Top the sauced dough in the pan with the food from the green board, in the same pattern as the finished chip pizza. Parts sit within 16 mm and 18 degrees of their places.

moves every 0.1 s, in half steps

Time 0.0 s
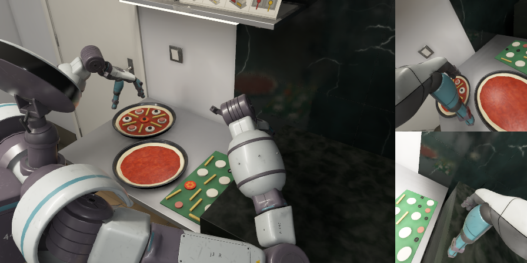C536 R549697493501600500573499569119t521486652i530630654m506630655e551699376 L423698588500600500427500431119t521513652i530370654m506370654e312705540

hold
hold
L504502498
L511504495
L518506492497498499500
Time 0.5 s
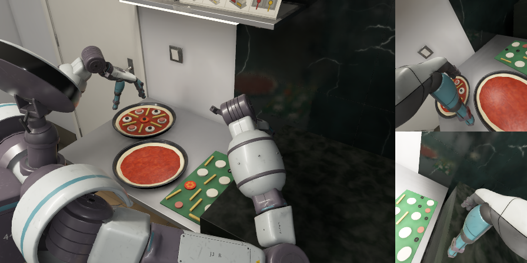C536 R549697493501600500573499569119t521486652i530630654m506630655e551699376 L425699587500600500427500431119t521513652i530370654m506370654e313705540

L523508488495498498500
L529512486495498498500e515500509
L536514482495498498500e517498510
L542514477495498498500e523500512
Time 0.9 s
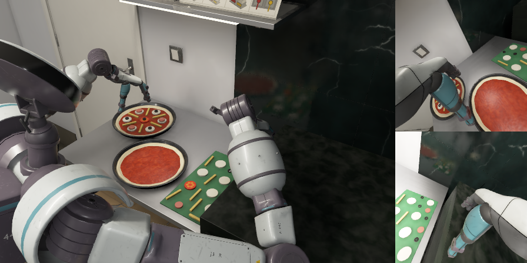C536 R549697493501600500573499569119t521486652i530630654m506630655e551699376 L431701583501600496429498430119t521513652i530370654m506370654e316706542

L547514473493496499500e530502513
L552520469493496499500e532502514
L557518465492496497500e535500515
L560520461492496497500e538500516
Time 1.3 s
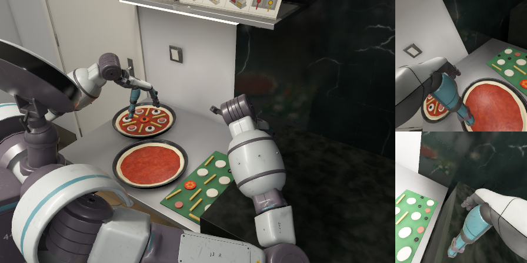C536 R549697493501600500573499569119t521486652i530630654m506630655e551699376 L443705576502599490431494428119t521513652i530370654m506370654e323706545

L562520458493496499500e541498519
L565518454493496499500e544494520
L568518451493494499500e546492521
L567520447493494499500e546488521
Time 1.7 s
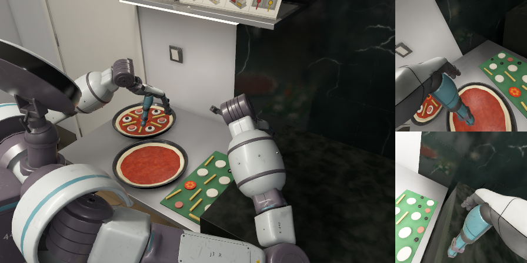C536 R549697493501600500573499569119t521486652i530630654m506630655e551699376 L457709566503599485434491426119t521513652i530370654m506370654e333705550

L566522446494494501500e548486521
L565520444496494500500e551482522
L562518443496494500500e549480522
L557522441496494502500e549478522
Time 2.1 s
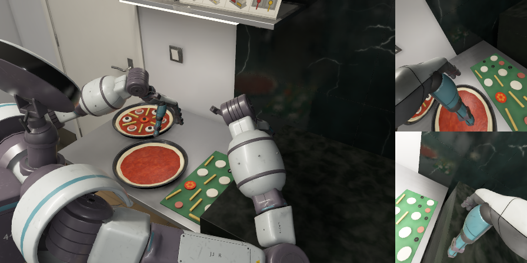C536 R549697493501600500573499569119t521486652i530630654m506630655e551699376 L470714554502598482437487423119t521513652i530370654m506370654e344701555

L554518444498494501500e551472522
L551518446500492500500e548468521
L545522448501492502500e548468521
L540522450501492502500e547466519
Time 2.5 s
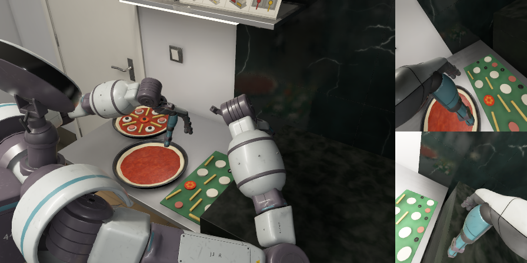C536 R549697493501600500573499569119t521486652i530630654m506630655e551699376 L480718542502598482442487420119t521513652i530370654m506370654e355695559

L535522455502492504500e545462518
L527522458503492503500e544460516
L523522462505492502500e541458515
L519522468505492502500e537458515
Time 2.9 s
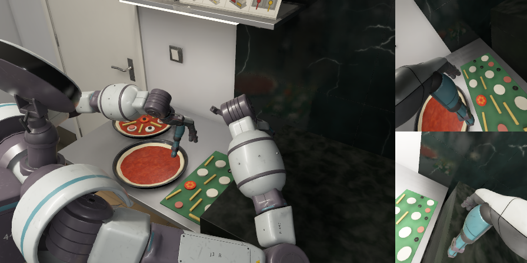C536 R549697493501600500573499569119t521486652i530630654m506630655e551699376 L486723534501599486447488416119t521513652i530370654m506370654e365687563

L515518474507492501500e536456513
L510520478507492501500e533458512
L506520484507492501500e530460509
L504518489507492501500e527460508
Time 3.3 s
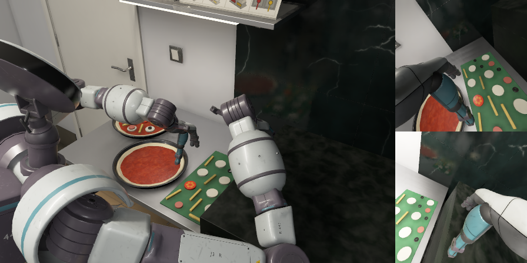C536 R549697493501600500573499569119t521486652i530630654m506630655e551699376 L488728530500600491453492412119t521513652i530370654m506370654e372678565

L503516492507492501500e525460507
L499516494507492501500e522466506
L498512496507494501500e519468505
L497510499504494500500e515470504
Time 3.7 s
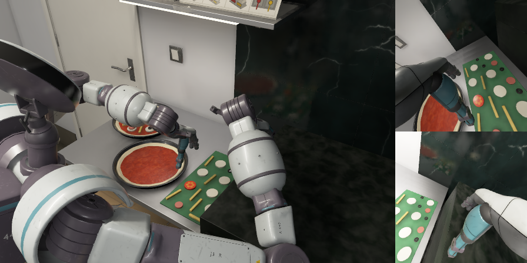C536 R549697493501600500573499569119t521486652i530630654m506630655e551699376 L488731529500600496457497410119t521513652i530370654m506370654e377670566

L496510502504494500500e512474503
L496508502504496500500e512478502
L496504502504498500500e509482501
L498504501503498501500e506488499
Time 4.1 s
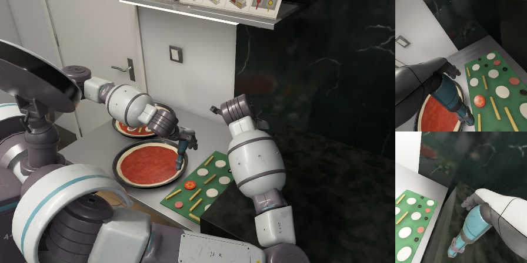C536 R549697493501600500573499569119t521486652i530630654m506630655e551699376 L487732530500600499460500408119t521513652i530370654m506370654e379665567

L498502501e504492500
Le502498499
hold
hold
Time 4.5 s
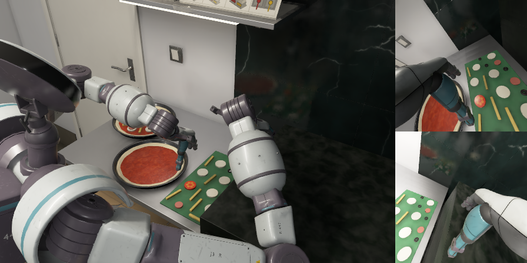C536 R549697493501600500573499569119t521486652i530630654m506630655e551699376 L487732530500600500461500408119t521513652i530370654m506370654e379665567

hold
L500502500
Li499500500m500502500
Li497500500m500524498
Li494500500m500554482
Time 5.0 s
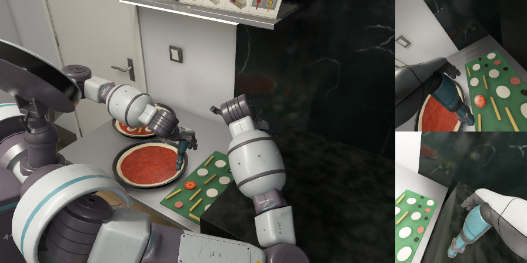C536 R549697493501600500573499569119t521486652i530630654m506630655e551699376 L487733530500600500461500408119t521514652i529370654m506376654e379665567

Li493500499m502568454
Lm503550448
Lm502523461
hold
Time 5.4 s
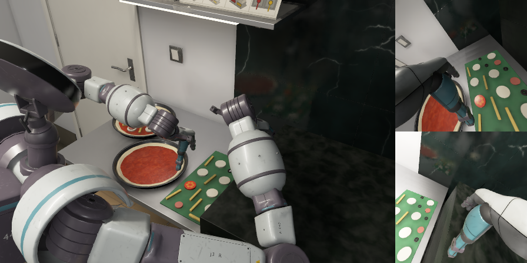C536 R549697493501600500573499569119t521486652i530630654m506630655e551699376 L487733530500600500461500408084t521514652i522374654m508444603e379665567

Lm500502492
Li499501500m500500494
R500494500 L500504500502498499500t500497501i499504500
R500482500 L500510500t500493501i499507500
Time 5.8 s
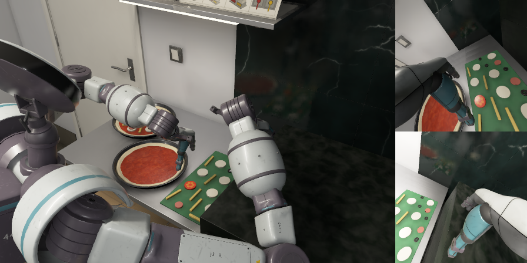C536 R549697493501600500573499569119t521486652i530630654m506630655e551698376 L487733530500600500461500408081t521513652i521379655m508445593e379665567

R501470493 L500524500502500499500t500490501i500507499
R503462481 L500538500t500489501i500507499e502514499
R506464454 L500552500t499490500i500507499e503520497
R511472425 L500560500t500489500i500508500e503526497
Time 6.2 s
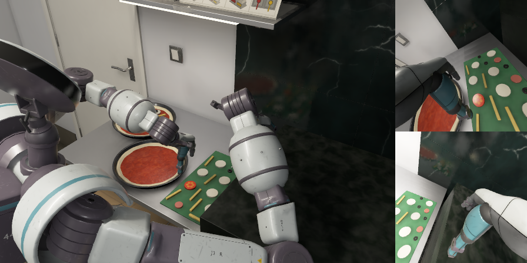C536 R550690488501600500573499569119t521486652i530630654m506630655e552695374 L487740530500600501461501408064t521501653i521388655m508445593e380668566

R515482402 L499564498t500489500i500510497
R515492393 L499566498t500490499i501511491
R515490393 L502558499t500490494i501509488
R515494393 L500552500t502489487i501504492e506522493
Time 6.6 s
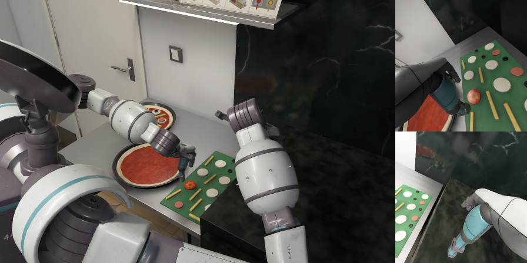C536 R553687467501600501573498569119t521486652i530630654m506630655e552693352 L487754530500600501461501408043t521487652i522402647m508445593e381675565

R515496393 L500540500t502492489i500501497
R514496392 L500526500t501497500i501503498m500500498
R515498393499500503500 L498514501t499502501i500501497m501500500
R515500398e455430360 Lt500500497i500499500
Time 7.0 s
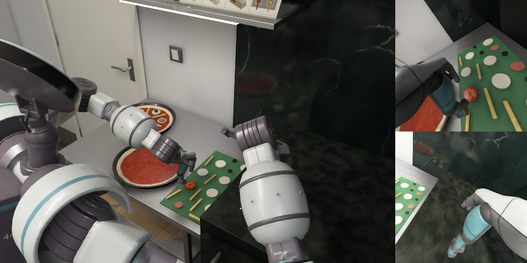C536 R556686444501600501573499569119t521486652i530630654m506630655e546685324 L487760530500600501461501408035t523481646i523405642m508445592e381678564

R512500412 L500500500t500497495i500501501m500501500
R507500436 Lt500495496i500503501m500501496
R507500456 Lt500499497i500501497m499500500
R508500464 Lt500500501i500500499
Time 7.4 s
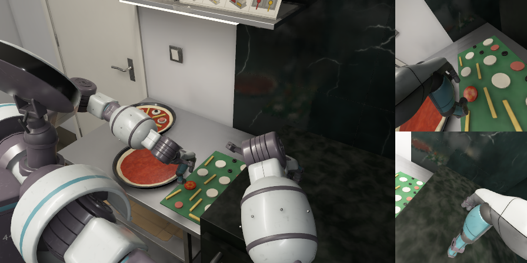C536 R558686429501600500572499569119t521486652i530630654m506630655e537669302 L487760530501600501461501408030t523477640i523406642m509446590e381678564

R507500465 Lt500499500i500502499m500500498
R505500461 Lt500501499i500499499m500500501
R505498456e439336439
R505498452e432354444
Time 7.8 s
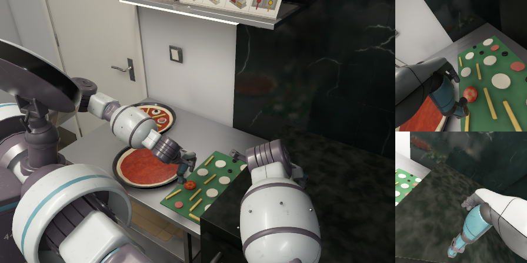C536 R559686421501600499572500569119t521486652i530630654m506630655e527643289 L487760530501600501461501408032t523478639i523406640m508446592e381678564

R507500451503502501500e433390455
R509496450e435414460
R508506449
R508500457
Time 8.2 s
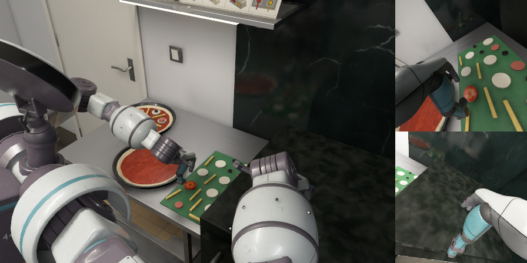C536 R560686411500600500573500569119t521486652i530630654m506630655e513623280 L487761530500600501461501408033t523479639i523405640m508446592e381678564

R504498470
R503500486
hold
R502502499
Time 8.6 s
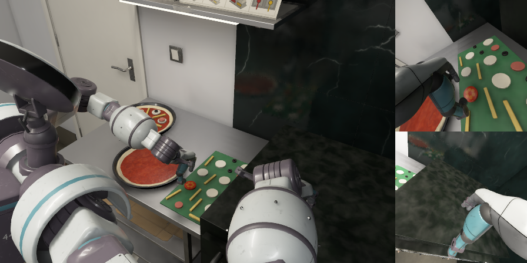C536 R561686406500600500573499569119t521486652i530630654m506630655e509618278 L487760530501600501461501408033t523479639i523405640m508446592e381678564

hold
R500500500
L500502500
L502508499
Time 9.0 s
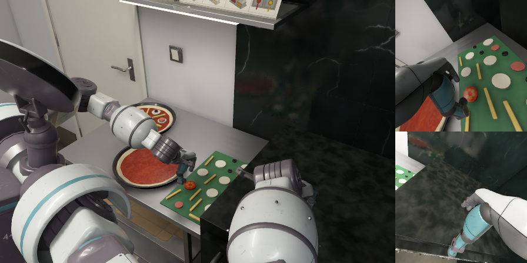C536 R561686406500600500573499569119t521486652i530630654m506630655e509618278 L487760530501600501461501408033t523479639i523405640m508446592e381678564

L504512498
L504512498
L504510498
L503510497
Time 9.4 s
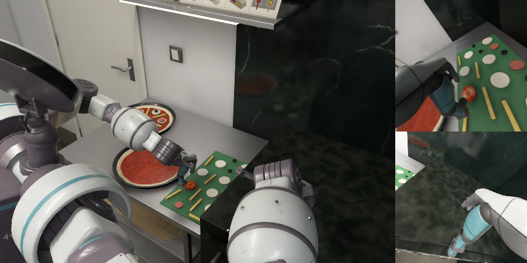C536 R561686406500600500573500569119t521486652i530630654m506630655e509618278 L488763530500600501461501408033t523479639i523405640m508446592e382679564

L503510497
L501512497
L502512499
L504512498
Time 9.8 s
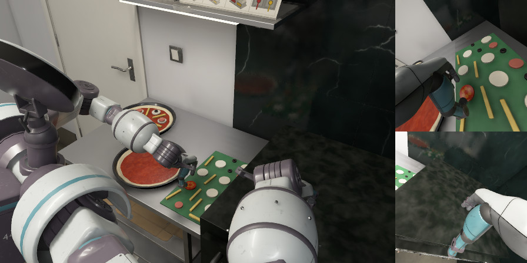C536 R561686406500600500573500569119t521486652i530630654m506630655e509618278 L488765529500600501461501408033t523479639i523405640m508446592e383681563

L504512498
L501512497
L500510500
L502510499e507500501
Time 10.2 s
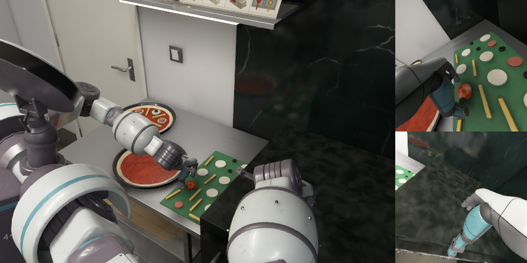C536 R561686406500600500573500569119t521486652i530630654m506630655e509618278 L489768529500600501461501408033t523479639i523405640m508446592e383682563

L502512499
L502512499
R500498500 L501510502
L500510500
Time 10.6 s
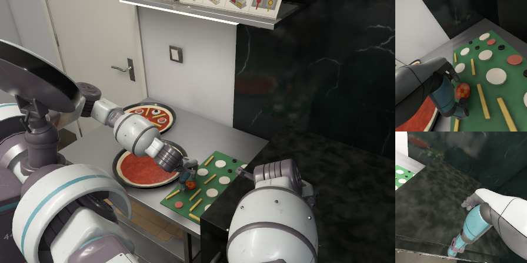C536 R561686406500600500573499569119t521486652i530630654m506630655e508618278 L489770529500600501461501408033t523479639i523405640m508446592e384683563

L499510498
L500508500
L500508500
L500500500
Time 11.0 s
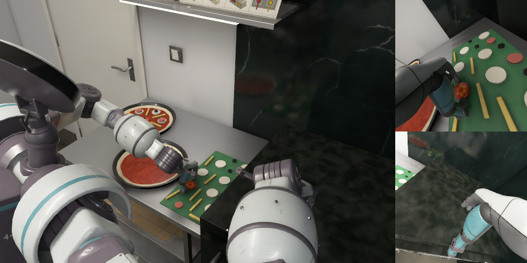C536 R561686406500600500573499569119t521486652i530630654m506630655e508618278 L489771529501600501461501408033t523479638i523405640m508446593e384684562

hold
hold
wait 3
L500502500t500500499
L500508500t501497495i501504495
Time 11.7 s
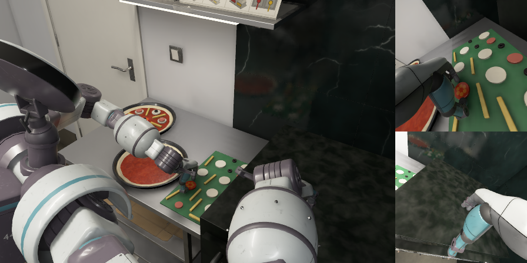C536 R561686406500600500573499569119t521486652i530630654m506630655e508618278 L489771529501600501461501408033t523479638i523405640m508446593e384684562

L500514500t501495495i501505495
L498514501i501505496
Lt500501502i500500501
Lt500500503i500502501m500500499
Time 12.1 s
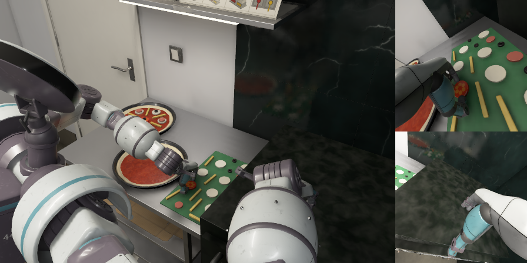C536 R561686406500600500573499569119t521486652i530630654m506630655e508618278 L489773529501600501461501408028t524475634i524408635m508446592e384685562

Lt500499502m501500496
Li501503499
Lt500498500m500500496
L500506500m500500496
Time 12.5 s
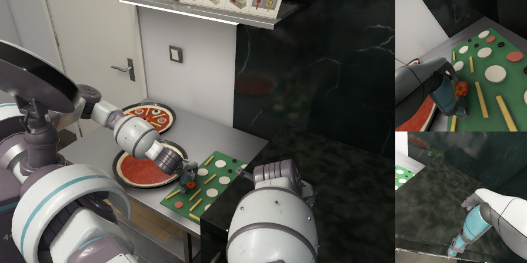C536 R561686406500600500573500569119t521486652i530630654m506630655e509618278 L489773528501600500461501408027t524475635i525409636m509446589e384685562

L500498500t500497498i500504499m500500496
L498490501
L501482502m500500496
L499476503t500496499i500505499
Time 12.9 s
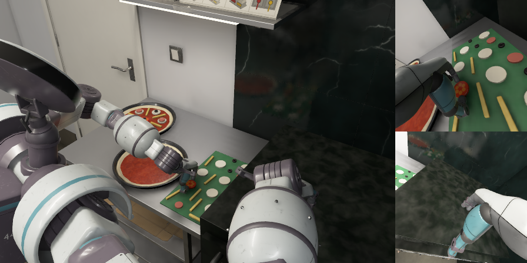C536 R561686407500600500573500569119t521486652i530630654m506630655e508618278 L489771529501600501461501408027t524475634i525409635m509446584e384684562

L492472506
L480466515m500499498e476474510
L464466528e455468513
L447470543e431468512
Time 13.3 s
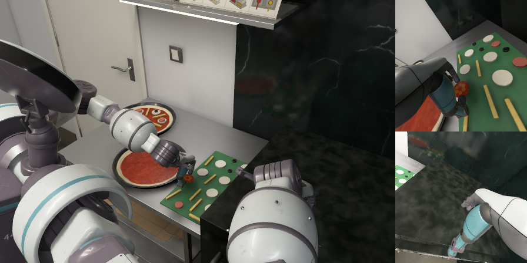C536 R561686406500600500573500569119t521486652i530630654m506630655e508618278 L485764532501600501461501408026t524474634i525410635m509445581e378680564

L430478554e411470510
L422484562e398470505
L417490564e391472499
L417494564e391472495
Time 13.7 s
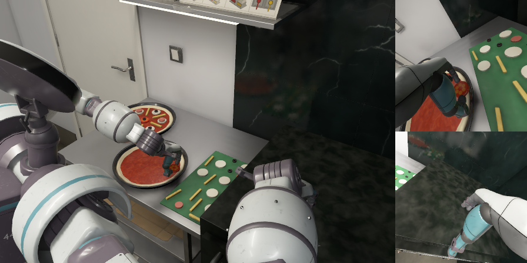C536 R561686406500600501573499569119t521486652i530630654m506630655e508618278 L469760544501600501461501408026t524474634i525410635m509445581e357673566

L418502563e398478490
L426502560e409478485
L434502554
L442506547
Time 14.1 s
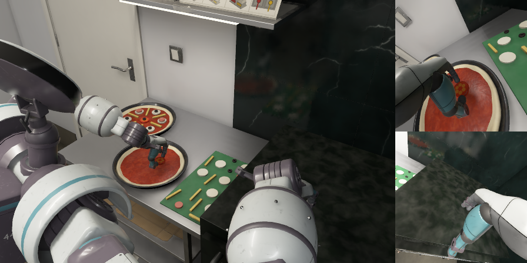C536 R561686406500600501573499569119t521486652i530630654m506630655e508618278 L453761557501600501461501408026t524474634i525410635m509445581e337668563

L449510539
L456510534
L466510528
L474512520
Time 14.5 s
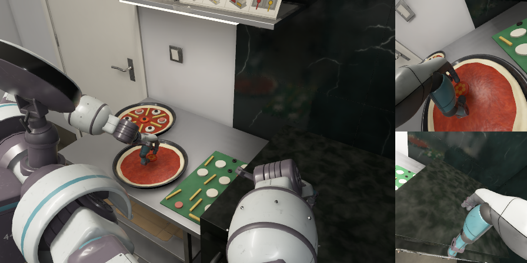C536 R561686406500600500573499569119t521486652i530630654m506630655e508618278 L444763564501600500461501408026t524474634i525410635m509445581e326667559

L484510513
L492508506
L497504503
L500502500
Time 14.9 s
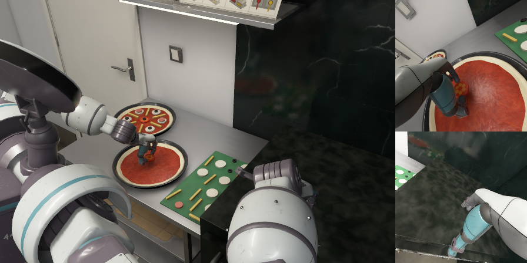C536 R561686406500600500573499569119t521486652i530630654m506630655e508618278 L441764566501600501461501408026t524474634i525410635m509445581e324667559

hold
hold
L500508500
L499516498
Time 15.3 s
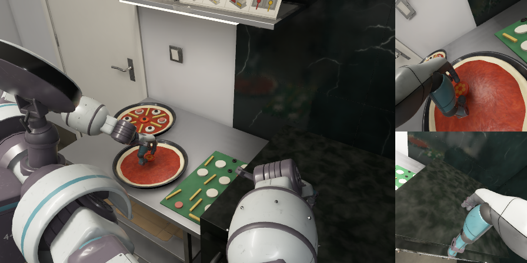C536 R561686406500600500573499569119t521486652i530630654m506630655e508618278 L441765566501600501461501408026t524474634i525410635m509445581e324667559

L501524497e512504503
L501528497e515504504
L502524499
L500518500t500497499i500503499
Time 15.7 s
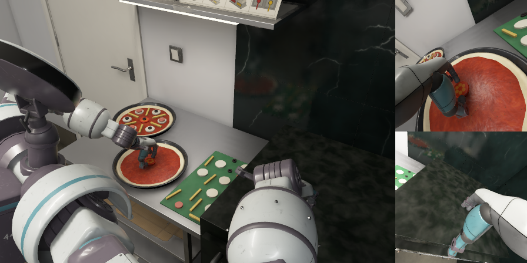C536 R561686406500600500573500569119t521486652i530630654m506630655e509618278 L442770566501600501461501408026t524474634i525410635m509445581e326668559

L500504500t500499500i500501500
Lt500501500i500499500
L500496500
Lt500502500i500499500
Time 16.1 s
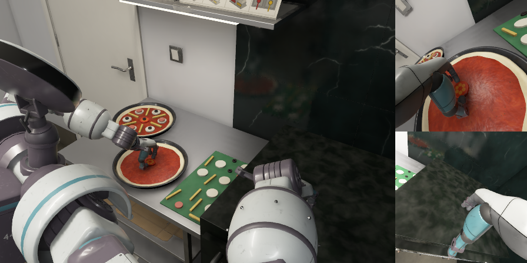C536 R561686406500600500573499569119t521486652i530630654m506630655e508618278 L442771566501600501461501408028t524475634i525409636m509445581e326669559

hold
Lt499503503i499497502
Lt499504505i499496503
Lt500503503i499497503m500501504
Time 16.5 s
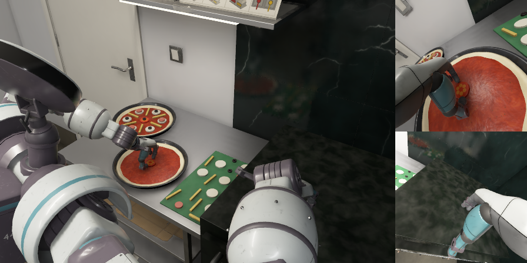C536 R561686406500600500573500569119t521486652i530630654m506630655e508618278 L442771566501600501461501408032t523478636i524406637m509445581e326669559

L500498500t500501501m500501507
L500490500m500501509
L504480498t500499499i500501499m500500507
L521472498m500500505
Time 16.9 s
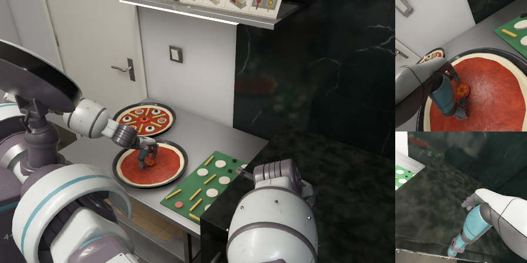C536 R561686406500600500573500569119t521486652i530630654m506630655e508618278 L442769566501600501461501408033t523479637i524405639m509446590e326668559

L543466499500502500500
L570466500500506500500m500500502
L591472500501510502500
L604480499501512502500e591500524
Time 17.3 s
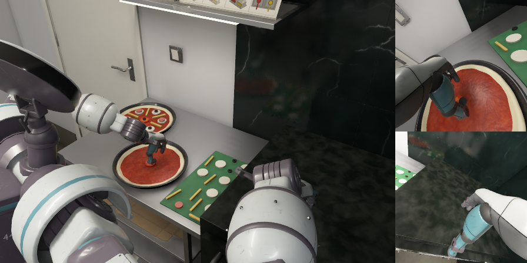C536 R561686406500600500573500569119t521486652i530630654m506630655e509618278 L455762565500600501457501409032t523479637i524406638m509446593e336668563

L610484498500514500500e596500522
L613488499500514500500e597502517
L610492498500514500500e596506511
L611492500501514497500e595504507
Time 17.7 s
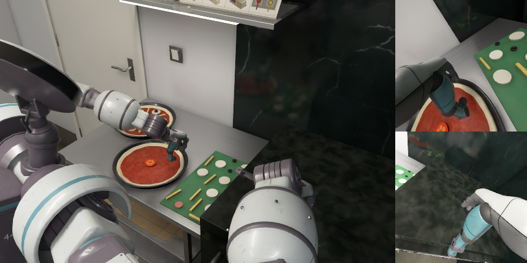C536 R561686406500600500573500569119t521486652i530630654m506630655e509618278 L479759565500600500449500414032t523479637i524406638m509446593e357669566

L610500498501516497500e593506504
L610504498500516500500e593510499
L611500500501516497500e593508493
L604504499501514497500e586506491
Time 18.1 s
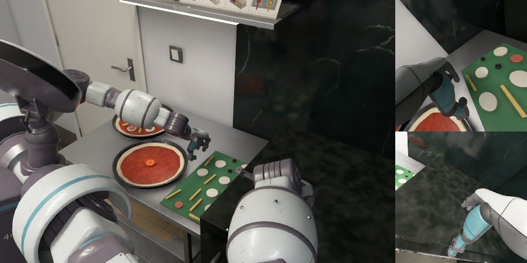C536 R561686406500600500573500569119t521486652i530630654m506630655e508618278 L503759565500600500439500421032t523479637i524406638m509446593e377670566

L591510498501512497500e578508488
L574512499500510500500
L559508501501508497500
L537512499501506497500
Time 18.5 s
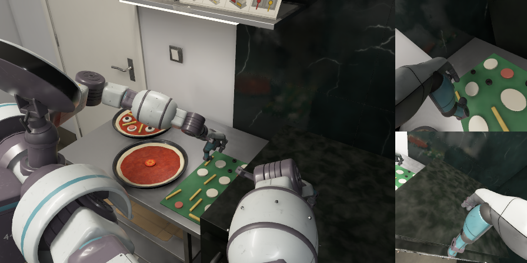C536 R561686406500600500573500569119t521486652i530630654m506630655e509618278 L519761565500600501433500426032t523479637i524406638m509446593e392671564

L520512500
L509506501
hold
L498502501500500500500
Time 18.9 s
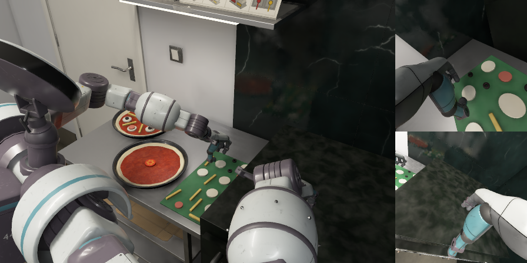C536 R561686406500600500573500569119t521486652i530630654m506630655e509618278 L522763565501600501432501427032t523479637i524406638m509446593e394673563

hold
L500504500
L502516495
L505528491
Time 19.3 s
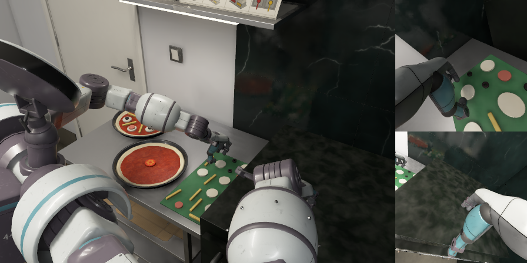C536 R561686406500600500573500569119t521486652i530630654m506630655e509618278 L522765564500600501432501427032t523479637i524406638m509446593e395673563

L505534491
L506530493
L502526495e509508496
L501522497t501498497i501502497
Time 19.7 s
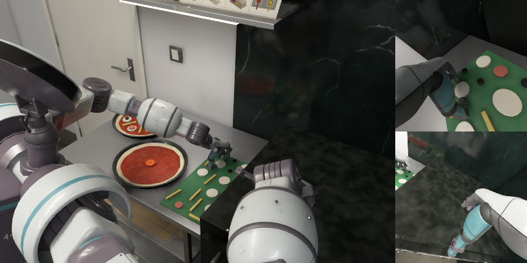C536 R561686406500600500573500569119t521486652i530630654m506630655e509618278 L523771563500600501432501427032t523478637i524406638m509446593e397677562

L501516502t501495496i501505497
L498516501t501495497
Lt500496499i500504500
Lt500501502i500501500
Lt500499501i501503499m500500497
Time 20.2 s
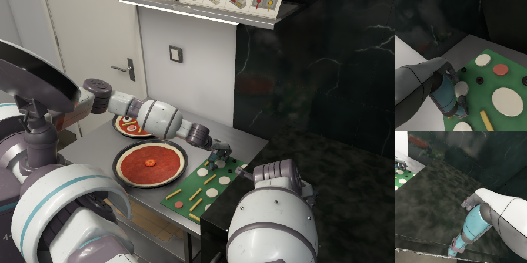C536 R561686406500600500573499569119t521486652i530630654m506630655e509618278 L523773563501600501432501427027t524475634i525410635m509446593e397678561

L500506500m500501496
Lt500497498i500505499
Lm500500496
L498504501i500504500m500500496
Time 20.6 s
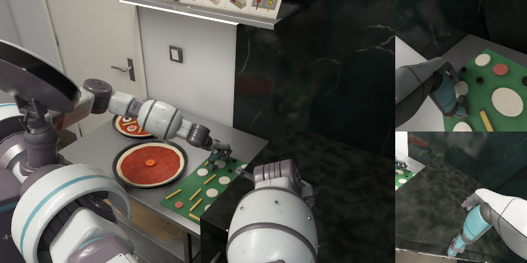C536 R561686406500600500573500569119t521486652i530630654m506630655e509618278 L523773563501600501432501427025t524474633i525411634m509446588e397678561

L498498501m500500496
L500492500m500500496
L500484500
L498478501m500499497
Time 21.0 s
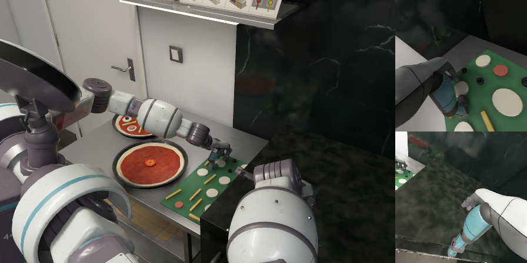C536 R561686406500600500573500569119t521486652i530630654m506630655e509618278 L523771563501600501432501427024t524473633i525411636m509446583e397678561

L486472504
L471468508
L449468513500502500500e447472518
L430472519498504501500e428470520
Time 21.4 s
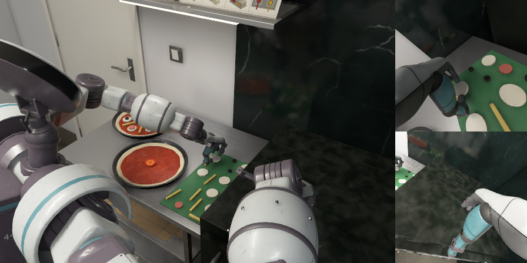C536 R561686406500600500573500569119t521486652i530630654m506630655e508618278 L515765565501600501431501427024t524473633i525411636m509445582e390674564

L413478525498506501500e409474517
L401480527500506500500e397476514
L394488528500506500500e393478509
L394492528498506501500
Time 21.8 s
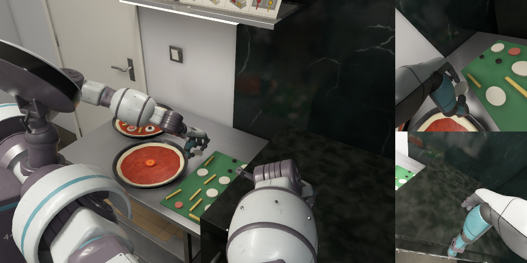C536 R561686406500600501573499569119t521486652i530630654m506630655e508618278 L494761571501600501428502430024t524473633i525411636m509445582e369669567

L396492532498508501500
L395496530498508501500
L394500528499506503500e397480488
L395500530499506503500e401476484
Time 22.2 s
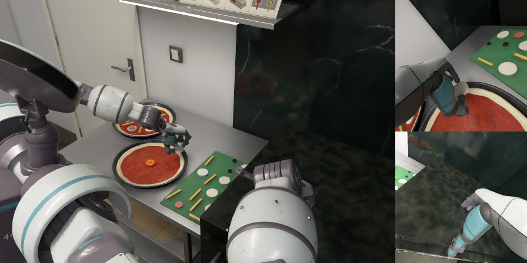C536 R561686406500600501573499569119t521486652i530630654m506630655e508618278 L472760577501600501425501434024t524473633i525411636m509445582e346665565

L395502530500506500500e401480477
L395506530500506500500
L398508526498506501500
L403512527498506501500t501499500i501505498m500499499
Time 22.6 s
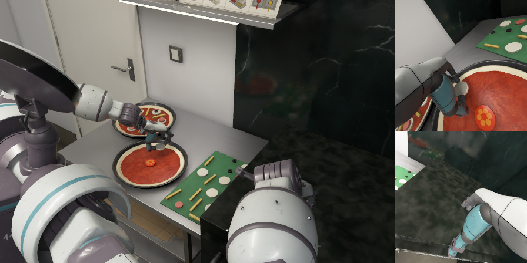C536 R561686406500600501573499569119t521486652i530630654m506630655e508618278 L450761583501600501422501438024t524473633i525411636m509445582e325662560

L413514525
L424516522500504500500
L438520518
L450524515
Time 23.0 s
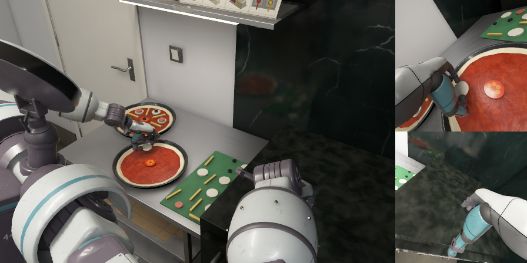C536 R561686406500600501573499569119t521486652i530630654m506630655e508618278 L435765587501600501420501440025t525473633i525411635m509444581e312661554

L467528510
L483530505
L494526502
L500518500t499499499i500503499
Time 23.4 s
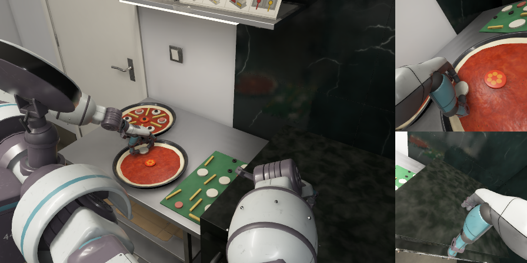C536 R561686406500600500573500569119t521486652i530630654m506630655e508618278 L432771588501600501420501440025t525473633i525411635m509444581e310662553

Lt500499500i500501500
L500498500t500501500i500499500
L500496500
Lt500501500i500499500e503492503
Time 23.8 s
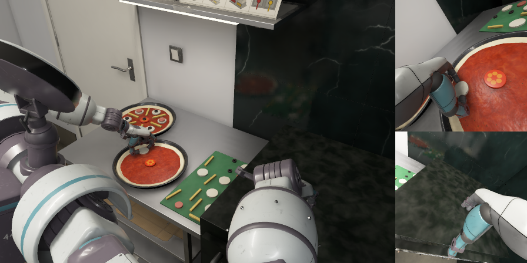C536 R561686406500600500573499569119t521486652i530630654m506630655e509618278 L432771588501600501420501440027t525474634i525410635m509444581e310662553

Lt500502500
Lt500504502i500497501
Lt499504503i499496503
Lm500501504
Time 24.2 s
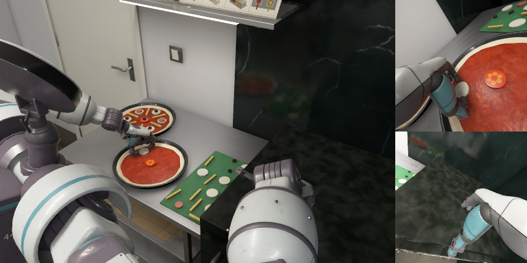C536 R561686406500600500573500569119t521486652i530630654m506630655e508618278 L432771588501600501420501440032t525478636i524406637m509444581e311661553

L500498500t499501501m500501507
L500490500m500500507
L504480498t500499500m500500507
L518470490500502500500m500500505
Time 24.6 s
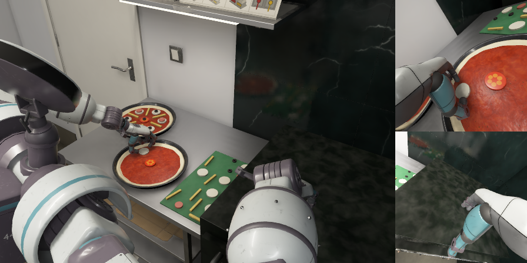C536 R561686406500600500573500569119t521486652i530630654m506630655e508618278 L432768588501600501420501440033t524478636i524405638m509445590e310661553

L537466480m500500504
L561468469501506502500m500500502
L580474459501510502500
L592480452500512500500
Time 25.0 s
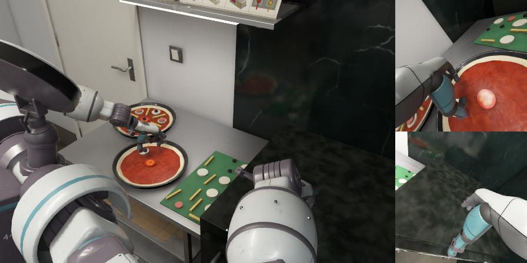C536 R561686406500600500573500569119t521486652i530630654m506630655e508618278 L446762581500600501417501444032t524478636i524405638m509445592e317661556

L596486450498512501500e577502532
L598490449500514500500e583502532
L600492450500516500500e586504528
L598498449500516500500e589510525
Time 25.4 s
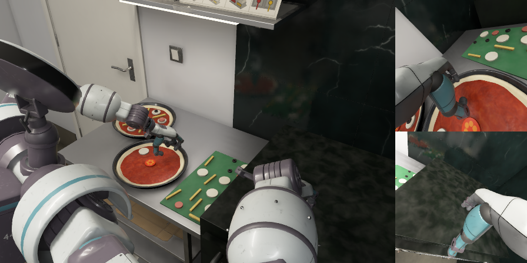C536 R561686406500600500573500569119t521486652i530630654m506630655e509618278 L467760570500600501412500453032t524478636i524405638m509446592e334662563

L600496448499514498500e590508522
L599502446499514498500e593510519
L598502449500516500500e595510513
L591504454500514500500e588510508
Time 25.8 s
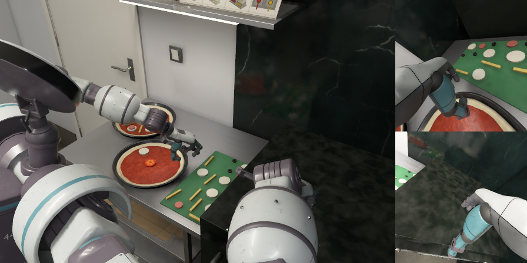C536 R561686406500600500573500569119t521486652i530630654m506630655e508618278 L488760559500600500407500463032t524478636i524405638m509446592e354664567

L579508457500512500500e580510505
L565510463499510498500e566510502
L552510473501510497500
L535508485
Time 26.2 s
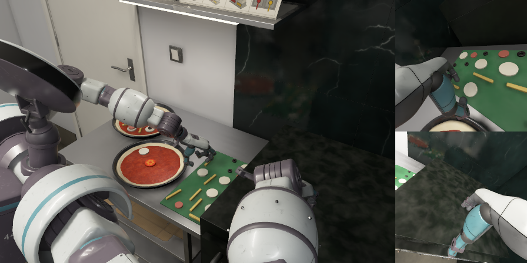C536 R561686406500600500573500569119t521486652i530630654m506630655e508618278 L501762552500600501405501470032t524478636i524405638m509446592e369666567

L518510490
L507508495500502500500
hold
hold
hold
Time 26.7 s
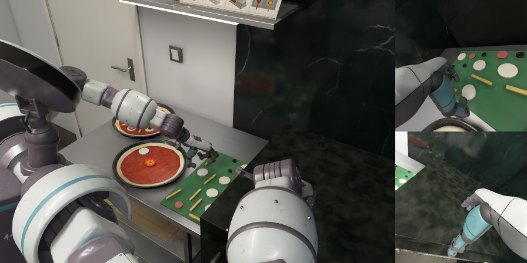C536 R561686406500600500573499569119t521486652i530630654m506630655e508618278 L502763551500600501404501471032t524478636i524405638m509446592e372667567

L500516496
L502530490
L502534488
L503528492
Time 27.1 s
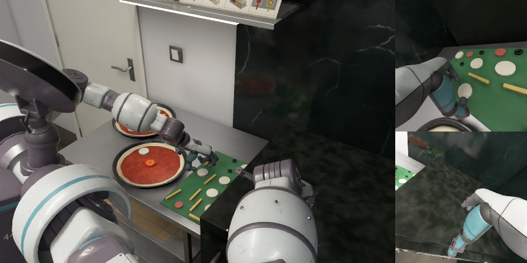C536 R561686406500600500573500569119t521486652i530630654m506630655e508618278 L503768550500600501404500471032t524478636i524405638m509446592e373670567

L500524496
L499522498t500498497i501502497e506506498
L500518500t500495497i501505497
L502514499
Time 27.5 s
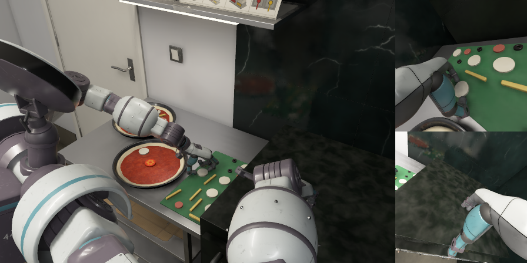C536 R561686406500600500573499569119t521486652i530630654m506630655e508618278 L503772549501600501404501471029t524476634i525407636m509446592e374672566

L500510500i501504499
Lt500501502i500501500
Lt500499501i500503499m500500498
Lm500501496
Lt501497499i501505500
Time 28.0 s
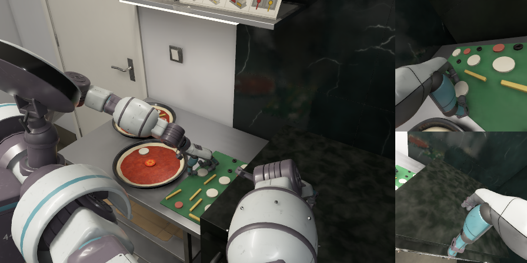C536 R561686406500600500573500569119t521486652i530630654m506630655e509618278 L503773549501600501404501471026t524474634i525410635m509446591e374672566

Lm500500496
Lm500500496
L498500501t500497499m500500496
L498494501m500500496
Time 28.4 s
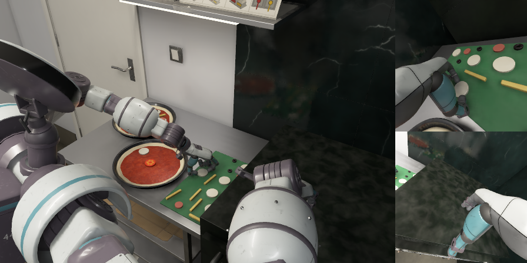C536 R561686406500600500573500569119t521486652i530630654m506630655e509618278 L503773549501600501404501471025t525474633i525411635m509446586e374672566

L498486501
L498476501m500499497
L490466507500502500500
L477462517500506500500
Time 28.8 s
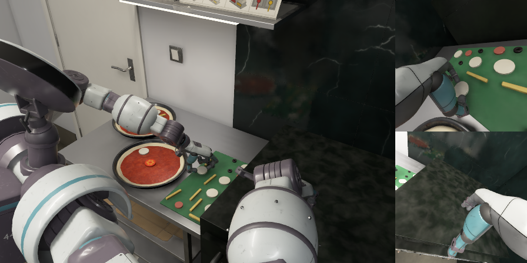C536 R561686406500600500573500569119t521486652i530630654m506630655e508618278 L502769550501600501404501472025t524473633i525411636m509445582e372670566

L459462535500514500500e453454507
L443468549498524501500e444444507
L432478555498532501500e441442504
L429486557498536501500e448438501
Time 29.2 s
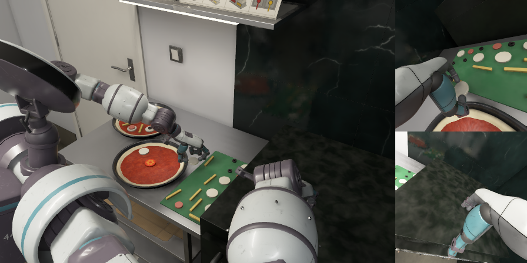C536 R561686406500600501573499569119t521486652i530630654m506630655e508618278 L491762559501600501401501487025t524473633i525411636m509445582e361660568

L432490555498534501500e458448499
L441494549500532500500
L444500546501530502500e447522492
L437502551499532503500e436552488
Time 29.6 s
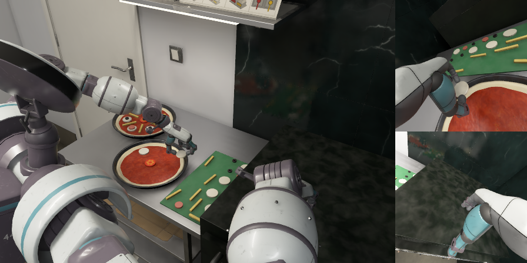C536 R561686406500600501573500569119t521486652i530630654m506630655e508618278 L478760569501600501401501511025t524473633i525411636m509445582e351655567

L431506556498534501500
L431514556498534501500
L438516553500528500500
L447524544500520500500
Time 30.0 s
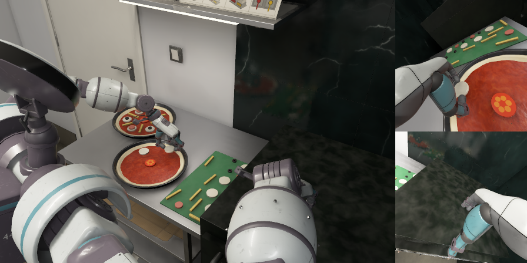C536 R561686407500600500573499569119t521486652i530630654m506630655e508618278 L464762581501600500406501534025t524473633i525411636m509445582e341664564

L459530535501512502500e489514496
L475534522501506502500e502510499
L488534512
L494528502
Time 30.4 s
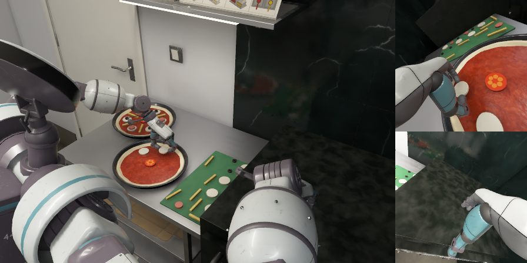C536 R561686406500600500573499569119t521486652i530630654m506630655e508618278 L458769586501600500408501539025t524473633i525411636m509445582e340667564

L498518501t500499500i500503499m500500499
Li500501500m500500499
L500498500t500501500i500499500m500500501
Lm500500501
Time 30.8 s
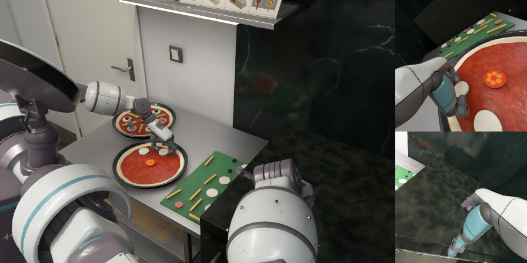C536 R561686406500600500573499569119t521486652i530630654m506630655e508618278 L457771586501600500408500539026t524474634i525410636m509445581e340668564

Lt500501500i500499500
Lt500502500i500499500
Lt499504503i499496501
Lt499505504i499496503
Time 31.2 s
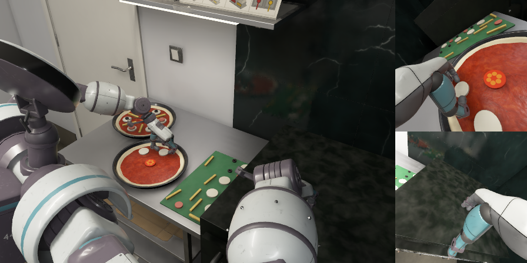C536 R561686406500600500573500569119t521486652i530630654m506630655e508618278 L457771586501600500408500539029t524476634i525408636m509445582e340668563

L502498499t499502502i499497502m500501505
L502490499m500500507
L506480498m500500508
L521472493i500501500m500500506
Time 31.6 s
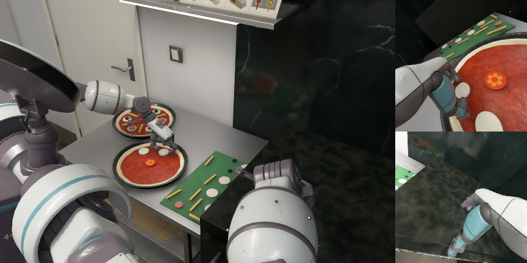C536 R561686406500600500573500569119t521486652i530630654m506630655e508618278 L458769586501600500408500539032t523478636i524405638m509446588e340668564

L540470487m500500504
L566472480e547488513
L586474476e565488514
L598480471m500500501e577494512
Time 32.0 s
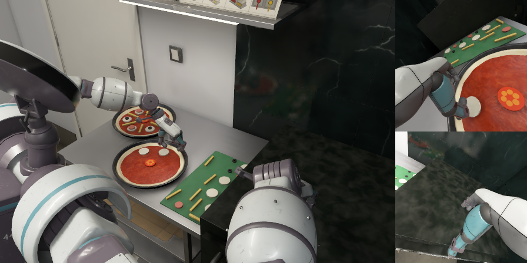C536 R561686406500600500573500569119t521486652i530630654m506630655e508618278 L470763582500600500408500539032t523478636i524406638m509446592e348665566

L603484471e583498510
L603492466e588500508
L604492468e589500503
L605492470e591502500
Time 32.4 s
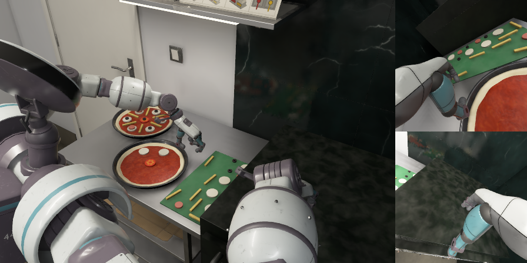C536 R561686406500600500573500569119t521486652i530630654m506630655e508618278 L492760575500600500408500539032t523478636i524406638m509446593e367665567

L602496469e593504495
L603498466e594506490
L604496468e595504487
L603504466e597510482
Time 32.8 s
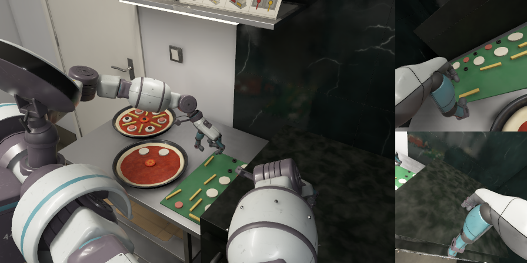C536 R561686406500600500573500569119t521486652i530630654m506630655e509618278 L514759569500600500408500539032t523478636i524406638m509446593e388666565

L604504468e597512478
L605500470e597512471
L599506468e597516467
L592508471e589516464
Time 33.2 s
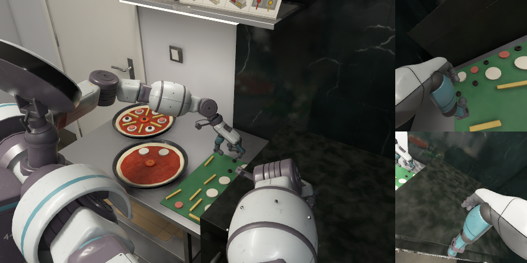C536 R561686406500600500573500569119t521486652i530630654m506630655e509618278 L536760562500600500408500539032t523478636i524406638m509446593e409669559

L583508475e580516463
L567510480e565516468
L550512485e550514474
L531510491e533510481
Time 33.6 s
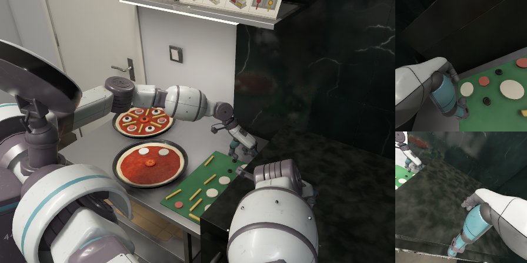C536 R561686406500600500573500569119t521486652i530630654m506630655e509618278 L551763557500600500408500539032t523478636i524406638m509446593e424673552

L518508497e519508488
L508504499e508504494
hold
hold
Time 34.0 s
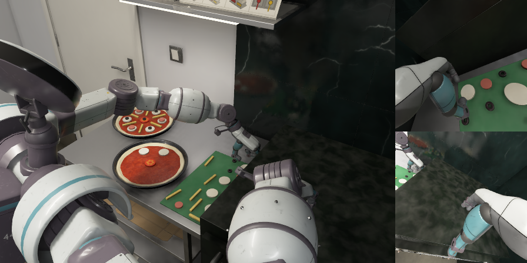C536 R561686406500600500573500569119t521486652i530630654m506630655e509618278 L554764557500600500408500539032t523478636i524406638m509446593e426674550

hold
L496516495
L494530492
L496536491
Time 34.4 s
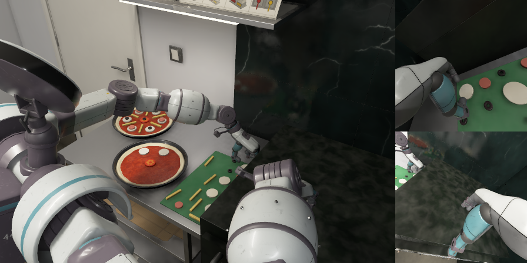C536 R561686406500600500573500569119t521486652i530630654m506630655e509618278 L553767556500600500408500539032t523478636i524406638m509446593e426675550

L498528494
L498524496
L499522498t501498497i501501497
L500518500t501495497i501504497
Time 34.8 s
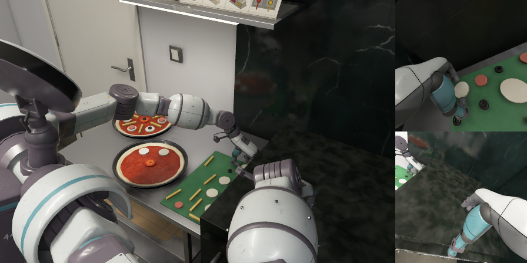C536 R561686406500600500573500569119t521486652i530630654m506630655e508618278 L553772555501600500408500539031t523478636i524406638m509446593e426679549

L500516500i501504498
Lt500496499i500505499
L497510499t500501502i500501500
Lt500499501i500503499m500500497
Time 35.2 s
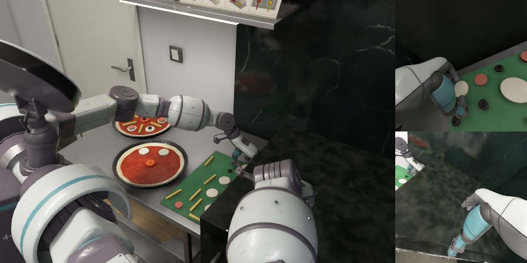C536 R561686406500600500573500569119t521486652i530630654m506630655e509618278 L553773555501600500408501539027t524475633i525409634m509446593e426680549

Lm500501496
Lt501497499i501505500
Lm500500496
Lm500500496
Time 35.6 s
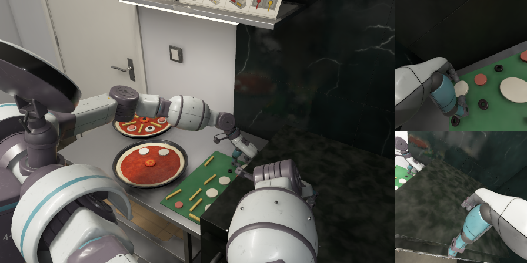C536 R561686406500600500573500569119t521486652i530630654m506630655e509618278 L553773555501600500408501539025t524474633i525410634m509446589e426680549

L498502501
L498494501m500500496e500488504
L498486501e500482504
L497478499e494482507
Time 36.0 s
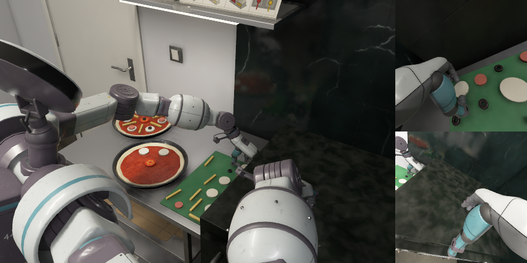C536 R561686406500600500573500569119t521486652i530630654m506630655e508618278 L553772555500600500408500539025t524474633i525411635m509446584e426678549

L484470498t500497499i500504499m500499497e479476518
L463470496e460470528
L442470497e438464538
L422474496e421464543
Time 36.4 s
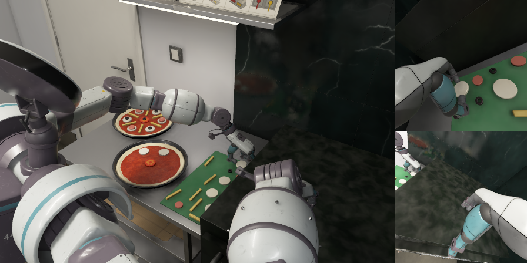C536 R561686406500600501573499569119t521486652i530630654m506630655e508618278 L546766554501600501408500539025t524473633i525411635m509445581e418672555

L404482494e406466545
L394484491e398466542
L389484491e395466534
L387488490e394472528
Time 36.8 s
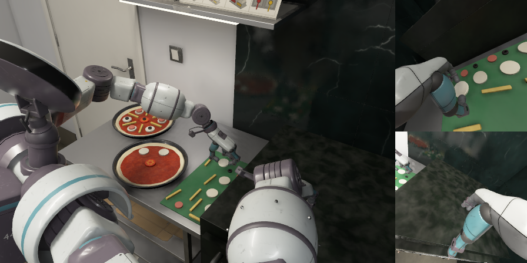C536 R561686407500600501573499569119t521486652i530630654m506630655e508618278 L525762553501600501408501539025t524473633i525411635m509445581e397664564

L387494490e397476523
L388496492e397480518
L386498493e396482512
L386498493e396484506
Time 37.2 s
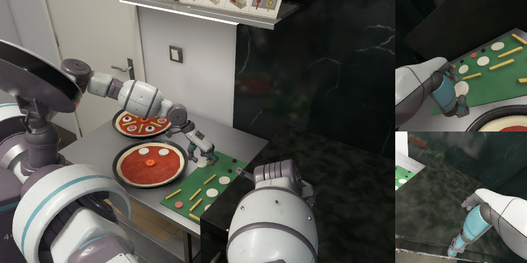C536 R561686406500600501573500569119t521486652i530630654m506630655e508618278 L501761551501600501408501539025t524473633i525411635m509445581e375659568

L388498492e395488499
L386502493e395492495
L388502492e394494491
L388504492e394498487
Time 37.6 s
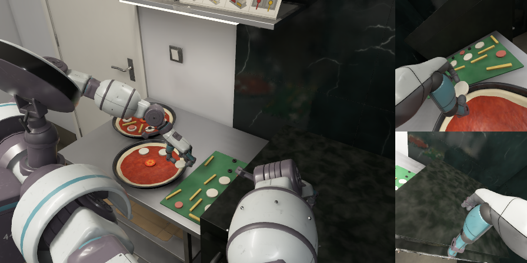C536 R561686406500600501573499569119t521486652i530630654m506630655e508618278 L477760549501600501408501539025t524473633i525411635m509445581e352656567

L388506492e394500481
L388506494e393500474
L390510493e400502469
L394514491e403502466
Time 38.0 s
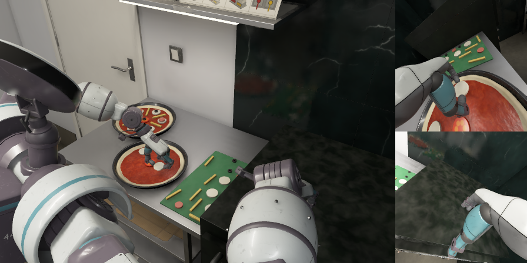C536 R561686406500600501573499569119t521486652i530630654m506630655e508618278 L453762547501600501408501539025t524473633i525411635m509445581e329657561

L405514493e413502465
L415516495e425502467
L429518496
L443520499
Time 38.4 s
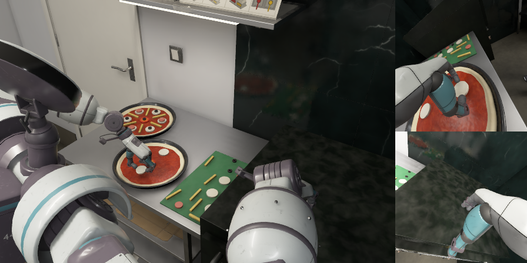C536 R561686406500600501573499569119t521486652i530630654m506630655e508618278 L435765546501600500408501539025t524473633i525411635m509445581e312657554

L462526499
L480530498
L493526499
L500518500t500498500i501503499
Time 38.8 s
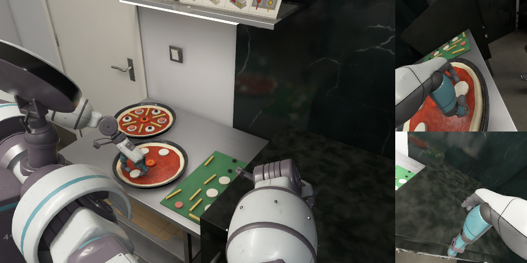C536 R561686406500600500573499569119t521486652i530630654m506630655e508618278 L429770546501600500408501539025t524473633i525411635m509445581e309659553

Lt500499500i500501500
L500498500t500501500i500499500
hold
Lt500501500i500499500
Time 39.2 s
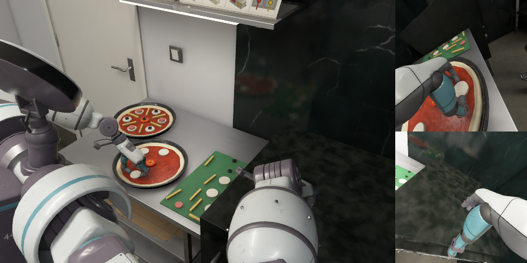C536 R561686406500600500573499569119t521486652i530630654m506630655e508618278 L429771546501600500408500539027t524474634i525409635m509445581e310659553

Lt500502500i500499500
Lt499504503i499497502
Lt498504503i499497503
Lt499502502m500501504
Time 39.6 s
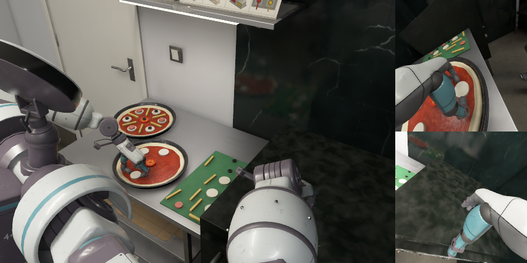C536 R561686406500600500573500569119t521486652i530630654m506630655e508618278 L429771546500600500408500539032t524478636i524406637m509445581e310659553

L500498500i500499501m500500507
L500490500m500500507
L506480498m500500505
L520470487m500500504
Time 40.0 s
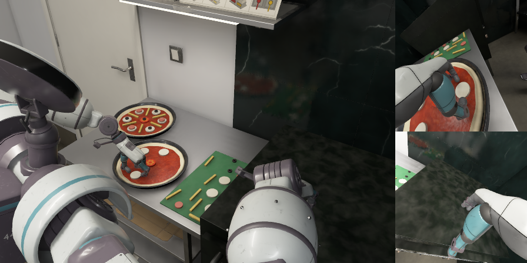C536 R561686406500600500573500569119t521486652i530630654m506630655e508618278 L430769546501600500408501539032t523478636i524406638m509446588e309658552

L539468474500496500500m500500504
L562470462500490500500e543490523
L580474453500486500500m500500502
L592480445500482500500
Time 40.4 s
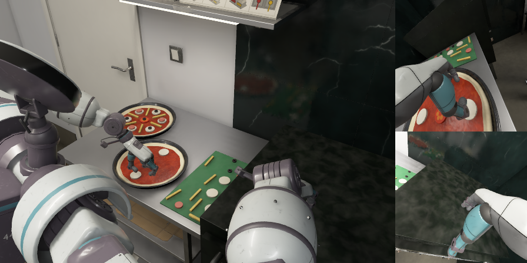C536 R561686406500600500573500569119t521486652i530630654m506630655e508618278 L441763538500600500406500533032t523478636i524406638m509446592e317657557

L597484441500478500500
L597488441499476498500
L597490441499474498500
L596494439499474498500e599538523
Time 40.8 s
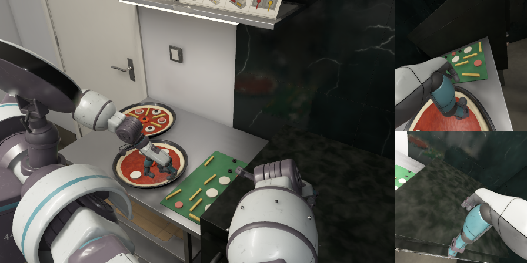C536 R561686406500600500573500569119t521486652i530630654m506630655e509618278 L462760526500600500401500517032t523478636i524405638m509446592e336661563

L598496440501474497500e606542518
L598500440501474497500e610548512
L598502440502472499500e613554506
L597504441502472499500e619556499
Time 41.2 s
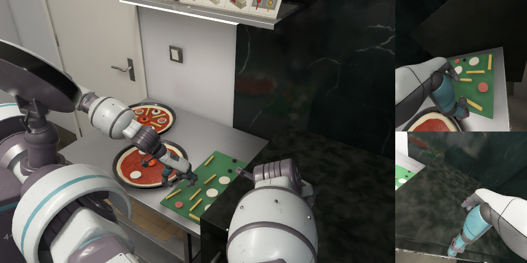C536 R561686406500600500573500569119t521486652i530630654m506630655e509618278 L482760513500600500400500497032t523478636i524405638m509446592e360670566

L597504441501474497500e621552492
L589506444499476498500e616548485
L582508452500476500500e606544478
L567510458502480499500e588538477
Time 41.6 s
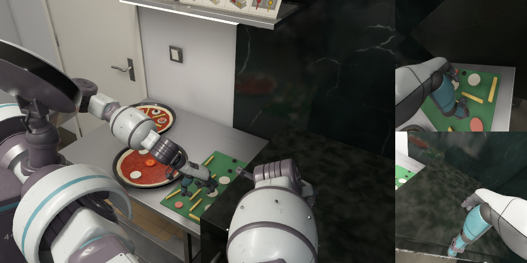C536 R561686406500600500573500569119t521486652i530630654m506630655e509618278 L502760502500600500402500479032t523478636i524405638m509446592e384680564

L553512466502484499500e569530479
L533514479502490499500
L519510489
L507506497500498500500
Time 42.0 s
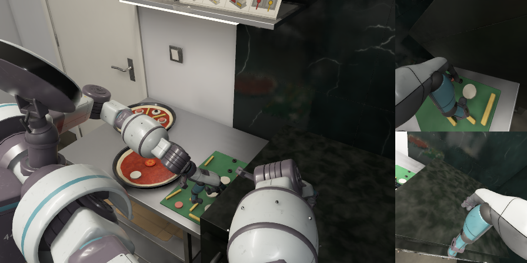C536 R561686406500600500573500569119t521486652i530630654m506630655e509618278 L510763496500600500404500472032t523478636i524405638m509446592e395684560

hold
hold
hold
L501516493
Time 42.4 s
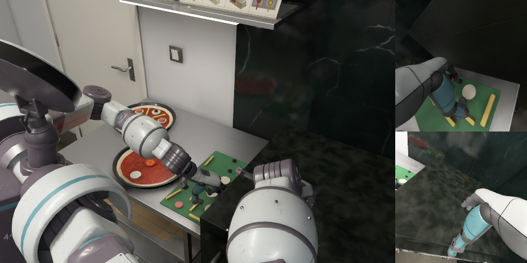C536 R561686406500600500573500569119t521486652i530630654m506630655e508618278 L510763496500600500404500471032t523478636i524405638m509446592e395685560

L502530488
L501536487
L502528490
L502524495e505510496
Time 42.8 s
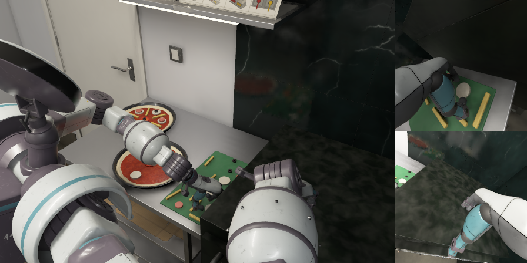C536 R561686406500600500573500569119t521486652i530630654m506630655e508618278 L511770494500600500404500471032t523478636i524405638m509446592e397689558

L499522498t501498497i501502497
L500518500t501495497i501505497
L500516500
Lt500496499i500504499
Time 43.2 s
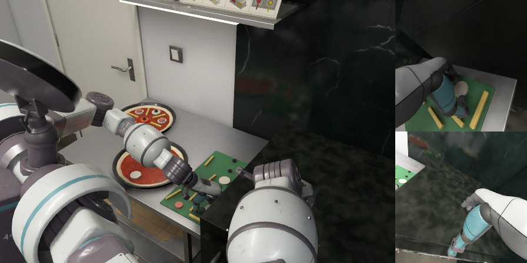C536 R561686406500600500573499569119t521486652i530630654m506630655e508618278 L511773494500600500404501471027t524475633i525409635m509446592e397691557

L498506501t500501502i500501500
L498506501500500500500t500500501i500503499m500500498
Lt500499501m500501496
Lt501497499i501505500
Lm500500496
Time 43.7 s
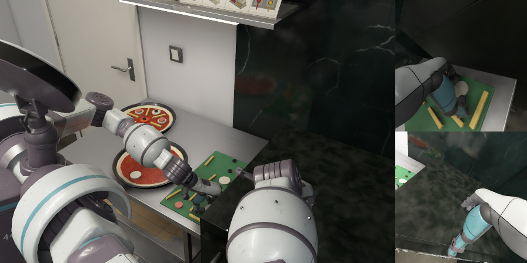C536 R561686406500600500573500569119t521486652i530630654m506630655e509618278 L511773494501600500404501471025t524474633i525410635m509447589e397691557

L498504501m500500496
L498500501
L498494501t500497499m500500496
L498486501
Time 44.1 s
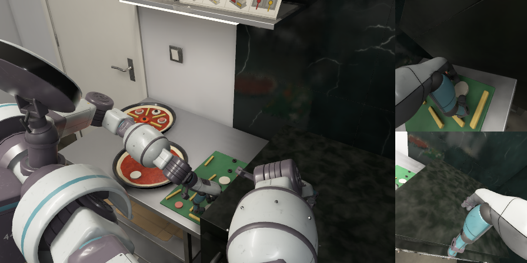C536 R561686406500600500573500569119t521486652i530630654m506630655e508618278 L511772494501600500404501471025t525474633i525411635m509446584e397691558

L498478501
L488472507t499497499i500505498m500499497
L476468519500498500500e474474516
L458470533500492500500e454472520
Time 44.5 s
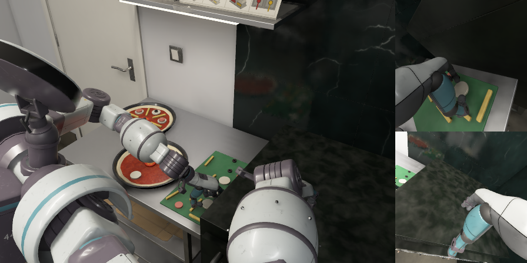C536 R561686406500600500573500569119t521486652i530630654m506630655e508618278 L507766497501600500405501470025t524473633i525411635m509445581e394688559

L442476547500486500500e436478519
L429480557500478500500e420484517
L420482563500472500500e412486514
L416486567501470502500e409486511
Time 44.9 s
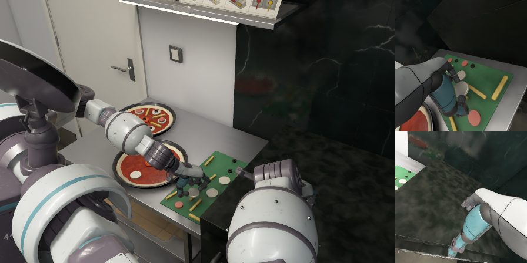C536 R561686406500600501573499569119t521486652i530630654m506630655e508618278 L492762509501600501411502454024t524473633i525411635m509445581e377684563

L416490567501468502500e409486506
L416494567499468503500e410486504
L414494568501468502500e410486499
L414498568501466502500e411484497
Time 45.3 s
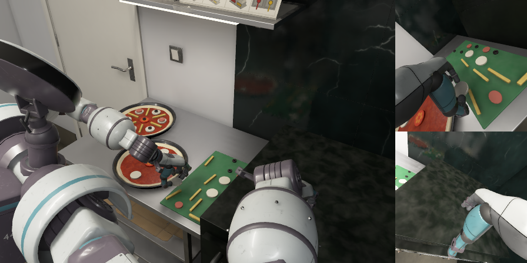C536 R561686406500600501573500569119t521486652i530630654m506630655e508618278 L473760523501600501424501435024t524473633i525411635m509445581e357681564

L416496569500466500500e414482493
L414498568500466500500e415480491
L414502568501466502500e418482487
L416500569501468502500e421478484
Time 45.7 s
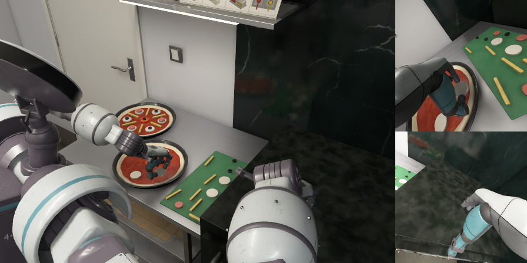C536 R561686406500600501573499569119t521486652i530630654m506630655e508618278 L455760538501600500443501418024t524473633i525411635m509445581e339677562

L416504567501468502500e422476481
L414508568501468502500e426476480
L416506569501470502500
L417510564501472502500
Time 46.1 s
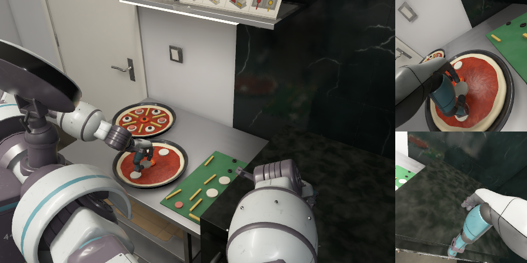C536 R561686406500600501573499569119t521486652i530630654m506630655e508618278 L437761552500600500463500407024t524473633i525411635m509445581e322672557

L422510562500476500500
L431512556502480499500
L438514548503484501500
L448518540501490502500
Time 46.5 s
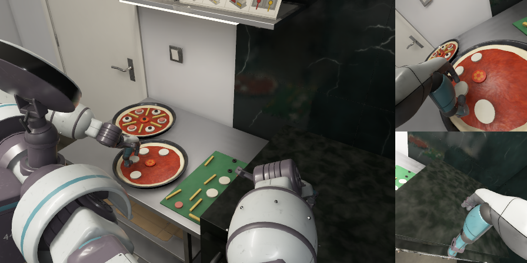C536 R561686406500600500573499569119t521486652i530630654m506630655e508618278 L423764563500600501476501403024t524473633i525411635m509445581e310668552

L460520534
L473526523
L485528511
L493524505
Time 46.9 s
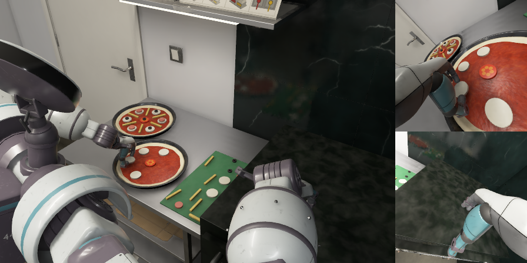C536 R561686406500600500573499569119t521486652i530630654m506630655e508618278 L418769568500600501477501403024t524473633i525411635m509445581e306667550

L498518501t500498500i500503500
L500508500t500499500i500501500
L502498499t500501500i500499500
hold
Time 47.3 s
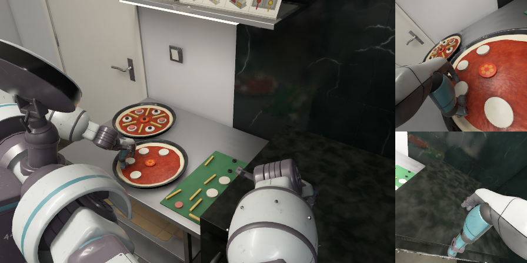C536 R561686406500600500573500569119t521486652i530630654m506630655e508618278 L418771568500600501477501403026t524474634i525410635m509445581e306667550

L500498500t500501499i500499499
Lt500502500
Lt499504502i499497501
Lt497504503i499496503
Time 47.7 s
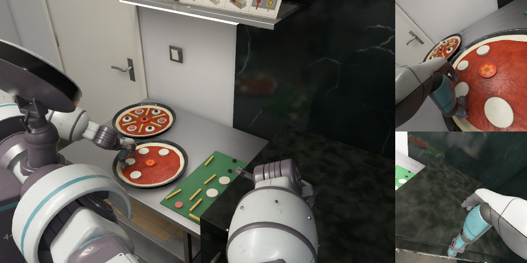C536 R561686406500600500573500569119t521486652i530630654m506630655e508618278 L418771568500600501477501403030t524477634i524408636m509445581e306667550

Lt500503503i499497503m500500503
L500498500t501501502m500501507
L500490500m500500507
L506480498t501499500m500500507e501490502
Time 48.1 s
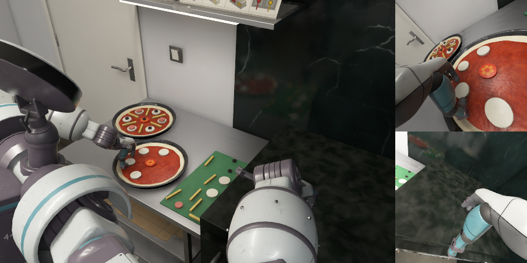C536 R561686406500600500573500569119t521486652i530630654m506630655e508618278 L418769568500600501477501403033t524479637i524406638m509446587e306667550

L521474489m500500506e513494510
L541470478
L563474464
L581476456500504500500
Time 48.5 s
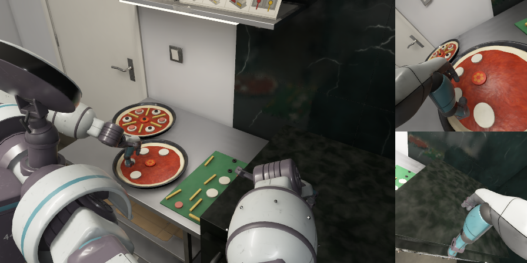C536 R561686406500600500573499569119t521486652i530630654m506630655e508618278 L428763562500600501477501403032t524478636i524406638m509446592e312668553

L593482449
L596486445500506500500e597532534
L598490445500506500500e607530532
L599492446500506500500e610530527
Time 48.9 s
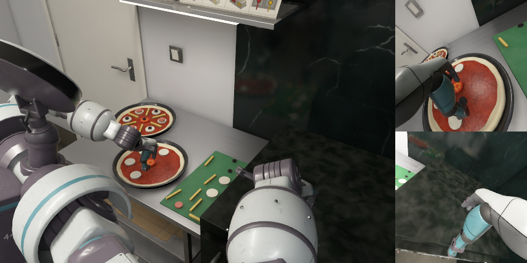C536 R561686406500600500573500569119t521486652i530630654m506630655e508618278 L448761551500600501473501404032t524478636i524406638m509446592e332675560

L598496445500506500500e613534521
L599494446500506500500e613532514
L598498445500506500500e615530509
L599498447500506500500e615528503
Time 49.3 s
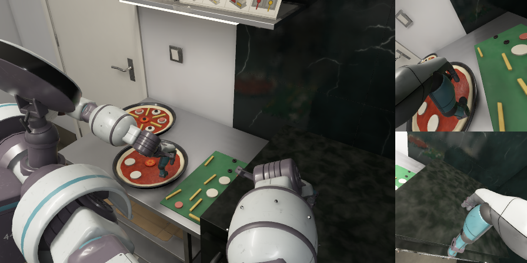C536 R561686406500600500573500569119t521486652i530630654m506630655e509618278 L469760539500600501469501405032t524478636i524406638m509446592e356682564

L598500445500506500500e612528497
L598500445500506500500e612526491
L598504445500506500500e610524487
L597506447499506498500e606522483
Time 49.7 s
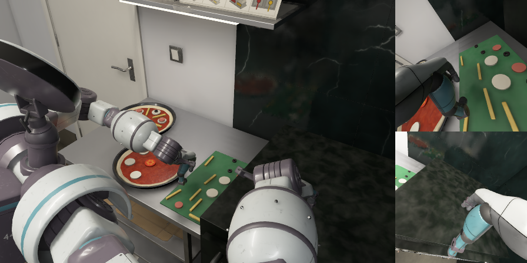C536 R561686406500600500573500569119t521486652i530630654m506630655e509618278 L490760528500600501464501407032t524478636i524406638m509446592e380687562

L590508450499506498500e597520478
L581506454e586516476
L565506463502504499500e569512477
L551510472e553512482
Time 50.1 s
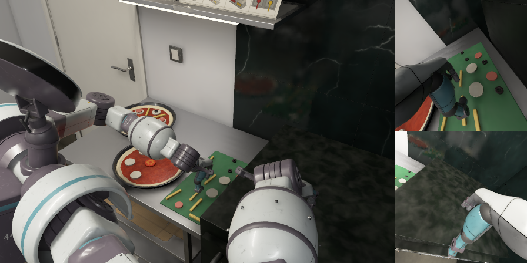C536 R561686406500600500573500569119t521486652i530630654m506630655e509618278 L506762519500600501462501408032t524478636i524406638m509446592e399691557

L533510481499502498500
L519510488499502498500
L509504496
hold
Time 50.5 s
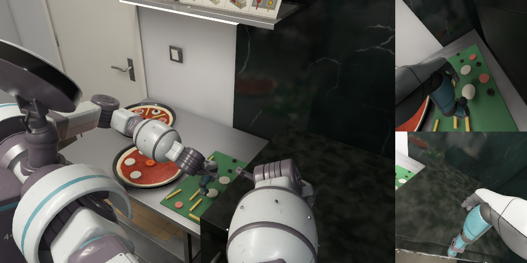C536 R561686406500600500573500569119t521486652i530630654m506630655e508618278 L510763517500600501461501408032t524478636i524406638m509446592e404692555

hold
hold
L507516497
L515530494
L514534492
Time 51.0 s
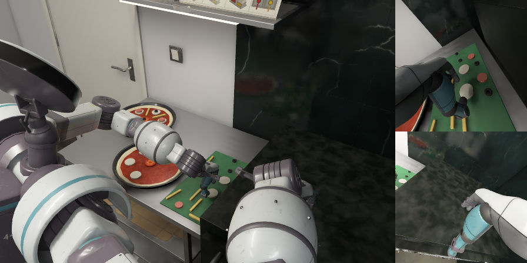C536 R561686406500600500573500569119t521486652i530630654m506630655e508618278 L511767516500600501461501408032t524478636i524406638m509446592e405694554

L511526495
L506522498e507504495
L502520499t500499497i501502497
L500516500t500495497i501505497
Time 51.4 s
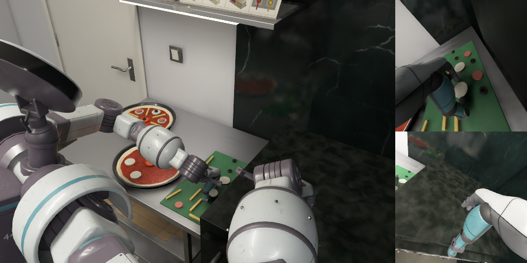C536 R561686406500600500573499569119t521486652i530630654m506630655e508618278 L513771515500600501461501408031t524478636i524406637m509446592e407696552

L500516500
L500510500t500496499i501504500
Lt500501502i500501500
Lt500499501i500503499m500500498
Lm500501496
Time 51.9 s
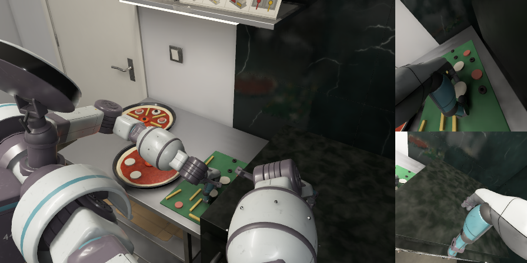C536 R561686406500600500573500569119t521486652i530630654m506630655e509618278 L513773515501600501461501408026t524475634i525410635m509446592e407697552

Lt501497499i501505499
Lm500500496
Lm500500496
L498498501
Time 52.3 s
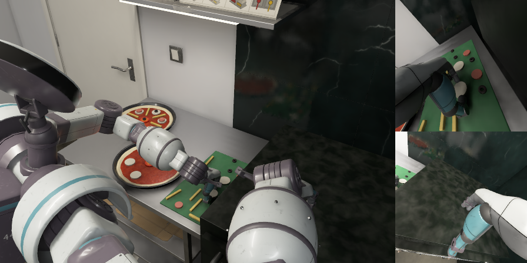C536 R561686406500600500573500569119t521486652i530630654m506630655e508618278 L513773515501600501461501408025t524474633i525411634m509446587e407697552

L500492500m500500496
L501484502
L499476503
L490468511m500499498
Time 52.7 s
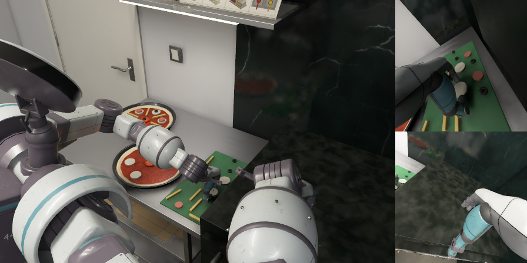C536 R561686406500600500573500569119t521486652i530630654m506630655e508618278 L513770516500600501461501408025t525474634i525411635m509446583e406696553

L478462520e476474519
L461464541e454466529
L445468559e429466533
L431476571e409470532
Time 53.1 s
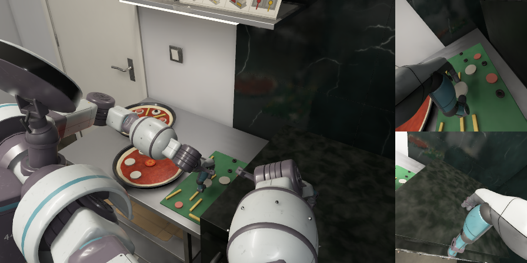C536 R561686406500600501573499569119t521486652i530630654m506630655e508618278 L505763523501600501461501408025t525474634i525411635m509445582e397690558

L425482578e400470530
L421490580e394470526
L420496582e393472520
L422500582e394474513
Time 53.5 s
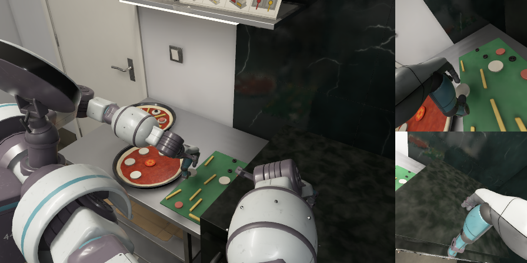C536 R561686406500600501573499569119t521486652i530630654m506630655e508618278 L489760540501600501461501408023t525473633i526413634m509445582e375684564

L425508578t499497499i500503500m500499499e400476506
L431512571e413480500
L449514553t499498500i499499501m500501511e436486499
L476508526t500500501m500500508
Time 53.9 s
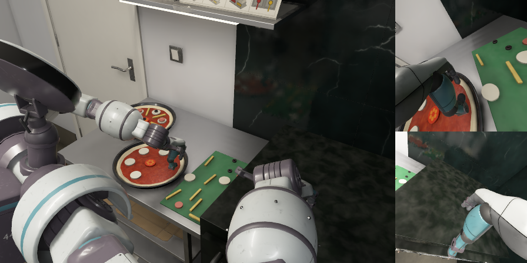C536 R561686406500600500573499569119t521486652i530630654m506630655e508618278 L474762555500600501461501408019t524470632i526416634m509445583e356680564

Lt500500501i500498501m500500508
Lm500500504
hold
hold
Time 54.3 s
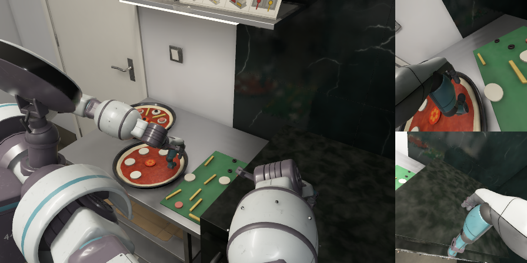C536 R561686406500600500573500569119t521486652i530630654m506630655e508618278 L474762556500600501461501408019t524470633i525414635m509446592e356679564

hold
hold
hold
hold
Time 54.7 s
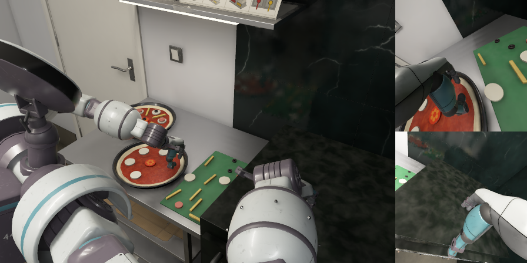C536 R561686406500600500573500569119t521486652i530630654m506630655e508618278 L474762556500600501461501408019t524470633i526414635m509446593e356679564

hold
hold
L503498497t500504500i499496500
L509496490t500507501i499493501
L517496478t499508503i498492503
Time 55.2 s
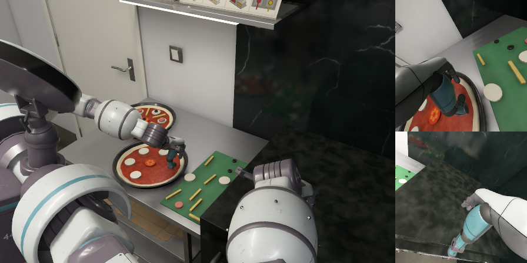C536 R561686406500600500573500569119t521486652i530630654m506630655e508618278 L475762555501600501461501408024t524473634i525410635m509446593e356680564

L525498467i499495503
L535500459t500503502
L539502455e554512499
L536504458e551510498
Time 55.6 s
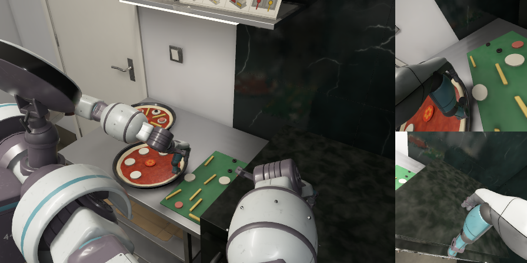C536 R561686406500600500573500569119t521486652i530630654m506630655e509618278 L481762547501600501461501408032t524478636i524405638m509446593e365682564

L530506468e540510498
L516508478
L508506488
L504502494
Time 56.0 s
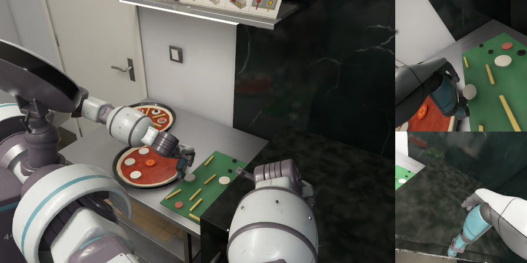C536 R561686406500600500573500569119t521486652i530630654m506630655e508618278 L486763541500600501461501408032t524478636i524405638m509446593e371684563

hold
hold
hold
L507514497
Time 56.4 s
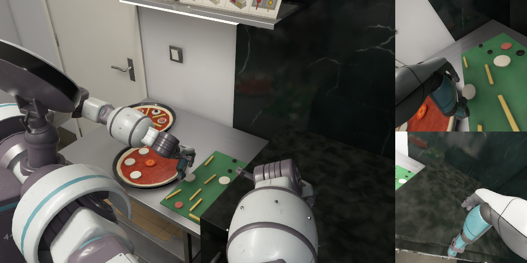C536 R561686406500600500573500569119t521486652i530630654m506630655e508618278 L486763541500600501461501408032t524478636i524405638m509446593e372685563

L513528494
L513534494
L509530496
L505526496
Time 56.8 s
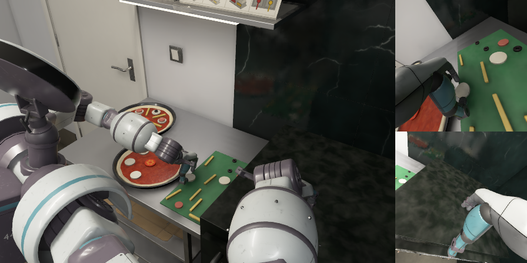C536 R561686406500600500573500569119t521486652i530630654m506630655e508618278 L488770540500600501461501408032t524478636i524405638m509446593e375688562

L502522499t500498497i500502497
L500518500t500495497i501505497e502502499
L498514501
L500508500t500496499i501504499
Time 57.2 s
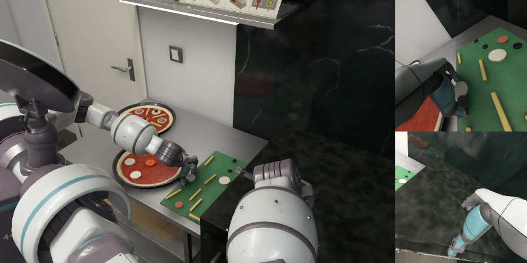C536 R561686406500600500573499569119t521486652i530630654m506630655e508618278 L489773540501600501461501408027t524475634i525409635m509446593e375689562

Lt500501501i500501500
Lt500499501i500502500m500500497
Lm500501496
Lt501496499i501504499
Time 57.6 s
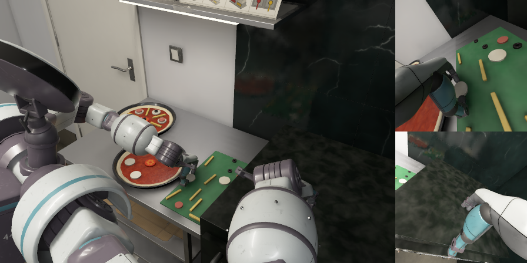C536 R561686406500600500573500569119t521486652i530630654m506630655e509618278 L489773540501600501461501408026t524475634i525409635m509446590e376690561

Lm500500496
Lm500500496
L498498501
L498492501m500500496
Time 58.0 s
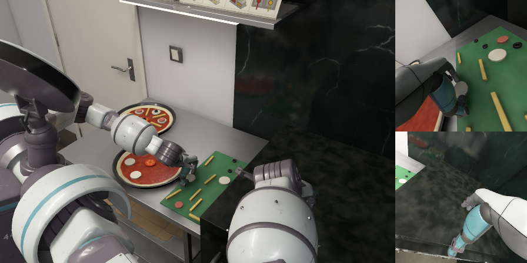C536 R561686406500600500573500569119t521486652i530630654m506630655e509618278 L488773540501600501461501408025t524474633i525410635m509447585e375690562

L500486500
L498482501
L492474506i500504499m500499498
L485468515
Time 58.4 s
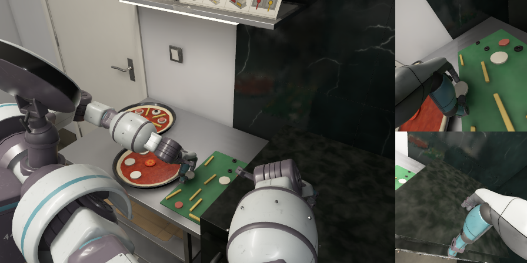C536 R561686406500600500573500569119t521486652i530630654m506630655e508618278 L487768541500600501461501408025t524474633i525410635m509446582e374688562

L472470532e461472510
L459476546e446468510
L448486555498500501500e431472508
L445492559e427476503
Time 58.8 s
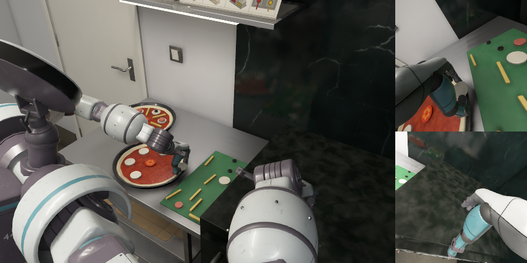C536 R561686406500600500573499569119t521486652i530630654m506630655e508618278 L478764551500600500461500408026t524474634i525410635m509445582e363682564

L448500555e433480501
L454504550e442484497
L461516541e453492496
L469520535e465496495
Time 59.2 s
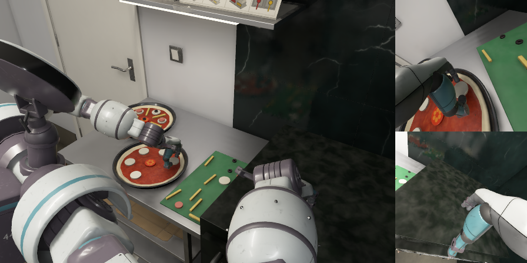C536 R561686406500600500573499569119t521486652i530630654m506630655e508618278 L469766561500600500461500408025t524474633i525411635m509445582e351679564

L480528519e481504497
L491526510t500496499i500503500m500499499e495508498
L496524502e502508499
L500516500t500497499i500502500
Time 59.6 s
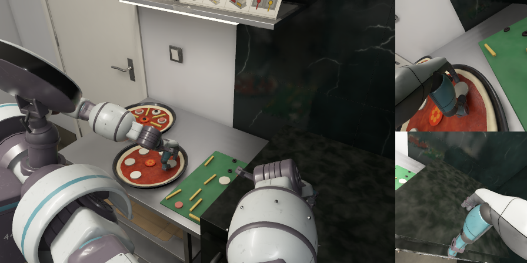C536 R561686406500600500573500569119t521486652i530630654m506630655e508618278 L467771563500600500461500408025t524473634i525411635m509444581e349680563

L502504499t500499500i500501500m500501500
L502498499t500501500i500500499m500501501
Li500500499
Lt500502500i500499499
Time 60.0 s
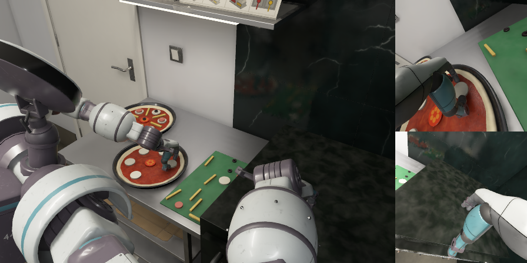C536 R561686406500600500573499569119t521486652i530630654m506630655e508618278 L467771563500600500461500408026t524474634i525411634m509445582e349680563

Lt500502500i500498500
Lt500504502i499496502
Lt500503503i499496504m500500504
Li499497503m500500507
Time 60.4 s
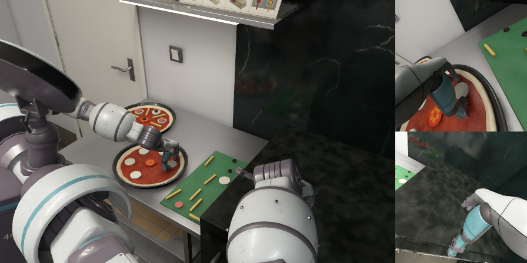C536 R561686406500600500573500569119t521486652i530630654m506630655e508618278 L467771563500600500461500408032t524478636i524406637m509446584e349680563

L500498500m500500508
L500492500m500500507
L502482499
L514472492500502500500
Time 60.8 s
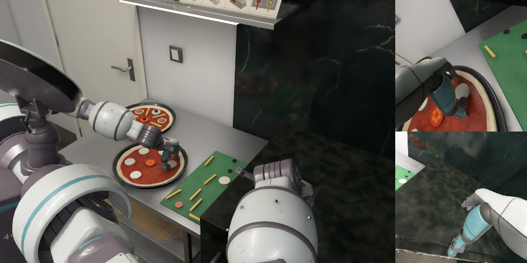C536 R561686406500600500573500569119t521486652i530630654m506630655e508618278 L468768563500600500461500408032t524478637i524406638m509446592e349680563

L532466484500504500500m500500501
L556468474500506500500
L575472466500510500500e569500507
L588478458500514500500e583500506
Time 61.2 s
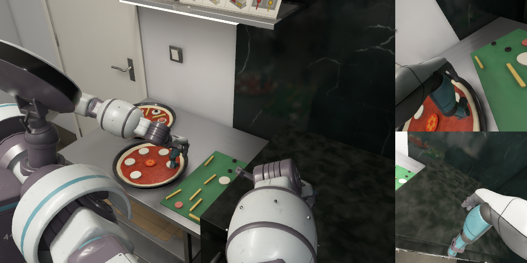C536 R561686406500600500573500569119t521486652i530630654m506630655e508618278 L480762556501600500455500411032t524478637i524406638m509446592e358679564

L594484455501516502500e588504501
L596490454500518500500e588510497
L596494454500518500500e587510495
L594500455500518500500e587510491
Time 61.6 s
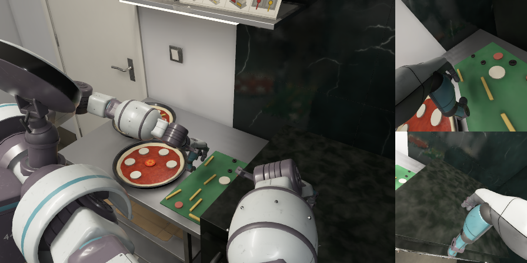C536 R561686406500600500573500569119t521486652i530630654m506630655e509618278 L501760547500600500444500417032t524478637i524406638m509446592e377681564

L594500455501518497500e584508488
L587504458501516497500e576508485
L577508462499514498500e567510484
L563508470499512498500
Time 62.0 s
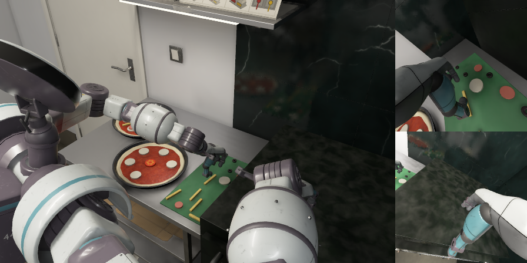C536 R561686406500600500573500569119t521486652i530630654m506630655e509618278 L519761538500600500435500424032t524478637i524406638m509446592e394682561

L547510478499510498500
L529512486500508500500
L517510493
L506506498
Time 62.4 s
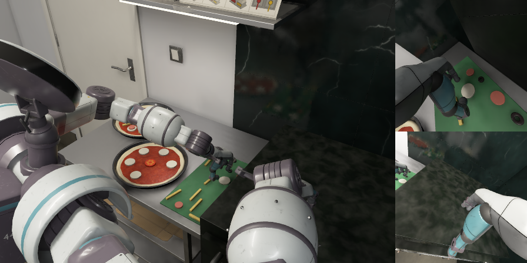C536 R561686406500600500573500569119t521486652i530630654m506630655e508618278 L524763535500600500432500427032t524478637i524406638m509446592e400684559

L502502499
hold
hold
L504516500
L510530498
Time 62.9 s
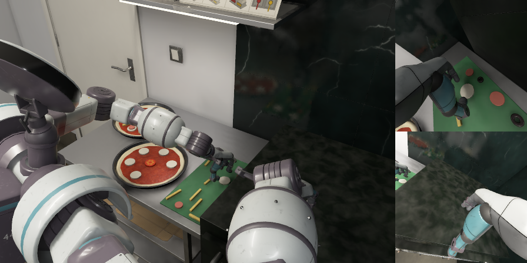C536 R561686406500600500573499569119t521486652i530630654m506630655e508618278 L525765535500600500432500427032t524478637i524406638m509446592e401685558

L510536498e512514493
L508528499
L504522500
L500522500t500498497i501502497
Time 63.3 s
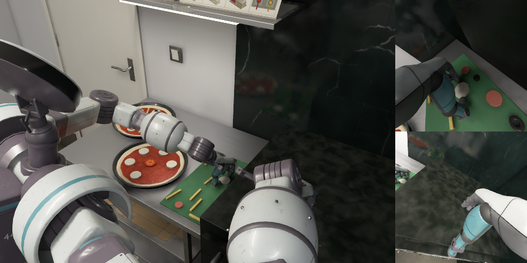C536 R561686406500600500573500569119t521486652i530630654m506630655e508618278 L527771535500600500432500427032t524478637i524406638m509446592e403688557

L500518500t500495496i501505497
L500514500t500495497
L499510498i501504500
Lt499501502i500501500
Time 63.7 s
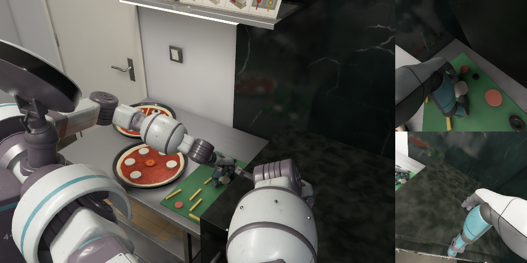C536 R561686406500600500573499569119t521486652i530630654m506630655e508618278 L527773535500600500432501427027t524475633i525409635m509446592e403690556

L499506498500500500500t500499501i501503499m500500497
Li500503499m500501496
Lt501497499i501505500
Lm500500496
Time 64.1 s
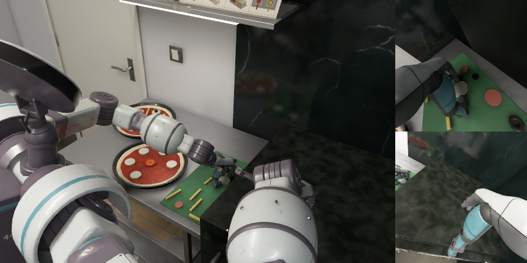C536 R561686406500600500573500569119t521486652i530630654m506630655e508618278 L527773535500600500432500427026t524474634i525410635m509447589e403690556

Lm500500496
L497500499m500500496
L497494499m500500496
L500488500
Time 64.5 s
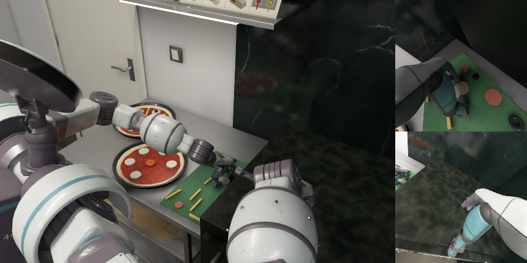C536 R561686406500600500573500569119t521486652i530630654m506630655e508618278 L526772535500600500432501427025t525474634i525411635m509446583e402690556

L498478501
L486470502m500499498e487478510
L471464504e472474516
L449464507500504500500e449474522
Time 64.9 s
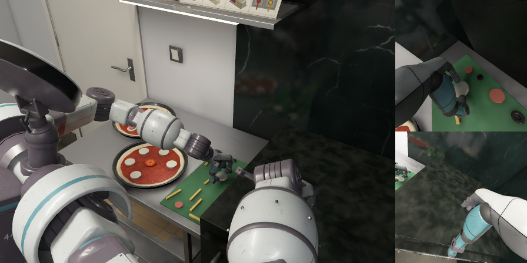C536 R561686406500600500573499569119t521486652i530630654m506630655e508618278 L523766535501600501431501427025t525474634i525411636m509445581e400686558

L424472506500506500500e428478525
L404476511500506500500e406476525
L394482513498508501500e394476522
L390488513498508501500e388478518
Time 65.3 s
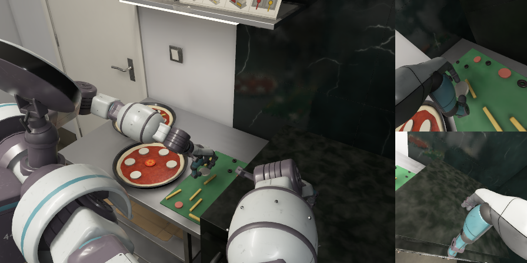C536 R561686406500600501573499569119t521486652i530630654m506630655e508618278 L502761538501600501428501431025t525474634i525411636m509445581e381681564

L387494511499510503500e386480512
L388498513499510503500e382478505
L391498514498510501500e382476499
L392504512498508501500e385478491
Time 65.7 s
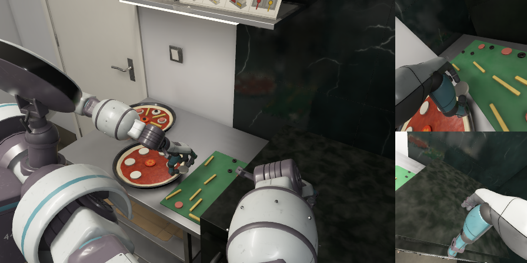C536 R561686406500600501573499569119t521486652i530630654m506630655e508618278 L479760540501600500423501436025t525474634i525411636m509445581e356676565

L395512510499508503500e392482486
L407512512500506500500e401480484
L417518510500504500500
L431522508
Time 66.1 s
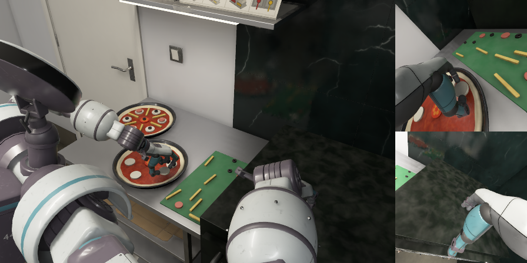C536 R561686406500600501573499569119t521486652i530630654m506630655e508618278 L459764542501600501421501439025t525474634i525411636m509445581e335673561

L446524506498502501500
L465532504
L482532503
L494528501
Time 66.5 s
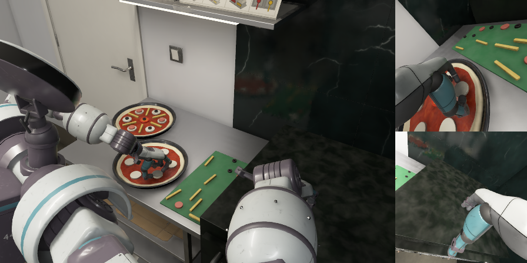C536 R561686406500600500573499569119t521486652i530630654m506630655e508618278 L453770543501600500420501440025t525474634i525411636m509445581e327673559

L498520501i500503499
Lt500499500i500501500
L500498500t500501500i500499500
hold
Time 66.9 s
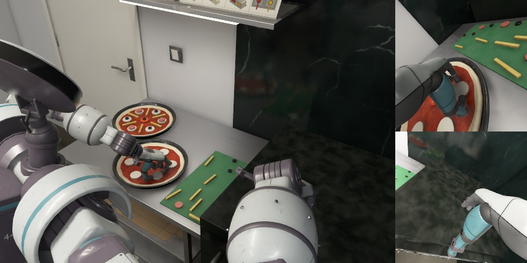C536 R561686406500600500573500569119t521486652i530630654m506630655e508618278 L453771543501600500420501440027t525474634i525410636m509445581e327674559

Lt500501500i500499500
Lt500502500i500499500
Lt499504502i500497500
Lt499505504i499496502
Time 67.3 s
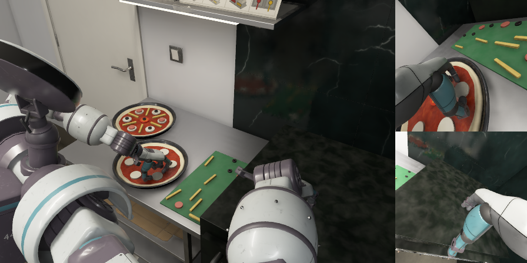C536 R561686406500600500573500569119t521486652i530630654m506630655e508618278 L453771543501600500420500440031t524477635i525408636m509445581e327674559

L502498499t499502502m500501505
L502490499i499499502m500500507
L504480498t500496497i500503498m499500511
L520470491501502502500t500498499i500502500
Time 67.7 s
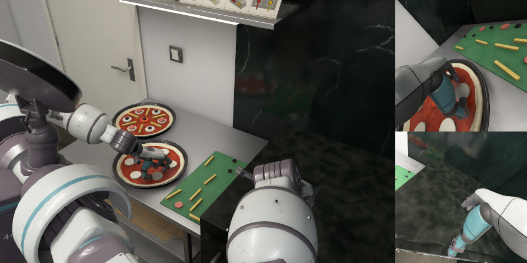C536 R561686406500600500573499569119t521486652i530630654m506630655e508618278 L453768543501600500420500440030t524477635i524407637m509446590e327674559

L541466484501504502500t500496499i500503500m500500503e539492514
L568468475500510500500t500500498i500500498m500500502e563498521
L588474471500514500500t500499499i500499500m500500501e581504522
L600482464500518500500t500499500i500501499m500500499e596512522
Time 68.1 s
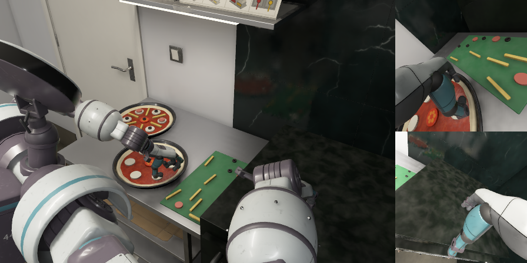C536 R561686406500600500573500569119t521486652i530630654m506630655e509618278 L468762537500600500416500446029t524476634i524407636m508446593e339674562

L607480465502518499500t500497500i500503499m500501496e603508517
L605492461500520500500t501498499i501503498m500500501e606510513
L607490460499522498500t501500500i500499500m500500501e604506510
L604498459500522500500t500500499i500501500m500499503e605506505
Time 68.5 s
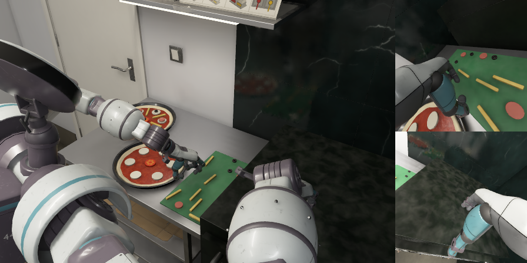C536 R561686406500600500573500569119t521486652i530630654m506630655e509618278 L491760529500600500408500460026t524474634i525409635m508446592e362675566

L605498461500522500500i500501500m500500501e604506499
L608498462499522498500i500501500e602502493
L605504461499522498500e600504490
L598506464501522497500e594504486
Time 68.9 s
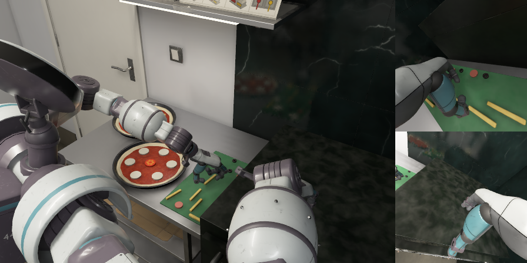C536 R561686406500600500573500569119t521486652i530630654m506630655e509618278 L514760521500600500403500476025t524474633i525410635m508446593e384676564

L587508469501520497500e582502484
L572508475499516498500
L555510481499512498500
L536512487499508498500
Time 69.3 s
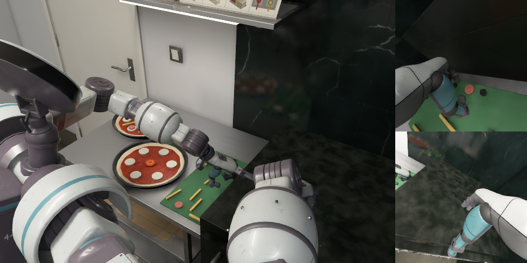C536 R561686406500600500573500569119t521486652i530630654m506630655e508618278 L528762516500600500401500487025t524474633i525410635m508446593e400676561

L521510493
L508506499500502500500
hold
hold
L499502498
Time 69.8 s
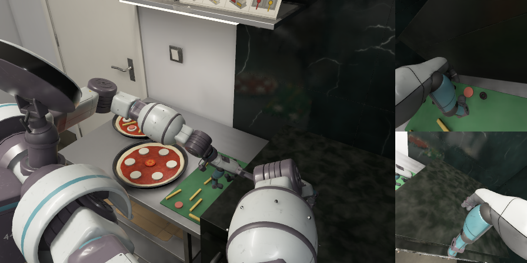C536 R561686406500600500573500569119t521486652i530630654m506630655e508618278 L530763515500600500401500488025t524474633i525410635m508446593e403677560

hold
hold
L499514494
L498528490
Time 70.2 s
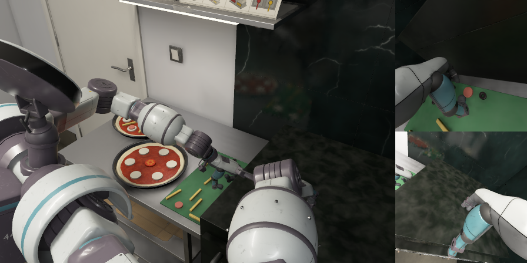C536 R561686406500600500573499569119t521486652i530630654m506630655e508618278 L530764515500600500401500488025t524474633i525410635m508446593e403678560

L497534488
L499528494
L501524497
L500522500t500499500i500502499e503508497
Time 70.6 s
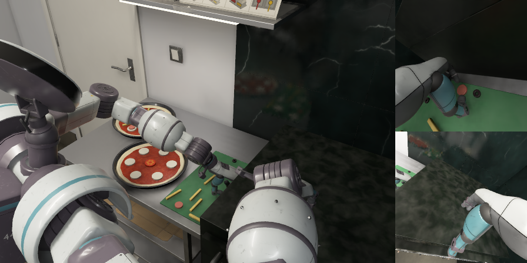C536 R561686406500600500573500569119t521486652i530630654m506630655e508618278 L529771513500600500401500488025t524474633i525410635m508446593e404682558

L500518500t500495501i501506500e503504497
L500514500t500492500i501509500e501506497
L500508500t500489500i500505500e500506500
Lt500492500i500505501e500504500
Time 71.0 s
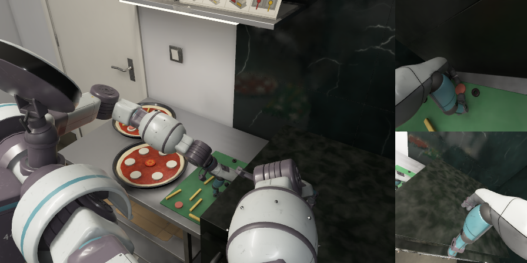C536 R561686406500600500573500569119t521486652i530630654m506630655e508618278 L530773513500600500401500488015t524467633i526417635m508446593e404683558

Lt500504499i500501500
Lt501504499i501503499m500500497
Lm500501496
Lt500498500i500503500
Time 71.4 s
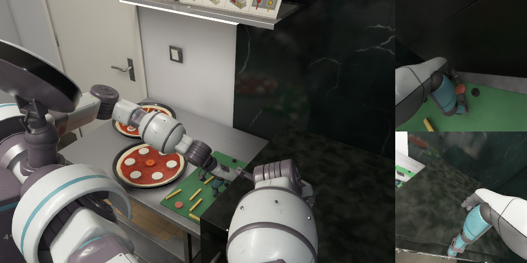C536 R561686406500600500573500569119t521486652i530630654m506630655e508618278 L530773513500600500401500488017t524469633i526418634m508446591e404683558

Lt500498500m500500496
L499498498t500497500m500500496
L500494500i500503500m500500496
L500488500t500497499m500500496
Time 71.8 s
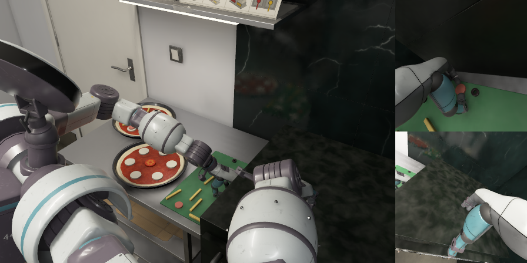C536 R561686406500600500573500569119t521486652i530630654m506630655e508618278 L529773513500600500401500488015t524468633i526419635m508446586e404683558

L498480501
L486472504i501505499m500500497
L472468510m500499497
L451468517e450474521
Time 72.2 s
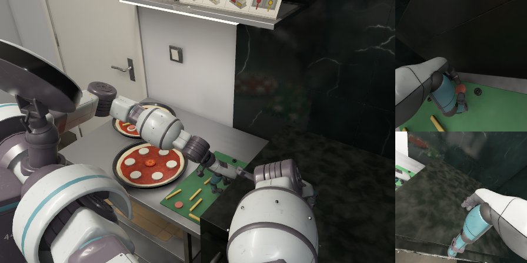C536 R561686406500600500573499569119t521486652i530630654m506630655e508618278 L527767514500600500401500488014t524467633i526419635m508446582e400680560

L431474521e433472522
L414478528e414474524
L407478531e403476522
L398486531e397480518
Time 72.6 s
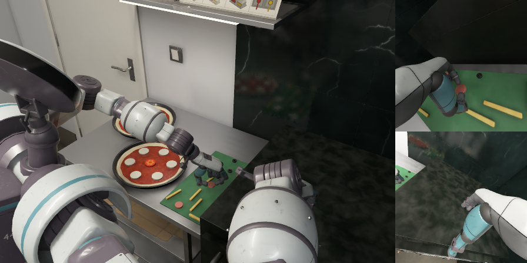C536 R561686406500600501573500569119t521486652i530630654m506630655e508618278 L510762519501600500401501488014t524467633i526419636m508445581e383675565

L398486531e392478512
L397490534e389476506
L397492534e390476502
L397498534e389478495
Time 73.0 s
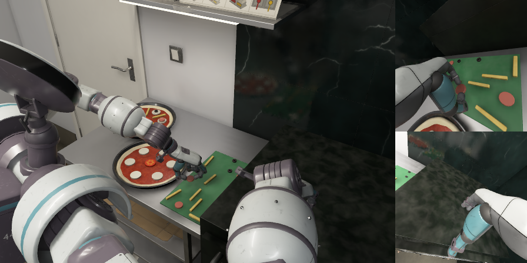C536 R561686406500600501573499569119t521486652i530630654m506630655e508618278 L488760526501600500401501488014t524467633i526419636m508445581e360671566

L397496534e389476489
L398496535e389474485
L395502534e390478478
L397502534e392478472
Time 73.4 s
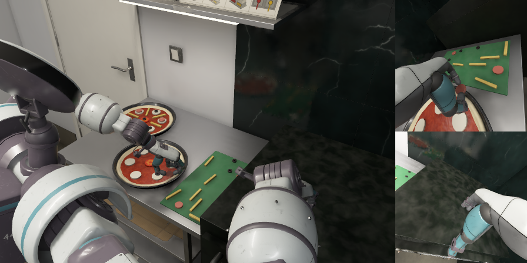C536 R561686406500600501573500569119t521486652i530630654m506630655e508618278 L466760533501600500401501488014t524467633i526419636m508445581e336666563

L399502533e396476466
L400510530e399480463
L408508529e409480461
L416512527
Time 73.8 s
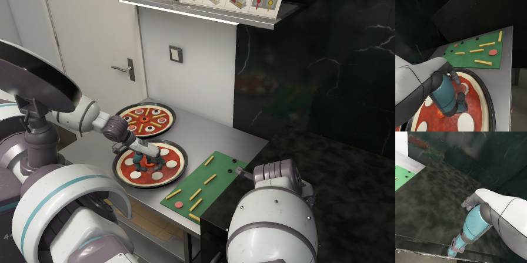C536 R561686406500600501573499569119t521486652i530630654m506630655e508618278 L445761540501600500401501488014t524467633i526419636m508445581e314661555

L426514525
L437518521
L449522518
L468526512
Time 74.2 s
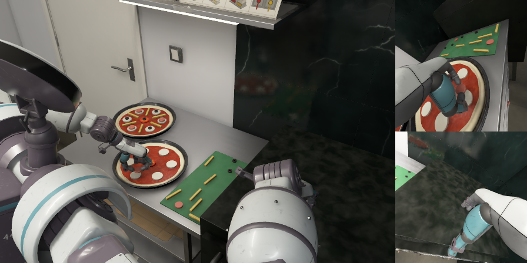C536 R561686406500600501573499569119t521486652i530630654m506630655e508618278 L431764544501600500401501488014t524467633i526419636m508445581e302660548

L485530504
L496524502
L498518501t500499500i500504499
L500508500i500501500
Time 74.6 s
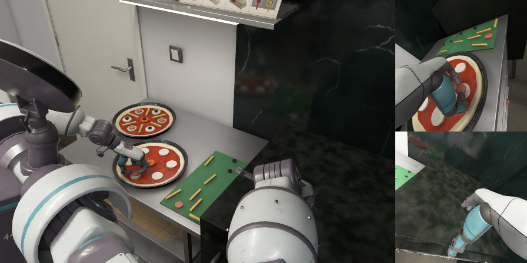C536 R561686406500600500573500569119t521486652i530630654m506630655e508618278 L429769545500600500401500488014t524467633i526419636m508445581e302660548

Lt500501500i500499500
hold
Lt500501499i500499499
Lt500502500
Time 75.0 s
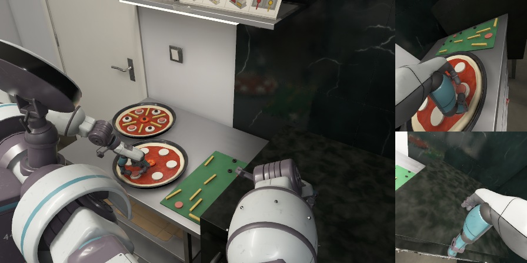C536 R561686406500600500573499569119t521486652i530630654m506630655e508618278 L429769545500600500401500488016t524468633i526418636m508445581e302661548

Lt500504500i500497500
Lt500506500i500495500
Lt500503500m500500502
Lt500501500i499497500m500501506
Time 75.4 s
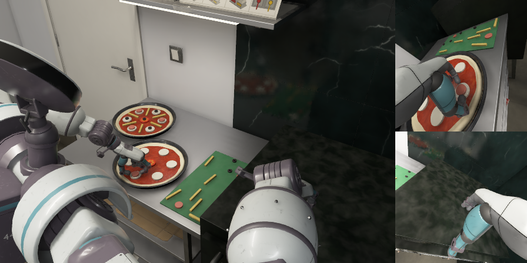C536 R561686406500600500573500569119t521486652i530630654m506630655e508618278 L429769545500600500401500488023t524473633i526413636m508445582e302661548

Lt500498500m500500508
Lm500500508
Lm500500506
Lm500500504
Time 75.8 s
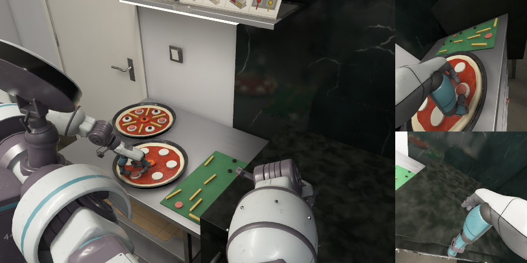C536 R561686406500600500573500569119t521486652i530630654m506630655e508618278 L429769545500600500401500488022t524471633i525412636m508446591e302661548

hold
hold
L500492500
L504482498t500502500i500498499
L514472487502498499500
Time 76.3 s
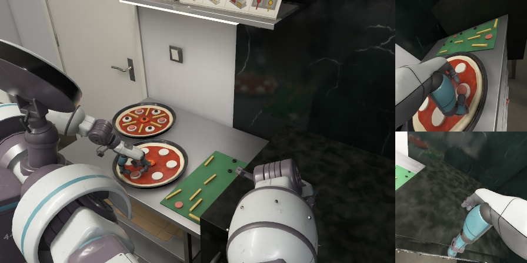C536 R561686406500600500573500569119t521486652i530630654m506630655e508618278 L429768545500600500401500488022t524471633i525412635m508446593e302660548

L528468473502492499500t500502500i500498500
L546472456500484500500
L561478445498474501500
L570484439500468500500e578524540
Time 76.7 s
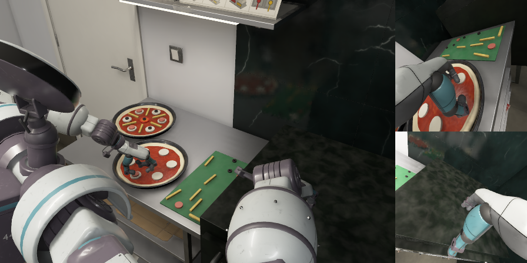C536 R561686406500600500573499569119t521486652i530630654m506630655e508618278 L438762537500600500403500477025t524473633i525410635m508446593e308662552

L573486436502464499500
L571490437502464499500
L568496436500464500500
L567498438500464500500e625552533
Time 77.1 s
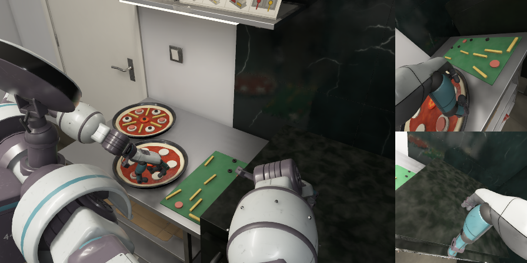C536 R561686406500600500573500569119t521486652i530630654m506630655e509618278 L453760524500600500412500452025t524473633i525410635m508446593e329671560

L565500439500462500500e636554527
L565504439500462500500e640558516
L563506440502464499500e641560503
L558508447503468501500e630556494
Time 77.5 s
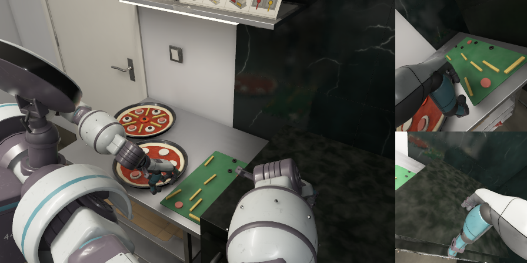C536 R561686406500600500573500569119t521486652i530630654m506630655e508618278 L466760511501600500429501430025t524473633i525410635m508446593e357683564

L551510452501472502500e616552487
L542510460501476502500e594544486
L530510469501480502500e572534484
L520512481500488500500e547524488
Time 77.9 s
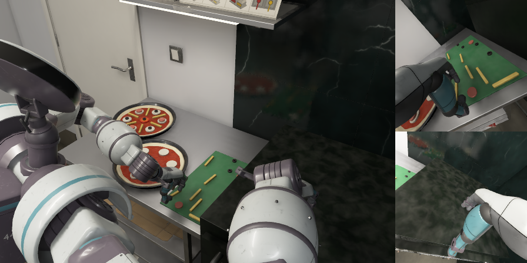C536 R561686406500600500573500569119t521486652i530630654m506630655e509618278 L475762503500600500443500418025t524473633i525410635m508446593e378692560

L512512488500494500500e527516493
L505508496
hold
hold
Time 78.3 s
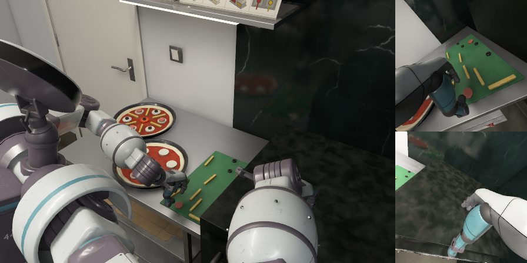C536 R561686406500600500573500569119t521486652i530630654m506630655e508618278 L477763501500600500445500416025t524473633i525410635m508446593e381694560

hold
L503514497
L506528493
L504534494
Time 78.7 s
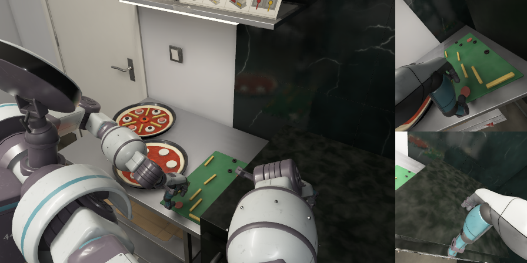C536 R561686406500600500573500569119t521486652i530630654m506630655e508618278 L478767500500600500445500416025t524473633i525410635m508446593e382696559

L503530497
L501524497
L501520497t500498500i500502500e503506497
L500518500t500495500i500505500e502502499
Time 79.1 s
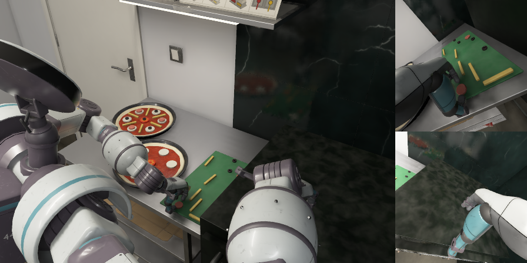C536 R561686406500600500573499569119t521486652i530630654m506630655e508618278 L478772500500600500445500417024t524472633i525411635m508446593e382699558

L501514502t500491500i501509500
L500510500t500494500i500501500
Lt500500499i500501499m500500499
Lt500501499i500501499m500501496
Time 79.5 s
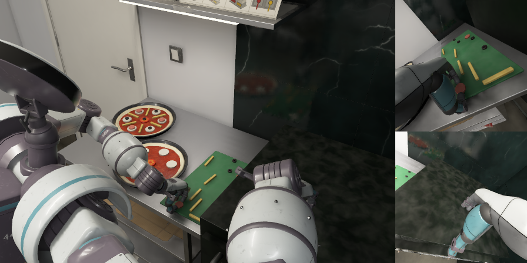C536 R561686406500600500573500569119t521486652i530630654m506630655e508618278 L478773500501600501445501416016t524467633i525415634m508446592e382699557

hold
Lm500500496
Lt500499500i500502500m500500496
Lt501498500i500502501m500500496
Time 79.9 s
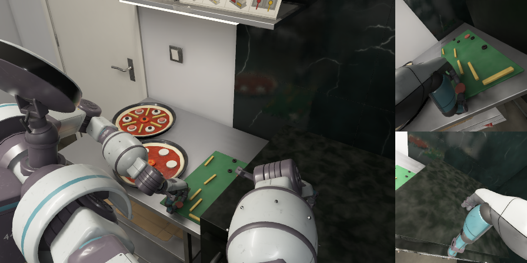C536 R561686406500600500573500569119t521486652i530630654m506630655e508618278 L478773500501600500445501416016t524467632i526416633m508446587e382699557

L500498500m500500496
L500492500i500502501m500500496
L500486500t500498500i500503500
L499478503t500497500m500499497
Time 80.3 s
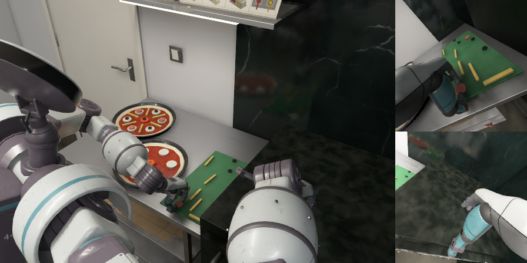C536 R561686406500600500573500569119t521486652i530630654m506630655e508618278 L478771500500600500445501417015t524467633i526417635m508446582e382699558

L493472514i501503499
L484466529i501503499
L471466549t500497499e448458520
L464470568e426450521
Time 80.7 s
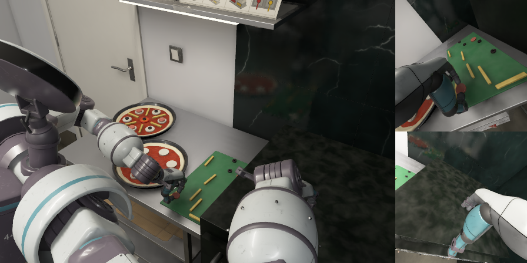C536 R561686406500600501573499569119t521486652i530630654m506630655e508618278 L474765508500600501445501416015t524466633i526418635m508445581e376693561

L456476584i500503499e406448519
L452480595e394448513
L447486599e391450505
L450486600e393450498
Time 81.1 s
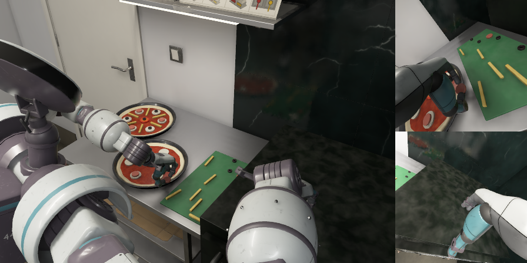C536 R561686406500600501573499569119t521486652i530630654m506630655e508618278 L464761528500600500445500417014t524466633i526418635m508445581e354682563

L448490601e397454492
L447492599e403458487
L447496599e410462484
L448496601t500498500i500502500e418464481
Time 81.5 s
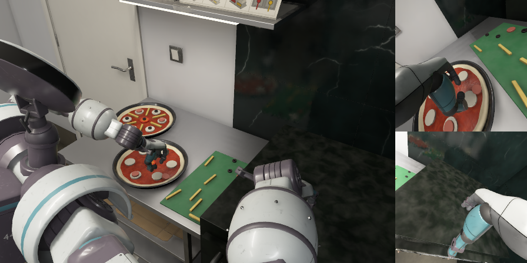C536 R561686406500600501573499569119t521486652i530630654m506630655e508618278 L453759549500600500445500417011t525464632i526420634m508445581e334673561

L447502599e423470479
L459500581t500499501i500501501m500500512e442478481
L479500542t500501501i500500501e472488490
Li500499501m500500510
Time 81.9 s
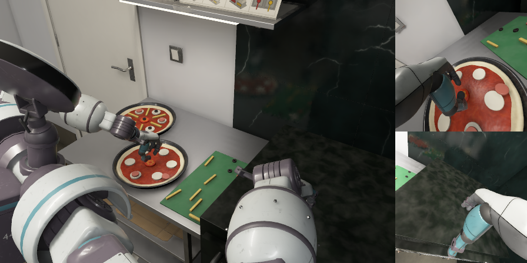C536 R561686406500600500573499569119t521486652i530630654m506630655e508618278 L446760562501600500445500417010t525463633i526421635m508446591e322668558

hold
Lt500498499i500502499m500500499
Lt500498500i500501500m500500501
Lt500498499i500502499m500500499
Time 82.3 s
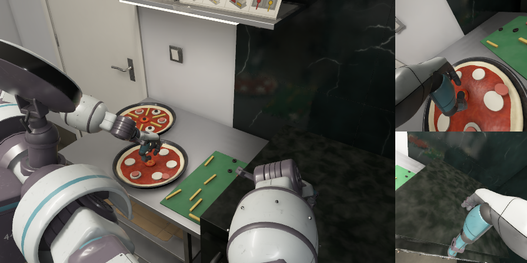C536 R561686406500600500573500569119t521486652i530630654m506630655e508618278 L446760562500600500445500416008t525462633i526422635m508446592e322668558

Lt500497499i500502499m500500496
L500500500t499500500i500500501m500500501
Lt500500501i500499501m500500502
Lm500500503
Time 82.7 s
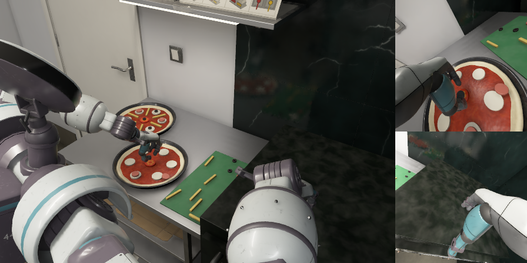C536 R561686406500600500573500569119t521486652i530630654m506630655e508618278 L446760562500600500445500416007t524462633i526422635m509446593e322668558

hold
L502500499t500502500i500498500
L506498493500502500500t500506500i499495500
L511498484500504500500t500509500i499491500
L521498469500508500500t500510502i499490500
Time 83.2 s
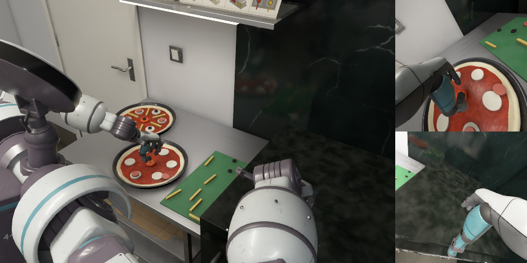C536 R561686406500600500573500569119t521486652i530630654m506630655e508618278 L447759560500600500444500417015t524467633i526417635m509446593e323668558

L531500456500512500500t500507501
L541502443500514500500t500504500
L546506439500514500500e548516514
L542508445500514500500t500500499e547514513
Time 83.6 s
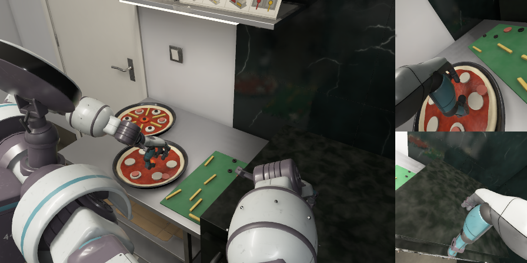C536 R561686406500600500573500569119t521486652i530630654m506630655e508618278 L455760549501600500436501423025t524473634i525410635m509446593e331672560

L533506455500512500500e537512510
L520508470500508500500e525510507
L511508484
L504504494
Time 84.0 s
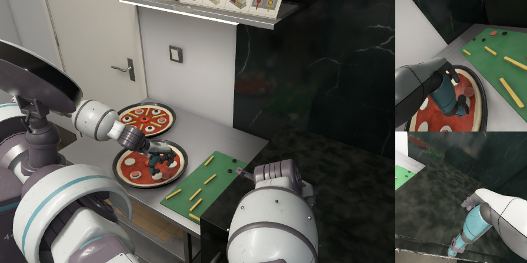C536 R561686406500600500573500569119t521486652i530630654m506630655e508618278 L460761543500600501432501427025t524473633i525410635m509446593e337674562

hold
L500500500
hold
L502502499
L506510493
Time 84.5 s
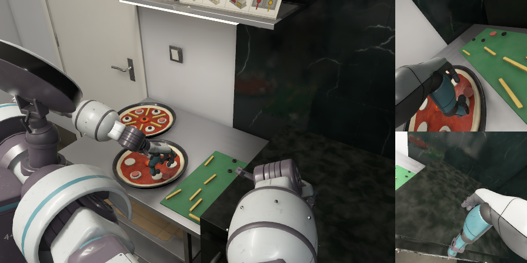C536 R561686406500600500573500569119t521486652i530630654m506630655e508618278 L460761542501600500432501427025t524473633i525410635m509446593e337674562

L509520490
L508532492
L503538497
L500532500
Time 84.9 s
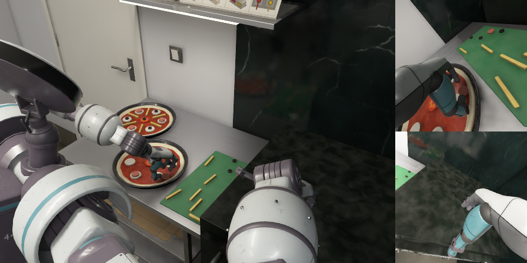C536 R561686406500600500573500569119t521486652i530630654m506630655e508618278 L462767541500600500432501427025t524473633i525410635m509446593e340678562

L500524500t500498500i500502500
L500516500t500494500i500506500
L500510500t500491500i501509500
L500504500t500494500i500501500
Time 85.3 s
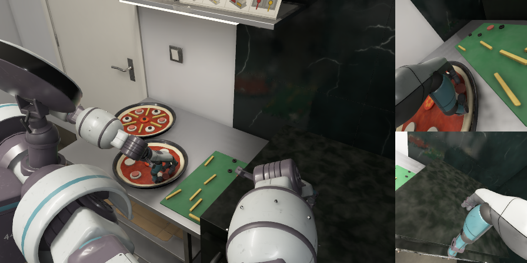C536 R561686406500600500573499569119t521486652i530630654m506630655e508618278 L462771541500600500432501427017t524468633i525415635m509446593e340679562

Lt500500499i500501499m500500499
Lt500500499i500502499m500501496
hold
Lt500498499m500500496
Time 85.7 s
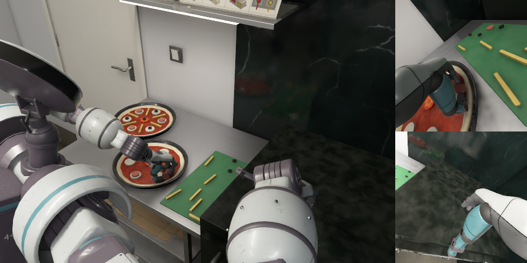C536 R561686406500600500573500569119t521486652i530630654m506630655e508618278 L462771541501600500432501427015t524467633i526417635m509446590e340680562

Lt500497499i500503499m500500496
Lm500500496
L500498500m500500496
L500496500i500503499m500500496
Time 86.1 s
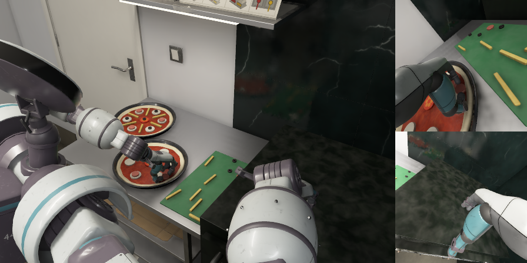C536 R561686406500600500573500569119t521486652i530630654m506630655e508618278 L462771541500600500432501427014t524466632i526417635m509446585e340680562

L500488500
L498482501m500499497
L495470509t501497500e487476501
L487464521
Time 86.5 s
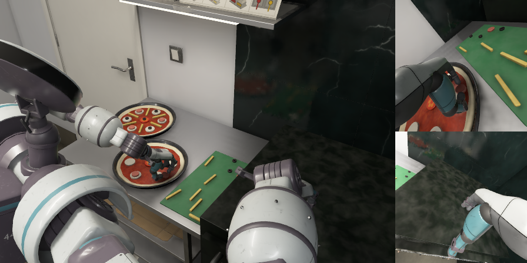C536 R561686406500600500573500569119t521486652i530630654m506630655e508618278 L461768541501600501432501427013t524466632i526418635m509445581e339677562

L476462541i500503500
L463470555t500499500i500502500m500500501
L454472574m500500502
L448478586m500500503
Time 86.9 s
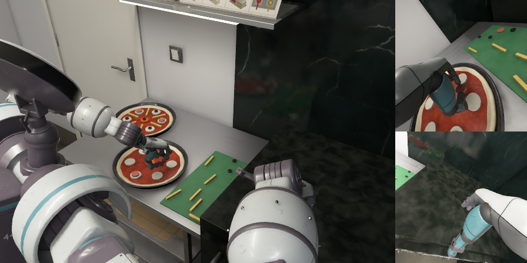C536 R561686406500600501573499569119t521486652i530630654m506630655e508618278 L454760553500600501432501427013t525465633i526418635m509445582e328670560

L446488591i500502499m500500503e435464480
L446494591
L448500586
L450506580t500498499i501503499
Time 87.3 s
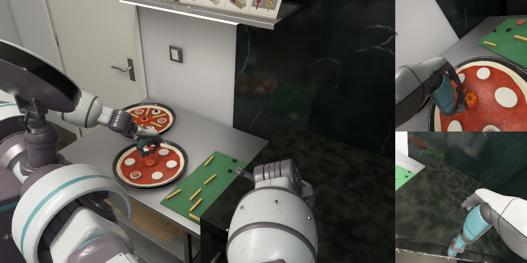C536 R561686406500600501573499569119t521486652i530630654m506630655e508618278 L443759571500600500432500427013t525465633i526418635m509445585e315664555

L455512574t500497499m500500499
L460516565i501504499m500500498
L468524551m500500497
L475528539
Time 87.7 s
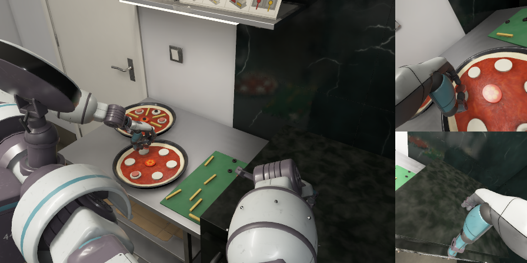C536 R561686406500600500573499569119t521486652i530630654m506630655e508618278 L434762585501600500432500427013t524465633i526419636m509445583e310663552

L486532523t500497499
L496530511t500498500i500503499
L499524503i500502499m500500502
L500516500t500499500m500500501
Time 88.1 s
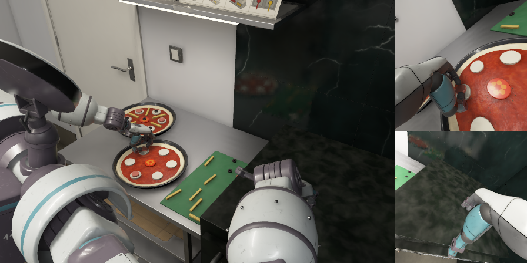C536 R561686406500600500573500569119t521486652i530630654m506630655e508618278 L432769589500600500432500427012t524465633i526419636m509445582e310665553

Li500501500
Lt500500499i500499500m500500499
Lt500501500
Lt500501500i500499500
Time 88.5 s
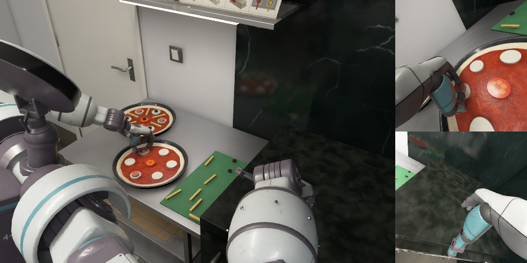C536 R561686406500600500573500569119t521486652i530630654m506630655e509618278 L432769589501600501432501427014t524466633i526418635m509445582e311665553

Lt500502500i500498500
Lt500504500i500496501
L500502500t500506500i499494500m500500503
Lm500501507
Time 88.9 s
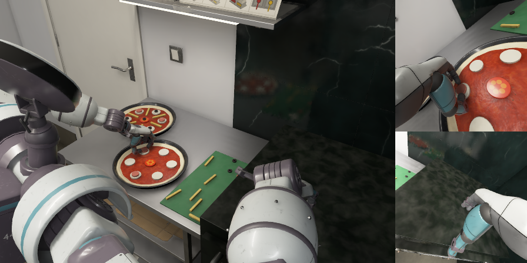C536 R561686406500600500573500569119t521486652i530630654m506630655e509618278 L432770589501600500432501427020t524470633i526414636m509445582e311665553

Lt500501500i499498499m500500507
Lm500500507
Li500501500
Lm500500503
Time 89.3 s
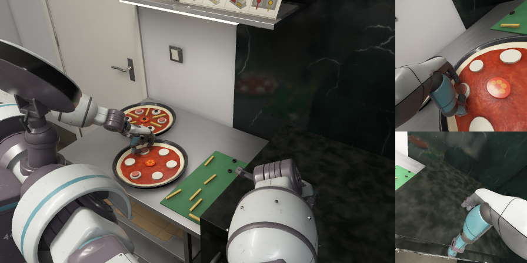C536 R561686406500600500573500569119t521486652i530630654m506630655e508618278 L432770589501600500432501427022t524471633i525412635m509446591e311665553

hold
Lm500500501
L500498500
L502490499
L507480497t500502500i500498500e503490503
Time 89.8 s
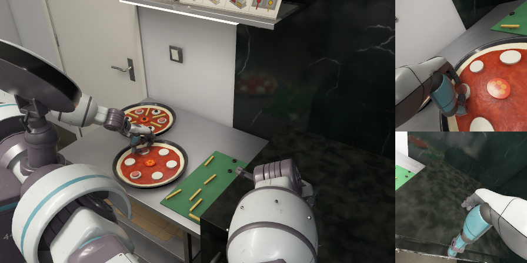C536 R561686406500600500573500569119t521486652i530630654m506630655e508618278 L433768588501600500432501427021t524471633i525413635m509446593e311665553

L526474489t500503500
L550472479500502500500i500498500
L573478468
L589482464501504502500
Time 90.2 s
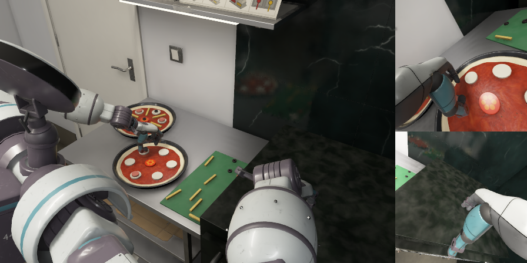C536 R561686406500600500573499569119t521486652i530630654m506630655e508618278 L444763583501600500431501428025t524473633i525411635m509446593e316665556

L600486459e581514532
L605488457500504500500e588514532
L605490457500506500500e592516528
L603494456500506500500e593522523
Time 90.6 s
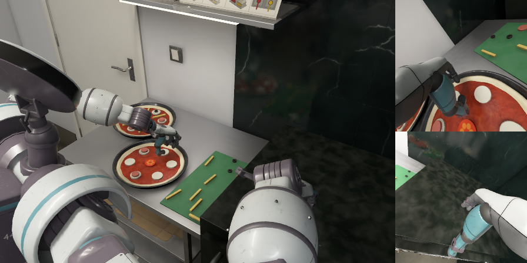C536 R561686406500600500573500569119t521486652i530630654m506630655e509618278 L466761574500600500428500430025t524474633i525411635m509446593e335669562

L605490457e596518520
L604498453500504500500e600518516
L605496457500506500500e601516511
L605498457500506500500e601516507
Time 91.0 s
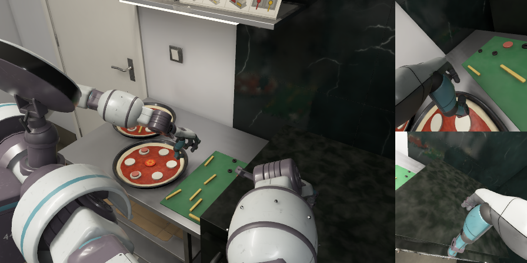C536 R561686406500600500573500569119t521486652i530630654m506630655e509618278 L489760565500600500426500433025t524473633i525411635m509446593e356672565

L605500455500506500500e601516502
L605500455501506497500e601516498
L603502456501504497500e602514493
L603504456500504500500e604516488
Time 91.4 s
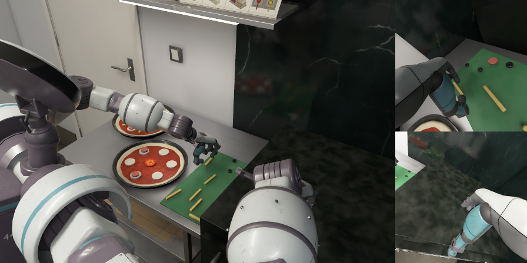C536 R561686406500600500573500569119t521486652i530630654m506630655e509618278 L511760555500600500424500435025t524474633i525411635m509446593e378676565

L605500457500506500500e603514482
L603504456502506499500e599514477
L596506459501504497500e592512476
L584508464501504497500e582512473
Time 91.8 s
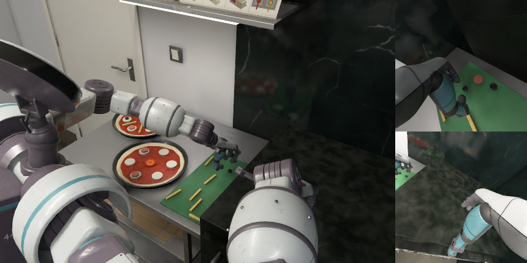C536 R561686406500600500573500569119t521486652i530630654m506630655e509618278 L532761547500600500421500438025t524474633i525411635m509446593e400678561

L571508472502504499500e566510476
L555506476e551510478
L534510483499502498500e533510486
L520508491
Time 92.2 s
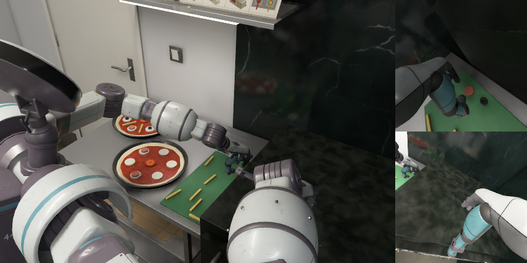C536 R561686406500600500573500569119t521486652i530630654m506630655e508618278 L542763542500600500420500440025t524474633i525411635m509446593e411680556

hold
hold
hold
hold
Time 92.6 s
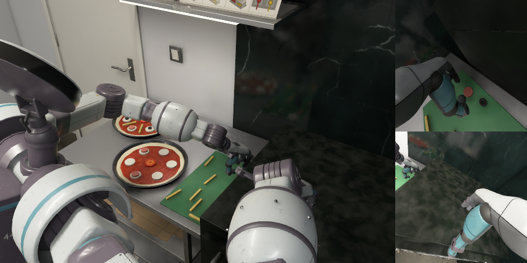C536 R561686406500600500573499569119t521486652i530630654m506630655e508618278 L543763542501600500420501440025t524474633i525411635m509446593e412681556

L503516497
L508532492
L508538492
L505530496
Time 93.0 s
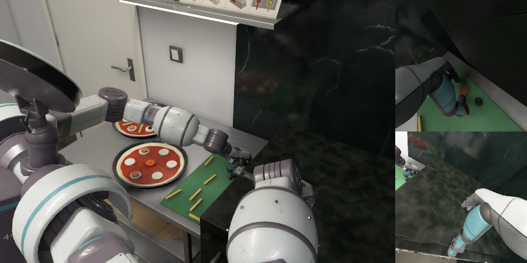C536 R561686406500600500573500569119t521486652i530630654m506630655e508618278 L544769541501600500420500440025t524474633i525411635m509446593e414684554

L502524499
L500522500t500499500i500502500
L500516500t500495500i500505500
L500512500t500492500i501509500
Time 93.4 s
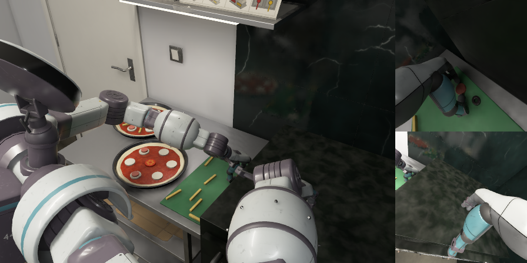C536 R561686406500600500573499569119t521486652i530630654m506630655e508618278 L544773541501600500420501440021t524471633i525414635m509446593e414687553

L500508500t500490500i501505500
Li501505500
L497508499501500502500t500504500i500501500
Lt500503499i500503499m500500497
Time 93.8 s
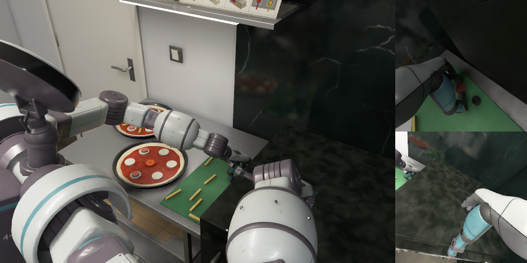C536 R561686406500600500573500569119t521486652i530630654m506630655e508618278 L544773541501600501420501440016t524468633i526417635m509446593e414687553

Lm500501496
L499506498t500499500i500503500
Lm500500496
L499500498t501498500m500500496e503492501
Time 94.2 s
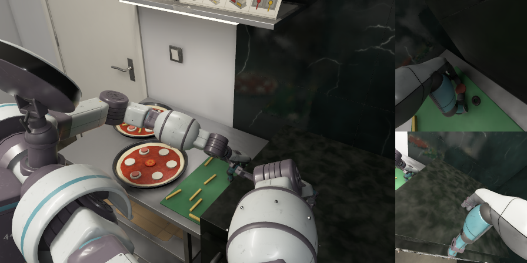C536 R561686406500600500573500569119t521486652i530630654m506630655e508618278 L544773541501600501420501440015t524468633i526418634m509446587e414687553

L499494498t501498500i500503500m500500496
L500486500m500500496
L498480501m500500497
L489470505m500499498
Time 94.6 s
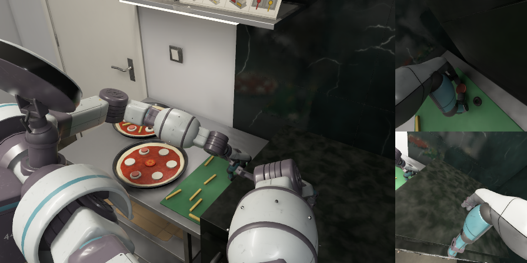C536 R561686406500600500573500569119t521486652i530630654m506630655e508618278 L544770541500600501420501440014t525467633i526419635m509446583e414685554

L475466507m500499500
L454466515m500499502e454476524
L434470520m500500502e437474530
L415474526e418476533
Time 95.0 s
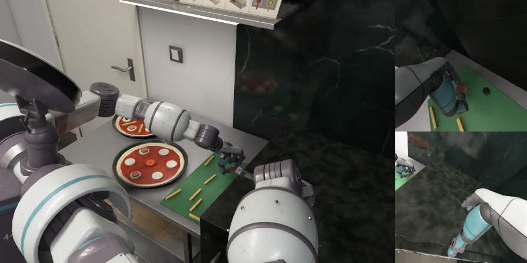C536 R561686406500600501573499569119t521486652i530630654m506630655e508618278 L533763544501600501420501440015t525467633i526419635m509445584e405681558

L405480528e407480531
L400486530t499499499e401482527
L398488531e398482522
L397492529t499498499m500500499e397482518
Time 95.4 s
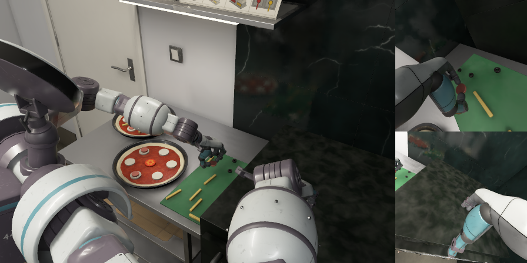C536 R561686406500600501573499569119t521486652i530630654m506630655e508618278 L512760550501600501420502440015t524467633i526419635m509445585e384677564

L397496529t500497499i501505499m500500498e396484512
L396500532m500499497e397484508
L398502531e397484503
L401508528e403486498
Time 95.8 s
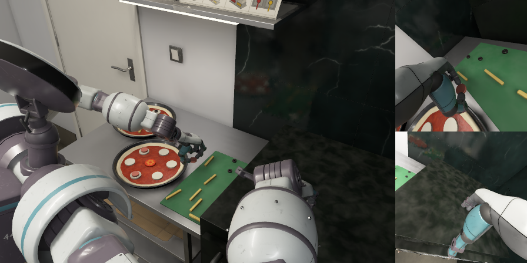C536 R561686406500600501573500569119t521486652i530630654m506630655e508618278 L490760556501600501420501440014t524467633i526419635m509445582e362673566

L407508527t500498499i500504499e408486494
L418510527i500503499e419488489
L427516523t500499499m500501502e430492489
L440520517e445496489
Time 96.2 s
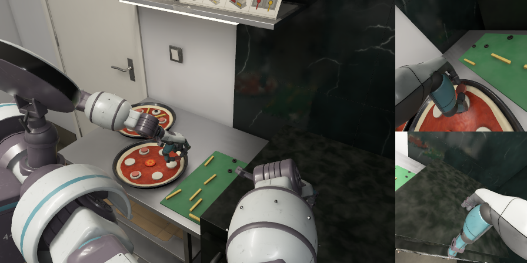C536 R561686406500600501573499569119t521486652i530630654m506630655e508618278 L473762562501600501420501440014t524467633i526419636m509445582e344671564

L452526514m500501503e457500492
L472528510
L485530504
L496524502
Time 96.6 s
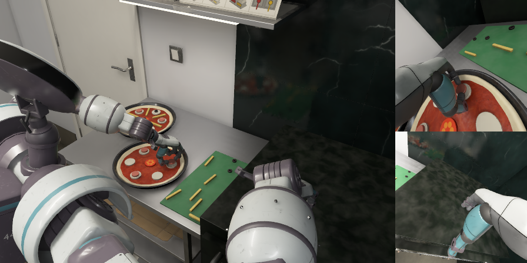C536 R561686406500600500573499569119t521486652i530630654m506630655e508618278 L467768563501600500420501440014t524467633i526419636m509446585e338672563

L501518502i500502499
L500510500t500499500i500501500
Lt500501500i500499500
hold
Lt500502500i500499500
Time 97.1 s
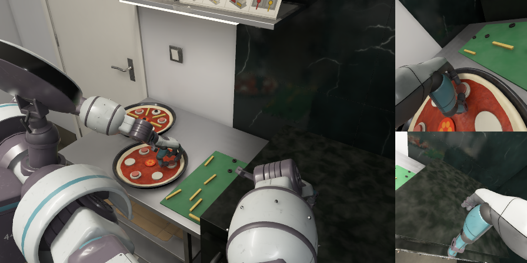C536 R561686406500600500573499569119t521486652i530630654m506630655e508618278 L467770563500600500420501440016t524468633i526418636m509446585e338673562

Li500499500
Lt500504501i499497500
Lt500504500i499495500
Li499495499
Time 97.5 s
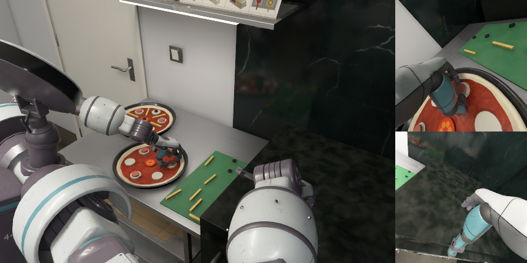C536 R561686406500600500573500569119t521486652i530630654m506630655e508618278 L467770563500600500420501440021t524471634i525415636m509446585e338673562

Lt500500499
Lm500500501
Lm500500504
Li500501500m500500506
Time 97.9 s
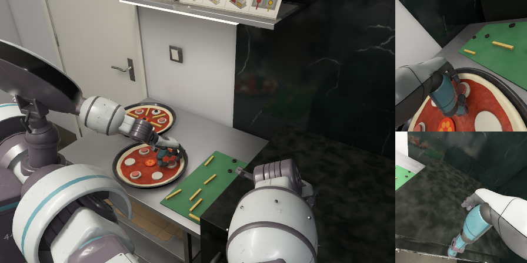C536 R561686406500600500573500569119t521486652i530630654m506630655e508618278 L467770563500600500420501440022t524472633i525412635m509446587e338673562

Lm500500506
Lm500500504
L500498500
L502490499m500500501
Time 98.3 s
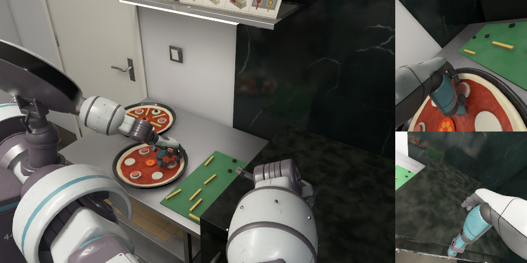C536 R561686406500600500573500569119t521486652i530630654m506630655e508618278 L467770563500600500420501440022t524471633i525413635m509446592e338673562

L504480500t500499500i500501500m500500501
L521472498
L541470493t500497500i500503500m500500498
L567472489m500499500e560496513
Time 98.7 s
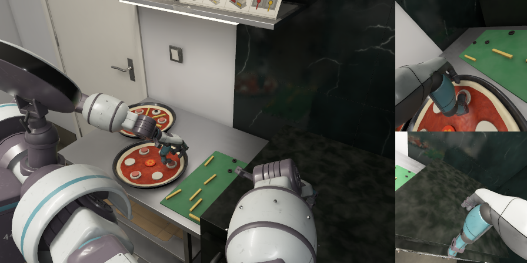C536 R561686406500600500573499569119t521486652i530630654m506630655e508618278 L473764562501600500420501440019t524470633i525414635m509446592e341672563

L586476487t500499500i500501500e581498515
L599482483t500497499i500503499m500500498e597504513
L606488483t500499500i500500501m500500501e602510508
L608490484i500502500m500501500e606512502
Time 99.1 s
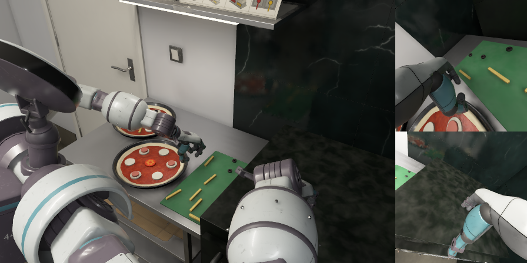C536 R561686406500600500573500569119t521486652i530630654m506630655e508618278 L494760559500600500420500440016t524467633i525416635m509445592e361673566

L608494484i500499501m500500502e606512498
L608498482e603512492
L606502483i500499500e602514489
L598504484e593514484
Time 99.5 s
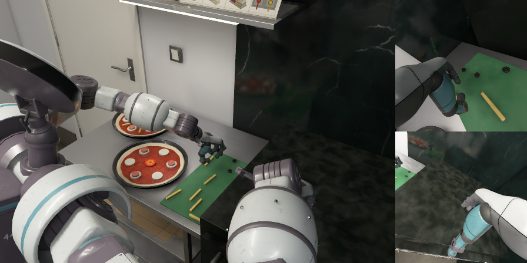C536 R561686406500600500573500569119t521486652i530630654m506630655e508618278 L517760556500600500420500440017t524468633i526416635m509445593e383675565

L585510485e583514481
L571508489e566510482
L555512491
L534512494
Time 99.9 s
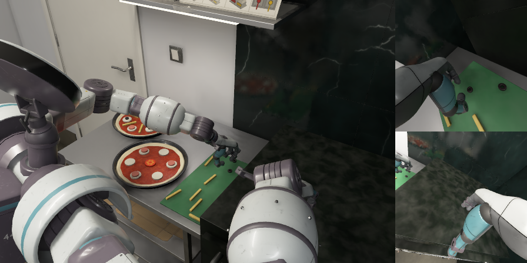C536 R561686406500600500573500569119t521486652i530630654m506630655e509618278 L531762553500600500420500440017t524468633i526416635m509445593e399678561

L519510498
L506506499
hold
hold
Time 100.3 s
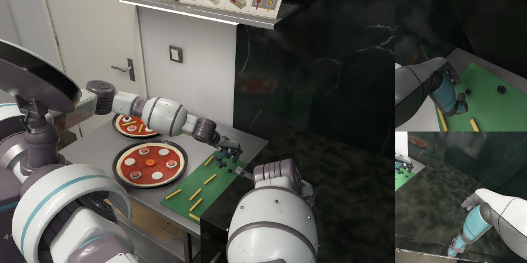C536 R561686406500600500573500569119t521486652i530630654m506630655e508618278 L533763553500600501420501440017t524468633i526416635m509445593e401679560

hold
L503516497
L506530493
L505538491
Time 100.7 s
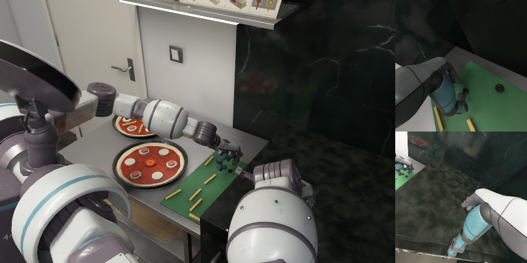C536 R561686406500600500573500569119t521486652i530630654m506630655e509618278 L533768552500600500420500440017t524468633i526416635m509445593e402681559

L504530494
L503524497e507506497
L499520498t500499500i500502500
L498516501t500495500i500505500
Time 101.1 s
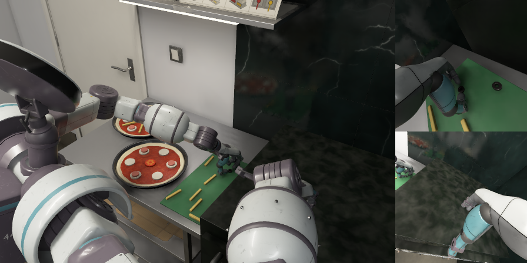C536 R561686406500600500573500569119t521486652i530630654m506630655e508618278 L534773551500600501420501440016t524467633i526416635m509445593e403683558

L498514501t500492500i501508500
L501510502t500492500i500504500
L500508500t500500499i500501500m500500499
Lt500501499i500501499m500501496
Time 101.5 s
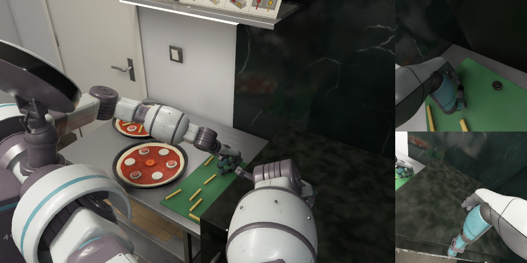C536 R561686406500600500573500569119t521486652i530630654m506630655e508618278 L534773552501600501420501440007t524461633i526422634m509445592e403684558

hold
Lt500499500i500502500m500500496
Lm500500496
Li500502501m500500496
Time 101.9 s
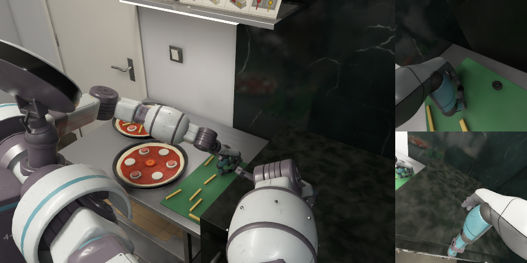C536 R561686406500600500573500569119t521486652i530630654m506630655e508618278 L534774552501600500420501440007t524462632i527423634m509446587e403684558

L497500499t500498500m500500496
L500494500m500500496
L500488500t500497500i500502500
L498480501m500499497
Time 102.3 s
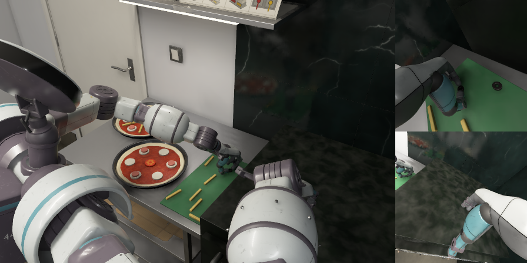C536 R561686406500600500573500569119t521486652i530630654m506630655e508618278 L534772551501600501420501440005t524461633i527424635m509446583e403684558

L487470506i501503499
L472464512t501497499
L452464521e451472519
L435470530i500503499e433472522
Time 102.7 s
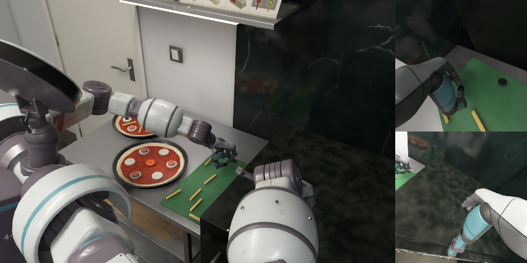C536 R561686406500600501573499569119t521486652i530630654m506630655e508618278 L526765555501600501420501440005t524460633i527425635m509445581e397680561

L419474539e416474523
L407484542e405478521
L402484546e399478518
L400486545e399478513
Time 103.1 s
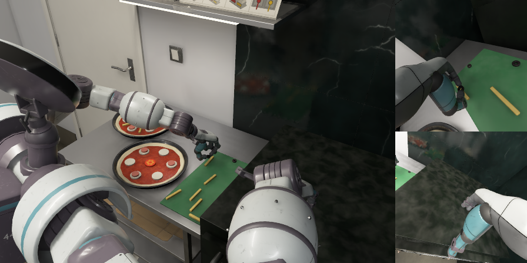C536 R561686406500600501573499569119t521486652i530630654m506630655e508618278 L507761564501600501420501440005t524460633i527425635m509445581e377675565

L400490545e398480507
L400494545e400480501
L401498547e403480496
L400502545e405482493
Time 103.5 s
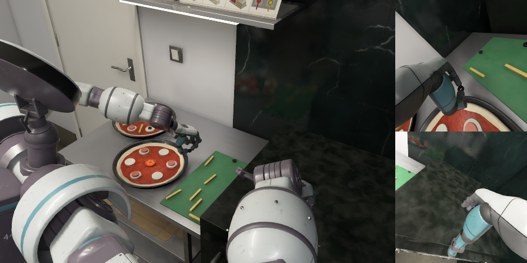C536 R561686406500600501573499569119t521486652i530630654m506630655e508618278 L485760573501600501420501440005t524460633i527425635m509445581e356671566

L403504544e410484489
L407508542e416488486
L418510537e428488485
L427516533e440490487
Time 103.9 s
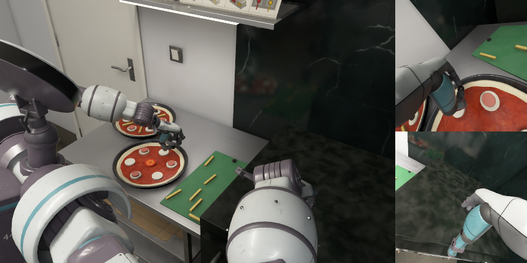C536 R561686406500600501573499569119t521486652i530630654m506630655e508618278 L467761582501600501420501440005t524460633i527425635m509445581e338668563

L441518530
L450526521
L470526515
L482530508
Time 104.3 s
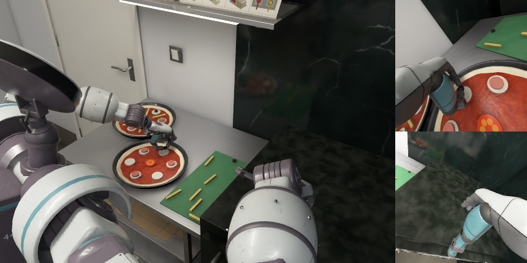C536 R561686406500600500573499569119t521486652i530630654m506630655e508618278 L458766586501600500420501440005t524460633i527425635m509445581e330667561

L494526502
L500518500
Lt500499500i500501500
L500504500t500501500i500499500
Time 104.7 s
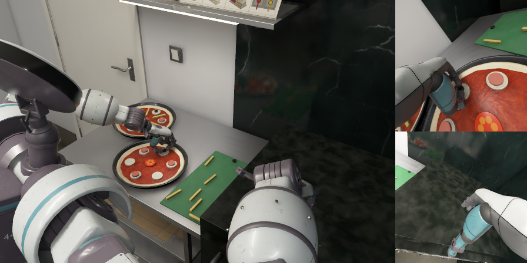C536 R561686406500600500573500569119t521486652i530630654m506630655e508618278 L457770586500600500420501440005t524460633i527425635m509445581e330669561

hold
Lt500501500i500499500
Lt500501500i500499500
Lt500504500i499497500
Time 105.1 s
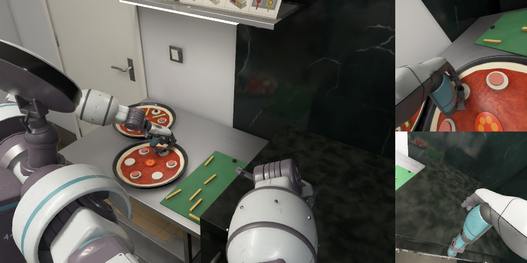C536 R561686406500600500573500569119t521486652i530630654m506630655e508618278 L457770586500600500420501440007t524462633i526423635m509445581e330669561

Lt500505500i499496500
Lt500503500i499496500m500500502
Lm500501506
Lm500501509
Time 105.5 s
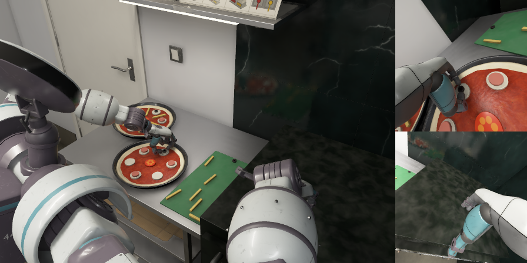C536 R561686406500600500573500569119t521486652i530630654m506630655e508618278 L457770586500600500420501440013t524465633i526419635m509446585e330669561

Li500499500m500500507
Lm500500506
hold
hold
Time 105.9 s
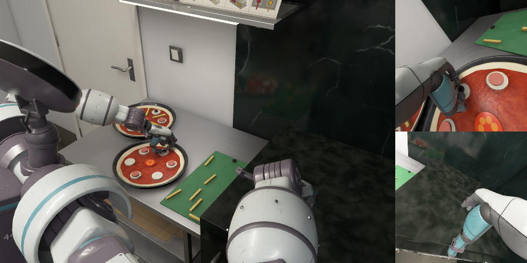C536 R561686406500600500573500569119t521486652i530630654m506630655e508618278 L457770586500600500420501440013t524465633i526418635m509446592e330669561

L500490500
L506480499t500502500i500498500m500500501
L524470496t500503500
L547470488
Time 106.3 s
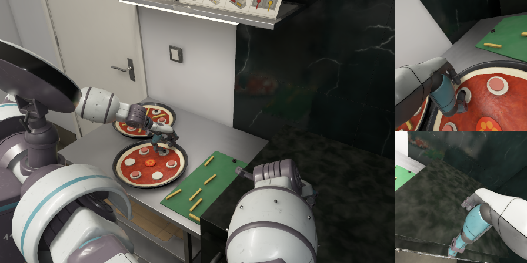C536 R561686406500600500573499569119t521486652i530630654m506630655e508618278 L460765586501600500420501440016t524467633i526416635m509446593e331668561

L574474484e560496518
L594480481
L605484481
L611488479
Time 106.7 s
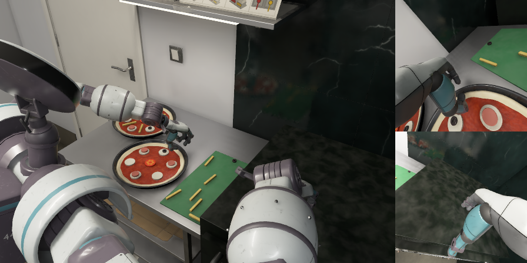C536 R561686406500600500573500569119t521486652i530630654m506630655e508618278 L480761582500600500420500440016t524468633i526416635m509446593e346669565

L611490479e603510512
L612492478e605508507
L610496477e607512500
L612500476e607514495
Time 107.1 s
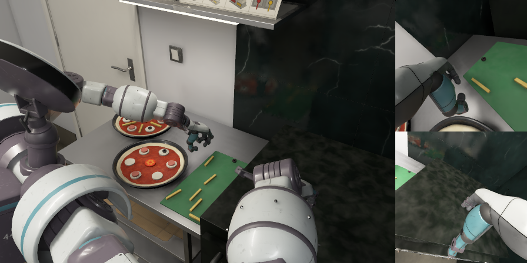C536 R561686406500600500573500569119t521486652i530630654m506630655e508618278 L504760577500600500420500440017t524468633i526416635m509446593e369671566

L612504478e607514491
L611506479e607516486
L602504480e599514481
L592506482e589512479
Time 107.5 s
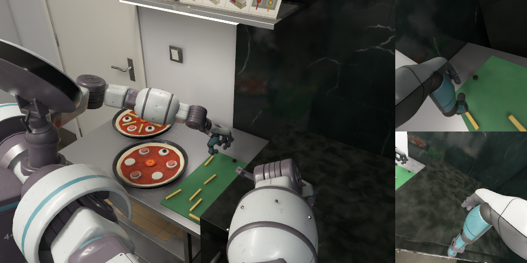C536 R561686406500600500573500569119t521486652i530630654m506630655e508618278 L527761573500600500420500440017t524468633i526416635m509446593e392674563

L574510485
L558512488
L538512492
L520510496
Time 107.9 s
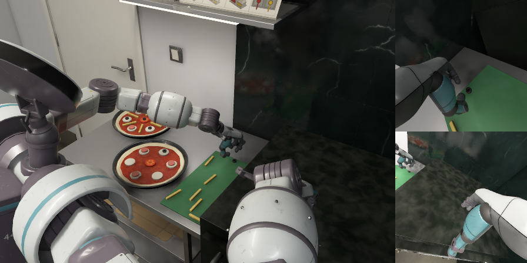C536 R561686406500600500573500569119t521486652i530630654m506630655e508618278 L538763570500600500420500440017t524468633i526416635m509446593e405677559

L508506499
hold
L500500500
hold
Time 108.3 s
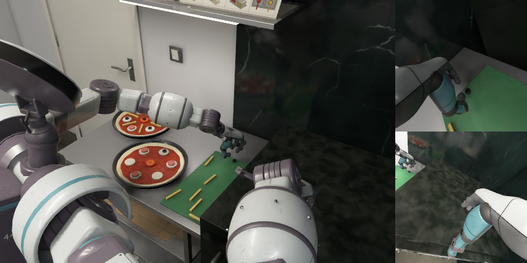C536 R561686406500600500573499569119t521486652i530630654m506630655e508618278 L539764570500600501420501440017t524468633i526416635m509446593e406677559

hold
hold
L504514498
L507528495
L508536492
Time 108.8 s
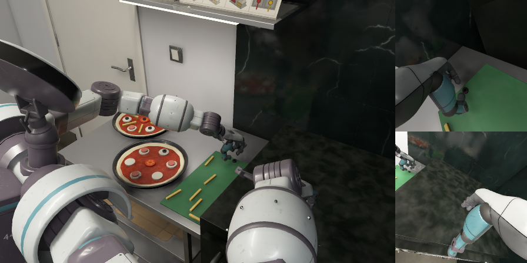C536 R561686406500600500573500569119t521486652i530630654m506630655e508618278 L539768569500600500420500440017t524468633i526416635m509446593e407679558

L507528497e512510493
L504524498
L500520500t500499500i500501500
L497520499t500495500i500505500
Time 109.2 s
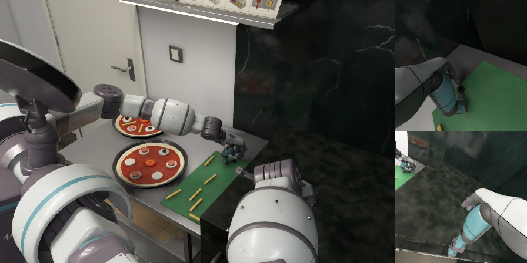C536 R561686406500600500573500569119t521486652i530630654m506630655e508618278 L540773569500600500420500440016t524468633i526417635m509446593e408682557

L500514500t500492500i501508500
L500508500t500489500i501510500
Lt500500499i500501500m500500499
Lt500500499i500500499m500501496
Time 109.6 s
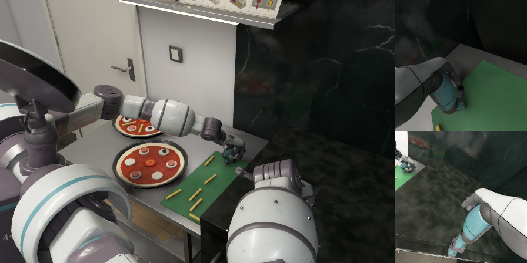C536 R561686406500600500573500569119t521486652i530630654m506630655e508618278 L540773569501600500420501440006t524461633i526423634m509446593e408683556

Li500499499
Lt500499500i500501500m500500496
Lm500500496
Lt500498501i500502501m500500496
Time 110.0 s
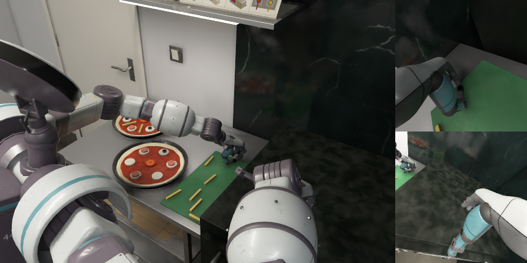C536 R561686406500600500573500569119t521486652i530630654m506630655e508618278 L540774569501600500420501440006t524461632i527423633m509446587e408683557

L500500500t500498500m500500496
L500494500m500500496
L501486502
L498478501t500497500i500503500m500499497
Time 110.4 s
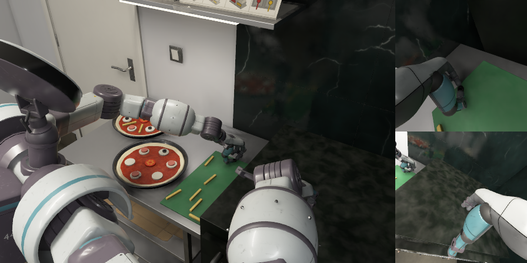C536 R561686406500600500573500569119t521486652i530630654m506630655e508618278 L540772569500600501420501440005t524461632i526424635m509446583e408682557

L485470500
L469468498m500498498
L445468500t501497499i501504498m500499499e447474523
L426470499e429472526
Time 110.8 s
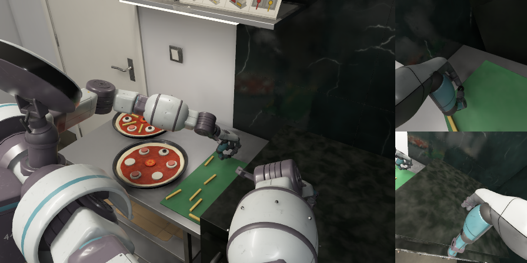C536 R561686406500600501573499569119t521486652i530630654m506630655e508618278 L532765569501600501420501440005t524460633i527425635m509445581e401678560

L409474500e410476528
L396480497i500503499e399482524
L390486497e395484519
L388486498e393482514
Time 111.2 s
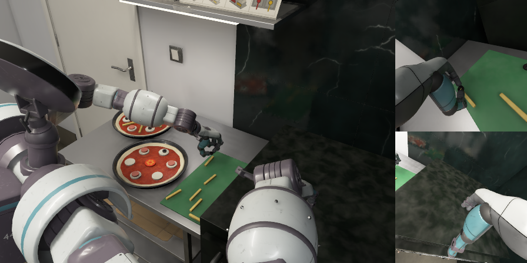C536 R561686406500600501573499569119t521486652i530630654m506630655e508618278 L510760569501600501420502440005t525460633i527425635m509445581e380674565

L387494496e393486509
L389496495e392486503
L388498498e394484498
L388496498
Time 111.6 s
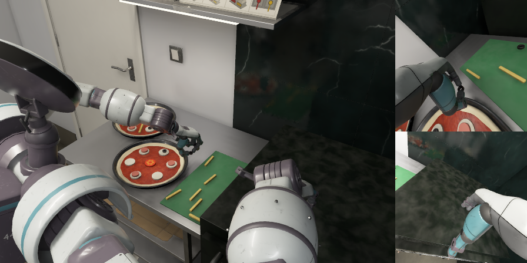C536 R561686406500600501573499569119t521486652i530630654m506630655e508618278 L487759568501600501420502440005t525460633i527425635m509445581e358671566

L388502498
L390504497
L393506498
L397508499e406480475
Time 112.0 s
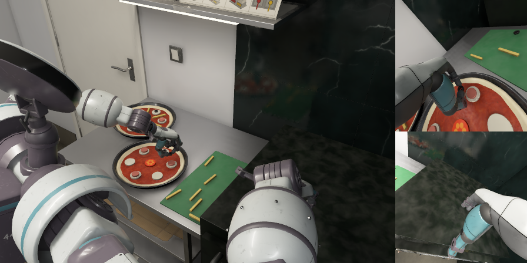C536 R561686406500600501573499569119t521486652i530630654m506630655e508618278 L463760567501600501420501440005t525460633i527425635m509445581e335669562

L408512498e420480476
L419514498
L431520497
L445520500
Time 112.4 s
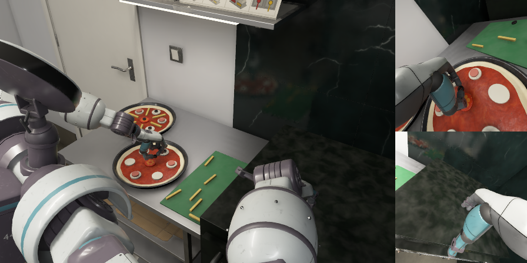C536 R561686406500600501573499569119t521486652i530630654m506630655e508618278 L447763567501600501420501440005t525460633i527425635m509445581e319666557

L463528501
L480532500
L494528501
L500518500t500498499
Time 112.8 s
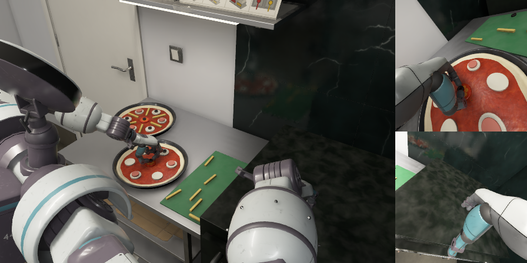C536 R561686406500600500573500569119t521486652i530630654m506630655e508618278 L443769567501600500420501440005t525460633i527425635m509445581e316667555

L500508500t500499500i500501500
Lt500501500i500499500
hold
Lt500501500i500499500
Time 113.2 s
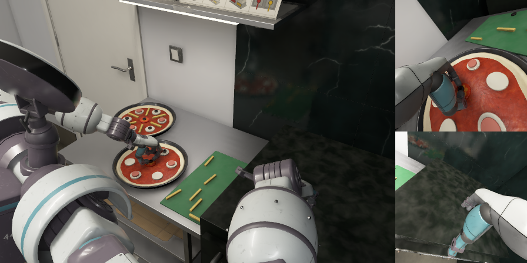C536 R561686406500600500573499569119t521486652i530630654m506630655e508618278 L443770567501600500420501440007t524461633i526424635m509445581e316667555

Lt500501500i500499500
Lt500503500i499497500
Lt500505500i499494500m500501504
Lt500504500i499495500m500501507
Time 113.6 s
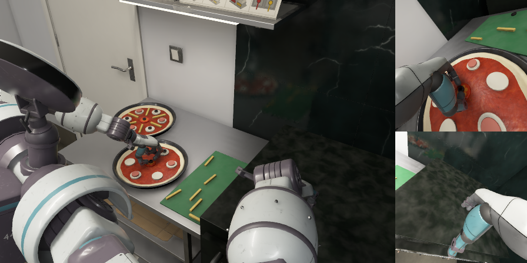C536 R561686406500600500573500569119t521486652i530630654m506630655e508618278 L443770567500600500420501440012t524465633i526419635m509445583e316667555

Lt500502500m500500507
Lm500500507
Lm500500506
hold
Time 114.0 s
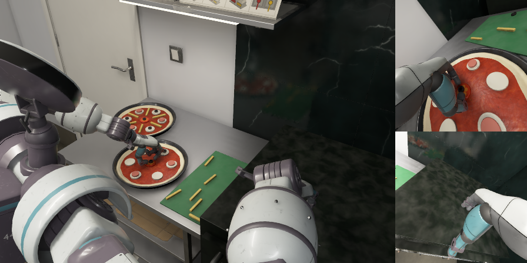C536 R561686406500600500573500569119t521486652i530630654m506630655e508618278 L443770567500600500420501440014t524466633i526418635m509446591e316667555

hold
L502490499
L506480498t500502500i500498500
L523474492
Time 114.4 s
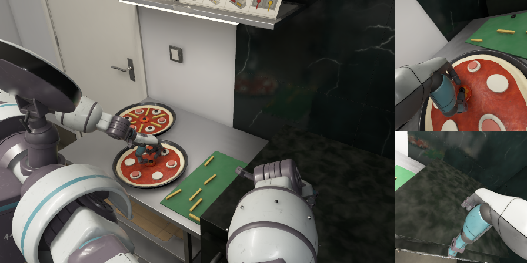C536 R561686406500600500573499569119t521486652i530630654m506630655e508618278 L444767566501600500420501440015t524467633i526417635m509446592e316666555

L541474484
L566476476500502500500e556504524
L584480468500504500500
L597484463501506502500
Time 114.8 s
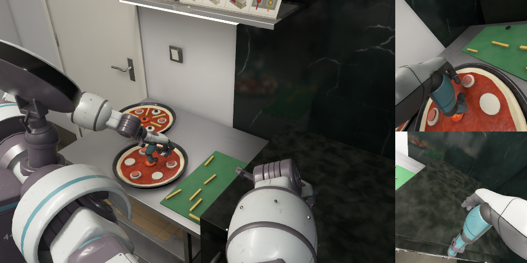C536 R561686406500600500573500569119t521486652i530630654m506630655e508618278 L459762561501600500419501441016t524468633i526416635m509446592e326668560

L601488461
L603490460500504500500e597518523
L600492459499506498500e602512519
L601494461500506500500e602512515
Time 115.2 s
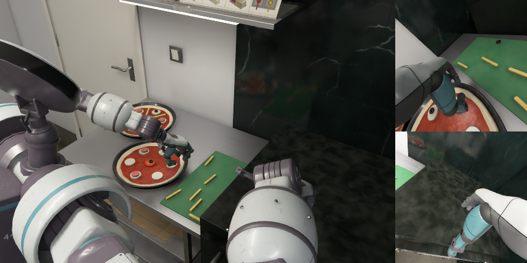C536 R561686406500600500573500569119t521486652i530630654m506630655e508618278 L480760552500600500417500445016t524468633i526416635m509446593e347671565

L602498458500506500500e604516510
L603498460502506499500e604516503
L603500460502506499500e602516500
L603500460499506498500e602516495
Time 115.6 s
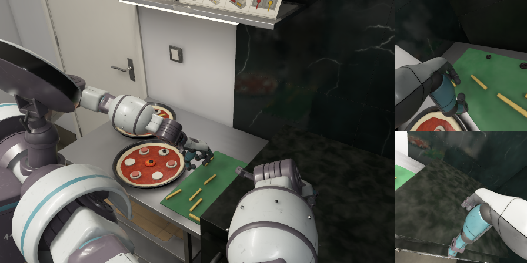C536 R561686406500600500573500569119t521486652i530630654m506630655e509618278 L502760544500600500414500448016t524468633i526416635m509446593e370674566

L600502459499506498500e601516491
L601502461501506497500e600514485
L601504461502506499500e600512479
L593506464502506499500e593512478
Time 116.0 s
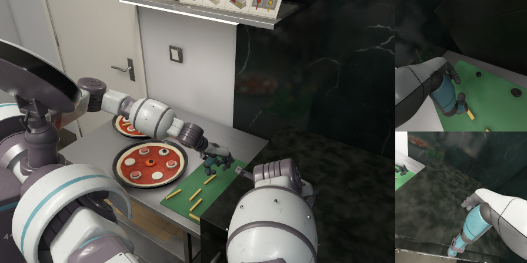C536 R561686406501600500573499569119t521486652i530630654m506630655e508618278 L523761536500600500412500452016t524468633i526416635m509446593e392677563

L582508467e579512477
L567510473499504498500e563512479
L554506479
L531512487
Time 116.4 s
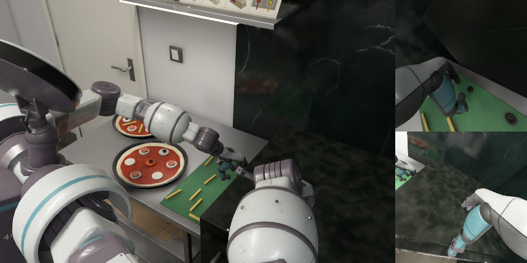C536 R561686406500600500573500569119t521486652i530630654m506630655e508618278 L537763530500600500411500454017t524468633i526416635m509446593e407679558

L518510492502502499500
hold
hold
hold
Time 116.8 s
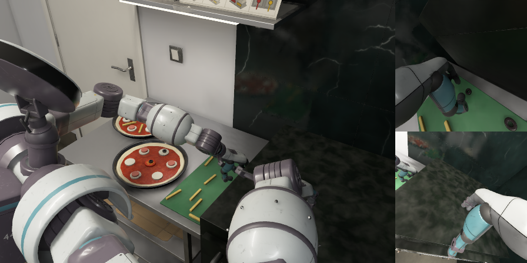C536 R561686406500600500573500569119t521486652i530630654m506630655e508618278 L538764530500600501411500455017t524468633i526416635m509446593e409680557

hold
L504516494
L506530489
L506536489
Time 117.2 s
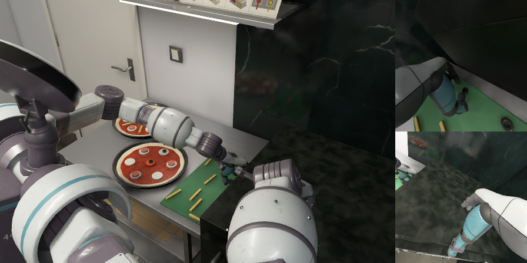C536 R561686406500600500573500569119t521486652i530630654m506630655e508618278 L539768528500600501411500455017t524468633i526416635m509446593e410683556

L506528493
L503524497e505508496
L499522498t500498500i500502500
L500516500t500495500i501505500
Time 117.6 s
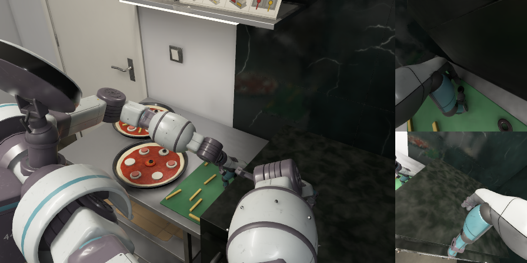C536 R561686406500600500573500569119t521486652i530630654m506630655e508618278 L539773527500600501411500455015t524467633i526417635m509446593e411685555

L500514500t500492500i501509500
L500510500t500495500i500504500
Lt500500499i500501500m500500499
Lt500500499i500500499m500501496
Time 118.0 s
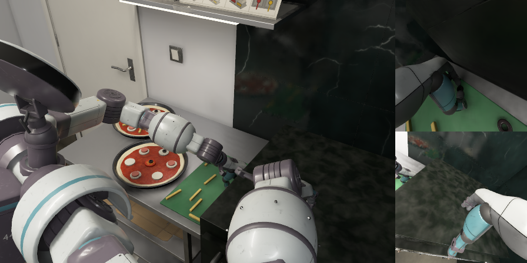C536 R561686406500600500573500569119t521486652i530630654m506630655e508618278 L540773527501600501411501455007t524461632i526422634m509446592e411686554

hold
Lt500499500i500501500m500500496
Li500501501m500500496
Li500502501m500500496
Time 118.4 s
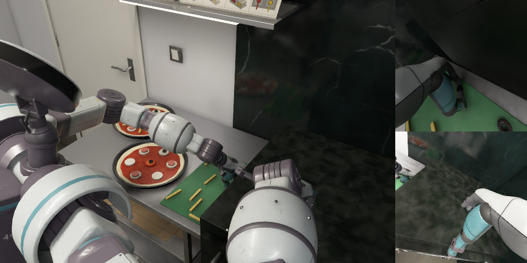C536 R561686406500600500573500569119t521486652i530630654m506630655e508618278 L540774527500600501411501455006t524461632i527423633m509446587e411686554

L500500500t500499500m500500496
L500492500
L500486500t500498500i500502500m500500497
L498478501t500497500m500499497
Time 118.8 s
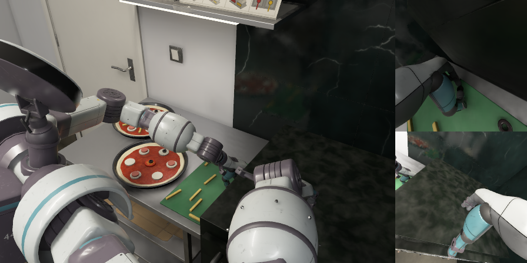C536 R561686406500600500573500569119t521486652i530630654m506630655e508618278 L540772527500600501411501455005t524461632i527424634m509446583e411686555

L484470503
L467464505i500502500e469474518
L445466513e448472525
L426470515t501497499i501503499e429476528
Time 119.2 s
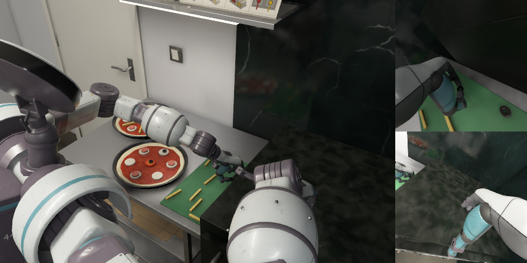C536 R561686406500600501573499569119t521486652i530630654m506630655e508618278 L531764529501600501411501455005t524460633i527424635m509445581e405681558

L408478518498500501500e411482530
L398480520e402480529
L391484521i500503499e393480524
L389488520e391482519
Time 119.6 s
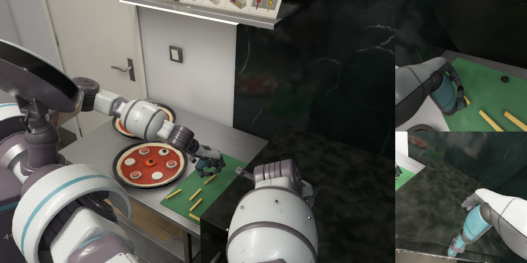C536 R561686406500600501573499569119t521486652i530630654m506630655e508618278 L509761533501600501411501455004t524460633i527425634m509445581e384677564

L389492520e390482513
L389498520e388482507
L388500522e387482501
L389500521e387482494
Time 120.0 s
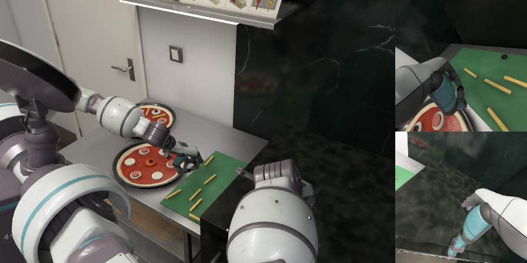C536 R561686406500600501573499569119t521486652i530630654m506630655e508618278 L486760538501600501411501455004t524460633i527425635m509445581e360674566

L391506521e387484490
L398506520e395482484
L407512516e405484482
L418514516e418486481
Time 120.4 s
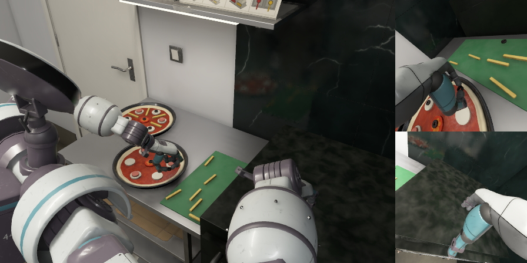C536 R561686406500600501573499569119t521486652i530630654m506630655e508618278 L465761541501600500411501455004t524460633i527425635m509445581e337670562

L429522513e431492482
L444524511e447494484
L465526509
L482532503
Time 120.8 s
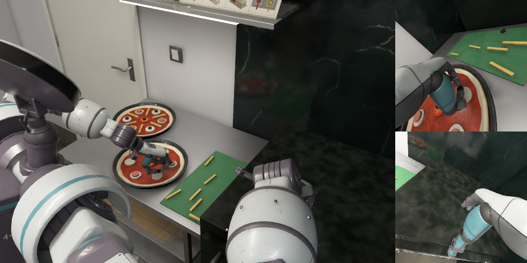C536 R561686406500600500573499569119t521486652i530630654m506630655e508618278 L454766543501600500411501455004t524460633i527425635m509445581e326669559

L492528501
L498518501
L500510500t500499500i500501500
L500504500t500501500i500499500
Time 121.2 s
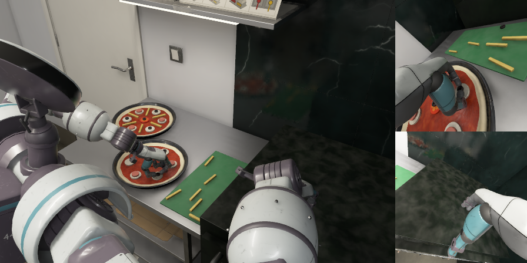C536 R561686406500600500573500569119t521486652i530630654m506630655e508618278 L454770543500600500411500455005t524460633i527425635m509445581e326671559

hold
Lt500501500i500499500
Lt500501500i500499500
Lt500504500i499497500
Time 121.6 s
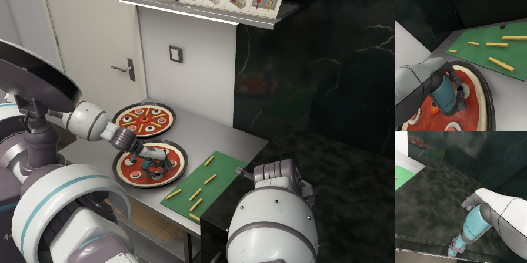C536 R561686406500600500573500569119t521486652i530630654m506630655e508618278 L454770544500600500411500455007t524462633i526423635m509445581e326671559

Lt500505500i499495500
Lt500503500m500500502
Lm500501506
Lm500500507
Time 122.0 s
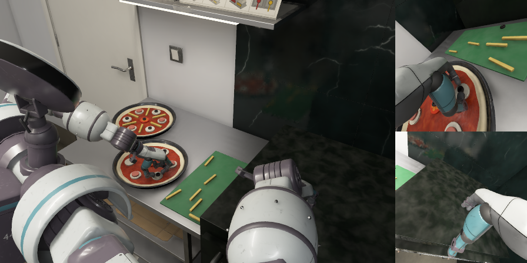C536 R561686406500600500573500569119t521486652i530630654m506630655e508618278 L454770544500600500411500455012t524465633i526418635m509446585e326671559

Lm500500507
Lt500501500m500500506
hold
Lm500500503
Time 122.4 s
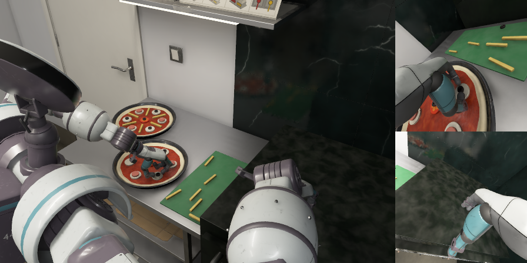C536 R561686406500600500573500569119t521486652i530630654m506630655e508618278 L454770544500600500411500455013t524466633i526418635m509446592e326671559

L500498500
L502490499
L506482498t500502500i500498500
L519474489i499497500
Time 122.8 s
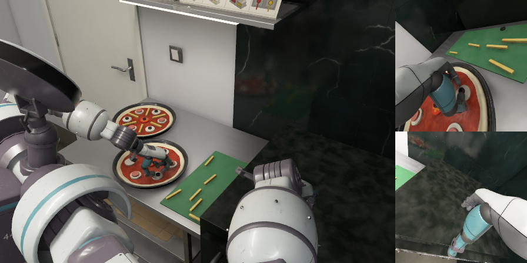C536 R561686406500600500573499569119t521486652i530630654m506630655e508618278 L454767543500600500411500455015t524467633i526417635m509446593e326670559

L536470478
L559472466i500499500e561506520
L579478455e586512524
L590484450e602518524
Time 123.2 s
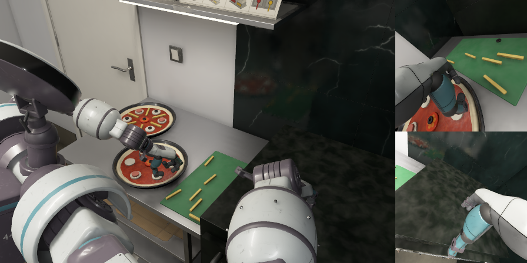C536 R561686406500600500573500569119t521486652i530630654m506630655e508618278 L468762535500600500411500455016t524467633i525416635m509446593e338672562

L595486448e608522519
L596492445e614524512
L594494446e613524506
L594498444e613524499
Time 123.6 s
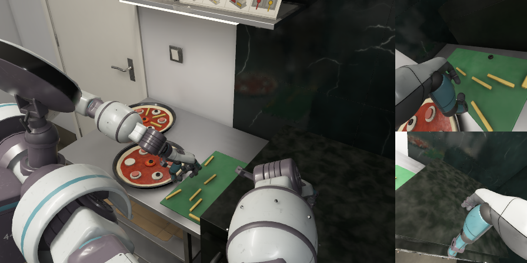C536 R561686406500600500573500569119t521486652i530630654m506630655e508618278 L488760524500600500411500455016t524467633i526416635m509446593e361676565

L594500444e613524495
L596500445e613522489
L594504446e610522483
L588506451e600520479
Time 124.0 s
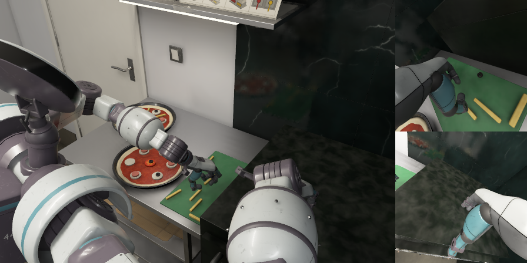C536 R561686406500600500573500569119t521486652i530630654m506630655e509618278 L508761513500600500411500455016t524467633i526416635m509446593e386681563

L577508456e586518476
L561508465e567516480
L547510473e551514482
L531512482
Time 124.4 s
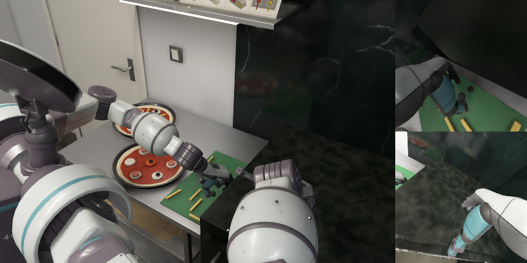C536 R561686406500600500573500569119t521486652i530630654m506630655e509618278 L520763506500600500411500455016t524468633i526416635m509446593e401684558

L519508489
hold
hold
hold
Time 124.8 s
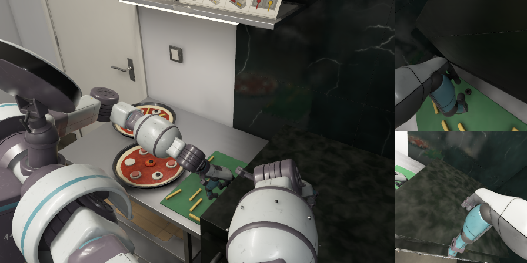C536 R561686406500600500573500569119t521486652i530630654m506630655e508618278 L522764505500600500411500455016t524468633i526416635m509446593e404686557

hold
L502516495
L505530491
L505536491
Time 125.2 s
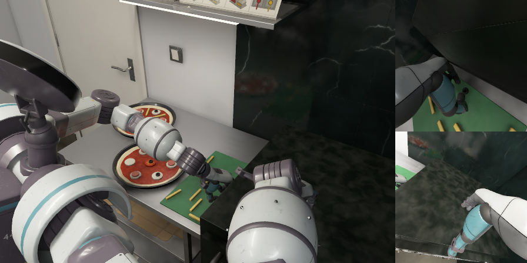C536 R561686406500600500573500569119t521486652i530630654m506630655e508618278 L522768504500600500411500455016t524468633i526416635m509446593e404688556

L507530495
L503524497e505510496
L499520498t500499500i500502500e503506497
L498518501t500495500i500505500e499506498
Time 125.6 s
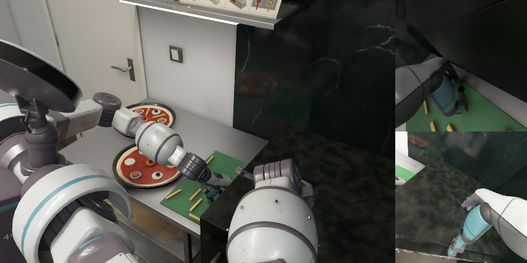C536 R561686406500600500573499569119t521486652i530630654m506630655e508618278 L523773503500600500411500455016t524467633i526417635m509446593e406690555

L498516501t500492500i501508500
hold
Lt500501500i500501500m500500499
Lt501501500i500499500m500501496
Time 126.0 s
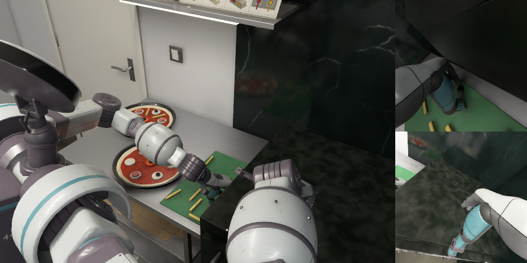C536 R561686406500600500573500569119t521486652i530630654m506630655e508618278 L523773503501600500411501455007t524462632i527423634m509446592e405691555

L500508500
Lt501499500i500501501m500500496
Lm500500496
hold
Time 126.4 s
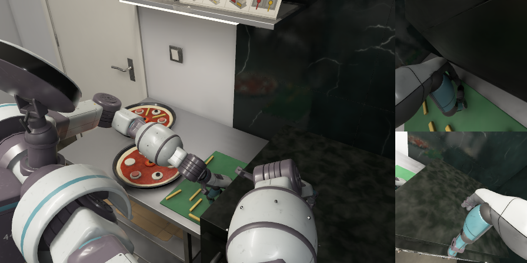C536 R561686406500600500573500569119t521486652i530630654m506630655e508618278 L523774503501600500411501455006t524462632i527424634m509446587e406691555

Lt500498500i500502501m500500496
Lm500500496
hold
L498502501t500497500m500499497
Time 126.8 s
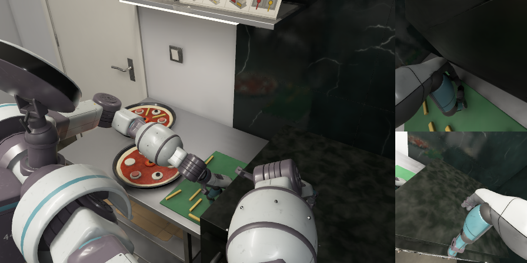C536 R561686406500600500573500569119t521486652i530630654m506630655e508618278 L523773503501600500411501455005t524461632i527424634m509446582e406691555

L498496501
L498488501i500502500
L498482501t500497499
L488474507i501503499
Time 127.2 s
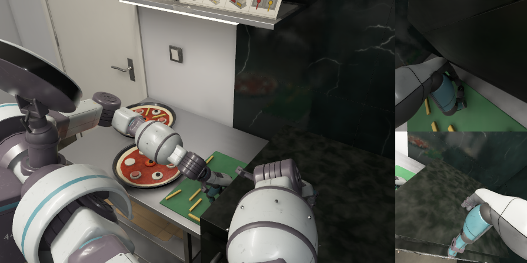C536 R561686406500600500573499569119t521486652i530630654m506630655e508618278 L523771503500600500411500455005t524460633i527424635m509445581e405690555

L474468516
L455468528500498500500e453472522
L439472540500496500500i500503499e435472526
L422478551500492500500e416476527
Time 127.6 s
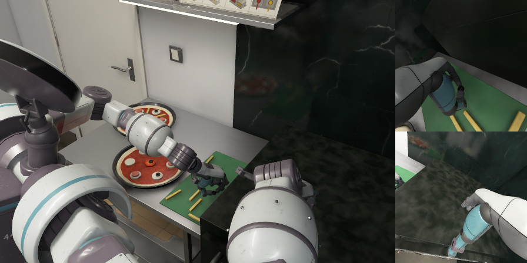C536 R561686406500600501573499569119t521486652i530630654m506630655e508618278 L512764510501600501412501453005t524460633i527425635m509445581e396685560

L411482556498490501500e404478526
L407484557498490501500e396476521
L406486560501490502500e393476515
L406490560501490502500e394476511
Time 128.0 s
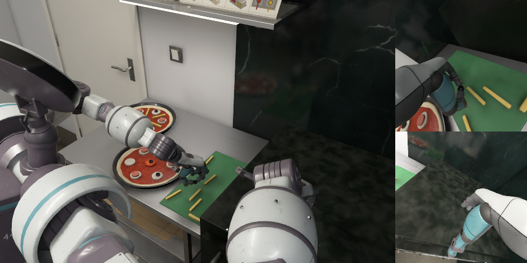C536 R561686406500600501573499569119t521486652i530630654m506630655e508618278 L492761523501600501416501446005t524460633i527425635m509445581e374680564

L405494558501490502500e391476505
L406494560500490500500e391474499
L405494563500488500500e391472495
L403500559499488503500e393476489
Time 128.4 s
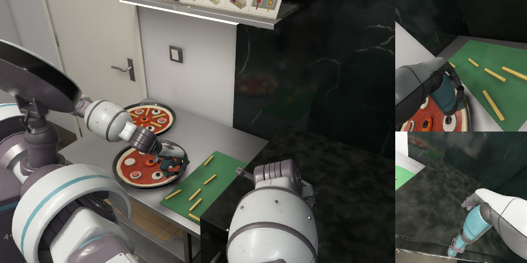C536 R561686406500600501573500569119t521486652i530630654m506630655e508618278 L472760535501600501420501440005t524460633i527425635m509445581e350675564

L404498561499488503500e393474483
L406498560500490500500e394470476
L404502561500490500500e399470472
L406502560501490502500
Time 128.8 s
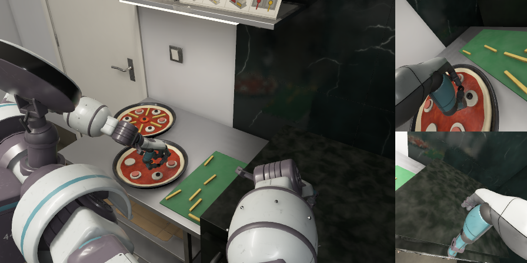C536 R561686406500600501573499569119t521486652i530630654m506630655e508618278 L452759548501600501425501434005t524460633i527425635m509445581e327669560

L406504560499490503500
L408506559500490500500
L409508557500490500500
L417510551500492500500
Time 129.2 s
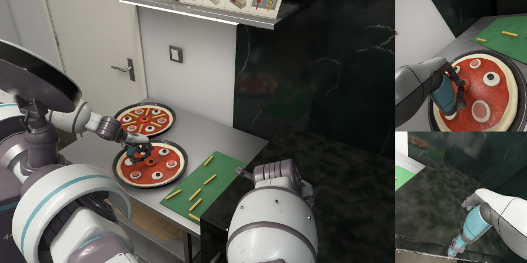C536 R561686406500600501573499569119t521486652i530630654m506630655e508618278 L432761560500600500430501429005t524460633i527425635m509445581e308664551

L427512547501494502500
L439516540
L449520533500498500500
L463526525
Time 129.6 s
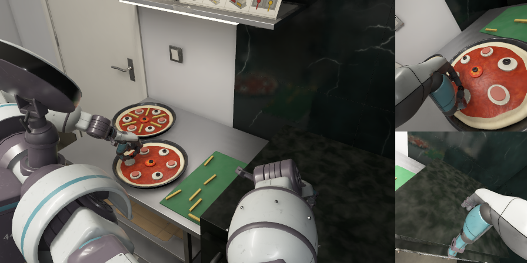C536 R561686406500600500573499569119t521486652i530630654m506630655e508618278 L420764568500600501431501427005t524460633i527425635m509445581e298660545

L478528514
L492526506
L498520501t500498500
L502510499t500499500i500501500
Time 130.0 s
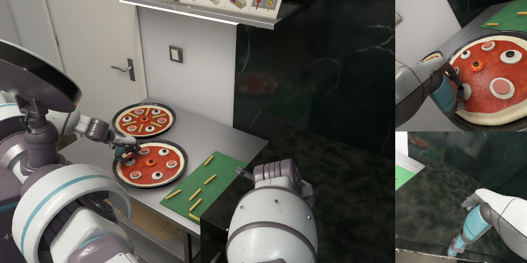C536 R561686406500600500573500569119t521486652i530630654m506630655e508618278 L418769569500600500432501427005t524460633i527425635m509445581e297661545

L500504500t500501500i500499500
hold
Li500499500
Lt500501500i500499500
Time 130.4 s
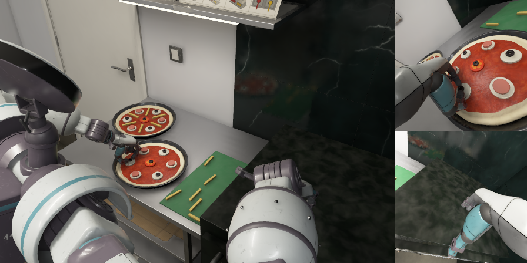C536 R561686406500600500573499569119t521486652i530630654m506630655e508618278 L418770569500600501432501427007t524461633i526423635m509445581e297661545

Lt500503500i499497500
Lt500506500i499495500
Lt500504500m500500501
Lt500502500m500501506
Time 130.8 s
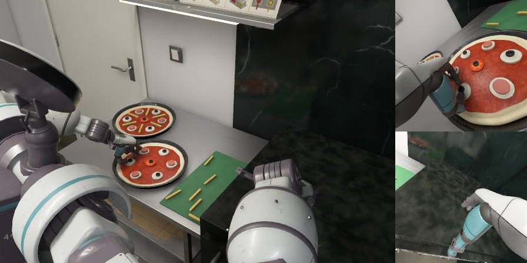C536 R561686406500600500573500569119t521486652i530630654m506630655e508618278 L418770569500600501432501427014t524466633i526419635m509445581e297661545

Lm500501509
Lm500500509
hold
Lm500500503
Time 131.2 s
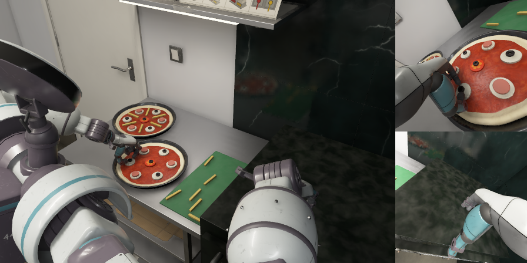C536 R561686406500600500573500569119t521486652i530630654m506630655e508618278 L418770569500600501432501427013t524466633i526418635m509446592e297661545

Lm500500502
hold
L500494500
L500484500
L506470499
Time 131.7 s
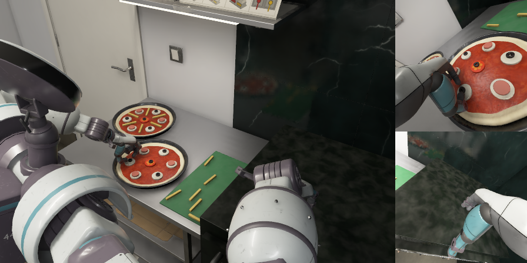C536 R561686406500600500573500569119t521486652i530630654m506630655e508618278 L418767570500600501432501427013t524466633i526418635m509446593e297660544

L513460499
L522458499
L526460500
L524472500
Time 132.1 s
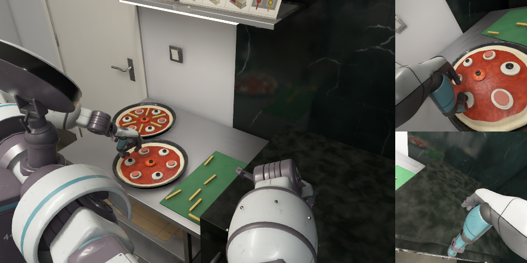C536 R561686406500600500573500569119t521486652i530630654m506630655e508618278 L423759569500600501432501427013t524466633i526418635m509446593e297659545

L518482501
L509492501
hold
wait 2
Lt500502504i499496505
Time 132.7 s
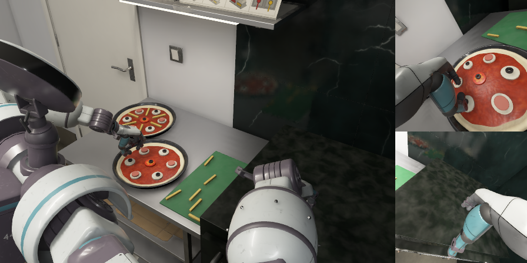C536 R561686406500600500573499569119t521486652i530630654m506630655e508618278 L424757569500600501432501427013t524466633i526418635m509446593e298660546

Lt501513514i497484515
Lt501529520i496466519
Lt501540516i497461512
Lt500530507i499470502
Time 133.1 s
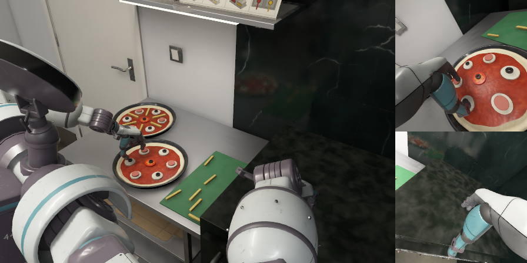C536 R561686406500600500573500569119t521486652i530630654m506630655e508618278 L424757569500600501432501427057t525492653i521385655m509446593e298660546

Lt497520499
Lt497510498
hold
Lt499503499
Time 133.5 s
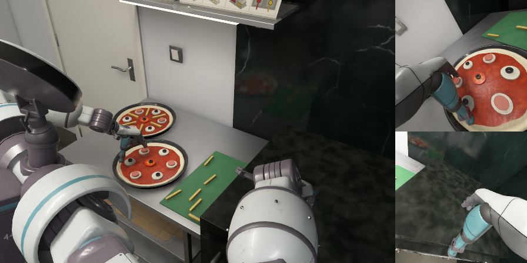C536 R561686406500600500573500569119t521486652i530630654m506630655e508618278 L424757569500600501432501427084t522514652i521373654m509446593e298660546

L502500499t499498501i500501501
L506498499502502499500t499494502i500505501
L515496500505506496500t500491501i500508501
L531494502505514496500t500489501i500510501
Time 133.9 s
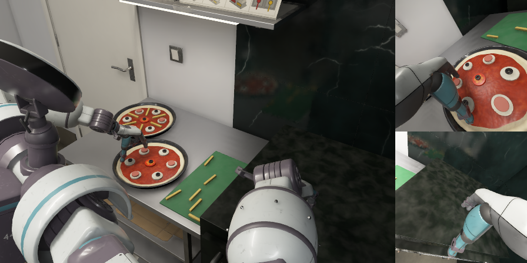C536 R561686406500600500573500569119t521486652i530630654m506630655e508618278 L426757570502600502430503428077t521509653i521378655m509446593e299660546

L547494504501522497500t501489500i500510500e530500520
L563492505500528500500t500492500i500510500e542502528
L570492507500530500500i500510500
L571498504500530500500t500499498i500511500
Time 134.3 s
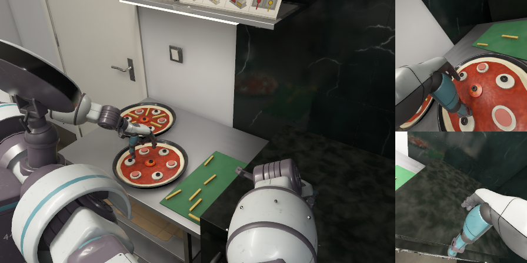C536 R561686406500600500573500569119t521486652i530630654m506630655e508618278 L438756570502600502418503443059t521498654i522391655m509446593e307661551

L572496506499530498500t500495500i500511500
L572496506499532498500t500492500i500511500
L570496507500532500500t500489500i500510500
L570498507500530500500t500489500i501511500
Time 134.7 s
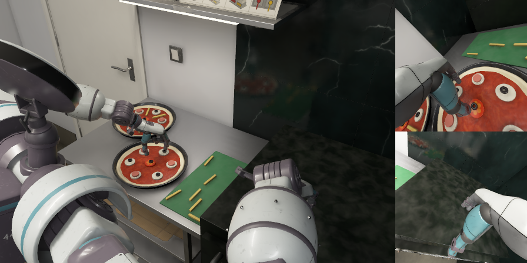C536 R561686406500600500573500569119t521486652i530630654m506630655e508618278 L453755571503600502407503463045t521491653i522404655m509446593e319663557

L572498506500530500500t500489500i501511500
L571500504499532498500t500489500i501511500e570494526
L572498506499532498500t500490500i501506500
L570498507500530500500t500490500i501506500
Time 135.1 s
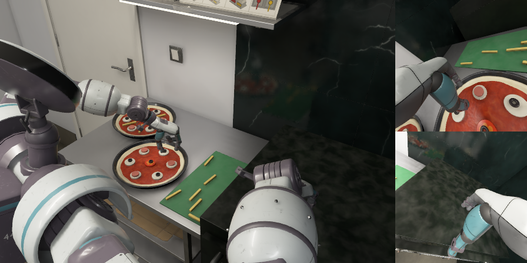C536 R561686406500600500573500569119t521486652i530630654m506630655e508618278 L469755573504600500401504486026t522478653i523417655m509446593e334662563

L570500507500530500500t500489500i501504500
L572500506502532499500t500489500i500504500
L571502504500532500500t500499499i500503499
L571502504500530500500t500496499i500506499m500500497
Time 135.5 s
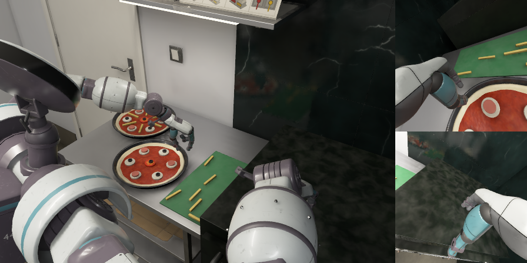C536 R561686406500600500573500569119t521486652i530630654m506630655e508618278 L484755574503600500400503509013t522467653i523421655m509446593e350664566

L572502506500530500500t500499500i499500500m499500500
L570504507502532499500t500496500i500499500m500500501
L570504507502532499500t500497500m500500502e584524499
L570504505500530500500i500502499m501500500e589524494
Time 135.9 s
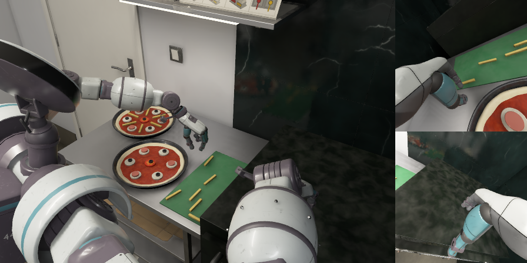C536 R561686406500600500573500569119t521486652i530630654m506630655e508618278 L499756575503600499405503531010t522465653i524422654m509446593e367670567

L571504504500530500500t499500500i500499500m499500500e592526491
L565510505500528500500t499500500m499500500e588526488
L556512504500526500500t500497499i500501500m500500499
L542506506502518499500t501495499i501504499m501501496
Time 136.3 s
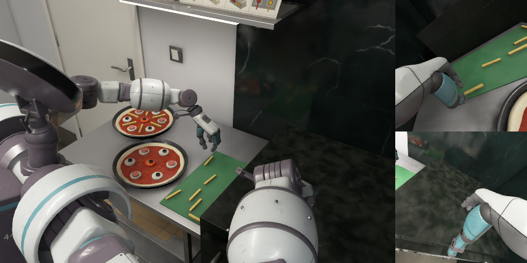C536 R561686406500600500573500569119t521486652i530630654m506630655e508618278 L513757576503600497414504550009t521464653i524422654m508446593e386676564

L525508502502510499500
L511506500i500502500m500500496
Lt500498500m500500496
Lt500504501i499495501m499499504
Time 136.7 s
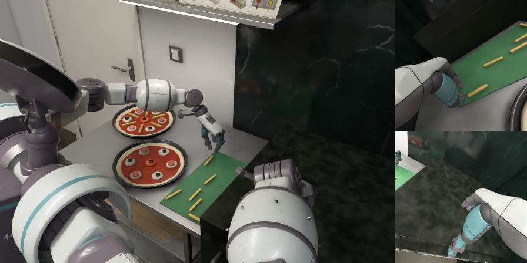C536 R561686406500600500573500569119t521486652i530630654m506630655e508618278 L516758576503600498416504554003t522459652i524426654m509446588e391677563

Lt499504501m500501504
L500502500m500500505
L497514499
L493526494500498500500m500499501
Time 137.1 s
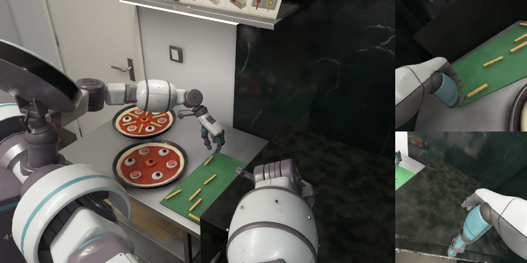C536 R561686406500600500573499569119t521486652i530630654m506630655e508618278 L516759576503600498416504554009t521463653i524421654m509446592e391678563

L492534492500496500500
L494530496500496500500
L497524499
L500522500t500499500i499499500
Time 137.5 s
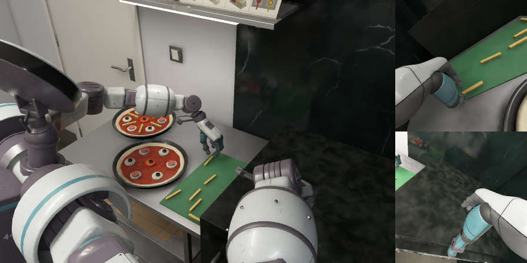C536 R561686406500600500573499569119t521486652i530630654m506630655e508618278 L515765575503600498415504552009t521463653i523421654m509446593e390681562

L502518499t500496500i500503500
L500514500e504500498
L500508500t500496500
Lt500496500i500503500
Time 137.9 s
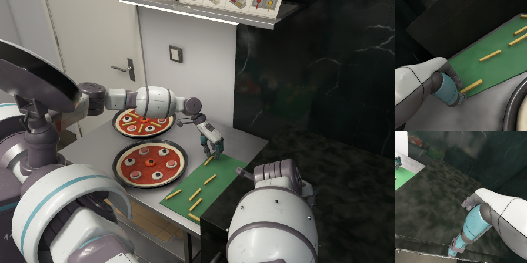C536 R561686406500600500573499569119t521486652i530630654m506630655e508618278 L515768575503600498415504552005t521460653i524423655m509446593e391682562

Lt500501500i500503500
Li500504500
Li500505500
hold
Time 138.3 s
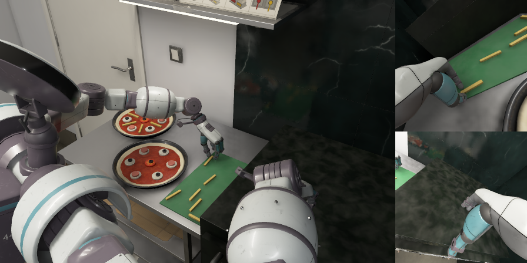C536 R561686406500600500573500569119t521486652i530630654m506630655e509618278 L515768575504600498415504552005t521461653i524426655m509446593e391682562

Li500505500
Li501506500
Li501506500
Li501507500
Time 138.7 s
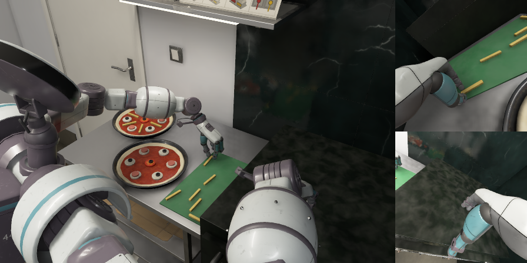C536 R561686406500600500573499569119t521486652i530630654m506630655e509618278 L515768575504600498415504552004t521462653i524430656m509446593e391682562

Lt501496499i501504498
Lt501492498i501507497m500500496
L499502503
L500494500m500500496
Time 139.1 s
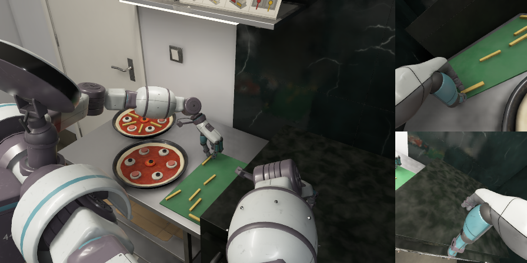C536 R561686406500600500573500569119t521486652i530630654m506630655e509618278 L515768575503600498415504552001t521460653i525433654m509445589e391682562

L500486500i501504499m500500496
L500478500
L493472503m500500496
L478466505500498500500
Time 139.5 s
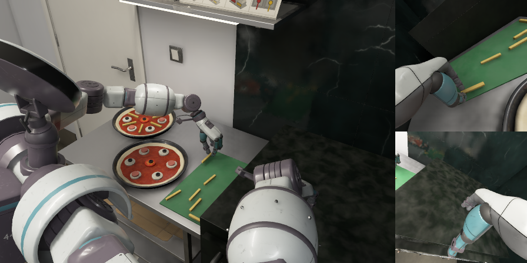C536 R561686406500600500573499569119t521486652i530630654m506630655e508618278 L514763575503600498415504552000t521460653i525433655m509445585e389680563

L457466512500494500500m500500496
L436468519500488500500e427470516
L417474525500482500500e407468516
L403478527498476501500e392468512
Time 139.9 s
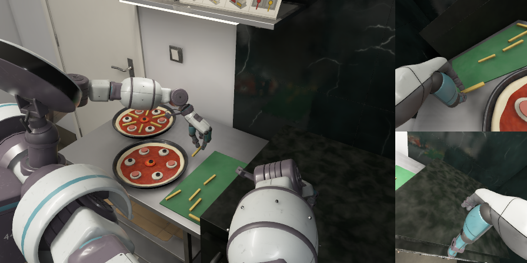C536 R561686406500600501573499569119t521486652i530630654m506630655e508618278 L500756580503600499410503543000t521460653i525433655m509445582e374674566

L396488525498474501500e386474503
L395490530499472498500e385474497
L395496530500472500500e390478493
L393502529498474501500e394480487
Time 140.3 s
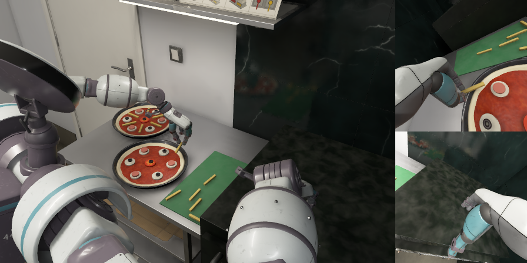C536 R561686406500600501573500569119t521486652i530630654m506630655e508618278 L477755586504600500403504524000t521460653i525433655m509445582e350668566

L396506527498474501500e403482483
L402504529500476500500e411482480
L410514524498480501500
L420518521498484501500
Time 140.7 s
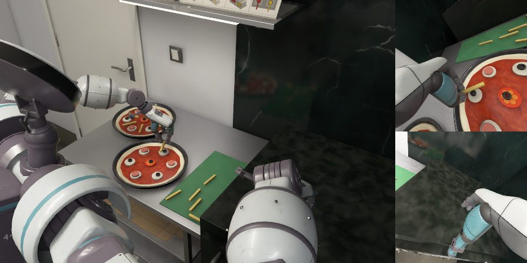C536 R561686406500600501573499569119t521486652i530630654m506630655e508618278 L457757591504600500400504507000t521460653i525433655m509445582e331665561

L434520520500488500500
L445526515501492502500
L464530511
L479532507
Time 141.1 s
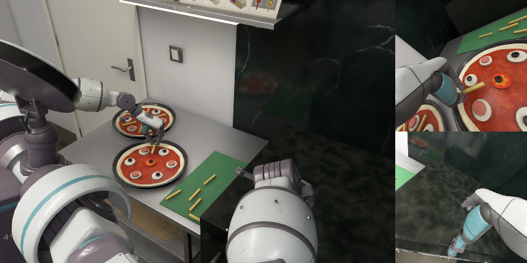C536 R561686406500600500573499569119t521486652i530630654m506630655e508618278 L447762594503600500400503502000t521460653i525433655m509445582e323665558

L493530503
L500522500t501496499m500499499
L502512499t500498500i500502499
Lt500501500i500499500m500501500
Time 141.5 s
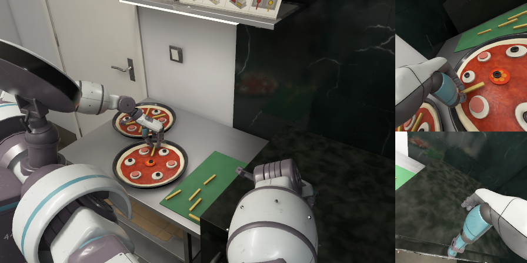C536 R561686406500600500573500569119t521486652i530630654m506630655e508618278 L446766594503600500400503502001t521460653i525432655m509444581e323667558

Lm500501501
Lt500501500i500499500
Lt500501500i500499500
Lt501502500i500498500
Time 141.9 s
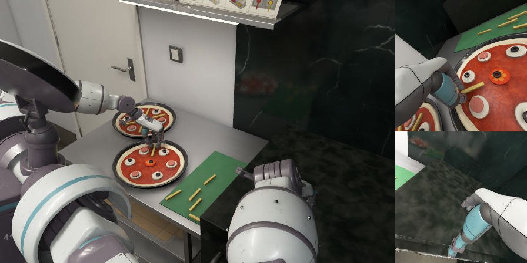C536 R561686406500600500573499569119t521486652i530630654m506630655e508618278 L446766594503600500400503502003t521461653i525431655m509446582e323667558

Lt501503500i500497500
Lt500502500i499496500m500500502
Li499494500m500500506
Lt500499500i499495500m500500504
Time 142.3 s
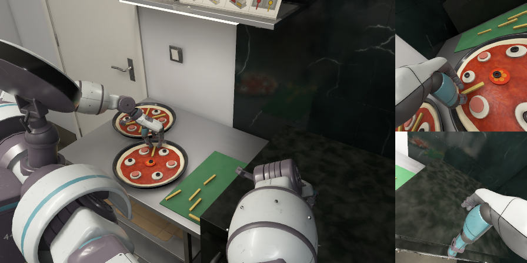C536 R561686406500600500573500569119t521486652i530630654m506630655e508618278 L446766594503600500400503502007t521464653i524426655m509446586e323667558

Lt500498500
Lt500497500m500500503
Lm500499504
Lm500500503
Lm500500503
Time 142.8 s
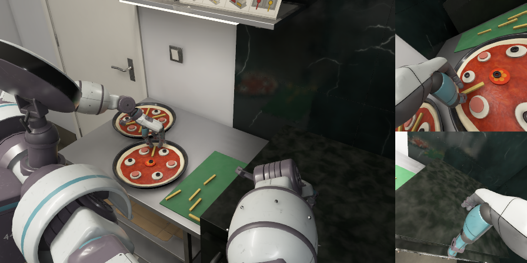C536 R561686406500600500573500569119t521486652i530630654m506630655e508618278 L446766594503600500400503502006t521461653i524423655m509445590e323667558

L500494500
L501484497t500501500i499498500m500500502
L513474490t500502500m500500502e501486502
L529470481499502498500e511486506
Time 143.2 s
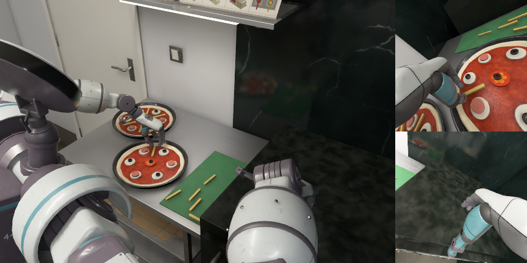C536 R561686406500600500573500569119t521486652i530630654m506630655e508618278 L447763594503600500400503502007t521462653i523422655m509446592e323665558

L549470468500508500500i500499500
L565474454500514500500
L578480444500520500500
L586484441500522500500e568506521
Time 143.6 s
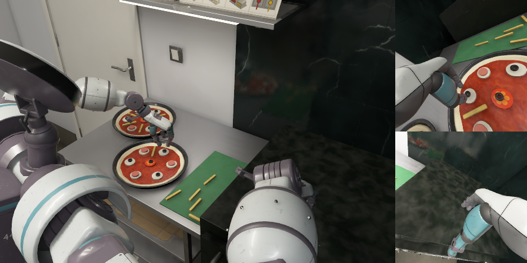C536 R561686406500600500573500569119t521486652i530630654m506630655e508618278 L460757585504600500401504512009t521463653i523421655m509446593e330665561

L589488440500524500500e577504521
L589490440500526500500e580508518
L589494438500526500500e582514515
L589494438500528500500e586514513
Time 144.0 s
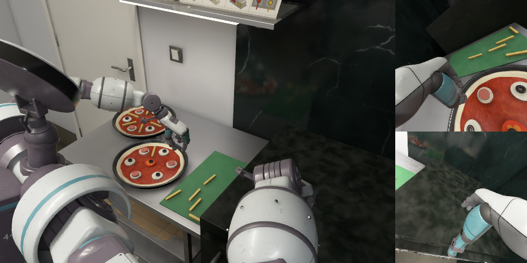C536 R561686406500600500573500569119t521486652i530630654m506630655e509618278 L479755572503600499405503530009t521463653i523421655m509446593e347667565

L587498439498528501500e589516510
L589498440498528501500e592518506
L589500440500528500500e596518500
L589504438500528500500e597518497
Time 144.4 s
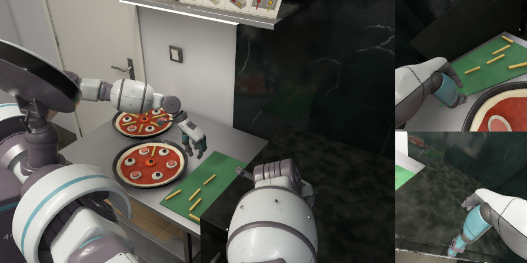C536 R561686406500600500573500569119t521486652i530630654m506630655e508618278 L497755559503600498413503549009t521463653i523421655m509446593e367671567

L582504443499526498500e593518493
L573508447500524500500e585520490
L562506458502520499500e572516486
L550510465500516500500e560514487
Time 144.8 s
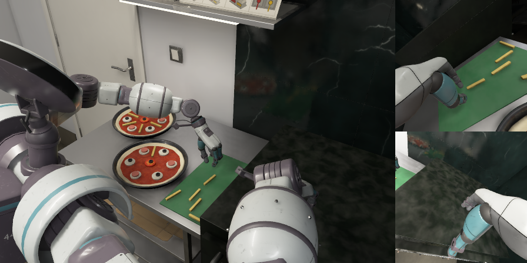C536 R561686406500600500573500569119t521486652i530630654m506630655e508618278 L513756547502600498423503564009t521463653i523421655m509446593e386674564

L534510477499510498500
L520510485500506500500
L508506494
hold
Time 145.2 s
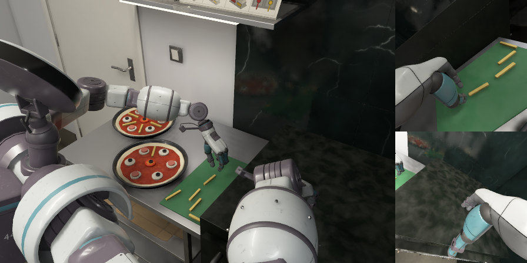C536 R561686406500600500573500569119t521486652i530630654m506630655e508618278 L519758544502600498427503568009t521463653i523421655m509446593e392676563

hold
hold
L493514494
L489530490500498500500
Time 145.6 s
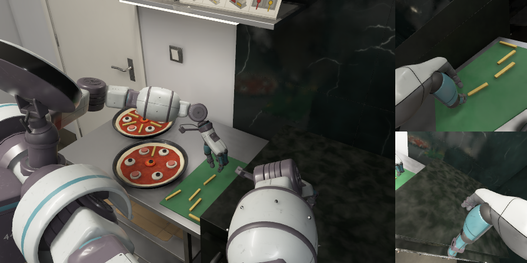C536 R561686406500600500573499569119t521486652i530630654m506630655e508618278 L518760543502600498426503568009t521463653i523421655m509446593e392677563

L489534490500496500500
L492528492499496498500
L494524496
L497522499t500499500i500501500e501504497
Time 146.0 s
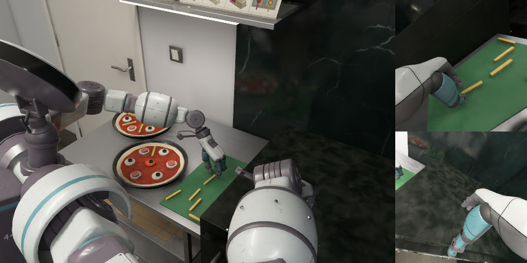C536 R561686406500600500573500569119t521486652i530630654m506630655e508618278 L516766541503600497425504566009t521463653i523421655m509446593e390680562

L501516502t500496500i500505500e506500498
L503512501e504502498
L499510498t500496500i501505500e502506499
Lt500496500i501505500e500504500
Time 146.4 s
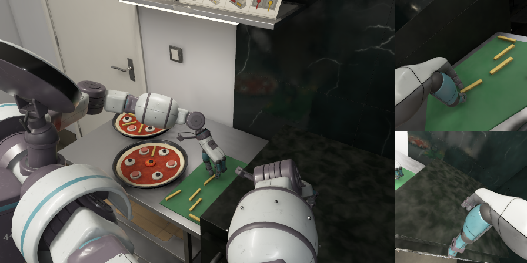C536 R561686406500600500573500569119t521486652i530630654m506630655e509618278 L516767542503600498425504566003t521459653i524427655m509446593e391680562

Li500505500
L500506500500500500500t500496500i500505500
Lt501500500i500501500
Lt501497499i501504498m500500498
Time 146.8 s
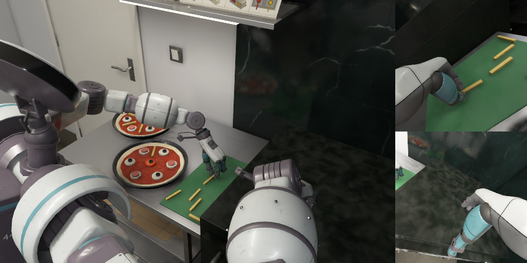C536 R561686406500600500573500569119t521486652i530630654m506630655e508618278 L516767542503600498425503566000t521458653i524429655m509446593e391680562

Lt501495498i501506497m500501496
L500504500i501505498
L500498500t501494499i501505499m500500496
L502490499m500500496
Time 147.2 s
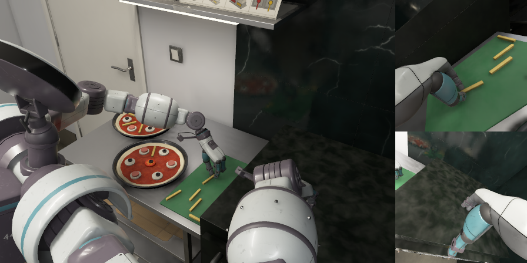C536 R561686406500600500573500569119t521486652i530630654m506630655e508618278 L516767542503600498425503566000t521457653i525430655m509446588e391680562

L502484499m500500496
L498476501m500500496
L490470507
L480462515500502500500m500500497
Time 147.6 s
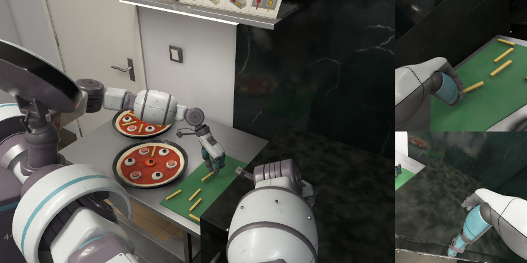C536 R561686406500600500573499569119t521486652i530630654m506630655e508618278 L515762543503600498425504566000t521457653i525430655m509446584e389678563

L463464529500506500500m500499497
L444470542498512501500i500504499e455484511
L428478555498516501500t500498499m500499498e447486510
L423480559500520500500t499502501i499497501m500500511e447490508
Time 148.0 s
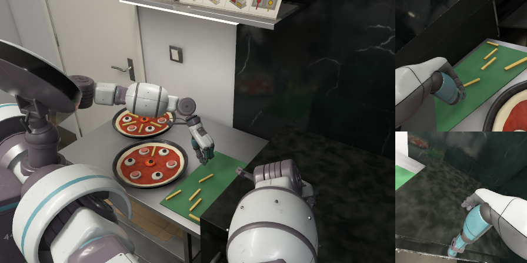C536 R561686406500600501573499569119t521486652i530630654m506630655e508618278 L503756552503600497432504573000t522453652i525435654m509445581e380675565

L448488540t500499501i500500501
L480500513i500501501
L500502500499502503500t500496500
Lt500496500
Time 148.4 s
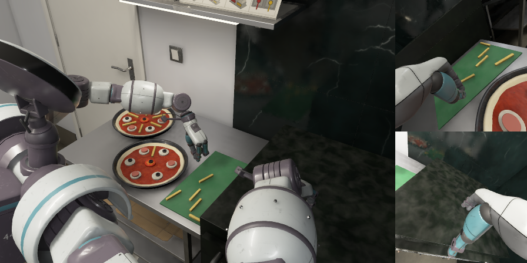C536 R561686406500600500573499569119t521486652i530630654m506630655e508618278 L498755555503600497435504576000t522452653i525434655m509445592e375675566

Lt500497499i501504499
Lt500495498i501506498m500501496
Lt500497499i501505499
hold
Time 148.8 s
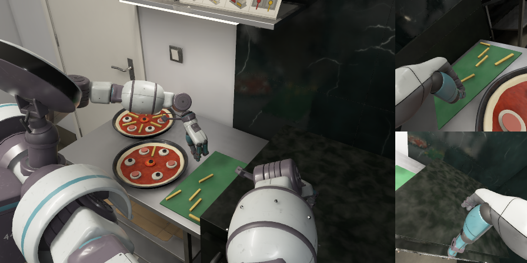C536 R561686406500600500573499569119t521486652i530630654m506630655e508618278 L498755556502600497435504576000t521452653i525435655m509446589e376675566

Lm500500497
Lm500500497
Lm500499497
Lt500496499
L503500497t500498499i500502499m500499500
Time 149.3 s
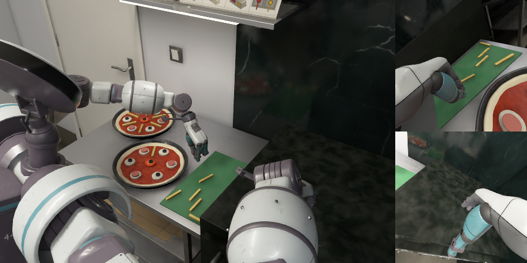C536 R561686406500600500573500569119t521486652i530630654m506630655e508618278 L498755555502600497435504576000t521452653i525435655m509445586e376675566

L508500494t500504500i499493501m500500504
L520500487500502500500t500510500i499489500m500500506
L534502479500504500500t500510500i498485501m500500506
L546504469500506500500i498491499
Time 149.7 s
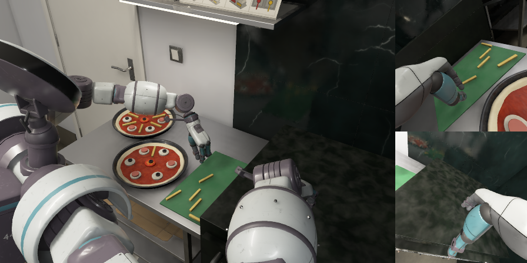C536 R561686406500600500573499569119t521486652i530630654m506630655e508618278 L502755553502600497436504577003t521459653i524426655m509445591e380675565

L553506466500506500500e553504492
L553508466i500499499e553504492
L544508470500504500500t500501500e546506491
L531510480e531506491
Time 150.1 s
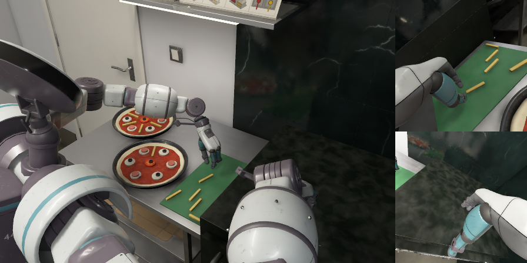C536 R561686406500600500573500569119t521486652i530630654m506630655e508618278 L513757546502600497439504579008t521462653i523421655m509445592e391677563

L519506488
L508506494
hold
L500502500
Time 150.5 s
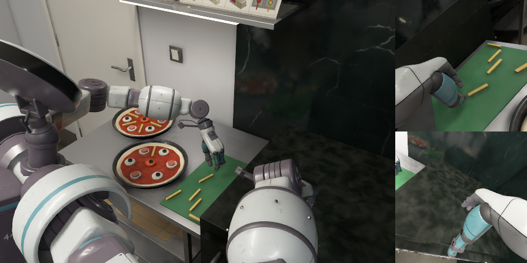C536 R561686406500600500573500569119t521486652i530630654m506630655e508618278 L515758544502600497439504579009t521463653i523421655m509445592e393678562

hold
hold
hold
L496514495500502500500
L491528493
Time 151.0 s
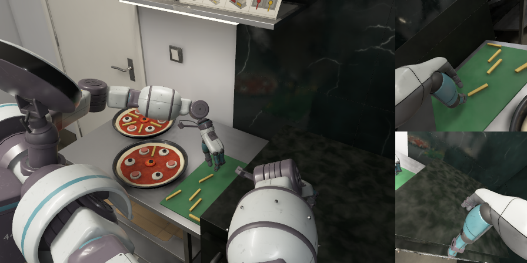C536 R561686406500600500573499569119t521486652i530630654m506630655e508618278 L515759544502600497439504579009t521463653i523421655m509445592e393678562

L491534493
L494528496
L497524497
L499522498t500498500
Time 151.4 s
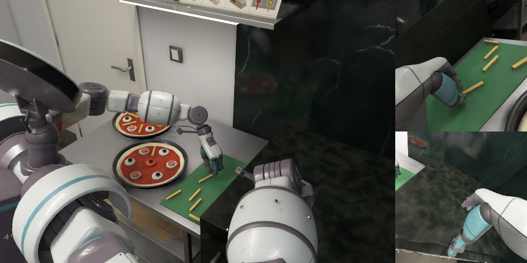C536 R561686406500600500573499569119t521486652i530630654m506630655e508618278 L513765543502600497440504580009t521463653i523421655m509445592e393682562

L502516499t500495500i500504500
L503512501
L500508500t500496500
Lt500496500i501504500
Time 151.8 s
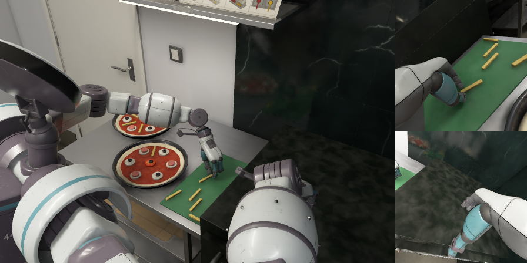C536 R561686406500600500573499569119t521486652i530630654m506630655e508618278 L514767543502600497440504580003t521458653i524425655m509445592e393683561

Lt500496500i501504500
Lt500496500
Lt500495500i500504500
Lt501497499i500502499
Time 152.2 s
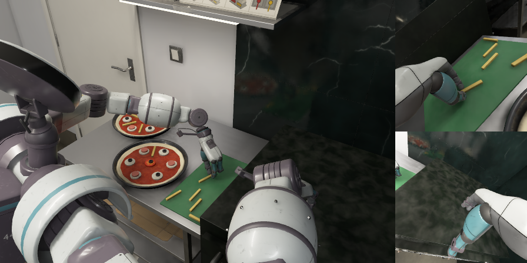C536 R561686406500600500573500569119t521486652i530630654m506630655e508618278 L514767543502600497440504580000t521456654i524428655m509445592e393683561

L500504500t501494498i501505498m500501497
L500498500i501505498m500501496
L500492500t501493498i501506498e499490503
L502484499m500500496e500486504
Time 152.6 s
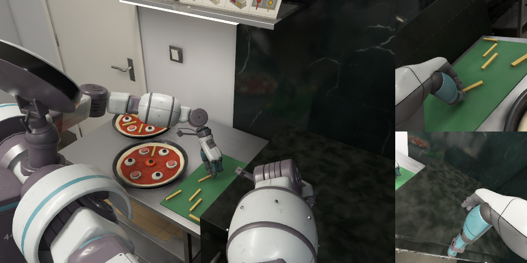C536 R561686406500600500573500569119t521486652i530630654m506630655e508618278 L514767543502600497440504580000t521455653i525428654m509446589e393683561

L498478501m500500496e497486503
L491472504500502500500m500500496e487486506
L482464514m500500496e478480509
L464466528500502500500e465482511
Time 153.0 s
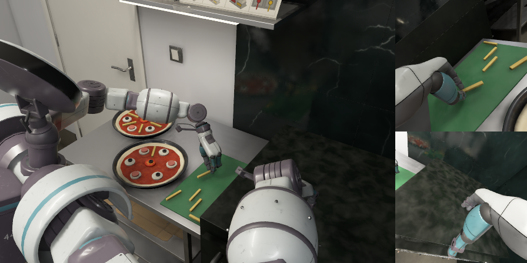C536 R561686406500600500573500569119t521486652i530630654m506630655e508618278 L512761544502600497440504580000t521455653i525428654m509446584e391679563

L448468540500504500500m500499497e453482512
L433472553500506500500e444484511
L423482559498508501500e441490510
L419490565498510501500e440492508
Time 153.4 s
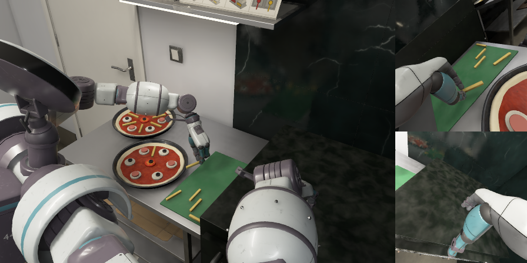C536 R561686406500600500573499569119t521486652i530630654m506630655e508618278 L499755554503600497444504583000t521455653i525428654m509445581e379676565

L417496566498510501500e443492505
L420502563501510502500e449494502
L425506558501508502500e455496502
L433516551501506502500e465502500
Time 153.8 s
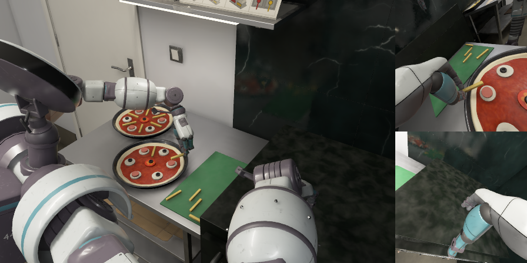C536 R561686406500600500573499569119t521486652i530630654m506630655e508618278 L482755568503600497450504586000t521455653i525428654m509445581e367675566

L442518547501506502500e471504499
L455522537e480504498
L462532527e486510497
L479532518e495510498
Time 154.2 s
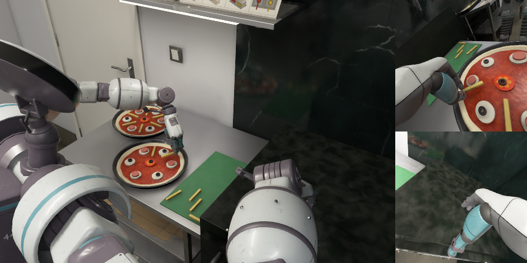C536 R561686406500600500573499569119t521486652i530630654m506630655e508618278 L471760576502600497452504588000t521455653i525428654m509445581e362676565

L491530508
L498526501
L501516502500500500500t501496499i500504499
L502508499t500499500i500501500
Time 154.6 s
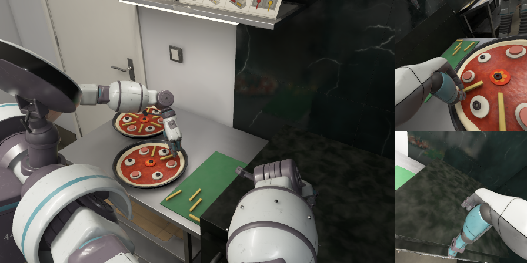C536 R561686406500600500573499569119t521486652i530630654m506630655e508618278 L470765577502600497452504588000t521455653i524428654m509445581e362678565

Lt500501500i500499500
hold
Lt500501500i500499500
Lt500501500i500499500
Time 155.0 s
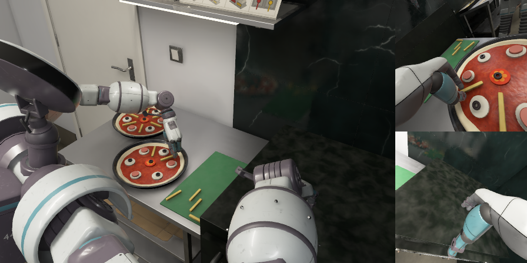C536 R561686406500600500573499569119t521486652i530630654m506630655e508618278 L470766577502600497452504588000t521456653i524427655m509445581e362678565

Lt500503500i499497500
Li500498500
Lt501503500i500498500m500500503
Li500499500
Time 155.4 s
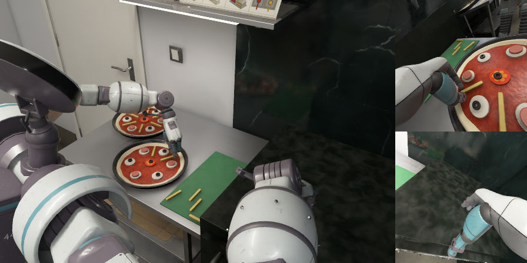C536 R561686406500600500573500569119t521486652i530630654m506630655e508618278 L470766577502600497452504588004t521459653i524425655m509445582e362678565

Lm500503506
Lt500501500m500502506
Li500499500
Lm500500503
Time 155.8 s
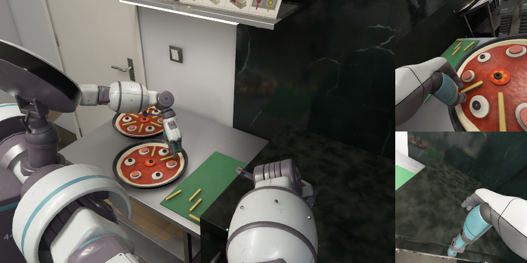C536 R561686406500600500573500569119t521486652i530630654m506630655e508618278 L470766577502600497452504588004t521460653i524424655m509447589e362678565

Lm500500503
Lm500499503
L500490500
L500480496t500502500i499498500
L502468480
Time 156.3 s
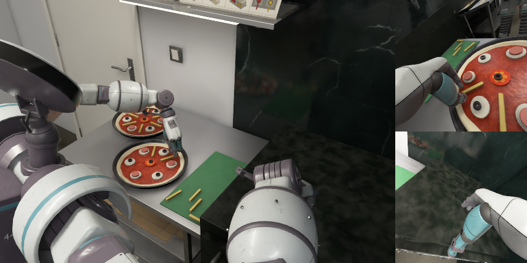C536 R561686406500600500573500569119t521486652i530630654m506630655e508618278 L470764577502600497452504588006t521461653i524423655m509446592e362677565

L508464457500498500500
L512464432500494500500e479480502
L516470410500492500500e477480501
L518478396500490500500e478486501
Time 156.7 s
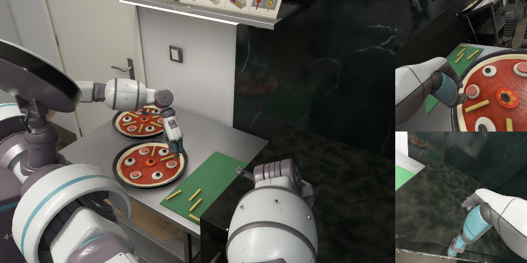C536 R561686406500600500573499569119t521486652i530630654m506630655e508618278 L472756564502600498449503586008t521462653i523421655m509446592e357673566

L520488389497488499500e485494500
L520494389497488499500e489496500
L521496391497488499500e496498500
L518500396497488499500e503502501
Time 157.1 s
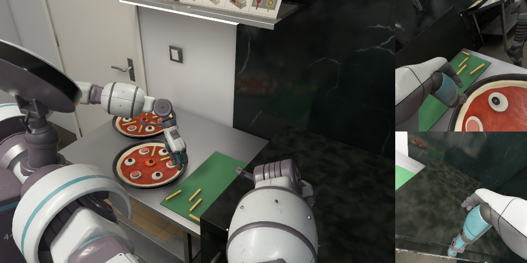C536 R561686406500600500573500569119t521486652i530630654m506630655e508618278 L476755540502600497441503581008t521462653i523421655m509446592e355672566

L517504408499488498500e507502501
L512510423499490498500
L511510439499492498500
L507512460
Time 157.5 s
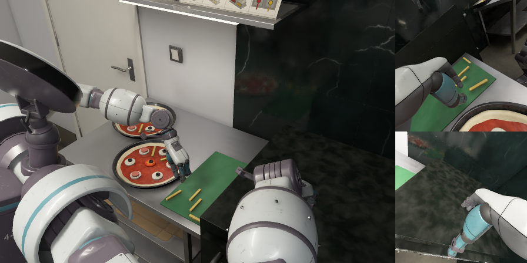C536 R561686406500600500573500569119t521486652i530630654m506630655e508618278 L479756523503600498435503576008t521462653i523421655m509446592e357673566

L504512479498498501500
L501508493
hold
L500500500
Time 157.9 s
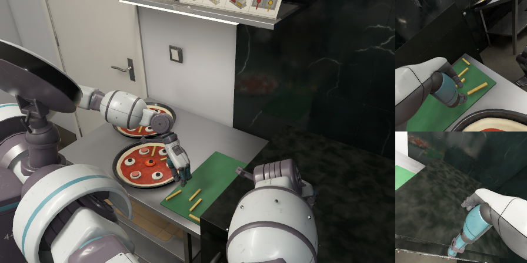C536 R561686406500600500573500569119t521486652i530630654m506630655e508618278 L480758520502600497435504576008t521462653i523421655m509446592e358674566

hold
L499502498
L497516493
L495528489
L497532488500502500500
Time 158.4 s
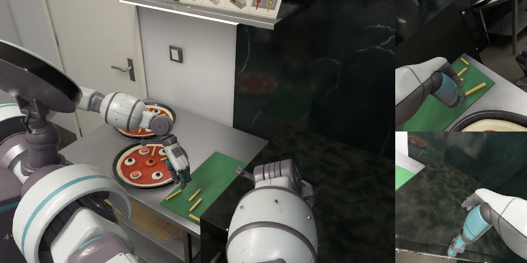C536 R561686406500600500573500569119t521486652i530630654m506630655e508618278 L479761519502600497435504576008t521462653i523421655m509446592e359675565

L499528492e506508498
L498524496e504504498
L500520500t500498500i500501500
L497520499t500494500i500504500
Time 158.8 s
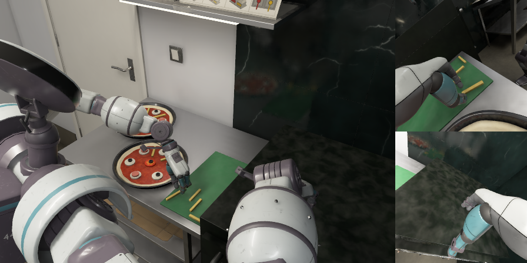C536 R561686406500600500573500569119t521486652i530630654m506630655e508618278 L479766518502600497435504576008t521462653i523421655m509446592e360677565

L500514500
L500506500t500495500i500504500
Lt500495500i501504500
Lt500495500i501504500
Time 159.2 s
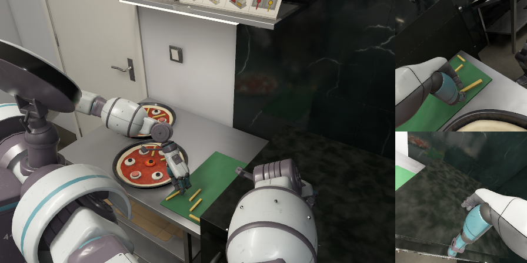C536 R561686406500600500573499569119t521486652i530630654m506630655e508618278 L479767518502600497435504576000t521457653i524426655m509446592e360678565

Lt500495500i500504500
Lt500498499i500502499
Lt500495498i500505498m500500498
Li501505498m500501496
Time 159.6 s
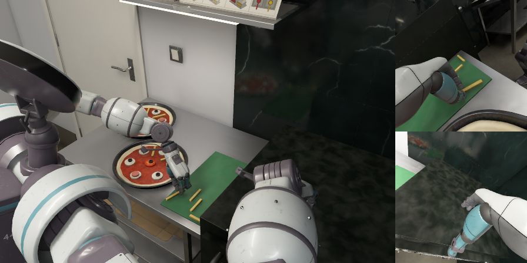C536 R561686406500600500573500569119t521486652i530630654m506630655e508618278 L479767518502600497435504576000t521455653i524427655m509446592e360678565

Lt501494498i501506498
Lm500500496
Lm500500496
L500500500i501505499m500500496
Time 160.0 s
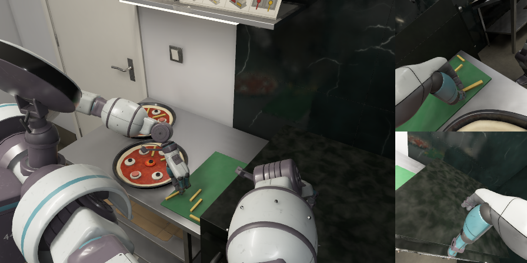C536 R561686406500600500573500569119t521486652i530630654m506630655e508618278 L479768518502600497435504576000t521454653i524428654m509446587e360678565

L500496500m500500496
L500490500
L500482500m500499497
L494474502
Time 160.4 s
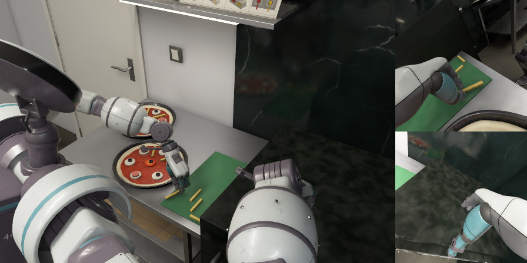C536 R561686406500600500573500569119t521486652i530630654m506630655e508618278 L479766518502600497435504576000t521454653i524428655m509446583e359677565

L485466511
L470462526500502500500
L453464542500506500500e447474499
L435472556500510500500m500499499e435474495
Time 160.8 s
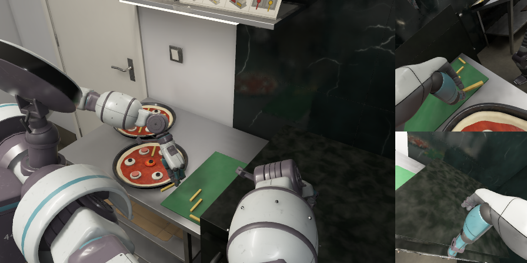C536 R561686406500600500573499569119t521486652i530630654m506630655e508618278 L473758523503600497437504577000t521454653i524428655m509446582e352673565

L422480566500510500500e426480490
L415488571498512501500e425484489
L414492574498512501500e431486486
L416498573501512502500e439486485
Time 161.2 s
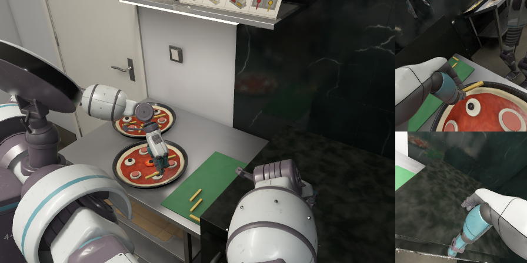C536 R561686406500600500573500569119t521486652i530630654m506630655e508618278 L456755537503600496443505582000t521454653i524428655m509445581e336669563

L418504572501512502500e445488484
L422512566501512502500e454492485
L428516561501510502500e464496487
L440518554501506502500e472496490
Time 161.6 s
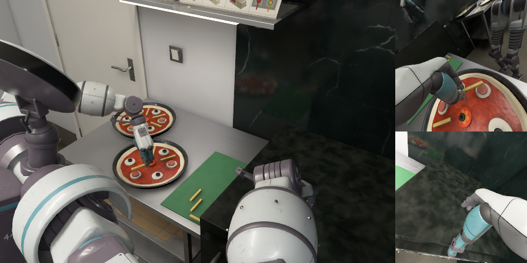C536 R561686406500600501573499569119t521486652i530630654m506630655e508618278 L439756552503600497450505587000t521454653i524428655m509445581e325667559

L449526544499504503500e482500493
L463530531
L480532519
L491534508
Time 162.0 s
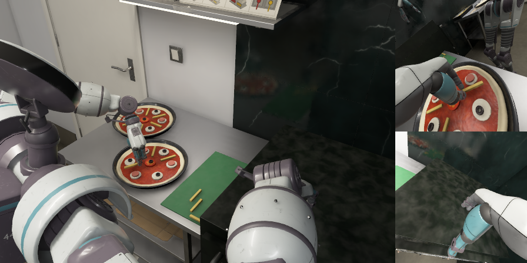C536 R561686406500600500573499569119t521486652i530630654m506630655e508618278 L431762559502600496452505587000t521454653i524428655m509445581e322668558

L497524503
L500514500t501497499i500503499
Lt500499500i500501500
L500502500t500501500i500499500
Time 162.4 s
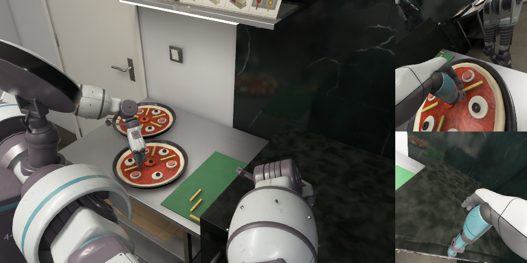C536 R561686406500600500573500569119t521486652i530630654m506630655e508618278 L431766559502600496452505587000t521454653i524427655m509445581e323669558

hold
Lt500501500i500499500
Lt500501500i500499500
Lt500504500i499496500
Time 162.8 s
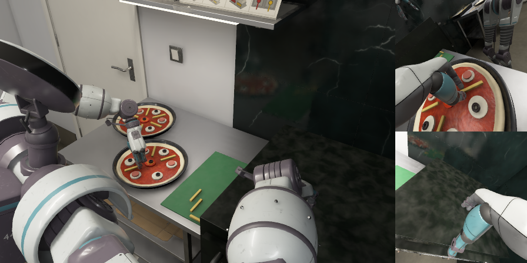C536 R561686406500600500573500569119t521486652i530630654m506630655e508618278 L431766559502600496452504587000t521456653i524426655m509445581e323669558

Lt500503500
Lt501503500i500498500m500500502
Lt500502500
Lm500503506
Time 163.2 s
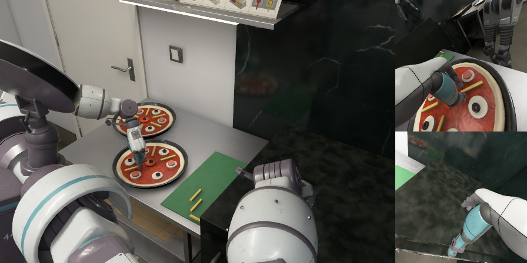C536 R561686406500600500573500569119t521486652i530630654m506630655e508618278 L431766559502600496452504587005t521460653i524423655m509445582e323669558

Lt500501500m500502506
Lt500501500i499500500m500500504
Lm500500503
Lm500500503
L500496500m499500503
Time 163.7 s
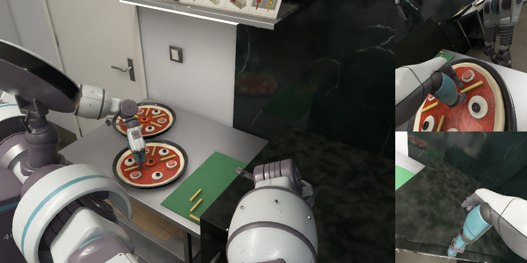C536 R561686406500600500573500569119t521486652i530630654m506630655e508618278 L431766559502600496452504587005t521461653i523423655m509447589e323669558

L502486499m499500503
L508476494t500502500i500498500m500499503
L527470486
L548468475500496500500
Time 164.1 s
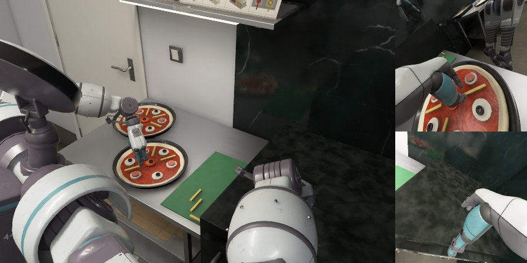C536 R561686406500600500573499569119t521486652i530630654m506630655e508618278 L433762558502600496452504587008t521462653i523421655m509446592e323669558

L569472464500490500500e534496514
L583476455500488500500
L594480451500486500500
L597486447500484500500
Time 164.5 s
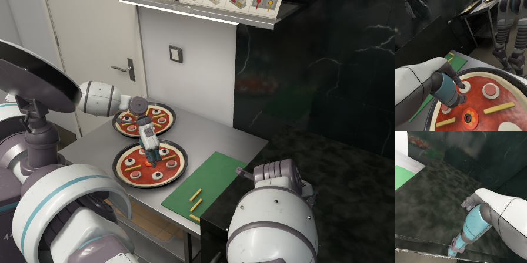C536 R561686406500600500573500569119t521486652i530630654m506630655e508618278 L450756549502600497445504583009t521463653i523421655m509446593e333669562

L598490449499482498500e564506516
L598492449501480497500e568502516
L600494448501480497500e571504513
L597500447499482498500e576508511
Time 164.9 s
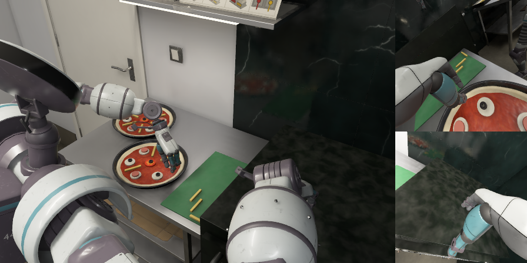C536 R561686406500600500573500569119t521486652i530630654m506630655e508618278 L471755538502600497434503575009t521463653i523421655m509446593e348670565

L598500449499482498500
L594506451499480498500
L589506453501482497500
L577506460501484497500e569500503
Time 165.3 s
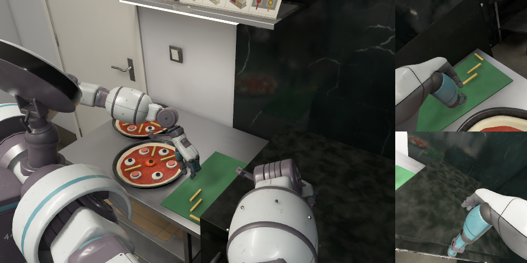C536 R561686406500600500573500569119t521486652i530630654m506630655e508618278 L491755528502600497424504565009t521463653i523421655m509446593e365672566

L560508468501488497500
L542510477501490497500
L527510486
L513510494
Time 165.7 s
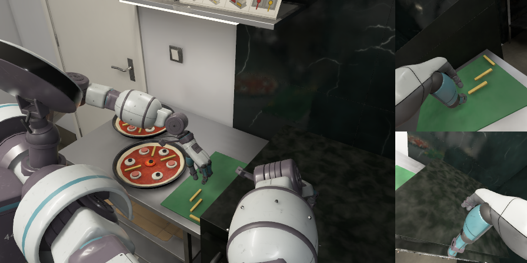C536 R561686406500600500573500569119t521486652i530630654m506630655e508618278 L501757522503600498420504560009t521463653i523421655m509446593e374673566

L506506498500498500500
hold
hold
hold
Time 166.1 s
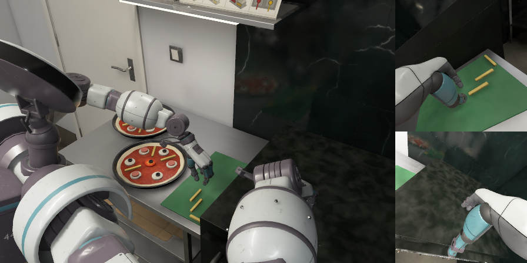C536 R561686406500600500573500569119t521486652i530630654m506630655e508618278 L502758522503600498419504559009t521463653i523421655m509446593e375673566

L497514493500498500500
L494530485500494500500
L494536485500494500500
L496530491500494500500e501506497
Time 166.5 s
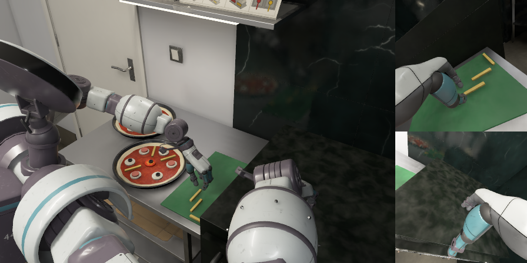C536 R561686406500600500573500569119t521486652i530630654m506630655e508618278 L501763520503600498417504556009t521463653i523421655m509446593e375675566

L498524494e504504498
L499520498t500498500i500503500e502506499
L499520498t500495500i500506500e502510499
L501512502e501506497
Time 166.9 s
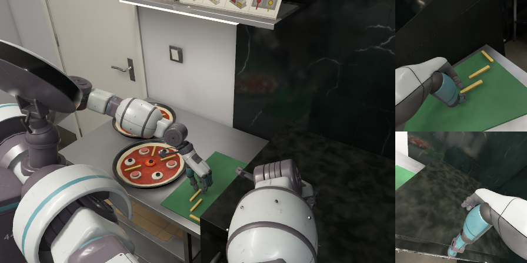C536 R561686406500600500573500569119t521486652i530630654m506630655e508618278 L500767519503600498417504555004t521460653i524424655m509446593e376677565

Lt500495500i501506500e499502498
Lt500496500i501506500
Lt500496500i501506500
Lt501500500i500502499
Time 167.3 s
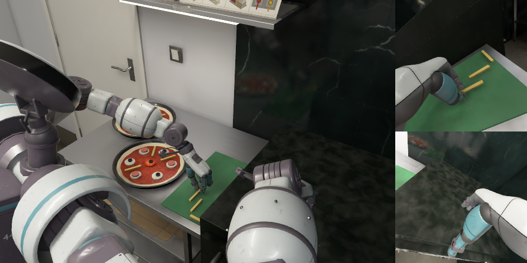C536 R561686406500600500573500569119t521486652i530630654m506630655e508618278 L500767519503600498417504555000t521457654i524429656m509446593e376677565

Lt501496499i501505498m500500498
Lt501495498i501506497m500501496
Lt501494498i501507498
Lm500500496
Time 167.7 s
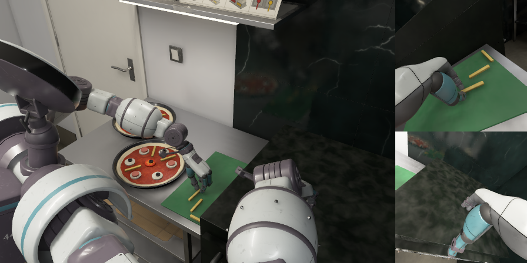C536 R561686406500600500573500569119t521486652i530630654m506630655e508618278 L500768519503600498417503555000t521457653i524430655m509447589e376677565

Lm500500496
Lm500500496
L500500500
L500494500m500500496
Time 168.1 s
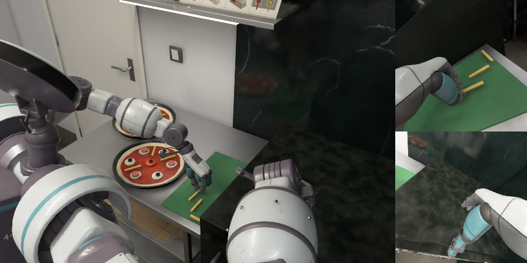C536 R561686406500600500573500569119t521486652i530630654m506630655e508618278 L500767519503600498417503555000t521457653i524430655m509446585e376677565

L500486500
L498480501
L491472504t501493499i501505499m500499498
L479466511499498498500
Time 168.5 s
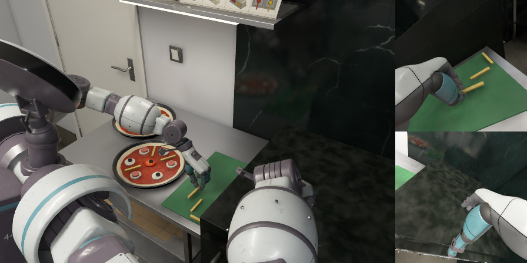C536 R561686406500600500573500569119t521486652i530630654m506630655e508618278 L499763520503600498417504555000t521457653i524430655m509446581e374675566

L461464521499492498500e449472507
L442468532500486500500
L426474541500478500500
L416482547498474501500
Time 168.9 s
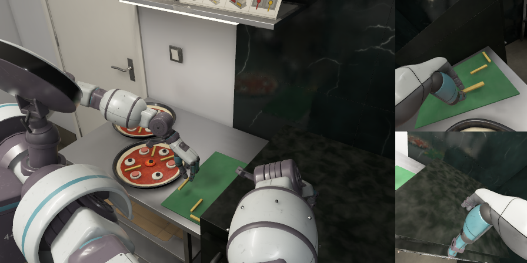C536 R561686406500600501573499569119t521486652i530630654m506630655e508618278 L486756527504600498410504544000t521456653i525430656m509445581e360670566

L408488550498472501500
L407492551500470500500e393476483
L407496551501468502500
L410500550501470502500
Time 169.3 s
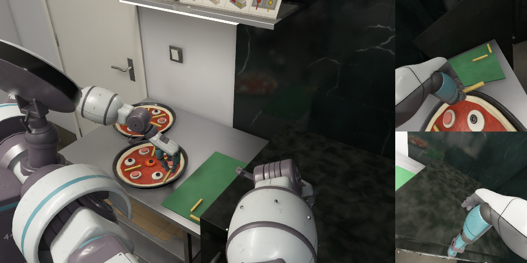C536 R561686406500600501573499569119t521486652i530630654m506630655e508618278 L467755538504600499403504523000t521456653i525430656m509445581e336665563

L411508547500472500500
L418510546500474500500
L426514541500480500500
L437518536501484502500
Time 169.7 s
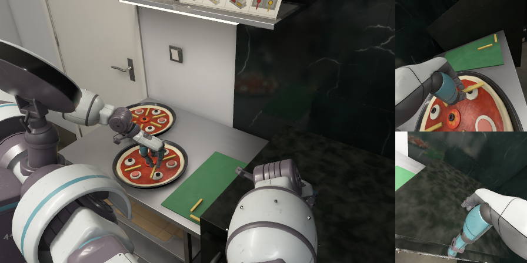C536 R561686406500600501573499569119t521486652i530630654m506630655e508618278 L450757547505600500400505506000t521456653i525430656m509445581e317664556

L447524529499490503500
L459528522500494500500
L476530515500498500500
L488530507
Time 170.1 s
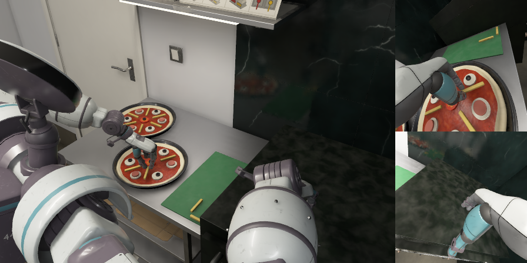C536 R561686406500600500573499569119t521486652i530630654m506630655e508618278 L442763551504600500400504502000t521456653i525430656m509445581e310663553

L497524503
L500518500t501496499i500505499
Lt500499500i500502500
Lt500501500i500499500
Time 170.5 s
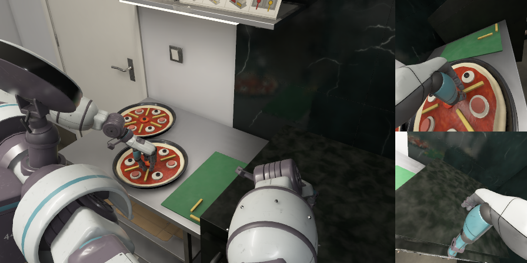C536 R561686406500600500573500569119t521486652i530630654m506630655e508618278 L442766552504600500400504502000t521457654i524429656m509445581e311664553

L500500500
Lt500501500
Li500499500
Lt501503500i500497500
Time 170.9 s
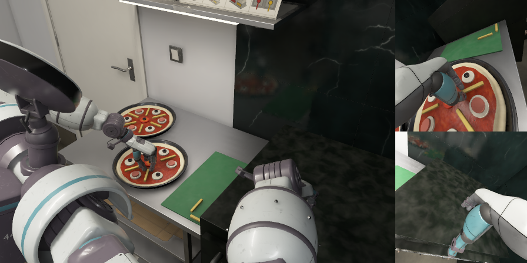C536 R561686406500600500573500569119t521486652i530630654m506630655e508618278 L442766552504600500400504502001t521458654i524428656m509445581e311664553

Lt500505499i499493499m500500504
Li499495499m500500507
Lt500501500
Lm500499505
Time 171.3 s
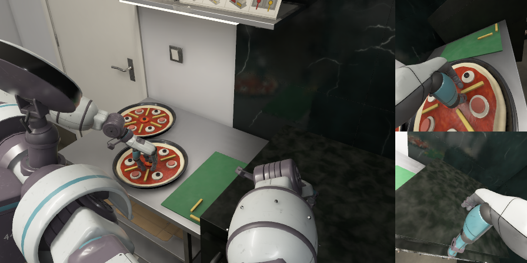C536 R561686406500600500573500569119t521486652i530630654m506630655e508618278 L442766552504600500400504502008t521462653i523423655m509445587e311664553

Lm500500503
Lm499500503
Lm499500503
hold
L500498500m500500502
L500490500
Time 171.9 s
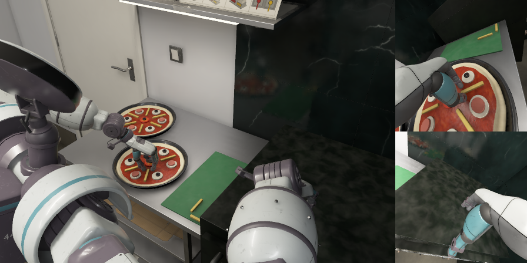C536 R561686406500600500573500569119t521486652i530630654m506630655e508618278 L442766552504600500400504502007t521461654i523423655m508445592e311664553

L503482497t500502500i500499500
L513472486e506490504
L527466471500504500500
L545466452500510500500i500499500
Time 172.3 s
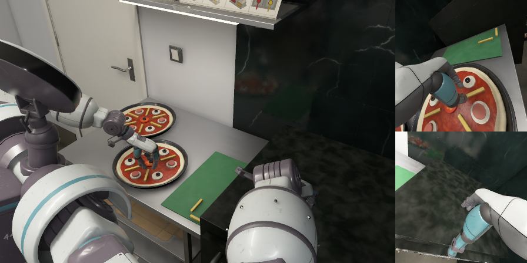C536 R561686406500600500573499569119t521486652i530630654m506630655e508618278 L445761549504600500400504503009t521463654i524422655m508445592e312663554

L559474435500514500500
L567482428500518500500
L572484423500522500500e579510531
L573488421500522500500
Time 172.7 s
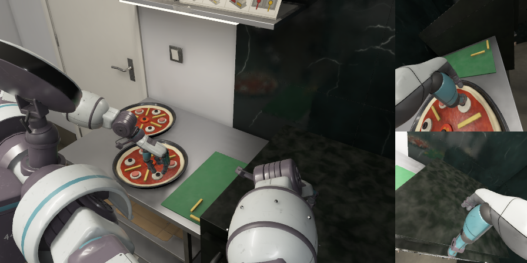C536 R561686406500600500573500569119t521486652i530630654m506630655e508618278 L458756534504600499401504516009t521463653i524421655m508445592e325665559

L574490420500524500500
L574496418500524500500
L574496418500524500500e603514521
L572500419498526501500e606510518
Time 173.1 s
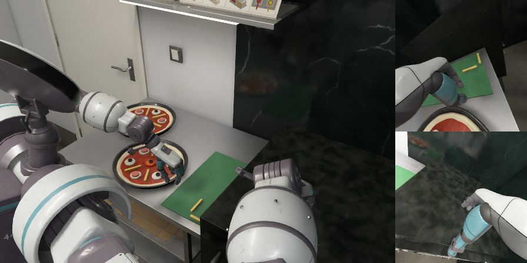C536 R561686406500600500573500569119t521486652i530630654m506630655e508618278 L474755517503600499406503533009t521463653i524421655m508445592e345669565

L573500423499526498500e608512512
L569506427499522498500e601514507
L561506434500520500500
L549506446500518500500
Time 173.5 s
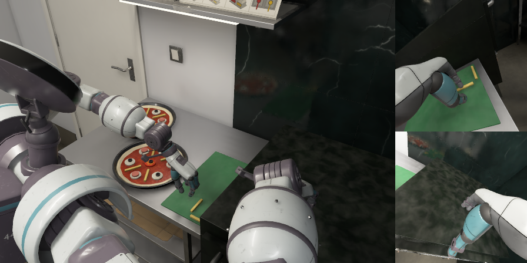C536 R561686406500600500573500569119t521486652i530630654m506630655e508618278 L488755501503600499413503549009t521463653i524421655m508445592e367671566

L536510458499514498500
L524510474499508498500
L513510486499504498500
L504506494500502500500
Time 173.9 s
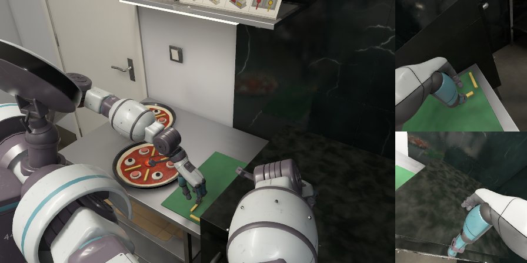C536 R561686406500600500573500569119t521486652i530630654m506630655e508618278 L494758495503600498417504555009t521463653i524421655m508445592e376674566

hold
L500500500
hold
hold
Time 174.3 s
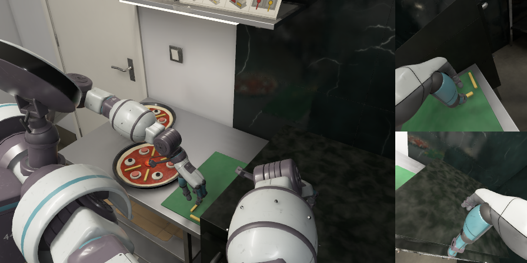C536 R561686406500600500573500569119t521486652i530630654m506630655e508618278 L494758494503600498417504555009t521463653i524421655m508445592e377674566

hold
L496514495500502500500
L493528490
L493534490500502500500
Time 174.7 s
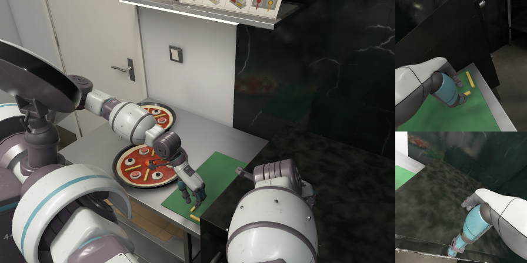C536 R561686406500600500573500569119t521486652i530630654m506630655e508618278 L493762493503600498417503556009t521463653i524421655m508445592e377676565

L495528493500504500500
L498524496
L499522498t501497500i500501500e504506498
L500518500t500494500i500504500e502504499
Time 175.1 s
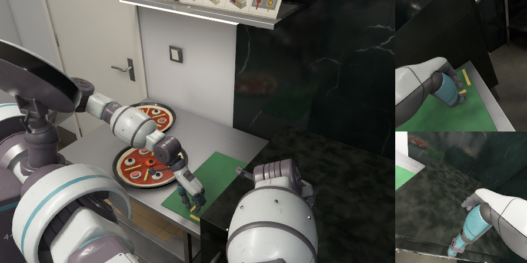C536 R561686406500600500573499569119t521486652i530630654m506630655e508618278 L493767492503600498418503558008t521462653i524422655m508445592e378678565

L501512502e500502500
Lt500494500i500505500e500502500
Lt500494499i501505500
Lt500494499i501505500
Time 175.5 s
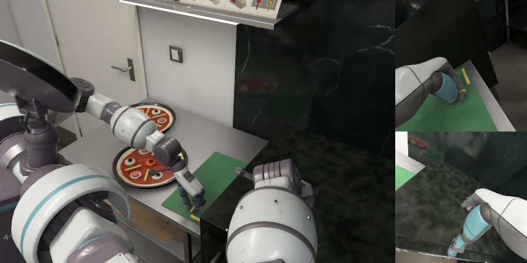C536 R561686406500600500573500569119t521486652i530630654m506630655e508618278 L493767492503600498418503558000t521456654i524427655m508445592e378678565

Lt500494500i500503500
L500504500t500497499i500503499
Lt501494498i501506498m500500496
Lt501495498
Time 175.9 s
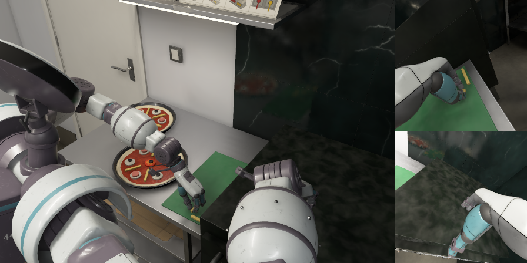C536 R561686406500600500573500569119t521486652i530630654m506630655e508618278 L493768492503600498418503558000t521455653i524428655m508445591e378678565

Lt501493498i501508498
Lm500500496
L500498500
L500492500i501507498m500500496
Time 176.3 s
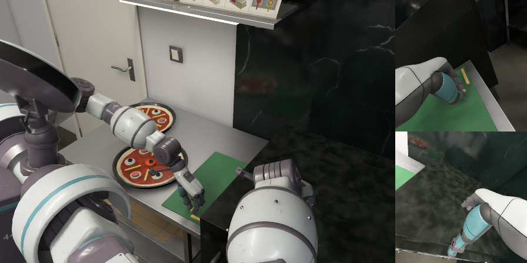C536 R561686406500600500573500569119t521486652i530630654m506630655e508618278 L493767492503600498418503558000t521455653i524429655m508445586e378678565

L500484500m500500496
L499478503
L490472513500498500500m500500496
L481468526500494500500
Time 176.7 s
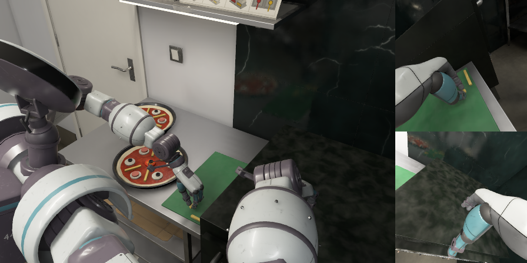C536 R561686406500600500573500569119t521486652i530630654m506630655e508618278 L492762494503600498418503557000t521455653i524429655m508445582e376676565

L469470539500486500500
L460476550500476500500e430482504
L457482556497468499500e420488502
L456484560499464498500
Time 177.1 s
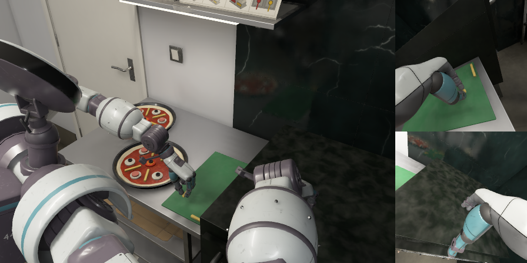C536 R561686406500600500573499569119t521486652i530630654m506630655e508618278 L484757505504600498409504540000t521455653i524429655m508445581e362673566

L455490558500462500500
L457490558501462502500
L457494556501462502500
L458496553500462500500
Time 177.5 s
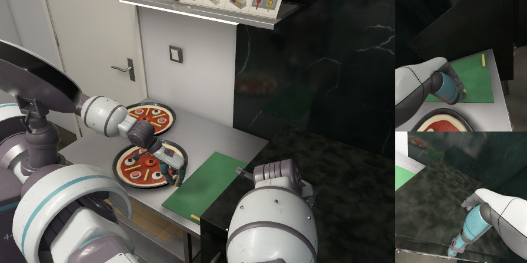C536 R561686406500600501573499569119t521486652i530630654m506630655e508618278 L474755517504600499401504513000t521455653i524429655m508445581e345673564

L458496553500462500500
L458496553502464499500e444494485
L460498554502462499500e448494485
L460500554500462500500e452494486
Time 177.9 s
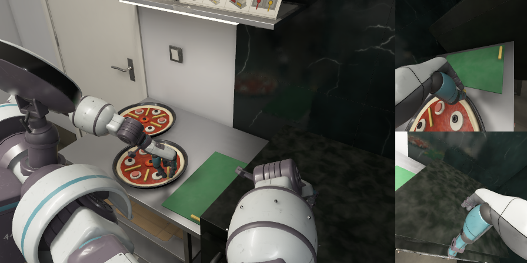C536 R561686406500600501573499569119t521486652i530630654m506630655e508618278 L466755529504600500401504485000t521455653i524429655m508445581e332673561

L459500552501462502500
L460500554501462502500
L458502555500462500500
L458502555502462499500
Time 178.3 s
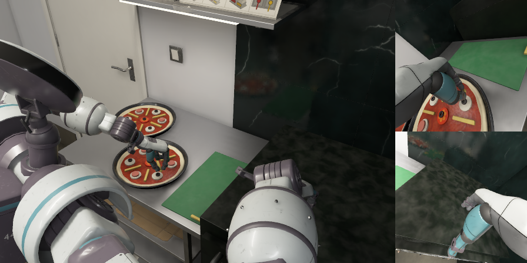C536 R561686406500600500573499569119t521486652i530630654m506630655e508618278 L457755540504600501409504458000t521455653i524429655m508445581e323672558

L458502553503462501500
L458502555503462501500
L457506558501462502500
L455506558500464500500e478486490
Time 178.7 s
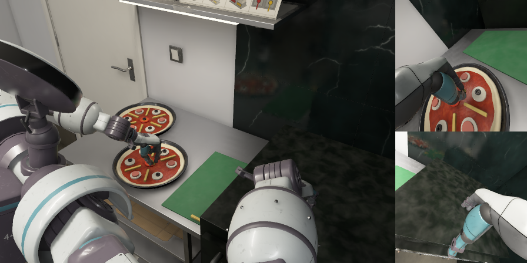C536 R561686406500600500573499569119t521486652i530630654m506630655e508618278 L448756552503600502424504435000t521455653i524429655m508445581e316671555

L455508558500464500500
L454508561501466502500
L455514558501468502500
L457516558503472501500
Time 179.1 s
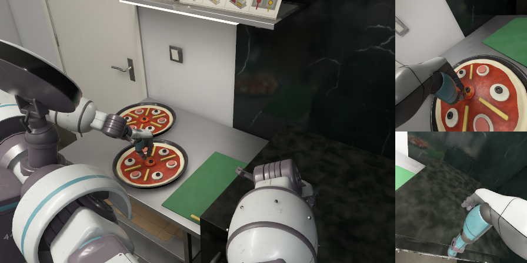C536 R561686406500600500573499569119t521486652i530630654m506630655e508618278 L438758565502600502443503418000t521455653i524429655m508445581e312668553

L461520552503482501500
L468522542500490500500
L479526527
L487530514
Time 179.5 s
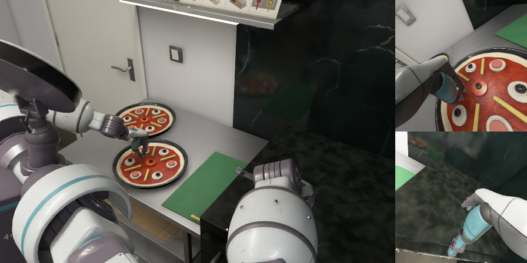C536 R561686406500600500573499569119t521486652i530630654m506630655e508618278 L432763573502600503448503414000t521455653i524429655m508445581e308668551

L496526506
L499518503t502495499i501505499
L502508499t500498500i500502500
Lt500501500i500499500
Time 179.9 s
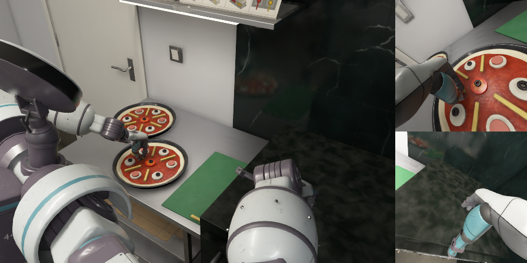C536 R561686406500600500573500569119t521486652i530630654m506630655e508618278 L432766573502600503448504414000t521455654i524428656m508445580e309669551

hold
Li500499499
Lt500501500i500499500
Lt500503500i499497500
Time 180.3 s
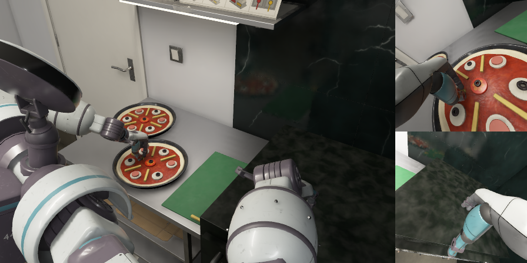C536 R561686406500600500573500569119t521486652i530630654m506630655e508618278 L432766573502600503448504414001t521457654i524426655m508445580e309669551

Lt500506500i499495500m500500503
Lt500504500i499496500m500501506
Li500498500m500500505
Lt501500500m500503506
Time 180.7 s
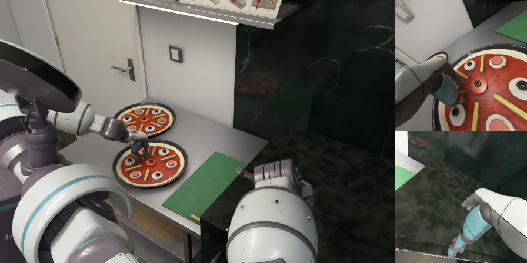C536 R561686406500600500573500569119t521486652i530630654m506630655e508618278 L432766573502600503448504414007t521461654i523422655m509446586e309669551

Lm500502505
hold
Lm500499503
hold
Lm500499502
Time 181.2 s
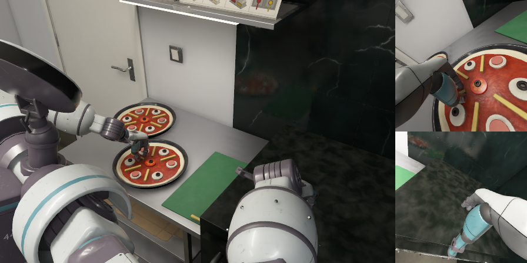C536 R561686406500600500573500569119t521486652i530630654m506630655e508618278 L432766573502600503448504414006t521461654i524423655m509447591e309669551

L499490498m500499502
L502480495t500501500
L514472481t500502500i500499500m500499501
L525470463
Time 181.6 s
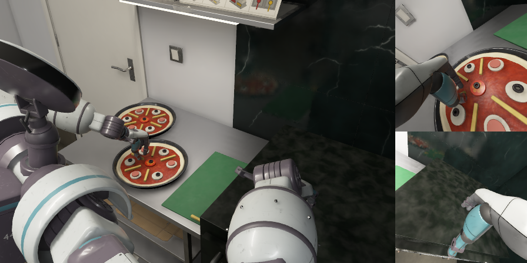C536 R561686406500600500573500569119t521486652i530630654m506630655e508618278 L434762570502600503448504414007t521462654i524422655m509446593e309669551

L541472439e531508517
L552476423500502500500e549516522
L561482413e563528525
L563486410501502502500e573536527
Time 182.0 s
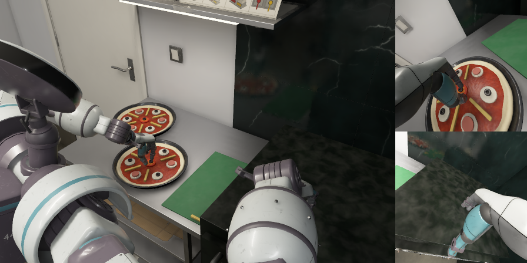C536 R561686406500600500573500569119t521486652i530630654m506630655e508618278 L445757554503600503448504415009t521463654i524422655m509446593e318672555

L564488407500502500500e583540525
L562492406500502500500e588544523
L562494406500502500500e596546520
L564496405498504501500e602546515
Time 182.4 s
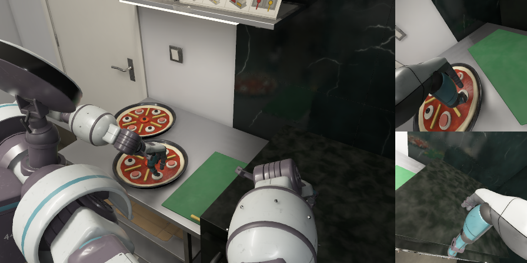C536 R561686406500600500573500569119t521486652i530630654m506630655e508618278 L458755534503600503446504416009t521463654i524422655m509446593e336681560

L564496407e609548510
L564498407501502502500e615550505
L562502406501502502500e618550497
L564500405500502500500e620546490
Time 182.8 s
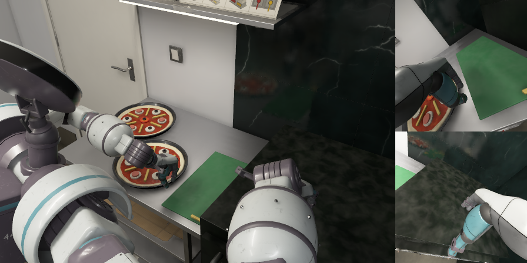C536 R561686406500600500573500569119t521486652i530630654m506630655e508618278 L471755514502600503445504417009t521463654i524422655m509446593e360691561

L562502406500504500500e619546483
L563504408e618546475
L559508414500502500500e609542470
L553506421500502500500e597534467
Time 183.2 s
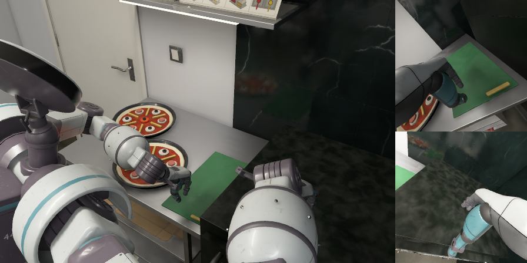C536 R561686406500600500573500569119t521486652i530630654m506630655e508618278 L484756495502600503443504418009t521463654i524422655m509446593e385701556

L541510434e577530471
L533508451500502500500e559524475
L521510467e536516482
L512508482e519510489
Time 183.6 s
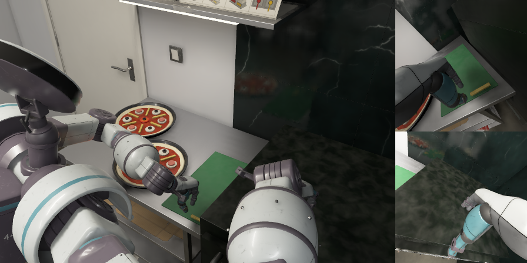C536 R561686406500600500573500569119t521486652i530630654m506630655e508618278 L490757486502600504442504418009t521463654i524422655m509446593e399706550

L506506493
hold
hold
hold
L507514495
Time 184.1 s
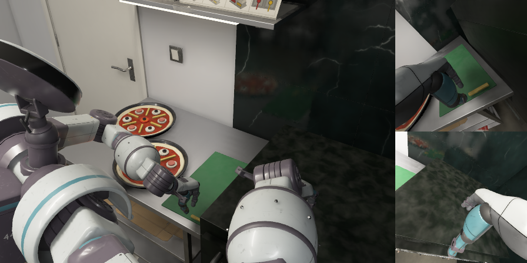C536 R561686406500600500573500569119t521486652i530630654m506630655e508618278 L491758485502600503442504418009t521463654i524422655m509446593e400707550

L514528492
L513534494
L509530496
L506526498e501506497
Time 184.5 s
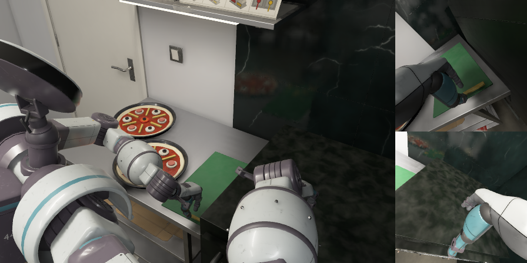C536 R561686406500600500573500569119t521486652i530630654m506630655e508618278 L493764484502600503442504418009t521463654i524422655m509446593e401710548

L502520499t500497500i500503500
L500516500t500494500i500506500
L497514499t500494500i500506500
L500508500t500494500i501507500
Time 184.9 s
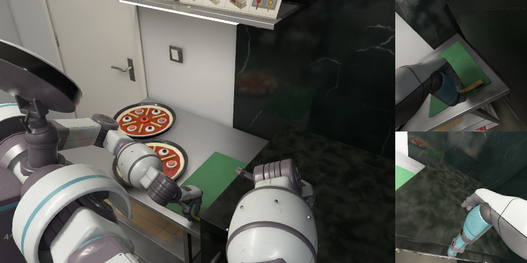C536 R561686406500600500573499569119t521486652i530630654m506630655e508618278 L493768484502600503442504418002t521458654i524426656m509446593e401711547

Lt500495500i501507500
Lt500495500i501508500
Lt500497499i501505498m500500499
Lt500493497i501508496m500500496
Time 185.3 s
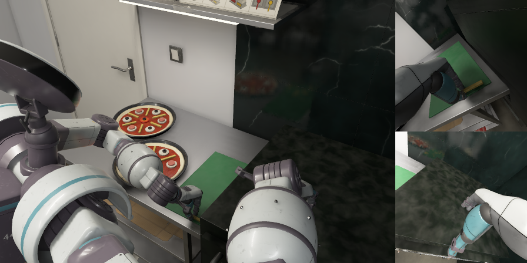C536 R561686406500600500573500569119t521486652i530630654m506630655e508618278 L493768484503600504442505418000t521456654i524429657m509446593e401711547

Lt501493497
Lt501490498i502510498m500500496
L498498501t501491498m500500496
L498492501
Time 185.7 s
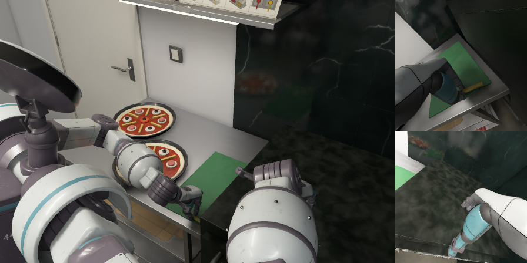C536 R561686406500600500573500569119t521486652i530630654m506630655e508618278 L493767484502600503442504418000t521456654i525430656m509446588e401711547

L500486500i501509497m500500496
L501480502
L494472511t502491498m500500496
L487466525e481474521
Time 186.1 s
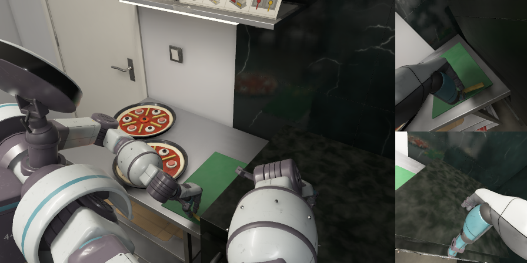C536 R561686406500600500573500569119t521486652i530630654m506630655e508618278 L493764485502600503442504418000t521456654i524430656m509446584e400710548

L476466545e461464530
L466472563500498500500m500499498e439462535
L455476578e418460537
L451480589498496501500e403458537
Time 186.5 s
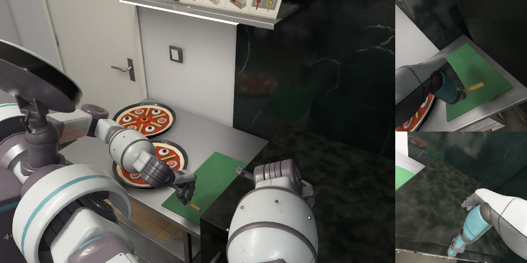C536 R561686406500600501573499569119t521486652i530630654m506630655e508618278 L486757497502600504443504418000t521456654i524430656m509445581e388702555

L450486596e396456532
L450490596500496500500e394456526
L448496596e393456520
L448498596500496500500e394456513
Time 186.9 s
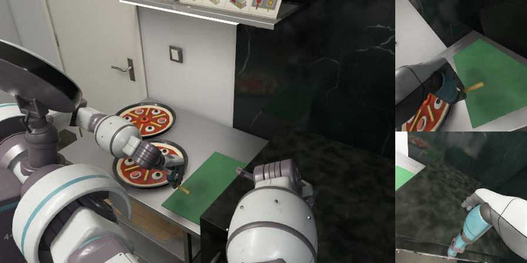C536 R561686406500600501573499569119t521486652i530630654m506630655e508618278 L475755517502600503445504417000t521456654i524430656m509445581e366692561

L448500596e398458507
L450502596500496500500e402460501
L450510591e411464495
L455508587502498499500e419466494
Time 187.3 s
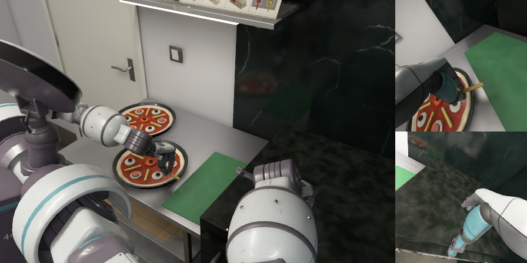C536 R561686406500600501573499569119t521486652i530630654m506630655e508618278 L465755538502600503447503415000t521456654i524430656m509445581e345684561

L457516577e431474491
L462518569500498500500e443480490
L469518559e455484491
L474526546e468490492
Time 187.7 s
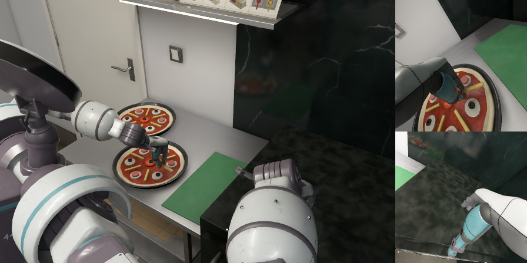C536 R561686406500600501573499569119t521486652i530630654m506630655e508618278 L457759552502600503448503415000t521456654i524430656m509445581e333679560

L484530529t503491497
L494528516
L498526505
L501518502t502493498i501506498
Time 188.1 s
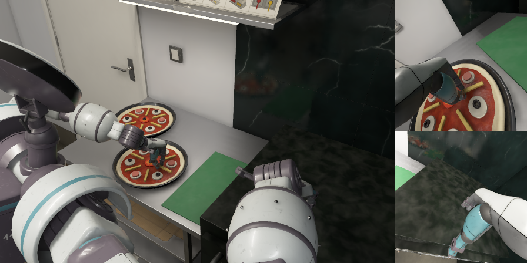C536 R561686406500600500573500569119t521486652i530630654m506630655e508618278 L454765557502600503448503415000t522456654i524430656m509445581e331680559

Lt500498500i500502500
Lt499500500i500499500
Lt500501500
Lt500501500
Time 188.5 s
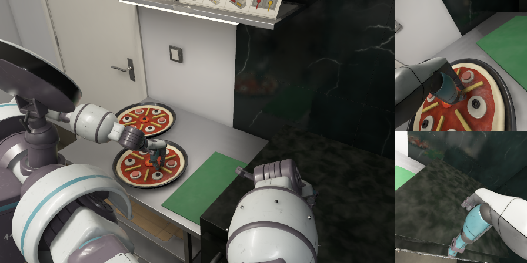C536 R561686406500600500573499569119t521486652i530630654m506630655e508618278 L455766557502600503448504415000t521457654i524428656m509445580e331680558

Lt500501500i500499500
Lt500503500i499497500
Lt500506499i499492499m500500502
Lt500505499i499494499m500499505
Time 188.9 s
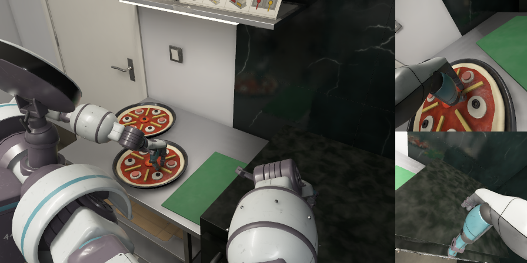C536 R561686406500600500573500569119t521486652i530630654m506630655e508618278 L455766557502600503448504415004t521460654i524426656m509445581e331680559

Lt501502499i500497499m500501508
Lt500499500m500500505
Lm500500503
Li500501500m500500503
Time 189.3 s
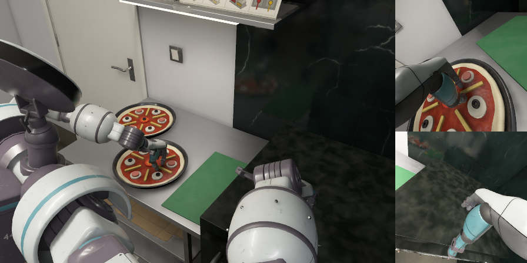C536 R561686406500600500573500569119t521486652i530630654m506630655e508618278 L455766557502600503448504415008t521461653i524422655m509445588e331680558

Lt500499500m500500503
hold
Lm500500502
L500490500m500500502
L497476499t500502500i500498500
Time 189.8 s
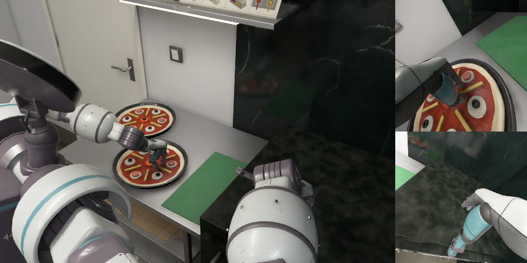C536 R561686406500600500573500569119t521486652i530630654m506630655e508618278 L455765557502600503448504415006t521461653i524423655m509445591e331680559

L494456501t500505500i499495500m500501502
L486442502t500508500i499492500
L466430508t500510500i498490500
L445424513500498500500t500511500i498489500
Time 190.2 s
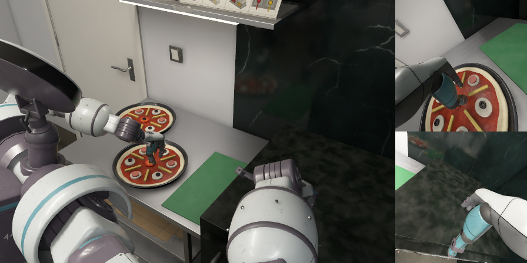C536 R561686406500600500573500569119t521486652i530630654m506630655e508618278 L451754557502600503448504415017t521468653i523416655m509446593e325675558

L424426515t500512500i499488500
L414432517t500512500i499488500
L407440521500498500500t501512500i500489500
L403446522500496500500t501512500i500489500
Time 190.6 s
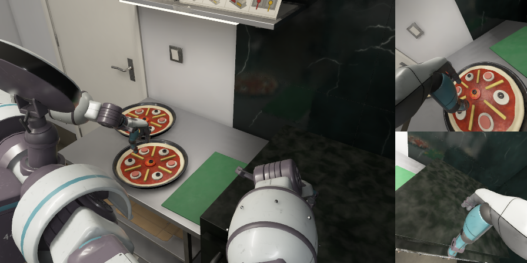C536 R561686406500600501573499569119t521486652i530630654m506630655e508618278 L434739561502600504449505414038t521482653i521401655m509446593e305663550

L400454521498496501500t500512500i500489500
L398458522t500512500i500489500
L397460523498498501500t500512500i500489500e406446418
L397462523500496500500t500512500i500489500
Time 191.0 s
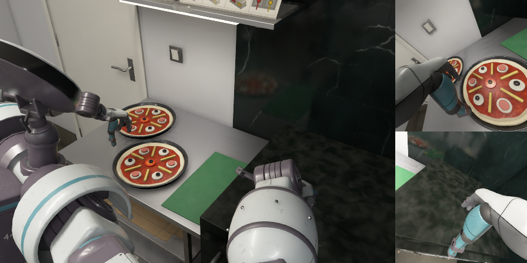C536 R561686406500600501573499569119t521486652i530630654m506630655e508618278 L412730566502600503451504413059t521497654i521387655m509446593e284650534

L397466523500496500500t500512500i500492500
L398472522t500511499i500490498
L408474520500496500500t500509498i500490497
L421478519i500492498
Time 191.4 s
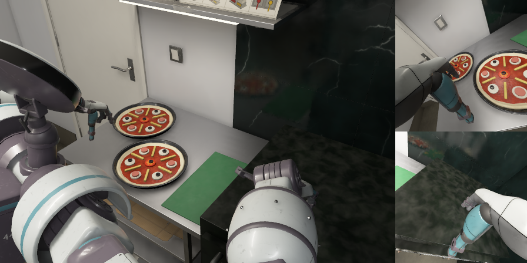C536 R561686406500600501573499569119t521486652i530630654m506630655e508618278 L391723570502600504453504412080t521511653i521375654m509446593e269640515

L436484514
L451490512498498501500e476484454
L466494508
L478496505
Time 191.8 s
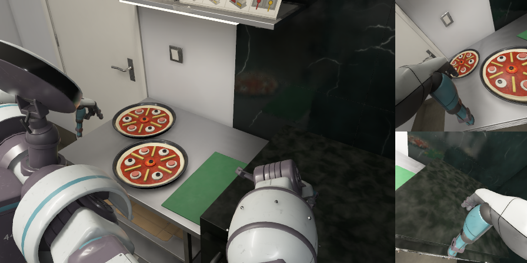C536 R561686406500600500573500569119t521486652i530630654m506630655e508618279 L380721573502600503455504411085t521514652i521370653m509446593e263636505

L491496504
hold
hold
L500500500
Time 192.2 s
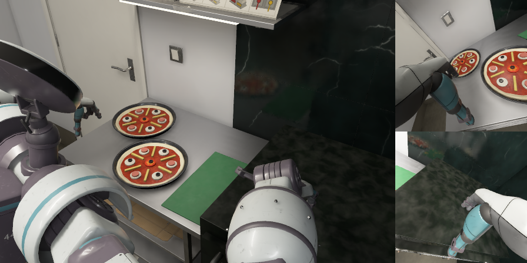C536 R561686406500600500573500569119t521486652i530630654m506630655e508618278 L379720573502600503455504411085t521514652i521370653m509446593e263635504

hold
hold
hold
hold
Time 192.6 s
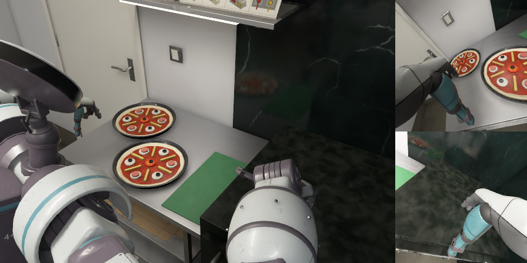C536 R561686406500600500573500569119t521486652i530630654m506630655e508618278 L379720573502600503455504411085t521514652i521370653m509446593e263635504

hold
hold
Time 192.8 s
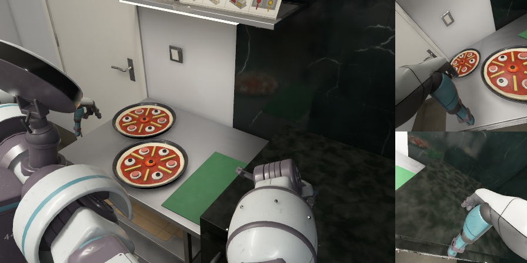C536 R561686406500600500573500569119t521486652i530630654m506630655e508618278 L379720573502600503455504411085t521514652i521370653m509446593e263635504

hold
hold
hold
hold
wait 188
done
